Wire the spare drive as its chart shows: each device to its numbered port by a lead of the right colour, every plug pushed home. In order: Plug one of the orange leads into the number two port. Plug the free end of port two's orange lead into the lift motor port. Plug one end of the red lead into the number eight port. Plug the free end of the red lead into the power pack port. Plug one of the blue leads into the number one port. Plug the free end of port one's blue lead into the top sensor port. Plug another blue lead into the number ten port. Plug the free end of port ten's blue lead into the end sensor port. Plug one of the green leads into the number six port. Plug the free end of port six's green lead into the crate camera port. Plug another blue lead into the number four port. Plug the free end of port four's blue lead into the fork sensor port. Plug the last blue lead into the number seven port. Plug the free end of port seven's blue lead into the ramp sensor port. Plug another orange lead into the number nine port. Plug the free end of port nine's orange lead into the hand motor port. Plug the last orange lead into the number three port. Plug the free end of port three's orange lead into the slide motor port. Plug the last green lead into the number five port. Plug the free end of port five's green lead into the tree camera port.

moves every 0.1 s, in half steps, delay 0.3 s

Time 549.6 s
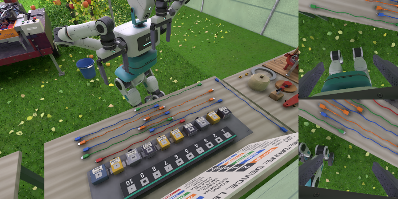C546 R449626410500600499431500428128e384580439 L512614476500600500431500428128e552562538

hold
B500500497
B499500489
B498500479
R498500500 B497500468
B496500458
R498500500 B495500450
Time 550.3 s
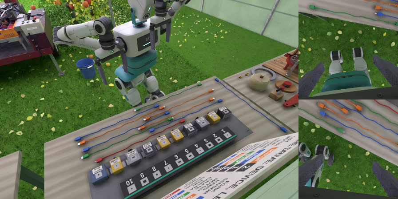C546 R446626410500600499429499429128e382580441 L511614475500600500429500429128e552562537

L498500500 B495500442
R498500500 B494501435
B493501430
B493500426
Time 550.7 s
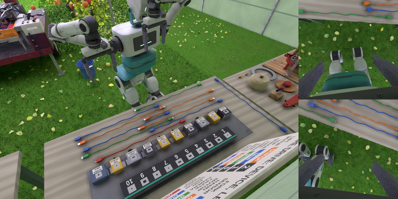C546 R428626415500600499420500440128e370581453 L500614471500600500420500439128e550562528

L498500500 B493500423
B493501421
R500500502 B493501422
B493501424
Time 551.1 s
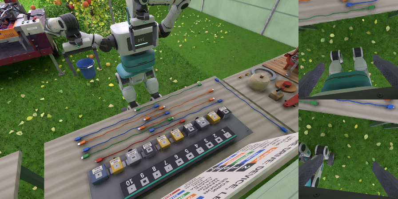C546 R400626429500600499409500458128e352581477 L483614467500600500409500458128e544562512

B493500427
B494500432
B495500438
B495500445
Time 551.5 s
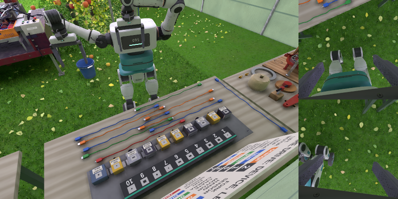C546 R372626452500600499401500484128e338581515 L462614467500600500401500484128e531562493

B495500454
B496500463
R502500498 L502500498 B498501472
L502500498 B499500483
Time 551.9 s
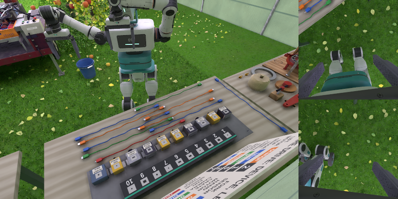C546 R359626469500600499400500499128e335581534 L450614470500600500400500499128e523562485

R502500496 L504500498 B500500493
B507500496
B519500493
R500500498 B532500488
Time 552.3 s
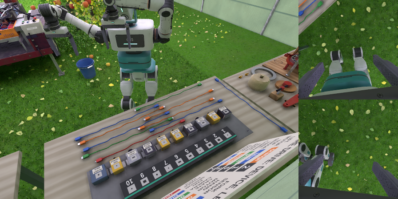C546 R354626477500600500400500507128e334581547 L445614472500600500400500507128e518562481

B543499484
B552499480
B559499477
B562499476
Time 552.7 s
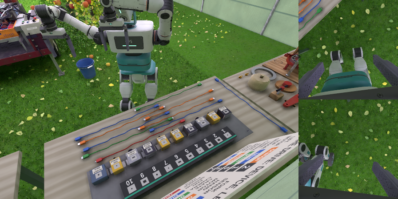C546 R351626471499600499400499509128e334580542 L442614462500600500400500509128e516562472

L498500500 B562498476
L498500502 B558498477
B552499479
B543500483
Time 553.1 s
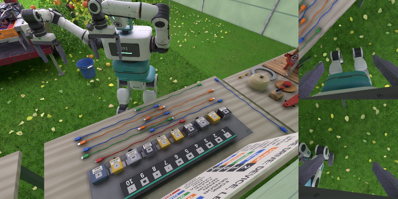C546 R343626450499600500401499517128e330581521 L432614435500600500401500517128e506562436

B532500488
B519500492
B507500498
B501500507
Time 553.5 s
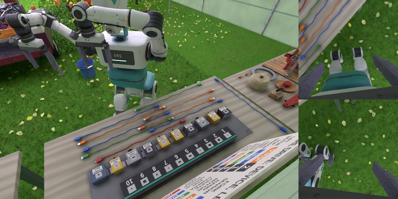C546 R336626437500600500402500522128e328580510 L425615418500600500402500522128e500562418

B500500519
B502500531
R502502496 L502500498 B503500542
L502500498 B504500552
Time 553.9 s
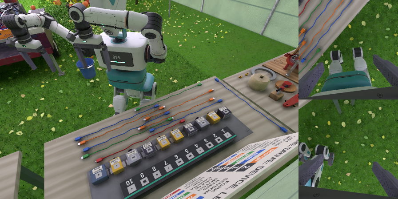C546 R336626434499600500402500522128e327580506 L425614415500600500402500521128e498562412

B505500560
R500498498 B506500567
L502500500 B506500572
L502500500 B505500575
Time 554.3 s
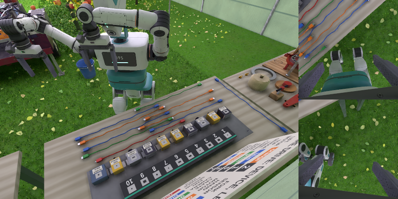C546 R344626417499600500400500508128e325580489 L435614411500600500400500508128e507562418

B505501575
B505501574
B505500571
B505500566
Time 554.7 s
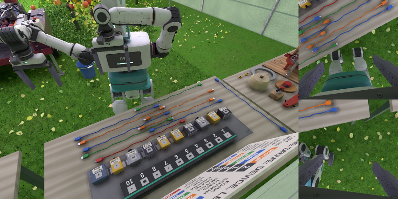C546 R362626392499600500401499485128e328580459 L452614406500600500401500485128e520562429

B504500558
B503500549
B503500539
R498500502 L498500500 B502500528
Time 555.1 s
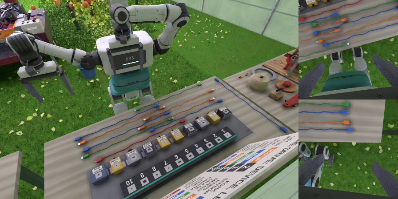C546 R384626373499600500406499465128e336580431 L469614406500600500406500465128e531562443

B501500516
R496500502 L498500500
hold
hold
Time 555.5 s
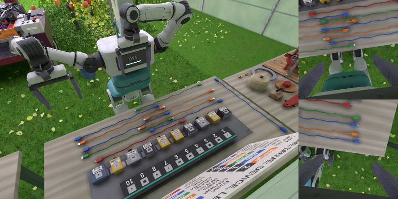C546 R396626365499600500411499455128e344580416 L477614407500600500411500455128e535562452

hold
hold
R500494500e500494500 L500494500e500494500
R500480500e500480500 L500480500e500480500
R500464500e500464500 L500464500e500466500
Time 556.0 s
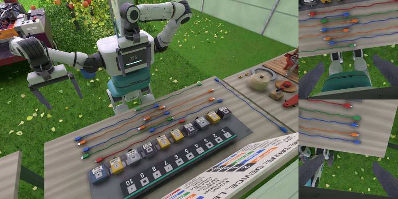C546 R396626366500600499411499455128e344580415 L477614407500600500411500455128e535562452

R500452500e502454500 L500452500e498458500
R500446500e504452502 L500448500e496456500
R500454500e502456500 L500454500e498458500
R500460500e500460500 L500460500e500460500
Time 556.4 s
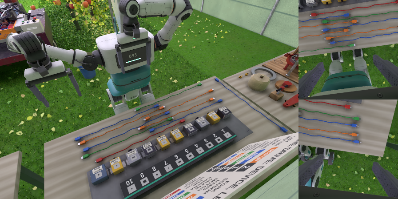C546 R396618365500600499411499455128e344573415 L477607407500600500411500455128e535555452

R500464500e498462500 L500462500e502460500
R500460500e500460500 L500460500e500458500
R500462500e498462500 L500464500e502460500
R500474500e496468498 L500476500e504464500
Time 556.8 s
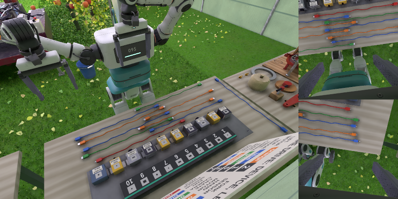C546 R396610365500600499411499455128e344566415 L477598407500600500411500455128e535548453

R500492500 L500490500
hold
hold
hold
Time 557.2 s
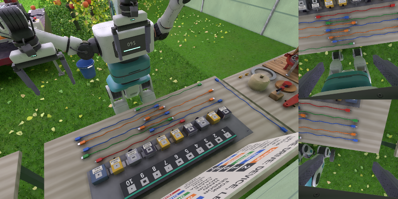C546 R396603366500600499411500455128e344558415 L477592407500600500411500455128e535540452

hold
L500500500500500500460
L500500500500500500460
L500500500500500500460
L500500500500500500460
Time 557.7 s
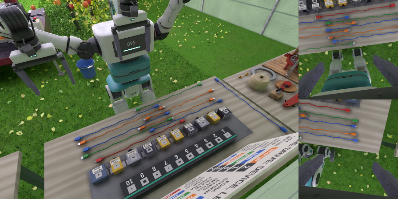C546 R396603366500600499411500455128e344558415 L477592407500600500411500455128e535539452

L500500500500500500471
hold
hold
hold
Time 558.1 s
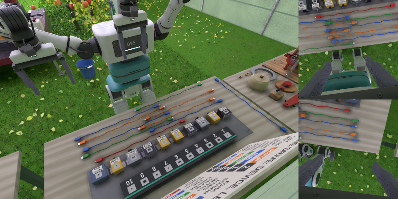C546 R396603366500600499411500455128e344558415 L477592407500600500411500455088e535539452

L500500500500500500460
hold
hold
hold
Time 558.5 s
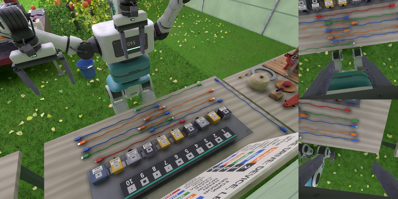C546 R396603366500600499411500455128e344558415 L477592407500600500411500455061e535539452

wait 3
L498500500500498502500
L492502503502496506500
L482506506505492510500
L474508506507486513500
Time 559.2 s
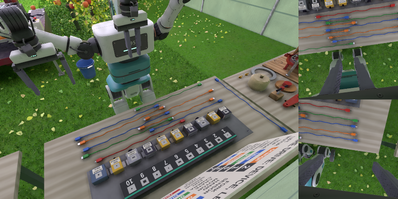C546 R396603366500600499411500455128e344558415 L477592407500600500411500454031e535539452

L467508509509480517500
L459508512514476523500
L453506514518472527500e513510493
L445502513523466530500e514510495
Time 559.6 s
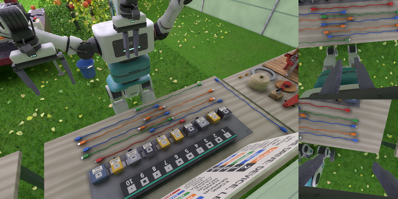C546 R396603366500600499411500455128e344558415 L473593408491600504415495447031e536540452

L439496513529460534500e517516491
L435490512535454535500
L433480510539450537500
L430470504547446538500
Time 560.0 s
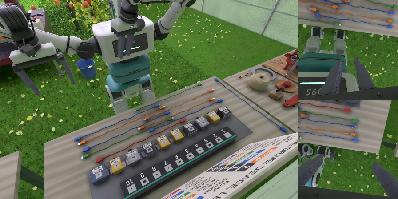C546 R396603366500600499411500455128e344558415 L460594412465592515436488424031e540544449

L431458496557442537500e523526488
L437450485565440539500e523526490
L443442473573438538500
L454436456584436539500
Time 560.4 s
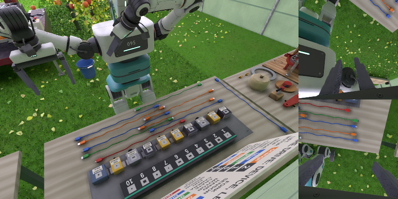C546 R396603366500600499411500455128e344558415 L446589413438574523468503405031e544548447

L467434437594436538500
L481438417604438537500
L498448400612440539500
L516466384618442540500
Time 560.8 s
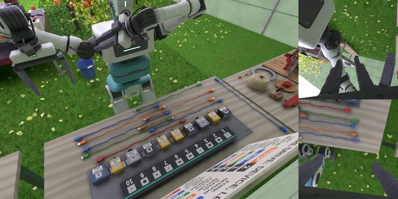C546 R396603366500600499411500455128e344558415 L435576405410538520505555417031e549554444

L533488373624444542500
L551514367628446545500
L565546366632450547500
L575578371635452551500
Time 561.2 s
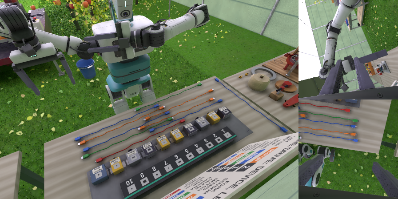C546 R396603366500600499411500455128e344558415 L436566382400502493503600493031e554563441

L581606385635454553500
L583630409633454555500
L579640435629456555500
L571640460623458556500
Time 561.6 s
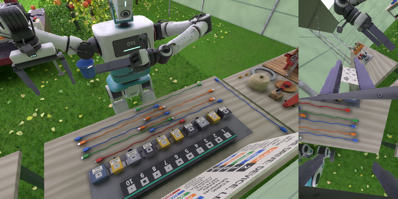C546 R396603366500600499411500455128e344558415 L450579353412495452457553573031e560573440

L561626481613458557500e519538506
L550610500605460557500e519544506
L543590510597460556500e517536509
L530576520589464555500
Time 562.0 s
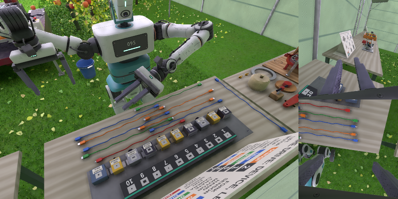C546 R396603366500600499411500455128e344558415 L467609341429519432432455558031e564582441

L524562524583464551500
L521556530578464548500e513526511
L515548535572466546500e511528509
L511544537570468542500e513528513
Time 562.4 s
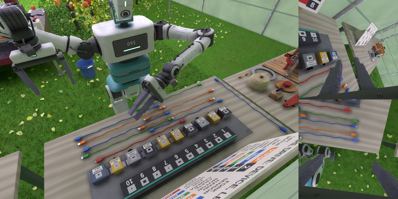C546 R396603366500600499411500455128e344558415 L475628344436540434456411489031e568591443

L507538540565470539500e511524511
L506534542561474535500e511524511
L504530542559476531500e507520507
L501524540555478528500e509518511
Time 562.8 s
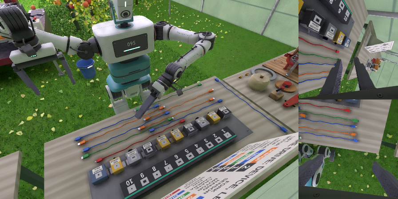C546 R396603366500600499411500455128e344558415 L479639352436553444496425434031e571596445

L499518538548480524500e507516509
L499514536542482521500e507516509
L499514532538486517500e505516508
L500510526531488513500e505514508
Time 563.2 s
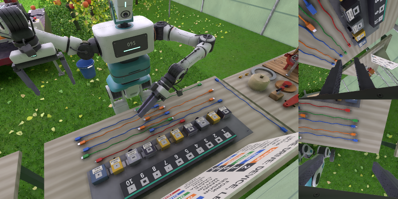C546 R396603365500600499411500455128e344558415 L479645361432559456524461411031e573601448

L500506522525490512500
L498506518521492508500
L499502512514496505500
L499502508508498503500
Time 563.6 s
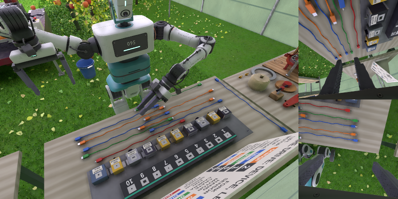C546 R396603366500600499411500455128e344558415 L479647368429561465538492408031e574605450

hold
hold
hold
L500512500
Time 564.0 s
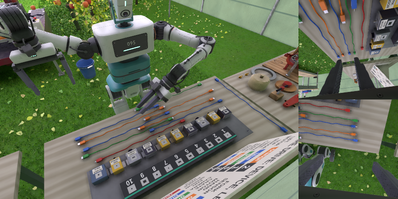C546 R396603366500600499411500455128e344558415 L479648370428562468541500409031e574605450

L500528500
L500546500
L500560498
L500570500
L500574500
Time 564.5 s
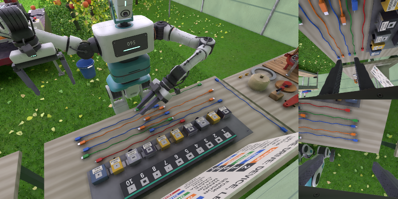C546 R396603366500600499411500455128e344558415 L479652370428562468541500409031e574608450

L500570500
L500564500
L502550500
L500534500
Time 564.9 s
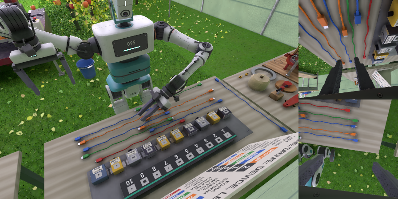C546 R396603366500600499411499455128e344558415 L479665370428561468540500409031e573615450

L500518500
hold
hold
hold
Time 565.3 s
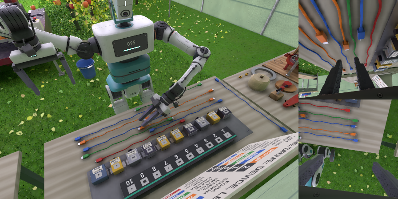C546 R396603366500600499411499455128e344558415 L479677370428561468541500409031e571621451

L500508500500500500497
L502516500500498500493
L502526500e498506500
L502532500500498500491
L502532500
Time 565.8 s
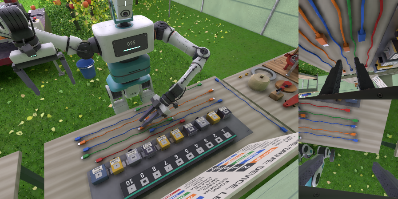C546 R396603366500600499411500455128e344558415 L479678370428562468541500409031e571622451

L502530500
L502522500
L500514500
hold
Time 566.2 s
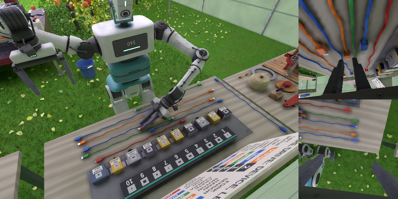C546 R396603366500600499411500455128e344558415 L479684370428561467542500409022e570625451

hold
L500506500500498498478
hold
hold
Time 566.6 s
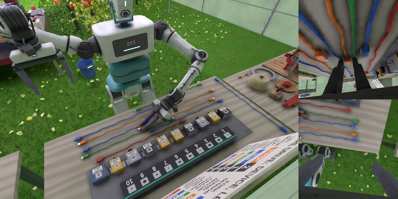C546 R396603366500600499411499455128e344558415 L479687370428561467542500409022e569627452

hold
hold
hold
hold
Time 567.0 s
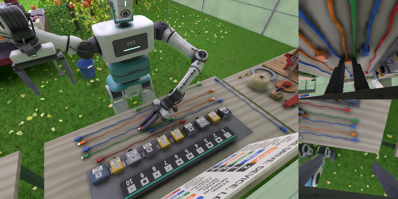C546 R396603366500600499411499455128e344558415 L479687370428561466542500409015e570626452

hold
L502492500502504496500
L506478501505510490500
L515460507507516485500
L525450514506520481500
L540446521506524477500
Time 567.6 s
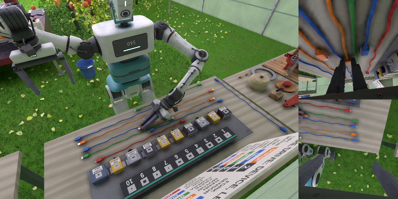C546 R396603366500600499411500455128e344558415 L480686370429563468540500409015e570626451

L553448528508526475500
L561452531508526475500e507440493
L567456528506526473500e508442499
L570460524504526474500e504446498
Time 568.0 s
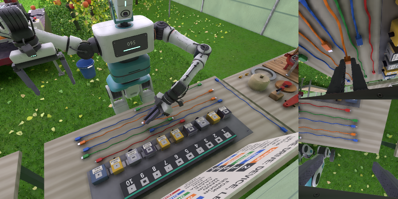C546 R396603366500600499411499455128e344558415 L487675373436575482526499403015e571615448

L574460518504526474500
L577464510502526474500
L577466504500526474500
L578468501500526474500
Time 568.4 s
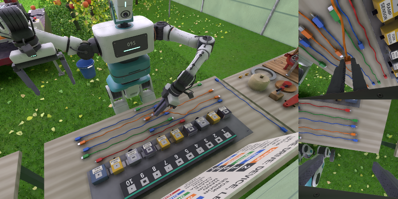C546 R396603366500600499411499455128e344558415 L501666379450586496506499400015e572603447

L580468499498526472500
L580470499496526472500
L580470499496524474500e498462504
L580468499494524474500
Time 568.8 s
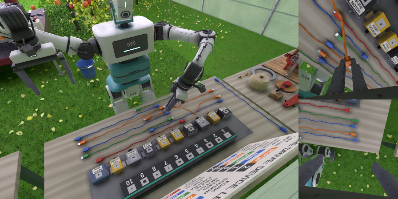C546 R396603366500600499411499455128e344558415 L519658380467594504486500401015e571594446

L578468499492526475500
L580470499492526475500
L580468497490524475500
L576470494488524475500
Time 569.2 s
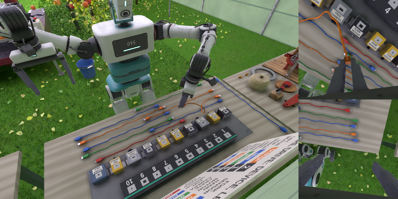C546 R396603366500600499411500455128e344558415 L536651380487599504468500405015e571587447

L571478490488526477500
L564492478486526477500
L557508465484524479500e505496508
L546522450484524479500
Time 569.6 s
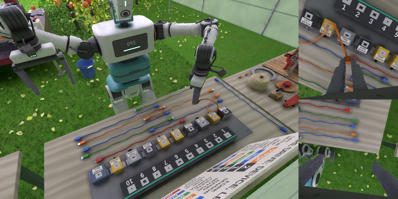C546 R396603366500600499411500455128e344558415 L555644379508600495448500415015e574582453

L539532438482526479500
L532540433482526479500
L532544433480526482500
L532544433479526484500
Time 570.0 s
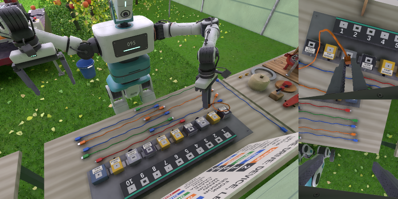C546 R396603366500600499411500455128e344558415 L565647371520597483434500425015e575582454

L533544435477524484500e504526498
L529546437477524486500
L523548444479524488500
L521548458481520490500
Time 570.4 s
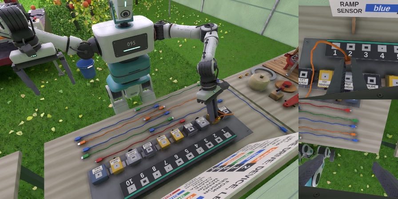C546 R396603366500600499411499455128e344558415 L574658354528588463419501441015e575589451

L514544471485514493500
L509532483490508497500
L503522492494504499500
hold
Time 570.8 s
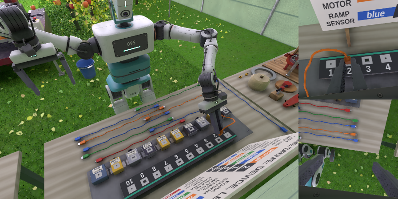C546 R396603366500600499411499455128e344558415 L578668345528580448411501454015e576597451

hold
hold
hold
L500500500
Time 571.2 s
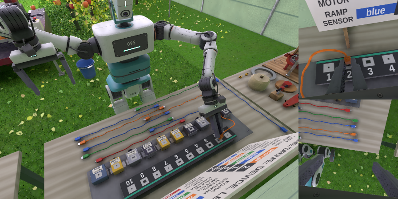C546 R396603366500600499411500455128e344558415 L579670343528579445411500455015e576599452

hold
hold
hold
hold
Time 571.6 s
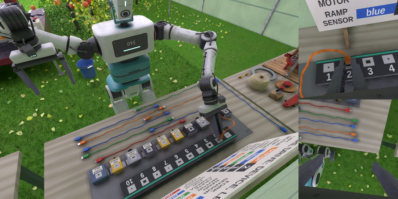C546 R396603366500600499411500455128e344558415 L579670343528579445411500455015e576599452

hold
hold
hold
hold
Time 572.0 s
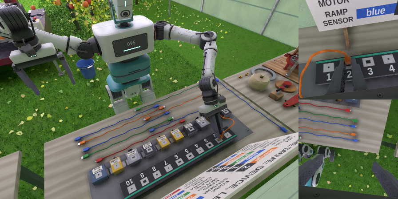C546 R396603366500600499411500455128e344558415 L579670343528579445411500455015e576599452

hold
hold
hold
L500502502
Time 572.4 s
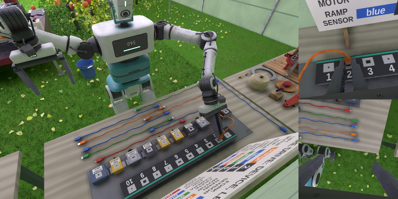C546 R396603366500600499411499455128e344558415 L579670343528579445411500455015e576599452

L500506502
L502510504
L502512504
L500514502
L500514502
L500512502
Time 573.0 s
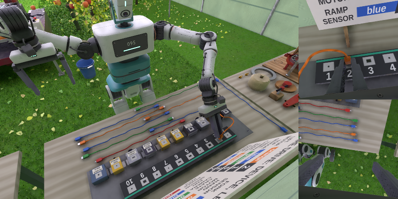C546 R396603366500600499411500455128e344558415 L579672344528579445411500455015e576599452

L500512502
hold
hold
L500514502
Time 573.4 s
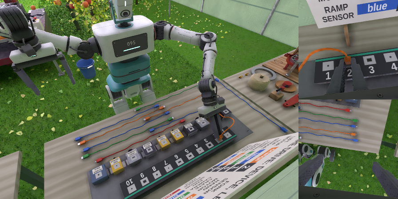C546 R396603366500600499411500455128e344558415 L579673344528578444411500455015e576601452

L498520502
L498524502
L498530502e496502494
L498534502e496508494
L498534502e496510494
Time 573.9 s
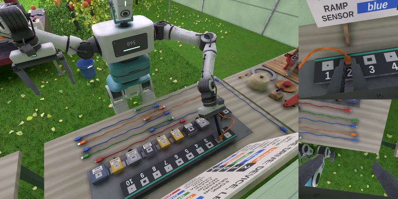C546 R396603366500600499411500455128e344558415 L579674344528578444411500455015e576601452

Le495510492
L498524502
L500518502
L500510502
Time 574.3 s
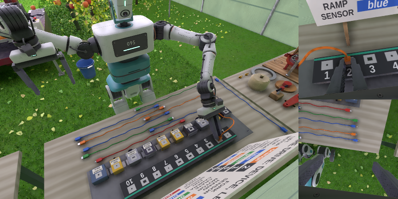C546 R396603366500600499411500455128e344558415 L579676344529577443411500455015e576601452

L500504500
L500498500
hold
hold
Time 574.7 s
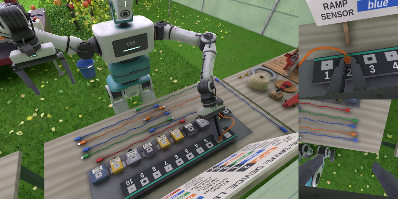C546 R396603366500600499411500455128e344558415 L579676344528578444411500455015e576601452

hold
L500498500500500500510
L500498500500500500507
hold
hold
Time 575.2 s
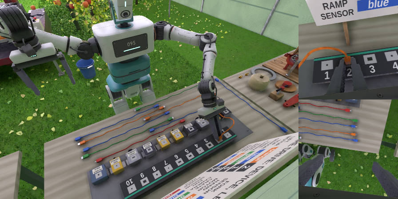C546 R396603365500600499411500455128e344558415 L579676344528579445411500455015e576601452

L497492506502500500500
L493480515
L486466525506500501500
L481452540508500505500
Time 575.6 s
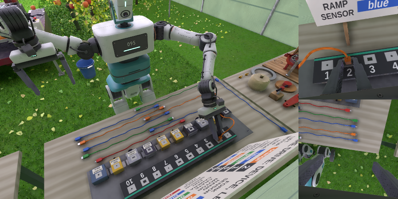C546 R396603366500600499411499455128e344558415 L579675344528579445411500455022e576601452

L474442550513500507500e514460527
L471440561515500507500e512456527
L467440565517500509500e510456529
L466444569519500510500
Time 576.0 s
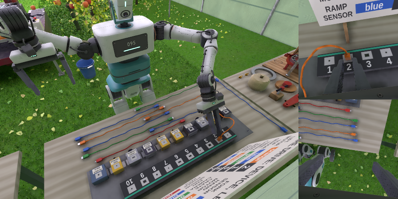C546 R396603365500600500411500455128e344558415 L576668350526581448411500455022e578596455

L464444571521500510500
L466446571521500510500
L472454569523502510503
L483470566523506510500
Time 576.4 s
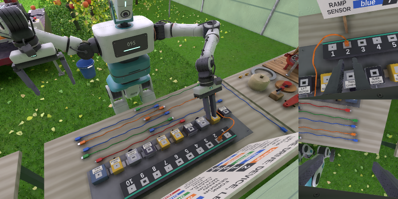C546 R396603366500600499411500455128e344558415 L568653365520589459410500455022e581586464

L499488560523512510507
L515506555525516510500e505496516
L526520552527520510500
L534528549527522510500
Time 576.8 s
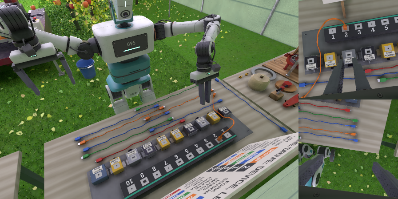C546 R396603366500600500411500455128e344558415 L563645378514595471410500457022e582583468

L538530549527524510500
L538528549529524506500
L538524549528524504503
L540518549526524504500
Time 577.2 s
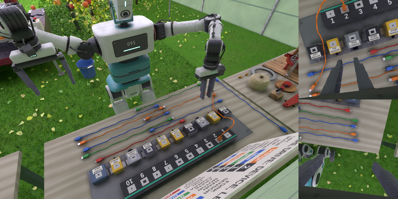C546 R396603366500600499411500455128e344558415 L568648390504599488404500471029e584584471

L540516551526524502500
L541516553528524500500e495498488
L540518551528524500500
L540520549528522498500
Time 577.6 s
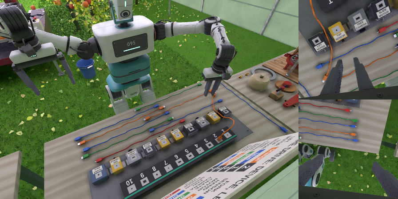C546 R396603365500600499411500455128e344558415 L577653401499600509401500490029e584586470

L538528549528522496500
L536534545528524496500
L536538543528524494500
L534540541526524494500
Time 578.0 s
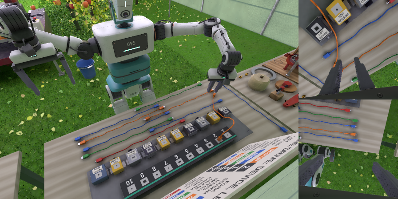C546 R396603366500600499411500455128e344558415 L586657412502596529400500508032e583587468

L534542541525524492500
L534542541525524490500
L533540539525524490500e493512485
L531536537523522490500e495514488
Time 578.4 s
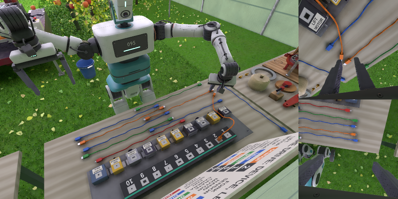C546 R396603365500600499411500455128e344558415 L593666422512588547403500526032e582591464

L525528530517518491500e497514490
L518524523513514493500e498512494
L511516513508508495500
hold
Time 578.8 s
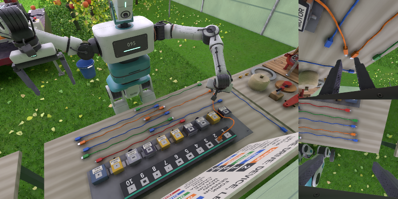C546 R396603365500600500411499455128e344558415 L601674431527576559409500542032e581595461

hold
L500500500500500500500
hold
L498492502500500500495
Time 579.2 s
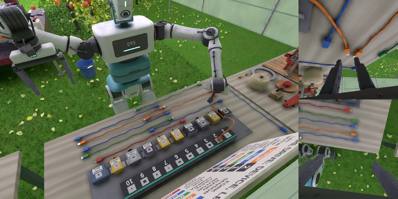C546 R396603366500600499411500455128e344558415 L603678434534571562412500548032e581597460

L494478504
L489460507500500500491
L483442511
L479430516
L477422516e504452524
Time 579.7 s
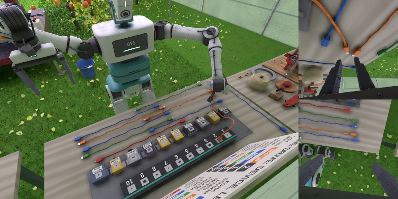C546 R396603365500600499411500455128e344558415 L603676435534571562412500548030e581596461

L477420516e498442518
L477424516e495446516
L481438514e495456514
L487454509e493462509
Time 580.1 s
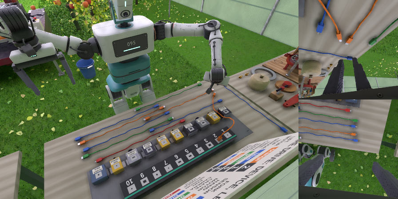C546 R396603366500600499411499455128e344558415 L599661438535571561413501549023e583588467

L493472507e492472503
Le496490500
hold
L500500500
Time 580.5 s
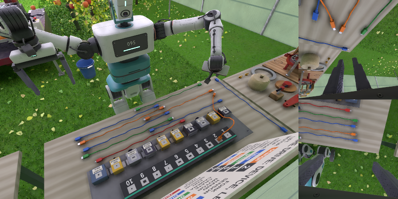C546 R396603366500600499411499455128e344558415 L595647440535571561413500549023e582578470

hold
B500500496
B500500486
B500500471
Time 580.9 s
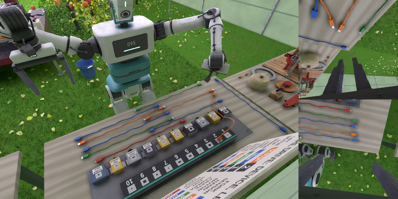C546 R396603366500600499411500455128e344558415 L594646441534571562412500548023e581576470

R498500500 L498500498 B500500457
L498500496 B500500445
R498500500 B500500437
R498500502 B500500431
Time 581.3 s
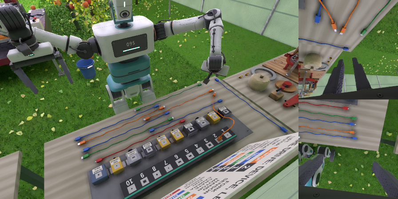C546 R391603368500600499409499459128e341558420 L592646435537571560415500552023e581576465

B500500429
B500500431
L500500500 B500500436
B500500444
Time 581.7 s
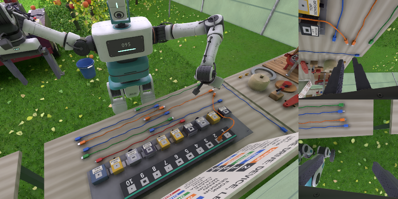C546 R371603382500600499403500476128e332558442 L581646409547571553426500567023e575576440

B500500455
B500500468
R502500498 L502500502 B500500483
hold
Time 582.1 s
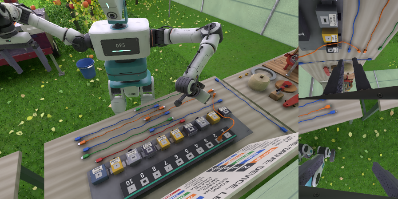C546 R353603400500600499400500496128e327558466 L565646385557571542441500580023e565576417

R502500498 L504500502
hold
L500500500
hold
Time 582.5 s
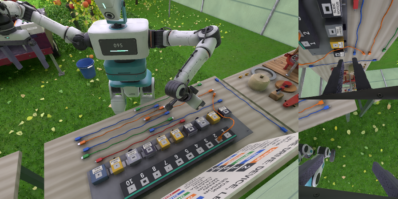C546 R349603406500600500400500502128e326558474 L559646378560571538446500584023e562576410

hold
hold
L487508493498500498504
L471516484494502497508
L454522476490504495500
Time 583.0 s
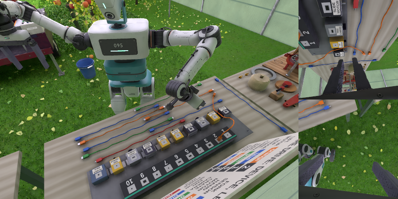C546 R349603406500600500400500502128e326558474 L559646378559571538446500584023e562576410

L441528469487504493500
L433536464485504491500
L428542460485504489500
L429548462485506489500e426520456
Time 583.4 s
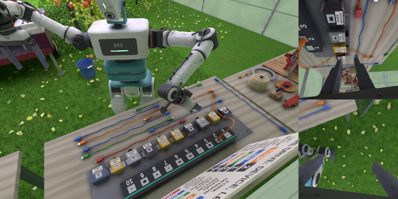C546 R349603406499600500400499502128e326558474 L552649374562571533447507585031e558577407

L431554464483506489500e427524462
L437554467485504491500e427532466
L445552471487504491500
L458540475489504493500
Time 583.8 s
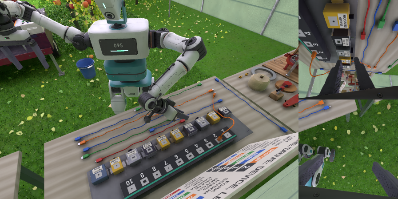C546 R349603406499600500400499502128e326558474 L536659366569568523452520585031e543582396

L468528483492502497500
L483514491496502498500
hold
hold
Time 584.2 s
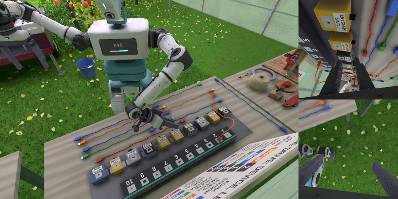C546 R349603406499600500400499502128e326558474 L525669360574565516455531584031e528589390

hold
hold
hold
L498484504
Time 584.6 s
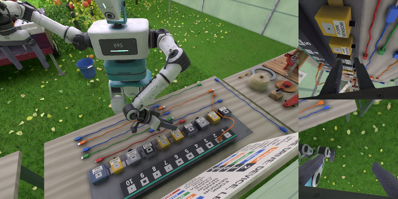C546 R349603406499600500400499502128e326558474 L524670359575565515456532584031e525591390

L495466512
L490446521
L488432523e509452511
L488426527e499438514
L486428527e495436516
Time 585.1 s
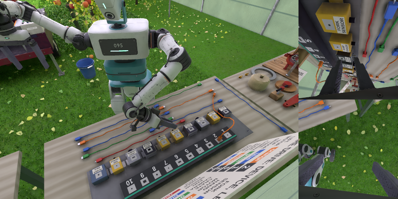C546 R349603406500600500400500502128e326558474 L523667361575565514456532584031e527588390

L488440521e491444517
L493458515e489456515
L497480508e493476509
hold
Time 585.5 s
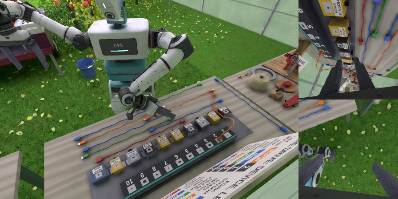C546 R349603406499600500400500502128e326558474 L520651366574565514456532584031e528576393

hold
hold
hold
L502502496502500504500
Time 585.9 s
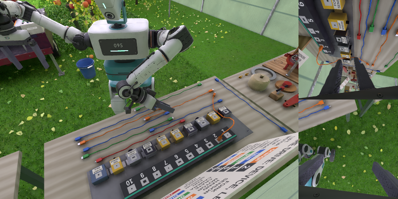C546 R349603406499600500400499502128e326558474 L519646368575565514456532584031e526570395

L505506488511500511500e504498502
L508510479520500518500e504496504
L510510471522502526500e508496503
L509510465519506531500e512496503
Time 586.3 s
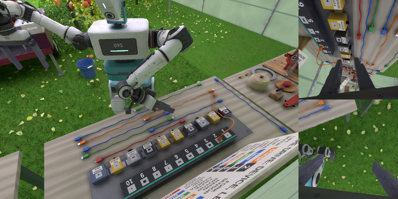C546 R349603406500600500400500502128e326558474 L519646368574566515456531584031e526570395

L509506469512506525500e510496503
L506502479505504516500e506496503
hold
hold
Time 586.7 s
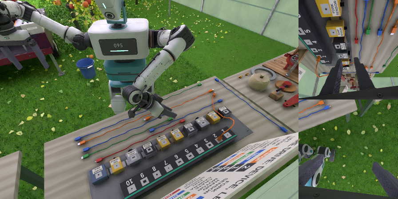C546 R349603406500600500400500502128e326558474 L521648362561575524454509588031e528569396

L500502500
L500514500500500500500
L500530500
L500546500
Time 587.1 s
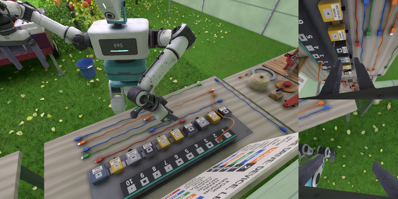C546 R349603406500600500400500502128e326558474 L522648359556579526455504589031e529569396

L498560500
L498566500
L500564500e503546486
L502550500e503540488
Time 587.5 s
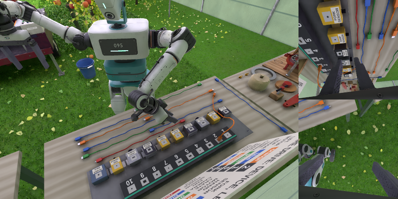C546 R349603406500600500400500502128e326558474 L522654359556579526455503589031e529572395

L500536500
L500518500
hold
L500500500
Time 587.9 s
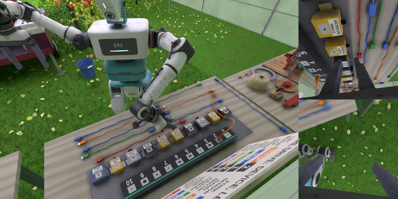C546 R349603406499600500400499502128e326558474 L522668359557578526454503589031e529581392

hold
L500498500500500500495
L496484504
L495468510500500500491
L492448519
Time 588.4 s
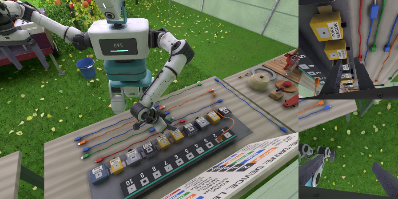C546 R349603406500600500400500502128e326558474 L522670359556579526455504589031e529582392

L488434525
L486426525
L488428525e504454518
L490444521
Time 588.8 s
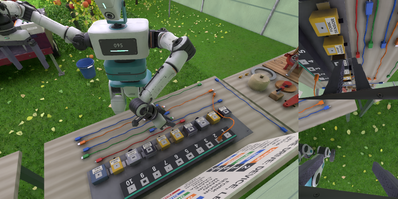C546 R349603406500600500400500502128e326558474 L520661362556579525455504589022e531576394

L493460515502500498500
L497480506
L500494502
hold
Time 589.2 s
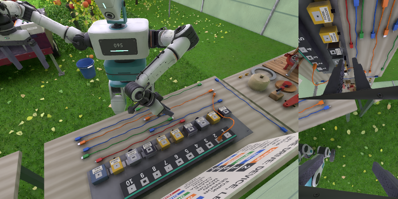C546 R349603406500600500400500502128e326558474 L518648367556579525455504589022e532569397

hold
B500500501
B500500508
B500500521
R502500498 B500500537
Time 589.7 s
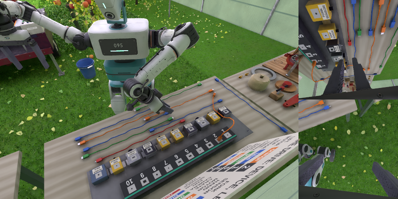C546 R349603406499600500400499502128e326558474 L518646368557578525455504589022e532568398

B500500550
L502500502 B500500560
R502500500 L502500502 B500500566
B500500570
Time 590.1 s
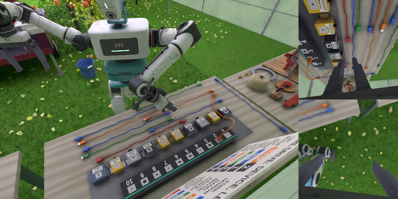C546 R353603399500600500400500496128e327558466 L524646372556578529450504586022e537568403

B500500570
B500500567
B500500560
B500500550
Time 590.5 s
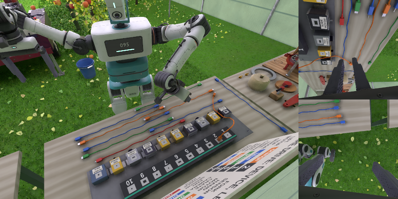C546 R372603381500600500403499476128e332558441 L545646388549578539434504575022e551568421

B500500538
R498500500 B500500523
L498500498 B502500509
R496500500 B511500501
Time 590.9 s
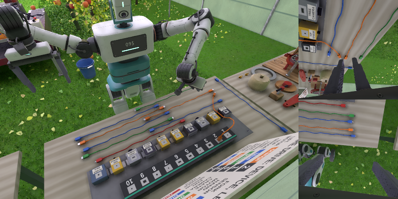C546 R391603368499600500409499459128e341558420 L560646407540578548421504561022e560568440

B523500499
L502502496 B531500499
B527500500
B514500500
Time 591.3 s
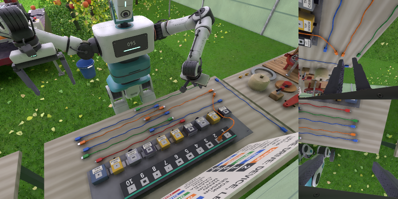C546 R396603365500600499411499455128e345558414 L563646411538578549418504558022e562568443

hold
hold
hold
hold
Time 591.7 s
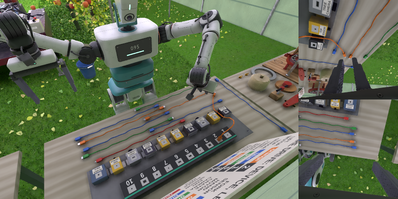C546 R401604354499600500411500455128e349558404 L568646400538578550418503558022e567568433

hold
hold
L511510511502500500504
L522520522504498498508
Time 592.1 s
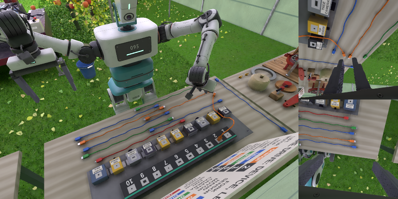C546 R401603355500600499411499455128e349558405 L568646401538578549418504558022e566568434

L537530535506496498500
L548536544508496495509
L557542553510496495500e528518522
L561542559510494495500e528518524
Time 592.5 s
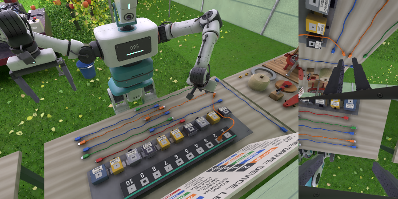C546 R401603355500600499411500455128e349558405 L570648403539577551418503557022e568569435

L561542559510494495500e530522526
L559546557510496497500e528526522
L559552555510496495500e530538522
L557556553510494495500e532552521
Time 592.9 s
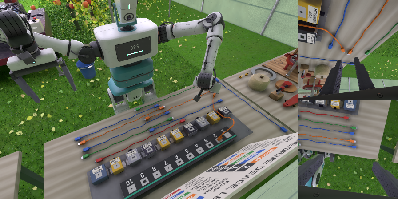C546 R401603355500600499411500455128e349558405 L582657414539572557416503554031e574573440

L552556550510494495500e528554520
L546550544510496495500e524554520
L535540533508498497500
L526528524504498498500
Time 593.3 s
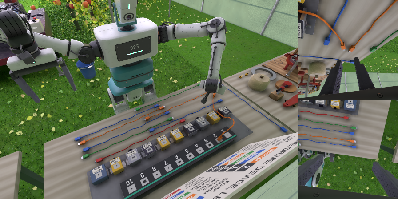C546 R401603355500600499411500455128e349558405 L595668427538566564414501551031e581581445

L513514513
hold
L500500500
hold
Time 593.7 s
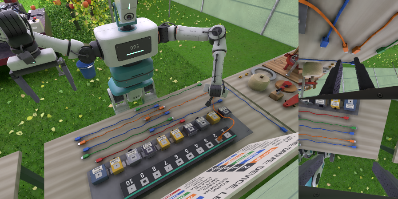C546 R401603355500600499411500455128e349558405 L603677435538562569412500548031e585590448

L500496500
L498486502
L496470504
L496450504
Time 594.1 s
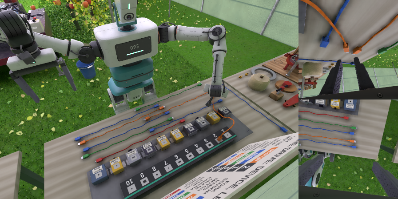C546 R401603355500600499411500455128e349558405 L604677435538562569412500548031e585590448

L495436508
L495426510
L495420510e500454528
L495424510
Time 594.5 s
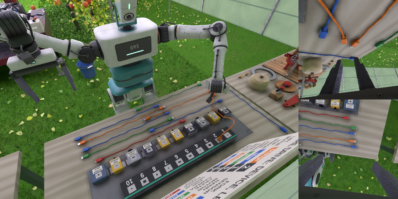C546 R401603355500600499411500455128e349558405 L603669436538562569413501548031e586587451

L495430510
L497446508
L499462506
L498480502
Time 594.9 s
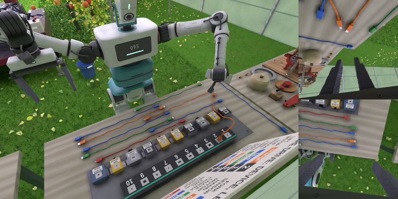C546 R401603355500600500411500455128e349558405 L602653439538562568413501549031e587578458

hold
L500500500
hold
hold
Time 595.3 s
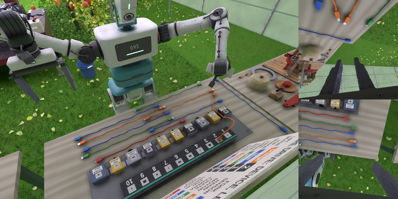C546 R401603355500600499411500455128e349558405 L601645439538562569413500548031e587574461

L500502498
L495508492496498498500
L491514483488494495500
L486518475481490494500
L479524468477486494500
L472528456471484492500
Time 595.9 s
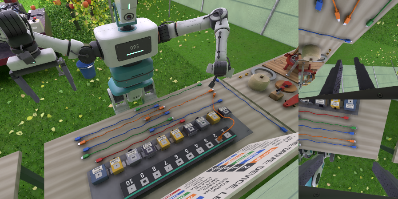C546 R401603355500600499411499455128e349558405 L601647438538563568412502547031e587574461

L466532449465478491500
L459534441461474491500
L452536434459468493500e503520492
L444534426456462498500
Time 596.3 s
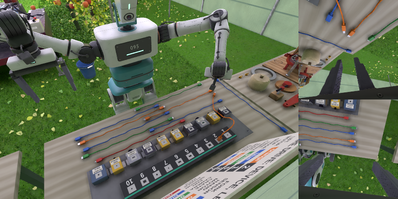C546 R401603355500600499411499455128e349558405 L596651432535571560408514538031e586575459

L435532421454456500500
L427526418454452502500
L422520412455446508500e503522494
L416514411457442514500e503528492
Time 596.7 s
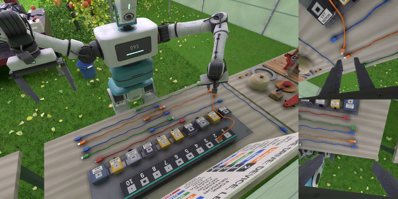C546 R401603355500600499411499455128e349558405 L586659417527586544404526508031e587579457

L410510409459438519500e503526494
L404504408462436523500e501526490
L398500408466434529500e501526492
L392498413469436537500e501530492
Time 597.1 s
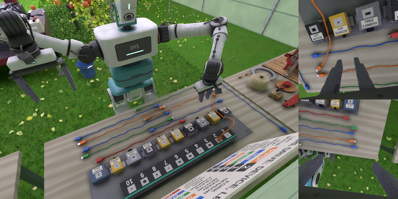C546 R401603355500600499411499455128e349558405 L569663398510597520409517462031e586583454

L391494417473438542500e501534492
L393490423480440546500e501542492
L396484429484442550500
L400476434488446551500
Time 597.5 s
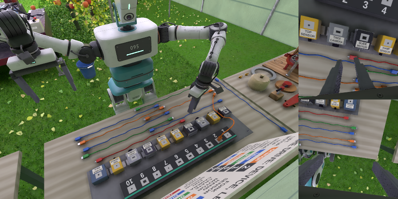C546 R401603355500600499411500455128e349558405 L544664376482598491444482419031e586590450

L409470443492452551500
L422466450496458550500
L434466459498462548500
L447468466500468542500
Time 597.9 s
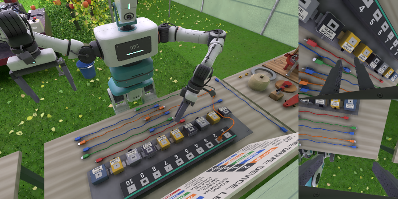C546 R401603355500600499411499455128e349558405 L524660362460587471487463408031e586596449

L458468473501474536500e498526498
L466472479503480530500e498524498
L477480484502486522500e498516498
L487486491501492514500e500510502
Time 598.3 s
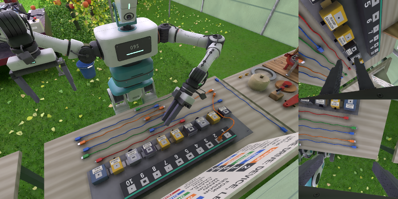C546 R401603355500600499411500455128e349558405 L509653353443569455527464411031e585602448

L494494497
L498500500500498502500
L500500500
hold
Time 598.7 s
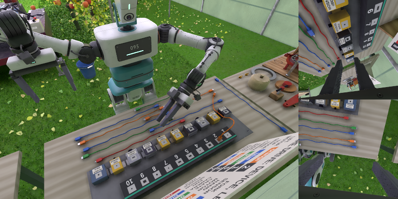C546 R401603355500600499411499455128e349558405 L504648349438560450542472414031e585606447

hold
L500514500
L500530500
L500548500
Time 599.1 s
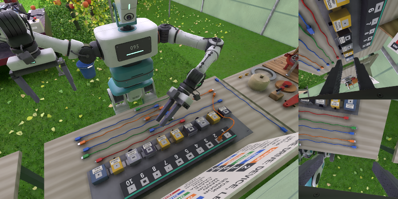C546 R401603355500600499411500455128e349558405 L503648349437559449543472414031e585606447

L500562500498502500500
L500566500
L500564500
L500552500
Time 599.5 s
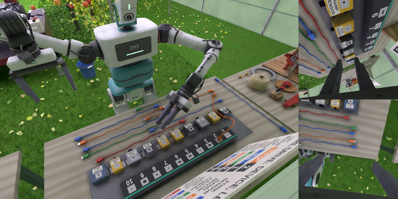C546 R401603355500600499411500455128e349558405 L503656349437559449543472414031e585609448

L500538500
L502518498
L502506500
hold
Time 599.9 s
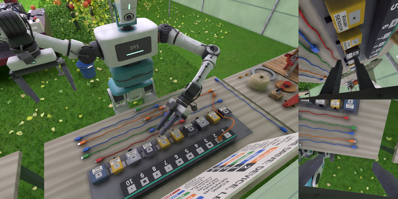C546 R401603355500600499411500455128e349558405 L503668349437559449543472414031e583617448

hold
L500500500504500500500
L500502500508500499500
L500502498512500501500
L500504498514498501500
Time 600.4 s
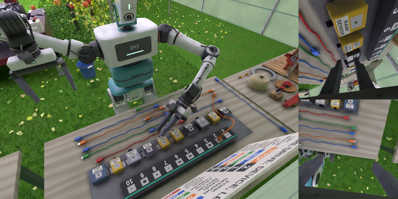C546 R401603355500600499411500455128e349558405 L504670349437559449543472414031e583618448

L500504500516498501500e493486483
L500504500518500502497
L500504498520500504500
L500506498520500504500
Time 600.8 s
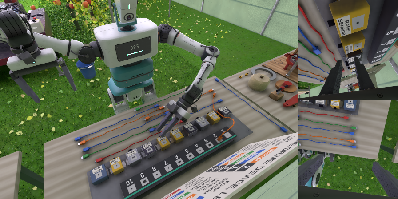C546 R401603355500600499411499455128e349558405 L504671349437563455544480412031e582617445

L500504498520500504500
L500504500520498504500
L500504500518498504500
L502504498519498506500
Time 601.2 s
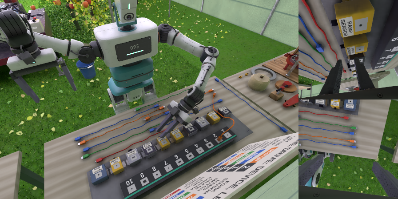C546 R401603355500600499411499455128e349558405 L504672349435567465544495410028e579616441

L502504498519498508500
L500506498519500508500
L500506498517500511497
L500504500517498511500
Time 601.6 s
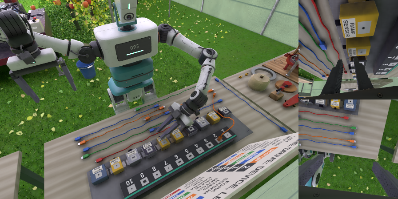C546 R401603355500600499411499455128e349558405 L504673348432569474545511411028e576616436

L500504500517498511500
L500504498517498513500
L500506498517498513500
L502506498517498513500
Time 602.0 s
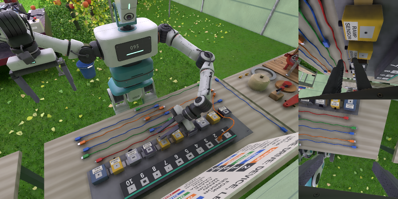C546 R401603355500600499411499455128e349558405 L504674348427566483544526414025e571618432

L500504498515498515500
L500506498515496515497
L498512500513496513500
L496518504511498511500
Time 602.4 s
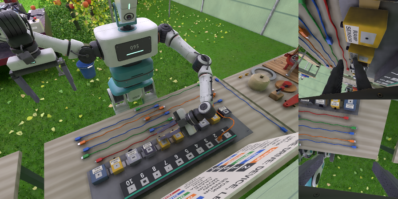C546 R401603355500600499411499455128e349558405 L504674348420560490541542419025e566621429

L495526508509500507500
L491532515506500503500
L489538517
L488542519508502497479
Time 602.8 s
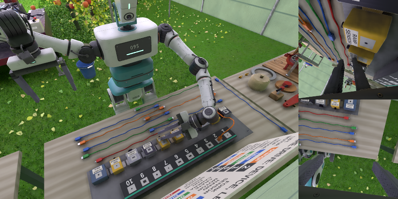C546 R401603355500600499411499455128e349558405 L505674347414551492538552424021e562624426

hold
hold
hold
hold
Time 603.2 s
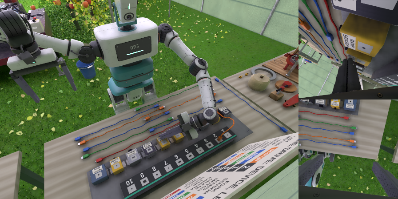C546 R401603355500600499411499455128e349558405 L505675347414549490539553424000e562626427

hold
L482530524508508495522
hold
hold
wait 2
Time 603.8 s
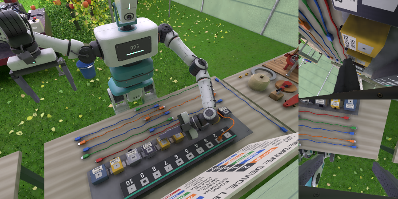C546 R401603355500600499411499455128e349558405 L505675347414550490539552425000e562626427

hold
L493538507
L492532503
L494522501
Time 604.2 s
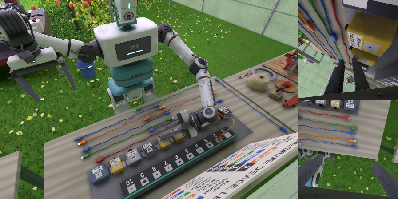C546 R401603356500600499411499455128e349558405 L504674349413549492537553424020e563625427

L496510498e495490492
L496496498504500496508e504484496
L494482501502500498500
L494472504500500500509
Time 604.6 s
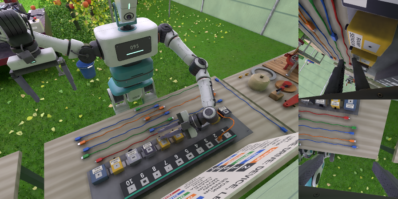C546 R401603356500600499411499455128e349558405 L504674349413550493537554425021e562625427

L499476506
L500486504
hold
hold
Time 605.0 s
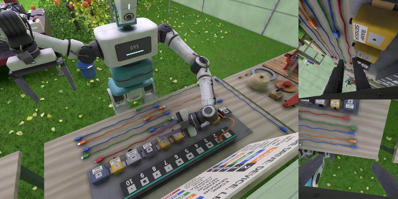C546 R401603355500600499411500455128e349558405 L503670349414551494538555425031e565622428

hold
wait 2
L497486506
L493468513
L492450519
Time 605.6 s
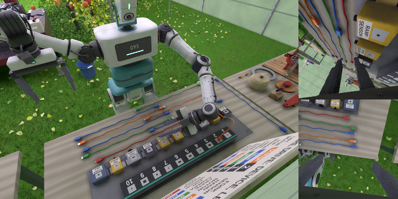C546 R401603355500600499411499455128e349558405 L503669350414551494538555425031e565621428

L488436523
L488428525e532464519
L488432525
L490446521
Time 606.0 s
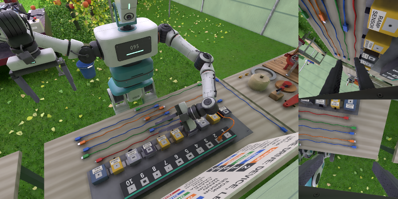C546 R401603355500600499411500455128e349558405 L501660353414551494538555425031e569619430

L493462515500502500500
L497480508
L498494502
hold
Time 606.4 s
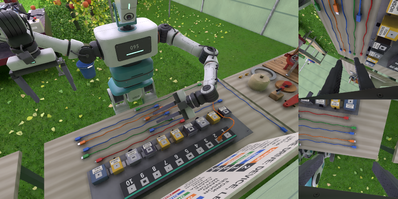C546 R401603355500600499411500455128e349558405 L499647358414551494538554425031e575612435

hold
hold
L500502502498502500500
L502504506496506498500
L505506514492510495500
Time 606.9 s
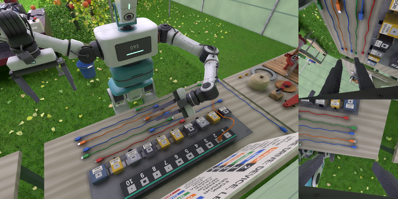C546 R401603355500600499411500455128e349558405 L499645358414551494538554425031e576611435

L506508520485516491500
L510510525479524488500e504484500
L512512529475530486500e504480500
L517514535473536484500e504482502
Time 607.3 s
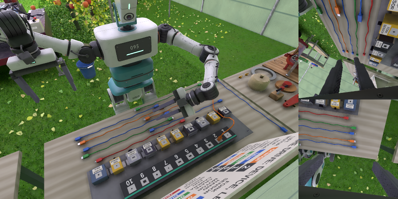C546 R401603355500600499411500455128e349558405 L499646360415553496535550420031e576611435

L521518540470544482500e502486502
L528520544468548481500e504484504
L534520547466554481500e504480502
L542518551466560481500e506474505
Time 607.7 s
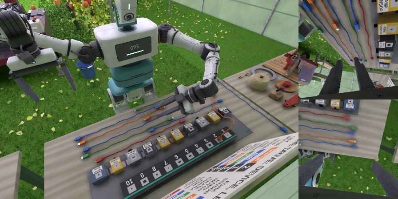C546 R401603355500600499411500455128e349558405 L503650368423564507513526404031e577607436

L549518552468566481500e504472504
L559522553472570480500e502474502
L571526552476572480500e502468504
L588532549480572478500e505462508
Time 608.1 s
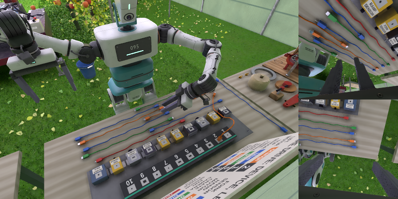C546 R401603355500600499411500455128e349558405 L511654378437576517478504403031e578604437

L605532549486570477500e507458513
L613526553494570476500e505458512
L617518554500570480500e505460514
L619510556506568481500e506460518
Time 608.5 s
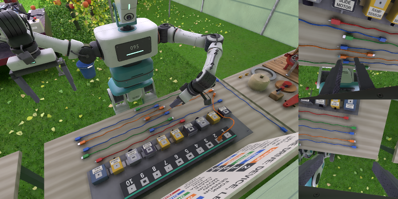C546 R401603355500600499411500455128e349558405 L528660389464588530430496428031e579597438

L621500558513564485500e504458518
L621492560519560486500e504460520
L618486562523554490500e504464520
L610480563525550492500e502466518
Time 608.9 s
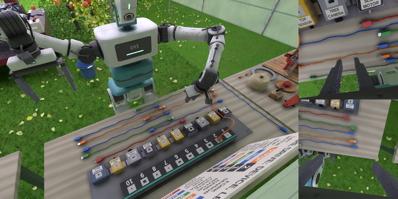C546 R401603355500600499411500455128e349558405 L554663402496591542404508472031e581588442

L602474562528544496500e502468520
L589470561530538497500e502472520
L579468556528532500500e502476518
L568470550526528502500e499476516
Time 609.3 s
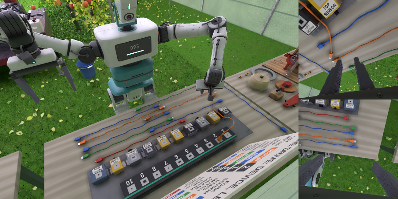C546 R401603355500600499411500455128e349558405 L579660415520582554402515514031e582580447

L556472547524522502500e499478514
L546474540522518502500e499484512
L537478533518514502500e499488510
L526484524514510503500e499490508
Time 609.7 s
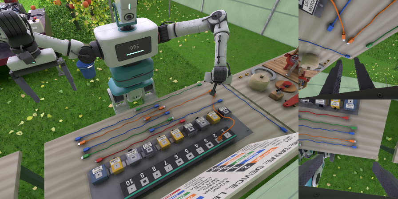C546 R401603355500600499411500455128e349558405 L596653428533570563408508539031e583574452

L517488517510506501500
L509494507
L502498502502502500500
hold
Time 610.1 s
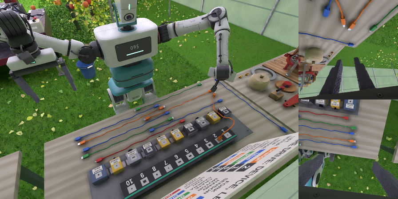C546 R401603355500600499411500455128e349558405 L603649434538563568412501548031e583571454

L500500500500500500500
hold
L500506500
L500518500
L500532500
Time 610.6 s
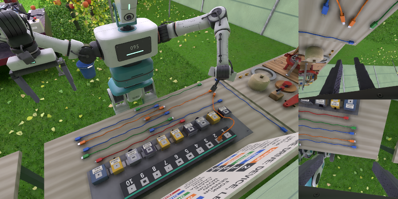C546 R401603355500600499411500455128e349558405 L604648435539562569413500549031e583571455

L500548500
L500564500
L500572500e509548485
L498574500e509552487
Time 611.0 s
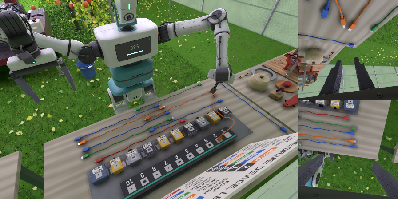C546 R401603355500600499411500455128e349558405 L604653435538561569413500549031e583573454

L500570500e507550489
L500560500e507552493
L500546500
L500530500
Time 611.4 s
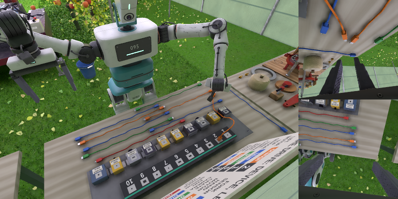C546 R401603355500600499411500455128e349558405 L603669435538561569413500549031e584583450

L500512498498500500500
hold
L500500500
hold
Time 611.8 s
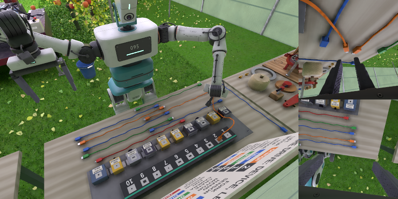C546 R401603355500600499411500455128e349558405 L603678435538561569413500549031e585591448

L500502500500500500497
L500510500
L500520500500498500500
L500528498
L500532498500498500494
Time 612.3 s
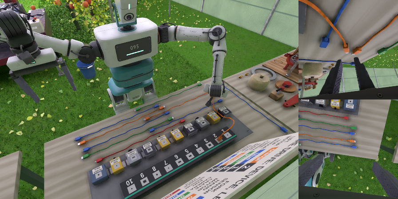C546 R401603355500600499411500455128e349558405 L603678435538562569412500548031e585591448

L500532500
L500528500
L500518498
L500512500
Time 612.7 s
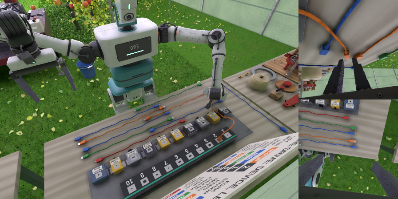C546 R401603355500600499411499455128e349558405 L603683435537561570412500547022e585595446

hold
hold
L500502500500500500478
hold
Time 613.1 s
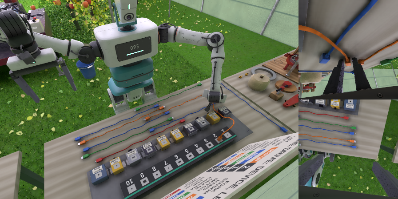C546 R401603355500600499411500455128e349558405 L603688435537561570412500547022e584598445

hold
hold
hold
hold
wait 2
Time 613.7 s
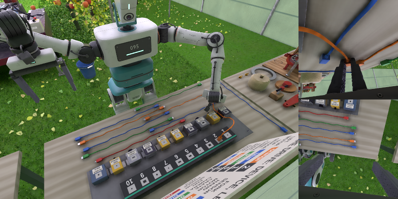C546 R401603355500600499411500455128e349558405 L603688435537561569412500547013e584598445

L502488498494502504500
L501470492489504507500
L499448486481508510500
L498434482477510514500
L500424478475512516500
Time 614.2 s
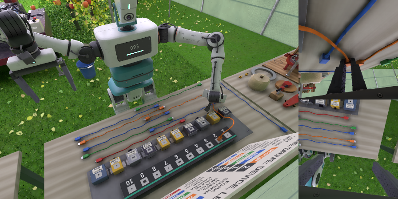C546 R401603355500600500411500455128e349558405 L603687435537563568412500548013e585597446

L502418476473512518500
L502416476474512520500
L502416476474512520500
L504418474474512520500e504474566
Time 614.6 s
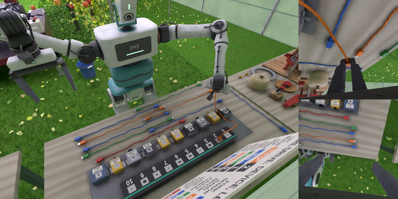C546 R401603355500600500411500455128e349558405 L603673431535577553416500554013e590586460

L504418474474514522500
L504416476476514522500
L502418476476512522500
L502424474476512524500
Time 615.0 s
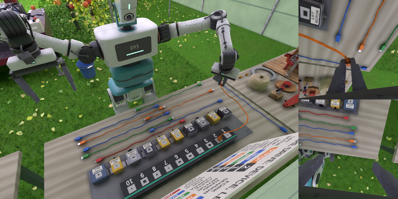C546 R401603355500600500411500455128e349558405 L604655425526591532422500562013e592580477

L504434472476514524500
L503462468476514524500
L503492464478512526500
L503528460478512526500
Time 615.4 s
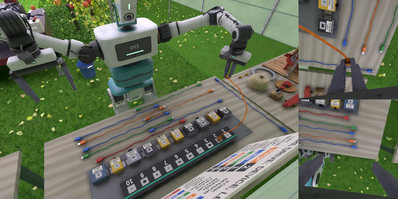C546 R401603355500600499411500455128e349558405 L604637419511599512429500570013e592578486

L502556456478514526500e506524498
L502572456478514526500e505526494
L500574454478512528500
L498576452478512528500
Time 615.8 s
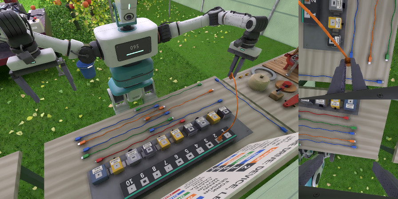C546 R401603355500600499411500455128e349558405 L605634411492599495436499577013e592581487

L496574452480512528500
L496574454482512528500
L496572456482512526500
L499562464486510521500
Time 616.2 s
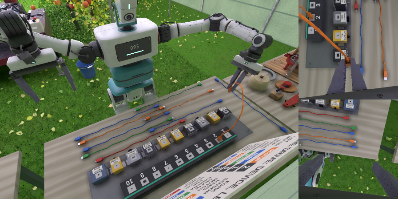C546 R401603355500600499411500455128e349558405 L605650401469593481445499584013e594587482

L502550472489506517500
L502536482493504511500
L501522492496502504500
L502508498
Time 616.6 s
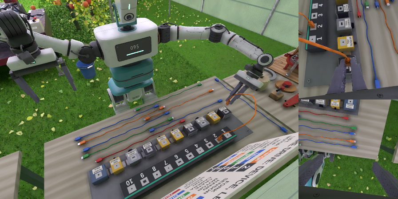C546 R401603355500600499411499455128e349558405 L604665392450582474453499588013e593598469

L500502500
hold
hold
hold
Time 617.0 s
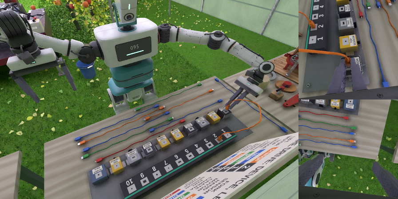C546 R401603355500600499411499455128e349558405 L605670390445579472455500589013e591603462

hold
hold
hold
L502502498
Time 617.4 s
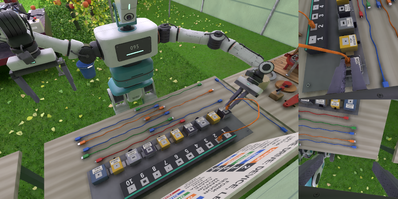C546 R401603355500600499411500455128e349558405 L605670390445579472455500589013e591603462

L502504498
L500508498
L500512500
L502514500
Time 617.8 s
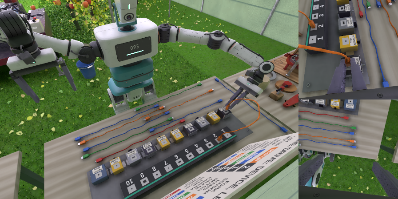C546 R401603355500600499411499455128e349558405 L605671390445579472455500589013e591603462

L502512500
L502512500
L502512500
hold
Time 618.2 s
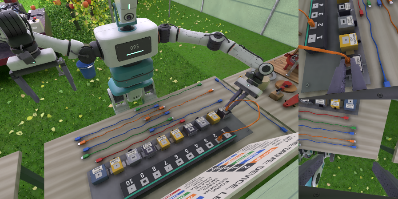C546 R401603355500600499411500455128e349558405 L605673389445579472455500589013e591605461

hold
hold
L504508500
L504514500
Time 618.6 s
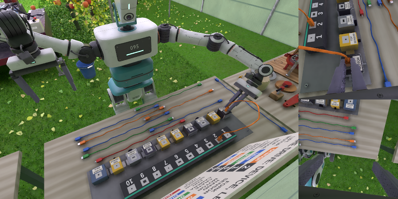C546 R401603355500600499411500455128e349558405 L605674389445578472455500589013e591606460

L504522502
L504528502
L504532502
L504528502
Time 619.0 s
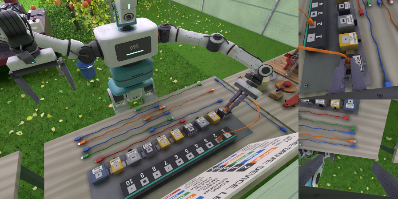C546 R400603355500600499411500455128e349558405 L605674389444578472455500589013e590606459

L504526502
L504524502
L504516500
L502508500
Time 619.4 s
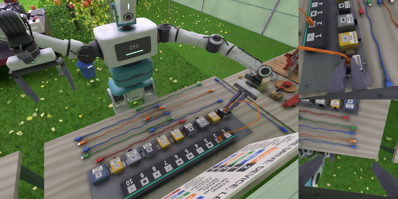C546 R400603355500600499411500455128e349558405 L605676389444577471455501589013e590607459

L502502500
L502498500
L502496500
L502496500500500500500
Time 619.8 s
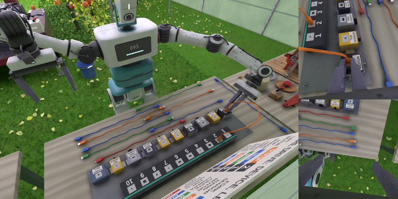C546 R401603355500600499411500455128e349558405 L605676389444578472455500589013e590607459

hold
hold
L500500500
hold
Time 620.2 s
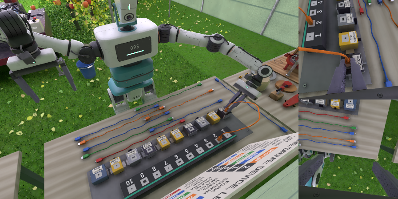C546 R401603355500600499411500455128e349558405 L605676389445579473455499589013e590607460

hold
hold
L500500500500500500510
L500500500500500500509
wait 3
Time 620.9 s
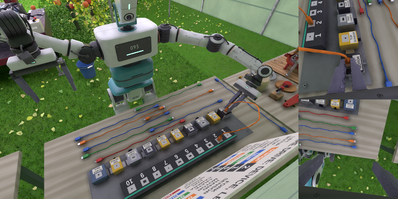C546 R401603355500600499411499455128e349558405 L605675389445579472455500589013e590607460

hold
R500500500500500500460 L500498500
R500500500500500500460 L508488505502500498500
R500500500500500500460 L519472510502500496500
L526460518503496494500
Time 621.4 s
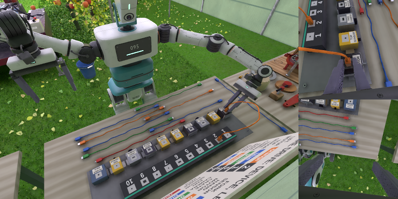C546 R401603355500600499411500455128e349558405 L605675389445579472455500589022e590607460

R500500500500500500460 L526452524505492492500
R500500500500500500460 L521452532507486489500
R500500500500500500460 L511454539509480487500
R500500500500500500460 L504460544511474485500
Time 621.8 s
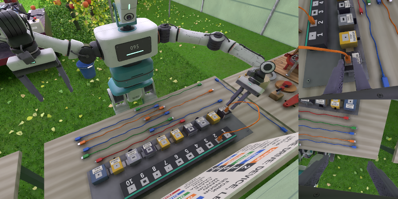C546 R401603355500600499411500455090e349558405 L608670391447581473454500589022e591603462

R500500500500500500479 L496466543511468485500
L489470539511468487500
L483470536513468487500
R500500500 L474472526515468489500e494484547
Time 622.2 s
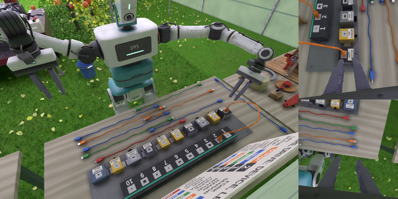C546 R401603355500600500411500455033e349558405 L611660399460587472441499581022e594596479

L465476517515468489500
L458478508517468491500
L452482502517468493500
L450482498517468493500
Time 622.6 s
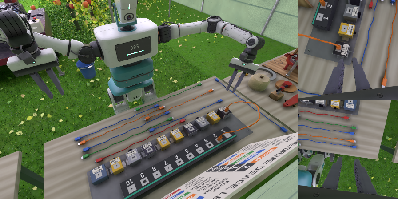C546 R401603355500600500411500455031e349558405 L608653407477593472423500563022e594592495

L450480498517468493500
L448480498520468494500
L448480498520466496500
L452482498518468496500
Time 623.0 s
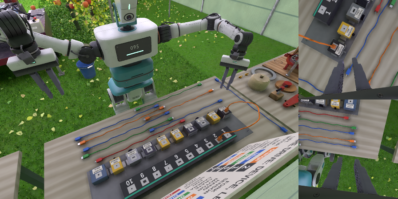C546 R401603355500600500411500455031e349558405 L598649408491597480409500542022e593590496

L456482500516472499500
L464484501514478499500e493470466
L474490500510484499500e494476474
L486496499506490499500
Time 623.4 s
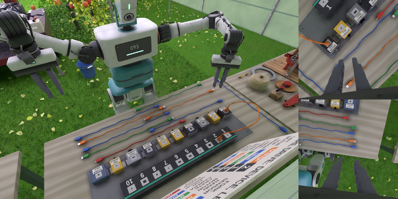C546 R401603355500600500411499455031e349558405 L587645408499600492402500519022e593584487

L494500501
L500500500500500502500
L500500500
hold
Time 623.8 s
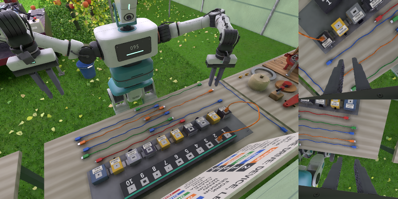C546 R401603355500600500411500455031e349558405 L581642407500600500400501506022e592580482

hold
R502500500500502498500
R506500501499506494500
R508500501499510490500
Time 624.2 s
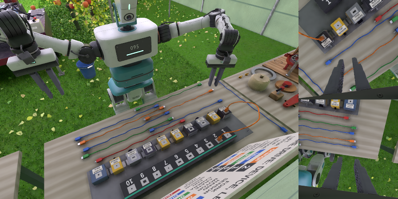C546 R401603355500600500411500455031e349558405 L581642407500600500400500505022e592580482

R512500501499512488500
R516498501501516486500
R520498500502520482500
R522496500502522478500
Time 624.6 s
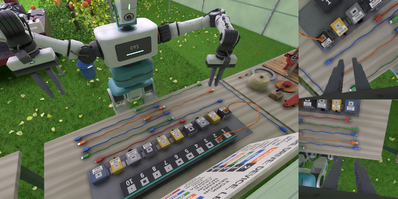C546 R402603355505600499408504460031e348560405 L581642407500600500400500506022e592580482

R526494502504524476500
R532490501506528473500
R536486501507530469500
R540482503509530467500
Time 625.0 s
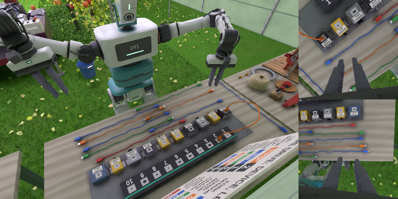C546 R407602355520598498405519475031e345564406 L581642407500600500400500506022e592580482

R545476504515532465500
R549470506519532462500
R553464508523530460500e487552487
R555456509527530458500e490556481
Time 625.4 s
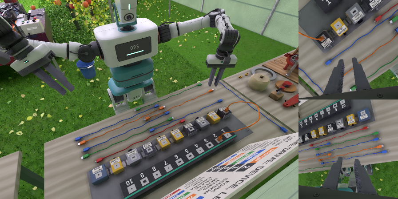C546 R416598356545589498411545502031e341573406 L581642407500600500400500506022e592580482

R557448513533528457500e494552480
R558440517538524457500e500550474
R556432523544520456500e503550470
R557424527549516458500e507550465
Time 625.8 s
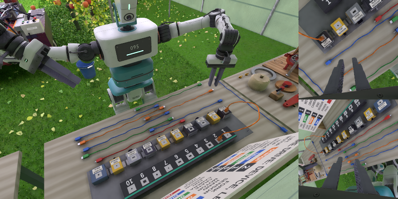C546 R427590358568574500429565528031e339581403 L581642407500600500400500506022e592580482

R559422531557512461500e515544459
R565428531569506464500e522540452
R580450519586500469500e529540445 Le500500500
R596486498602496477500e535544441
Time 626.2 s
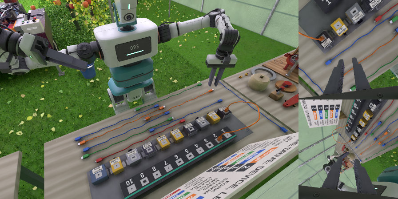C546 R439575364588547510457567561031e340592397 L581642407500600500400500506022e592580482

R607524481611496487500e538544449
R612554472616496496500e536544457
R614572472621496504500e543548458
R614570474631496509500e545550462
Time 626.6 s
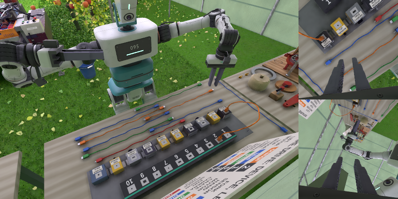C546 R458567366594514531467519592031e346602385 L581642408500600500400500506022e592580482

R608550473640494512500e549544464
R594522470638492514500e549532466
R582504467632488515500e549522468
R575498466628484513500e548516470
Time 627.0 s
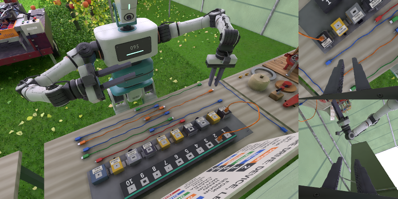C546 R483581361593484534464435567031e357612375 L581642407500600500400500506022e592580482

R575504466624482516500
R578514469622480518500
R580528475622480522500
R581544483620480524500
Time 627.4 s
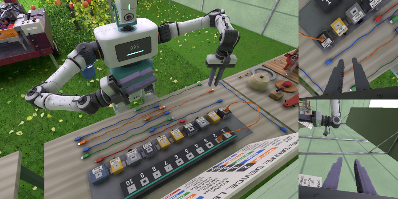C546 R501581354592467520471407476031e368618367 L581642407500600500400500506022e592580482

R582558495617480526500
R581570505615482530500
R575580514611484533500
R568586522609488535500
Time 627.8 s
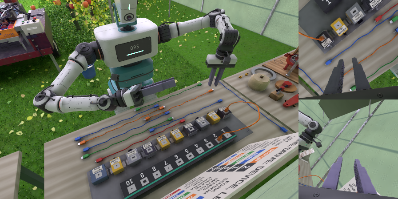C546 R519588351596471506494461408031e380619361 L581642407500600500400500506022e592580482

R560588525607492535500e549486486
R550588526606496537500
R540586523604502537500
R530580522600506538500e535478491
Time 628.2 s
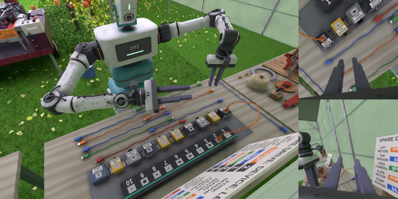C546 R536605355600493501504544410031e392617357 L581642407500600500400500506022e592580482

R520572522595510536500e531468491
R512562523589514535500e532470493
R508560525583514535500e530476495
R504554526577516534500e526474496
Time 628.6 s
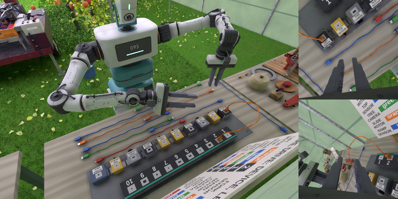C546 R544623359598520504483593467031e402613354 L581642407500600500400500506022e592580482

R500546528573518532500e528478498
R497540530567518532500e522476498
R493534531561516531500e524478500
R493530531557516529500e522482500
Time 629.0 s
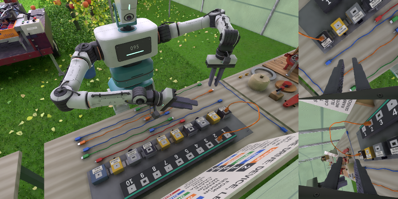C546 R545636365591540512459586530031e408607353 L581642408500600500400500506022e592580482

R493524531551516528500e520480500 Le500504500
R490522527544516526500e518482498
R492514525540514525500e516484501
R492514523534512521500e514486501 Le500498500
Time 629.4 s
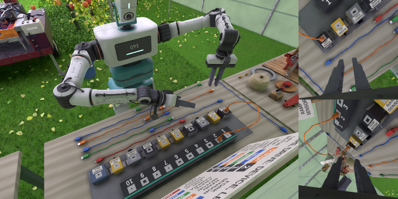C546 R544644372582552522449551569031e413602353 L581642408500600500400500506022e592580482

R492510521530512520500e510490501
R493508517525510516500e508490501
R495504512519508512500
R495504510515506511500
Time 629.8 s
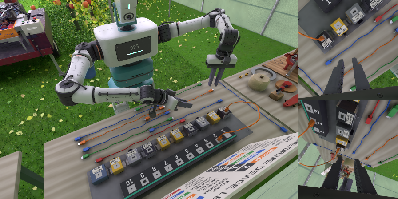C546 R542647377575559530451520585031e417599353 L581642407500600500400500506022e592580482

R497502508511504507500
R499500506506502503500
hold
hold
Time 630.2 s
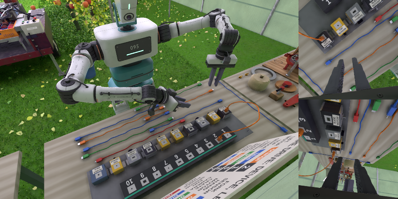C546 R541648380571561534455502589031e418597353 L581642407500600500400500506022e592580482

R500514500500500500500
R500530500
R500546500
R500560500
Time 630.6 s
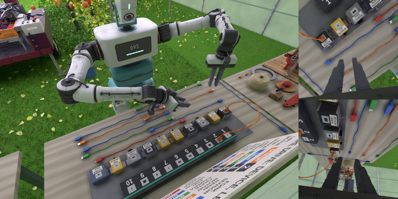C546 R541648381571561535456500590031e418597353 L581642407500600500400500506022e592580482

R500570500500500502500
R500574498e506536503
R500570500e510534505
R500564500
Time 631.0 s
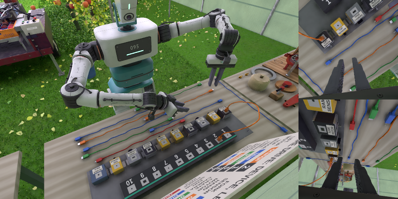C546 R541662381570562535456500590031e420605354 L581642407500600500400500506022e592580482

R500550500
R500536500
R500516498
hold
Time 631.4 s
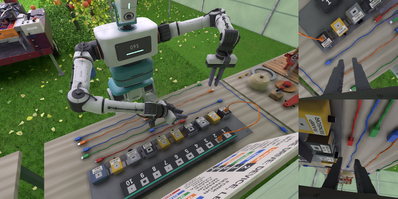C546 R541674381570562535455499590031e421611355 L581642407500600500400500506022e592580482

hold
R500500500
R500502500500500500497
R500508500
R502516500500500500493
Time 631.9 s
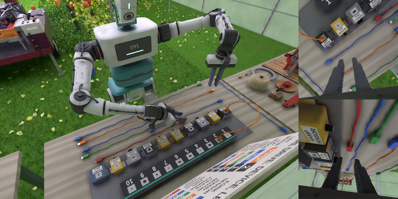C546 R541678381570562535456500590031e421614355 L581642408500600500400500506022e592580482

R502526500
R502532500500498500500
R500532500
R500528500
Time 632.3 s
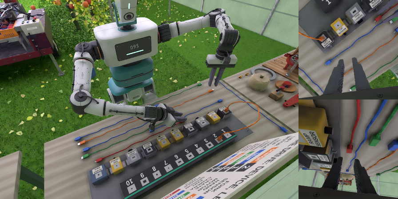C546 R541679381570562535456500590024e422616356 L581642407500600500400500506022e592580482

R500522500
R500516500
hold
hold
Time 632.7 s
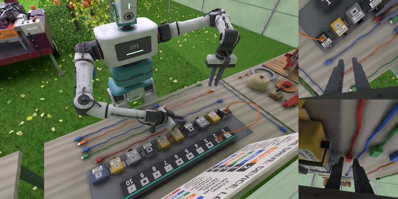C546 R541686380570562536455500589024e422621357 L581642407500600500400500506022e592580482

R500504500500500500476
hold
hold
hold
R500504500500500502500
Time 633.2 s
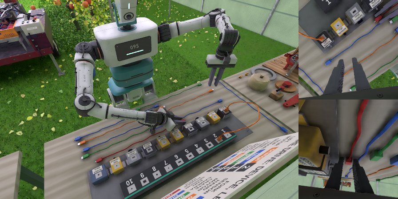C546 R541688380570561536455500589024e422622358 L581642408500600500400500506022e592580482

hold
hold
hold
R498492500498496504500
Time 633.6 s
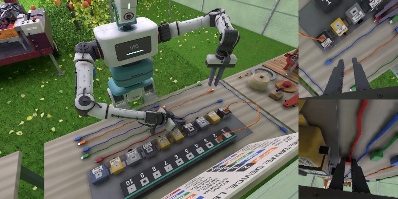C546 R541688380570562536455500589015e422622358 L581642408500600500400500506022e592580482

R496476500495490510500
R488458497491484515500
R473450494489480517500
R459448489488476519500e505436490
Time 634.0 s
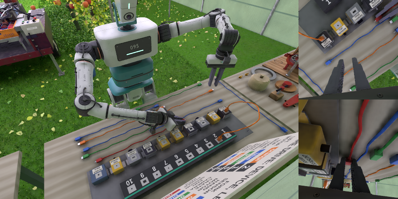C546 R541686380568564536453500588015e423621357 L581642407500600500400500506022e592580482

R448450484486474521500e501436492
R440454483486474521500e496440494
R436456479484474519500
R436458473482474520500
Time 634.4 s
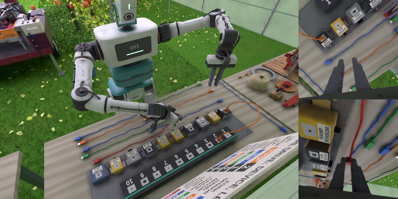C546 R532674378550577540438500578015e425606355 L581642408500600500400500506022e592580482

R437460469482472520500
R441464463481472518500
R444466457479474516500
R444466453477474516500e496456504
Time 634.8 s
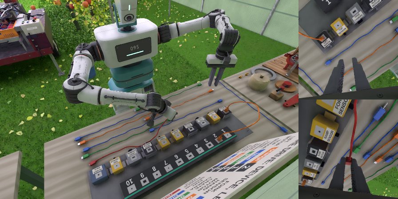C546 R518665372531588536424500564015e424595354 L581642407500600500400500506022e592581482

R444468451477474514500e499452506
R446468450477474514500e493460507
R446468450477474512500e486468505
R446466450477474510500e480464506
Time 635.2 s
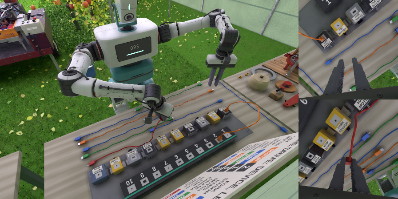C546 R507658364516595527413500550015e423588355 L581642407500600500400500506022e592580482

R444466451477474510500
R446466450475474508500
R447468448475474508500
R455474448474476506500
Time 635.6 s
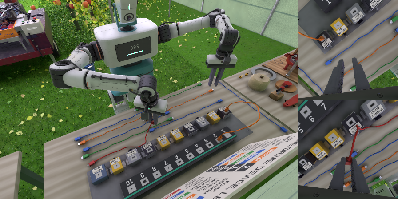C546 R495651353505599512405501532015e419580356 L581642407500600500400500506022e592580482

R466484449474476504500
R483500445474474502500
R501514442474474502500
R517528438474474500500e510502499
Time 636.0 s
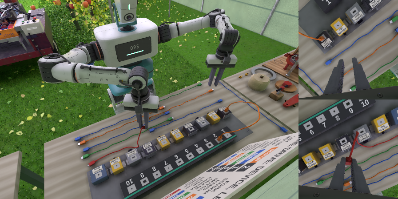C546 R485645341500600493401500513015e412574357 L581642407500600500400500506022e592580482

R529538437474474498500
R533540437474474496500
R533540437473476494500
R533540437473476492500
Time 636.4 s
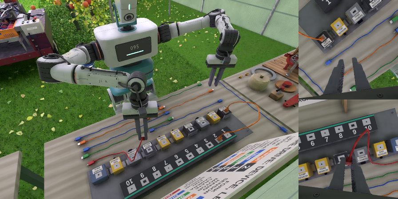C546 R486649328502597474400500493015e411574357 L581642407500600500400500506022e592580482

R531542439473474492500
R529544443475474492500
R528546447477476490500e498526494
R521546458479480492500e496528494
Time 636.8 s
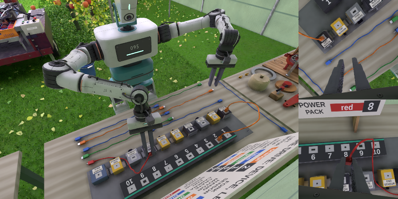C546 R493658314512590457403500474015e413580356 L581642407500600500400500506022e592580482

R516542475485484493500e494530495
R509532487492492495500e496522496
R503520494496496496500
hold
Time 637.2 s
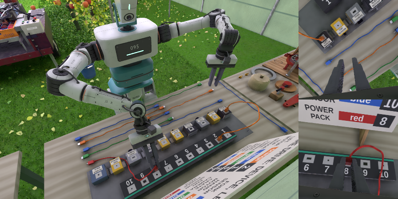C546 R498667304524581446409499458015e413586354 L581642407500600500400500506022e592580482

R500502500
R500500500
hold
hold
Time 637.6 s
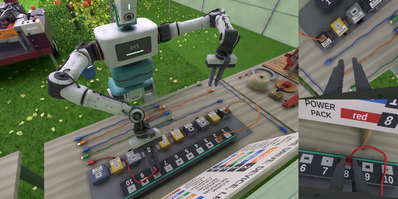C546 R499671303528579445411500455015e412590354 L581642407500600500400500506022e592580482

R500502500
R500506500
R500510498
R498512498
R498512500
R500512500
R500512502
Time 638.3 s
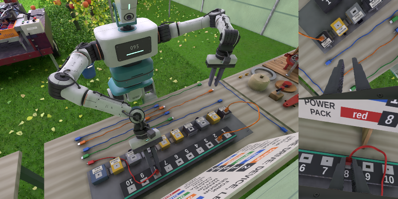C546 R499673303528579445411500455015e413591353 L581642407500600500400500506022e592580482

R500512502
hold
R498512502
hold
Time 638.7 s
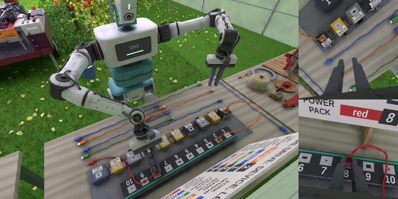C546 R499674302528578444411500455015e413592353 L581642408500600500400500506022e592580482

hold
R500516502
R498522502
R498528502
R498534502
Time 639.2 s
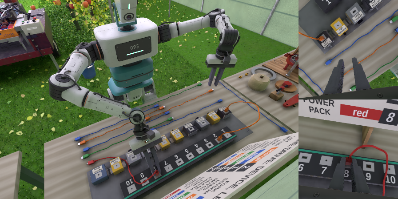C546 R499674303528578444411500455015e412592353 L581642408500600500400500506022e592580482

R498532502
hold
R498520502
R498512502
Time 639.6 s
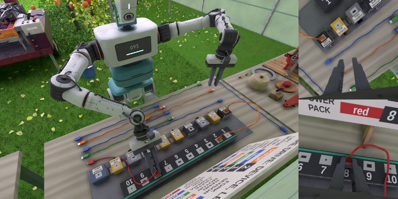C546 R499675303528577443411500455015e413593353 L580642408500600500400500506022e592580482

R500504500
R500500500
R500498500
hold
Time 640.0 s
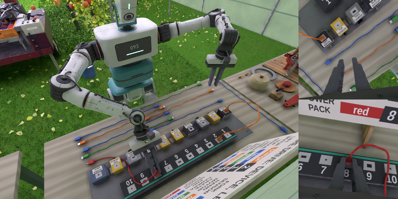C546 R499675303528578443411500455015e413593353 L581642408500600500400500506022e592580482

hold
hold
R500498500500500500510
R500498500500500500507
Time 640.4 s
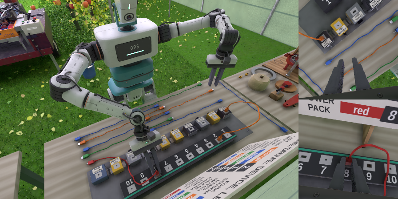C546 R499675302528579445411500455015e413593353 L581642407500600500400500506022e592580482

hold
hold
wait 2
R498500502
R495488510502500500500e494482502
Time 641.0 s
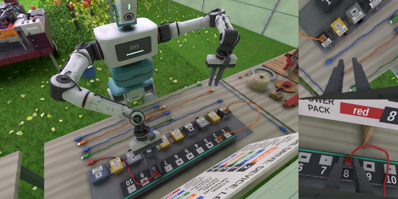C546 R499675302528579445411500455022e413593353 L581642407500600500400500506022e592580482

R490472521504500502500
R483456534506500503500
R478446544510500505500
R472440555513500507500
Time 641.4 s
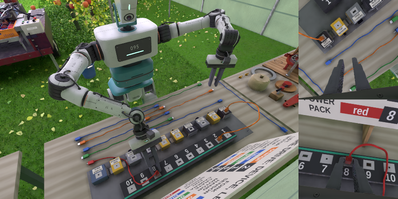C546 R498673304528579445411500455022e412591353 L581642407500600500400500506022e592581482

R467438563517500509500
R466440569519500510500e471454512
R466442571519500510500e475456514
R464444571519500510500e475464514
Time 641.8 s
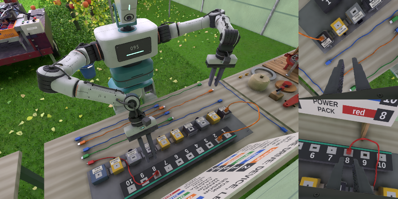C546 R493661315525584452411500455022e406583355 L581642407500600500400500506022e592581482

R464450567521498512503e477470514
R463460555521494512500
R461476539521490512507
R459496519521482512500
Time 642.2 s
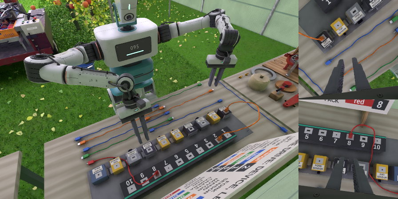C546 R485648330518591464411500455022e399574358 L581642407500600500400500506022e592580482

R458510504521476512500
R455520494521474514500
R457524490519474514500
R457522488517472517500
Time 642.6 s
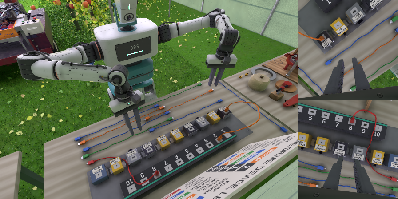C546 R476645337513597480416500445029e394572359 L581642408500600500400500506022e592580482

R455518488517472517503
R453514488515472517500e510506495
R453510486514472519500e512500497
R453506486514472519500
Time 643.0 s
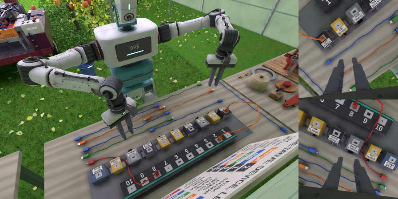C546 R466649335504600496429500429029e392577358 L581642407500600500400500506022e592580482

R451506486514472521500
R451508486510472521500
R455512486508472521500
R457518488510472521500
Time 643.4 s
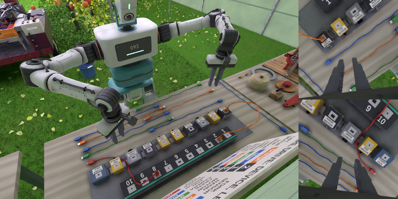C546 R456651332490599507446501416032e394578357 L581642407500600500400500506022e592580482

R457524488508472523500
R459528487506472524500
R461532489506472522500e524506496
R461532489504472524500
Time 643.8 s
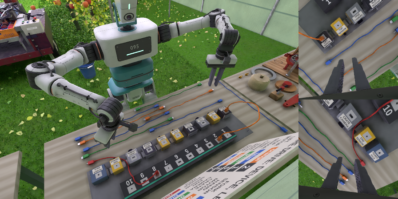C546 R446654329472595511465500406032e398580356 L581642408500600500400500506022e592580482

R461530487502472524500
R461532489502472522500
R461532489500472522500
R461532487498472524500
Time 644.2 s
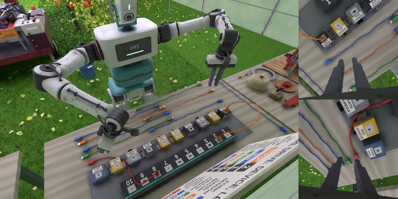C546 R437661326454588506486500401032e403582355 L581642408500600500400500506022e592580482

R461532487498472524500
R461532489498472522500
R463530489496472522500
R465528489496474520500
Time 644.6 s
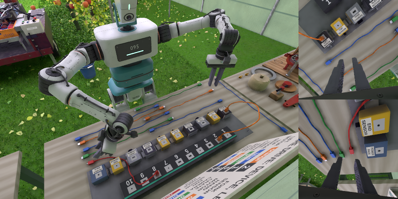C546 R428668323438579495508500400032e406586354 L581642407500600500400500506022e592580482

R467526489496476518500
R473520492495482514500e508504499
R484514495497486510500
R494506497
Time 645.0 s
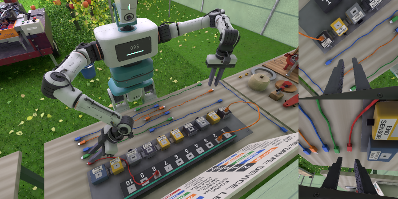C546 R420675321429567479528500404032e407589354 L581642407500600500400500506022e592580482

hold
hold
hold
R498508500498500500496
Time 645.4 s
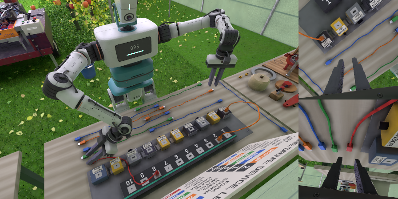C546 R417677320427562472536500407032e409590354 L581642408500600500400500506022e592580482

R498518500498500500492
R500526502
R502530500500502500490
R500532500e504530498
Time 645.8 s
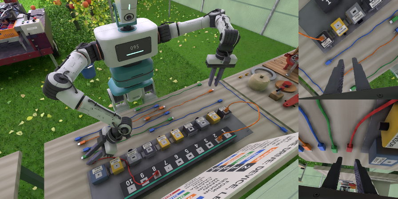C546 R417679320427562471536499407032e409590353 L581642408500600500400500506022e592580482

R500530500e496532498
R500522500e496526498
R500514500
hold
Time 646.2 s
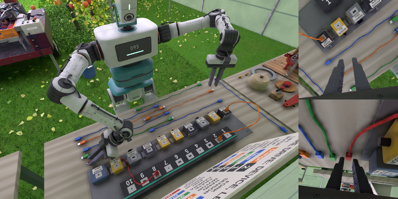C546 R417685320426562472535500406022e410595353 L581642407500600500400500506022e592580482

hold
R500502500500500500478
hold
hold
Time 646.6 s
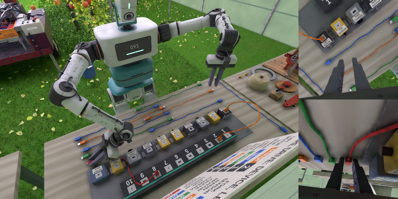C546 R417688320426562472535499406022e410599353 L581642408500600500400500506022e592580482

hold
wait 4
R503490510503498494500
R508476523505498488500
R517462539506500481500
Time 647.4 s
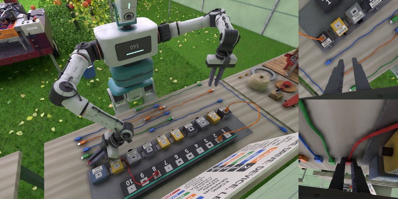C546 R417688320426562472535500406015e410599353 L581642408500600500400500506022e592580482

R525456554510500479500
R536456565512500475500
R542458575512500473500
R544458575512498471500e463466513
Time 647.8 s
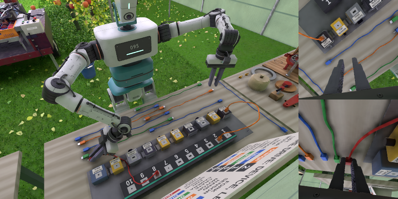C546 R420682326434571474536499407015e401592354 L581642407500600500400500506022e592580482

R542456569514498471500
R530452548516500471500
R514446521514500471500
R495438488514498471500
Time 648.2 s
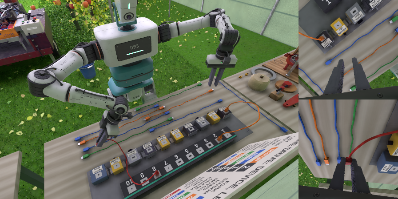C546 R428673340449583478538499407015e394587356 L581642408500600500400500506022e592580482

R481430463514498471500
R474426450514498471500
R471426444514498473500
R469426442512498473500
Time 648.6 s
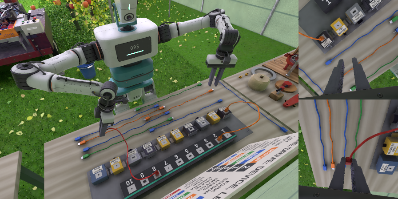C546 R430659344472595488539499408015e373583364 L581642407500600500400500506022e592580482

R469426442512498471500
R471434442512498471500e481496516
R475450442512498473500
R487480445512498473500
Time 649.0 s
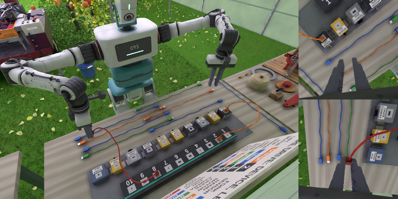C546 R425645333491600496540500409015e364584370 L581642407500600500400500506022e592580482

R498514448512498473500
R508548449512498473500
R518572450512498471500
R527582458512500471500
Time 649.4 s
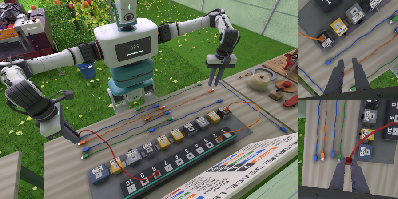C546 R420634321514599507542501409015e362584371 L581642408500600500400500506022e592580482

R533584463512500471500
R539584467512498473500e547540468
R540582471510498473500e553542467
R534572475508500477500
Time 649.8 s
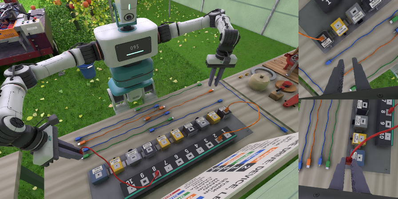C546 R423648311534592518543501410015e367590366 L581642407500600500400500506022e592580482

R524560480507500483500
R515540487505500492500
R507524493502500496500
hold
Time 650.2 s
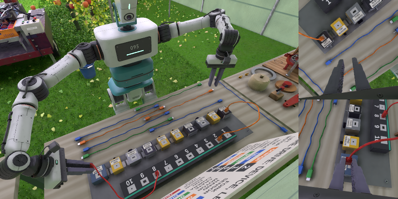C546 R431665304552582526545500411015e379600359 L581642407500600500400500506022e592580482

R502502500
hold
R500500500
hold
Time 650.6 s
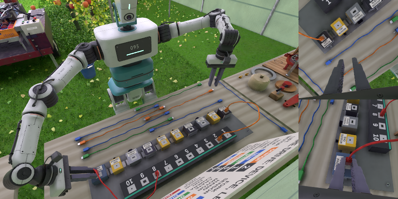C546 R433671302555579528545500411015e385605357 L581642407500600500400500506022e592580482

hold
R500502500
R498506500
R498510502
R498510502
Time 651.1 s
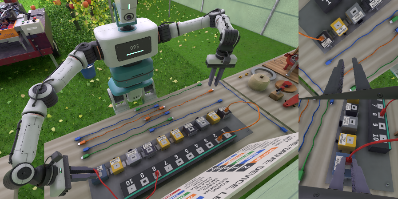C546 R433671302555579528545500411015e385605357 L581642407500600500400500506022e592580482

R498510500
R500512500
R498512500
R498512500
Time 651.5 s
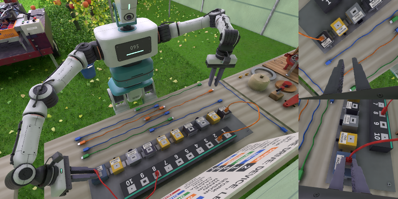C546 R433673303555579528545500411015e385606357 L581642407500600500400500506022e592580482

hold
hold
hold
R498514500
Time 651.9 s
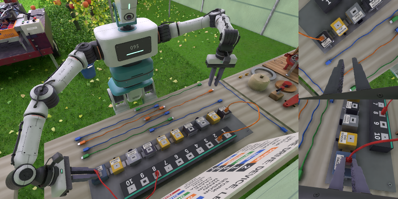C546 R433674303556578528545499411015e386607357 L581642408500600500400500506022e592580482

R498520498
R498526498
R496532498
R496530498
hold
R498518498
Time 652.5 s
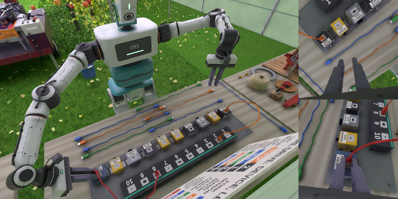C546 R433675303557578528545499411015e387608357 L581642408500600500400500506022e592580482

R498510500
R498504500
R500498500
hold
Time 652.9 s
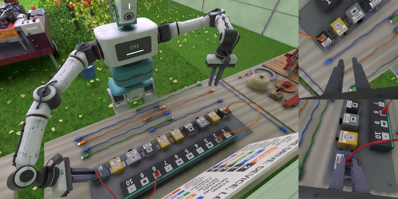C546 R433675303557578528545499411015e387609357 L581642408500600500400500506022e592580482

hold
R498496500
hold
R498496500500500500510
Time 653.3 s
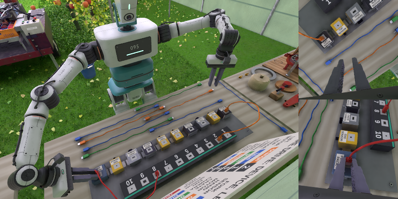C546 R433675303555579528545500411015e386608357 L581642407500600500400500506022e592580482

R498496500500500500507
hold
R500500500
R496494498 L505504508502498500504
R487480493500500502500 L512510519506496499500
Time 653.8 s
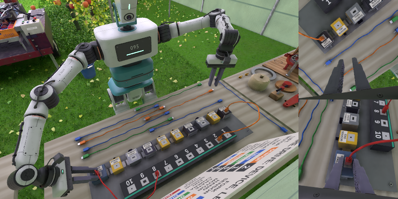C546 R433675303555579527545500411025e385607357 L581642407500600500400500506022e592580482

R475466490499502506500 L521520534512492499508
R467456493497506508500 L530528550516488501500
R462450499495514512500e436454522 L535532563520486500500
R461452511493520515500e419450535 L540536571524486500500
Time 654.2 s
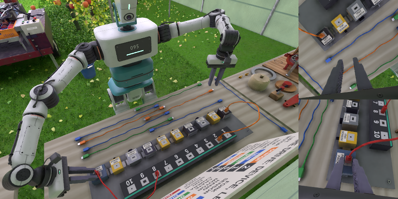C546 R431672302554579527545500411022e386607357 L582644410500600503400500503030e592581482

R464460521493524517500 L542538573524484502500
R466466529495530516500 L542538573524484502500
R473466532495532516500 L542536573524484502500e501508514
R479470536498532518500 L542538575524484502500
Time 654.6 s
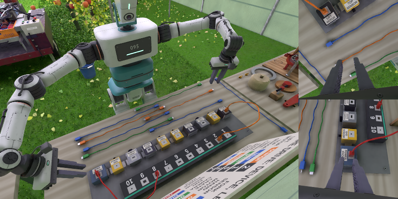C546 R422662302549586517534500406022e374598362 L590651424498598519400499493030e593584486

R491472537500532520500 L544534573524484504500
R505476538502532520500 L544532575524484504500
R517478539502532518500 L544528575522484504500
R525480540504532518500 L544526575523486506500
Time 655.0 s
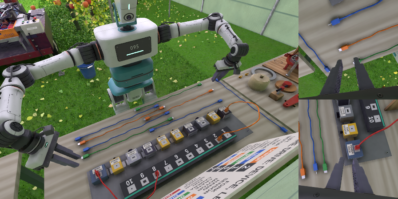C546 R417654311537593502507499400022e356593375 L601660443491592538402499478030e594589490

R531480539506532520500 L544528575525486506500
R533482539506532520500 L542534571525484506500
R534482541506534518500 L540538567523484508500
R534480541507534517500 L535542559519486506500
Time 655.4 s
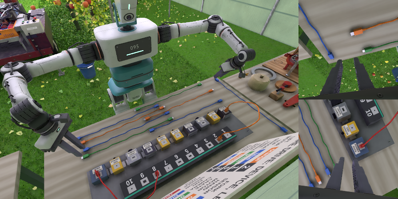C546 R422649319523597495482500402022e355591376 L611666459481584552406499467030e594592491

R531480539507532517500 L528540548516490505500e501518468
R529482536509530515500e534468479 L521532534512494505500e499514464
R523486530509524513500 L514518519506496501500
R518488523507518509500 L507508507502498500500
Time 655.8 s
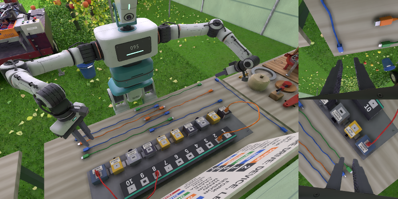C546 R428645327510599495461499408022e359587373 L618674472471574560410499457030e595596487

R511494515504512506500
hold
R500500502
hold
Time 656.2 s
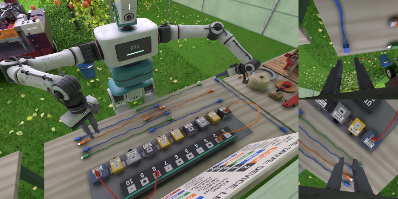C546 R433642333500600499446499416022e366581369 L620678475467571563411499454030e595598482

hold
L500508500
L500518500500500500494
L500526500
L500532500500500500492
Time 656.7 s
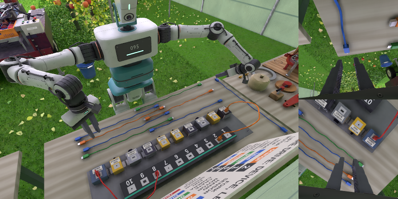C546 R433642333500600500445500417022e367581368 L620678475468571563411500454030e595598482

L500532500
L500530500e498520496
L500522500e500518498
L500514500
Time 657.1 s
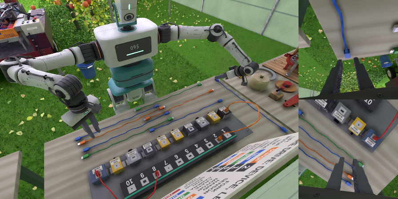C546 R433642333500600500445500417022e367581368 L620683475467571563411500454030e595601480

L500508498
hold
hold
L500502500500502500478
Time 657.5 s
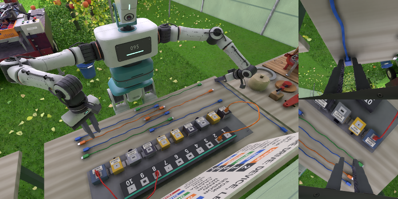C546 R433642333500600500445500417022e367581368 L620688475467571563411500454022e594604479

hold
hold
hold
hold
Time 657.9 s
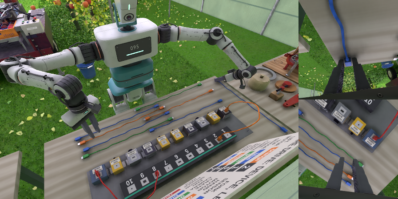C546 R433642333500600500445500417022e367581368 L620688475468571563411500455020e594604478

hold
L498488500498504498500
L492472501496508498500
L474462502492510497500
L454462502490514497500
L434470502490518497500
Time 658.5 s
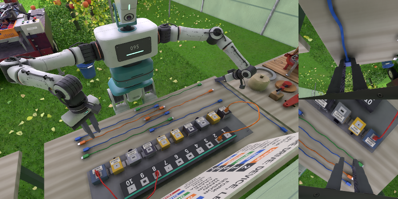C546 R433642333500600500445500417022e367581368 L620687475469571563410500456015e594603480

L416478501490518499500
L406482502490518499500
L402484502490518499500
L400486502488518501500
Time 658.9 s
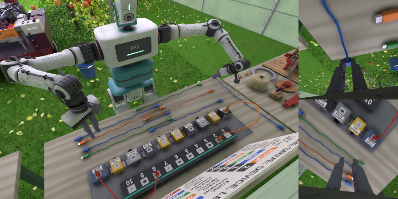C546 R433642333500600500445500417022e367581368 L611680475479577561406501467015e594598496

L400488502488518501500
L402486500490518501500
L403482498490514503500
L407474494492506503500
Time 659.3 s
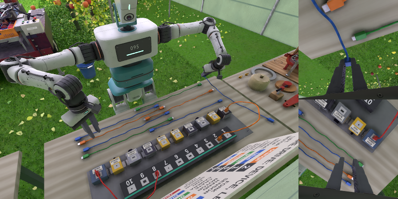C546 R433642333500600500445500417022e367581368 L590676476490583556402501481015e590600510

L413466487494498502500
L418454479498488502500
L422446475500482504500e514474453
L423442472502478504500e514466449
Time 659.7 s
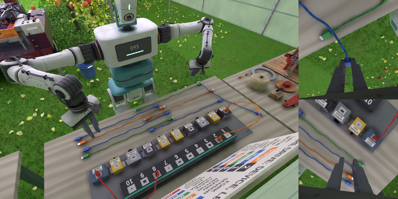C546 R433642333500600500445500417022e367581368 L569672475497587549400501491015e589601514

L423440470502476504500e511462443
L425438470502474504500
L425438468502474504500
L425440468502476504500
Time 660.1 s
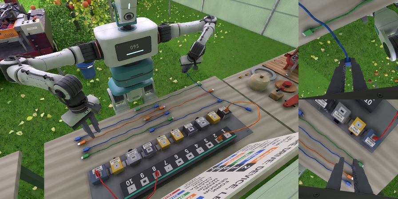C546 R433642333500600500445500417022e367581368 L552661470491588547402501480015e592595505

L423438468502476504500
L425438468502474504500
L429440468502476502500e490448451
L445450463498480500500e486450459
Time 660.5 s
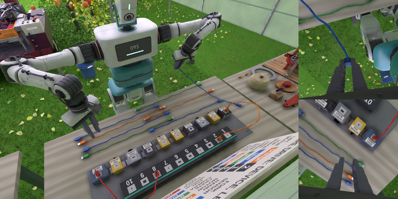C546 R433642333500600500445500417022e367581368 L536647463483588545407501463015e593587493

L468462453494484499500
L499478442490490497500
L527492436483494491500
L548502430479498488500
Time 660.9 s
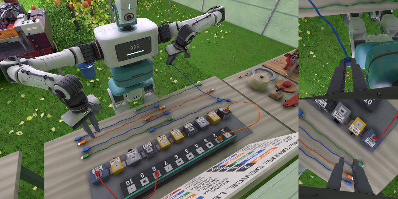C546 R433642333500600500445500417022e367581368 L521634455476588540415501447015e590574480

L560508425479502486500
L564512424479504484500e500496496
L566512424477504484500e498496498
L566512422475504484500e500500498
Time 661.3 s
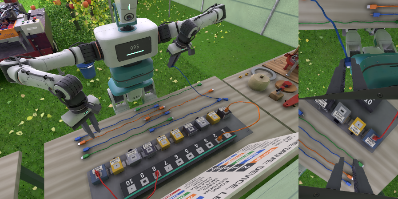C546 R433642333500600500445500417022e367581368 L528633440480594528417499444015e590574478

L566512422477502484500e502504496
L564512424477502484500e502504496
L564512424477504484500e502506498
L566512424475504484500e502508498
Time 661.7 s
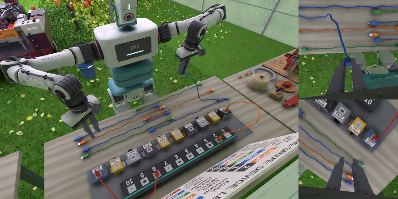C546 R433642333500600500445500417022e367581368 L543635423492599512416499446015e590574478

L566512424475504486500e502508498
L564510422475502486500
L564512422475502484500
L562516423477504484500
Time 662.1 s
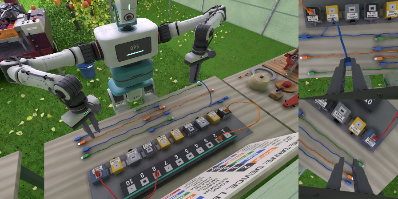C546 R433642333500600500445500417022e367581368 L555638409502600497415500448015e590575477

L560520423477504486500
L554528423475504486500e503516490
L548536422475504486500e503516488
L542542422475504486500e502520482
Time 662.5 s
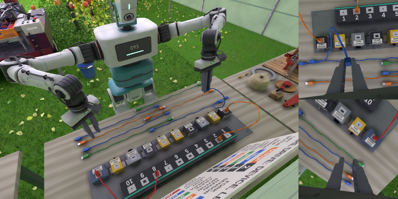C546 R433642333500600500445500417022e367581368 L569640392512597479414500450015e591578475

L540546422475502486500e502524478
L537548421473502486500e500526472
L538552423475504488500
L534554427475504488500
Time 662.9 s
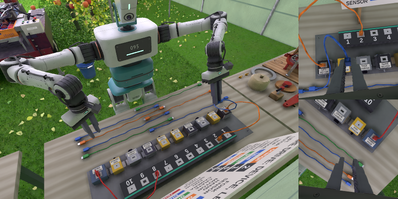C546 R433642333500600500445500417022e367581368 L580648376521590463412500452015e591581471

L531556435475504488500
L524554450479502490500
L515548463485502493500
L508536477490502495500
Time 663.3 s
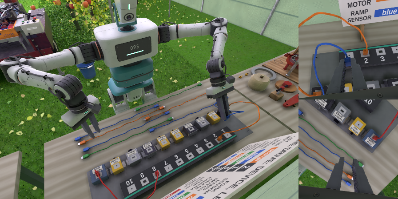C546 R433642333500600500445500417022e367581368 L589659359528580447412500453015e591588465

L503522490
L500510498
hold
hold
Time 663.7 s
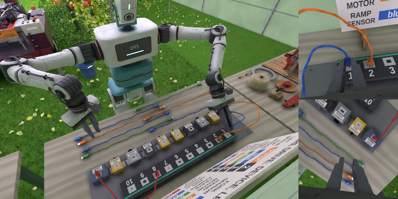C546 R433642333500600500445500417022e367581368 L593670350532571437411500455015e591596461

hold
hold
hold
hold
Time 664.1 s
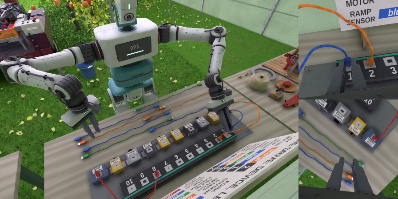C546 R433642333500600500445500417022e367581368 L593670350532571437411500455015e591597461

L500502500
L500506500
L500510500
L500510498e498498494
L500512500
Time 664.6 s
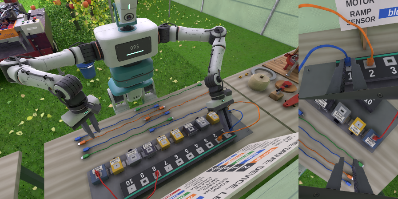C546 R433642333500600500445500417022e367581368 L593671350532571437411500455015e591597460

L500510500
L500510502
L500510502
L500510502
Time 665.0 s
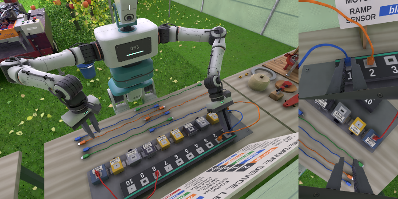C546 R433642333500600500445500417022e367581368 L593673350532571437411500455015e591597460

hold
hold
L500512502
L500518502
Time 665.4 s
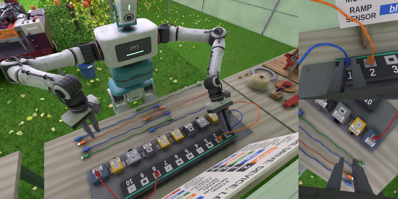C546 R433642333500600500445500417022e367581368 L593673350532570436411500455015e591598460

L500524502
L498528502
L500534502
L500536502
hold
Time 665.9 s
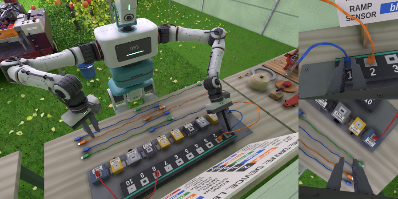C546 R433642334500600500445500417022e367581368 L593674350532570436411500455015e591599460

L500524502
L500516502
L500510502
L500502500
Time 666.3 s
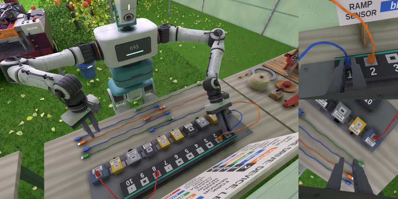C546 R433642334500600500445500417022e367581368 L593676350532569436411500455015e591600459

L500498500
L500496500
hold
hold
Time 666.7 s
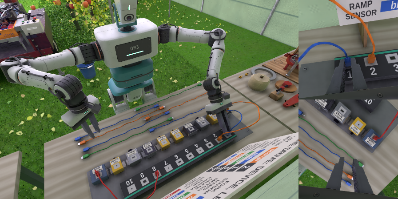C546 R433642333500600500445500417022e367581368 L593676350532570436411500455015e591599459

R500500500 L500496500498500500510
L500496500498500500507
hold
hold
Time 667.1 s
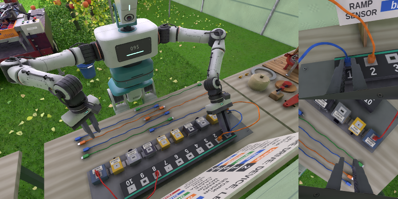C546 R433642333500600500445500417022e367581368 L593676350531571437411500455015e590599459

L499496506502500500500
L493482517504500502500
L484464529506500503500e506470522
L477448540508500503500e507460530
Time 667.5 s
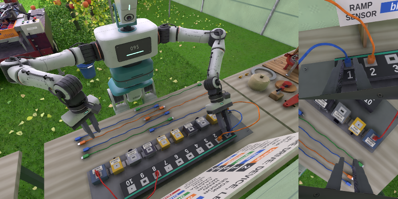C546 R433642333500600500445500417022e367581368 L593675350531570436411499455022e591599460

L474442552512500505500
L469440563517500509500
L466438569519500510500
L464440573521500510500
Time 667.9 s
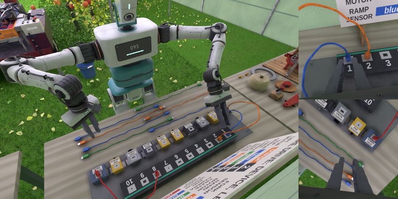C546 R433642333500600500445500417022e367581368 L589666357530574440411500455022e592593464

L464444573521500510500e499466536
L466446571521502510500
L474456566523504510504
L487472561523510510500
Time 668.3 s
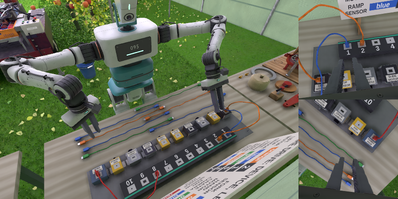C546 R433642333500600500445500417022e367581368 L582652373524583451411499455022e593586474

L502492552523516510508
L516508543525522510500
L525520538525526508500
L531526536525528506500
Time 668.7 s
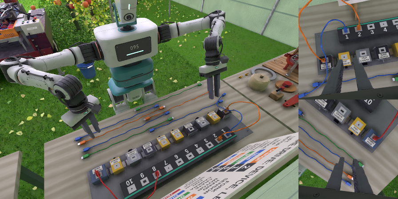C546 R433642333500600500445500417022e367581368 L577644387516592463408499460030e593582481

L533526537525528506500
L533522537526528504500
L533518537526528502500
L535514537526528502500e498494482
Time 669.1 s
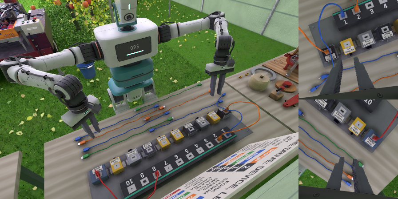C546 R433642333500600500445500417022e367581368 L583648395504598479402500479030e593584483

L537510539524528500500e496488482
L537508539524528498500e496492482
L535512537526528496500
L533516537526528494500
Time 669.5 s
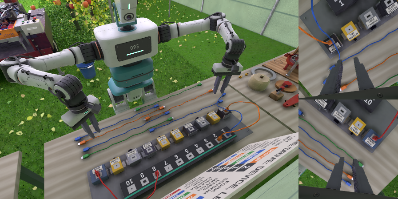C546 R433642333500600500445500417022e367581368 L591652403499600498400499500030e593584480

L533520535526528494500
L533526533523528492500
L531530532523528492500
L531530534523528490500
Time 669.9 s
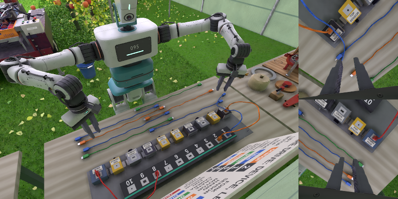C546 R433642333500600500445500417022e367581368 L598655412503599516402500522030e593583476

L531532532523528488500
L531532532521528488500
L531534532521528486500
L529534532521528486500e499506488
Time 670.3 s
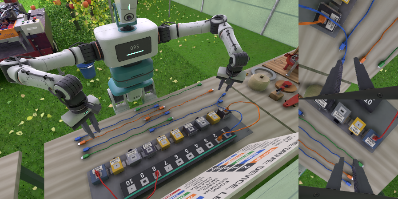C546 R433642333500600500445500417022e367581368 L605661419515594532409500542030e592585472

L529532530521528484500e499504492
L529532530519528484500e499506494
L529532530517528485500e502514500
L526530526515526485500e504524506
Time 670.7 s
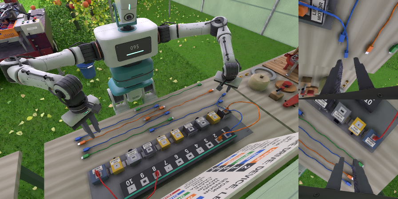C546 R433642333500600500445500417022e367581368 L613670427534584543422500563030e592587469

L522524522513522485500e505524508
L515518517509516489500
L511510509505510494500
hold
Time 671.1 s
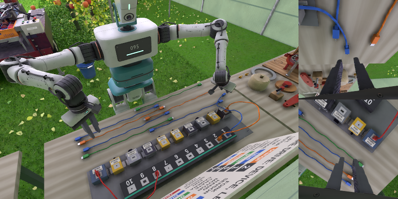C546 R433642333500600500445500417022e367581368 L618676432550575544435499576030e592590469

L500502502
hold
hold
L500508500
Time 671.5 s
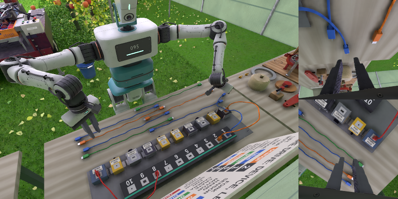C546 R433642333500600500445500417022e367581368 L620678434556571543440499580030e593592469

L500518500500498500494
L502526500500496498500
L500530500500496500492e502530498
L500532500e502532500
L502530502e500518496
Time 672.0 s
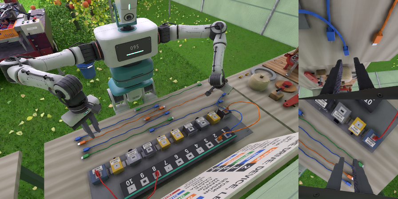C546 R433642333500600500445500417022e367581368 L620680434556571544439500579030e593594468

L500522498e497506492
L498514500
L500506500
hold
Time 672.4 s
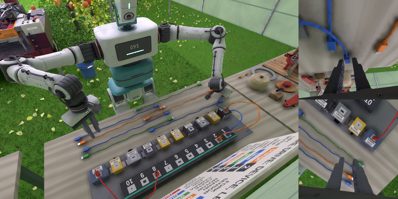C546 R433642333500600500445500417022e367580368 L620686434555571545437499578022e593599467

L500502500500500500478
hold
hold
hold
hold
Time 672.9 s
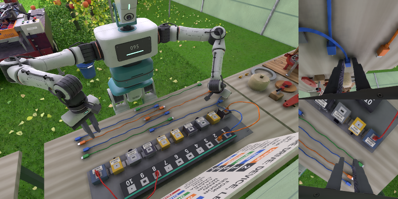C546 R433642333500600500445500417022e367581368 L620688434555571544438499578022e593599466

hold
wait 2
L496486498496498504500
L491468493491494511500
L485448483485492515500
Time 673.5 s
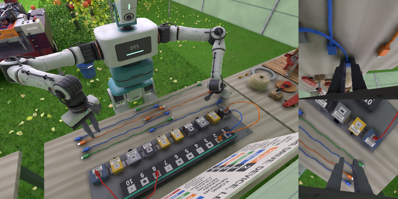C546 R433642333500600500445500417022e367581368 L620688434555571544438500578013e593599466

L474434478484490519500
L462426473480488524500
L453424472478486526500
L449426470478486526500
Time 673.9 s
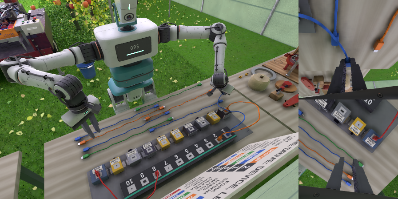C546 R433642333500600500445500417022e367581368 L617680432547579540434500575013e593596471

L447426468476488524500e498472526
L447424468476488522500
L447424468476486524500
L449426466474486524500
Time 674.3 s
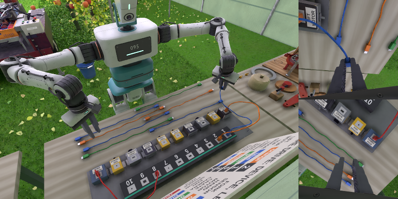C546 R433642333500600500445500417022e367581368 L607663425527592529427500569013e594591479

L453426464474486522500
L456424460474488520500
L462426457472488520500
L468442455472488520500
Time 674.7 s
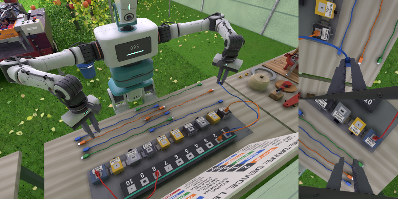C546 R433642333500600500445500417022e367581368 L595646418509599511421500561013e594586484

L474464452470486521500
L484500449469486519500
L492534451469488517500
L498562450469488517500e501528538
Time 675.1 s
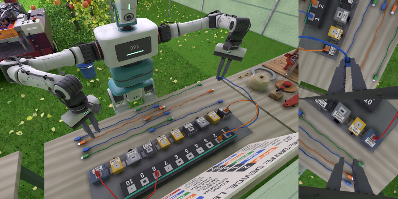C546 R433642333500600500445500417022e367581368 L587632408493599490415500553013e593584487

L500578450469488517500
L498582448467488515500
L496584448467486513500
L496582450467486513500
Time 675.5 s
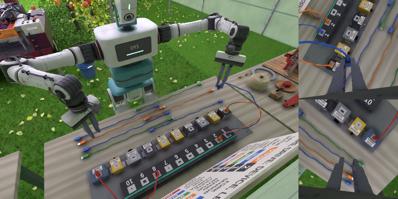C546 R433642333500600500445500417022e367581368 L585643396481592464410499544013e594591494

L498580454469488513500
L501570462473490508500
L503558470478492506500
L504540482488496503500
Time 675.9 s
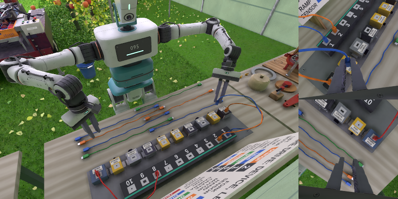C546 R433642333500600500445500417022e367581368 L585658386478580444407499536013e594597497

L503526492494498501500
hold
hold
hold
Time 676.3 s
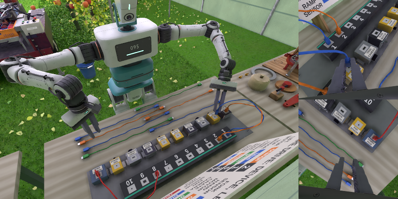C546 R433642333500600500445500417022e367581368 L585669380477571433405499532013e594601497

hold
L500504502
L500506502
L502510500
L502512500
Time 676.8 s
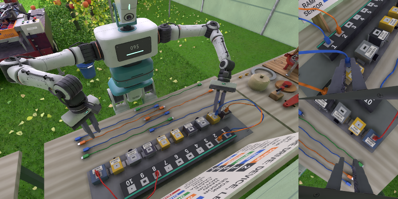C546 R433642333500600500445500417022e367581368 L585670380478571433405500531013e594602497

L500512500
L500512500
L500514502
L500512504
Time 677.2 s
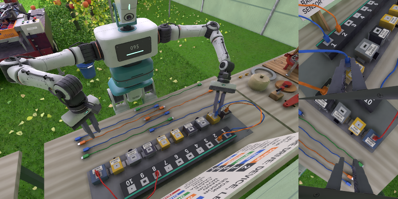C546 R433642333500600500445500417022e367581368 L586672380478570432405500531013e594602497

hold
hold
hold
hold
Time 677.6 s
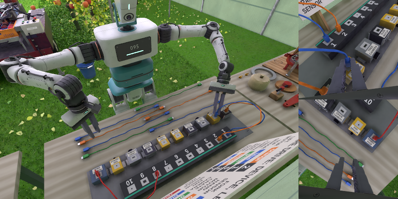C546 R433642333500600500445500417022e367581368 L586673380478570432405500531013e594603497

L500510504
L500514504
L500522504
L500530504
L500534504
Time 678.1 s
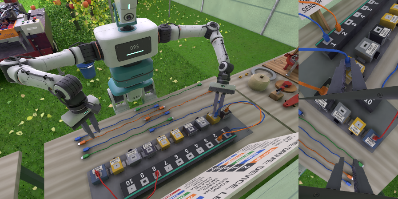C546 R433642333500600500445500417022e367581368 L586674380478570432405500531013e594603497

L500534504
hold
L500526504
L500518504
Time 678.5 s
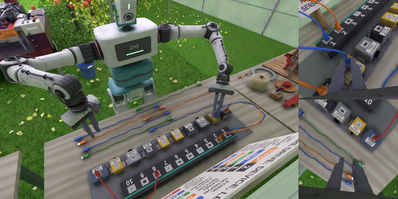C546 R433642334500600500445500417022e367581368 L586675380478569431405500531013e594604496

L500512504
L500504502
L500500502e502490496
L500498502
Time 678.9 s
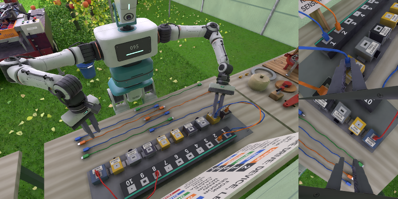C546 R433642333500600500445500417022e367581368 L586675380478569432405500531013e594603496

hold
hold
L500498502502500500510
L500498502502500500509
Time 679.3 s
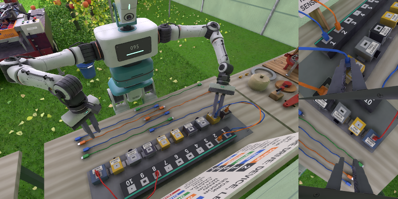C546 R433642333500600500445500417022e367581368 L586675380478570432405500531013e594602496

hold
hold
R504502504500502500503 L502492506
R513506509502508502500 L505480516502500500500
R524510518504516506506 L506464526506498498500
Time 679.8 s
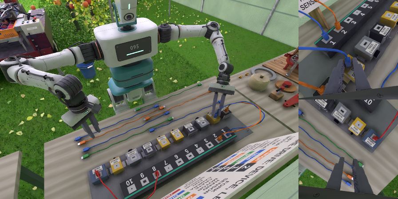C546 R433642333500600500445500417022e367581368 L586675380478571433405500531022e594602496

R532514525507522509500 L507452534512498497500
R539516529509528509503 L503448540520496494500
R545518532509532509500 L499452540526494494500
R547520534509532509500 L493456537530490493500
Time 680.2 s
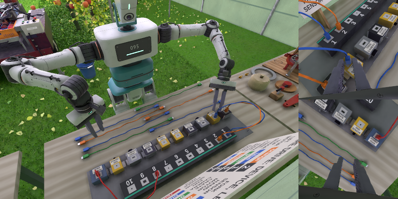C546 R437644336497600502438500422028e370580367 L587669384479573435405500530022e593601499

R547520536511532509500e551492482 L489460535533488491500
R547520536513534507500e551494484 L489460533535488491500
R547520534513534507500e545498486 L489462533538488493500
R547520534512532505500 L487462533538488493500
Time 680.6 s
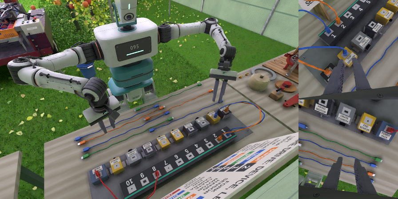C546 R447648343491599510421499438031e381578362 L586659393487585449403499524022e593598502

R547520536512532505500 L485462533538488495500
R547520536514534505500 L487464533536488495500e499462446
R549518536514534503500 L487466531534488497500e498464448
R549516536514532501500 L488472525530490497500e496470454
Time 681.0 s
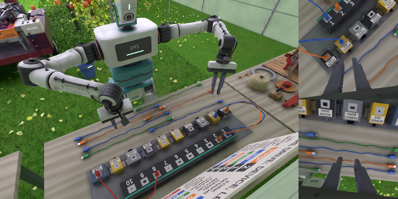C546 R458653352490597524407499463031e394578357 L583649401496597476401500514022e594591491

R549516536514532501500 L492480519522494498500
R549514536514532501500 L495486512514496499500
R549510536514532501500
R549506538514534499500
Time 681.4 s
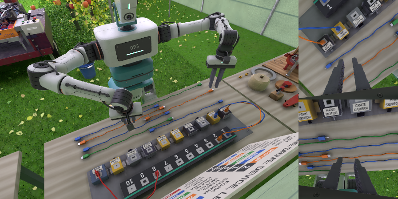C546 R469657360495593536401500488031e401581355 L581643407500600497400500506022e593584482

R551506538514534497500e508504499
R549504536514532497500e506504499
R549504536514532497500
R551504538514534495500
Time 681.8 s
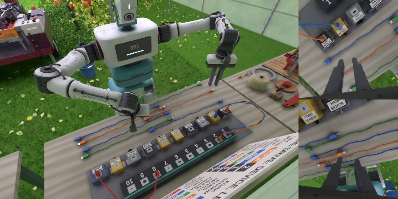C546 R480659369506589546401500514031e405584355 L581642407500600500400500505022e593584481

R551504536514534495500
R549506536513532493500
R549512536513532493500
R547518534513534493500e494512499
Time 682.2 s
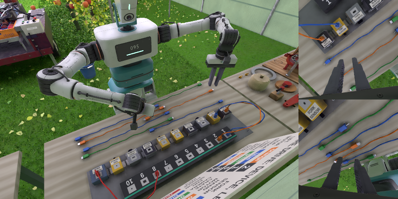C546 R490659376519584551406500535031e405586354 L581642407500600500400500505022e593584481

R545524532511534491500
R543528531511534489500
R541532531511534489500
R543534529509532489500
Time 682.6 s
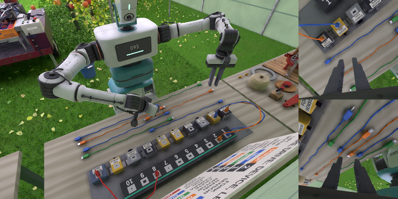C546 R501662384536577552418499557031e405589354 L581642407500600500400500505022e593584481

R543536529509532489500
R538536527509532489500
R534534525507530489500
R530528522505526490500
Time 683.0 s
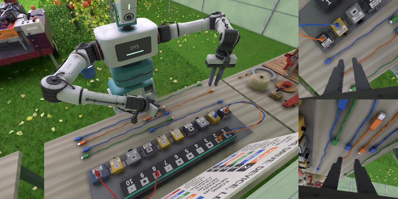C546 R510670390554570547435500576031e404593353 L581642407500600500400500505022e593584481

R523520516503520492500
R513512509502512496500
hold
hold
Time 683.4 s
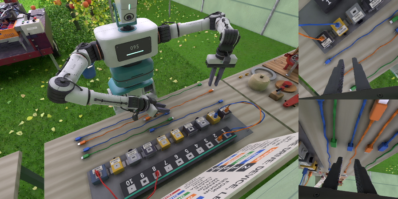C546 R518676396568563538452499588031e409595353 L581642407500600500400500505022e593584481

hold
R500508500500498500497
R500518500500498500493
R500528500500498500500
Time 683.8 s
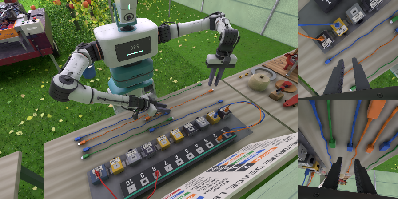C546 R519677396570562536455499589031e413592353 L581642407500600500400500505022e593584481

R502530500500496500497
R502530500
R500530500
R500522500
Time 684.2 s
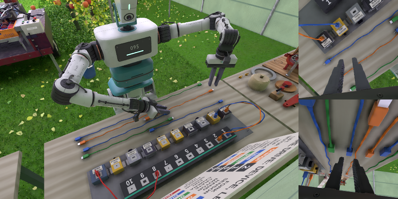C546 R519682397569562537454499589022e413597353 L581642407500600500400500505022e593584481

R500514500
R500508500
hold
R500508500498500500478
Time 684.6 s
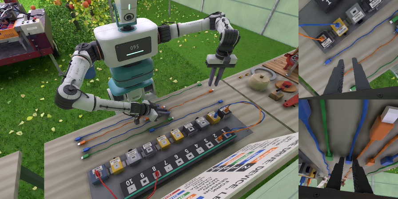C546 R519687396569562538453499588022e413604353 L581642407500600500400500505022e593584481

hold
hold
hold
hold
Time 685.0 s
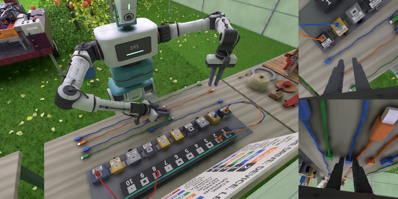C546 R519687396569561537453500588022e412604353 L580642407500600500400500505022e593584481

hold
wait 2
R498494496496496504500
R494478495495492510500
R483458491491484515500
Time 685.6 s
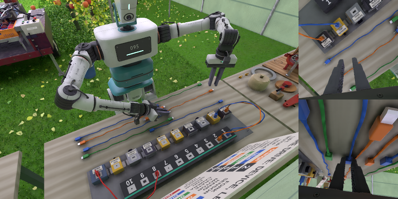C546 R519687397569561538452500588015e412604353 L580642408500600500400500505022e593584481

R467448485489480517500
R450448476488476519500e478444504
R437450469486474519500e470444507
R431454464484474519500
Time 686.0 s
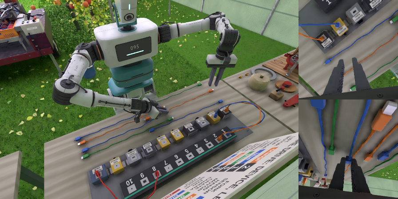C546 R516681395561569540445500584015e413597353 L581642407500600500400500505022e593584481

R428458460484474519500
R432460454482474520500
R435462447482474520500
R441466439479474518500e493460513
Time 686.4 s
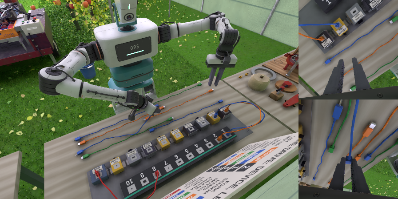C546 R500669387540582540429501570015e405583355 L581642407500600500400500505022e593584481

R446468432479474516500
R448470428477474516500
R448470426477474514500
R448470426477474512500
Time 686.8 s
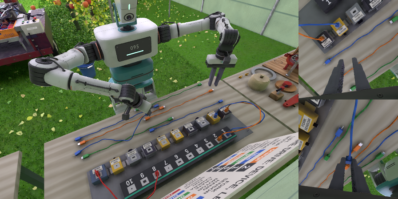C546 R488662376524591534418500557015e402577357 L581642407500600500400500505022e593584481

R450470426475474512500e491472513
R450470426475474512500e489472513
R450470426475474510500e483476513
R448470428475476508500
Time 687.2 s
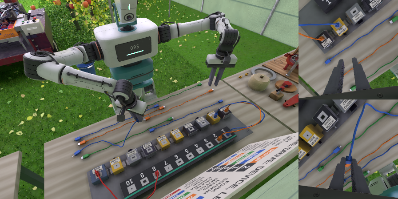C546 R477655360510597521408501540015e399572359 L581642407500600500400500505022e593584481

R448470428474476506500
R450470428474474506500
R454474428474474504500
R464482427472476502500e471494510
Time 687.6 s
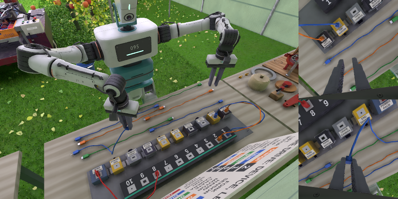C546 R464648342501600501402501519015e393566362 L581642407500600500400500505022e593584481

R478496428472476502500
R500512428474474500500e491522493
R516528426474474498500e499532486
R528540425474476496500e509530483
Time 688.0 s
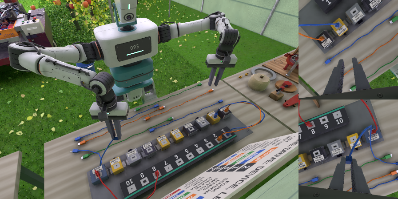C546 R457644327500599483400500502015e388566364 L581642407500600500400500505022e593584481

R534544427474476496500
R538546429473474494500
R540548428473474492500
R536550433473476490500e501554484
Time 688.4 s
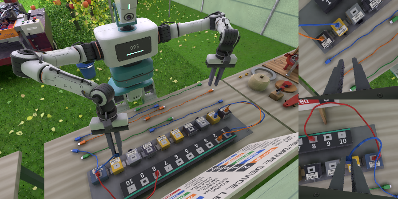C546 R460650311506594465401500483015e388571362 L581642407500600500400500505022e593584481

R531552439475476490500
R524550452481480490500
R519544468485484491500
R511534483492490495500
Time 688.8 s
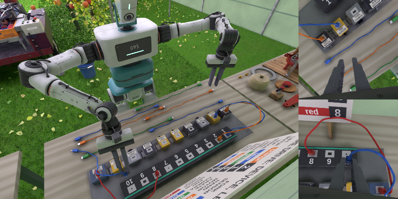C546 R468661296518585450407499465015e390580358 L581642407500600500400500505022e593584481

R503522494496496496500
R502510500
hold
R500500500
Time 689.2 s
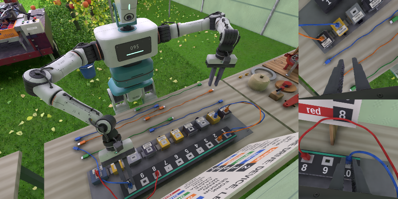C546 R472669290527579445411500455015e390588356 L581642407500600500400500505022e593584481

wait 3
R500502500
R500506500
R500508500
R500510500
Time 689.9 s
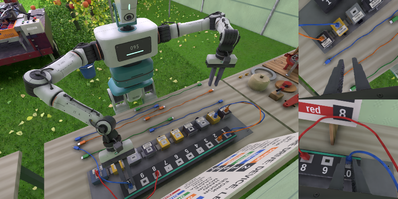C546 R472670290528578445411500455015e390589356 L581642407500600500400500505022e593584481

R500512500
R500512500
R498510500
R498510500
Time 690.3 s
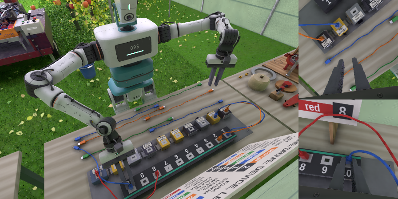C546 R472672290528578445411500455015e390589356 L581642407500600500400500505022e593584481

hold
hold
R498514500
R498518502
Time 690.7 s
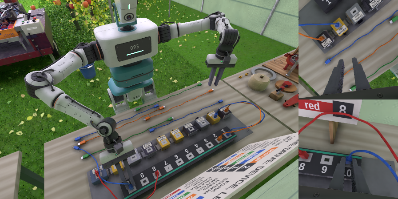C546 R472673290528578444411500455015e390590356 L581642408500600500400500505022e593584481

R498524502e510502497
R498528502
R498532502
R498536502
hold
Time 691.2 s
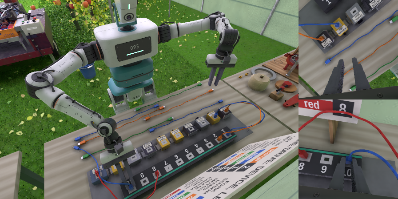C546 R472674290529577443411500455015e391591356 L580642408500600500400500505022e593584481

R498524502
R498518502
R498510500
R498504500
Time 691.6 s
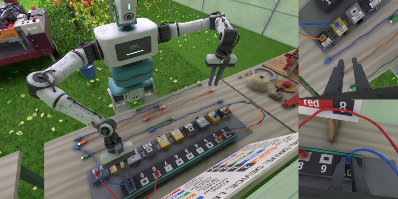C546 R472675290529577443411500455015e391591356 L580642408500600500400500505022e593584481

R500498500
hold
hold
hold
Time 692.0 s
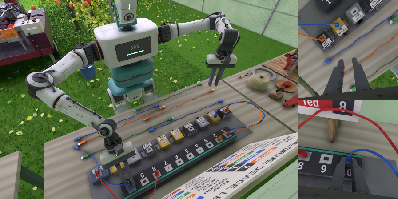C546 R472675290528578444411500455015e391591356 L581642407500600500400500505022e593584481

hold
R500498500500500500510
R500498500500500500507
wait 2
R497492506
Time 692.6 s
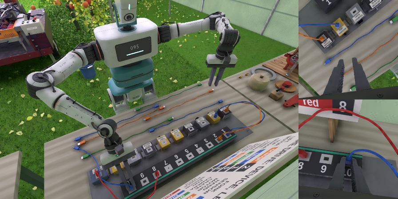C546 R472675290528578445411500455015e391591356 L581642407500600500400500505022e593584481

R493480515502500502500
R486464527506500503500
R479450540510500505500
R474440550513500507500e465460519
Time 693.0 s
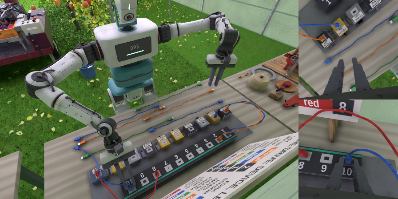C546 R471674291528579445411500455022e391590356 L581642407500600500400500505022e593584481

R469438561515500509500e468458521
R466440569517500509500e466462523
R464442571519500508500
R464444571521500510500
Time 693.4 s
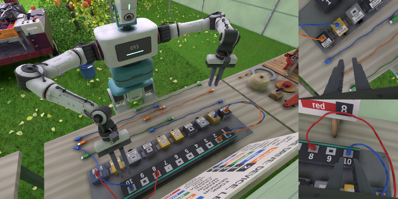C546 R466662300525583451411500455022e384584359 L581642407500600500400500505022e593584481

R464448571523500512500
R461456565523498512504
R457472556523494512500
R451492542525488514508e483496511
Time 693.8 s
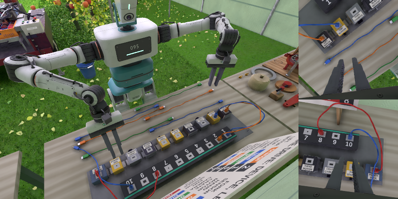C546 R458648317518592465411500455022e375576365 L581642407500600500400500505022e593584481

R446512529525484514500e487502507
R444526521525480516500
R443532517526478518500
R443534515524478518500
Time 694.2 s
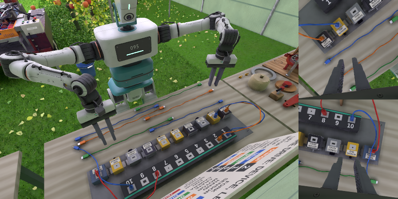C546 R449645326512597480414500449030e372575367 L581642407500600500400500505022e593584481

R441532513524478520500
R437530515524478522500
R437526515522478522500
R437522515520478522500
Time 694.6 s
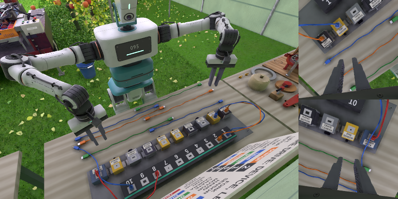C546 R436652330501600499424500435030e370578367 L581642407500600500400500505022e593584481

R437520513518478523500e513500493
R439526513518478523500
R441530513516478525500
R443534513516478527500
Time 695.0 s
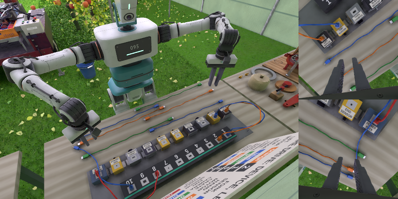C546 R422657333483598514436500423030e372580365 L581642407500600500400500505022e593584481

R447538513514478527500
R447542511512478527500
R447542513512478527500
R449540512512480525500e517528487
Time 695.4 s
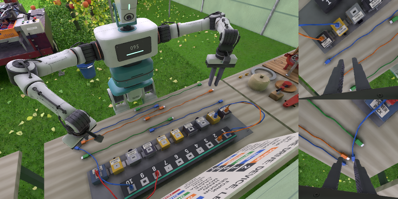C546 R409664336462590522450500414030e375581363 L581642407500600500400500505022e593584481

R453538510510480523500e513530489
R460532507508484521500
R470522507503488516500
R482512504501492510500
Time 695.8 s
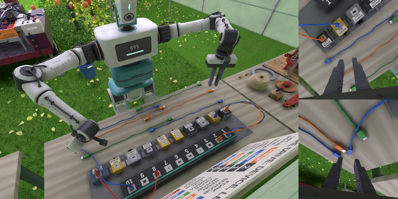C546 R398673339442578522464500407030e380586360 L581642407500600500400500505022e593584481

R492506503
hold
hold
hold
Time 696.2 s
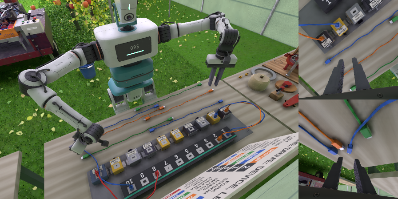C546 R392678340432571519472500404030e383590358 L581642407500600500400500505022e593584481

R508504497
R518508494500500500495
R525512492
R529516491500500500493
R528522494
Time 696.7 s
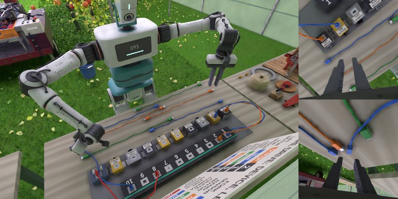C546 R393678340432571519472500404030e383590358 L581642407500600500400500505022e593584481

R524524494
R510524497
R498522500
R486516503
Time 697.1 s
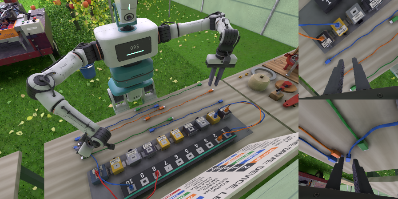C546 R399682338432571520472500404023e390593356 L581642407500600500400500505022e593584481

R480510506
R475504508
R473502508e467510509
R478504506
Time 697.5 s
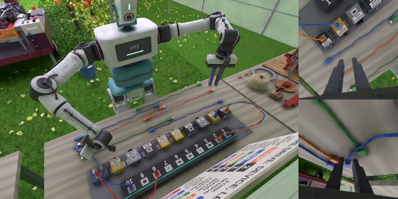C546 R398686338432571520472500404023e391595355 L581642407500600500400500505022e593584481

R482506506
R490506503
R496506500
hold
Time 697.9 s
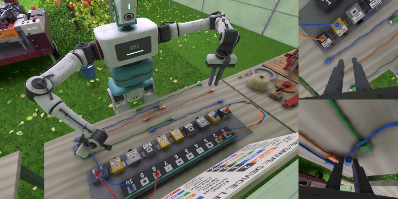C546 R393687340432571519472500404023e385597357 L581642407500600500400500505022e593584481

hold
R500502502500500500477
hold
hold
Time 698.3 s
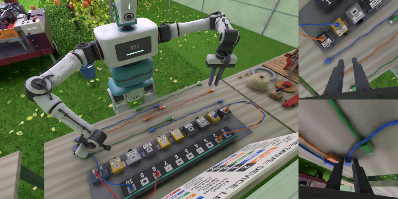C546 R392688340432571519472500404023e385597357 L581642407500600500400500505022e593584481

R500502500
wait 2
R504486498499502494500
R510470497497506488500
R518450498494510480500
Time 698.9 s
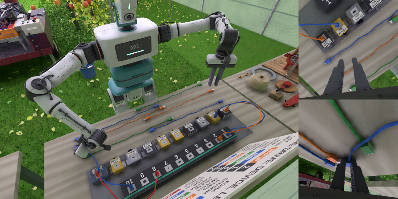C546 R392688340432571519472500404013e385597357 L581642407500600500400500505022e593584481

R526436502492514477500
R537428505490516475500
R543424508490516473500
R547424510488516471500
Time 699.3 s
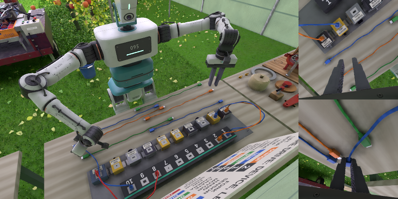C546 R394682339439577520468500405013e379593359 L581642407500600500400500505022e593584481

R547424510488518471500e462476529
R547424510488518473500e468478527
R549424510486516473500e474482524
R548428502484516473500
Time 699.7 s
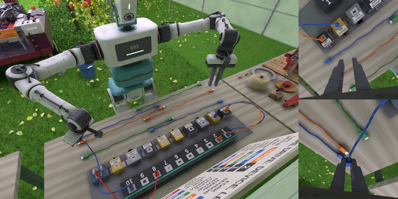C546 R405663341463591518456499410013e366586368 L581642407500600500400500505022e593584481

R547430490484518473500
R548434476484518473500
R549438464482516475500
R550444456480516476500
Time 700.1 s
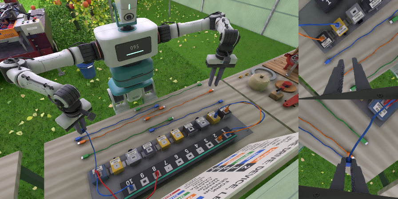C546 R414649343482598511446499416013e361584372 L581642407500600500400500505022e593584481

R550450454480516476500
R546470454478516476500
R544494456476518476500
R541526460476518478500
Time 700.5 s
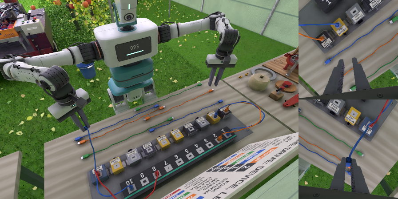C546 R425635336501600498435500424013e360582373 L581642407500600500400500505022e593584481

R537552465476516478500e481524512
R536570469474516478500e479528514
R538576471474516480500
R538578473474516480500
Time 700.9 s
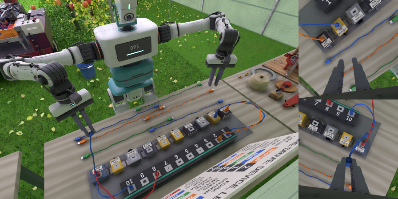C546 R436635325519596478425499434013e357585375 L581642407500600500400500505022e593584481

R540578477472516480500
R538578477472516482500
R536574477475514484500
R530564479479512488500
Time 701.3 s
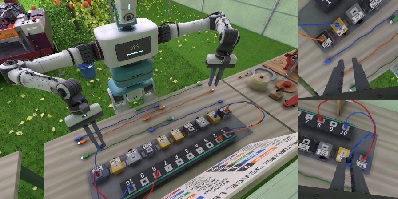C546 R443649319527587460418500443013e356589375 L581642407500600500400500505022e593584481

R523552484483508491500
R511536489490504495500e515512487
R503524494494502497500e507506493
hold
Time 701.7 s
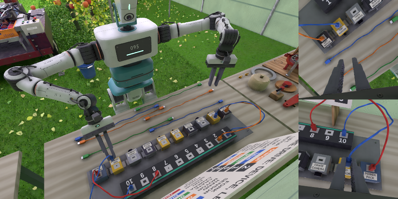C546 R451664314531575441412500453013e359595371 L581642407500600500400500505022e593584481

hold
hold
hold
hold
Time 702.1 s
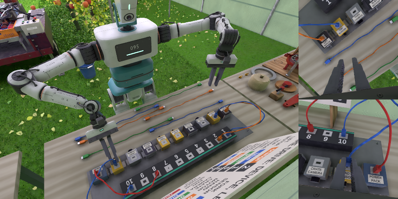C546 R453670312532570437411500455013e362597369 L581642407500600500400500505022e593584481

R500504500
R500506500
R500508500
R500510500
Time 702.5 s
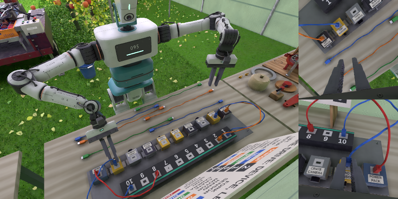C546 R453670312532570437411500455013e362597369 L581642407500600500400500505022e593584481

R500512500
R498512502
R498510502
R498512500
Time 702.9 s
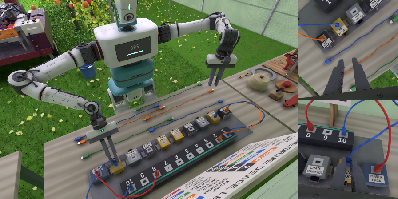C546 R453671312532570437411500455013e362598369 L581642407500600500400500505022e593584481

hold
hold
hold
hold
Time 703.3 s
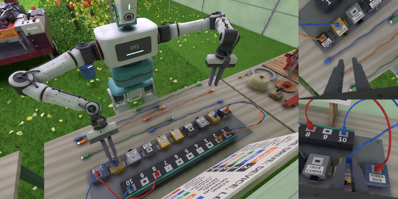C546 R453673312533570436411500455013e362598369 L581642408500600500400500505022e593584481

R500508502
R498514502
R498522502
R498528502
R498534502
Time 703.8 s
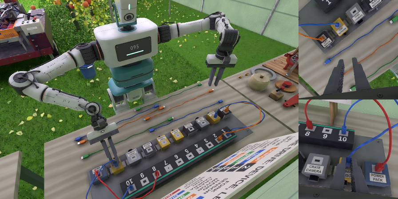C546 R453673313533570436411500455013e362599369 L581642408500600500400500505022e593584481

R498534502
hold
R498526502
R498518502
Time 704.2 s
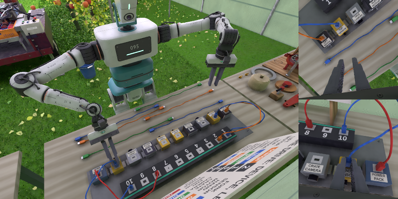C546 R453675313533568435411500455013e363600369 L581642408500600500400500506022e593584481

R498510500
R500504500
R500500500
R500498500
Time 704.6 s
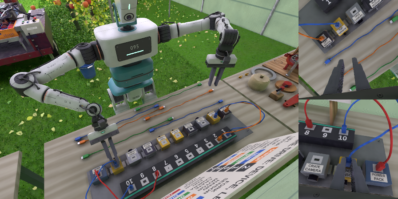C546 R453675313533569435411500455013e362600369 L581642408500600500400500505022e593584481

hold
hold
R500498500500502500510
R500498500500502500509
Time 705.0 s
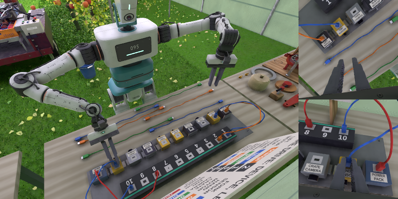C546 R453675312532570437411500455013e362599369 L581642407500600500400500505022e593584481

hold
hold
R496494504502500502500
R493480515
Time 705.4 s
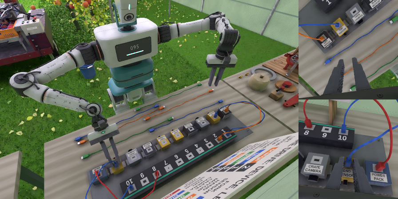C546 R453674312532570436411500455023e363599368 L581642407500600500400500505022e593584481

R492466525506500501500e487480511 Le500500498
R491454533510504505500
R499448536515510507504
R509448535517514509500
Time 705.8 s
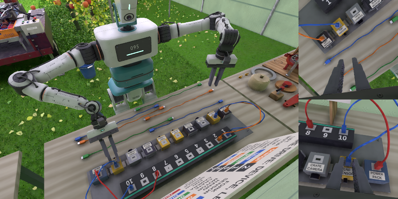C546 R451670315531572438410500455022e361597370 L581642407500600500400500505022e593584481

R521452532521520508507
R529456532525524510500
R535462531527524510500
R537470533527526508500e576456470
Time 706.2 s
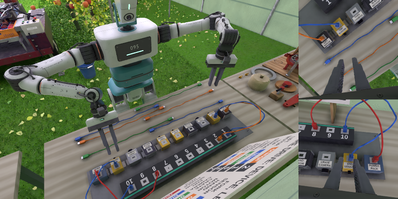C546 R453659323521581445406501465029e366590367 L581642407500600500400500505022e593584481

R539480537527526506500
R544486540524526504500
R546494540526524502503
R546500540526524502500
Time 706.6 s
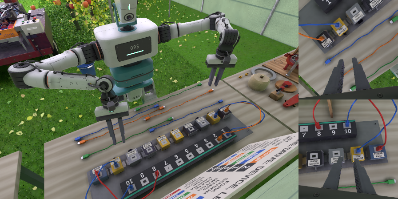C546 R460652329508590457402500482029e378583361 L581642407500600500400500505022e593584481

R546502540526526500500
R546502540526526498500e555496491
R546506540526524498500
R546506540526524496500
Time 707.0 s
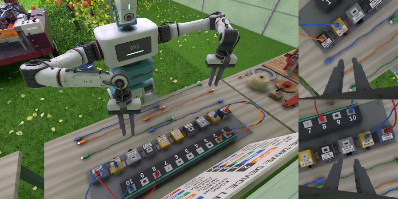C546 R470651338499597475400500501029e393579357 L581642407500600500400500505022e593584481

R546506540526526494500
R546506540526526494500
R546504540525524492500
R546506540525524490500
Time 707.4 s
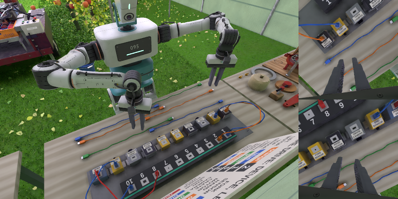C546 R480652347499600495402500520032e405580355 L581642407500600500400500505022e593584481

R546508540523526488500e514516497
R546510540523526488500e510516497
R546512540523524488500
R545516538523524486500
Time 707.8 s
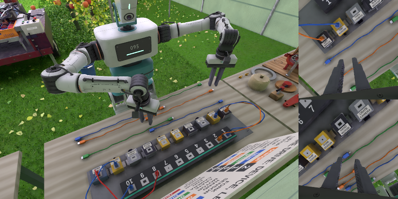C546 R491654358507598516409500541032e412585354 L581642407500600500400500505022e593584481

R543520536523526484500
R541524535521526484500
R539528535521526482500
R539532535520526480500
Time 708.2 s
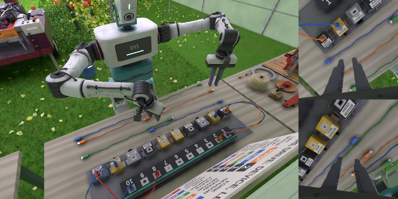C546 R500657365519594529417500556032e413589354 L581642407500600500400500505022e593584481

R537536531518526480500
R537536531516524481500e476536500
R537538531516524481500 Le500500500
R537536531516526479500e476542504
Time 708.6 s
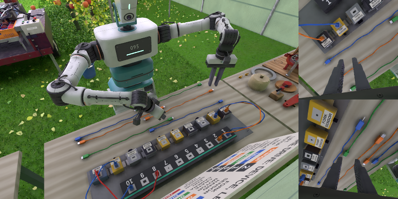C546 R509663373538585537430500571032e409598353 L581642407500600500400500505022e593584481

R535534531514524477500e476548506
R530538528512522479500e487550507
R528530522511520483500
R520522518507516487500
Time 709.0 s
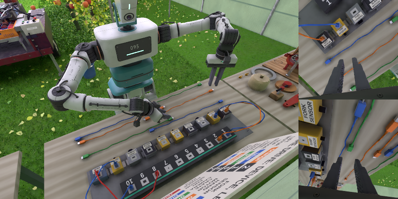C546 R517673381559571538446500584032e404609354 L581642407500600500400500505022e593584481

R511512511503510492500
R504504504
hold
hold
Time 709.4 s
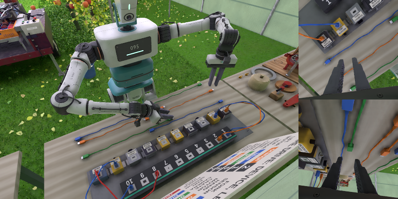C546 R522677385570563534456500590032e403614354 L581642407500600500400500505022e593584481

R500500500
R500504500500500500496
R500512500
R500522500500500500492
R502530500
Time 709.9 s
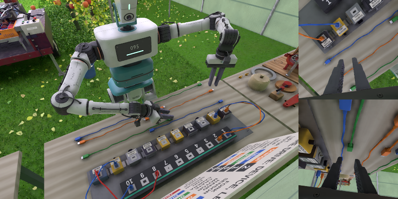C546 R522678385571562534457500590032e403615355 L581642407500600500400500505022e593584481

R502532500
R500530500
R500524500
R500518500
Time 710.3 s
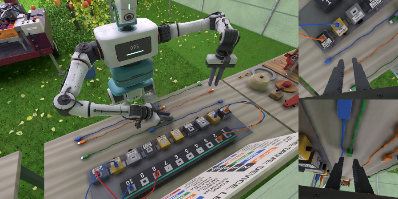C546 R523683385571562534457500590024e404618355 L581642407500600500400500505022e593584481

R500512500
hold
hold
hold
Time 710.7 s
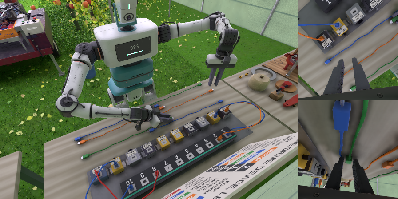C546 R523687385571562534457500590024e404621356 L580642408500600500400500505022e593584481

R498508500502500502476
hold
R498508500500500502500
hold
R498508502
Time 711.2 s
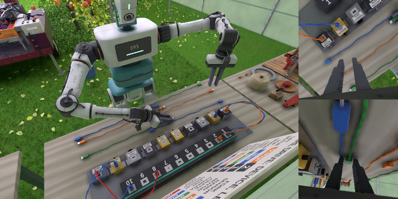C546 R523687385571561534457500590024e404622356 L581642408500600500400500505022e593584481

hold
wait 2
R498498502499494506500
R496486502497490510500
R496468496493484515500
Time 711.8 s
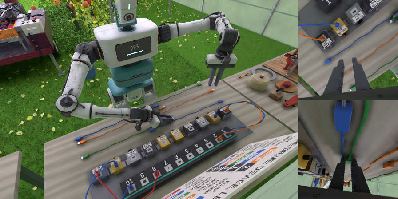C546 R523687384571561534457501590015e404622356 L581642407500600500400500505022e593584481

R495454490489480517500
R490452481488476521500
R488452473486474521500e542444492
R483452469484474521500
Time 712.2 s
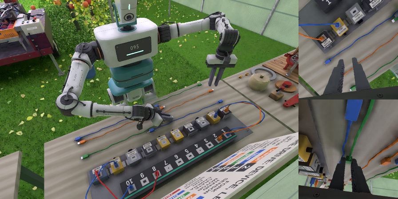C546 R522682384563568537449500586015e407618355 L581642407500600500400500505022e593584481

R481452465484474519500
R481454463484474519500
R483456461481474518500
R483456461479474516500
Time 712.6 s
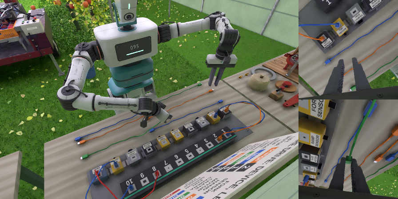C546 R519672378543581539433500574015e415606353 L581642407500600500400500505022e593584481

R481454461479474516500
R481454461477474516500
R483456463477474514500
R483456463477474514500
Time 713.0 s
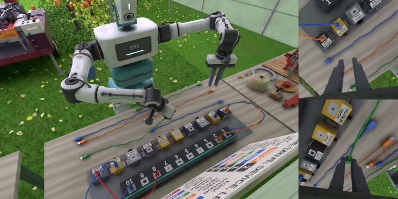C546 R515662369525591533420500560015e422596354 L581642407500600500400500505022e593584481

R483456461477474512500e525452516
R483458459475474510500
R486464459475474510500
R494478458475474508500
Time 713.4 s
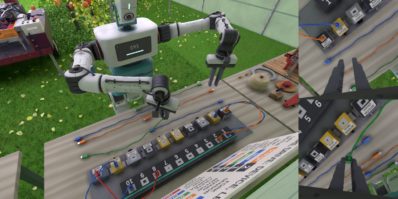C546 R510650360508598519408500540015e430584357 L581642407500600500400500505022e593584481

R502494458474474506500
R512510455474474506500
R520522452474474504500
R524530452474474502500
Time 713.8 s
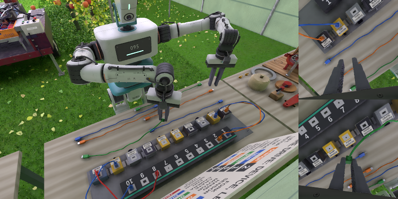C546 R509645352501600503403500523015e433579360 L581642407500600500400500505022e593584481

R524532450474474500500
R524530452474474498500
R524530452472474498500e506506501
R524530452474474496500e504504500
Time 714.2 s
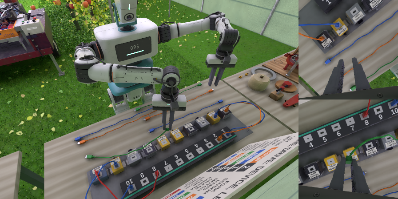C546 R513650341499599484400499504015e439579362 L581642407500600500400500505022e593584481

R526530452473474494500
R524532452473474494500
R522532452475474494500
R522534456475474492500
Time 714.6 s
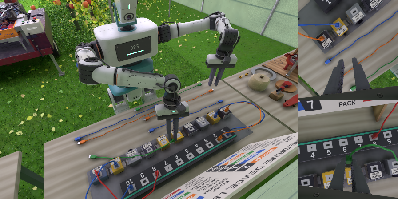C546 R518656330506593465401500484015e441581362 L581642407500600500400500505022e593584481

R519538462477476490500
R514538473481480492500
R510536481485484493500e492514495
R505526490492490495500
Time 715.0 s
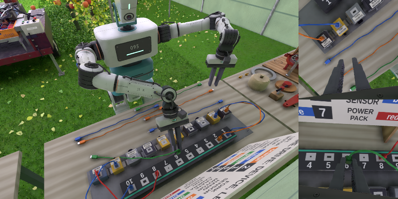C546 R524665320521583449407500463015e439587360 L581642407500600500400500505022e593584481

R502516496
R500508500
R500502500498500500500
R500500500
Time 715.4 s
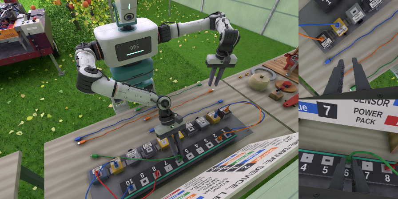C546 R525671317528579445411500455015e437589359 L581642407500600500400500505022e593584481

hold
hold
R500502500
R500506500
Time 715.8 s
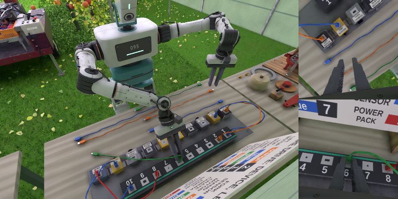C546 R525672317528578444411500455015e437590359 L581642407500600500400500505022e593584481

R500508500
R500510500
R500512500
R500514500
R500512500
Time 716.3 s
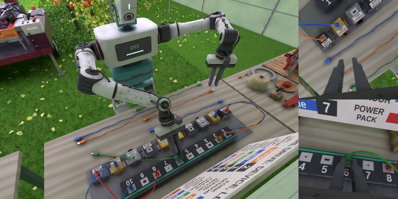C546 R525673317528578444411500455015e438591359 L581642407500600500400500505022e593584481

R500514500
hold
hold
R500514502
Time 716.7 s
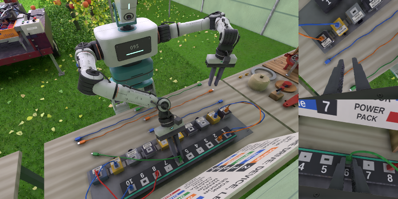C546 R525674317528578444411500455015e438592359 L580642408500600500400500506022e593584481

R500516502
hold
R500518502
hold
R500518502
hold
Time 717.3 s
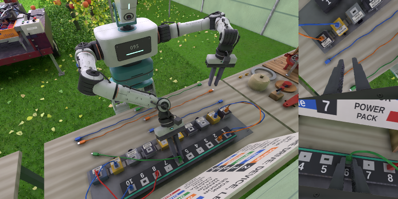C546 R525674317528578443411500455015e438592359 L580642408500600500400500505022e593584481

hold
R500522502
R498526502
R498532502
R498534502
hold
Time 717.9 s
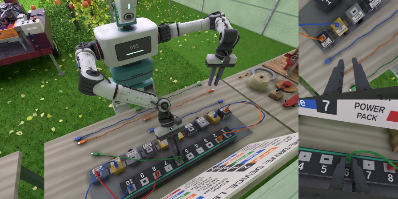C546 R525674317528577443410500455015e438592359 L580642408500600500400500505022e593584481

R500524502
R500518502
R500510500
R500504500
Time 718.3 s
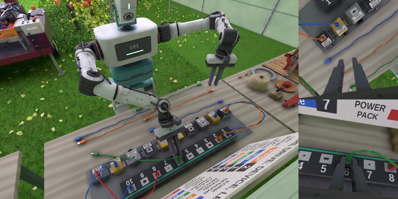C546 R525675317529577443411500455015e438593359 L580642408500600500400500505022e593584481

R500498500
hold
hold
hold
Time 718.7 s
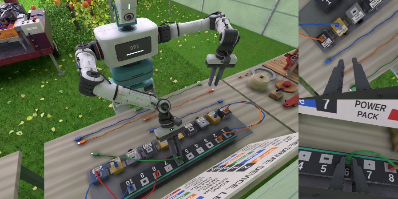C546 R525675317528578444411500455015e438593359 L581642407500600500400500505022e593584481

hold
R500498500500500500510
R500498500500500500507
hold
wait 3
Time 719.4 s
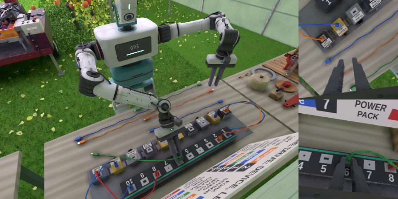C546 R525675317528578444411500455015e438593359 L581642407500600500400500505022e593584481

R496494504502500500500
R493480515504500502500e494478501
R486464527506500503500e488462501
R479450542508500505500
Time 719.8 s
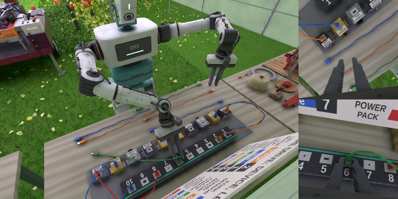C546 R525675317528578445411500455022e438593359 L581642407500600500400500505022e593584481

R474440554513500507500
R469438563515500509500
R466440567517500509500
R464442571519500510500e474456506
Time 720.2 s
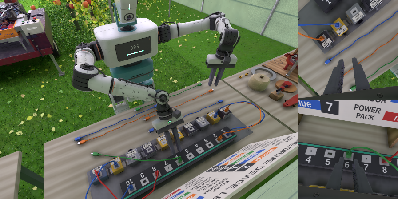C546 R522666324526582449411500455022e435586359 L581642407500600500400500505022e593584481

R462444571521500510500e477458508
R462446571521500510500e474466506
R455456560521496512504e470476503
R447474543523490514500e464488497
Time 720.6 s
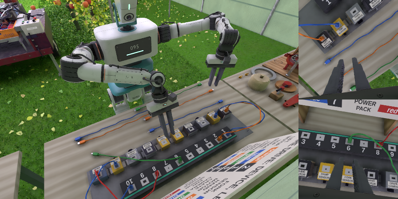C546 R514653339520589460411500455022e428576359 L581642407500600500400500505022e593584481

R438494521523486514508
R428514502523480514500
R421526489523476514500
R416530481521474516500
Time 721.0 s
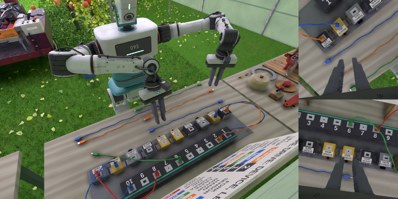C546 R504644350514596475413500450028e421570360 L581642407500600500400500505022e593584481

R416526479522474518500
R414520477520474518500e462516497
R412516477518474519500
R412510477518474521500
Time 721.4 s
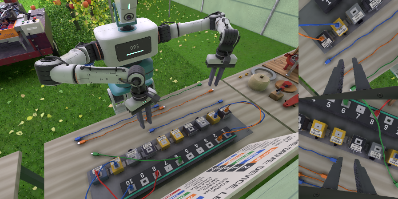C546 R486650347506600493424500435030e409576356 L581642407500600500400500505022e593584481

R412510477516472523500
R412512477514472523500
R414518479514474523500e490510499
R416526479514474523500e494510499
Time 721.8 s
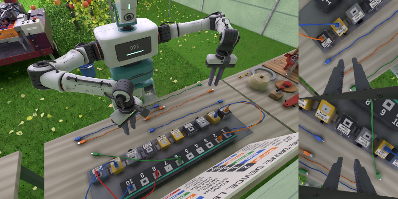C546 R467653342491599507438500421030e400580356 L581642407500600500400500505022e593584481

R420536479512474525500e498512498
R424546480508472525500
R428552482508472525500
R428554482508474525500
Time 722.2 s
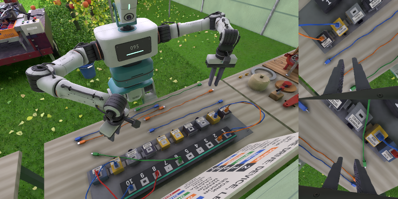C546 R445659337470594514458500409030e397584355 L581642407500600500400500505022e593584481

R432554482506474524500
R436550483504476524500
R447542486502480520500
R461532489501484514500e508512497
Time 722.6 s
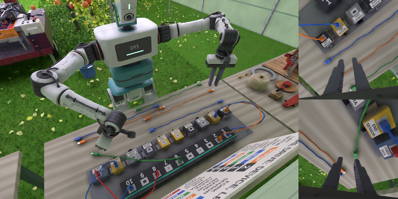C546 R432669334452587513475500403030e398588355 L581642407500600500400500505022e593584481

R477520494501490510500e506504499
R492506497e504500500
hold
hold
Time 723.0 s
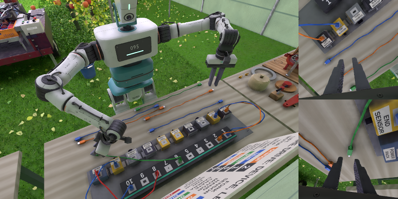C546 R421678331440579507489500401030e399593354 L581642407500600500400500505022e593584481

hold
R500508500
R500518500500500500494
R500526500500502500500
R500530500500502500492
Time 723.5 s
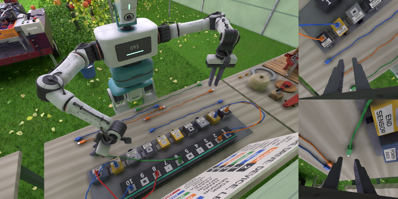C546 R421678331439579506489500401030e400593354 L581642407500600500400500505022e593584481

R500532500
R500530500
R500522500
R500514500
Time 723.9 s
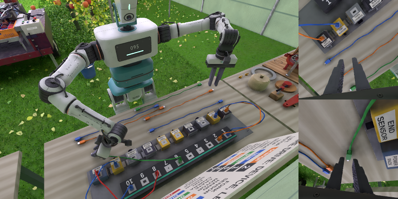C546 R421684331439579507488500401022e401597353 L581642407500600500400500505022e593584481

hold
R500502500
R500502500500500498478
hold
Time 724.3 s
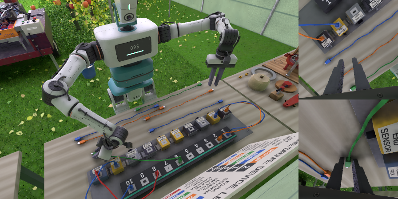C546 R420688331439579507488500401022e402599353 L581642407500600500400500505022e593584481

hold
hold
hold
hold
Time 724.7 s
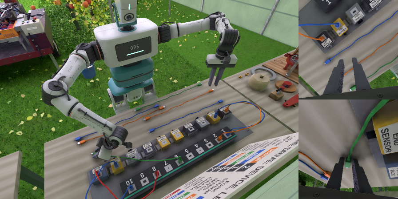C546 R420688331439579507488500401022e402598353 L581642407500600500400500505022e593584481

hold
hold
R503490510500498496500
R506474522499496488500
R515458535498494480500
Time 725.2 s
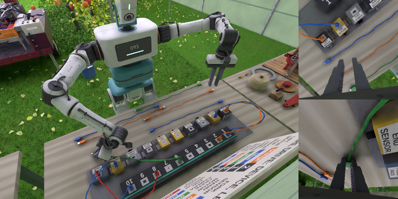C546 R421688331439579507488500401013e402598353 L581642407500600500400500505022e593584481

R524448546500492474500e443458515
R535444555500490472500
R541442559499488468500
R542438549501488468500
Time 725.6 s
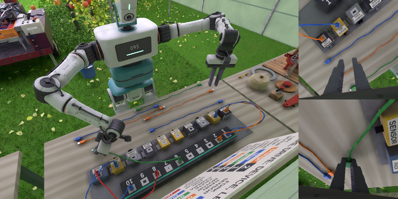C546 R422683335446584504492499400013e394594355 L581642407500600500400500505022e593584481

R543434534503488468500
R541428513503488468500
R540422493503488468500
R537418481505488467500
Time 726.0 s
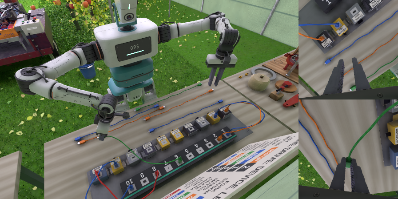C546 R431670347468595499501499400013e381587359 L581642407500600500400500505022e593584481

R536414473505488465500e472486520
R538414471503488466500e477484518
R538416471503488468500
R538426471505488467500
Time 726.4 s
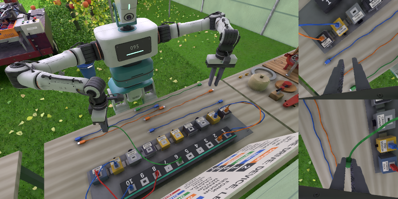C546 R439653347492600499510500401013e372584364 L581642407500600500400500505022e593584481

R539440469507488467500
R545468462507490467500
R550496456507490467500
R556524451507488467500
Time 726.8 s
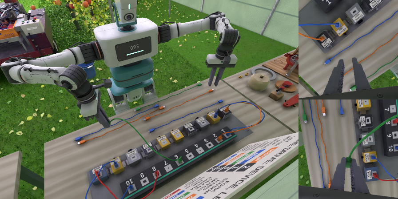C546 R449633339520598504521500402013e368582367 L581642407500600500400500505022e593584481

R558546451507488467500e521530482
R553558457509488469500
R543562464509490469500
R530570475509490467500
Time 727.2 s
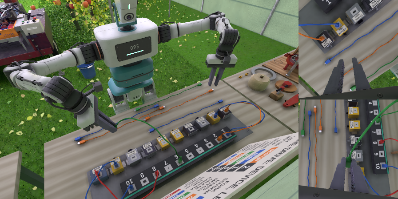C546 R460634330542589514530501405013e372587363 L581642407500600500400500505022e593584481

R519574486511490469500
R514574495512490471500
R514570497510490475500e521552492
R510564497507494483500e520538494
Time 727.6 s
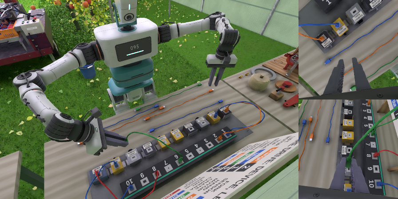C546 R468648323560575525539500408013e376599360 L581642407500600500400500505022e593584481

R508556499505496490500e522532494
R506546499
R504536500
R502526500500500500500
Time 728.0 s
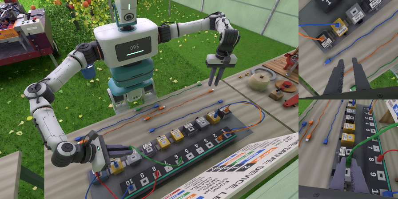C546 R471661322569563534544500410013e380607359 L581642407500600500400500505022e593584481

R502516500
hold
hold
hold
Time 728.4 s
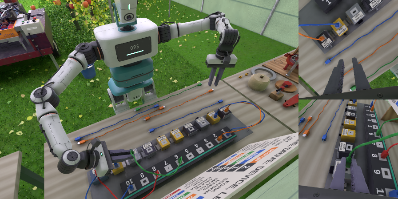C546 R472670322571561536545500411013e383611358 L581642407500600500400500505022e593584481

hold
hold
hold
hold
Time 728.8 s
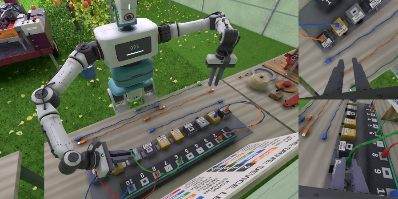C546 R472671322570561536545500411013e383612358 L581642407500600500400500505022e593584481

R500504500500500498500
R498506500502500496500
R498508500503500494500
R498512500
R500514500502500498500
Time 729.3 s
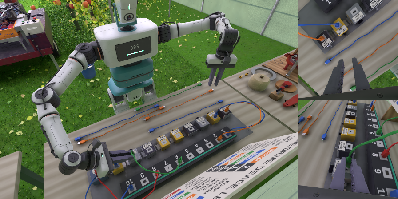C546 R472671322571561536545500411013e383612358 L581642407500600500400500505022e593584481

R500512500e502516504
R500514500
R500514500
hold
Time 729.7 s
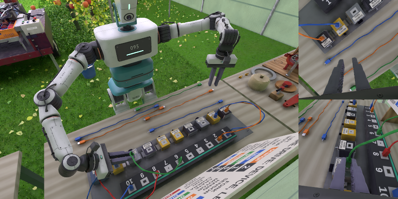C546 R471673322573557537545500411013e384615359 L581642408500600500400500505022e593584481

hold
hold
hold
hold
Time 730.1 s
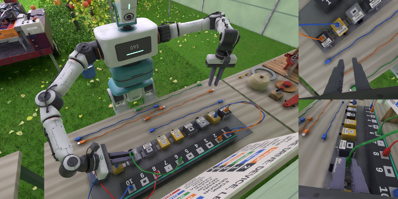C546 R472673322573557537545500411013e385616359 L581642408500600500400500505022e593584481

hold
L485502491496500500500
L468504483492500501500
L450506474486500501500
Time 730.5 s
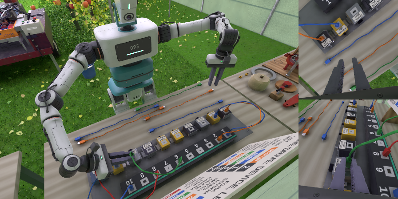C546 R472673322573557537545500411013e385616359 L581642408500600500400500505022e593584481

L435506467482500502500
L425508462478498502500e500498496
L418508457476498502500e497490488
L416508457476500502500
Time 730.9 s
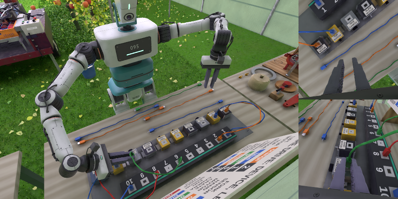C546 R472673322573557537545500411013e385616359 L572643404500600492400500505022e593584481

L416508457476500502500
L416508457476500502500
L416508457476498502500
L414508457474498504500
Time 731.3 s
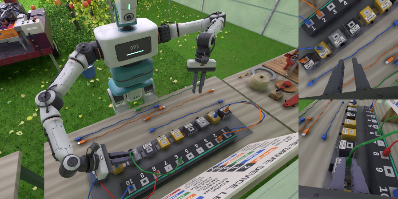C546 R472673322573557537545500411013e385616359 L554645395499597475400500504022e593583477

L414508457474500504500e485496447
L416508459476500502500e481494437
L416508459476500502500e474496430
L416508457476500502500e470502424
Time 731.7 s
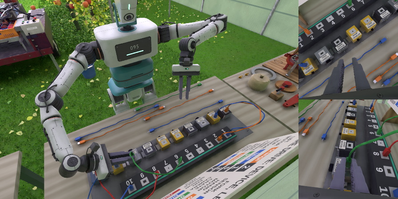C546 R472673322573557537545500411013e384616359 L535646385499590457400500503022e591583468

L418508457476500502500e461508419
L418510457474498502500e457514417
L418508459474498502500
L420506461478500500500
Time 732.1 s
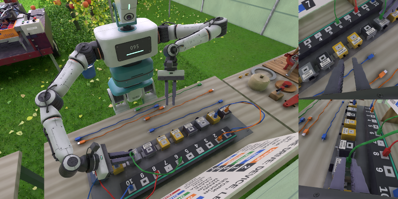C546 R472673322573557537545500411013e385616359 L517648376498581442400500503022e585582452

L429506464480500500500
L445506472484500501500
L462504481488500501500e465512467
L481502490
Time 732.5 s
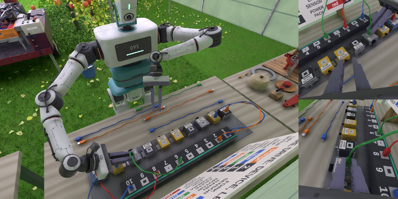C546 R472673322573557537545500411013e385616359 L499650367499570428400500502022e573586433

L494502497498500500500
hold
hold
hold
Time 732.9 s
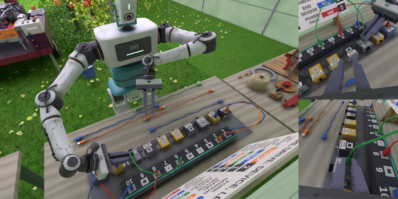C546 R472673322573557537545500411013e385616359 L492650364499564423400500502022e565589425

hold
L502502498
hold
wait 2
R500516500
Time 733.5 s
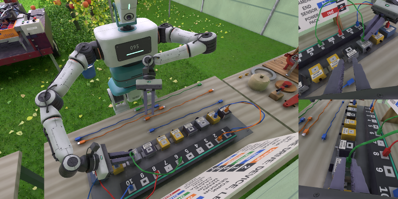C546 R472673322573557537545500411013e385616359 L492651364499564423400500502022e565589425

R500522500
R498528498498500504500
R498534498497502506500
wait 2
R500520498499500506500
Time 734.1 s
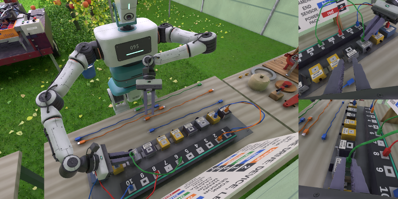C546 R472674322573557538546500411013e385617359 L492650364499564423400500502022e565589425

R500512500
R500504500
R502500500
R502498500
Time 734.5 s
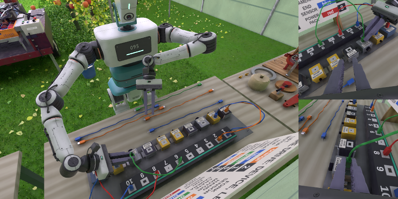C546 R472675322573557537545500411013e385617359 L492651364499564423400500502022e565589425

hold
hold
hold
hold
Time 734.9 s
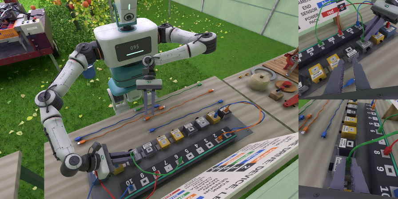C546 R472675322572559536545500411013e384616359 L492651364499564423400500502022e565589425

hold
R500498500500500498510
R500498500500500498509
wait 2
R494494497500500502500 L508502503502502500503
R485482493 L519504508508506499500
R477468492497502506500 L536508517516510499506
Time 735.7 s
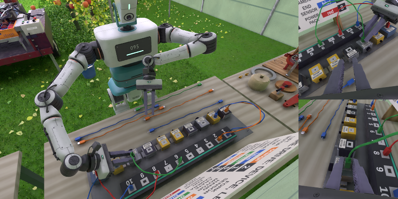C546 R472674322572559536545500411023e384616359 L492651364499564423400500502022e565589425

R471458490495504508500 L552512524522514498500
R467456493495508512500 L567514530528516498503e563474577
R468460503495514516500 L573514534530518497500e553472580
R471468510494520519500 L575510536532520495500e543472577
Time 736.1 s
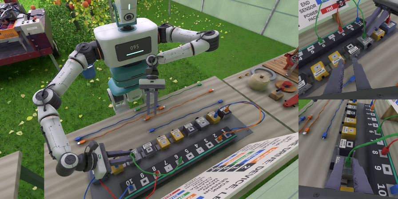C546 R469670321571561535545500410022e382614359 L496652366496569428400500506028e571588430

R473474518494524519500 L575508538532520493500
R478478520494526521500e448462528 L577504536531520491500
R480480522494526523500 L577504536531520489500
R478480522496526522500 L577502538531520489500
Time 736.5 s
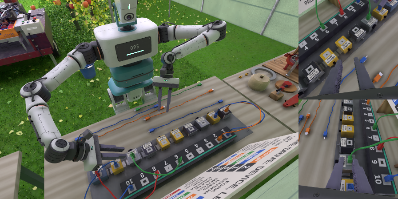C546 R462662321566571525535500406022e371606363 L512655373489583446402500519031e583582447

R478480522498526522500 L577500538531520487500
R478480520500526522500 L577500538531520485500e503492510
R475480518502526522500 L577502538531520485500e498488500
R473480514502526522500 L577502538531520485500e496490496
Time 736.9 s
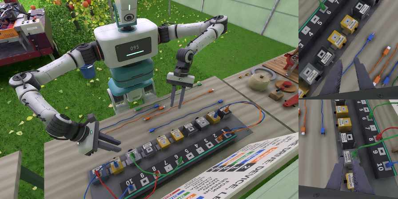C546 R457656326556583506512499401022e360598370 L531655382488595470407500536031e588581459

R471482510502526524500 L577500536529520484500
R468482507504526524500 L577498536529520482500
R468482507504526522500 L577498536528520480500
R466484507506526522500 L577500536526520478500
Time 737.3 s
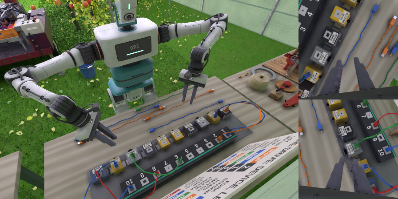C546 R452652330544590497495500400022e359595372 L546655389494599491412499548031e588580460

R466484507508526523500 L579500537524520478500e493490491
R468482507508526523500 L579502535524520478500e493490491
R468482507508526521500 L577506534524520478500e495496490
R468482505510526519500 L573516534522520476500e497502490
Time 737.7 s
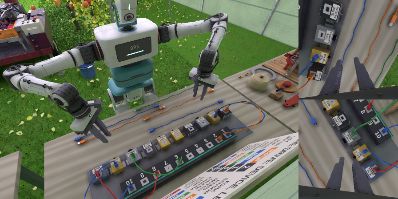C546 R445648331527596492474500403022e360592371 L563655397508599512421499561031e587579458

R470484507510524519500 L571526534522520474500e497506488
R476486506509520515500 L569536532522520474500
R482490504507514511500 L567542528520520474500
R488494501505508508500 L563546529518522474500
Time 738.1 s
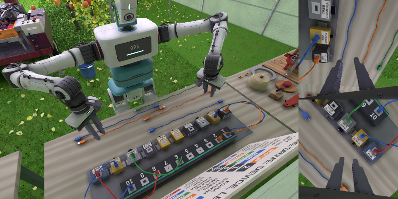C546 R437644332510599495455500411022e364588368 L580656405527593527431499572031e586578457

L563548529518522472500
L560548527516520473500
L554546524514518475500
L544540520510514479500e501532490
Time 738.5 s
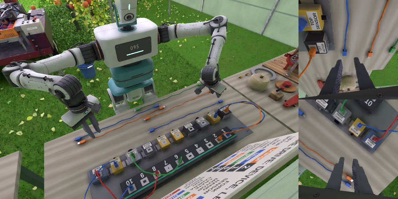C546 R433642333501600500445500416022e367586367 L595665412548580534443499582031e586582454

L533530515507512483500e504530498
L521518508503508490500e502520498
L508506503e502510502
Le500502500
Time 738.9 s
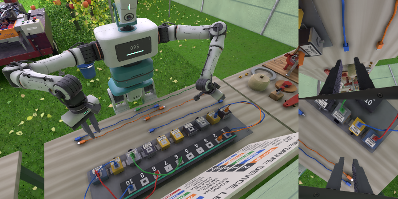C546 R433642333500600500445500416022e367586367 L607675417567566535454500589031e586588451

L500500502500500500500
L500500500
L500504500500500500497
L500512500
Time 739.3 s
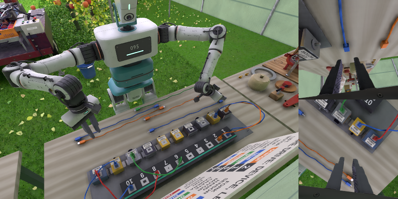C546 R433642333500600500445500416022e367586367 L609677419571562533457500590031e586591451

L500522500500500500493
L500530500
L500534500500498500500e499528494
L500532500
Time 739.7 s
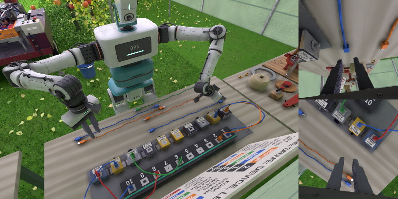C546 R433642333500600500445500416022e367586367 L609679419571562533457500590028e586592451

L502526500
L500518500
L500510500500500500497
L500504500
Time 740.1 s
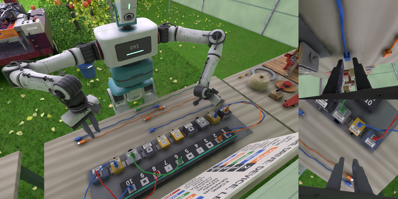C546 R433642333500600500445500416022e367586367 L610685419571562534456500590024e586597449

L500502500500500500497
L500502500500500500479
hold
hold
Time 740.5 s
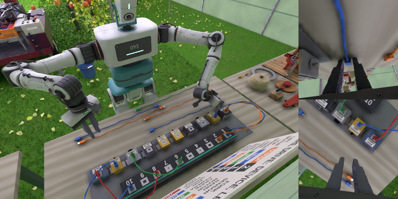C546 R433642333500600500445500416022e367586367 L610688419571561534456500590021e586598448

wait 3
L498488500499496506500
L494472499495492510500
L483458493491484513500
L469450487489478517500
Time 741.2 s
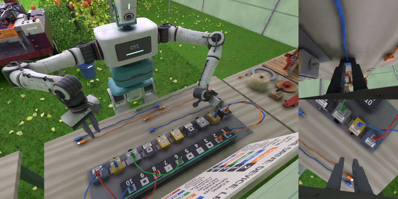C546 R433642333500600500445500416022e367586367 L610688419571561534456500590015e585598448

R500500500 L452450478490476519500
L439452471488474521500
L431456468486474521500e493476493
L429458466484474519500
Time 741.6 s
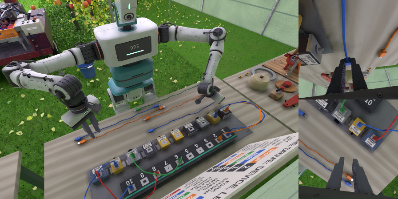C546 R433642333500600500445500416022e367586367 L606680417560570537447501585015e587593452

L429460462481474518500
L430462460481474518500
L432466456481474518500
L434468451479474518500e491488487
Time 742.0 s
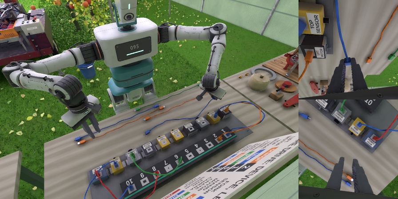C546 R433642333500600500445500416022e367586367 L591670410541582539431500573015e586589451

L435468447479474516500e489484487
L433468447479474514500e491486491
L433468445477474512500e493490493
L435470447477474512500e493490493
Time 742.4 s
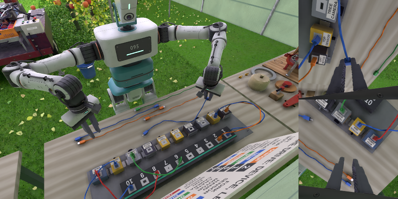C546 R433642333500600500445500416022e367586367 L576662400523592532418500558015e585586449

L435470447477474512500e491488491
L435468445475474510500
L435468445475474508500
L433468447475474508500
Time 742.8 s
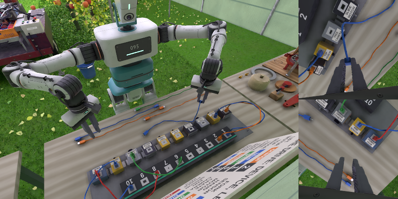C546 R433642333500600500445500416022e367586367 L561655389508598519408500540015e582583446

L435470447474474506500
L441474445474474504500e487482489
L457484441472474502500
L475498440472474502500
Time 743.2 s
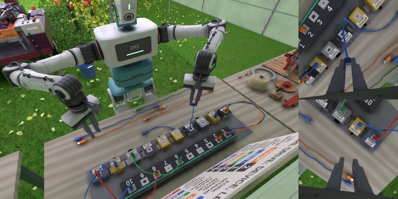C546 R433642333500600500445500416022e367586367 L547648377500600501402500521015e580581443

L499518436474474502500
L518532432474474500500
L530538429474474496500
L534542429474474496500e497522488
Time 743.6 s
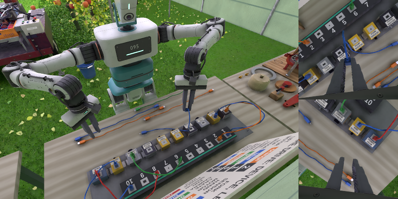C546 R433642333500600500445500416022e367586367 L537644364500598481400500501015e577579440

L536544431473474494500e493520485
L538546431473474492500e491522483
L535548435473476492500
L531552441475476490500
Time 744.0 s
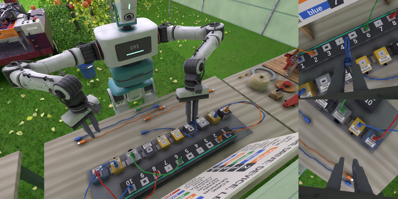C546 R433642333500600500445500416022e367586367 L543652349507593464402499481015e577583437

L524550456479480492500
L517544468485486493500
L513532483492490495500
L505520494496494496500
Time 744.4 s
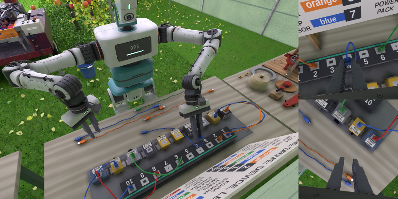C546 R433642333500600500445500416022e367586367 L550663334520584449407500462015e573590432

L502510500498498498500
L500504500
hold
hold
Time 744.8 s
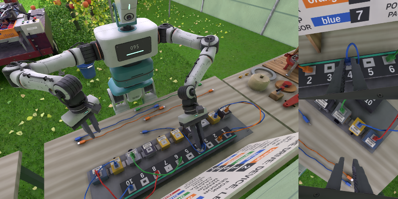C546 R433642333500600500445500416022e367586367 L553670330528579445411500455015e571595429

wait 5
L500502500
L500504502
L500508502
L500512500
L500512500
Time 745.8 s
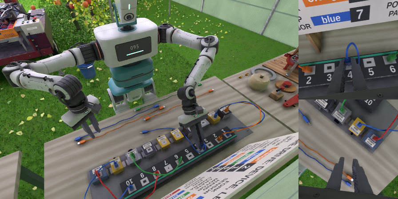C546 R433642333500600500445500416022e367586367 L552671330528579445411500455015e571595429

L500512500
L500510502
L500510502
hold
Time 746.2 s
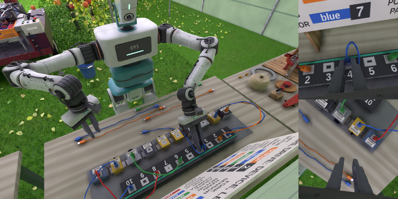C546 R433642333500600500445500416022e367586367 L552673330528579445411500455015e571597428

hold
L500512502e498500498
L500518502e496498496
L500522502e498506498
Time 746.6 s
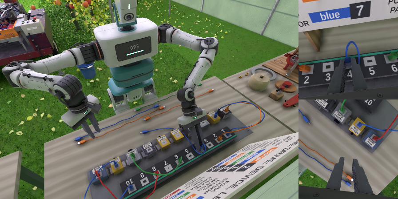C546 R433642333500600500445500416022e367586367 L552673330528578444411500455015e571597429

L498528502e498514498
L500532504e496514494
L500534504
hold
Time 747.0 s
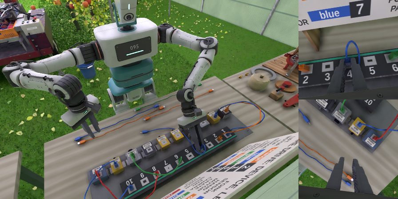C546 R433642333500600500445500416022e367586367 L552674330528578444411500455015e570597428

L500524502
L500516502
L500508502
L500502502
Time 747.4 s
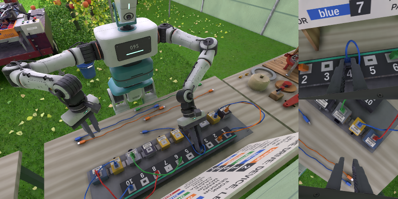C546 R433642334500600500445500416022e367586367 L552676330528577443411500455015e570598428

L500498500
L500496500
hold
hold
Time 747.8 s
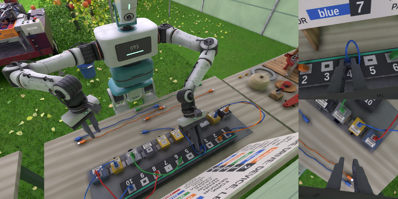C546 R433642333500600500445500416022e367586367 L552676330528579445411500455015e570598428

L500496502500500500510
L500496502500500500507
hold
hold
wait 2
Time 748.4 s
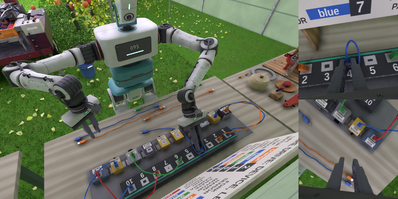C546 R433642333500600500445500416022e367586367 L553675330527579445411499455022e570597428

L496494504
L493480513502500502500
L486464527506500503500
L479450542508500505500
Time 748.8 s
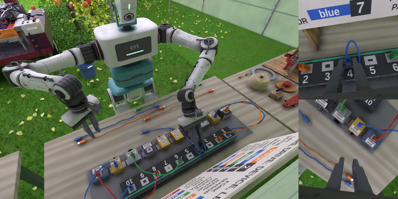C546 R433642333500600500445500416022e367586367 L552675330527579445411500455022e571597428

L472440553512500505500e512454519
L469438563517500507500e510448521
L466438569519500508500
L464440573521500510500
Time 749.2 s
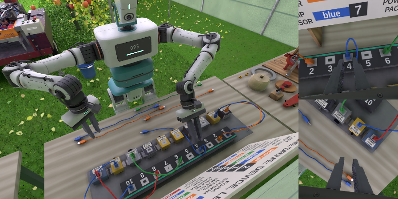C546 R433642333500600500445500416022e367586367 L548664339525583450411499455022e573590432

L462444571521498510500
L464446569521498510500
L461456562521496510504e495468506
L462472549523490512500
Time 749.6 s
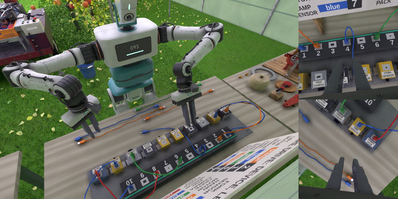C546 R433642333500600500445500416022e367586367 L541652352520589460411499455022e575582436

L461492533523484512508
L459510515521478512500
L460522503521474514508
L462526499521472516500
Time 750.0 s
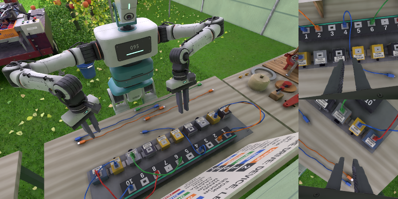C546 R433642333500600500445500416022e367586367 L533644364514596475413499450022e574576438

L460526499519470516500
L458524498517470517500
L458522498515472517500
L458522498516472519500
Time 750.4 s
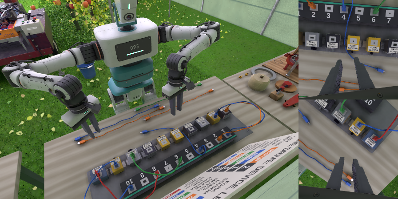C546 R433642333500600500445500416022e367586367 L524649365506600493425500434031e568579430

L460524497514472519500
L462528497512472521500e493522491
L462528497512472521500e498526494
L462528497510472521500
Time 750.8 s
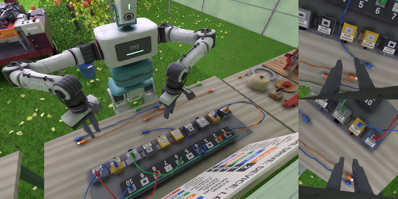C546 R433642333500600500445500416022e367586367 L515654365493600506442500419031e563584424

L462530497510472523500
L462530497508470523500
L462530497506470524500
L462530497506472524500
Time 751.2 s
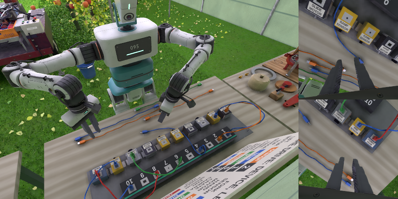C546 R433642333500600500445500416022e367586367 L506660364475596511461500408031e562590422

L464528497504472524500
L462528497502472524500
L462530497502472526500
L462530497500472526500e524540526
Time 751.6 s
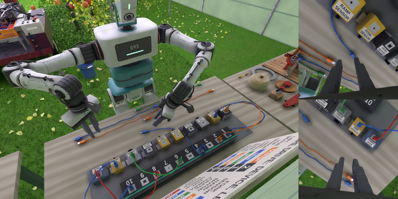C546 R433642333500600500445500416022e367586367 L498667364456590508482500402031e564599423

L466528497498472524500e522534524
L468526499498474522500
L472522498498478518500
L478516498499484514500
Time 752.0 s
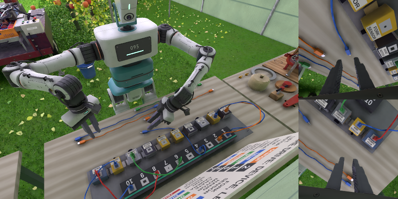C546 R433642333500600500445500416022e367586367 L489673363440580498504500400031e569608427

L486510499499490508500
hold
hold
hold
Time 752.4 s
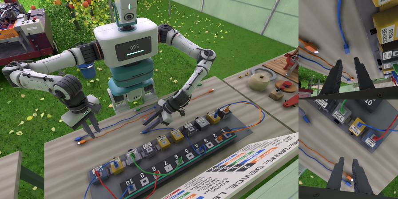C546 R433642333500600500445500416022e367586367 L484677363431571487519500402031e572615432

L500508500500500500497
L500516500500500500493
L500526500
L500532500500500500491
L500534500
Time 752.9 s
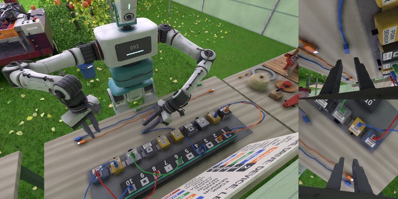C546 R433642333500600500445500416022e367586367 L484678363431571486520500402031e572616433

L502530500
L500522502
L500514500
L500508500
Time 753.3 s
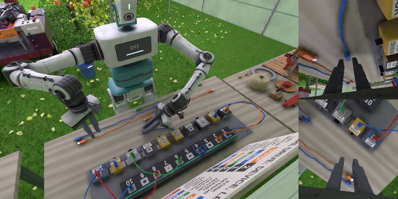C546 R433642333500600500445500416022e367586367 L483685363431571486520500402022e571620433

hold
L500502500500500500478
hold
hold
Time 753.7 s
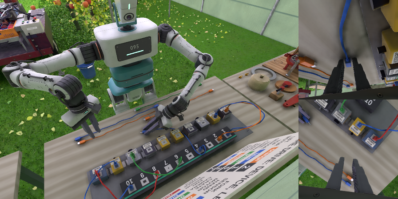C546 R433642333500600500445500416022e367586367 L484688363431571486520500402022e570622433

hold
L500502500
hold
hold
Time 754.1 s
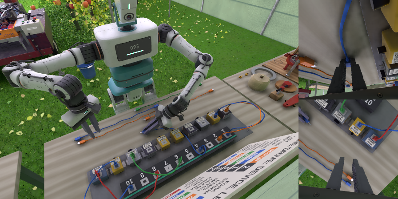C546 R433642333500600500445500416022e367586367 L484688363431571486520500402013e570622433

hold
L500490500502504496500
L500476500501508490500
L500458498501514484500
L502446500502518478500
L504438496504520474500e470428458
L506434496502522474500e467424461
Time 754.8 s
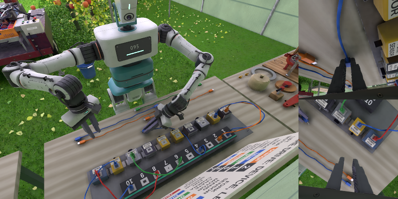C546 R433642333500600500445500416022e367586367 L484685363434574489516500401013e570619431

L505432494500524472500
L505430494500522472500
L505432494500522472500
L507432493498524472500
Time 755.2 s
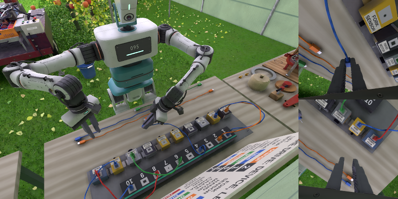C546 R433642333500600500445500416022e367586367 L485671362449586500499499400013e564605423

L507432493496524472500
L505432494494522472500
L505432494492522475500
L507432491492522475500e451440496
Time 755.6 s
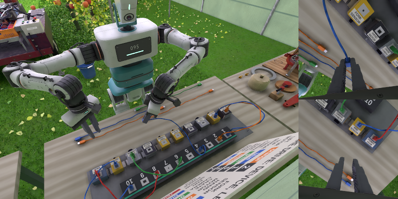C546 R433642333500600500445500416022e367586367 L486655360469595506482500402013e554591417

L507432491490522473500
L505436492490524473500
L509446491490524475500
L513462489488522475500
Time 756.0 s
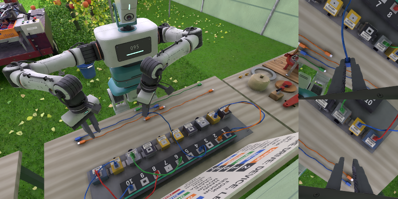C546 R433642333500600500445500416022e367586367 L488640359489599504465500406013e544579415

L517488487486522477500
L519516482484522477500
L524540478484522477500
L526552478482522477500
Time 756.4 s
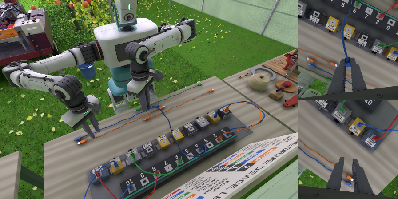C546 R433642333500600500445500416022e367586367 L490630357508599495449500414013e535569415

L526558478482522479500e512504501
L528560478482524479500e512504501
L530558479480524482500e514506501
L531558481478522482500
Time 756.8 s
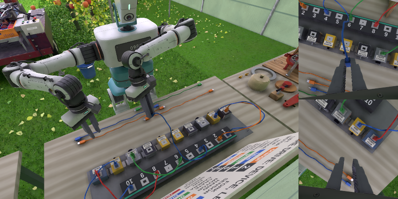C546 R433642333500600500445500416022e367586367 L495639352523595480435499424013e535569416

L533556481478522482500
L533556483479522484500
L531556481479522486500
L526554480479522488500
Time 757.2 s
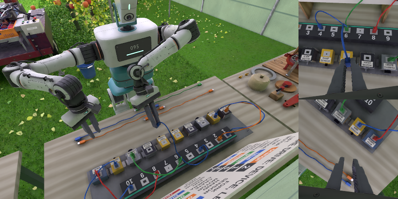C546 R433642333500600500445500416022e367586367 L502652347532586461423500437013e538571416

L519548482483518489500
L513540485485512491500e495518492
L507528489492508495500
L503516494496504498500
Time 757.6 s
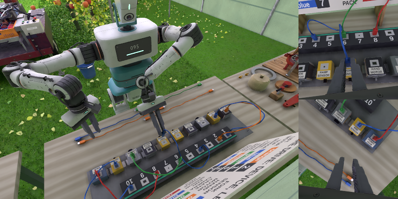C546 R433642333500600500445500416022e367586367 L508664343532575442413499450013e542575415

L502508498
hold
hold
L500502500
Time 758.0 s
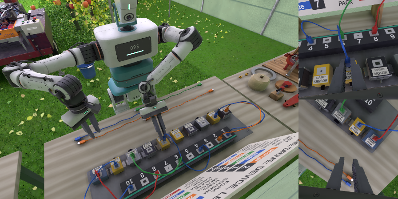C546 R433642333500600500445500416022e367586367 L509670341532571437411499455013e541578414

L502504500
L502508500
L500510500
L500512500
L500512500
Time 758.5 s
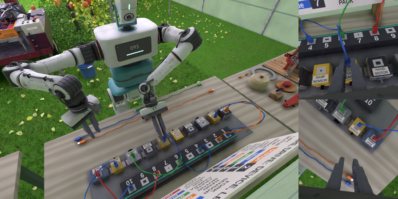C546 R433642333500600500445500416022e367586367 L510671341532571437411499455013e541579414

L500510500
L500510500
hold
hold
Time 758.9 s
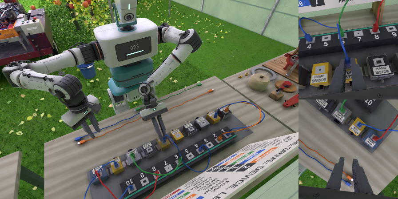C546 R433642333500600500445500416022e367586367 L510673341532570436411499455013e541581413

hold
hold
R500500500 L500508500
L500512500
L500520502
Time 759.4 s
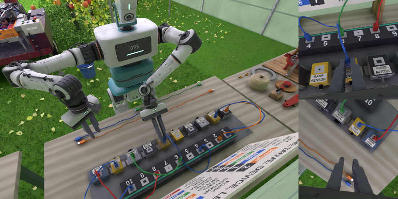C546 R433642333500600500445500416022e367586367 L510674341532570437411499455013e541581413

L500528502
L500532502
L500530502
hold
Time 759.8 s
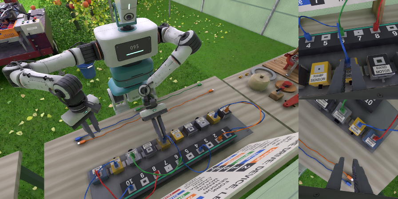C546 R433642334500600500445500416022e367586367 L510675341532569436411499455013e541583413

L500524502
L500516500e500500500
L500508500e498496500
L500502500e500494502
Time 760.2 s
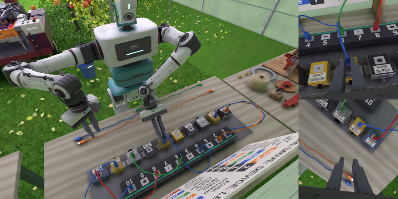C546 R433642334500600500445500416022e367586367 L510675341533569435411499455013e541584412

L500498500
L500496500
hold
hold
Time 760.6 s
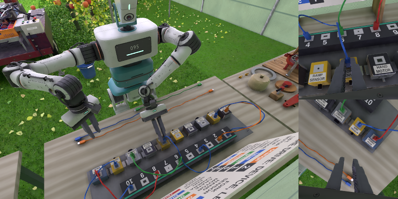C546 R433642333500600500445500416022e367586367 L510675341532570436411500455013e540582413

L500496500500500500510
L500496500500500500509
hold
hold
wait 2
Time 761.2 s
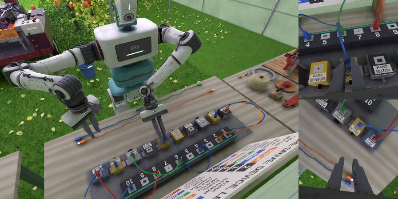C546 R433642333500600500445500416022e367586367 L510675341531571437411500455013e541582413

R496504502500498502503 L499496506
R488510505502494504500 L493482515502500500500
R479516510505486510507 L492464525506502501500
R471524514507480513500 L495448535508502505500
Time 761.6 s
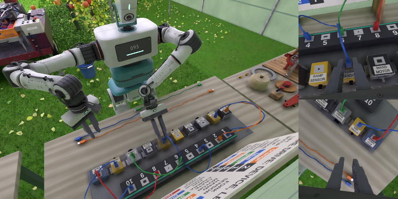C546 R433642333500600500445500416022e367586367 L510675341532571437411499455022e541581413

R465530517509476515503 L510438541513504507500e539442537
R459532519510472519500 L524436544515508507500e554438550
R459532519508470521500 L540440547517512507500e570448562
R459534519506472522500 L556450549519514508500e581460575
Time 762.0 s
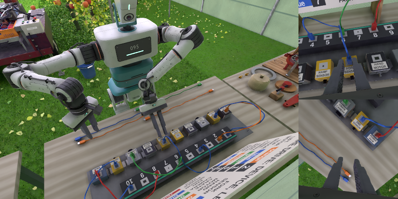C546 R429645335494600503453500411029e367587367 L508667346530573439410499456022e544576416

R460534521506472520500 L567464553521514508500
R458534522504472520500 L573478558521514506500
R458532520504472522500 L575490560521514506500
R458532520502470522500 L577498560523514506500
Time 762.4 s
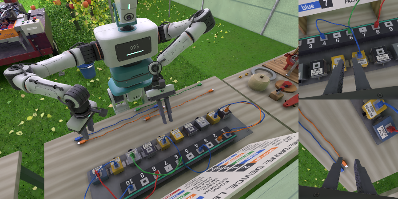C546 R420653339478597506474500404031e367589366 L517654357521582446407499463022e559564430

R458532520500470522500 L577502560522514504500e557512579
R456532520500472522500 L577504562520514504500e549514578
R456532520500472522500 L577498562520514502500
R457532518498472522500 L579494562522514502500
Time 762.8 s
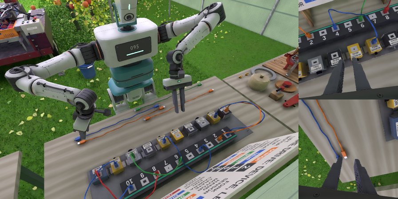C546 R411660344462592501496500400031e366591367 L533651370511590458403499474022e576564448

R459534519496472520500 L577488560522516502500
R459536519496472520500 L577484558522516502500
R459534517494472521500 L577480560522514500500e512508547
R463532515494474519500 L577478560522514498500e508504542
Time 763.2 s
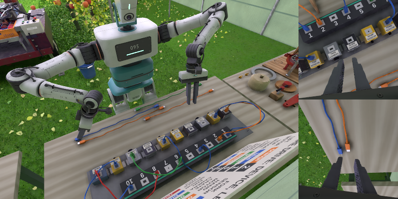C546 R401667348448585490518500402031e365594367 L550650383504596471401499485022e586569465

R469526515495478514500 L573478556520514498500e505506534
R479520512495484510500e502506498 L571480552520512498500e504506526
R489512507497490506500e504502498 L560482545518510498500e501502516
R496504502 L545488534514508497500
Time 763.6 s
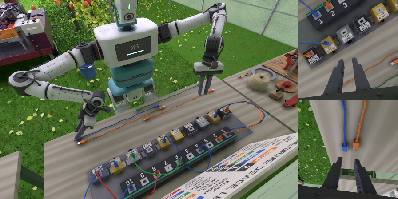C546 R393675352439575475538500408031e363598368 L567646396499599486400499496022e589572477

L528492522510506497500
hold
hold
hold
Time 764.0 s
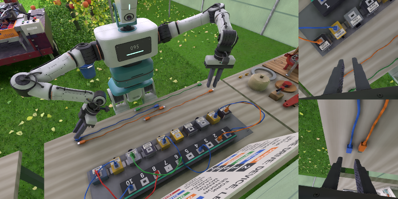C546 R390678354438571467546500411031e364599368 L579643406499600498400499505022e590574482

R498508500500500500497
R498518500500500500493
R500526500
R500530500500500500491
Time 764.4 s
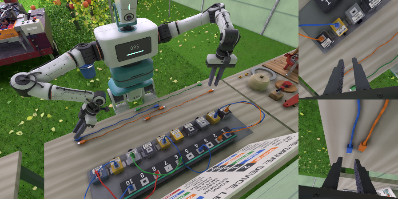C546 R390678354438571468546500411031e364599368 L580642407499600500400499506022e590573482

R500532500
R500530500
R500522500
R500514500
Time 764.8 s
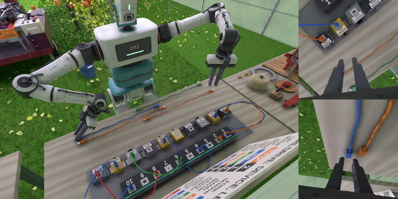C546 R389683354437571468545500411022e365601367 L581642407499600500400499506022e590573482

hold
hold
R500502500500500500478
hold
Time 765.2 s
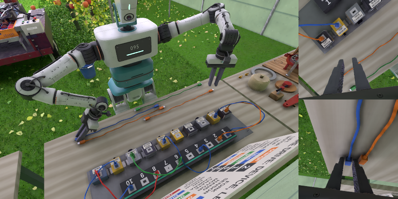C546 R389688354437571468545500411022e367603366 L581642407499600500400499506022e590573482

hold
hold
hold
hold
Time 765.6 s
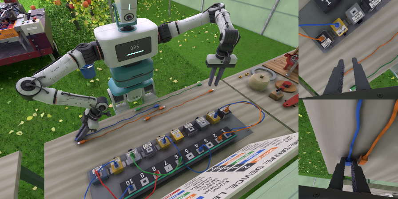C546 R389688354437571468545500411015e367603365 L581642407499600500400499506022e590573482

R502486502504502496500
R506470503505508492500
R519456510507512485500
R534448517506516481500
R552446526508520479500
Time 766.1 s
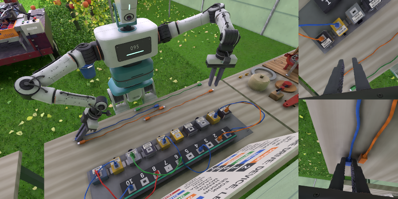C546 R390685354439574471543500410015e364602367 L580642407499600500400499506022e590573482

R567450532510522477500e513472491
R575452534508520477500e525470484
R579456529506520475500
R582462517506522475500
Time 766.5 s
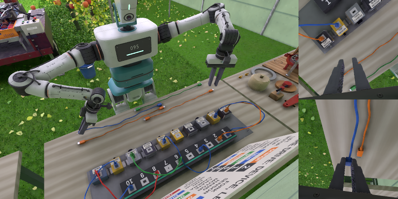C546 R399675358447583481532499405015e362598369 L580642407499600500400499506022e590573482

R583464503506522473500
R585466489506522473500
R589470478504520474500
R590472472502520474500e527480488
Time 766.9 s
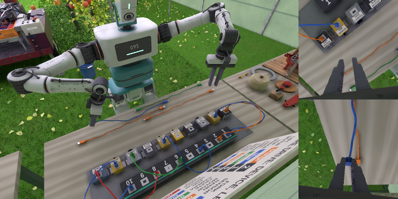C546 R416665364461592493517499401015e368593365 L580642407499600500400499506022e590573482

R590472470500520474500
R590470470498520474500
R588470470498522472500
R588472470498522472500
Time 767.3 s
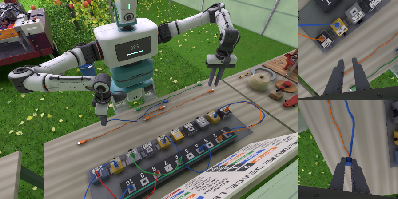C546 R436658359479598500501500400015e374589362 L581642407499600500400499506022e590573482

R588472472496520474500
R590470472494520474500
R590470470494520472500
R588472470492520473500e528488494
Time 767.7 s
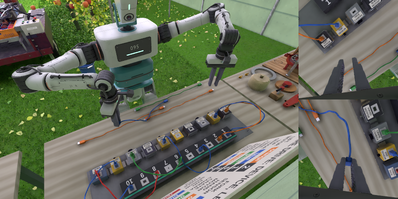C546 R455652353499600500485500401015e380587360 L580642407500600500400500506022e590573482

R586472471492522475500
R584478467490522475500
R579488461490520475500
R570506452488520475500
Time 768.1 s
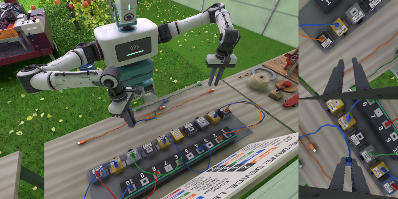C546 R475645346518598494470500405015e387585358 L580642407500600500400500506022e590573482

R563522442488520475500
R555538435486520477500
R548546432486522477500e515530493
R546550430484522477500e514528495
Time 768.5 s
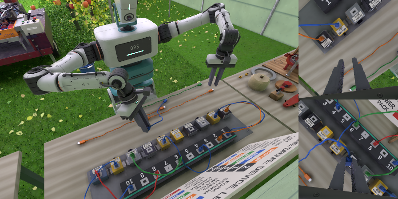C546 R492644337534593483455500411015e394586356 L581642407500600500400500506022e590573482

R546552430484520477500
R545554436482520479500
R539556442482520481500
R530554455485516483500
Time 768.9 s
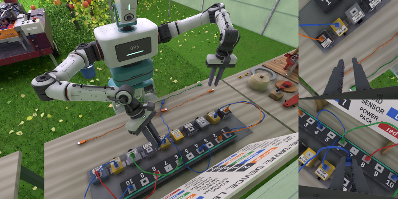C546 R503654322545583467441500419015e398592354 L580642407499600500400499506022e590573482

R522548470489512487500
R511536483493508493500
R503524494496504498500
R500512498
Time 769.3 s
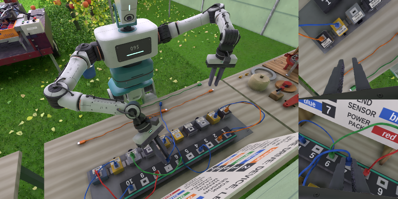C546 R511665311550573453431501428015e404602353 L581642407499600500400499506022e590574482

hold
hold
R500500500
hold
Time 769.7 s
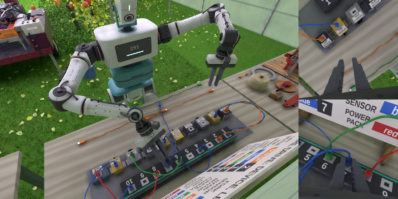C546 R512670309550571450429500430015e406607353 L581642407499600500400499506022e590574482

R500502500
R500506500
R500510500
R500510500
R500512500
R498512500
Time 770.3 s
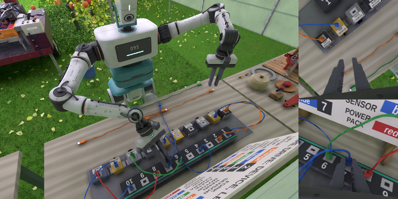C546 R512671309550571450429500430015e406607353 L581642407499600500400499506022e590574482

R500510502
R500512500
hold
hold
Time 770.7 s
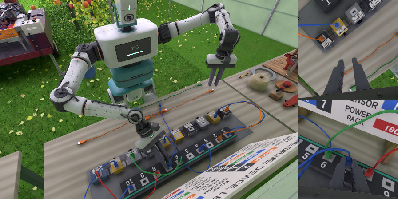C546 R512672309550570449429500430015e406608353 L580642407499600500400499506022e590574482

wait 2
R500508502
R498514502
R498522502
R498528502
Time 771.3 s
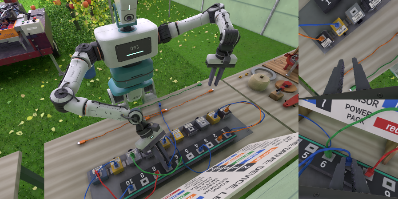C546 R512673309550570449429500430015e406609353 L580642407499600500400499506022e590574482

R498534502e506508501
R498536502e506506501
L502502498
R498524502
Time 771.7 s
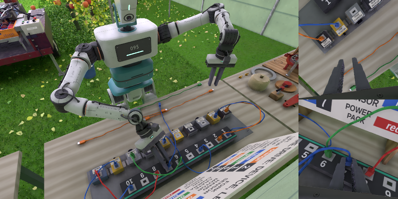C546 R512674309551569448429500430015e406610354 L580642408500600500400500506022e590574482

R498518502
R500510500
R500504500
R500498500
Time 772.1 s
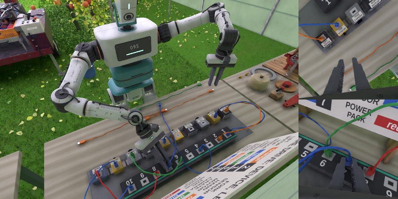C546 R512675309551569448429500430015e406610354 L580642408500600500400500506022e590573482

hold
R500498500500500500500
hold
hold
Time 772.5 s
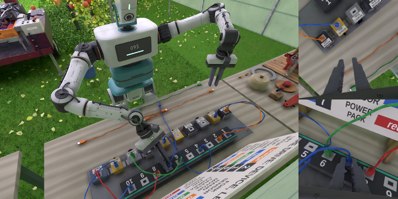C546 R512675309550570449429500430015e406609353 L581642407499600500400499506022e590573482

hold
hold
R500498500500500500510
R500498500500500500507
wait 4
R496494504 L492504501502498500504
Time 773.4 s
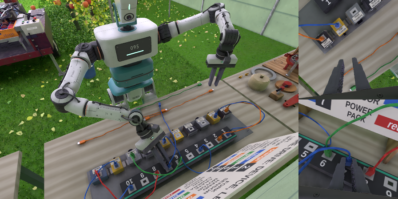C546 R512674309550570450429500430021e407609353 L581642407499600500400499506022e590573482

R489482511502500502500 L478512502506498499500
R480466522504500504500 L456522504514498499508
R471452533507500507500 L438530507520496498500
R465444541509500509500e476450498 L424536508522494498500
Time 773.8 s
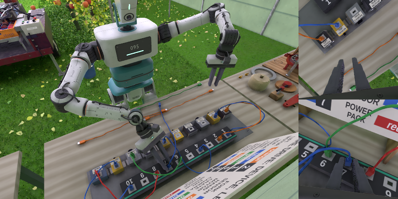C546 R512674309550570450429500430022e406609353 L580642407499600501400499505022e590573482

R462440549513500511500 L414542509524494500500e477486422
R459442558515500513500 L412544509526494502500e470488412
R457444562515500515500 L410542508528494502500
R457446564515500517500 L410540508526494502500
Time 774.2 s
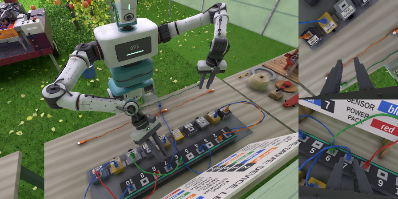C546 R506664316547575453429500430022e401601353 L567649409500599514400500502030e588571471

R457444564515500517500 L408538510526494502500
R453448558513498513500 L408534510526494502500
R446454547509494509500 L406532508526492502500e449526418
R434462530504488504500 L406532508526492502500e445532422
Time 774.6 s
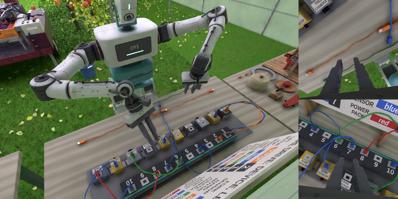C546 R497651329539583461429500430022e396591354 L548658411499594534400500498030e580570451

R425470512500482498500 L410538510526494504500e446542428
R418476499495478492500 L416542509524494504500
R411482491493476491500 L426546506522494504500
R409484488491476489500 L438542505518494502500e464574459
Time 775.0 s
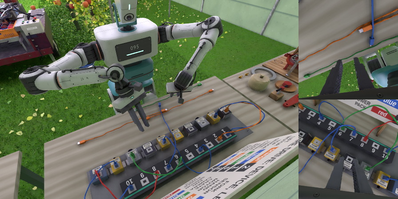C546 R485641339535588468432500426022e386586358 L527665413496585553400501492030e569576432

R408484486491476487500 L456534506514496503500e478562476
R411484487493474485500 L474522504508498501500e485536487
R411484487495474484500
R412482485493476487500
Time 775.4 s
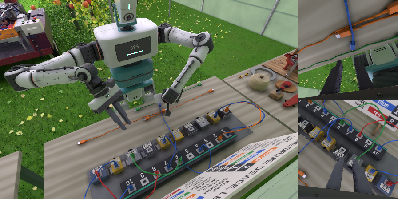C546 R466636338547583470446500416022e361592370 L511675414492574567401500488030e559590420

R419484487493476487500
R431488490495480488500
R449490490497486492500
R469494495498490496500
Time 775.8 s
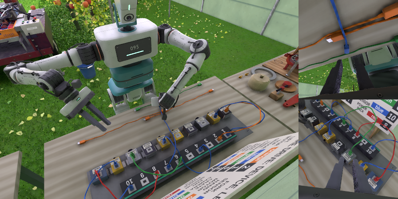C546 R446633335561575476463500407022e343599390 L507677415491571570401500487030e556595418

hold
hold
R500500500
hold
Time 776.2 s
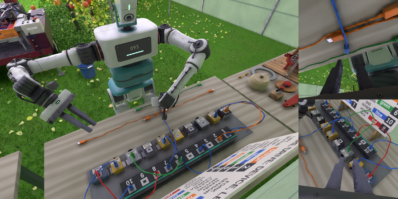C546 R434630333569570482475500403022e338601399 L507678415491571570401500487030e557595418

L500506500500502500500
L500512500500504500500
L498522500502508500494
L498530500500510500500
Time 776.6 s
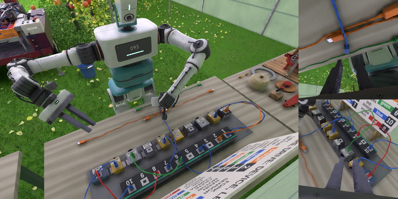C546 R434630333569570482475500403022e338600399 L508678415492571570401500488030e556595418

L500532500500510500492
L500532500500508500500
L500526500
L500518500
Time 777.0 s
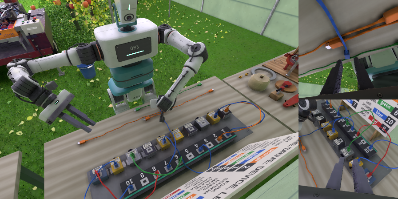C546 R434630333569570482475500403022e338600399 L507683415496571570400500494030e554598416

L500510498
hold
L500502500
L500502500500500500478
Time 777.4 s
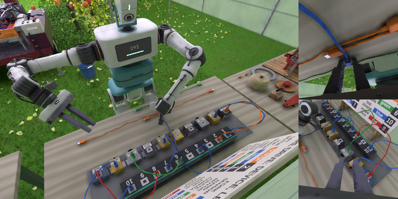C546 R434630333569570482475500403022e338600399 L507688414497571571400500496022e552602415

hold
hold
hold
hold
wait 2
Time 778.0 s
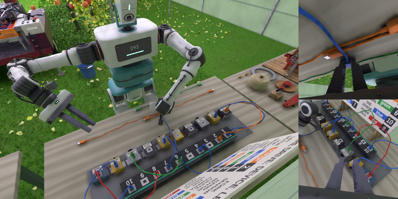C546 R434630333569570482475500403022e338600399 L507688414498571571400500496013e552602415

hold
L502486496494498501500
L501468488486498499500e519458510
L500448476478494500500e523438514
L501434464474492498500e524428520
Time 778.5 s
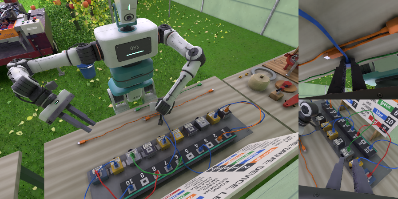C546 R434630333569570482475500403022e338600399 L507688414497571570400500496013e552602415

L502426452470492499500e522426524
L499422444468490497500e516426527
L499424438468490497500e510432527
L501426438468490497500e506438528
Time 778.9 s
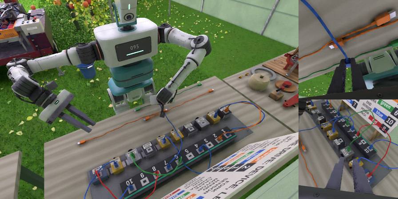C546 R434631333569570482475500403022e338600399 L507676408495583556400500492013e557590419

L501424436465490495500
L501424436465490495500
L501424436467492495500
L501424436467492493500
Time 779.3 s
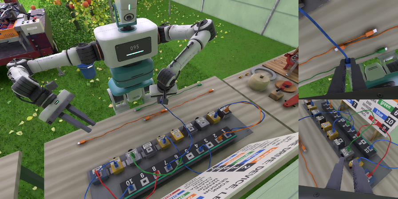C546 R434630333569570482475500403022e338600399 L508659394494594533401500484013e559575425

L501426438465490491500e484446523
L501428438465490491500e482448524
L505442439467490491500e486460521
L509464443467490493500e490470519
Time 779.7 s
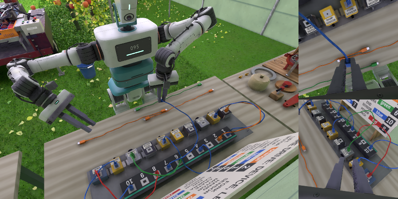C546 R434630333569570482475500403022e338600399 L508642380498600508403500477013e559563430

L518498450467490491500e499480516
L529530457467490489500e503490512
L535560463467492489500
L537576467467492489500
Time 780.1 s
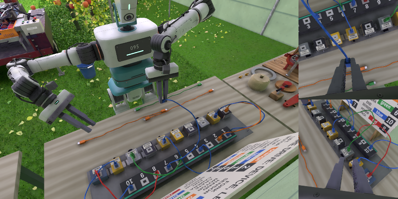C546 R434630333569570482475500403022e338600399 L509631367505598482405499470013e555554434

L542582470467490487500
L544584472467490487500
L542584474469492487500e495538464
L540580475471492486500e508564457
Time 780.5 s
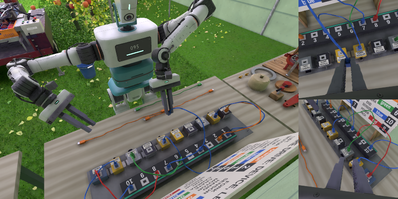C546 R434630333569570482475500403022e338600399 L517645359516590459407500463013e556554435

L532568475475492488500e521582460
L522554480479494492500e524586470
L513536487488496495500e521566482
L505522494494498497500e513540491
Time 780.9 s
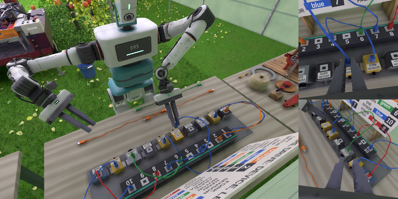C546 R434630333569570482475500403022e338600399 L527664353528575441410500457013e556567426

L504510496
hold
hold
L500500502
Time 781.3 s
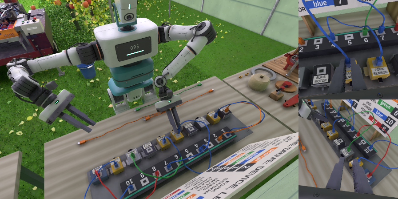C546 R434630333569570482475500403022e338600399 L528670351531571437411500455013e559576424

hold
L500502500
L500506500502500502500
L500510500504500502500
L502512500504500502500
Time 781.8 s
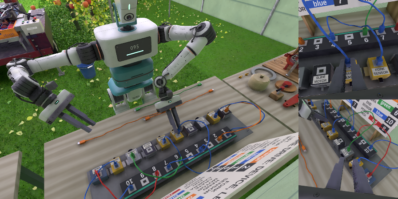C546 R434630333569570482475500403022e338600399 L528670351532571437411500455013e559577423

L500512502
L500512502502500502500
L500510502
L500510502
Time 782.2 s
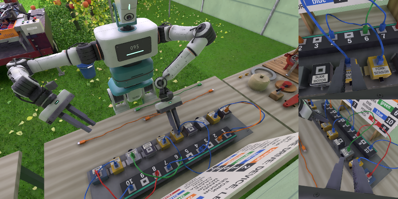C546 R434630333569570482475500403022e338600399 L529672351531572438411500455013e559578423

hold
hold
hold
hold
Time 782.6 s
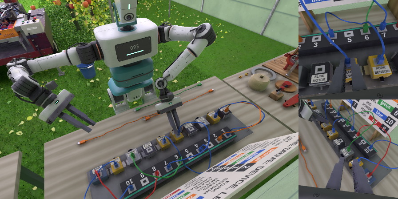C546 R434630333569570482475500403022e338600399 L529673351530573438411499455013e560579423

L498508502
L498514502
L498522502
L498528504e508526497
L498532504e510534497
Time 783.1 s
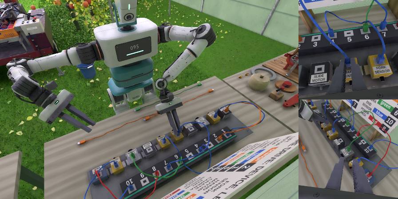C546 R434630333569570482475500403022e338600399 L529674351531573438411499455013e560579423

L498530504e510530499
Le506522499
L500524504
L500518502
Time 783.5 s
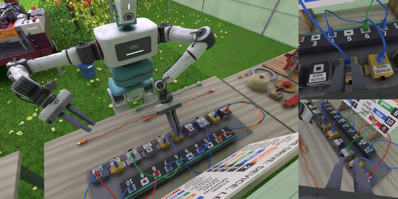C546 R434630333569570482475500403022e338600399 L529675351532571437411500455013e560583422

L500510502
L500504502
L500498502
hold
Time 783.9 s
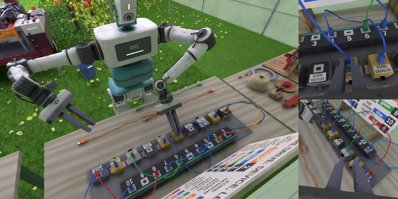C546 R434630333569570482475500403022e338600399 L529675351531572438411500455013e561584423

hold
L500498502500500500510
L500498502500500500509
hold
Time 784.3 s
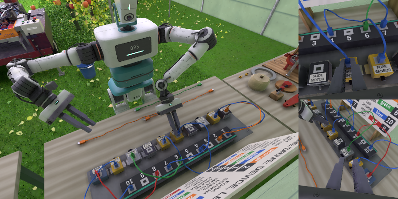C546 R434630333569570482475500403022e338600399 L529675351530573439411499455013e562583423

hold
L498496500
L495486508502500500500
L492472519504500502500
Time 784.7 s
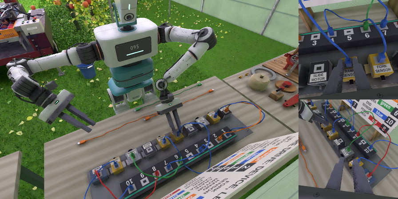C546 R434630333569570482475500403022e338600399 L529675351530573439411499455023e562583424

L495454531508502503500e512458523
L501442540510504505500e521444538
L516436545515508507500
L532436549521512508500
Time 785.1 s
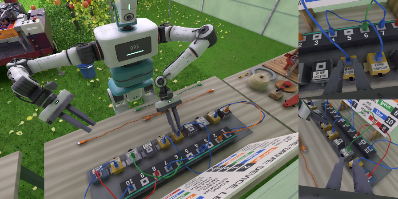C546 R434630333569570482475500403022e338600399 L528670354529575440411499455022e563581425

L549444554523516508500
L559456557523518508500
L567472559525520508500
L571486562525520508500e546506592
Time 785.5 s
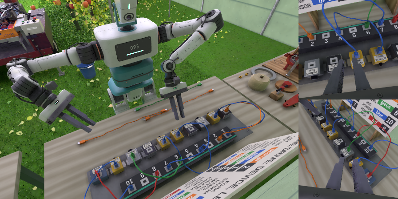C546 R434630333569570482475500403022e338600399 L534655366520584449407500464022e574567443

L576496564527518508500
L576496564527518506500
L576494566526518504500
L576486566526518502500
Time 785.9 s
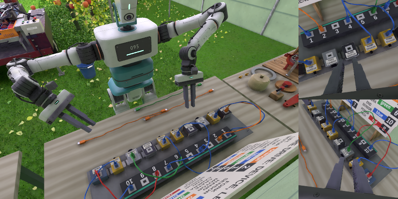C546 R434630333569570482475500403022e338600399 L547651378509592461403499476022e583567459

L576480564526518502500e510508545
L573476562526518500500
L569476560526516498500
L563476555524516498500
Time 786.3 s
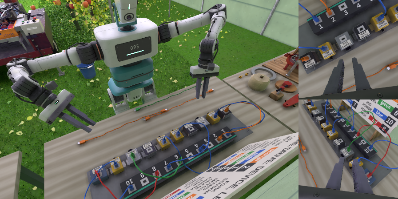C546 R434630333569570482475500403022e338600399 L563649392501598479400499490022e589573475

L550482542518512498500
L537488529512508499500
L521494516508504497500
hold
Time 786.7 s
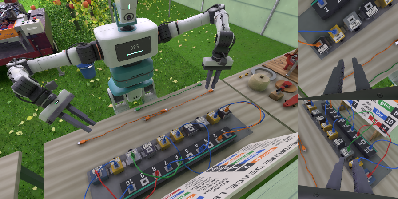C546 R434630333569570482475500403022e338600399 L577643404499600495400499503022e590574481

hold
L500500500
L500500500
R504508506502498502500
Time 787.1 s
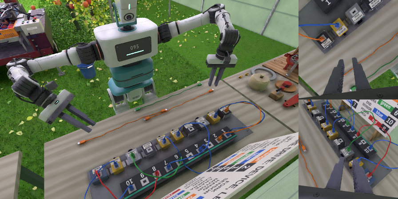C546 R434630333569570482475500403022e338600399 L581642407499600500400499506022e590574482

R511524517505492510500
R517544533508486519500
R520562550510478529500
R515578563513472539500
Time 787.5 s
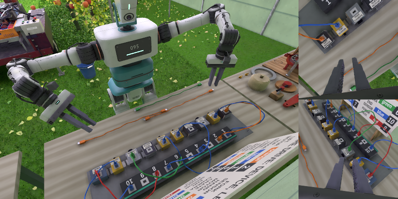C546 R435633335567573485477500403022e339600398 L580642407500600500400500506022e590574482

R502588572512468551500e541480434 Le500502500
R482588572509466559500e550468432 Le498494500
R455580566504462572500e558456429
R430564550498464576500e569452432
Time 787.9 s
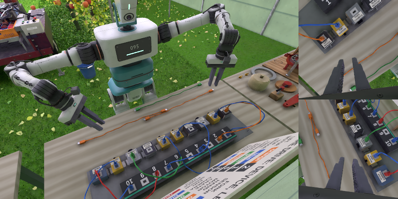C546 R438647346549587501493505400022e343599390 L581642407500600500400500506022e590574482

R412540526491466579500e571450440
R402514504482470578500e576446449
R400486486478474574500e573440462
R407464472474478570500e572440470
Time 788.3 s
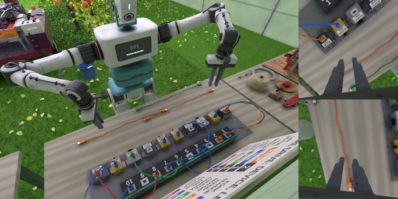C546 R427662358496600508516508402022e355590375 L581642407500600500400500506022e590573482

R421450465473480562500e566446478
R439446467476484552500e555456485
R455450472479488540500e544464492
R472462480484492527500e532476495
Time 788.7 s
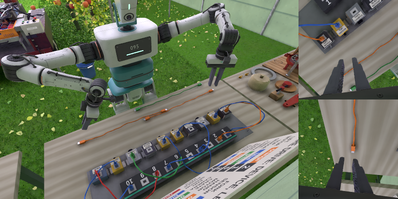C546 R406658354445582485531504405022e371578367 L581642407500600500400500506022e590573482

R487478489491496515500e518486498
R496492496
hold
hold
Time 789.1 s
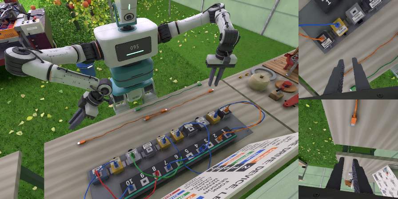C546 R397648349428562470538500408022e380570365 L581642407500600500400500506022e590573482

hold
R500514500
R500530500500500500503
R500546500
R500560500500500500506
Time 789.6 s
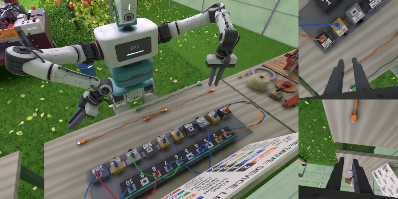C546 R397648348427561470539500408022e381569365 L581642407500600500400500506022e590574482

R500570500
R500574500
R502570500
R502564502500500498503e525532484
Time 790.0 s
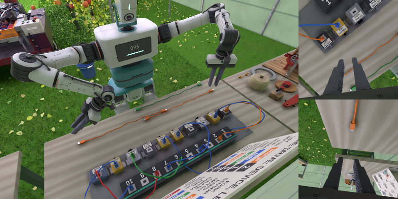C546 R397659348427561470538500408028e384574362 L581642407500600500400500506022e590574482

R500550502e519524488
R500534500e511518493
R500518500
R500506500
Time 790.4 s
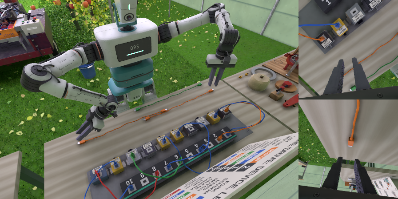C546 R397674349427561470538500408031e391583357 L581642407500600500400500506022e590574482

hold
hold
R500508500500500500497
R500516500500500500493e496516496
R502526500e502528496
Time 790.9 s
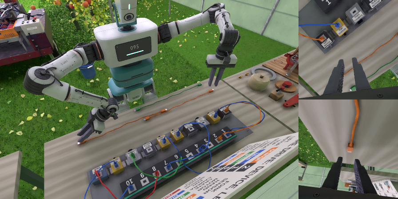C546 R397678349427561470538500408031e392585356 L581642407500600500400500506022e590573482

R500532500e502534496
R500532500e502530496
R500528500
R502522502
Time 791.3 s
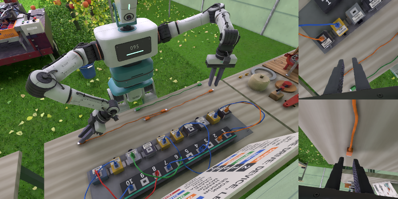C546 R397682349427561470538500408024e393589355 L581642407500600500400500506022e590574482

R502514500e498518500
Re490512501 Le500498500
R498502500
R498502500500500500476
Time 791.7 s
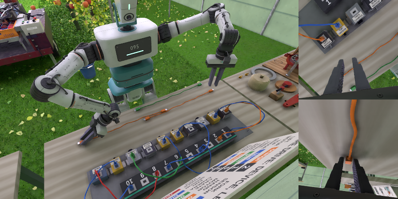C546 R397687349427561470538500408024e394594355 L581642407500600500400500506022e590573482

hold
R500502500
hold
hold
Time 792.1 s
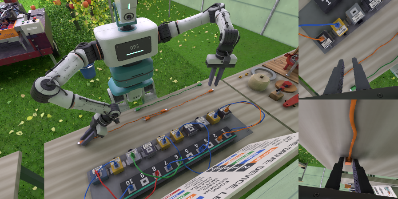C546 R397688348427561470538500408024e393596355 L581642407500600500400500506022e590573482

hold
hold
hold
R500488504503504494500
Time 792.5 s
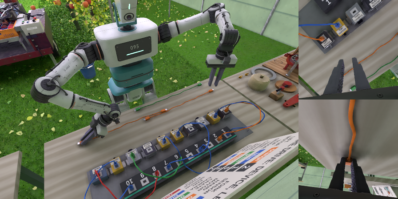C546 R397688348427561470538500408015e393596355 L581642407500600500400500506022e590573482

R502472506505510490500
R513454507507516485500
R525444512506520481500
R540440521506524477500
R550440522506526475500
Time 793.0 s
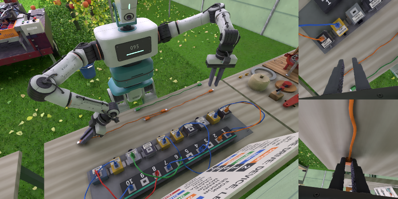C546 R398685349429565473535500406015e389593356 L581642407500600500400500506022e590573482

R555444511506526473500
R554448497504526474500
R550454476502526474500e489478511
R549458458502526474500e491482509
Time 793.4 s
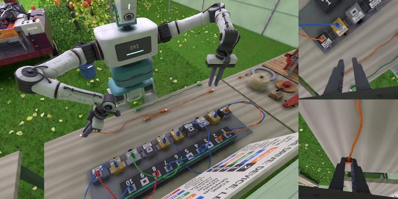C546 R406672353438577488519500402015e381586359 L581642407500600500400500506022e590573482

R547460444500526472500e493490507
R545462436498526472500e498490504
R544462432496526474500
R546462432494524474500
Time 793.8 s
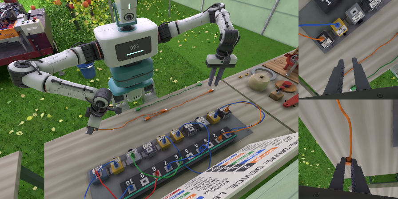C546 R417661348454589501499500400015e378581362 L581642407500600500400500506022e590573482

R547464434492524473500
R545462434490526473500
R544462432490526475500
R545464434490526475500e516488497
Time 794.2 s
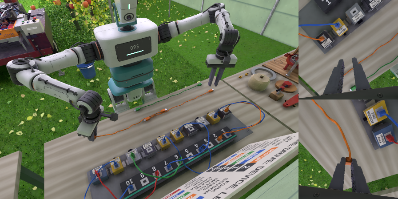C546 R427653334473596507479501402015e378580362 L581642407500600500400500506022e590573482

R549468438488526475500
R555470443486526475500
R564478450484526477500
R573488458484526477500
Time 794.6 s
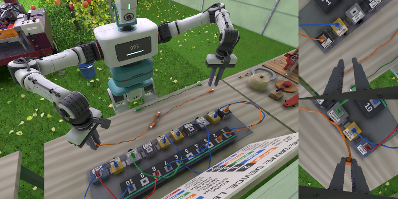C546 R437644319494600504460501408015e381578361 L581642407500600500400500506022e590573482

R577496465484526477500
R578502471482524477500e514500495
R572514476480524480500e508500497
R564526478480526480500
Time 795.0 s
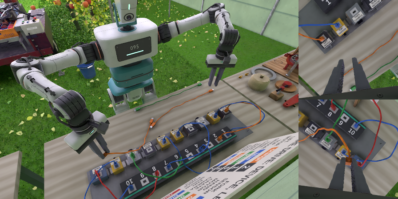C546 R451640308511599492443500418015e385578360 L581642407500600500400500506022e590573482

R553542482480526480500
R541552485478526482500
R535558487477526484500
R535558489477524484500
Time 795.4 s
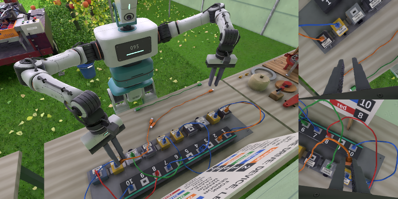C546 R467642302523594475428500431015e388579359 L581642407500600500400500506022e590573482

R535556491481520486500
R533552489485518489500e535520487
R531548489489512493500e539514489
R529542491494506497500e537520489
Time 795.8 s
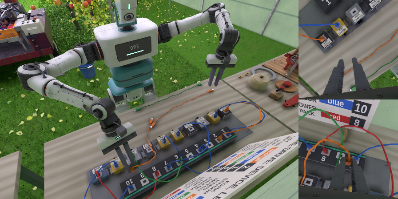C546 R476654299528585455416499446015e389583357 L581642407500600500400500506022e590573482

R522536494e527520492
R516530495
R510522495
R506514498
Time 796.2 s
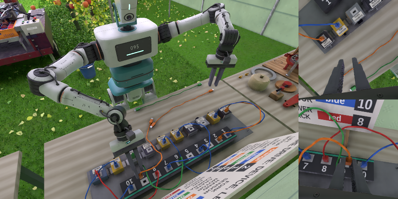C546 R483665297528579446411500454015e396587355 L581642407500600500400500506022e590573482

hold
hold
hold
hold
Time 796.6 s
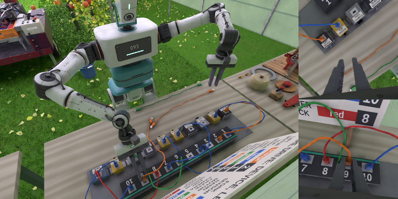C546 R486670296528579445411500454015e400590354 L581642407500600500400500506022e590573482

hold
hold
hold
hold
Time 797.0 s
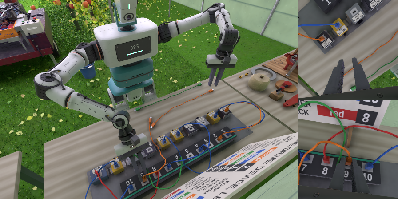C546 R486670296528579445411500454015e400590354 L581642407500600500400500506022e590573482

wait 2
R500502500
R500506500
R500510500
R500510500
R498510500
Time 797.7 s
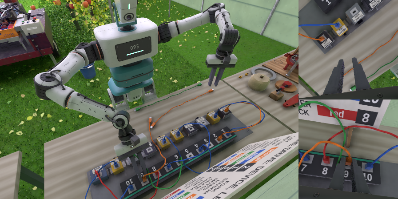C546 R486670296528579445411500454015e400590354 L581642407500600500400500506022e590573482

R498512500
R498512502500502500500
R498510502
hold
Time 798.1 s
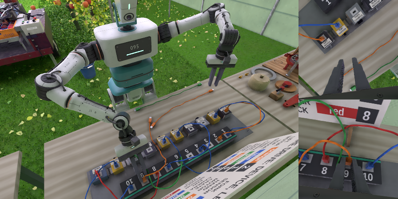C546 R486672296528579445411500454015e400591354 L581642407500600500400500506022e590573482

R498510502
hold
hold
R498514502
R498518502
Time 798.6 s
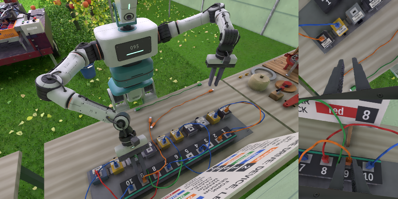C546 R485673296528578444411500455015e400592354 L581642407500600500400500506022e590573482

R498522502
R498528504
R498534504
R498536504
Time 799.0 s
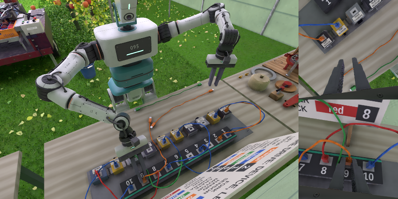C546 R485674296528578444411500455015e400593354 L581642408500600500400500506022e590573482

hold
R498524502
R498516502
R498510502
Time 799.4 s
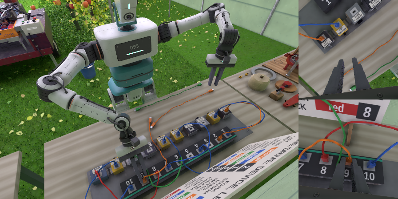C546 R486675296529577443411500455015e400594354 L580642408500600500400500506022e590573482

R498502502
R498498500e506492499
Re506492499
hold
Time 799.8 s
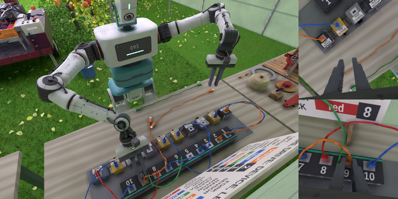C546 R486675296528578444411500455015e400594354 L581642407500600500400500506022e590573482

hold
R500496502500500500510
R498496502500500500507
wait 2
R500496502
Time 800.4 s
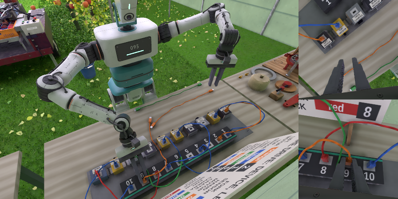C546 R486675296528579445411500455015e401593354 L581642407500600500400500506022e590573482

R497488508502500502500
R492474519504500504500
R483456534506500503500
R478446546510500505500
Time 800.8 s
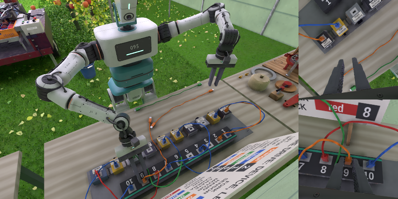C546 R485674296528579445411500455022e400592354 L581642407500600500400500506022e590573482

R472440555515500507500e469454515
R469440563517500509500
R466442567519500510500
R464444571519500510500
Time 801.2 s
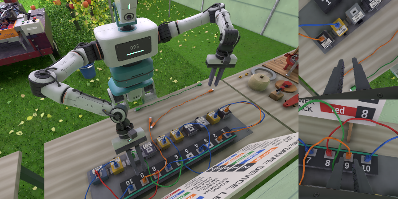C546 R482665303526582449411500455022e395587355 L581642407500600500400500506022e590573482

R466446571519500510500
R468448569521502510504e483468515
R475462566523502512500e497472510
R485478563525506512508e512476505
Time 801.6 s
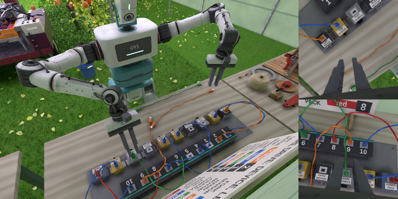C546 R475652317521589459411500455022e388579359 L581642407500600500400500506022e590573482

R501500558527510514500e532486495
R513518553529512514500
R518530551531512513500
R522532550533514511500
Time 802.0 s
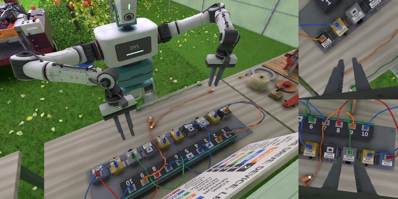C546 R469644334511596476409500458030e389572361 L581642407500600500400500506022e590573482

R524532552533514511500
R524530552531514511500
R524528552531514509500
R524526552533516507500
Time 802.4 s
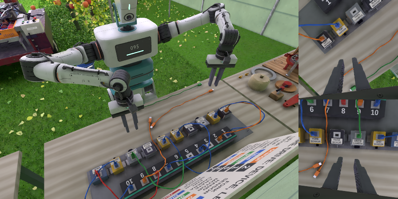C546 R473649344502600496406500466030e398574358 L581642407500600500400500506022e590573482

R524526550533516507500e538526493
R524530550533514505500
R522534548533514505500
R522538546532514503500
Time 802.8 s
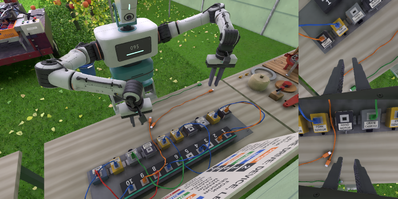C546 R478655355495598521403500477030e408579356 L581642407500600500400500506022e590573482

R522538544532514503500
R522540546532514503500
R522540546532516501500
R522538544532516499500
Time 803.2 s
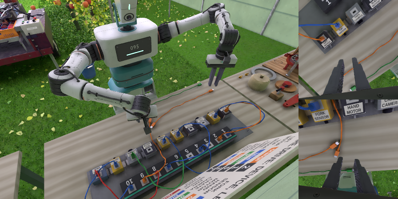C546 R483663366494589545401500488030e416588354 L581642407500600500400500506022e590573482

R519536541532514499500
R519532539528512500500e510548505
R515526531522510498500e510534503
R510518521514506499500e504526504
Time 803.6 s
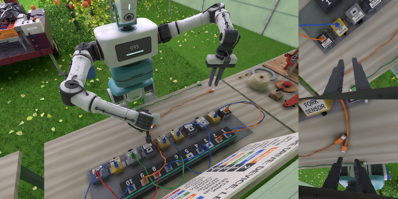C546 R488671376499575566400500499030e420601354 L581642407500600500400500506022e590573482

R505510510508504499500e502516502
R502502502e500502500
Re498500500
hold
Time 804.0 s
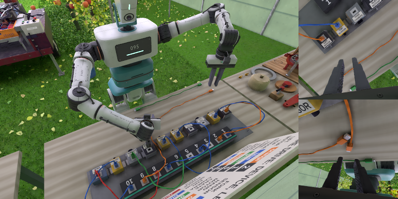C546 R491677383504562578400500506030e422610354 L581642407500600500400500506022e590574482

hold
R501504508496500500500
R501506516494502501496
R502510524490502501500
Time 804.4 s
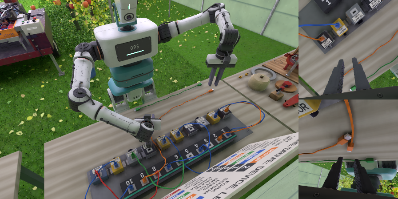C546 R491677383505561579400500507030e422610355 L581642407500600500400500506022e590573482

R503514530488502501493
R503518530488502501500
R502522526490504501500
R502522518494502501500
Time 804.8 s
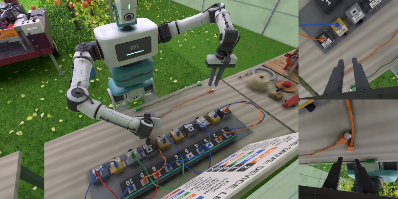C546 R492679386506565576400500508030e420609354 L581642407500600500400500506022e590573482

R501522506
R500520496498500500500
R499514486
R498508478
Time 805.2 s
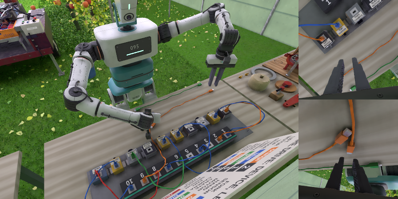C546 R492683392507570571400500509023e419608354 L581642407500600500400500506022e590573482

R498502474
R498500472
R498502474
R498504480
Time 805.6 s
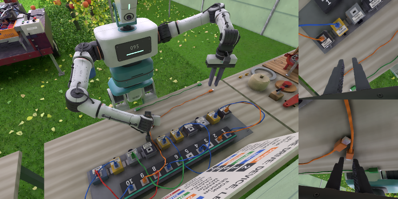C546 R492687389507571570400500509023e419610354 L581642407500600500400500506022e590573482

R499506486
R499506492
R499508494
hold
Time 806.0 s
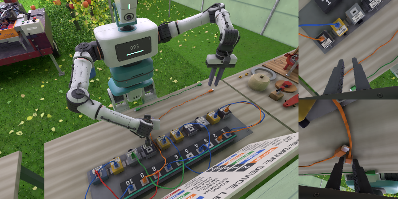C546 R491687384507571570400500510023e420611354 L581642407500600500400500506022e590573482

hold
R500506498500500500477
hold
hold
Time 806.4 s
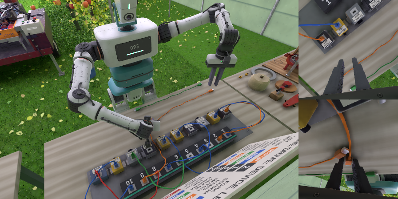C546 R491688383507571571400500509023e420611355 L581642407500600500400500506022e590573482

R498504498498502502500
hold
hold
hold
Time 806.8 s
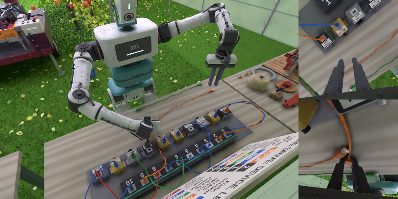C546 R491688383507570571400501509015e420612355 L581642407500600500400500506022e590573482

hold
R498488494494498501500e504478496
R497470488486494501500
R492446481480492502500
R486432471474490502500
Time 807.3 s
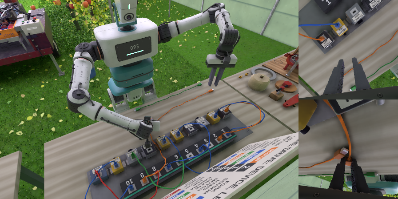C546 R491688383507571570400500510015e420611355 L581642407500600500400500506022e590573482

R479426464470488501500
R474424458468488501500
R470422454466488501500e475418508
R470422454466488501500e473420512
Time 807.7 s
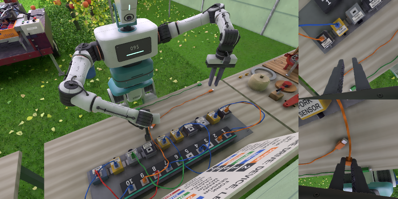C546 R489675377502582557400501503015e418599353 L581642407500600500400500506022e590574482

R470422454466488499500e469430515
R470424452466486499500e467440517
R470424452466486499500e466442521
R470422452468488497500e462446523
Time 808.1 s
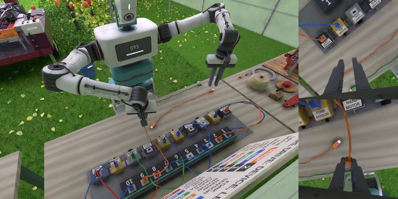C546 R483658367499594533400501494015e412582355 L581642407500600500400500506022e590573482

R470422454467488495500
R472428454465488495500
R480448456465488495500
R490472457467488495500
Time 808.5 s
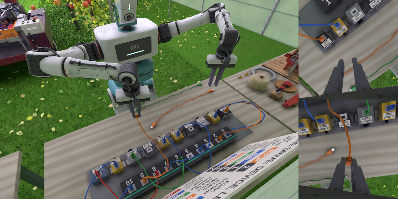C546 R476641357500600508401501484015e403569359 L581642407500600500400500506022e590573482

R505508459467488493500
R519540464465488491500
R529564467465488491500e505512492
R536578471467488489500e517516489
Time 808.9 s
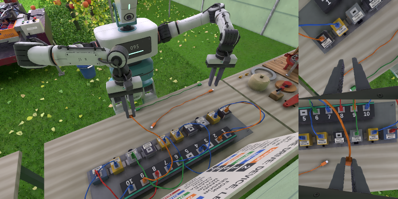C546 R473632347505598482403500475015e395563363 L581642407500600500400500506022e590573482

R540582473469488489500
R542582474469486487500
R542580474469486487500
R540576477471488486500
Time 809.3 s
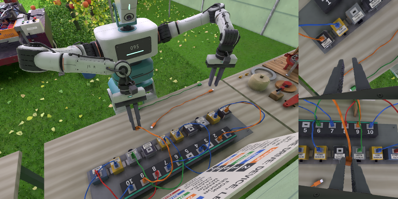C546 R479646340514590459406500466015e396566362 L581642407500600500400500506022e590573482

R532566479475490488500
R523554482481492490500e523546486
R513538487487496493500e515532491
R505522492494498497500e508520495
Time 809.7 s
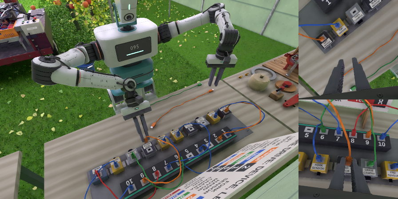C546 R488663335527577442410500457015e405576357 L581642407500600500400500506022e590573482

R500510496
R498504498
hold
hold
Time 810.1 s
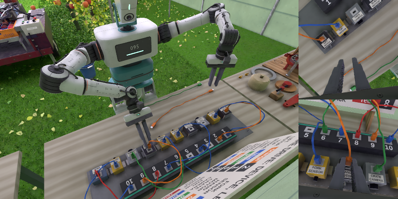C546 R491670332532571437411500454015e408583355 L581642407500600500400500506022e590573482

R500502500
R500506500
R500508500
R500510500
R500510500
R500510500e496518496
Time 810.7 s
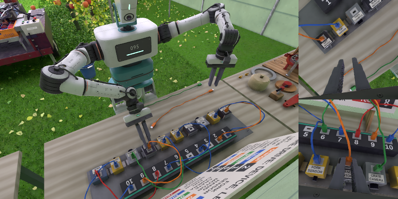C546 R491671332532571437411500455015e408584354 L581642407500600500400500506022e590574482

R498512500e494524497
R498512500e492522497
hold
hold
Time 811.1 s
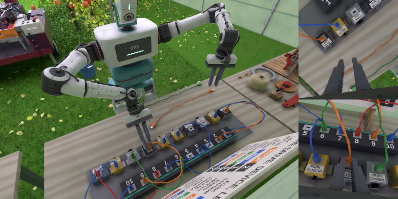C546 R491673332532570437411500455015e408586354 L581642407500600500400500506022e590573482

hold
R498510500
R498514502
R498522502
R498530502
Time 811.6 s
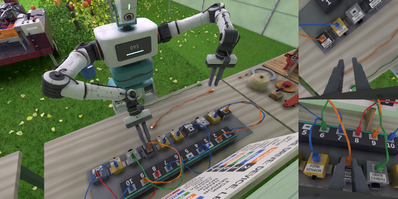C546 R491674332532570437411500455015e407589354 L581642407500600500400500506022e590573482

R498532502
R498528502
hold
R498524502
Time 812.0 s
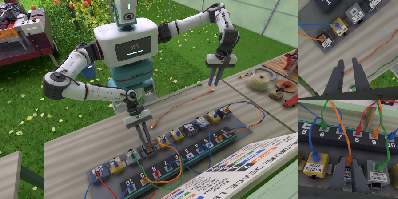C546 R491675332533569435411500455015e408591353 L580642408500600500400500506022e590573482

R498518500
R498510500
R498504500
R500498500
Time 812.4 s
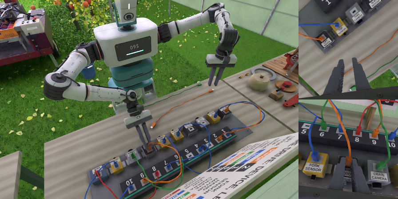C546 R491675332533569435411500455015e408591353 L580642408500600500400500506022e590573482

hold
hold
hold
hold
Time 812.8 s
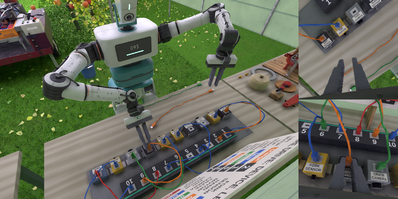C546 R491675332532570437411500455015e407590353 L581642407500600500400500506022e590573482

R498498500500500500510
R498498500500500500507
hold
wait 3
R498494504 L502504504502502500503
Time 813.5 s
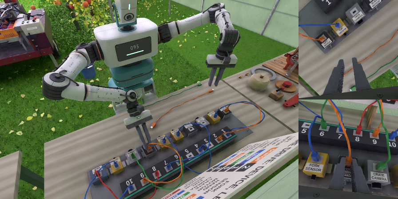C546 R491675332532571437411500455020e407590353 L581642407500600500400500506022e590573482

R493480515502500502500 L505510510506506499500
R486464523506500503500e482464506 L509516517510514499507
R476448526510496505500e469450513 L512524525514520499500
R464440521515492509500e443444519 L515528531518524496508
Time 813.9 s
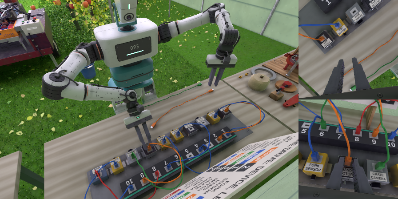C546 R490674332532571437411500455022e407590354 L581642408500600500400500506022e590573482

R453438514519488510500e422446527 L517530533520528494500e505516486
R444442505523484514500 L519534535522528494500e505518486
R436450497525480516500 L519536537521528492500e503514486
R429464494526478518500 L519534537519530490500e501508488
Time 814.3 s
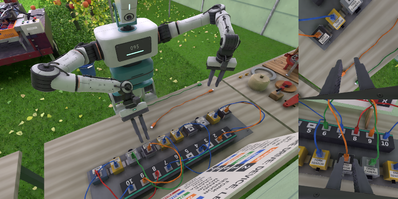C546 R483662338531578445413500451022e394577358 L584648414503599512403500523031e591576479

R423478492526478518500 L517532535519530490500
R419486491524480520500 L519532535519528490500
R417490489524480522500 L519534537519528488500
R415486491522478522500 L519534537517528489500
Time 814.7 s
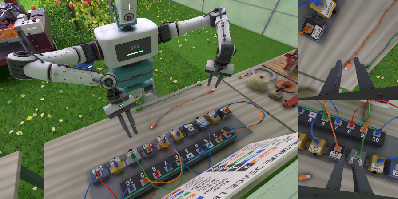C546 R471653337528588462420500440022e380573364 L587655421511596525409500541031e591578477

R415478491522478522500 L519534535517528487500
R419472491520480524500 L519534535517528485500e506522498
R427472492518480525500 L519534537515528485500e506526499
R439476493514484521500 L519534537515528485500e504518500
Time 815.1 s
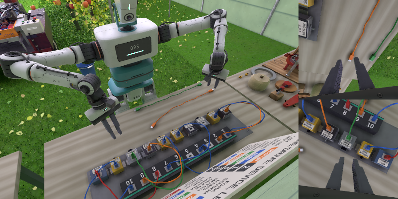C546 R451649335517597485433500426022e367577369 L592663430527590535422500562031e592580475

R453482494509488515500 L519534537515528483500e504520498
R469490495505492512500 L517532533513528483500e506530505
R488496497 L517530531511526485500e507530509
R498498500500500502500 L514526527509522487500e504522506
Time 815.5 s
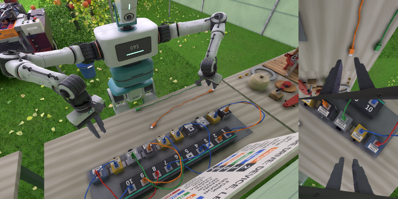C546 R436643334504600498443501418022e367575370 L596671438546581537437500578031e593585475

L510518519505516490500e502520504
L505510512503510494500
hold
hold
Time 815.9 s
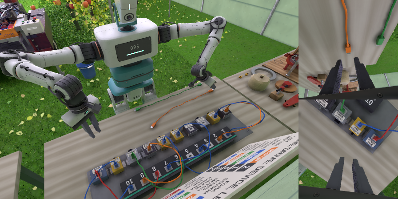C546 R433642334500600500445500416022e368575370 L599676443559573534451499587031e594590476

hold
L500508500500500500497
L500518500500500500493e502518500
L502528500e502522496
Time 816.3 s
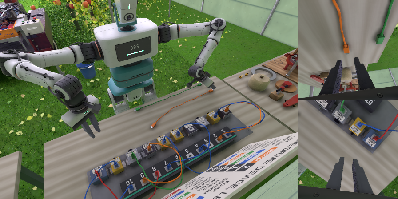C546 R433642333500600500445500416022e368575370 L600678445563571532455499589031e594591477

L502532500500500500491
L500532500
Re500500500 L498530500498500500500e502526498
L500522500e500526502
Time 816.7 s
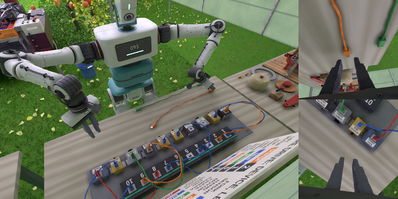C546 R433642333500600500445500416022e368575370 L600682445563571532455499589027e594595475

L502514500
L500508500
hold
hold
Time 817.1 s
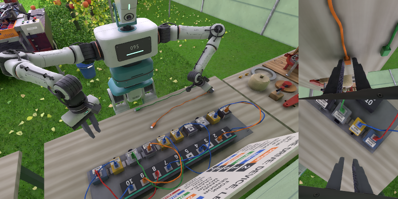C546 R433642333500600500445500416022e368575370 L600687445563571532455500589022e594599475

L500502500500500500478
hold
hold
hold
R500500500
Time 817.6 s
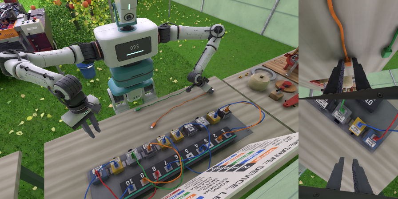C546 R433642333500600500445500416022e368575370 L600688445563571532455500589022e594599474

hold
hold
hold
L498488498498496504500
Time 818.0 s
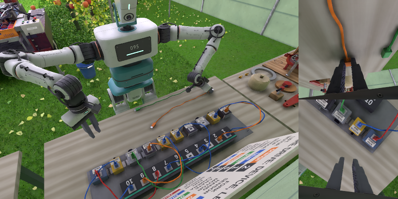C546 R433642333500600500445500416022e368575370 L600688445563571532455500589015e594599474

L494472497495490510500
L483456493491484515500
L471446486489480517500
L454446478490476519500
L441448471488474519500
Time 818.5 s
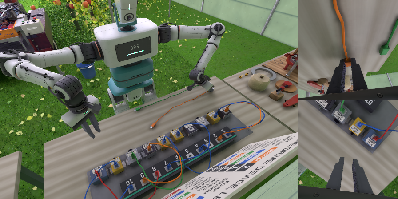C546 R433642333500600500445500416022e368575370 L599684444558575533450500587015e594598477

L437452465486474519500
L437456461484474519500e497476488
L440460453482474520500
L445462442482474520500
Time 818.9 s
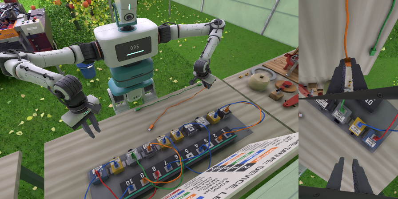C546 R433642333500600500445500416022e368575370 L588672439541585534436500577015e594593480

L452466434479474518500
L458468429479474516500
L462470425479474514500
L461470423477474514500e494484478
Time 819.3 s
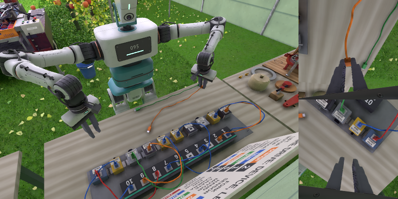C546 R433642333500600500445500416022e368575370 L576663428521594528422500562015e594589477

L461470423475474512500
L461470423475476510500
L462472425475476510500
L462470425475474510500
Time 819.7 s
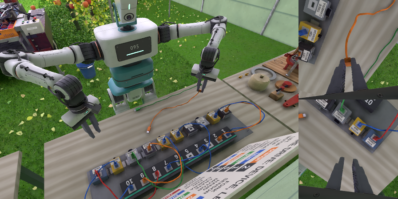C546 R433642333500600500445500416022e368575370 L567656411507599514411500545015e592586471

L461470423475474508500
L461470423474474506500e490484477
L461470423474474506500
L466472425474474504500
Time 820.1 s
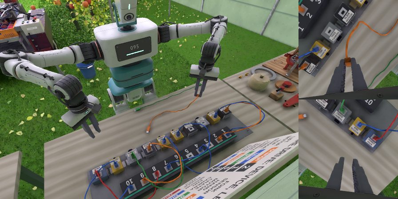C546 R433642333500600500445500416022e368575370 L558650394499600496404500527015e591584466

L478484426472476502500
L492500426472476502500
L508516427472474500500
L522530428474474498500e497514484
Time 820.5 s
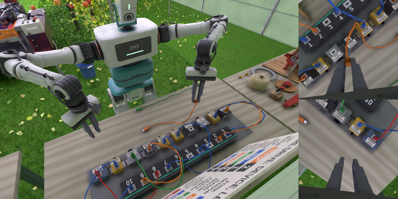C546 R433642333500600500445500416022e368575370 L551644377498597477400500507015e588581459

L530540429474474496500e496518482
L536546431474474496500e496524480
L538546431473474494500
L538546431473476492500
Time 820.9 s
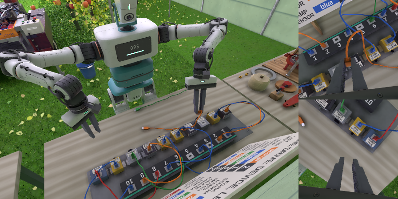C546 R433642333500600500445500416022e368575370 L553648361505591458401500488015e587583455

L537550435473476490500
L531554443475476490500
L524550456479480492500
L518546470485484493500
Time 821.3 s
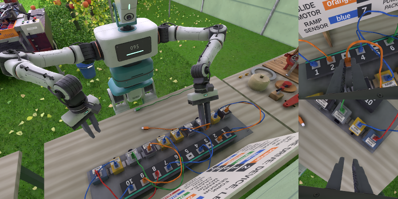C546 R433642333500600500445500416022e368575370 L561658346518581444405499469015e585589449

L511534485492490495500
L505522494496496496500e493510489
L504510498
hold
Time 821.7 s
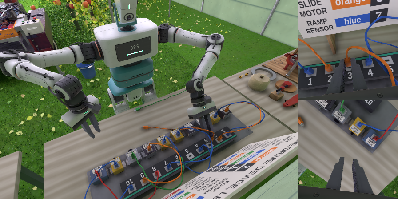C546 R433642333500600500445500416022e368575370 L565668337530572437410499456015e582599442

hold
hold
hold
hold
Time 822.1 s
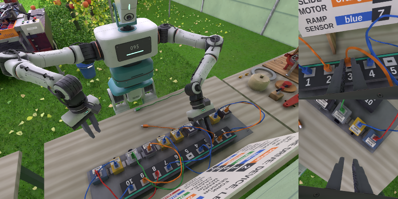C546 R433642333500600500445500416022e368575370 L566670336532571437411500455015e581600441

hold
L500504500
L500506502
L500510502
L500512502
L500514500
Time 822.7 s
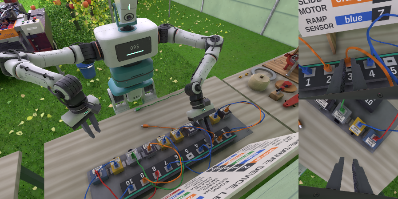C546 R433642333500600500445500416022e368575370 L566670336532571437411500455015e581600441

L500514500
L498512502
L500512502
hold
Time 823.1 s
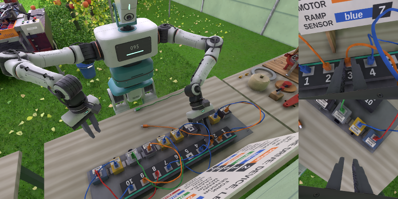C546 R433642333500600500445500416022e368575370 L566673336532570436411500455015e581602441

hold
hold
L500510502
L500516502
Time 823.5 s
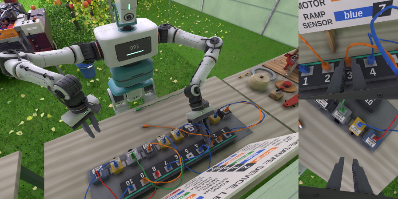C546 R433642333500600500445500416022e368575370 L566674336532570436411500455015e581602441

L498522502
L498530504
L498534504
L500536504
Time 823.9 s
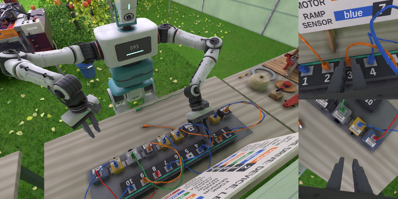C546 R433642334500600500445500416022e368575370 L566674336532570436411500455015e581603441

L500528504
L500524504
L500518502
L500510502
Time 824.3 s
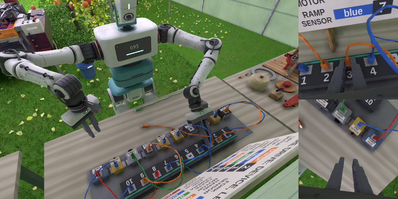C546 R433642334500600500445500416022e368575370 L566675336533569435411500455015e581604441

L500504502
L500498502
hold
hold
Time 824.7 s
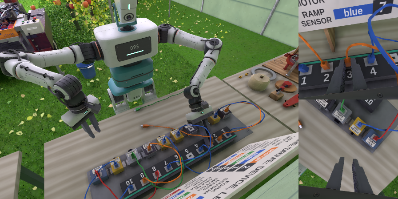C546 R433642334500600500445500416022e368575370 L566675336532570436411500455015e581604441

L500498502500500500510
L500498502500500500507
hold
hold
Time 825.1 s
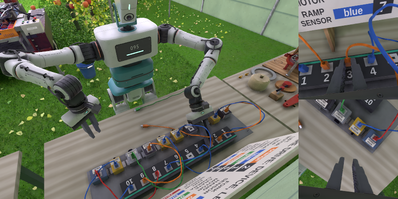C546 R433642333500600500445500416022e368575370 L566675336532570436411500455015e581604441

L500496500
L497486508502498502500e502480502
L490472519504500502500e504472504
L483458534508500503500
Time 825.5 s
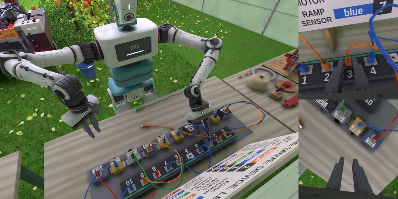C546 R433642333500600500445500416022e368575370 L566675337531570436411500455022e581604441

L478446546510500505500
L473440557515500507500
L467438563517500509500
L464440569519500508500
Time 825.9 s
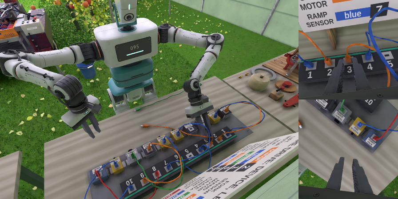C546 R433642333500600500445500416022e368575370 L563668342530573439411500455022e582599443

L464444571519500510500e506452526
L464446569521498510500e502456518
L464448567521498510503e499464514
L461460558521494510500
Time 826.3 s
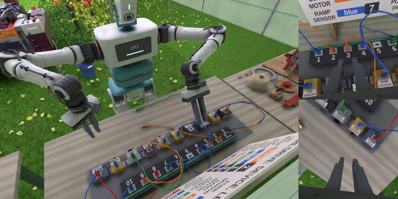C546 R433642333500600500445500416022e368575370 L556654356525582448411500455022e585590448

L462476545523490512507
L458496528525486514500
L455512512525480514500
L452522506523478516500
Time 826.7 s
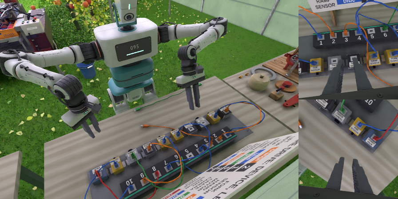C546 R433642334500600500445500416022e368575370 L548644370520590462412499452029e585582452

L452524502521476516500
L452524500521476516500
L452524500522476518503
L452520500520476520500e475510468
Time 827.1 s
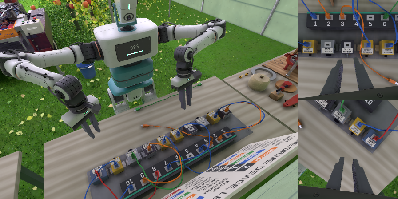C546 R433642333500600500445500416022e368575370 L538647373513597481420499440029e580581443

L450518500518476521500
L448514500518476521500
L448514500516478523500
L450514500514478523500
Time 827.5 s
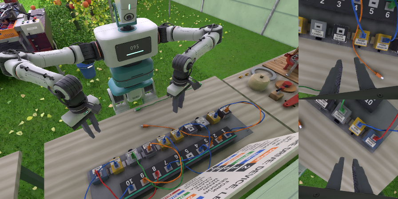C546 R433642333500600500445500416022e368575370 L527652373501600499433500426032e573583434

L452516500514476525500
L452520500514476525500
L454526500512476525500
L454528500510476525500
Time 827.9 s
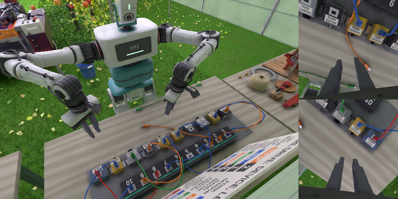C546 R433642333500600500445500416022e368575370 L516655373484598510448500415032e570588429

L456530500510476525500
L458532502508476527500
L458532500508476527500
L458532500506476528500e513544517
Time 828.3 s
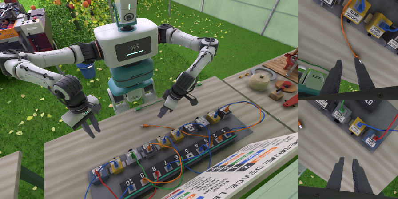C546 R433642333500600500445500416022e368575370 L505661373463592514464500407032e569597427

L458532500504476528500e516540521
L458532500504476528500e516548527
L460532499502476528500
L462530499500478526500
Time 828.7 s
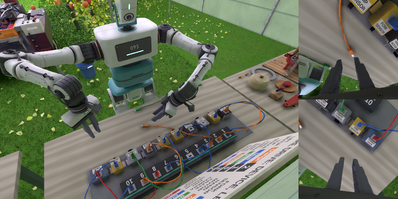C546 R433642333500600500445500416022e368575370 L496668373443581511482500402032e572607430

L466526501500480524500
L472520500500484518500
L482514500499488512500
L490508499501494506500
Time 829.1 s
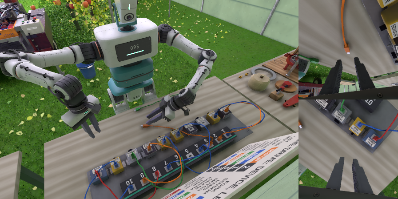C546 R433642333500600500445500416022e368575370 L487675373427568501499500400032e575618436

L498502500500498502500
L500500500
hold
hold
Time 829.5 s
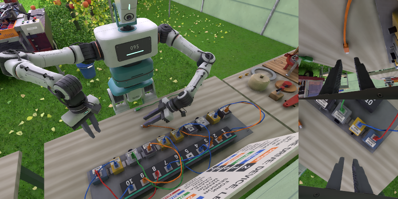C546 R433642333500600500445500416022e368575370 L484677373422562495506500400032e575624439

hold
L500508500500500500496
L498518500500500500492
L498528502
L500532500500500500490
L500532500
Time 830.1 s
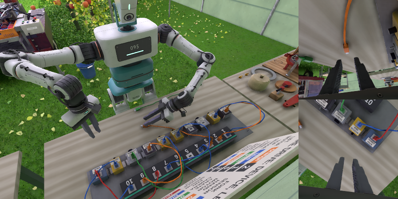C546 R433642333500600500445500416022e368575370 L484678373422562495507500400032e575624439

L500528500
L500524500
L500516500
hold
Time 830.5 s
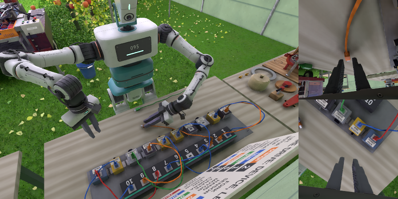C546 R433642333500600500445500416022e368575370 L484684373422562495507500400022e574628440

hold
L500502500500502500478
hold
L500502500500500500500
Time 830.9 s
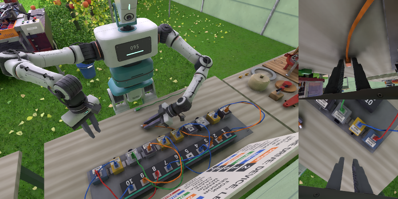C546 R433642333500600500445500416022e368575370 L484688373422562495507500400022e573629440

hold
hold
hold
hold
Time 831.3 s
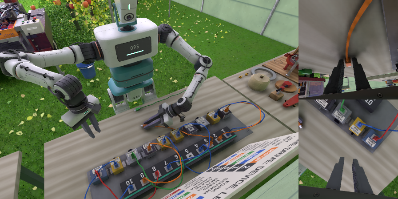C546 R433642333500600500445500416022e368575370 L483688373421562496506500400016e573630440

hold
L504492500502506496500
L506482499501512492500
L508470497499520488500
L512462499499526486500e485456461
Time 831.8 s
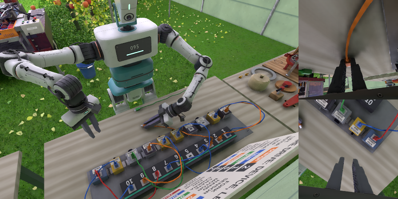C546 R433642333500600500445500416022e368575370 L484688373422562496505500400013e573630440

L518456500499528484500
L522456504498532482500
L527456508496534480500
L531456509494532482500
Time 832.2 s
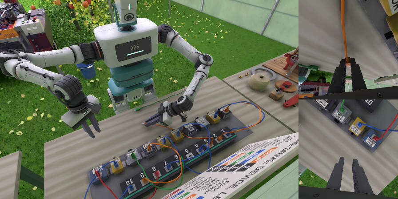C546 R433642333500600500445500416022e368575370 L486681373428569507489500401013e571623433

L533458509494532482500
L533460509493534483500
L533460509493532483500
L531458509491532483500
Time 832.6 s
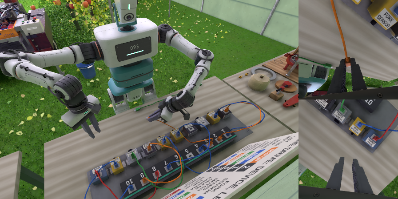C546 R433642333500600500445500416022e368575370 L492671374442578521466499406013e567613427

L531458509491532485500
L531460509489534485500e491454493
L533460509489534485500
L533458509487532487500
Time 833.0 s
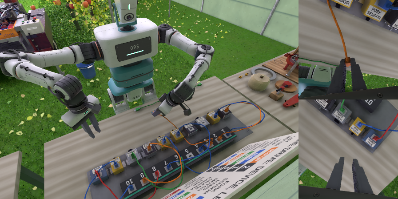C546 R433642333500600500445500416022e368575370 L500662376459587528443499418013e564604423

L533458509487532487500
L533458509487532487500
L531460507485532489500
L530458503485532491500
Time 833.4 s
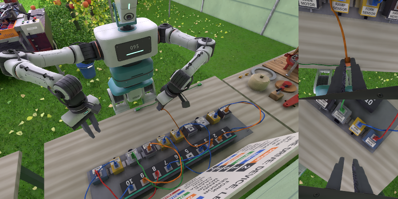C546 R433642333500600500445500416022e368575370 L508652379477594527422499437013e564593423

L532458499483532491500
L534458497483532491500
L532460495483532493500
L532458493484532495500e514470523
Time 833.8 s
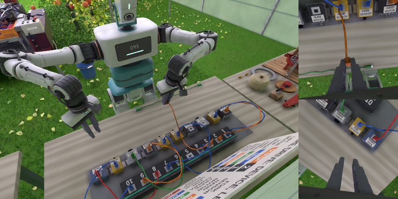C546 R433642333500600500445500416022e368575370 L514644380489597521411499455013e566587425

L532458493482532496500
L532460493482532496500
L531470491482532498500
L529482490482532500500
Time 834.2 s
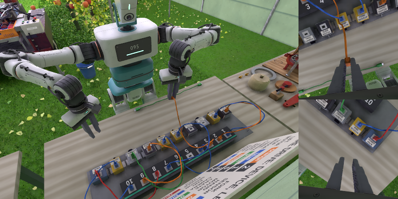C546 R433642333500600500445500416022e368575370 L521634378497600509402499479013e569581429

L527500486482532500500
L523518484482532502500
L523534484482532502500
L523542482482532504500
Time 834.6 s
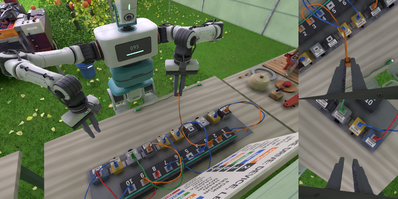C546 R433642333500600500445500416022e368575370 L528629376499600493400500507013e575580437

L520544480482532506500
L518544480481532508500
L521546482481532508500
L521546484483532507500e525536540
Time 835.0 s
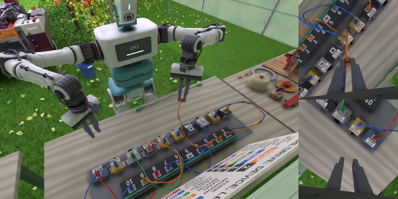C546 R433642333500600500445500416022e368575370 L533638372493598481405499531013e582588444

L521546484485532509500
L523544484485532509500
L525544486485532511500
L525544488485532513500
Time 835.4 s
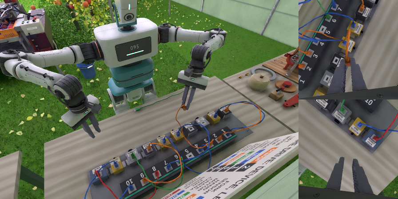C546 R433642333500600500445500416022e368575370 L537647369483594472414499551013e586595450

L525544486485532513500
L523544486487532513500
L521544486487532513500
L519542484489530513500
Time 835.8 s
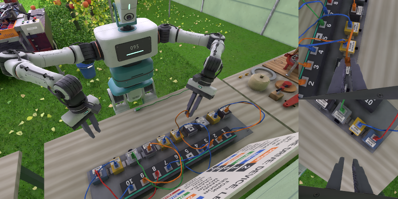C546 R433642333500600500445500416022e368575370 L542656366466589468429499571013e590604457

L515538485491524511500
L511534485493518509500
L505524490495512506500
L502516496498506502500
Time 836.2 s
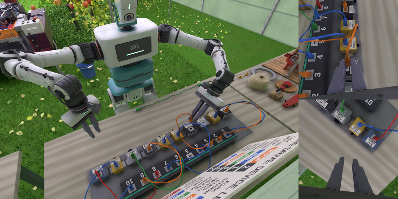C546 R433642333500600500445500416022e368575370 L547666362450582470448499585013e589613457

hold
hold
hold
L502504500500500502500
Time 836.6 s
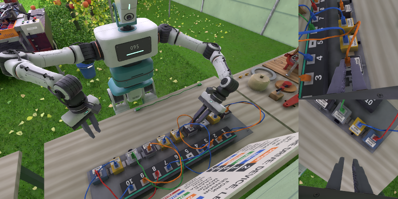C546 R433642333500600500445500416022e368575370 L548671361445579472455500589013e587617455

L502506500498500504500
L500510500496500504500
L502512500496500504500
L502512500
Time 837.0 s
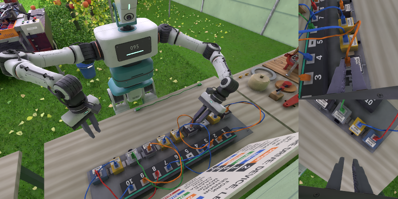C546 R433642333500600500445500416022e368575370 L548671361444578472455499589013e586618455

L502512498500500502500
L502514500
L502512502
hold
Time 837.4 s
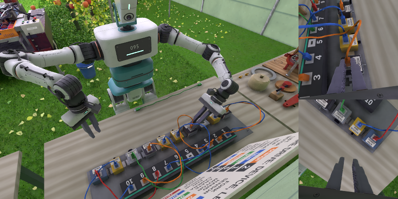C546 R433642334500600500445500416022e368575370 L548673360441576471455500589013e586619455

hold
hold
hold
L502510500
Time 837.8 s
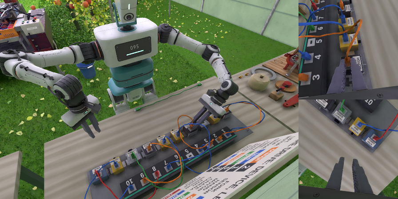C546 R433642333500600500445500416022e368575370 L548674360441575471455500589013e586620455

L502516502
L504522502e500500500
L504530502
L504534502
L504532502
L504528502
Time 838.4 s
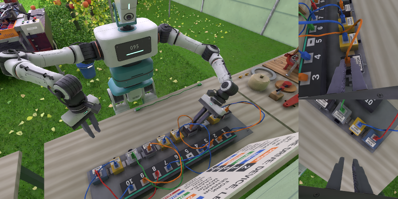C546 R433642334500600500445500416022e368575370 L548675360441575470455500589013e586620455

L504524502
L502518502
L502510502
L502504500
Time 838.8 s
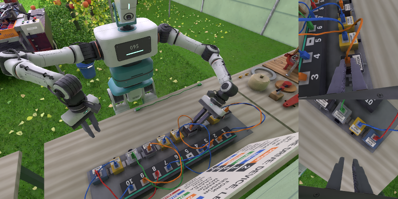C546 R433642334500600500445500416022e368575370 L548676360440574470455500589013e586621455

L502498500
hold
hold
L502498500500500500510
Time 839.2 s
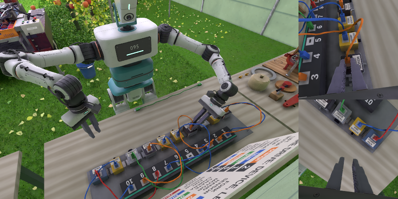C546 R433642333500600500445500416022e368575370 L548676360441575471455499589013e586620455

L502498500500500500509
hold
hold
L500498502
L506488505502500498500
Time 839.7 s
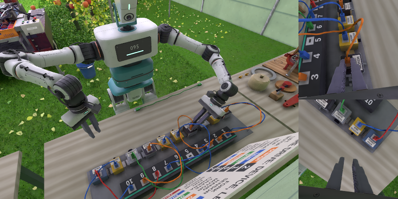C546 R433642333500600500445500416022e368575370 L548676360441576471455499589014e586620455

L517474511502500496500
L525460516503496494500
L526454522505492492500
L520456526507484487500
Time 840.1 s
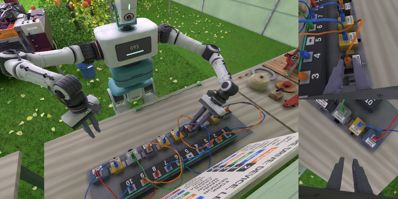C546 R433642333500600500445500416022e368575370 L549674361442577471455499589022e587618456

L511462531509478485500e519462541
L503468532509472487500e517462539
L499474532511468487500
L495478533513468487500
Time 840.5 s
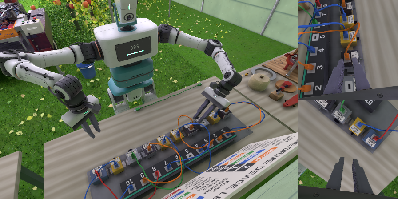C546 R433642333500600500445500416022e368575370 L554665365450581470448499586022e590613461

L495478533513468487500
L493480531515466489500
L489482531515466491504
L480484526515468491500
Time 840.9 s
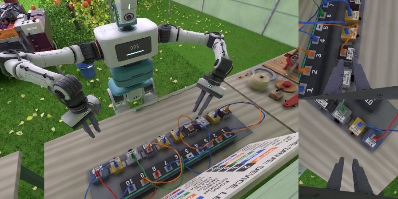C546 R433642333500600500445500416022e368575370 L554658374468589467428500569022e593605469

L476488522517466491507
L469492517517466493500
L465496513518466494500
L461500513518466494500
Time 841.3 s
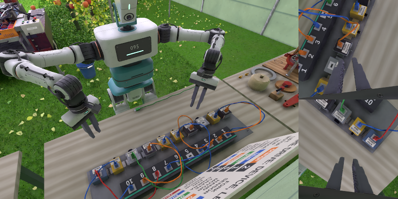C546 R433642333500600500445500416022e368575370 L550654380484594471413500549029e592600466

L461502513518468494500
L461506513518468496500e478486448
L463508513518466498503e474484448
Re502496502 L463508513518466500500
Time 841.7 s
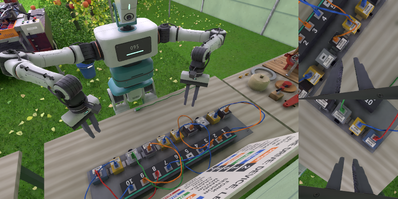C546 R433642333500600500445500416022e368575370 L543654383495598481403500524029e589597455

L461508513518466500500
L461510511518466500500
L463512513518468502500
L463510513518468504500
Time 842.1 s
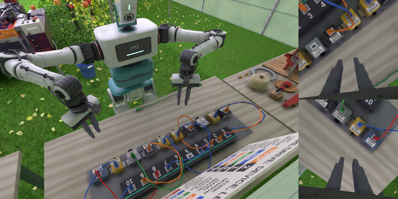C546 R433642333500600500445500416022e368575370 L535655385500600492400500502029e585595447

L463510513518466504500
L461510511517466507500
L461510511517466507500
L461508513517468509500
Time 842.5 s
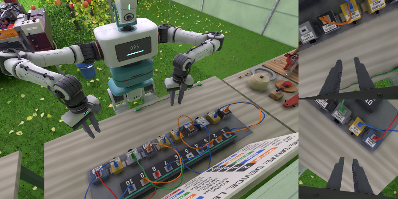C546 R433642333500600500445500416022e368574370 L526658389498600507404500473032e578596437

L461510513515468511500
L463510513515466511500
L463510513515466511500
L461508511513466511500
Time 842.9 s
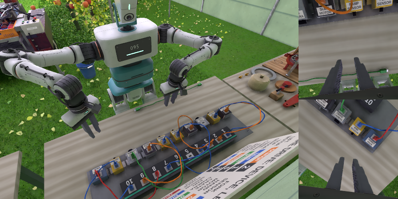C546 R433642333500600500445500416022e368574370 L518660391491598518412500452032e576598434

L461508511513468513500
L461510513511468515500
L463508511511466515500e511518515
L463506511509466515500e516514521
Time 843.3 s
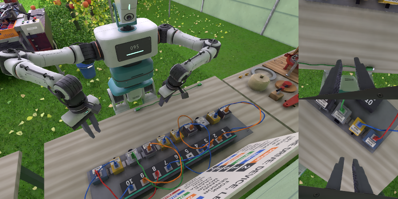C546 R433642333500600500445500416022e368574370 L510662394477594524427500431032e575602433

L461506513509466515500
L461506513509466517500
L461504511507468517500
L461506511506468518500
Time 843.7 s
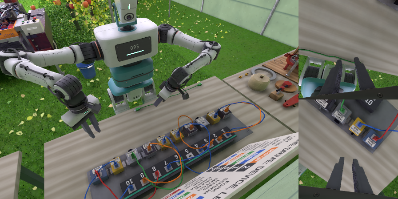C546 R433642333500600500445500416022e368574370 L501663396461589524447500415032e578606436

L461506511506466518500
L463510511504466518500
L463512511502466518500
L465516511502466518500
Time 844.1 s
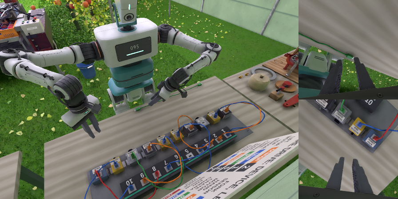C546 R433642333500600500445500416022e368574370 L493665399445582517470500404032e581611442

L465518511502468518500
L467520511500468518500
L467520509498466518500
L469522509498466518500
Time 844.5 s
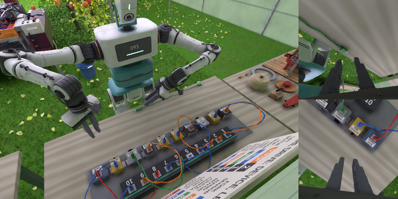C546 R433642333500600500445500416022e368574370 L484668402431572500500500400032e586619453

L471524509496466518500
L471524509493468517500
L473520510495472516500
L479516508495478512500
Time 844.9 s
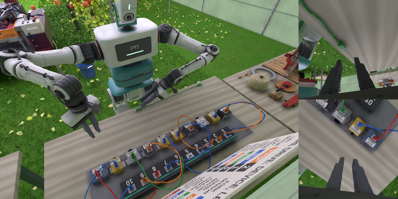C546 R433642333500600500445500416022e368574370 L477672403425563483522500402032e587623461

L486512503497484508500e485548539
L494506501498490504500
hold
hold
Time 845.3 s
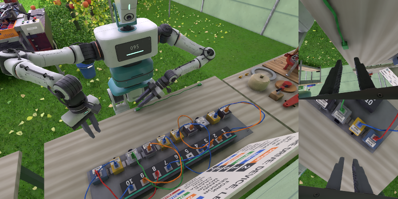C546 R433642333500600500445500416022e368574370 L471677405423553465542500409032e586633470

hold
L500508500500500500496
L500518500500500500492e495514508
L500526500e489522515
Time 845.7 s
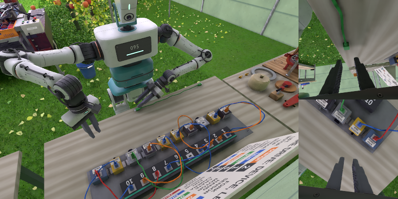C546 R433642333500600500445500416022e368574370 L470677406424552461546500411032e584637473

L500532500500500500496e486526519
L500532502e486526519
L500530502e488524519
L502522500e489518515
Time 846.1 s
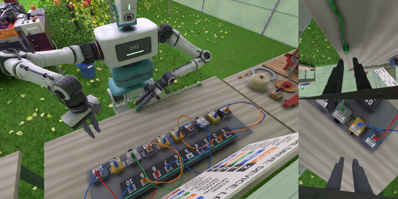C546 R433642333500600500445500416022e368574370 L470681405424552461546500411024e583640475

L500514500e491512511
L500508500e495508506
hold
hold
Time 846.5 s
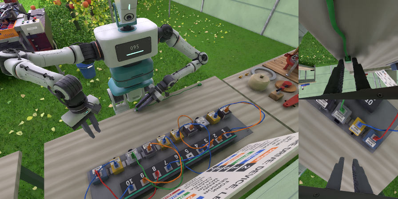C546 R433642333500600500445500416022e368574370 L471687406424551461546500411022e580645479

L500502500500500500478
hold
hold
hold
hold
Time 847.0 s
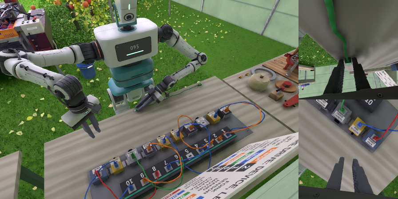C546 R433642333500600500445500416022e368574370 L471688406424551461546500411022e580646480

hold
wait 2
L500488500502506496500
L504474498505510490500
L509458487507516485500
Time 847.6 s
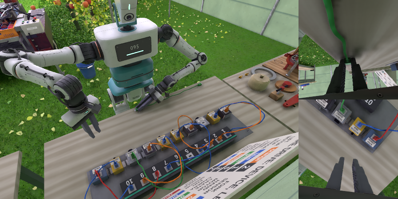C546 R433642333500600500445500416022e368574370 L471688405424551461546500411015e580646480

L518450476508520481500
L531450465508524477500
L538454457508526475500
L544456448506528475500
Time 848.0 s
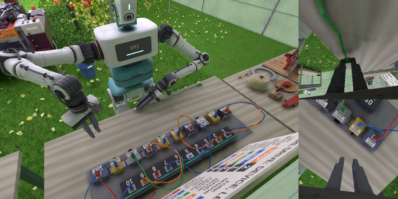C546 R433642333500600500445500416022e368574370 L472681404425559470538500407015e581642473

L546458446504528474500
L548458446504526474500
L548458446504524474500
L547458444502526474500
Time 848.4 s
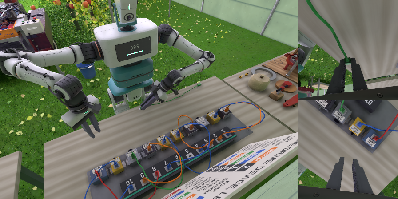C546 R433642333500600500445500416022e368574370 L483670392435575489516500401015e581628450

L547460444500526474500
L549460444498524472500
L550460446496524472500
L550460446494526472500
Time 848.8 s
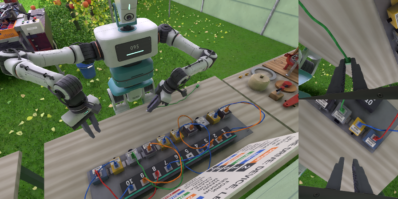C546 R433642333500600500445500416022e368574370 L493661380450587503496500400015e574616435

L549460444494526474500
Re500500500 L547460444492526475500e457438462
L547462444492526473500
L547464442490526473500
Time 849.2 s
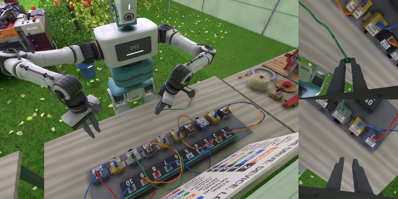C546 R433642333500600500445500416022e368574370 L503653370467594507478500402015e568607426

L547472438488524475500
L544482432486524475500
L542490428486526475500
L540496426484526477500
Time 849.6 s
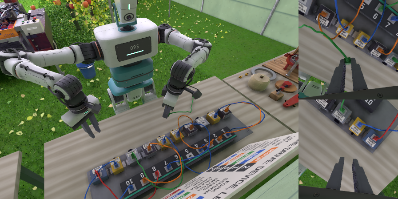C546 R433642333500600500445500416022e368574370 L513644357487599506459500409015e558594419

L540500424482526477500
L540502422480526478500
L538506425480526480500
L531516435480526480500
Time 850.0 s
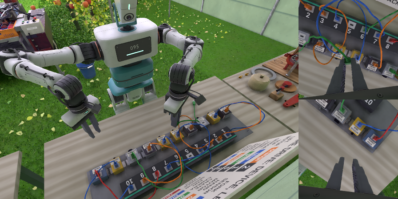C546 R433642333500600500445500416022e368574370 L523642340506600496440500420015e543588412

L526530446478526480500e514510503
L519544462476528482500
L512556477479526486500
L507564485479524488500
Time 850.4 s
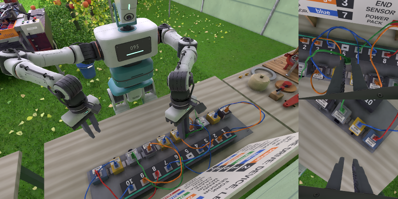C546 R433642333500600500445500416022e368574370 L529644327517597482427500431015e538589411

L503564490481524488500
L501562494483520491500
L501556494488514495500
L505548494e508520503
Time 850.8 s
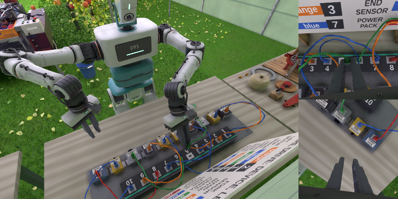C546 R433642333500600500445500416022e368574370 L532656322523590463415500447015e549594414

L508540497498502498500
L512528501
L517520507
L521510508
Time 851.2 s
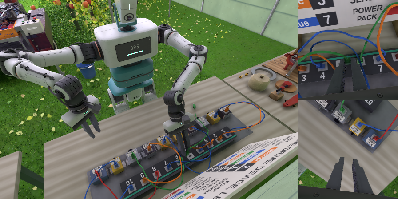C546 R433642333500600500445500416022e368574370 L533668321523586454411500454015e555601417

L521504510
L517502509
L511502507
L504500504
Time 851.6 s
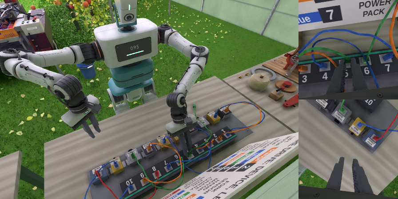C546 R433642333500600500445500416022e368574370 L537672322523585454411500455015e557603418

hold
hold
L502502500
L500506500
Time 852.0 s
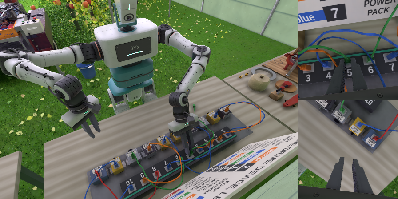C546 R433642333500600500445500416022e368574370 L539672323523586454411500455015e559603420

L500510500
L500510500
L500510500
L500512502
L500512502
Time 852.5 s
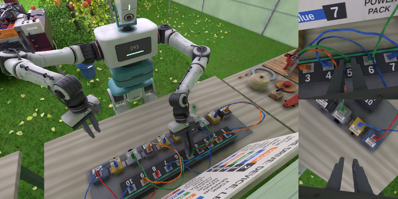C546 R433642333500600500445500416022e368574370 L539673323523586454411500455015e559604419

L500512502
L500512502
hold
hold
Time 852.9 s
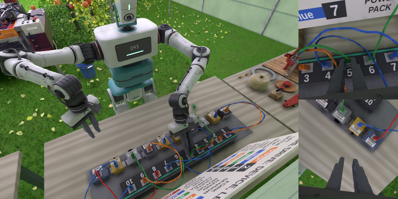C546 R433642334500600500445500416022e368574370 L539674323524585453411500455015e559604420

L500518502
L500522502
L500526502
L500532502
L500532502
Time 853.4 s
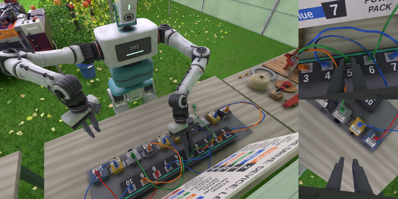C546 R433642334500600500445500416022e368574370 L539675323524585453411500455015e559605420

hold
L500518502
L500510502
L500502502
L500498500
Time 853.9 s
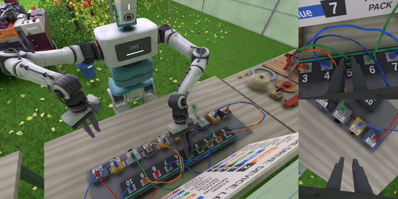C546 R433642334500600500445500416022e368574370 L539676323524585452411500454015e559606420

L500496500
hold
hold
L500496500500500500510
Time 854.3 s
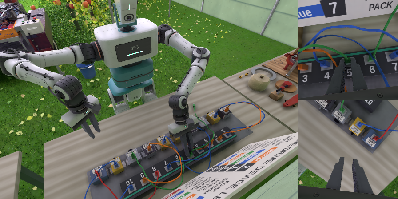C546 R433642333500600500445500416022e368574370 L539676323523585454411500455015e559606419

L500496500500500500507e500490500
hold
hold
hold
hold
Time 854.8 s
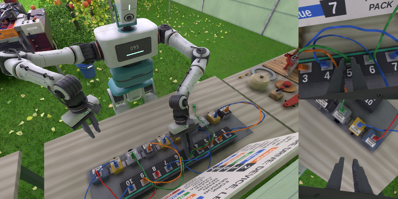C546 R433642333500600500445500416022e368574370 L539676323523586454411500455015e559605419

hold
hold
L499496506
L493482515502500502500
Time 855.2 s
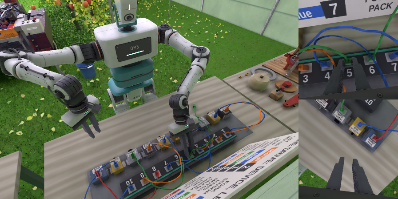C546 R433642333500600500445500416022e368574370 L539675323523586454411500455022e559604419

L488464525504500504500
L481452538508500503500
L474446550512500505500
L471442559515500507500
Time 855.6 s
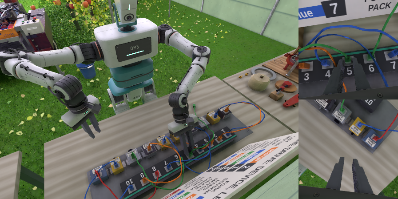C546 R433642333500600500445500416022e368574370 L538673325523586454411499455022e560603420

L467442565517500509500e511460509
L466444567519500510500e509462509
L466444569521500510500e507466509
L466448569521500510500e505468510
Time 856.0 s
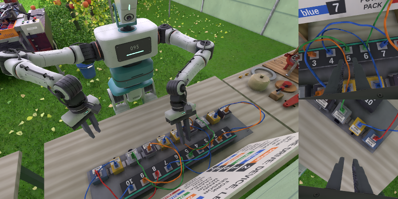C546 R433642333500600500445500416022e368574370 L532660337519591462411500455022e564594423

L474454568521500510504e507478509
L486468569523500510500e511488511
L504488568525500512508e520494518
L522510566525500512500e528510524
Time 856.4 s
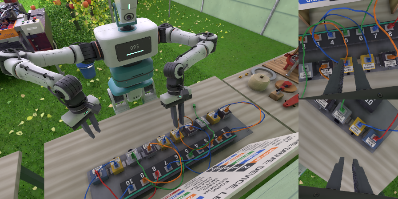C546 R433642333500600500445500416022e368574370 L526649350513596473411499455022e566589425

L540526565527500514500e535522529
L552534564529498514500
L558532565529498514500
L558526567527500514500
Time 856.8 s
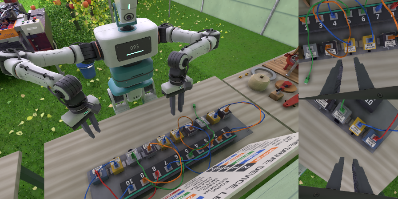C546 R433642333500600500445500416022e368574370 L526646365505599490411499455030e570588429

L560526567527500514500
L558532565527500514500
L556540564527500512500
L553546560527500512500
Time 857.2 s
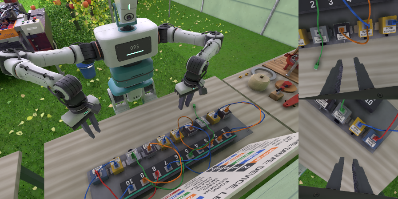C546 R433642333500600500445500416022e368574370 L538653379494599511411499454030e579594437

L551552558527500514500e512526519
L549556556527500514500e507516511
L549556554527500512500e502514506
L544552548525498510500e500520504
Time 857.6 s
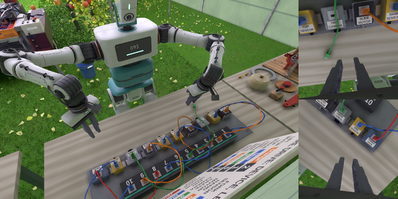C546 R433642333500600500445500416022e368574370 L551661393484594530411499454030e584600445

L536544541521500508500
L527532530515500507500
L518518519508500503500e498506498
Le498496496
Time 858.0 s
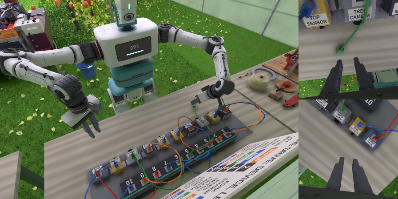C546 R433642333500600500445500416022e368574370 L561673405474584548412499453030e585605447

hold
hold
hold
L500500500500506500500
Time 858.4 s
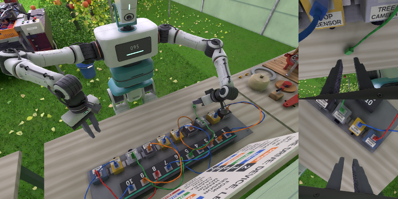C546 R433642333500600500445500416022e368574370 L565678410471579554412500453030e584607446

L500498500500512500500
L498498500500518500500e493488485
L496498500500524500500e490476479
L496496500500530500500
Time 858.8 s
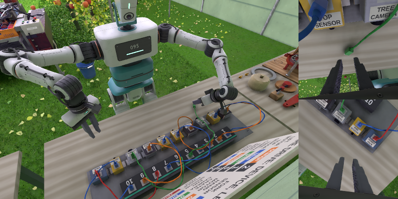C546 R433642333500600500445500416022e368573370 L565678410473579555410500456030e584607445

L498496500500532500500e488478481
L498498500500532500500
L496500500500532500500e488480481
L496502500500532500500e484474481
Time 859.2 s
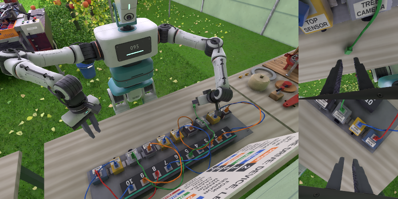C546 R433642333500600500445500416022e368574370 L564677410484579559403500474030e581602441

L496502498500530500500
L496502500500530500500
L498502500500528500500
L498502500500520500500
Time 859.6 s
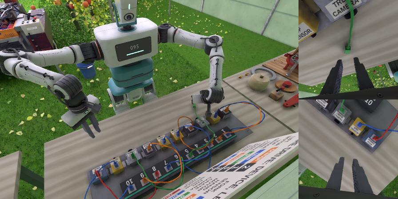C546 R433642333500600500445500416022e368574370 L564677410497579561400500496030e579598438

L498502500500514500500
hold
hold
hold
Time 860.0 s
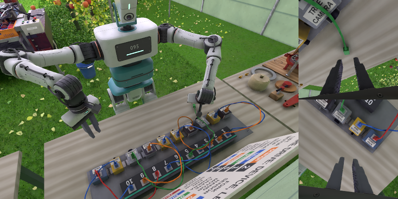C546 R433642333500600500445500416022e368574370 L563678410510579561401500516030e577598436

L502508500504500500497
L502516500508498497494
L500526502512496497500
L500532502514496497492
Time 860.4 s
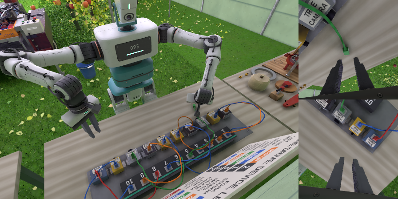C546 R433642333500600500445500416022e368574370 L563678410511579561402500519030e577598435

L500532502512498499500
L502528500508498499500
L502522500
L500514500
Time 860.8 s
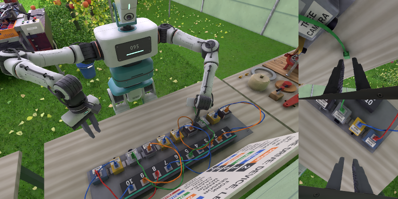C546 R433642333500600500445500416022e368574370 L563684410511572568401500516022e572605430

L500508500
hold
hold
L500502500500500500478
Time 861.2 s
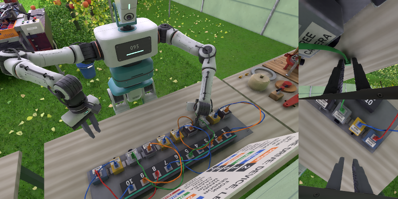C546 R433642333500600500445500416022e368574370 L563688410511571570401500515022e571607429

hold
hold
hold
hold
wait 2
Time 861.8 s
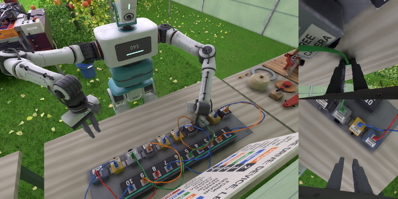C546 R433642333500600500445500416022e368574370 L564688410511571570401500516015e570607429

hold
L498486496492498501500e513478511
L497470492486496503500e524464520
L499448488480492504500e535452533
L499434486474488504500e540444545
L500422482470486503500
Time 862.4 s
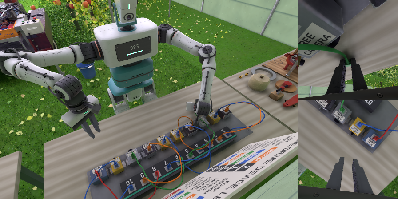C546 R433642333500600500445500416022e368574370 L563687410511572568401500515015e571606429

L502416482468486503500
L504414482466486503500
L504416482466486503500
L504414482468486501500
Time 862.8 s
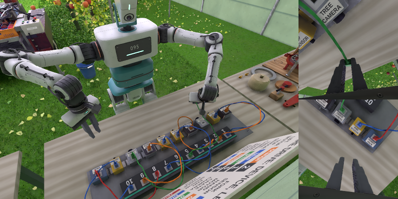C546 R433642333500600500445500416022e368574370 L563673407505584554400501507015e580594439

L504414482468486499500e517458561
L504416482466486499500
L504416482466486499500
L504424480468486497500
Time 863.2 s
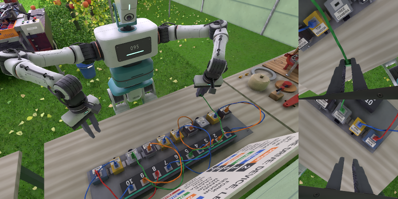C546 R433642333500600500445500416022e368574370 L564654402499595530400500497015e587584454

L504436478467486495500
L504464474467486495500
L505498469465486495500
L505534463465488493500
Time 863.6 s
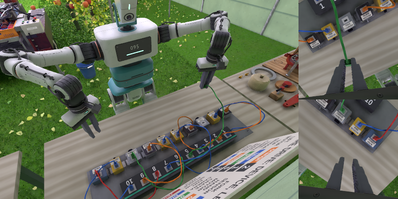C546 R433642333500600500445500416022e368574370 L565636398499600504401500486015e589578466

L503560460467488491500e510524527
L502572458467486491500
L500576456465486491500
L498576456467486489500
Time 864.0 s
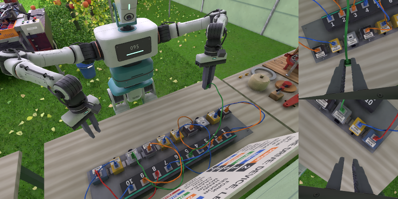C546 R433642334500600500445500416022e368574370 L566637390506597476403500475015e592581476

L496574456467486489500
L494574454467488487500
L496572456469488487500
L499562464475490490500e497540464
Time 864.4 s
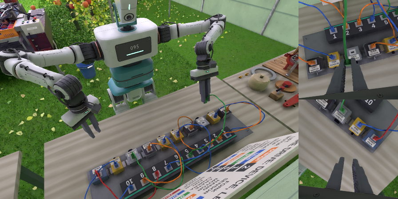C546 R433642334500600500445500416022e368574370 L566651382516589457406500465015e593587476

L504550472481492492500e495534468
L505534484487496493500e496526480
L501522492494498497500e499516490
L502510498e500508496
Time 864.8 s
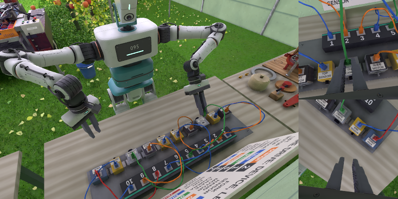C546 R433642333500600500445500416022e368574370 L566666373528575440410500457015e593596469

hold
hold
hold
L500502500504500502500
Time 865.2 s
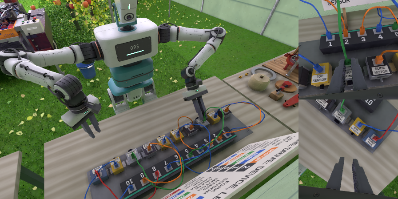C546 R433642333500600500445500416022e368574370 L566671370532570437411500455015e592600466

L502504498508500505500
L502506498515500507500
L500506498517500509500
L500508498515500509500
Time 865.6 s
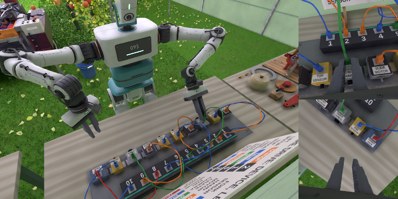C546 R433642333500600500445500416022e368574370 L566672370531572438411500455015e592599466

L502510500513500507500
L502512500
L500512500
L500512500502500500500
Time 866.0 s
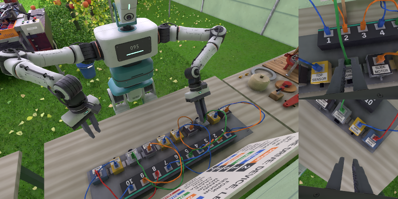C546 R433642333500600500445500416022e368574370 L567673370526581447411499455015e592597464

L500514500
hold
hold
L500516502
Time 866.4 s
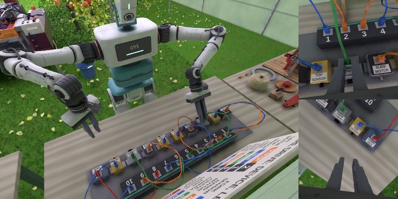C546 R433642334500600500445500416022e368574370 L567674370526582448411500455015e591597463

L500522502
L500528502e497502492
L500534502e497508492
Le500506496
hold
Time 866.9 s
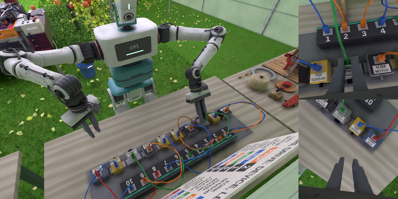C546 R433642334500600500445500416022e368574370 L567675370526581448411500455015e591597462

L500520502
L500512502
L500506500
L500500500
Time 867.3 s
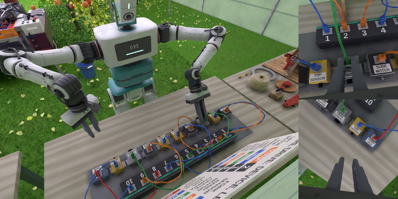C546 R433642334501600500445500416022e368573370 L567676370526581447411500455015e591597462

L500498500
hold
hold
L500498500498500500510
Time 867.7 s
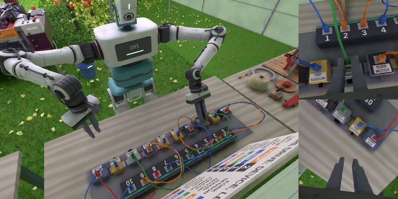C546 R433642333500600500445500416022e368574370 L567676370525582449411500455015e591597462

L500498500498500500507
hold
hold
hold
hold
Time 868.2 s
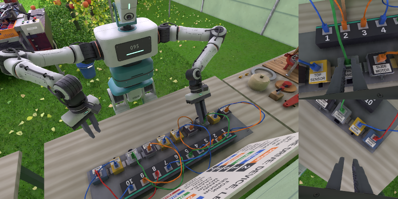C546 R433642333500600500445500416022e368574370 L567676370525582449411499455015e591597462

L498494504502500500500
L495482512
L488468523504500502500
L481456536508502503500
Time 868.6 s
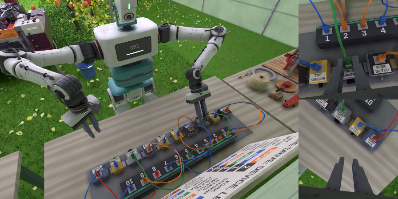C546 R433642333500600500445500416022e368574370 L567675370525582448411499455022e591597462

L478444544512506505500
L474440548515510507500
L468446553517512507500
L465456559517516507500e501472532
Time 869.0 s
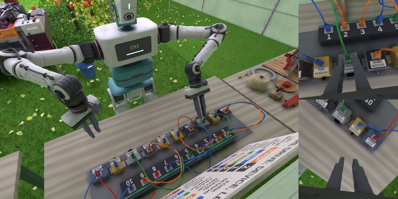C546 R433642333500600500445500416022e368574370 L564669375524584451410500455022e592593466

L461472563519518506500e500478528
L460490570521518506500e500488522
L456498572521518506503e502492520
L456500574521516506500e502494518
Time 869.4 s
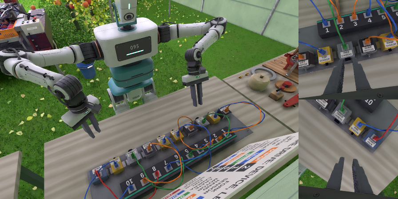C546 R433642333500600500445500416022e368574370 L557657386516590459407500464022e593587473

L458496572520516504520
L459488566518516504500
L465486555516514505518
L475488542512510503500
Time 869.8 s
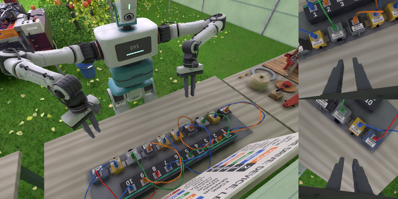C546 R433642333500600500445500416022e368574370 L548655402507595471403500477025e593585478

L484492525508506501500
hold
L498500502
hold
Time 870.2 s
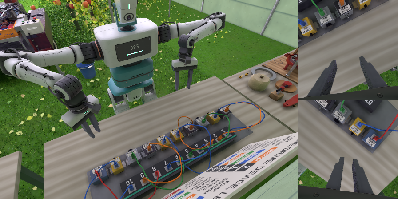C546 R433642333500600500445500416022e368574370 L541652414502598481401500487060e593584480

hold
hold
hold
hold
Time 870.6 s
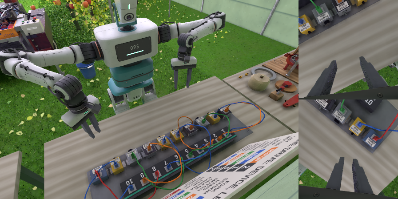C546 R433642333500600500445500416022e368574370 L540652415502598482401500488060e593583479

hold
hold
hold
hold
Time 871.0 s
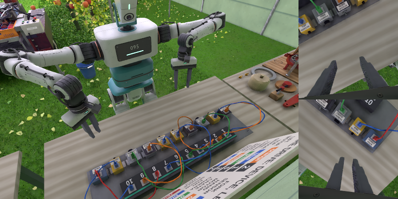C546 R433642333500600500445500416022e368574370 L540652415502598483401499488060e593583479

hold
hold
hold
hold
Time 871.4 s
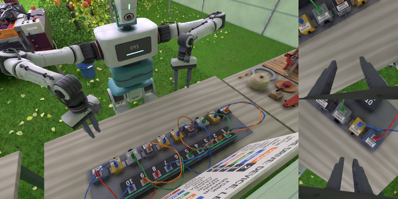C546 R433642333500600500445500416022e368574370 L540652415502598483401499488060e593583479

done
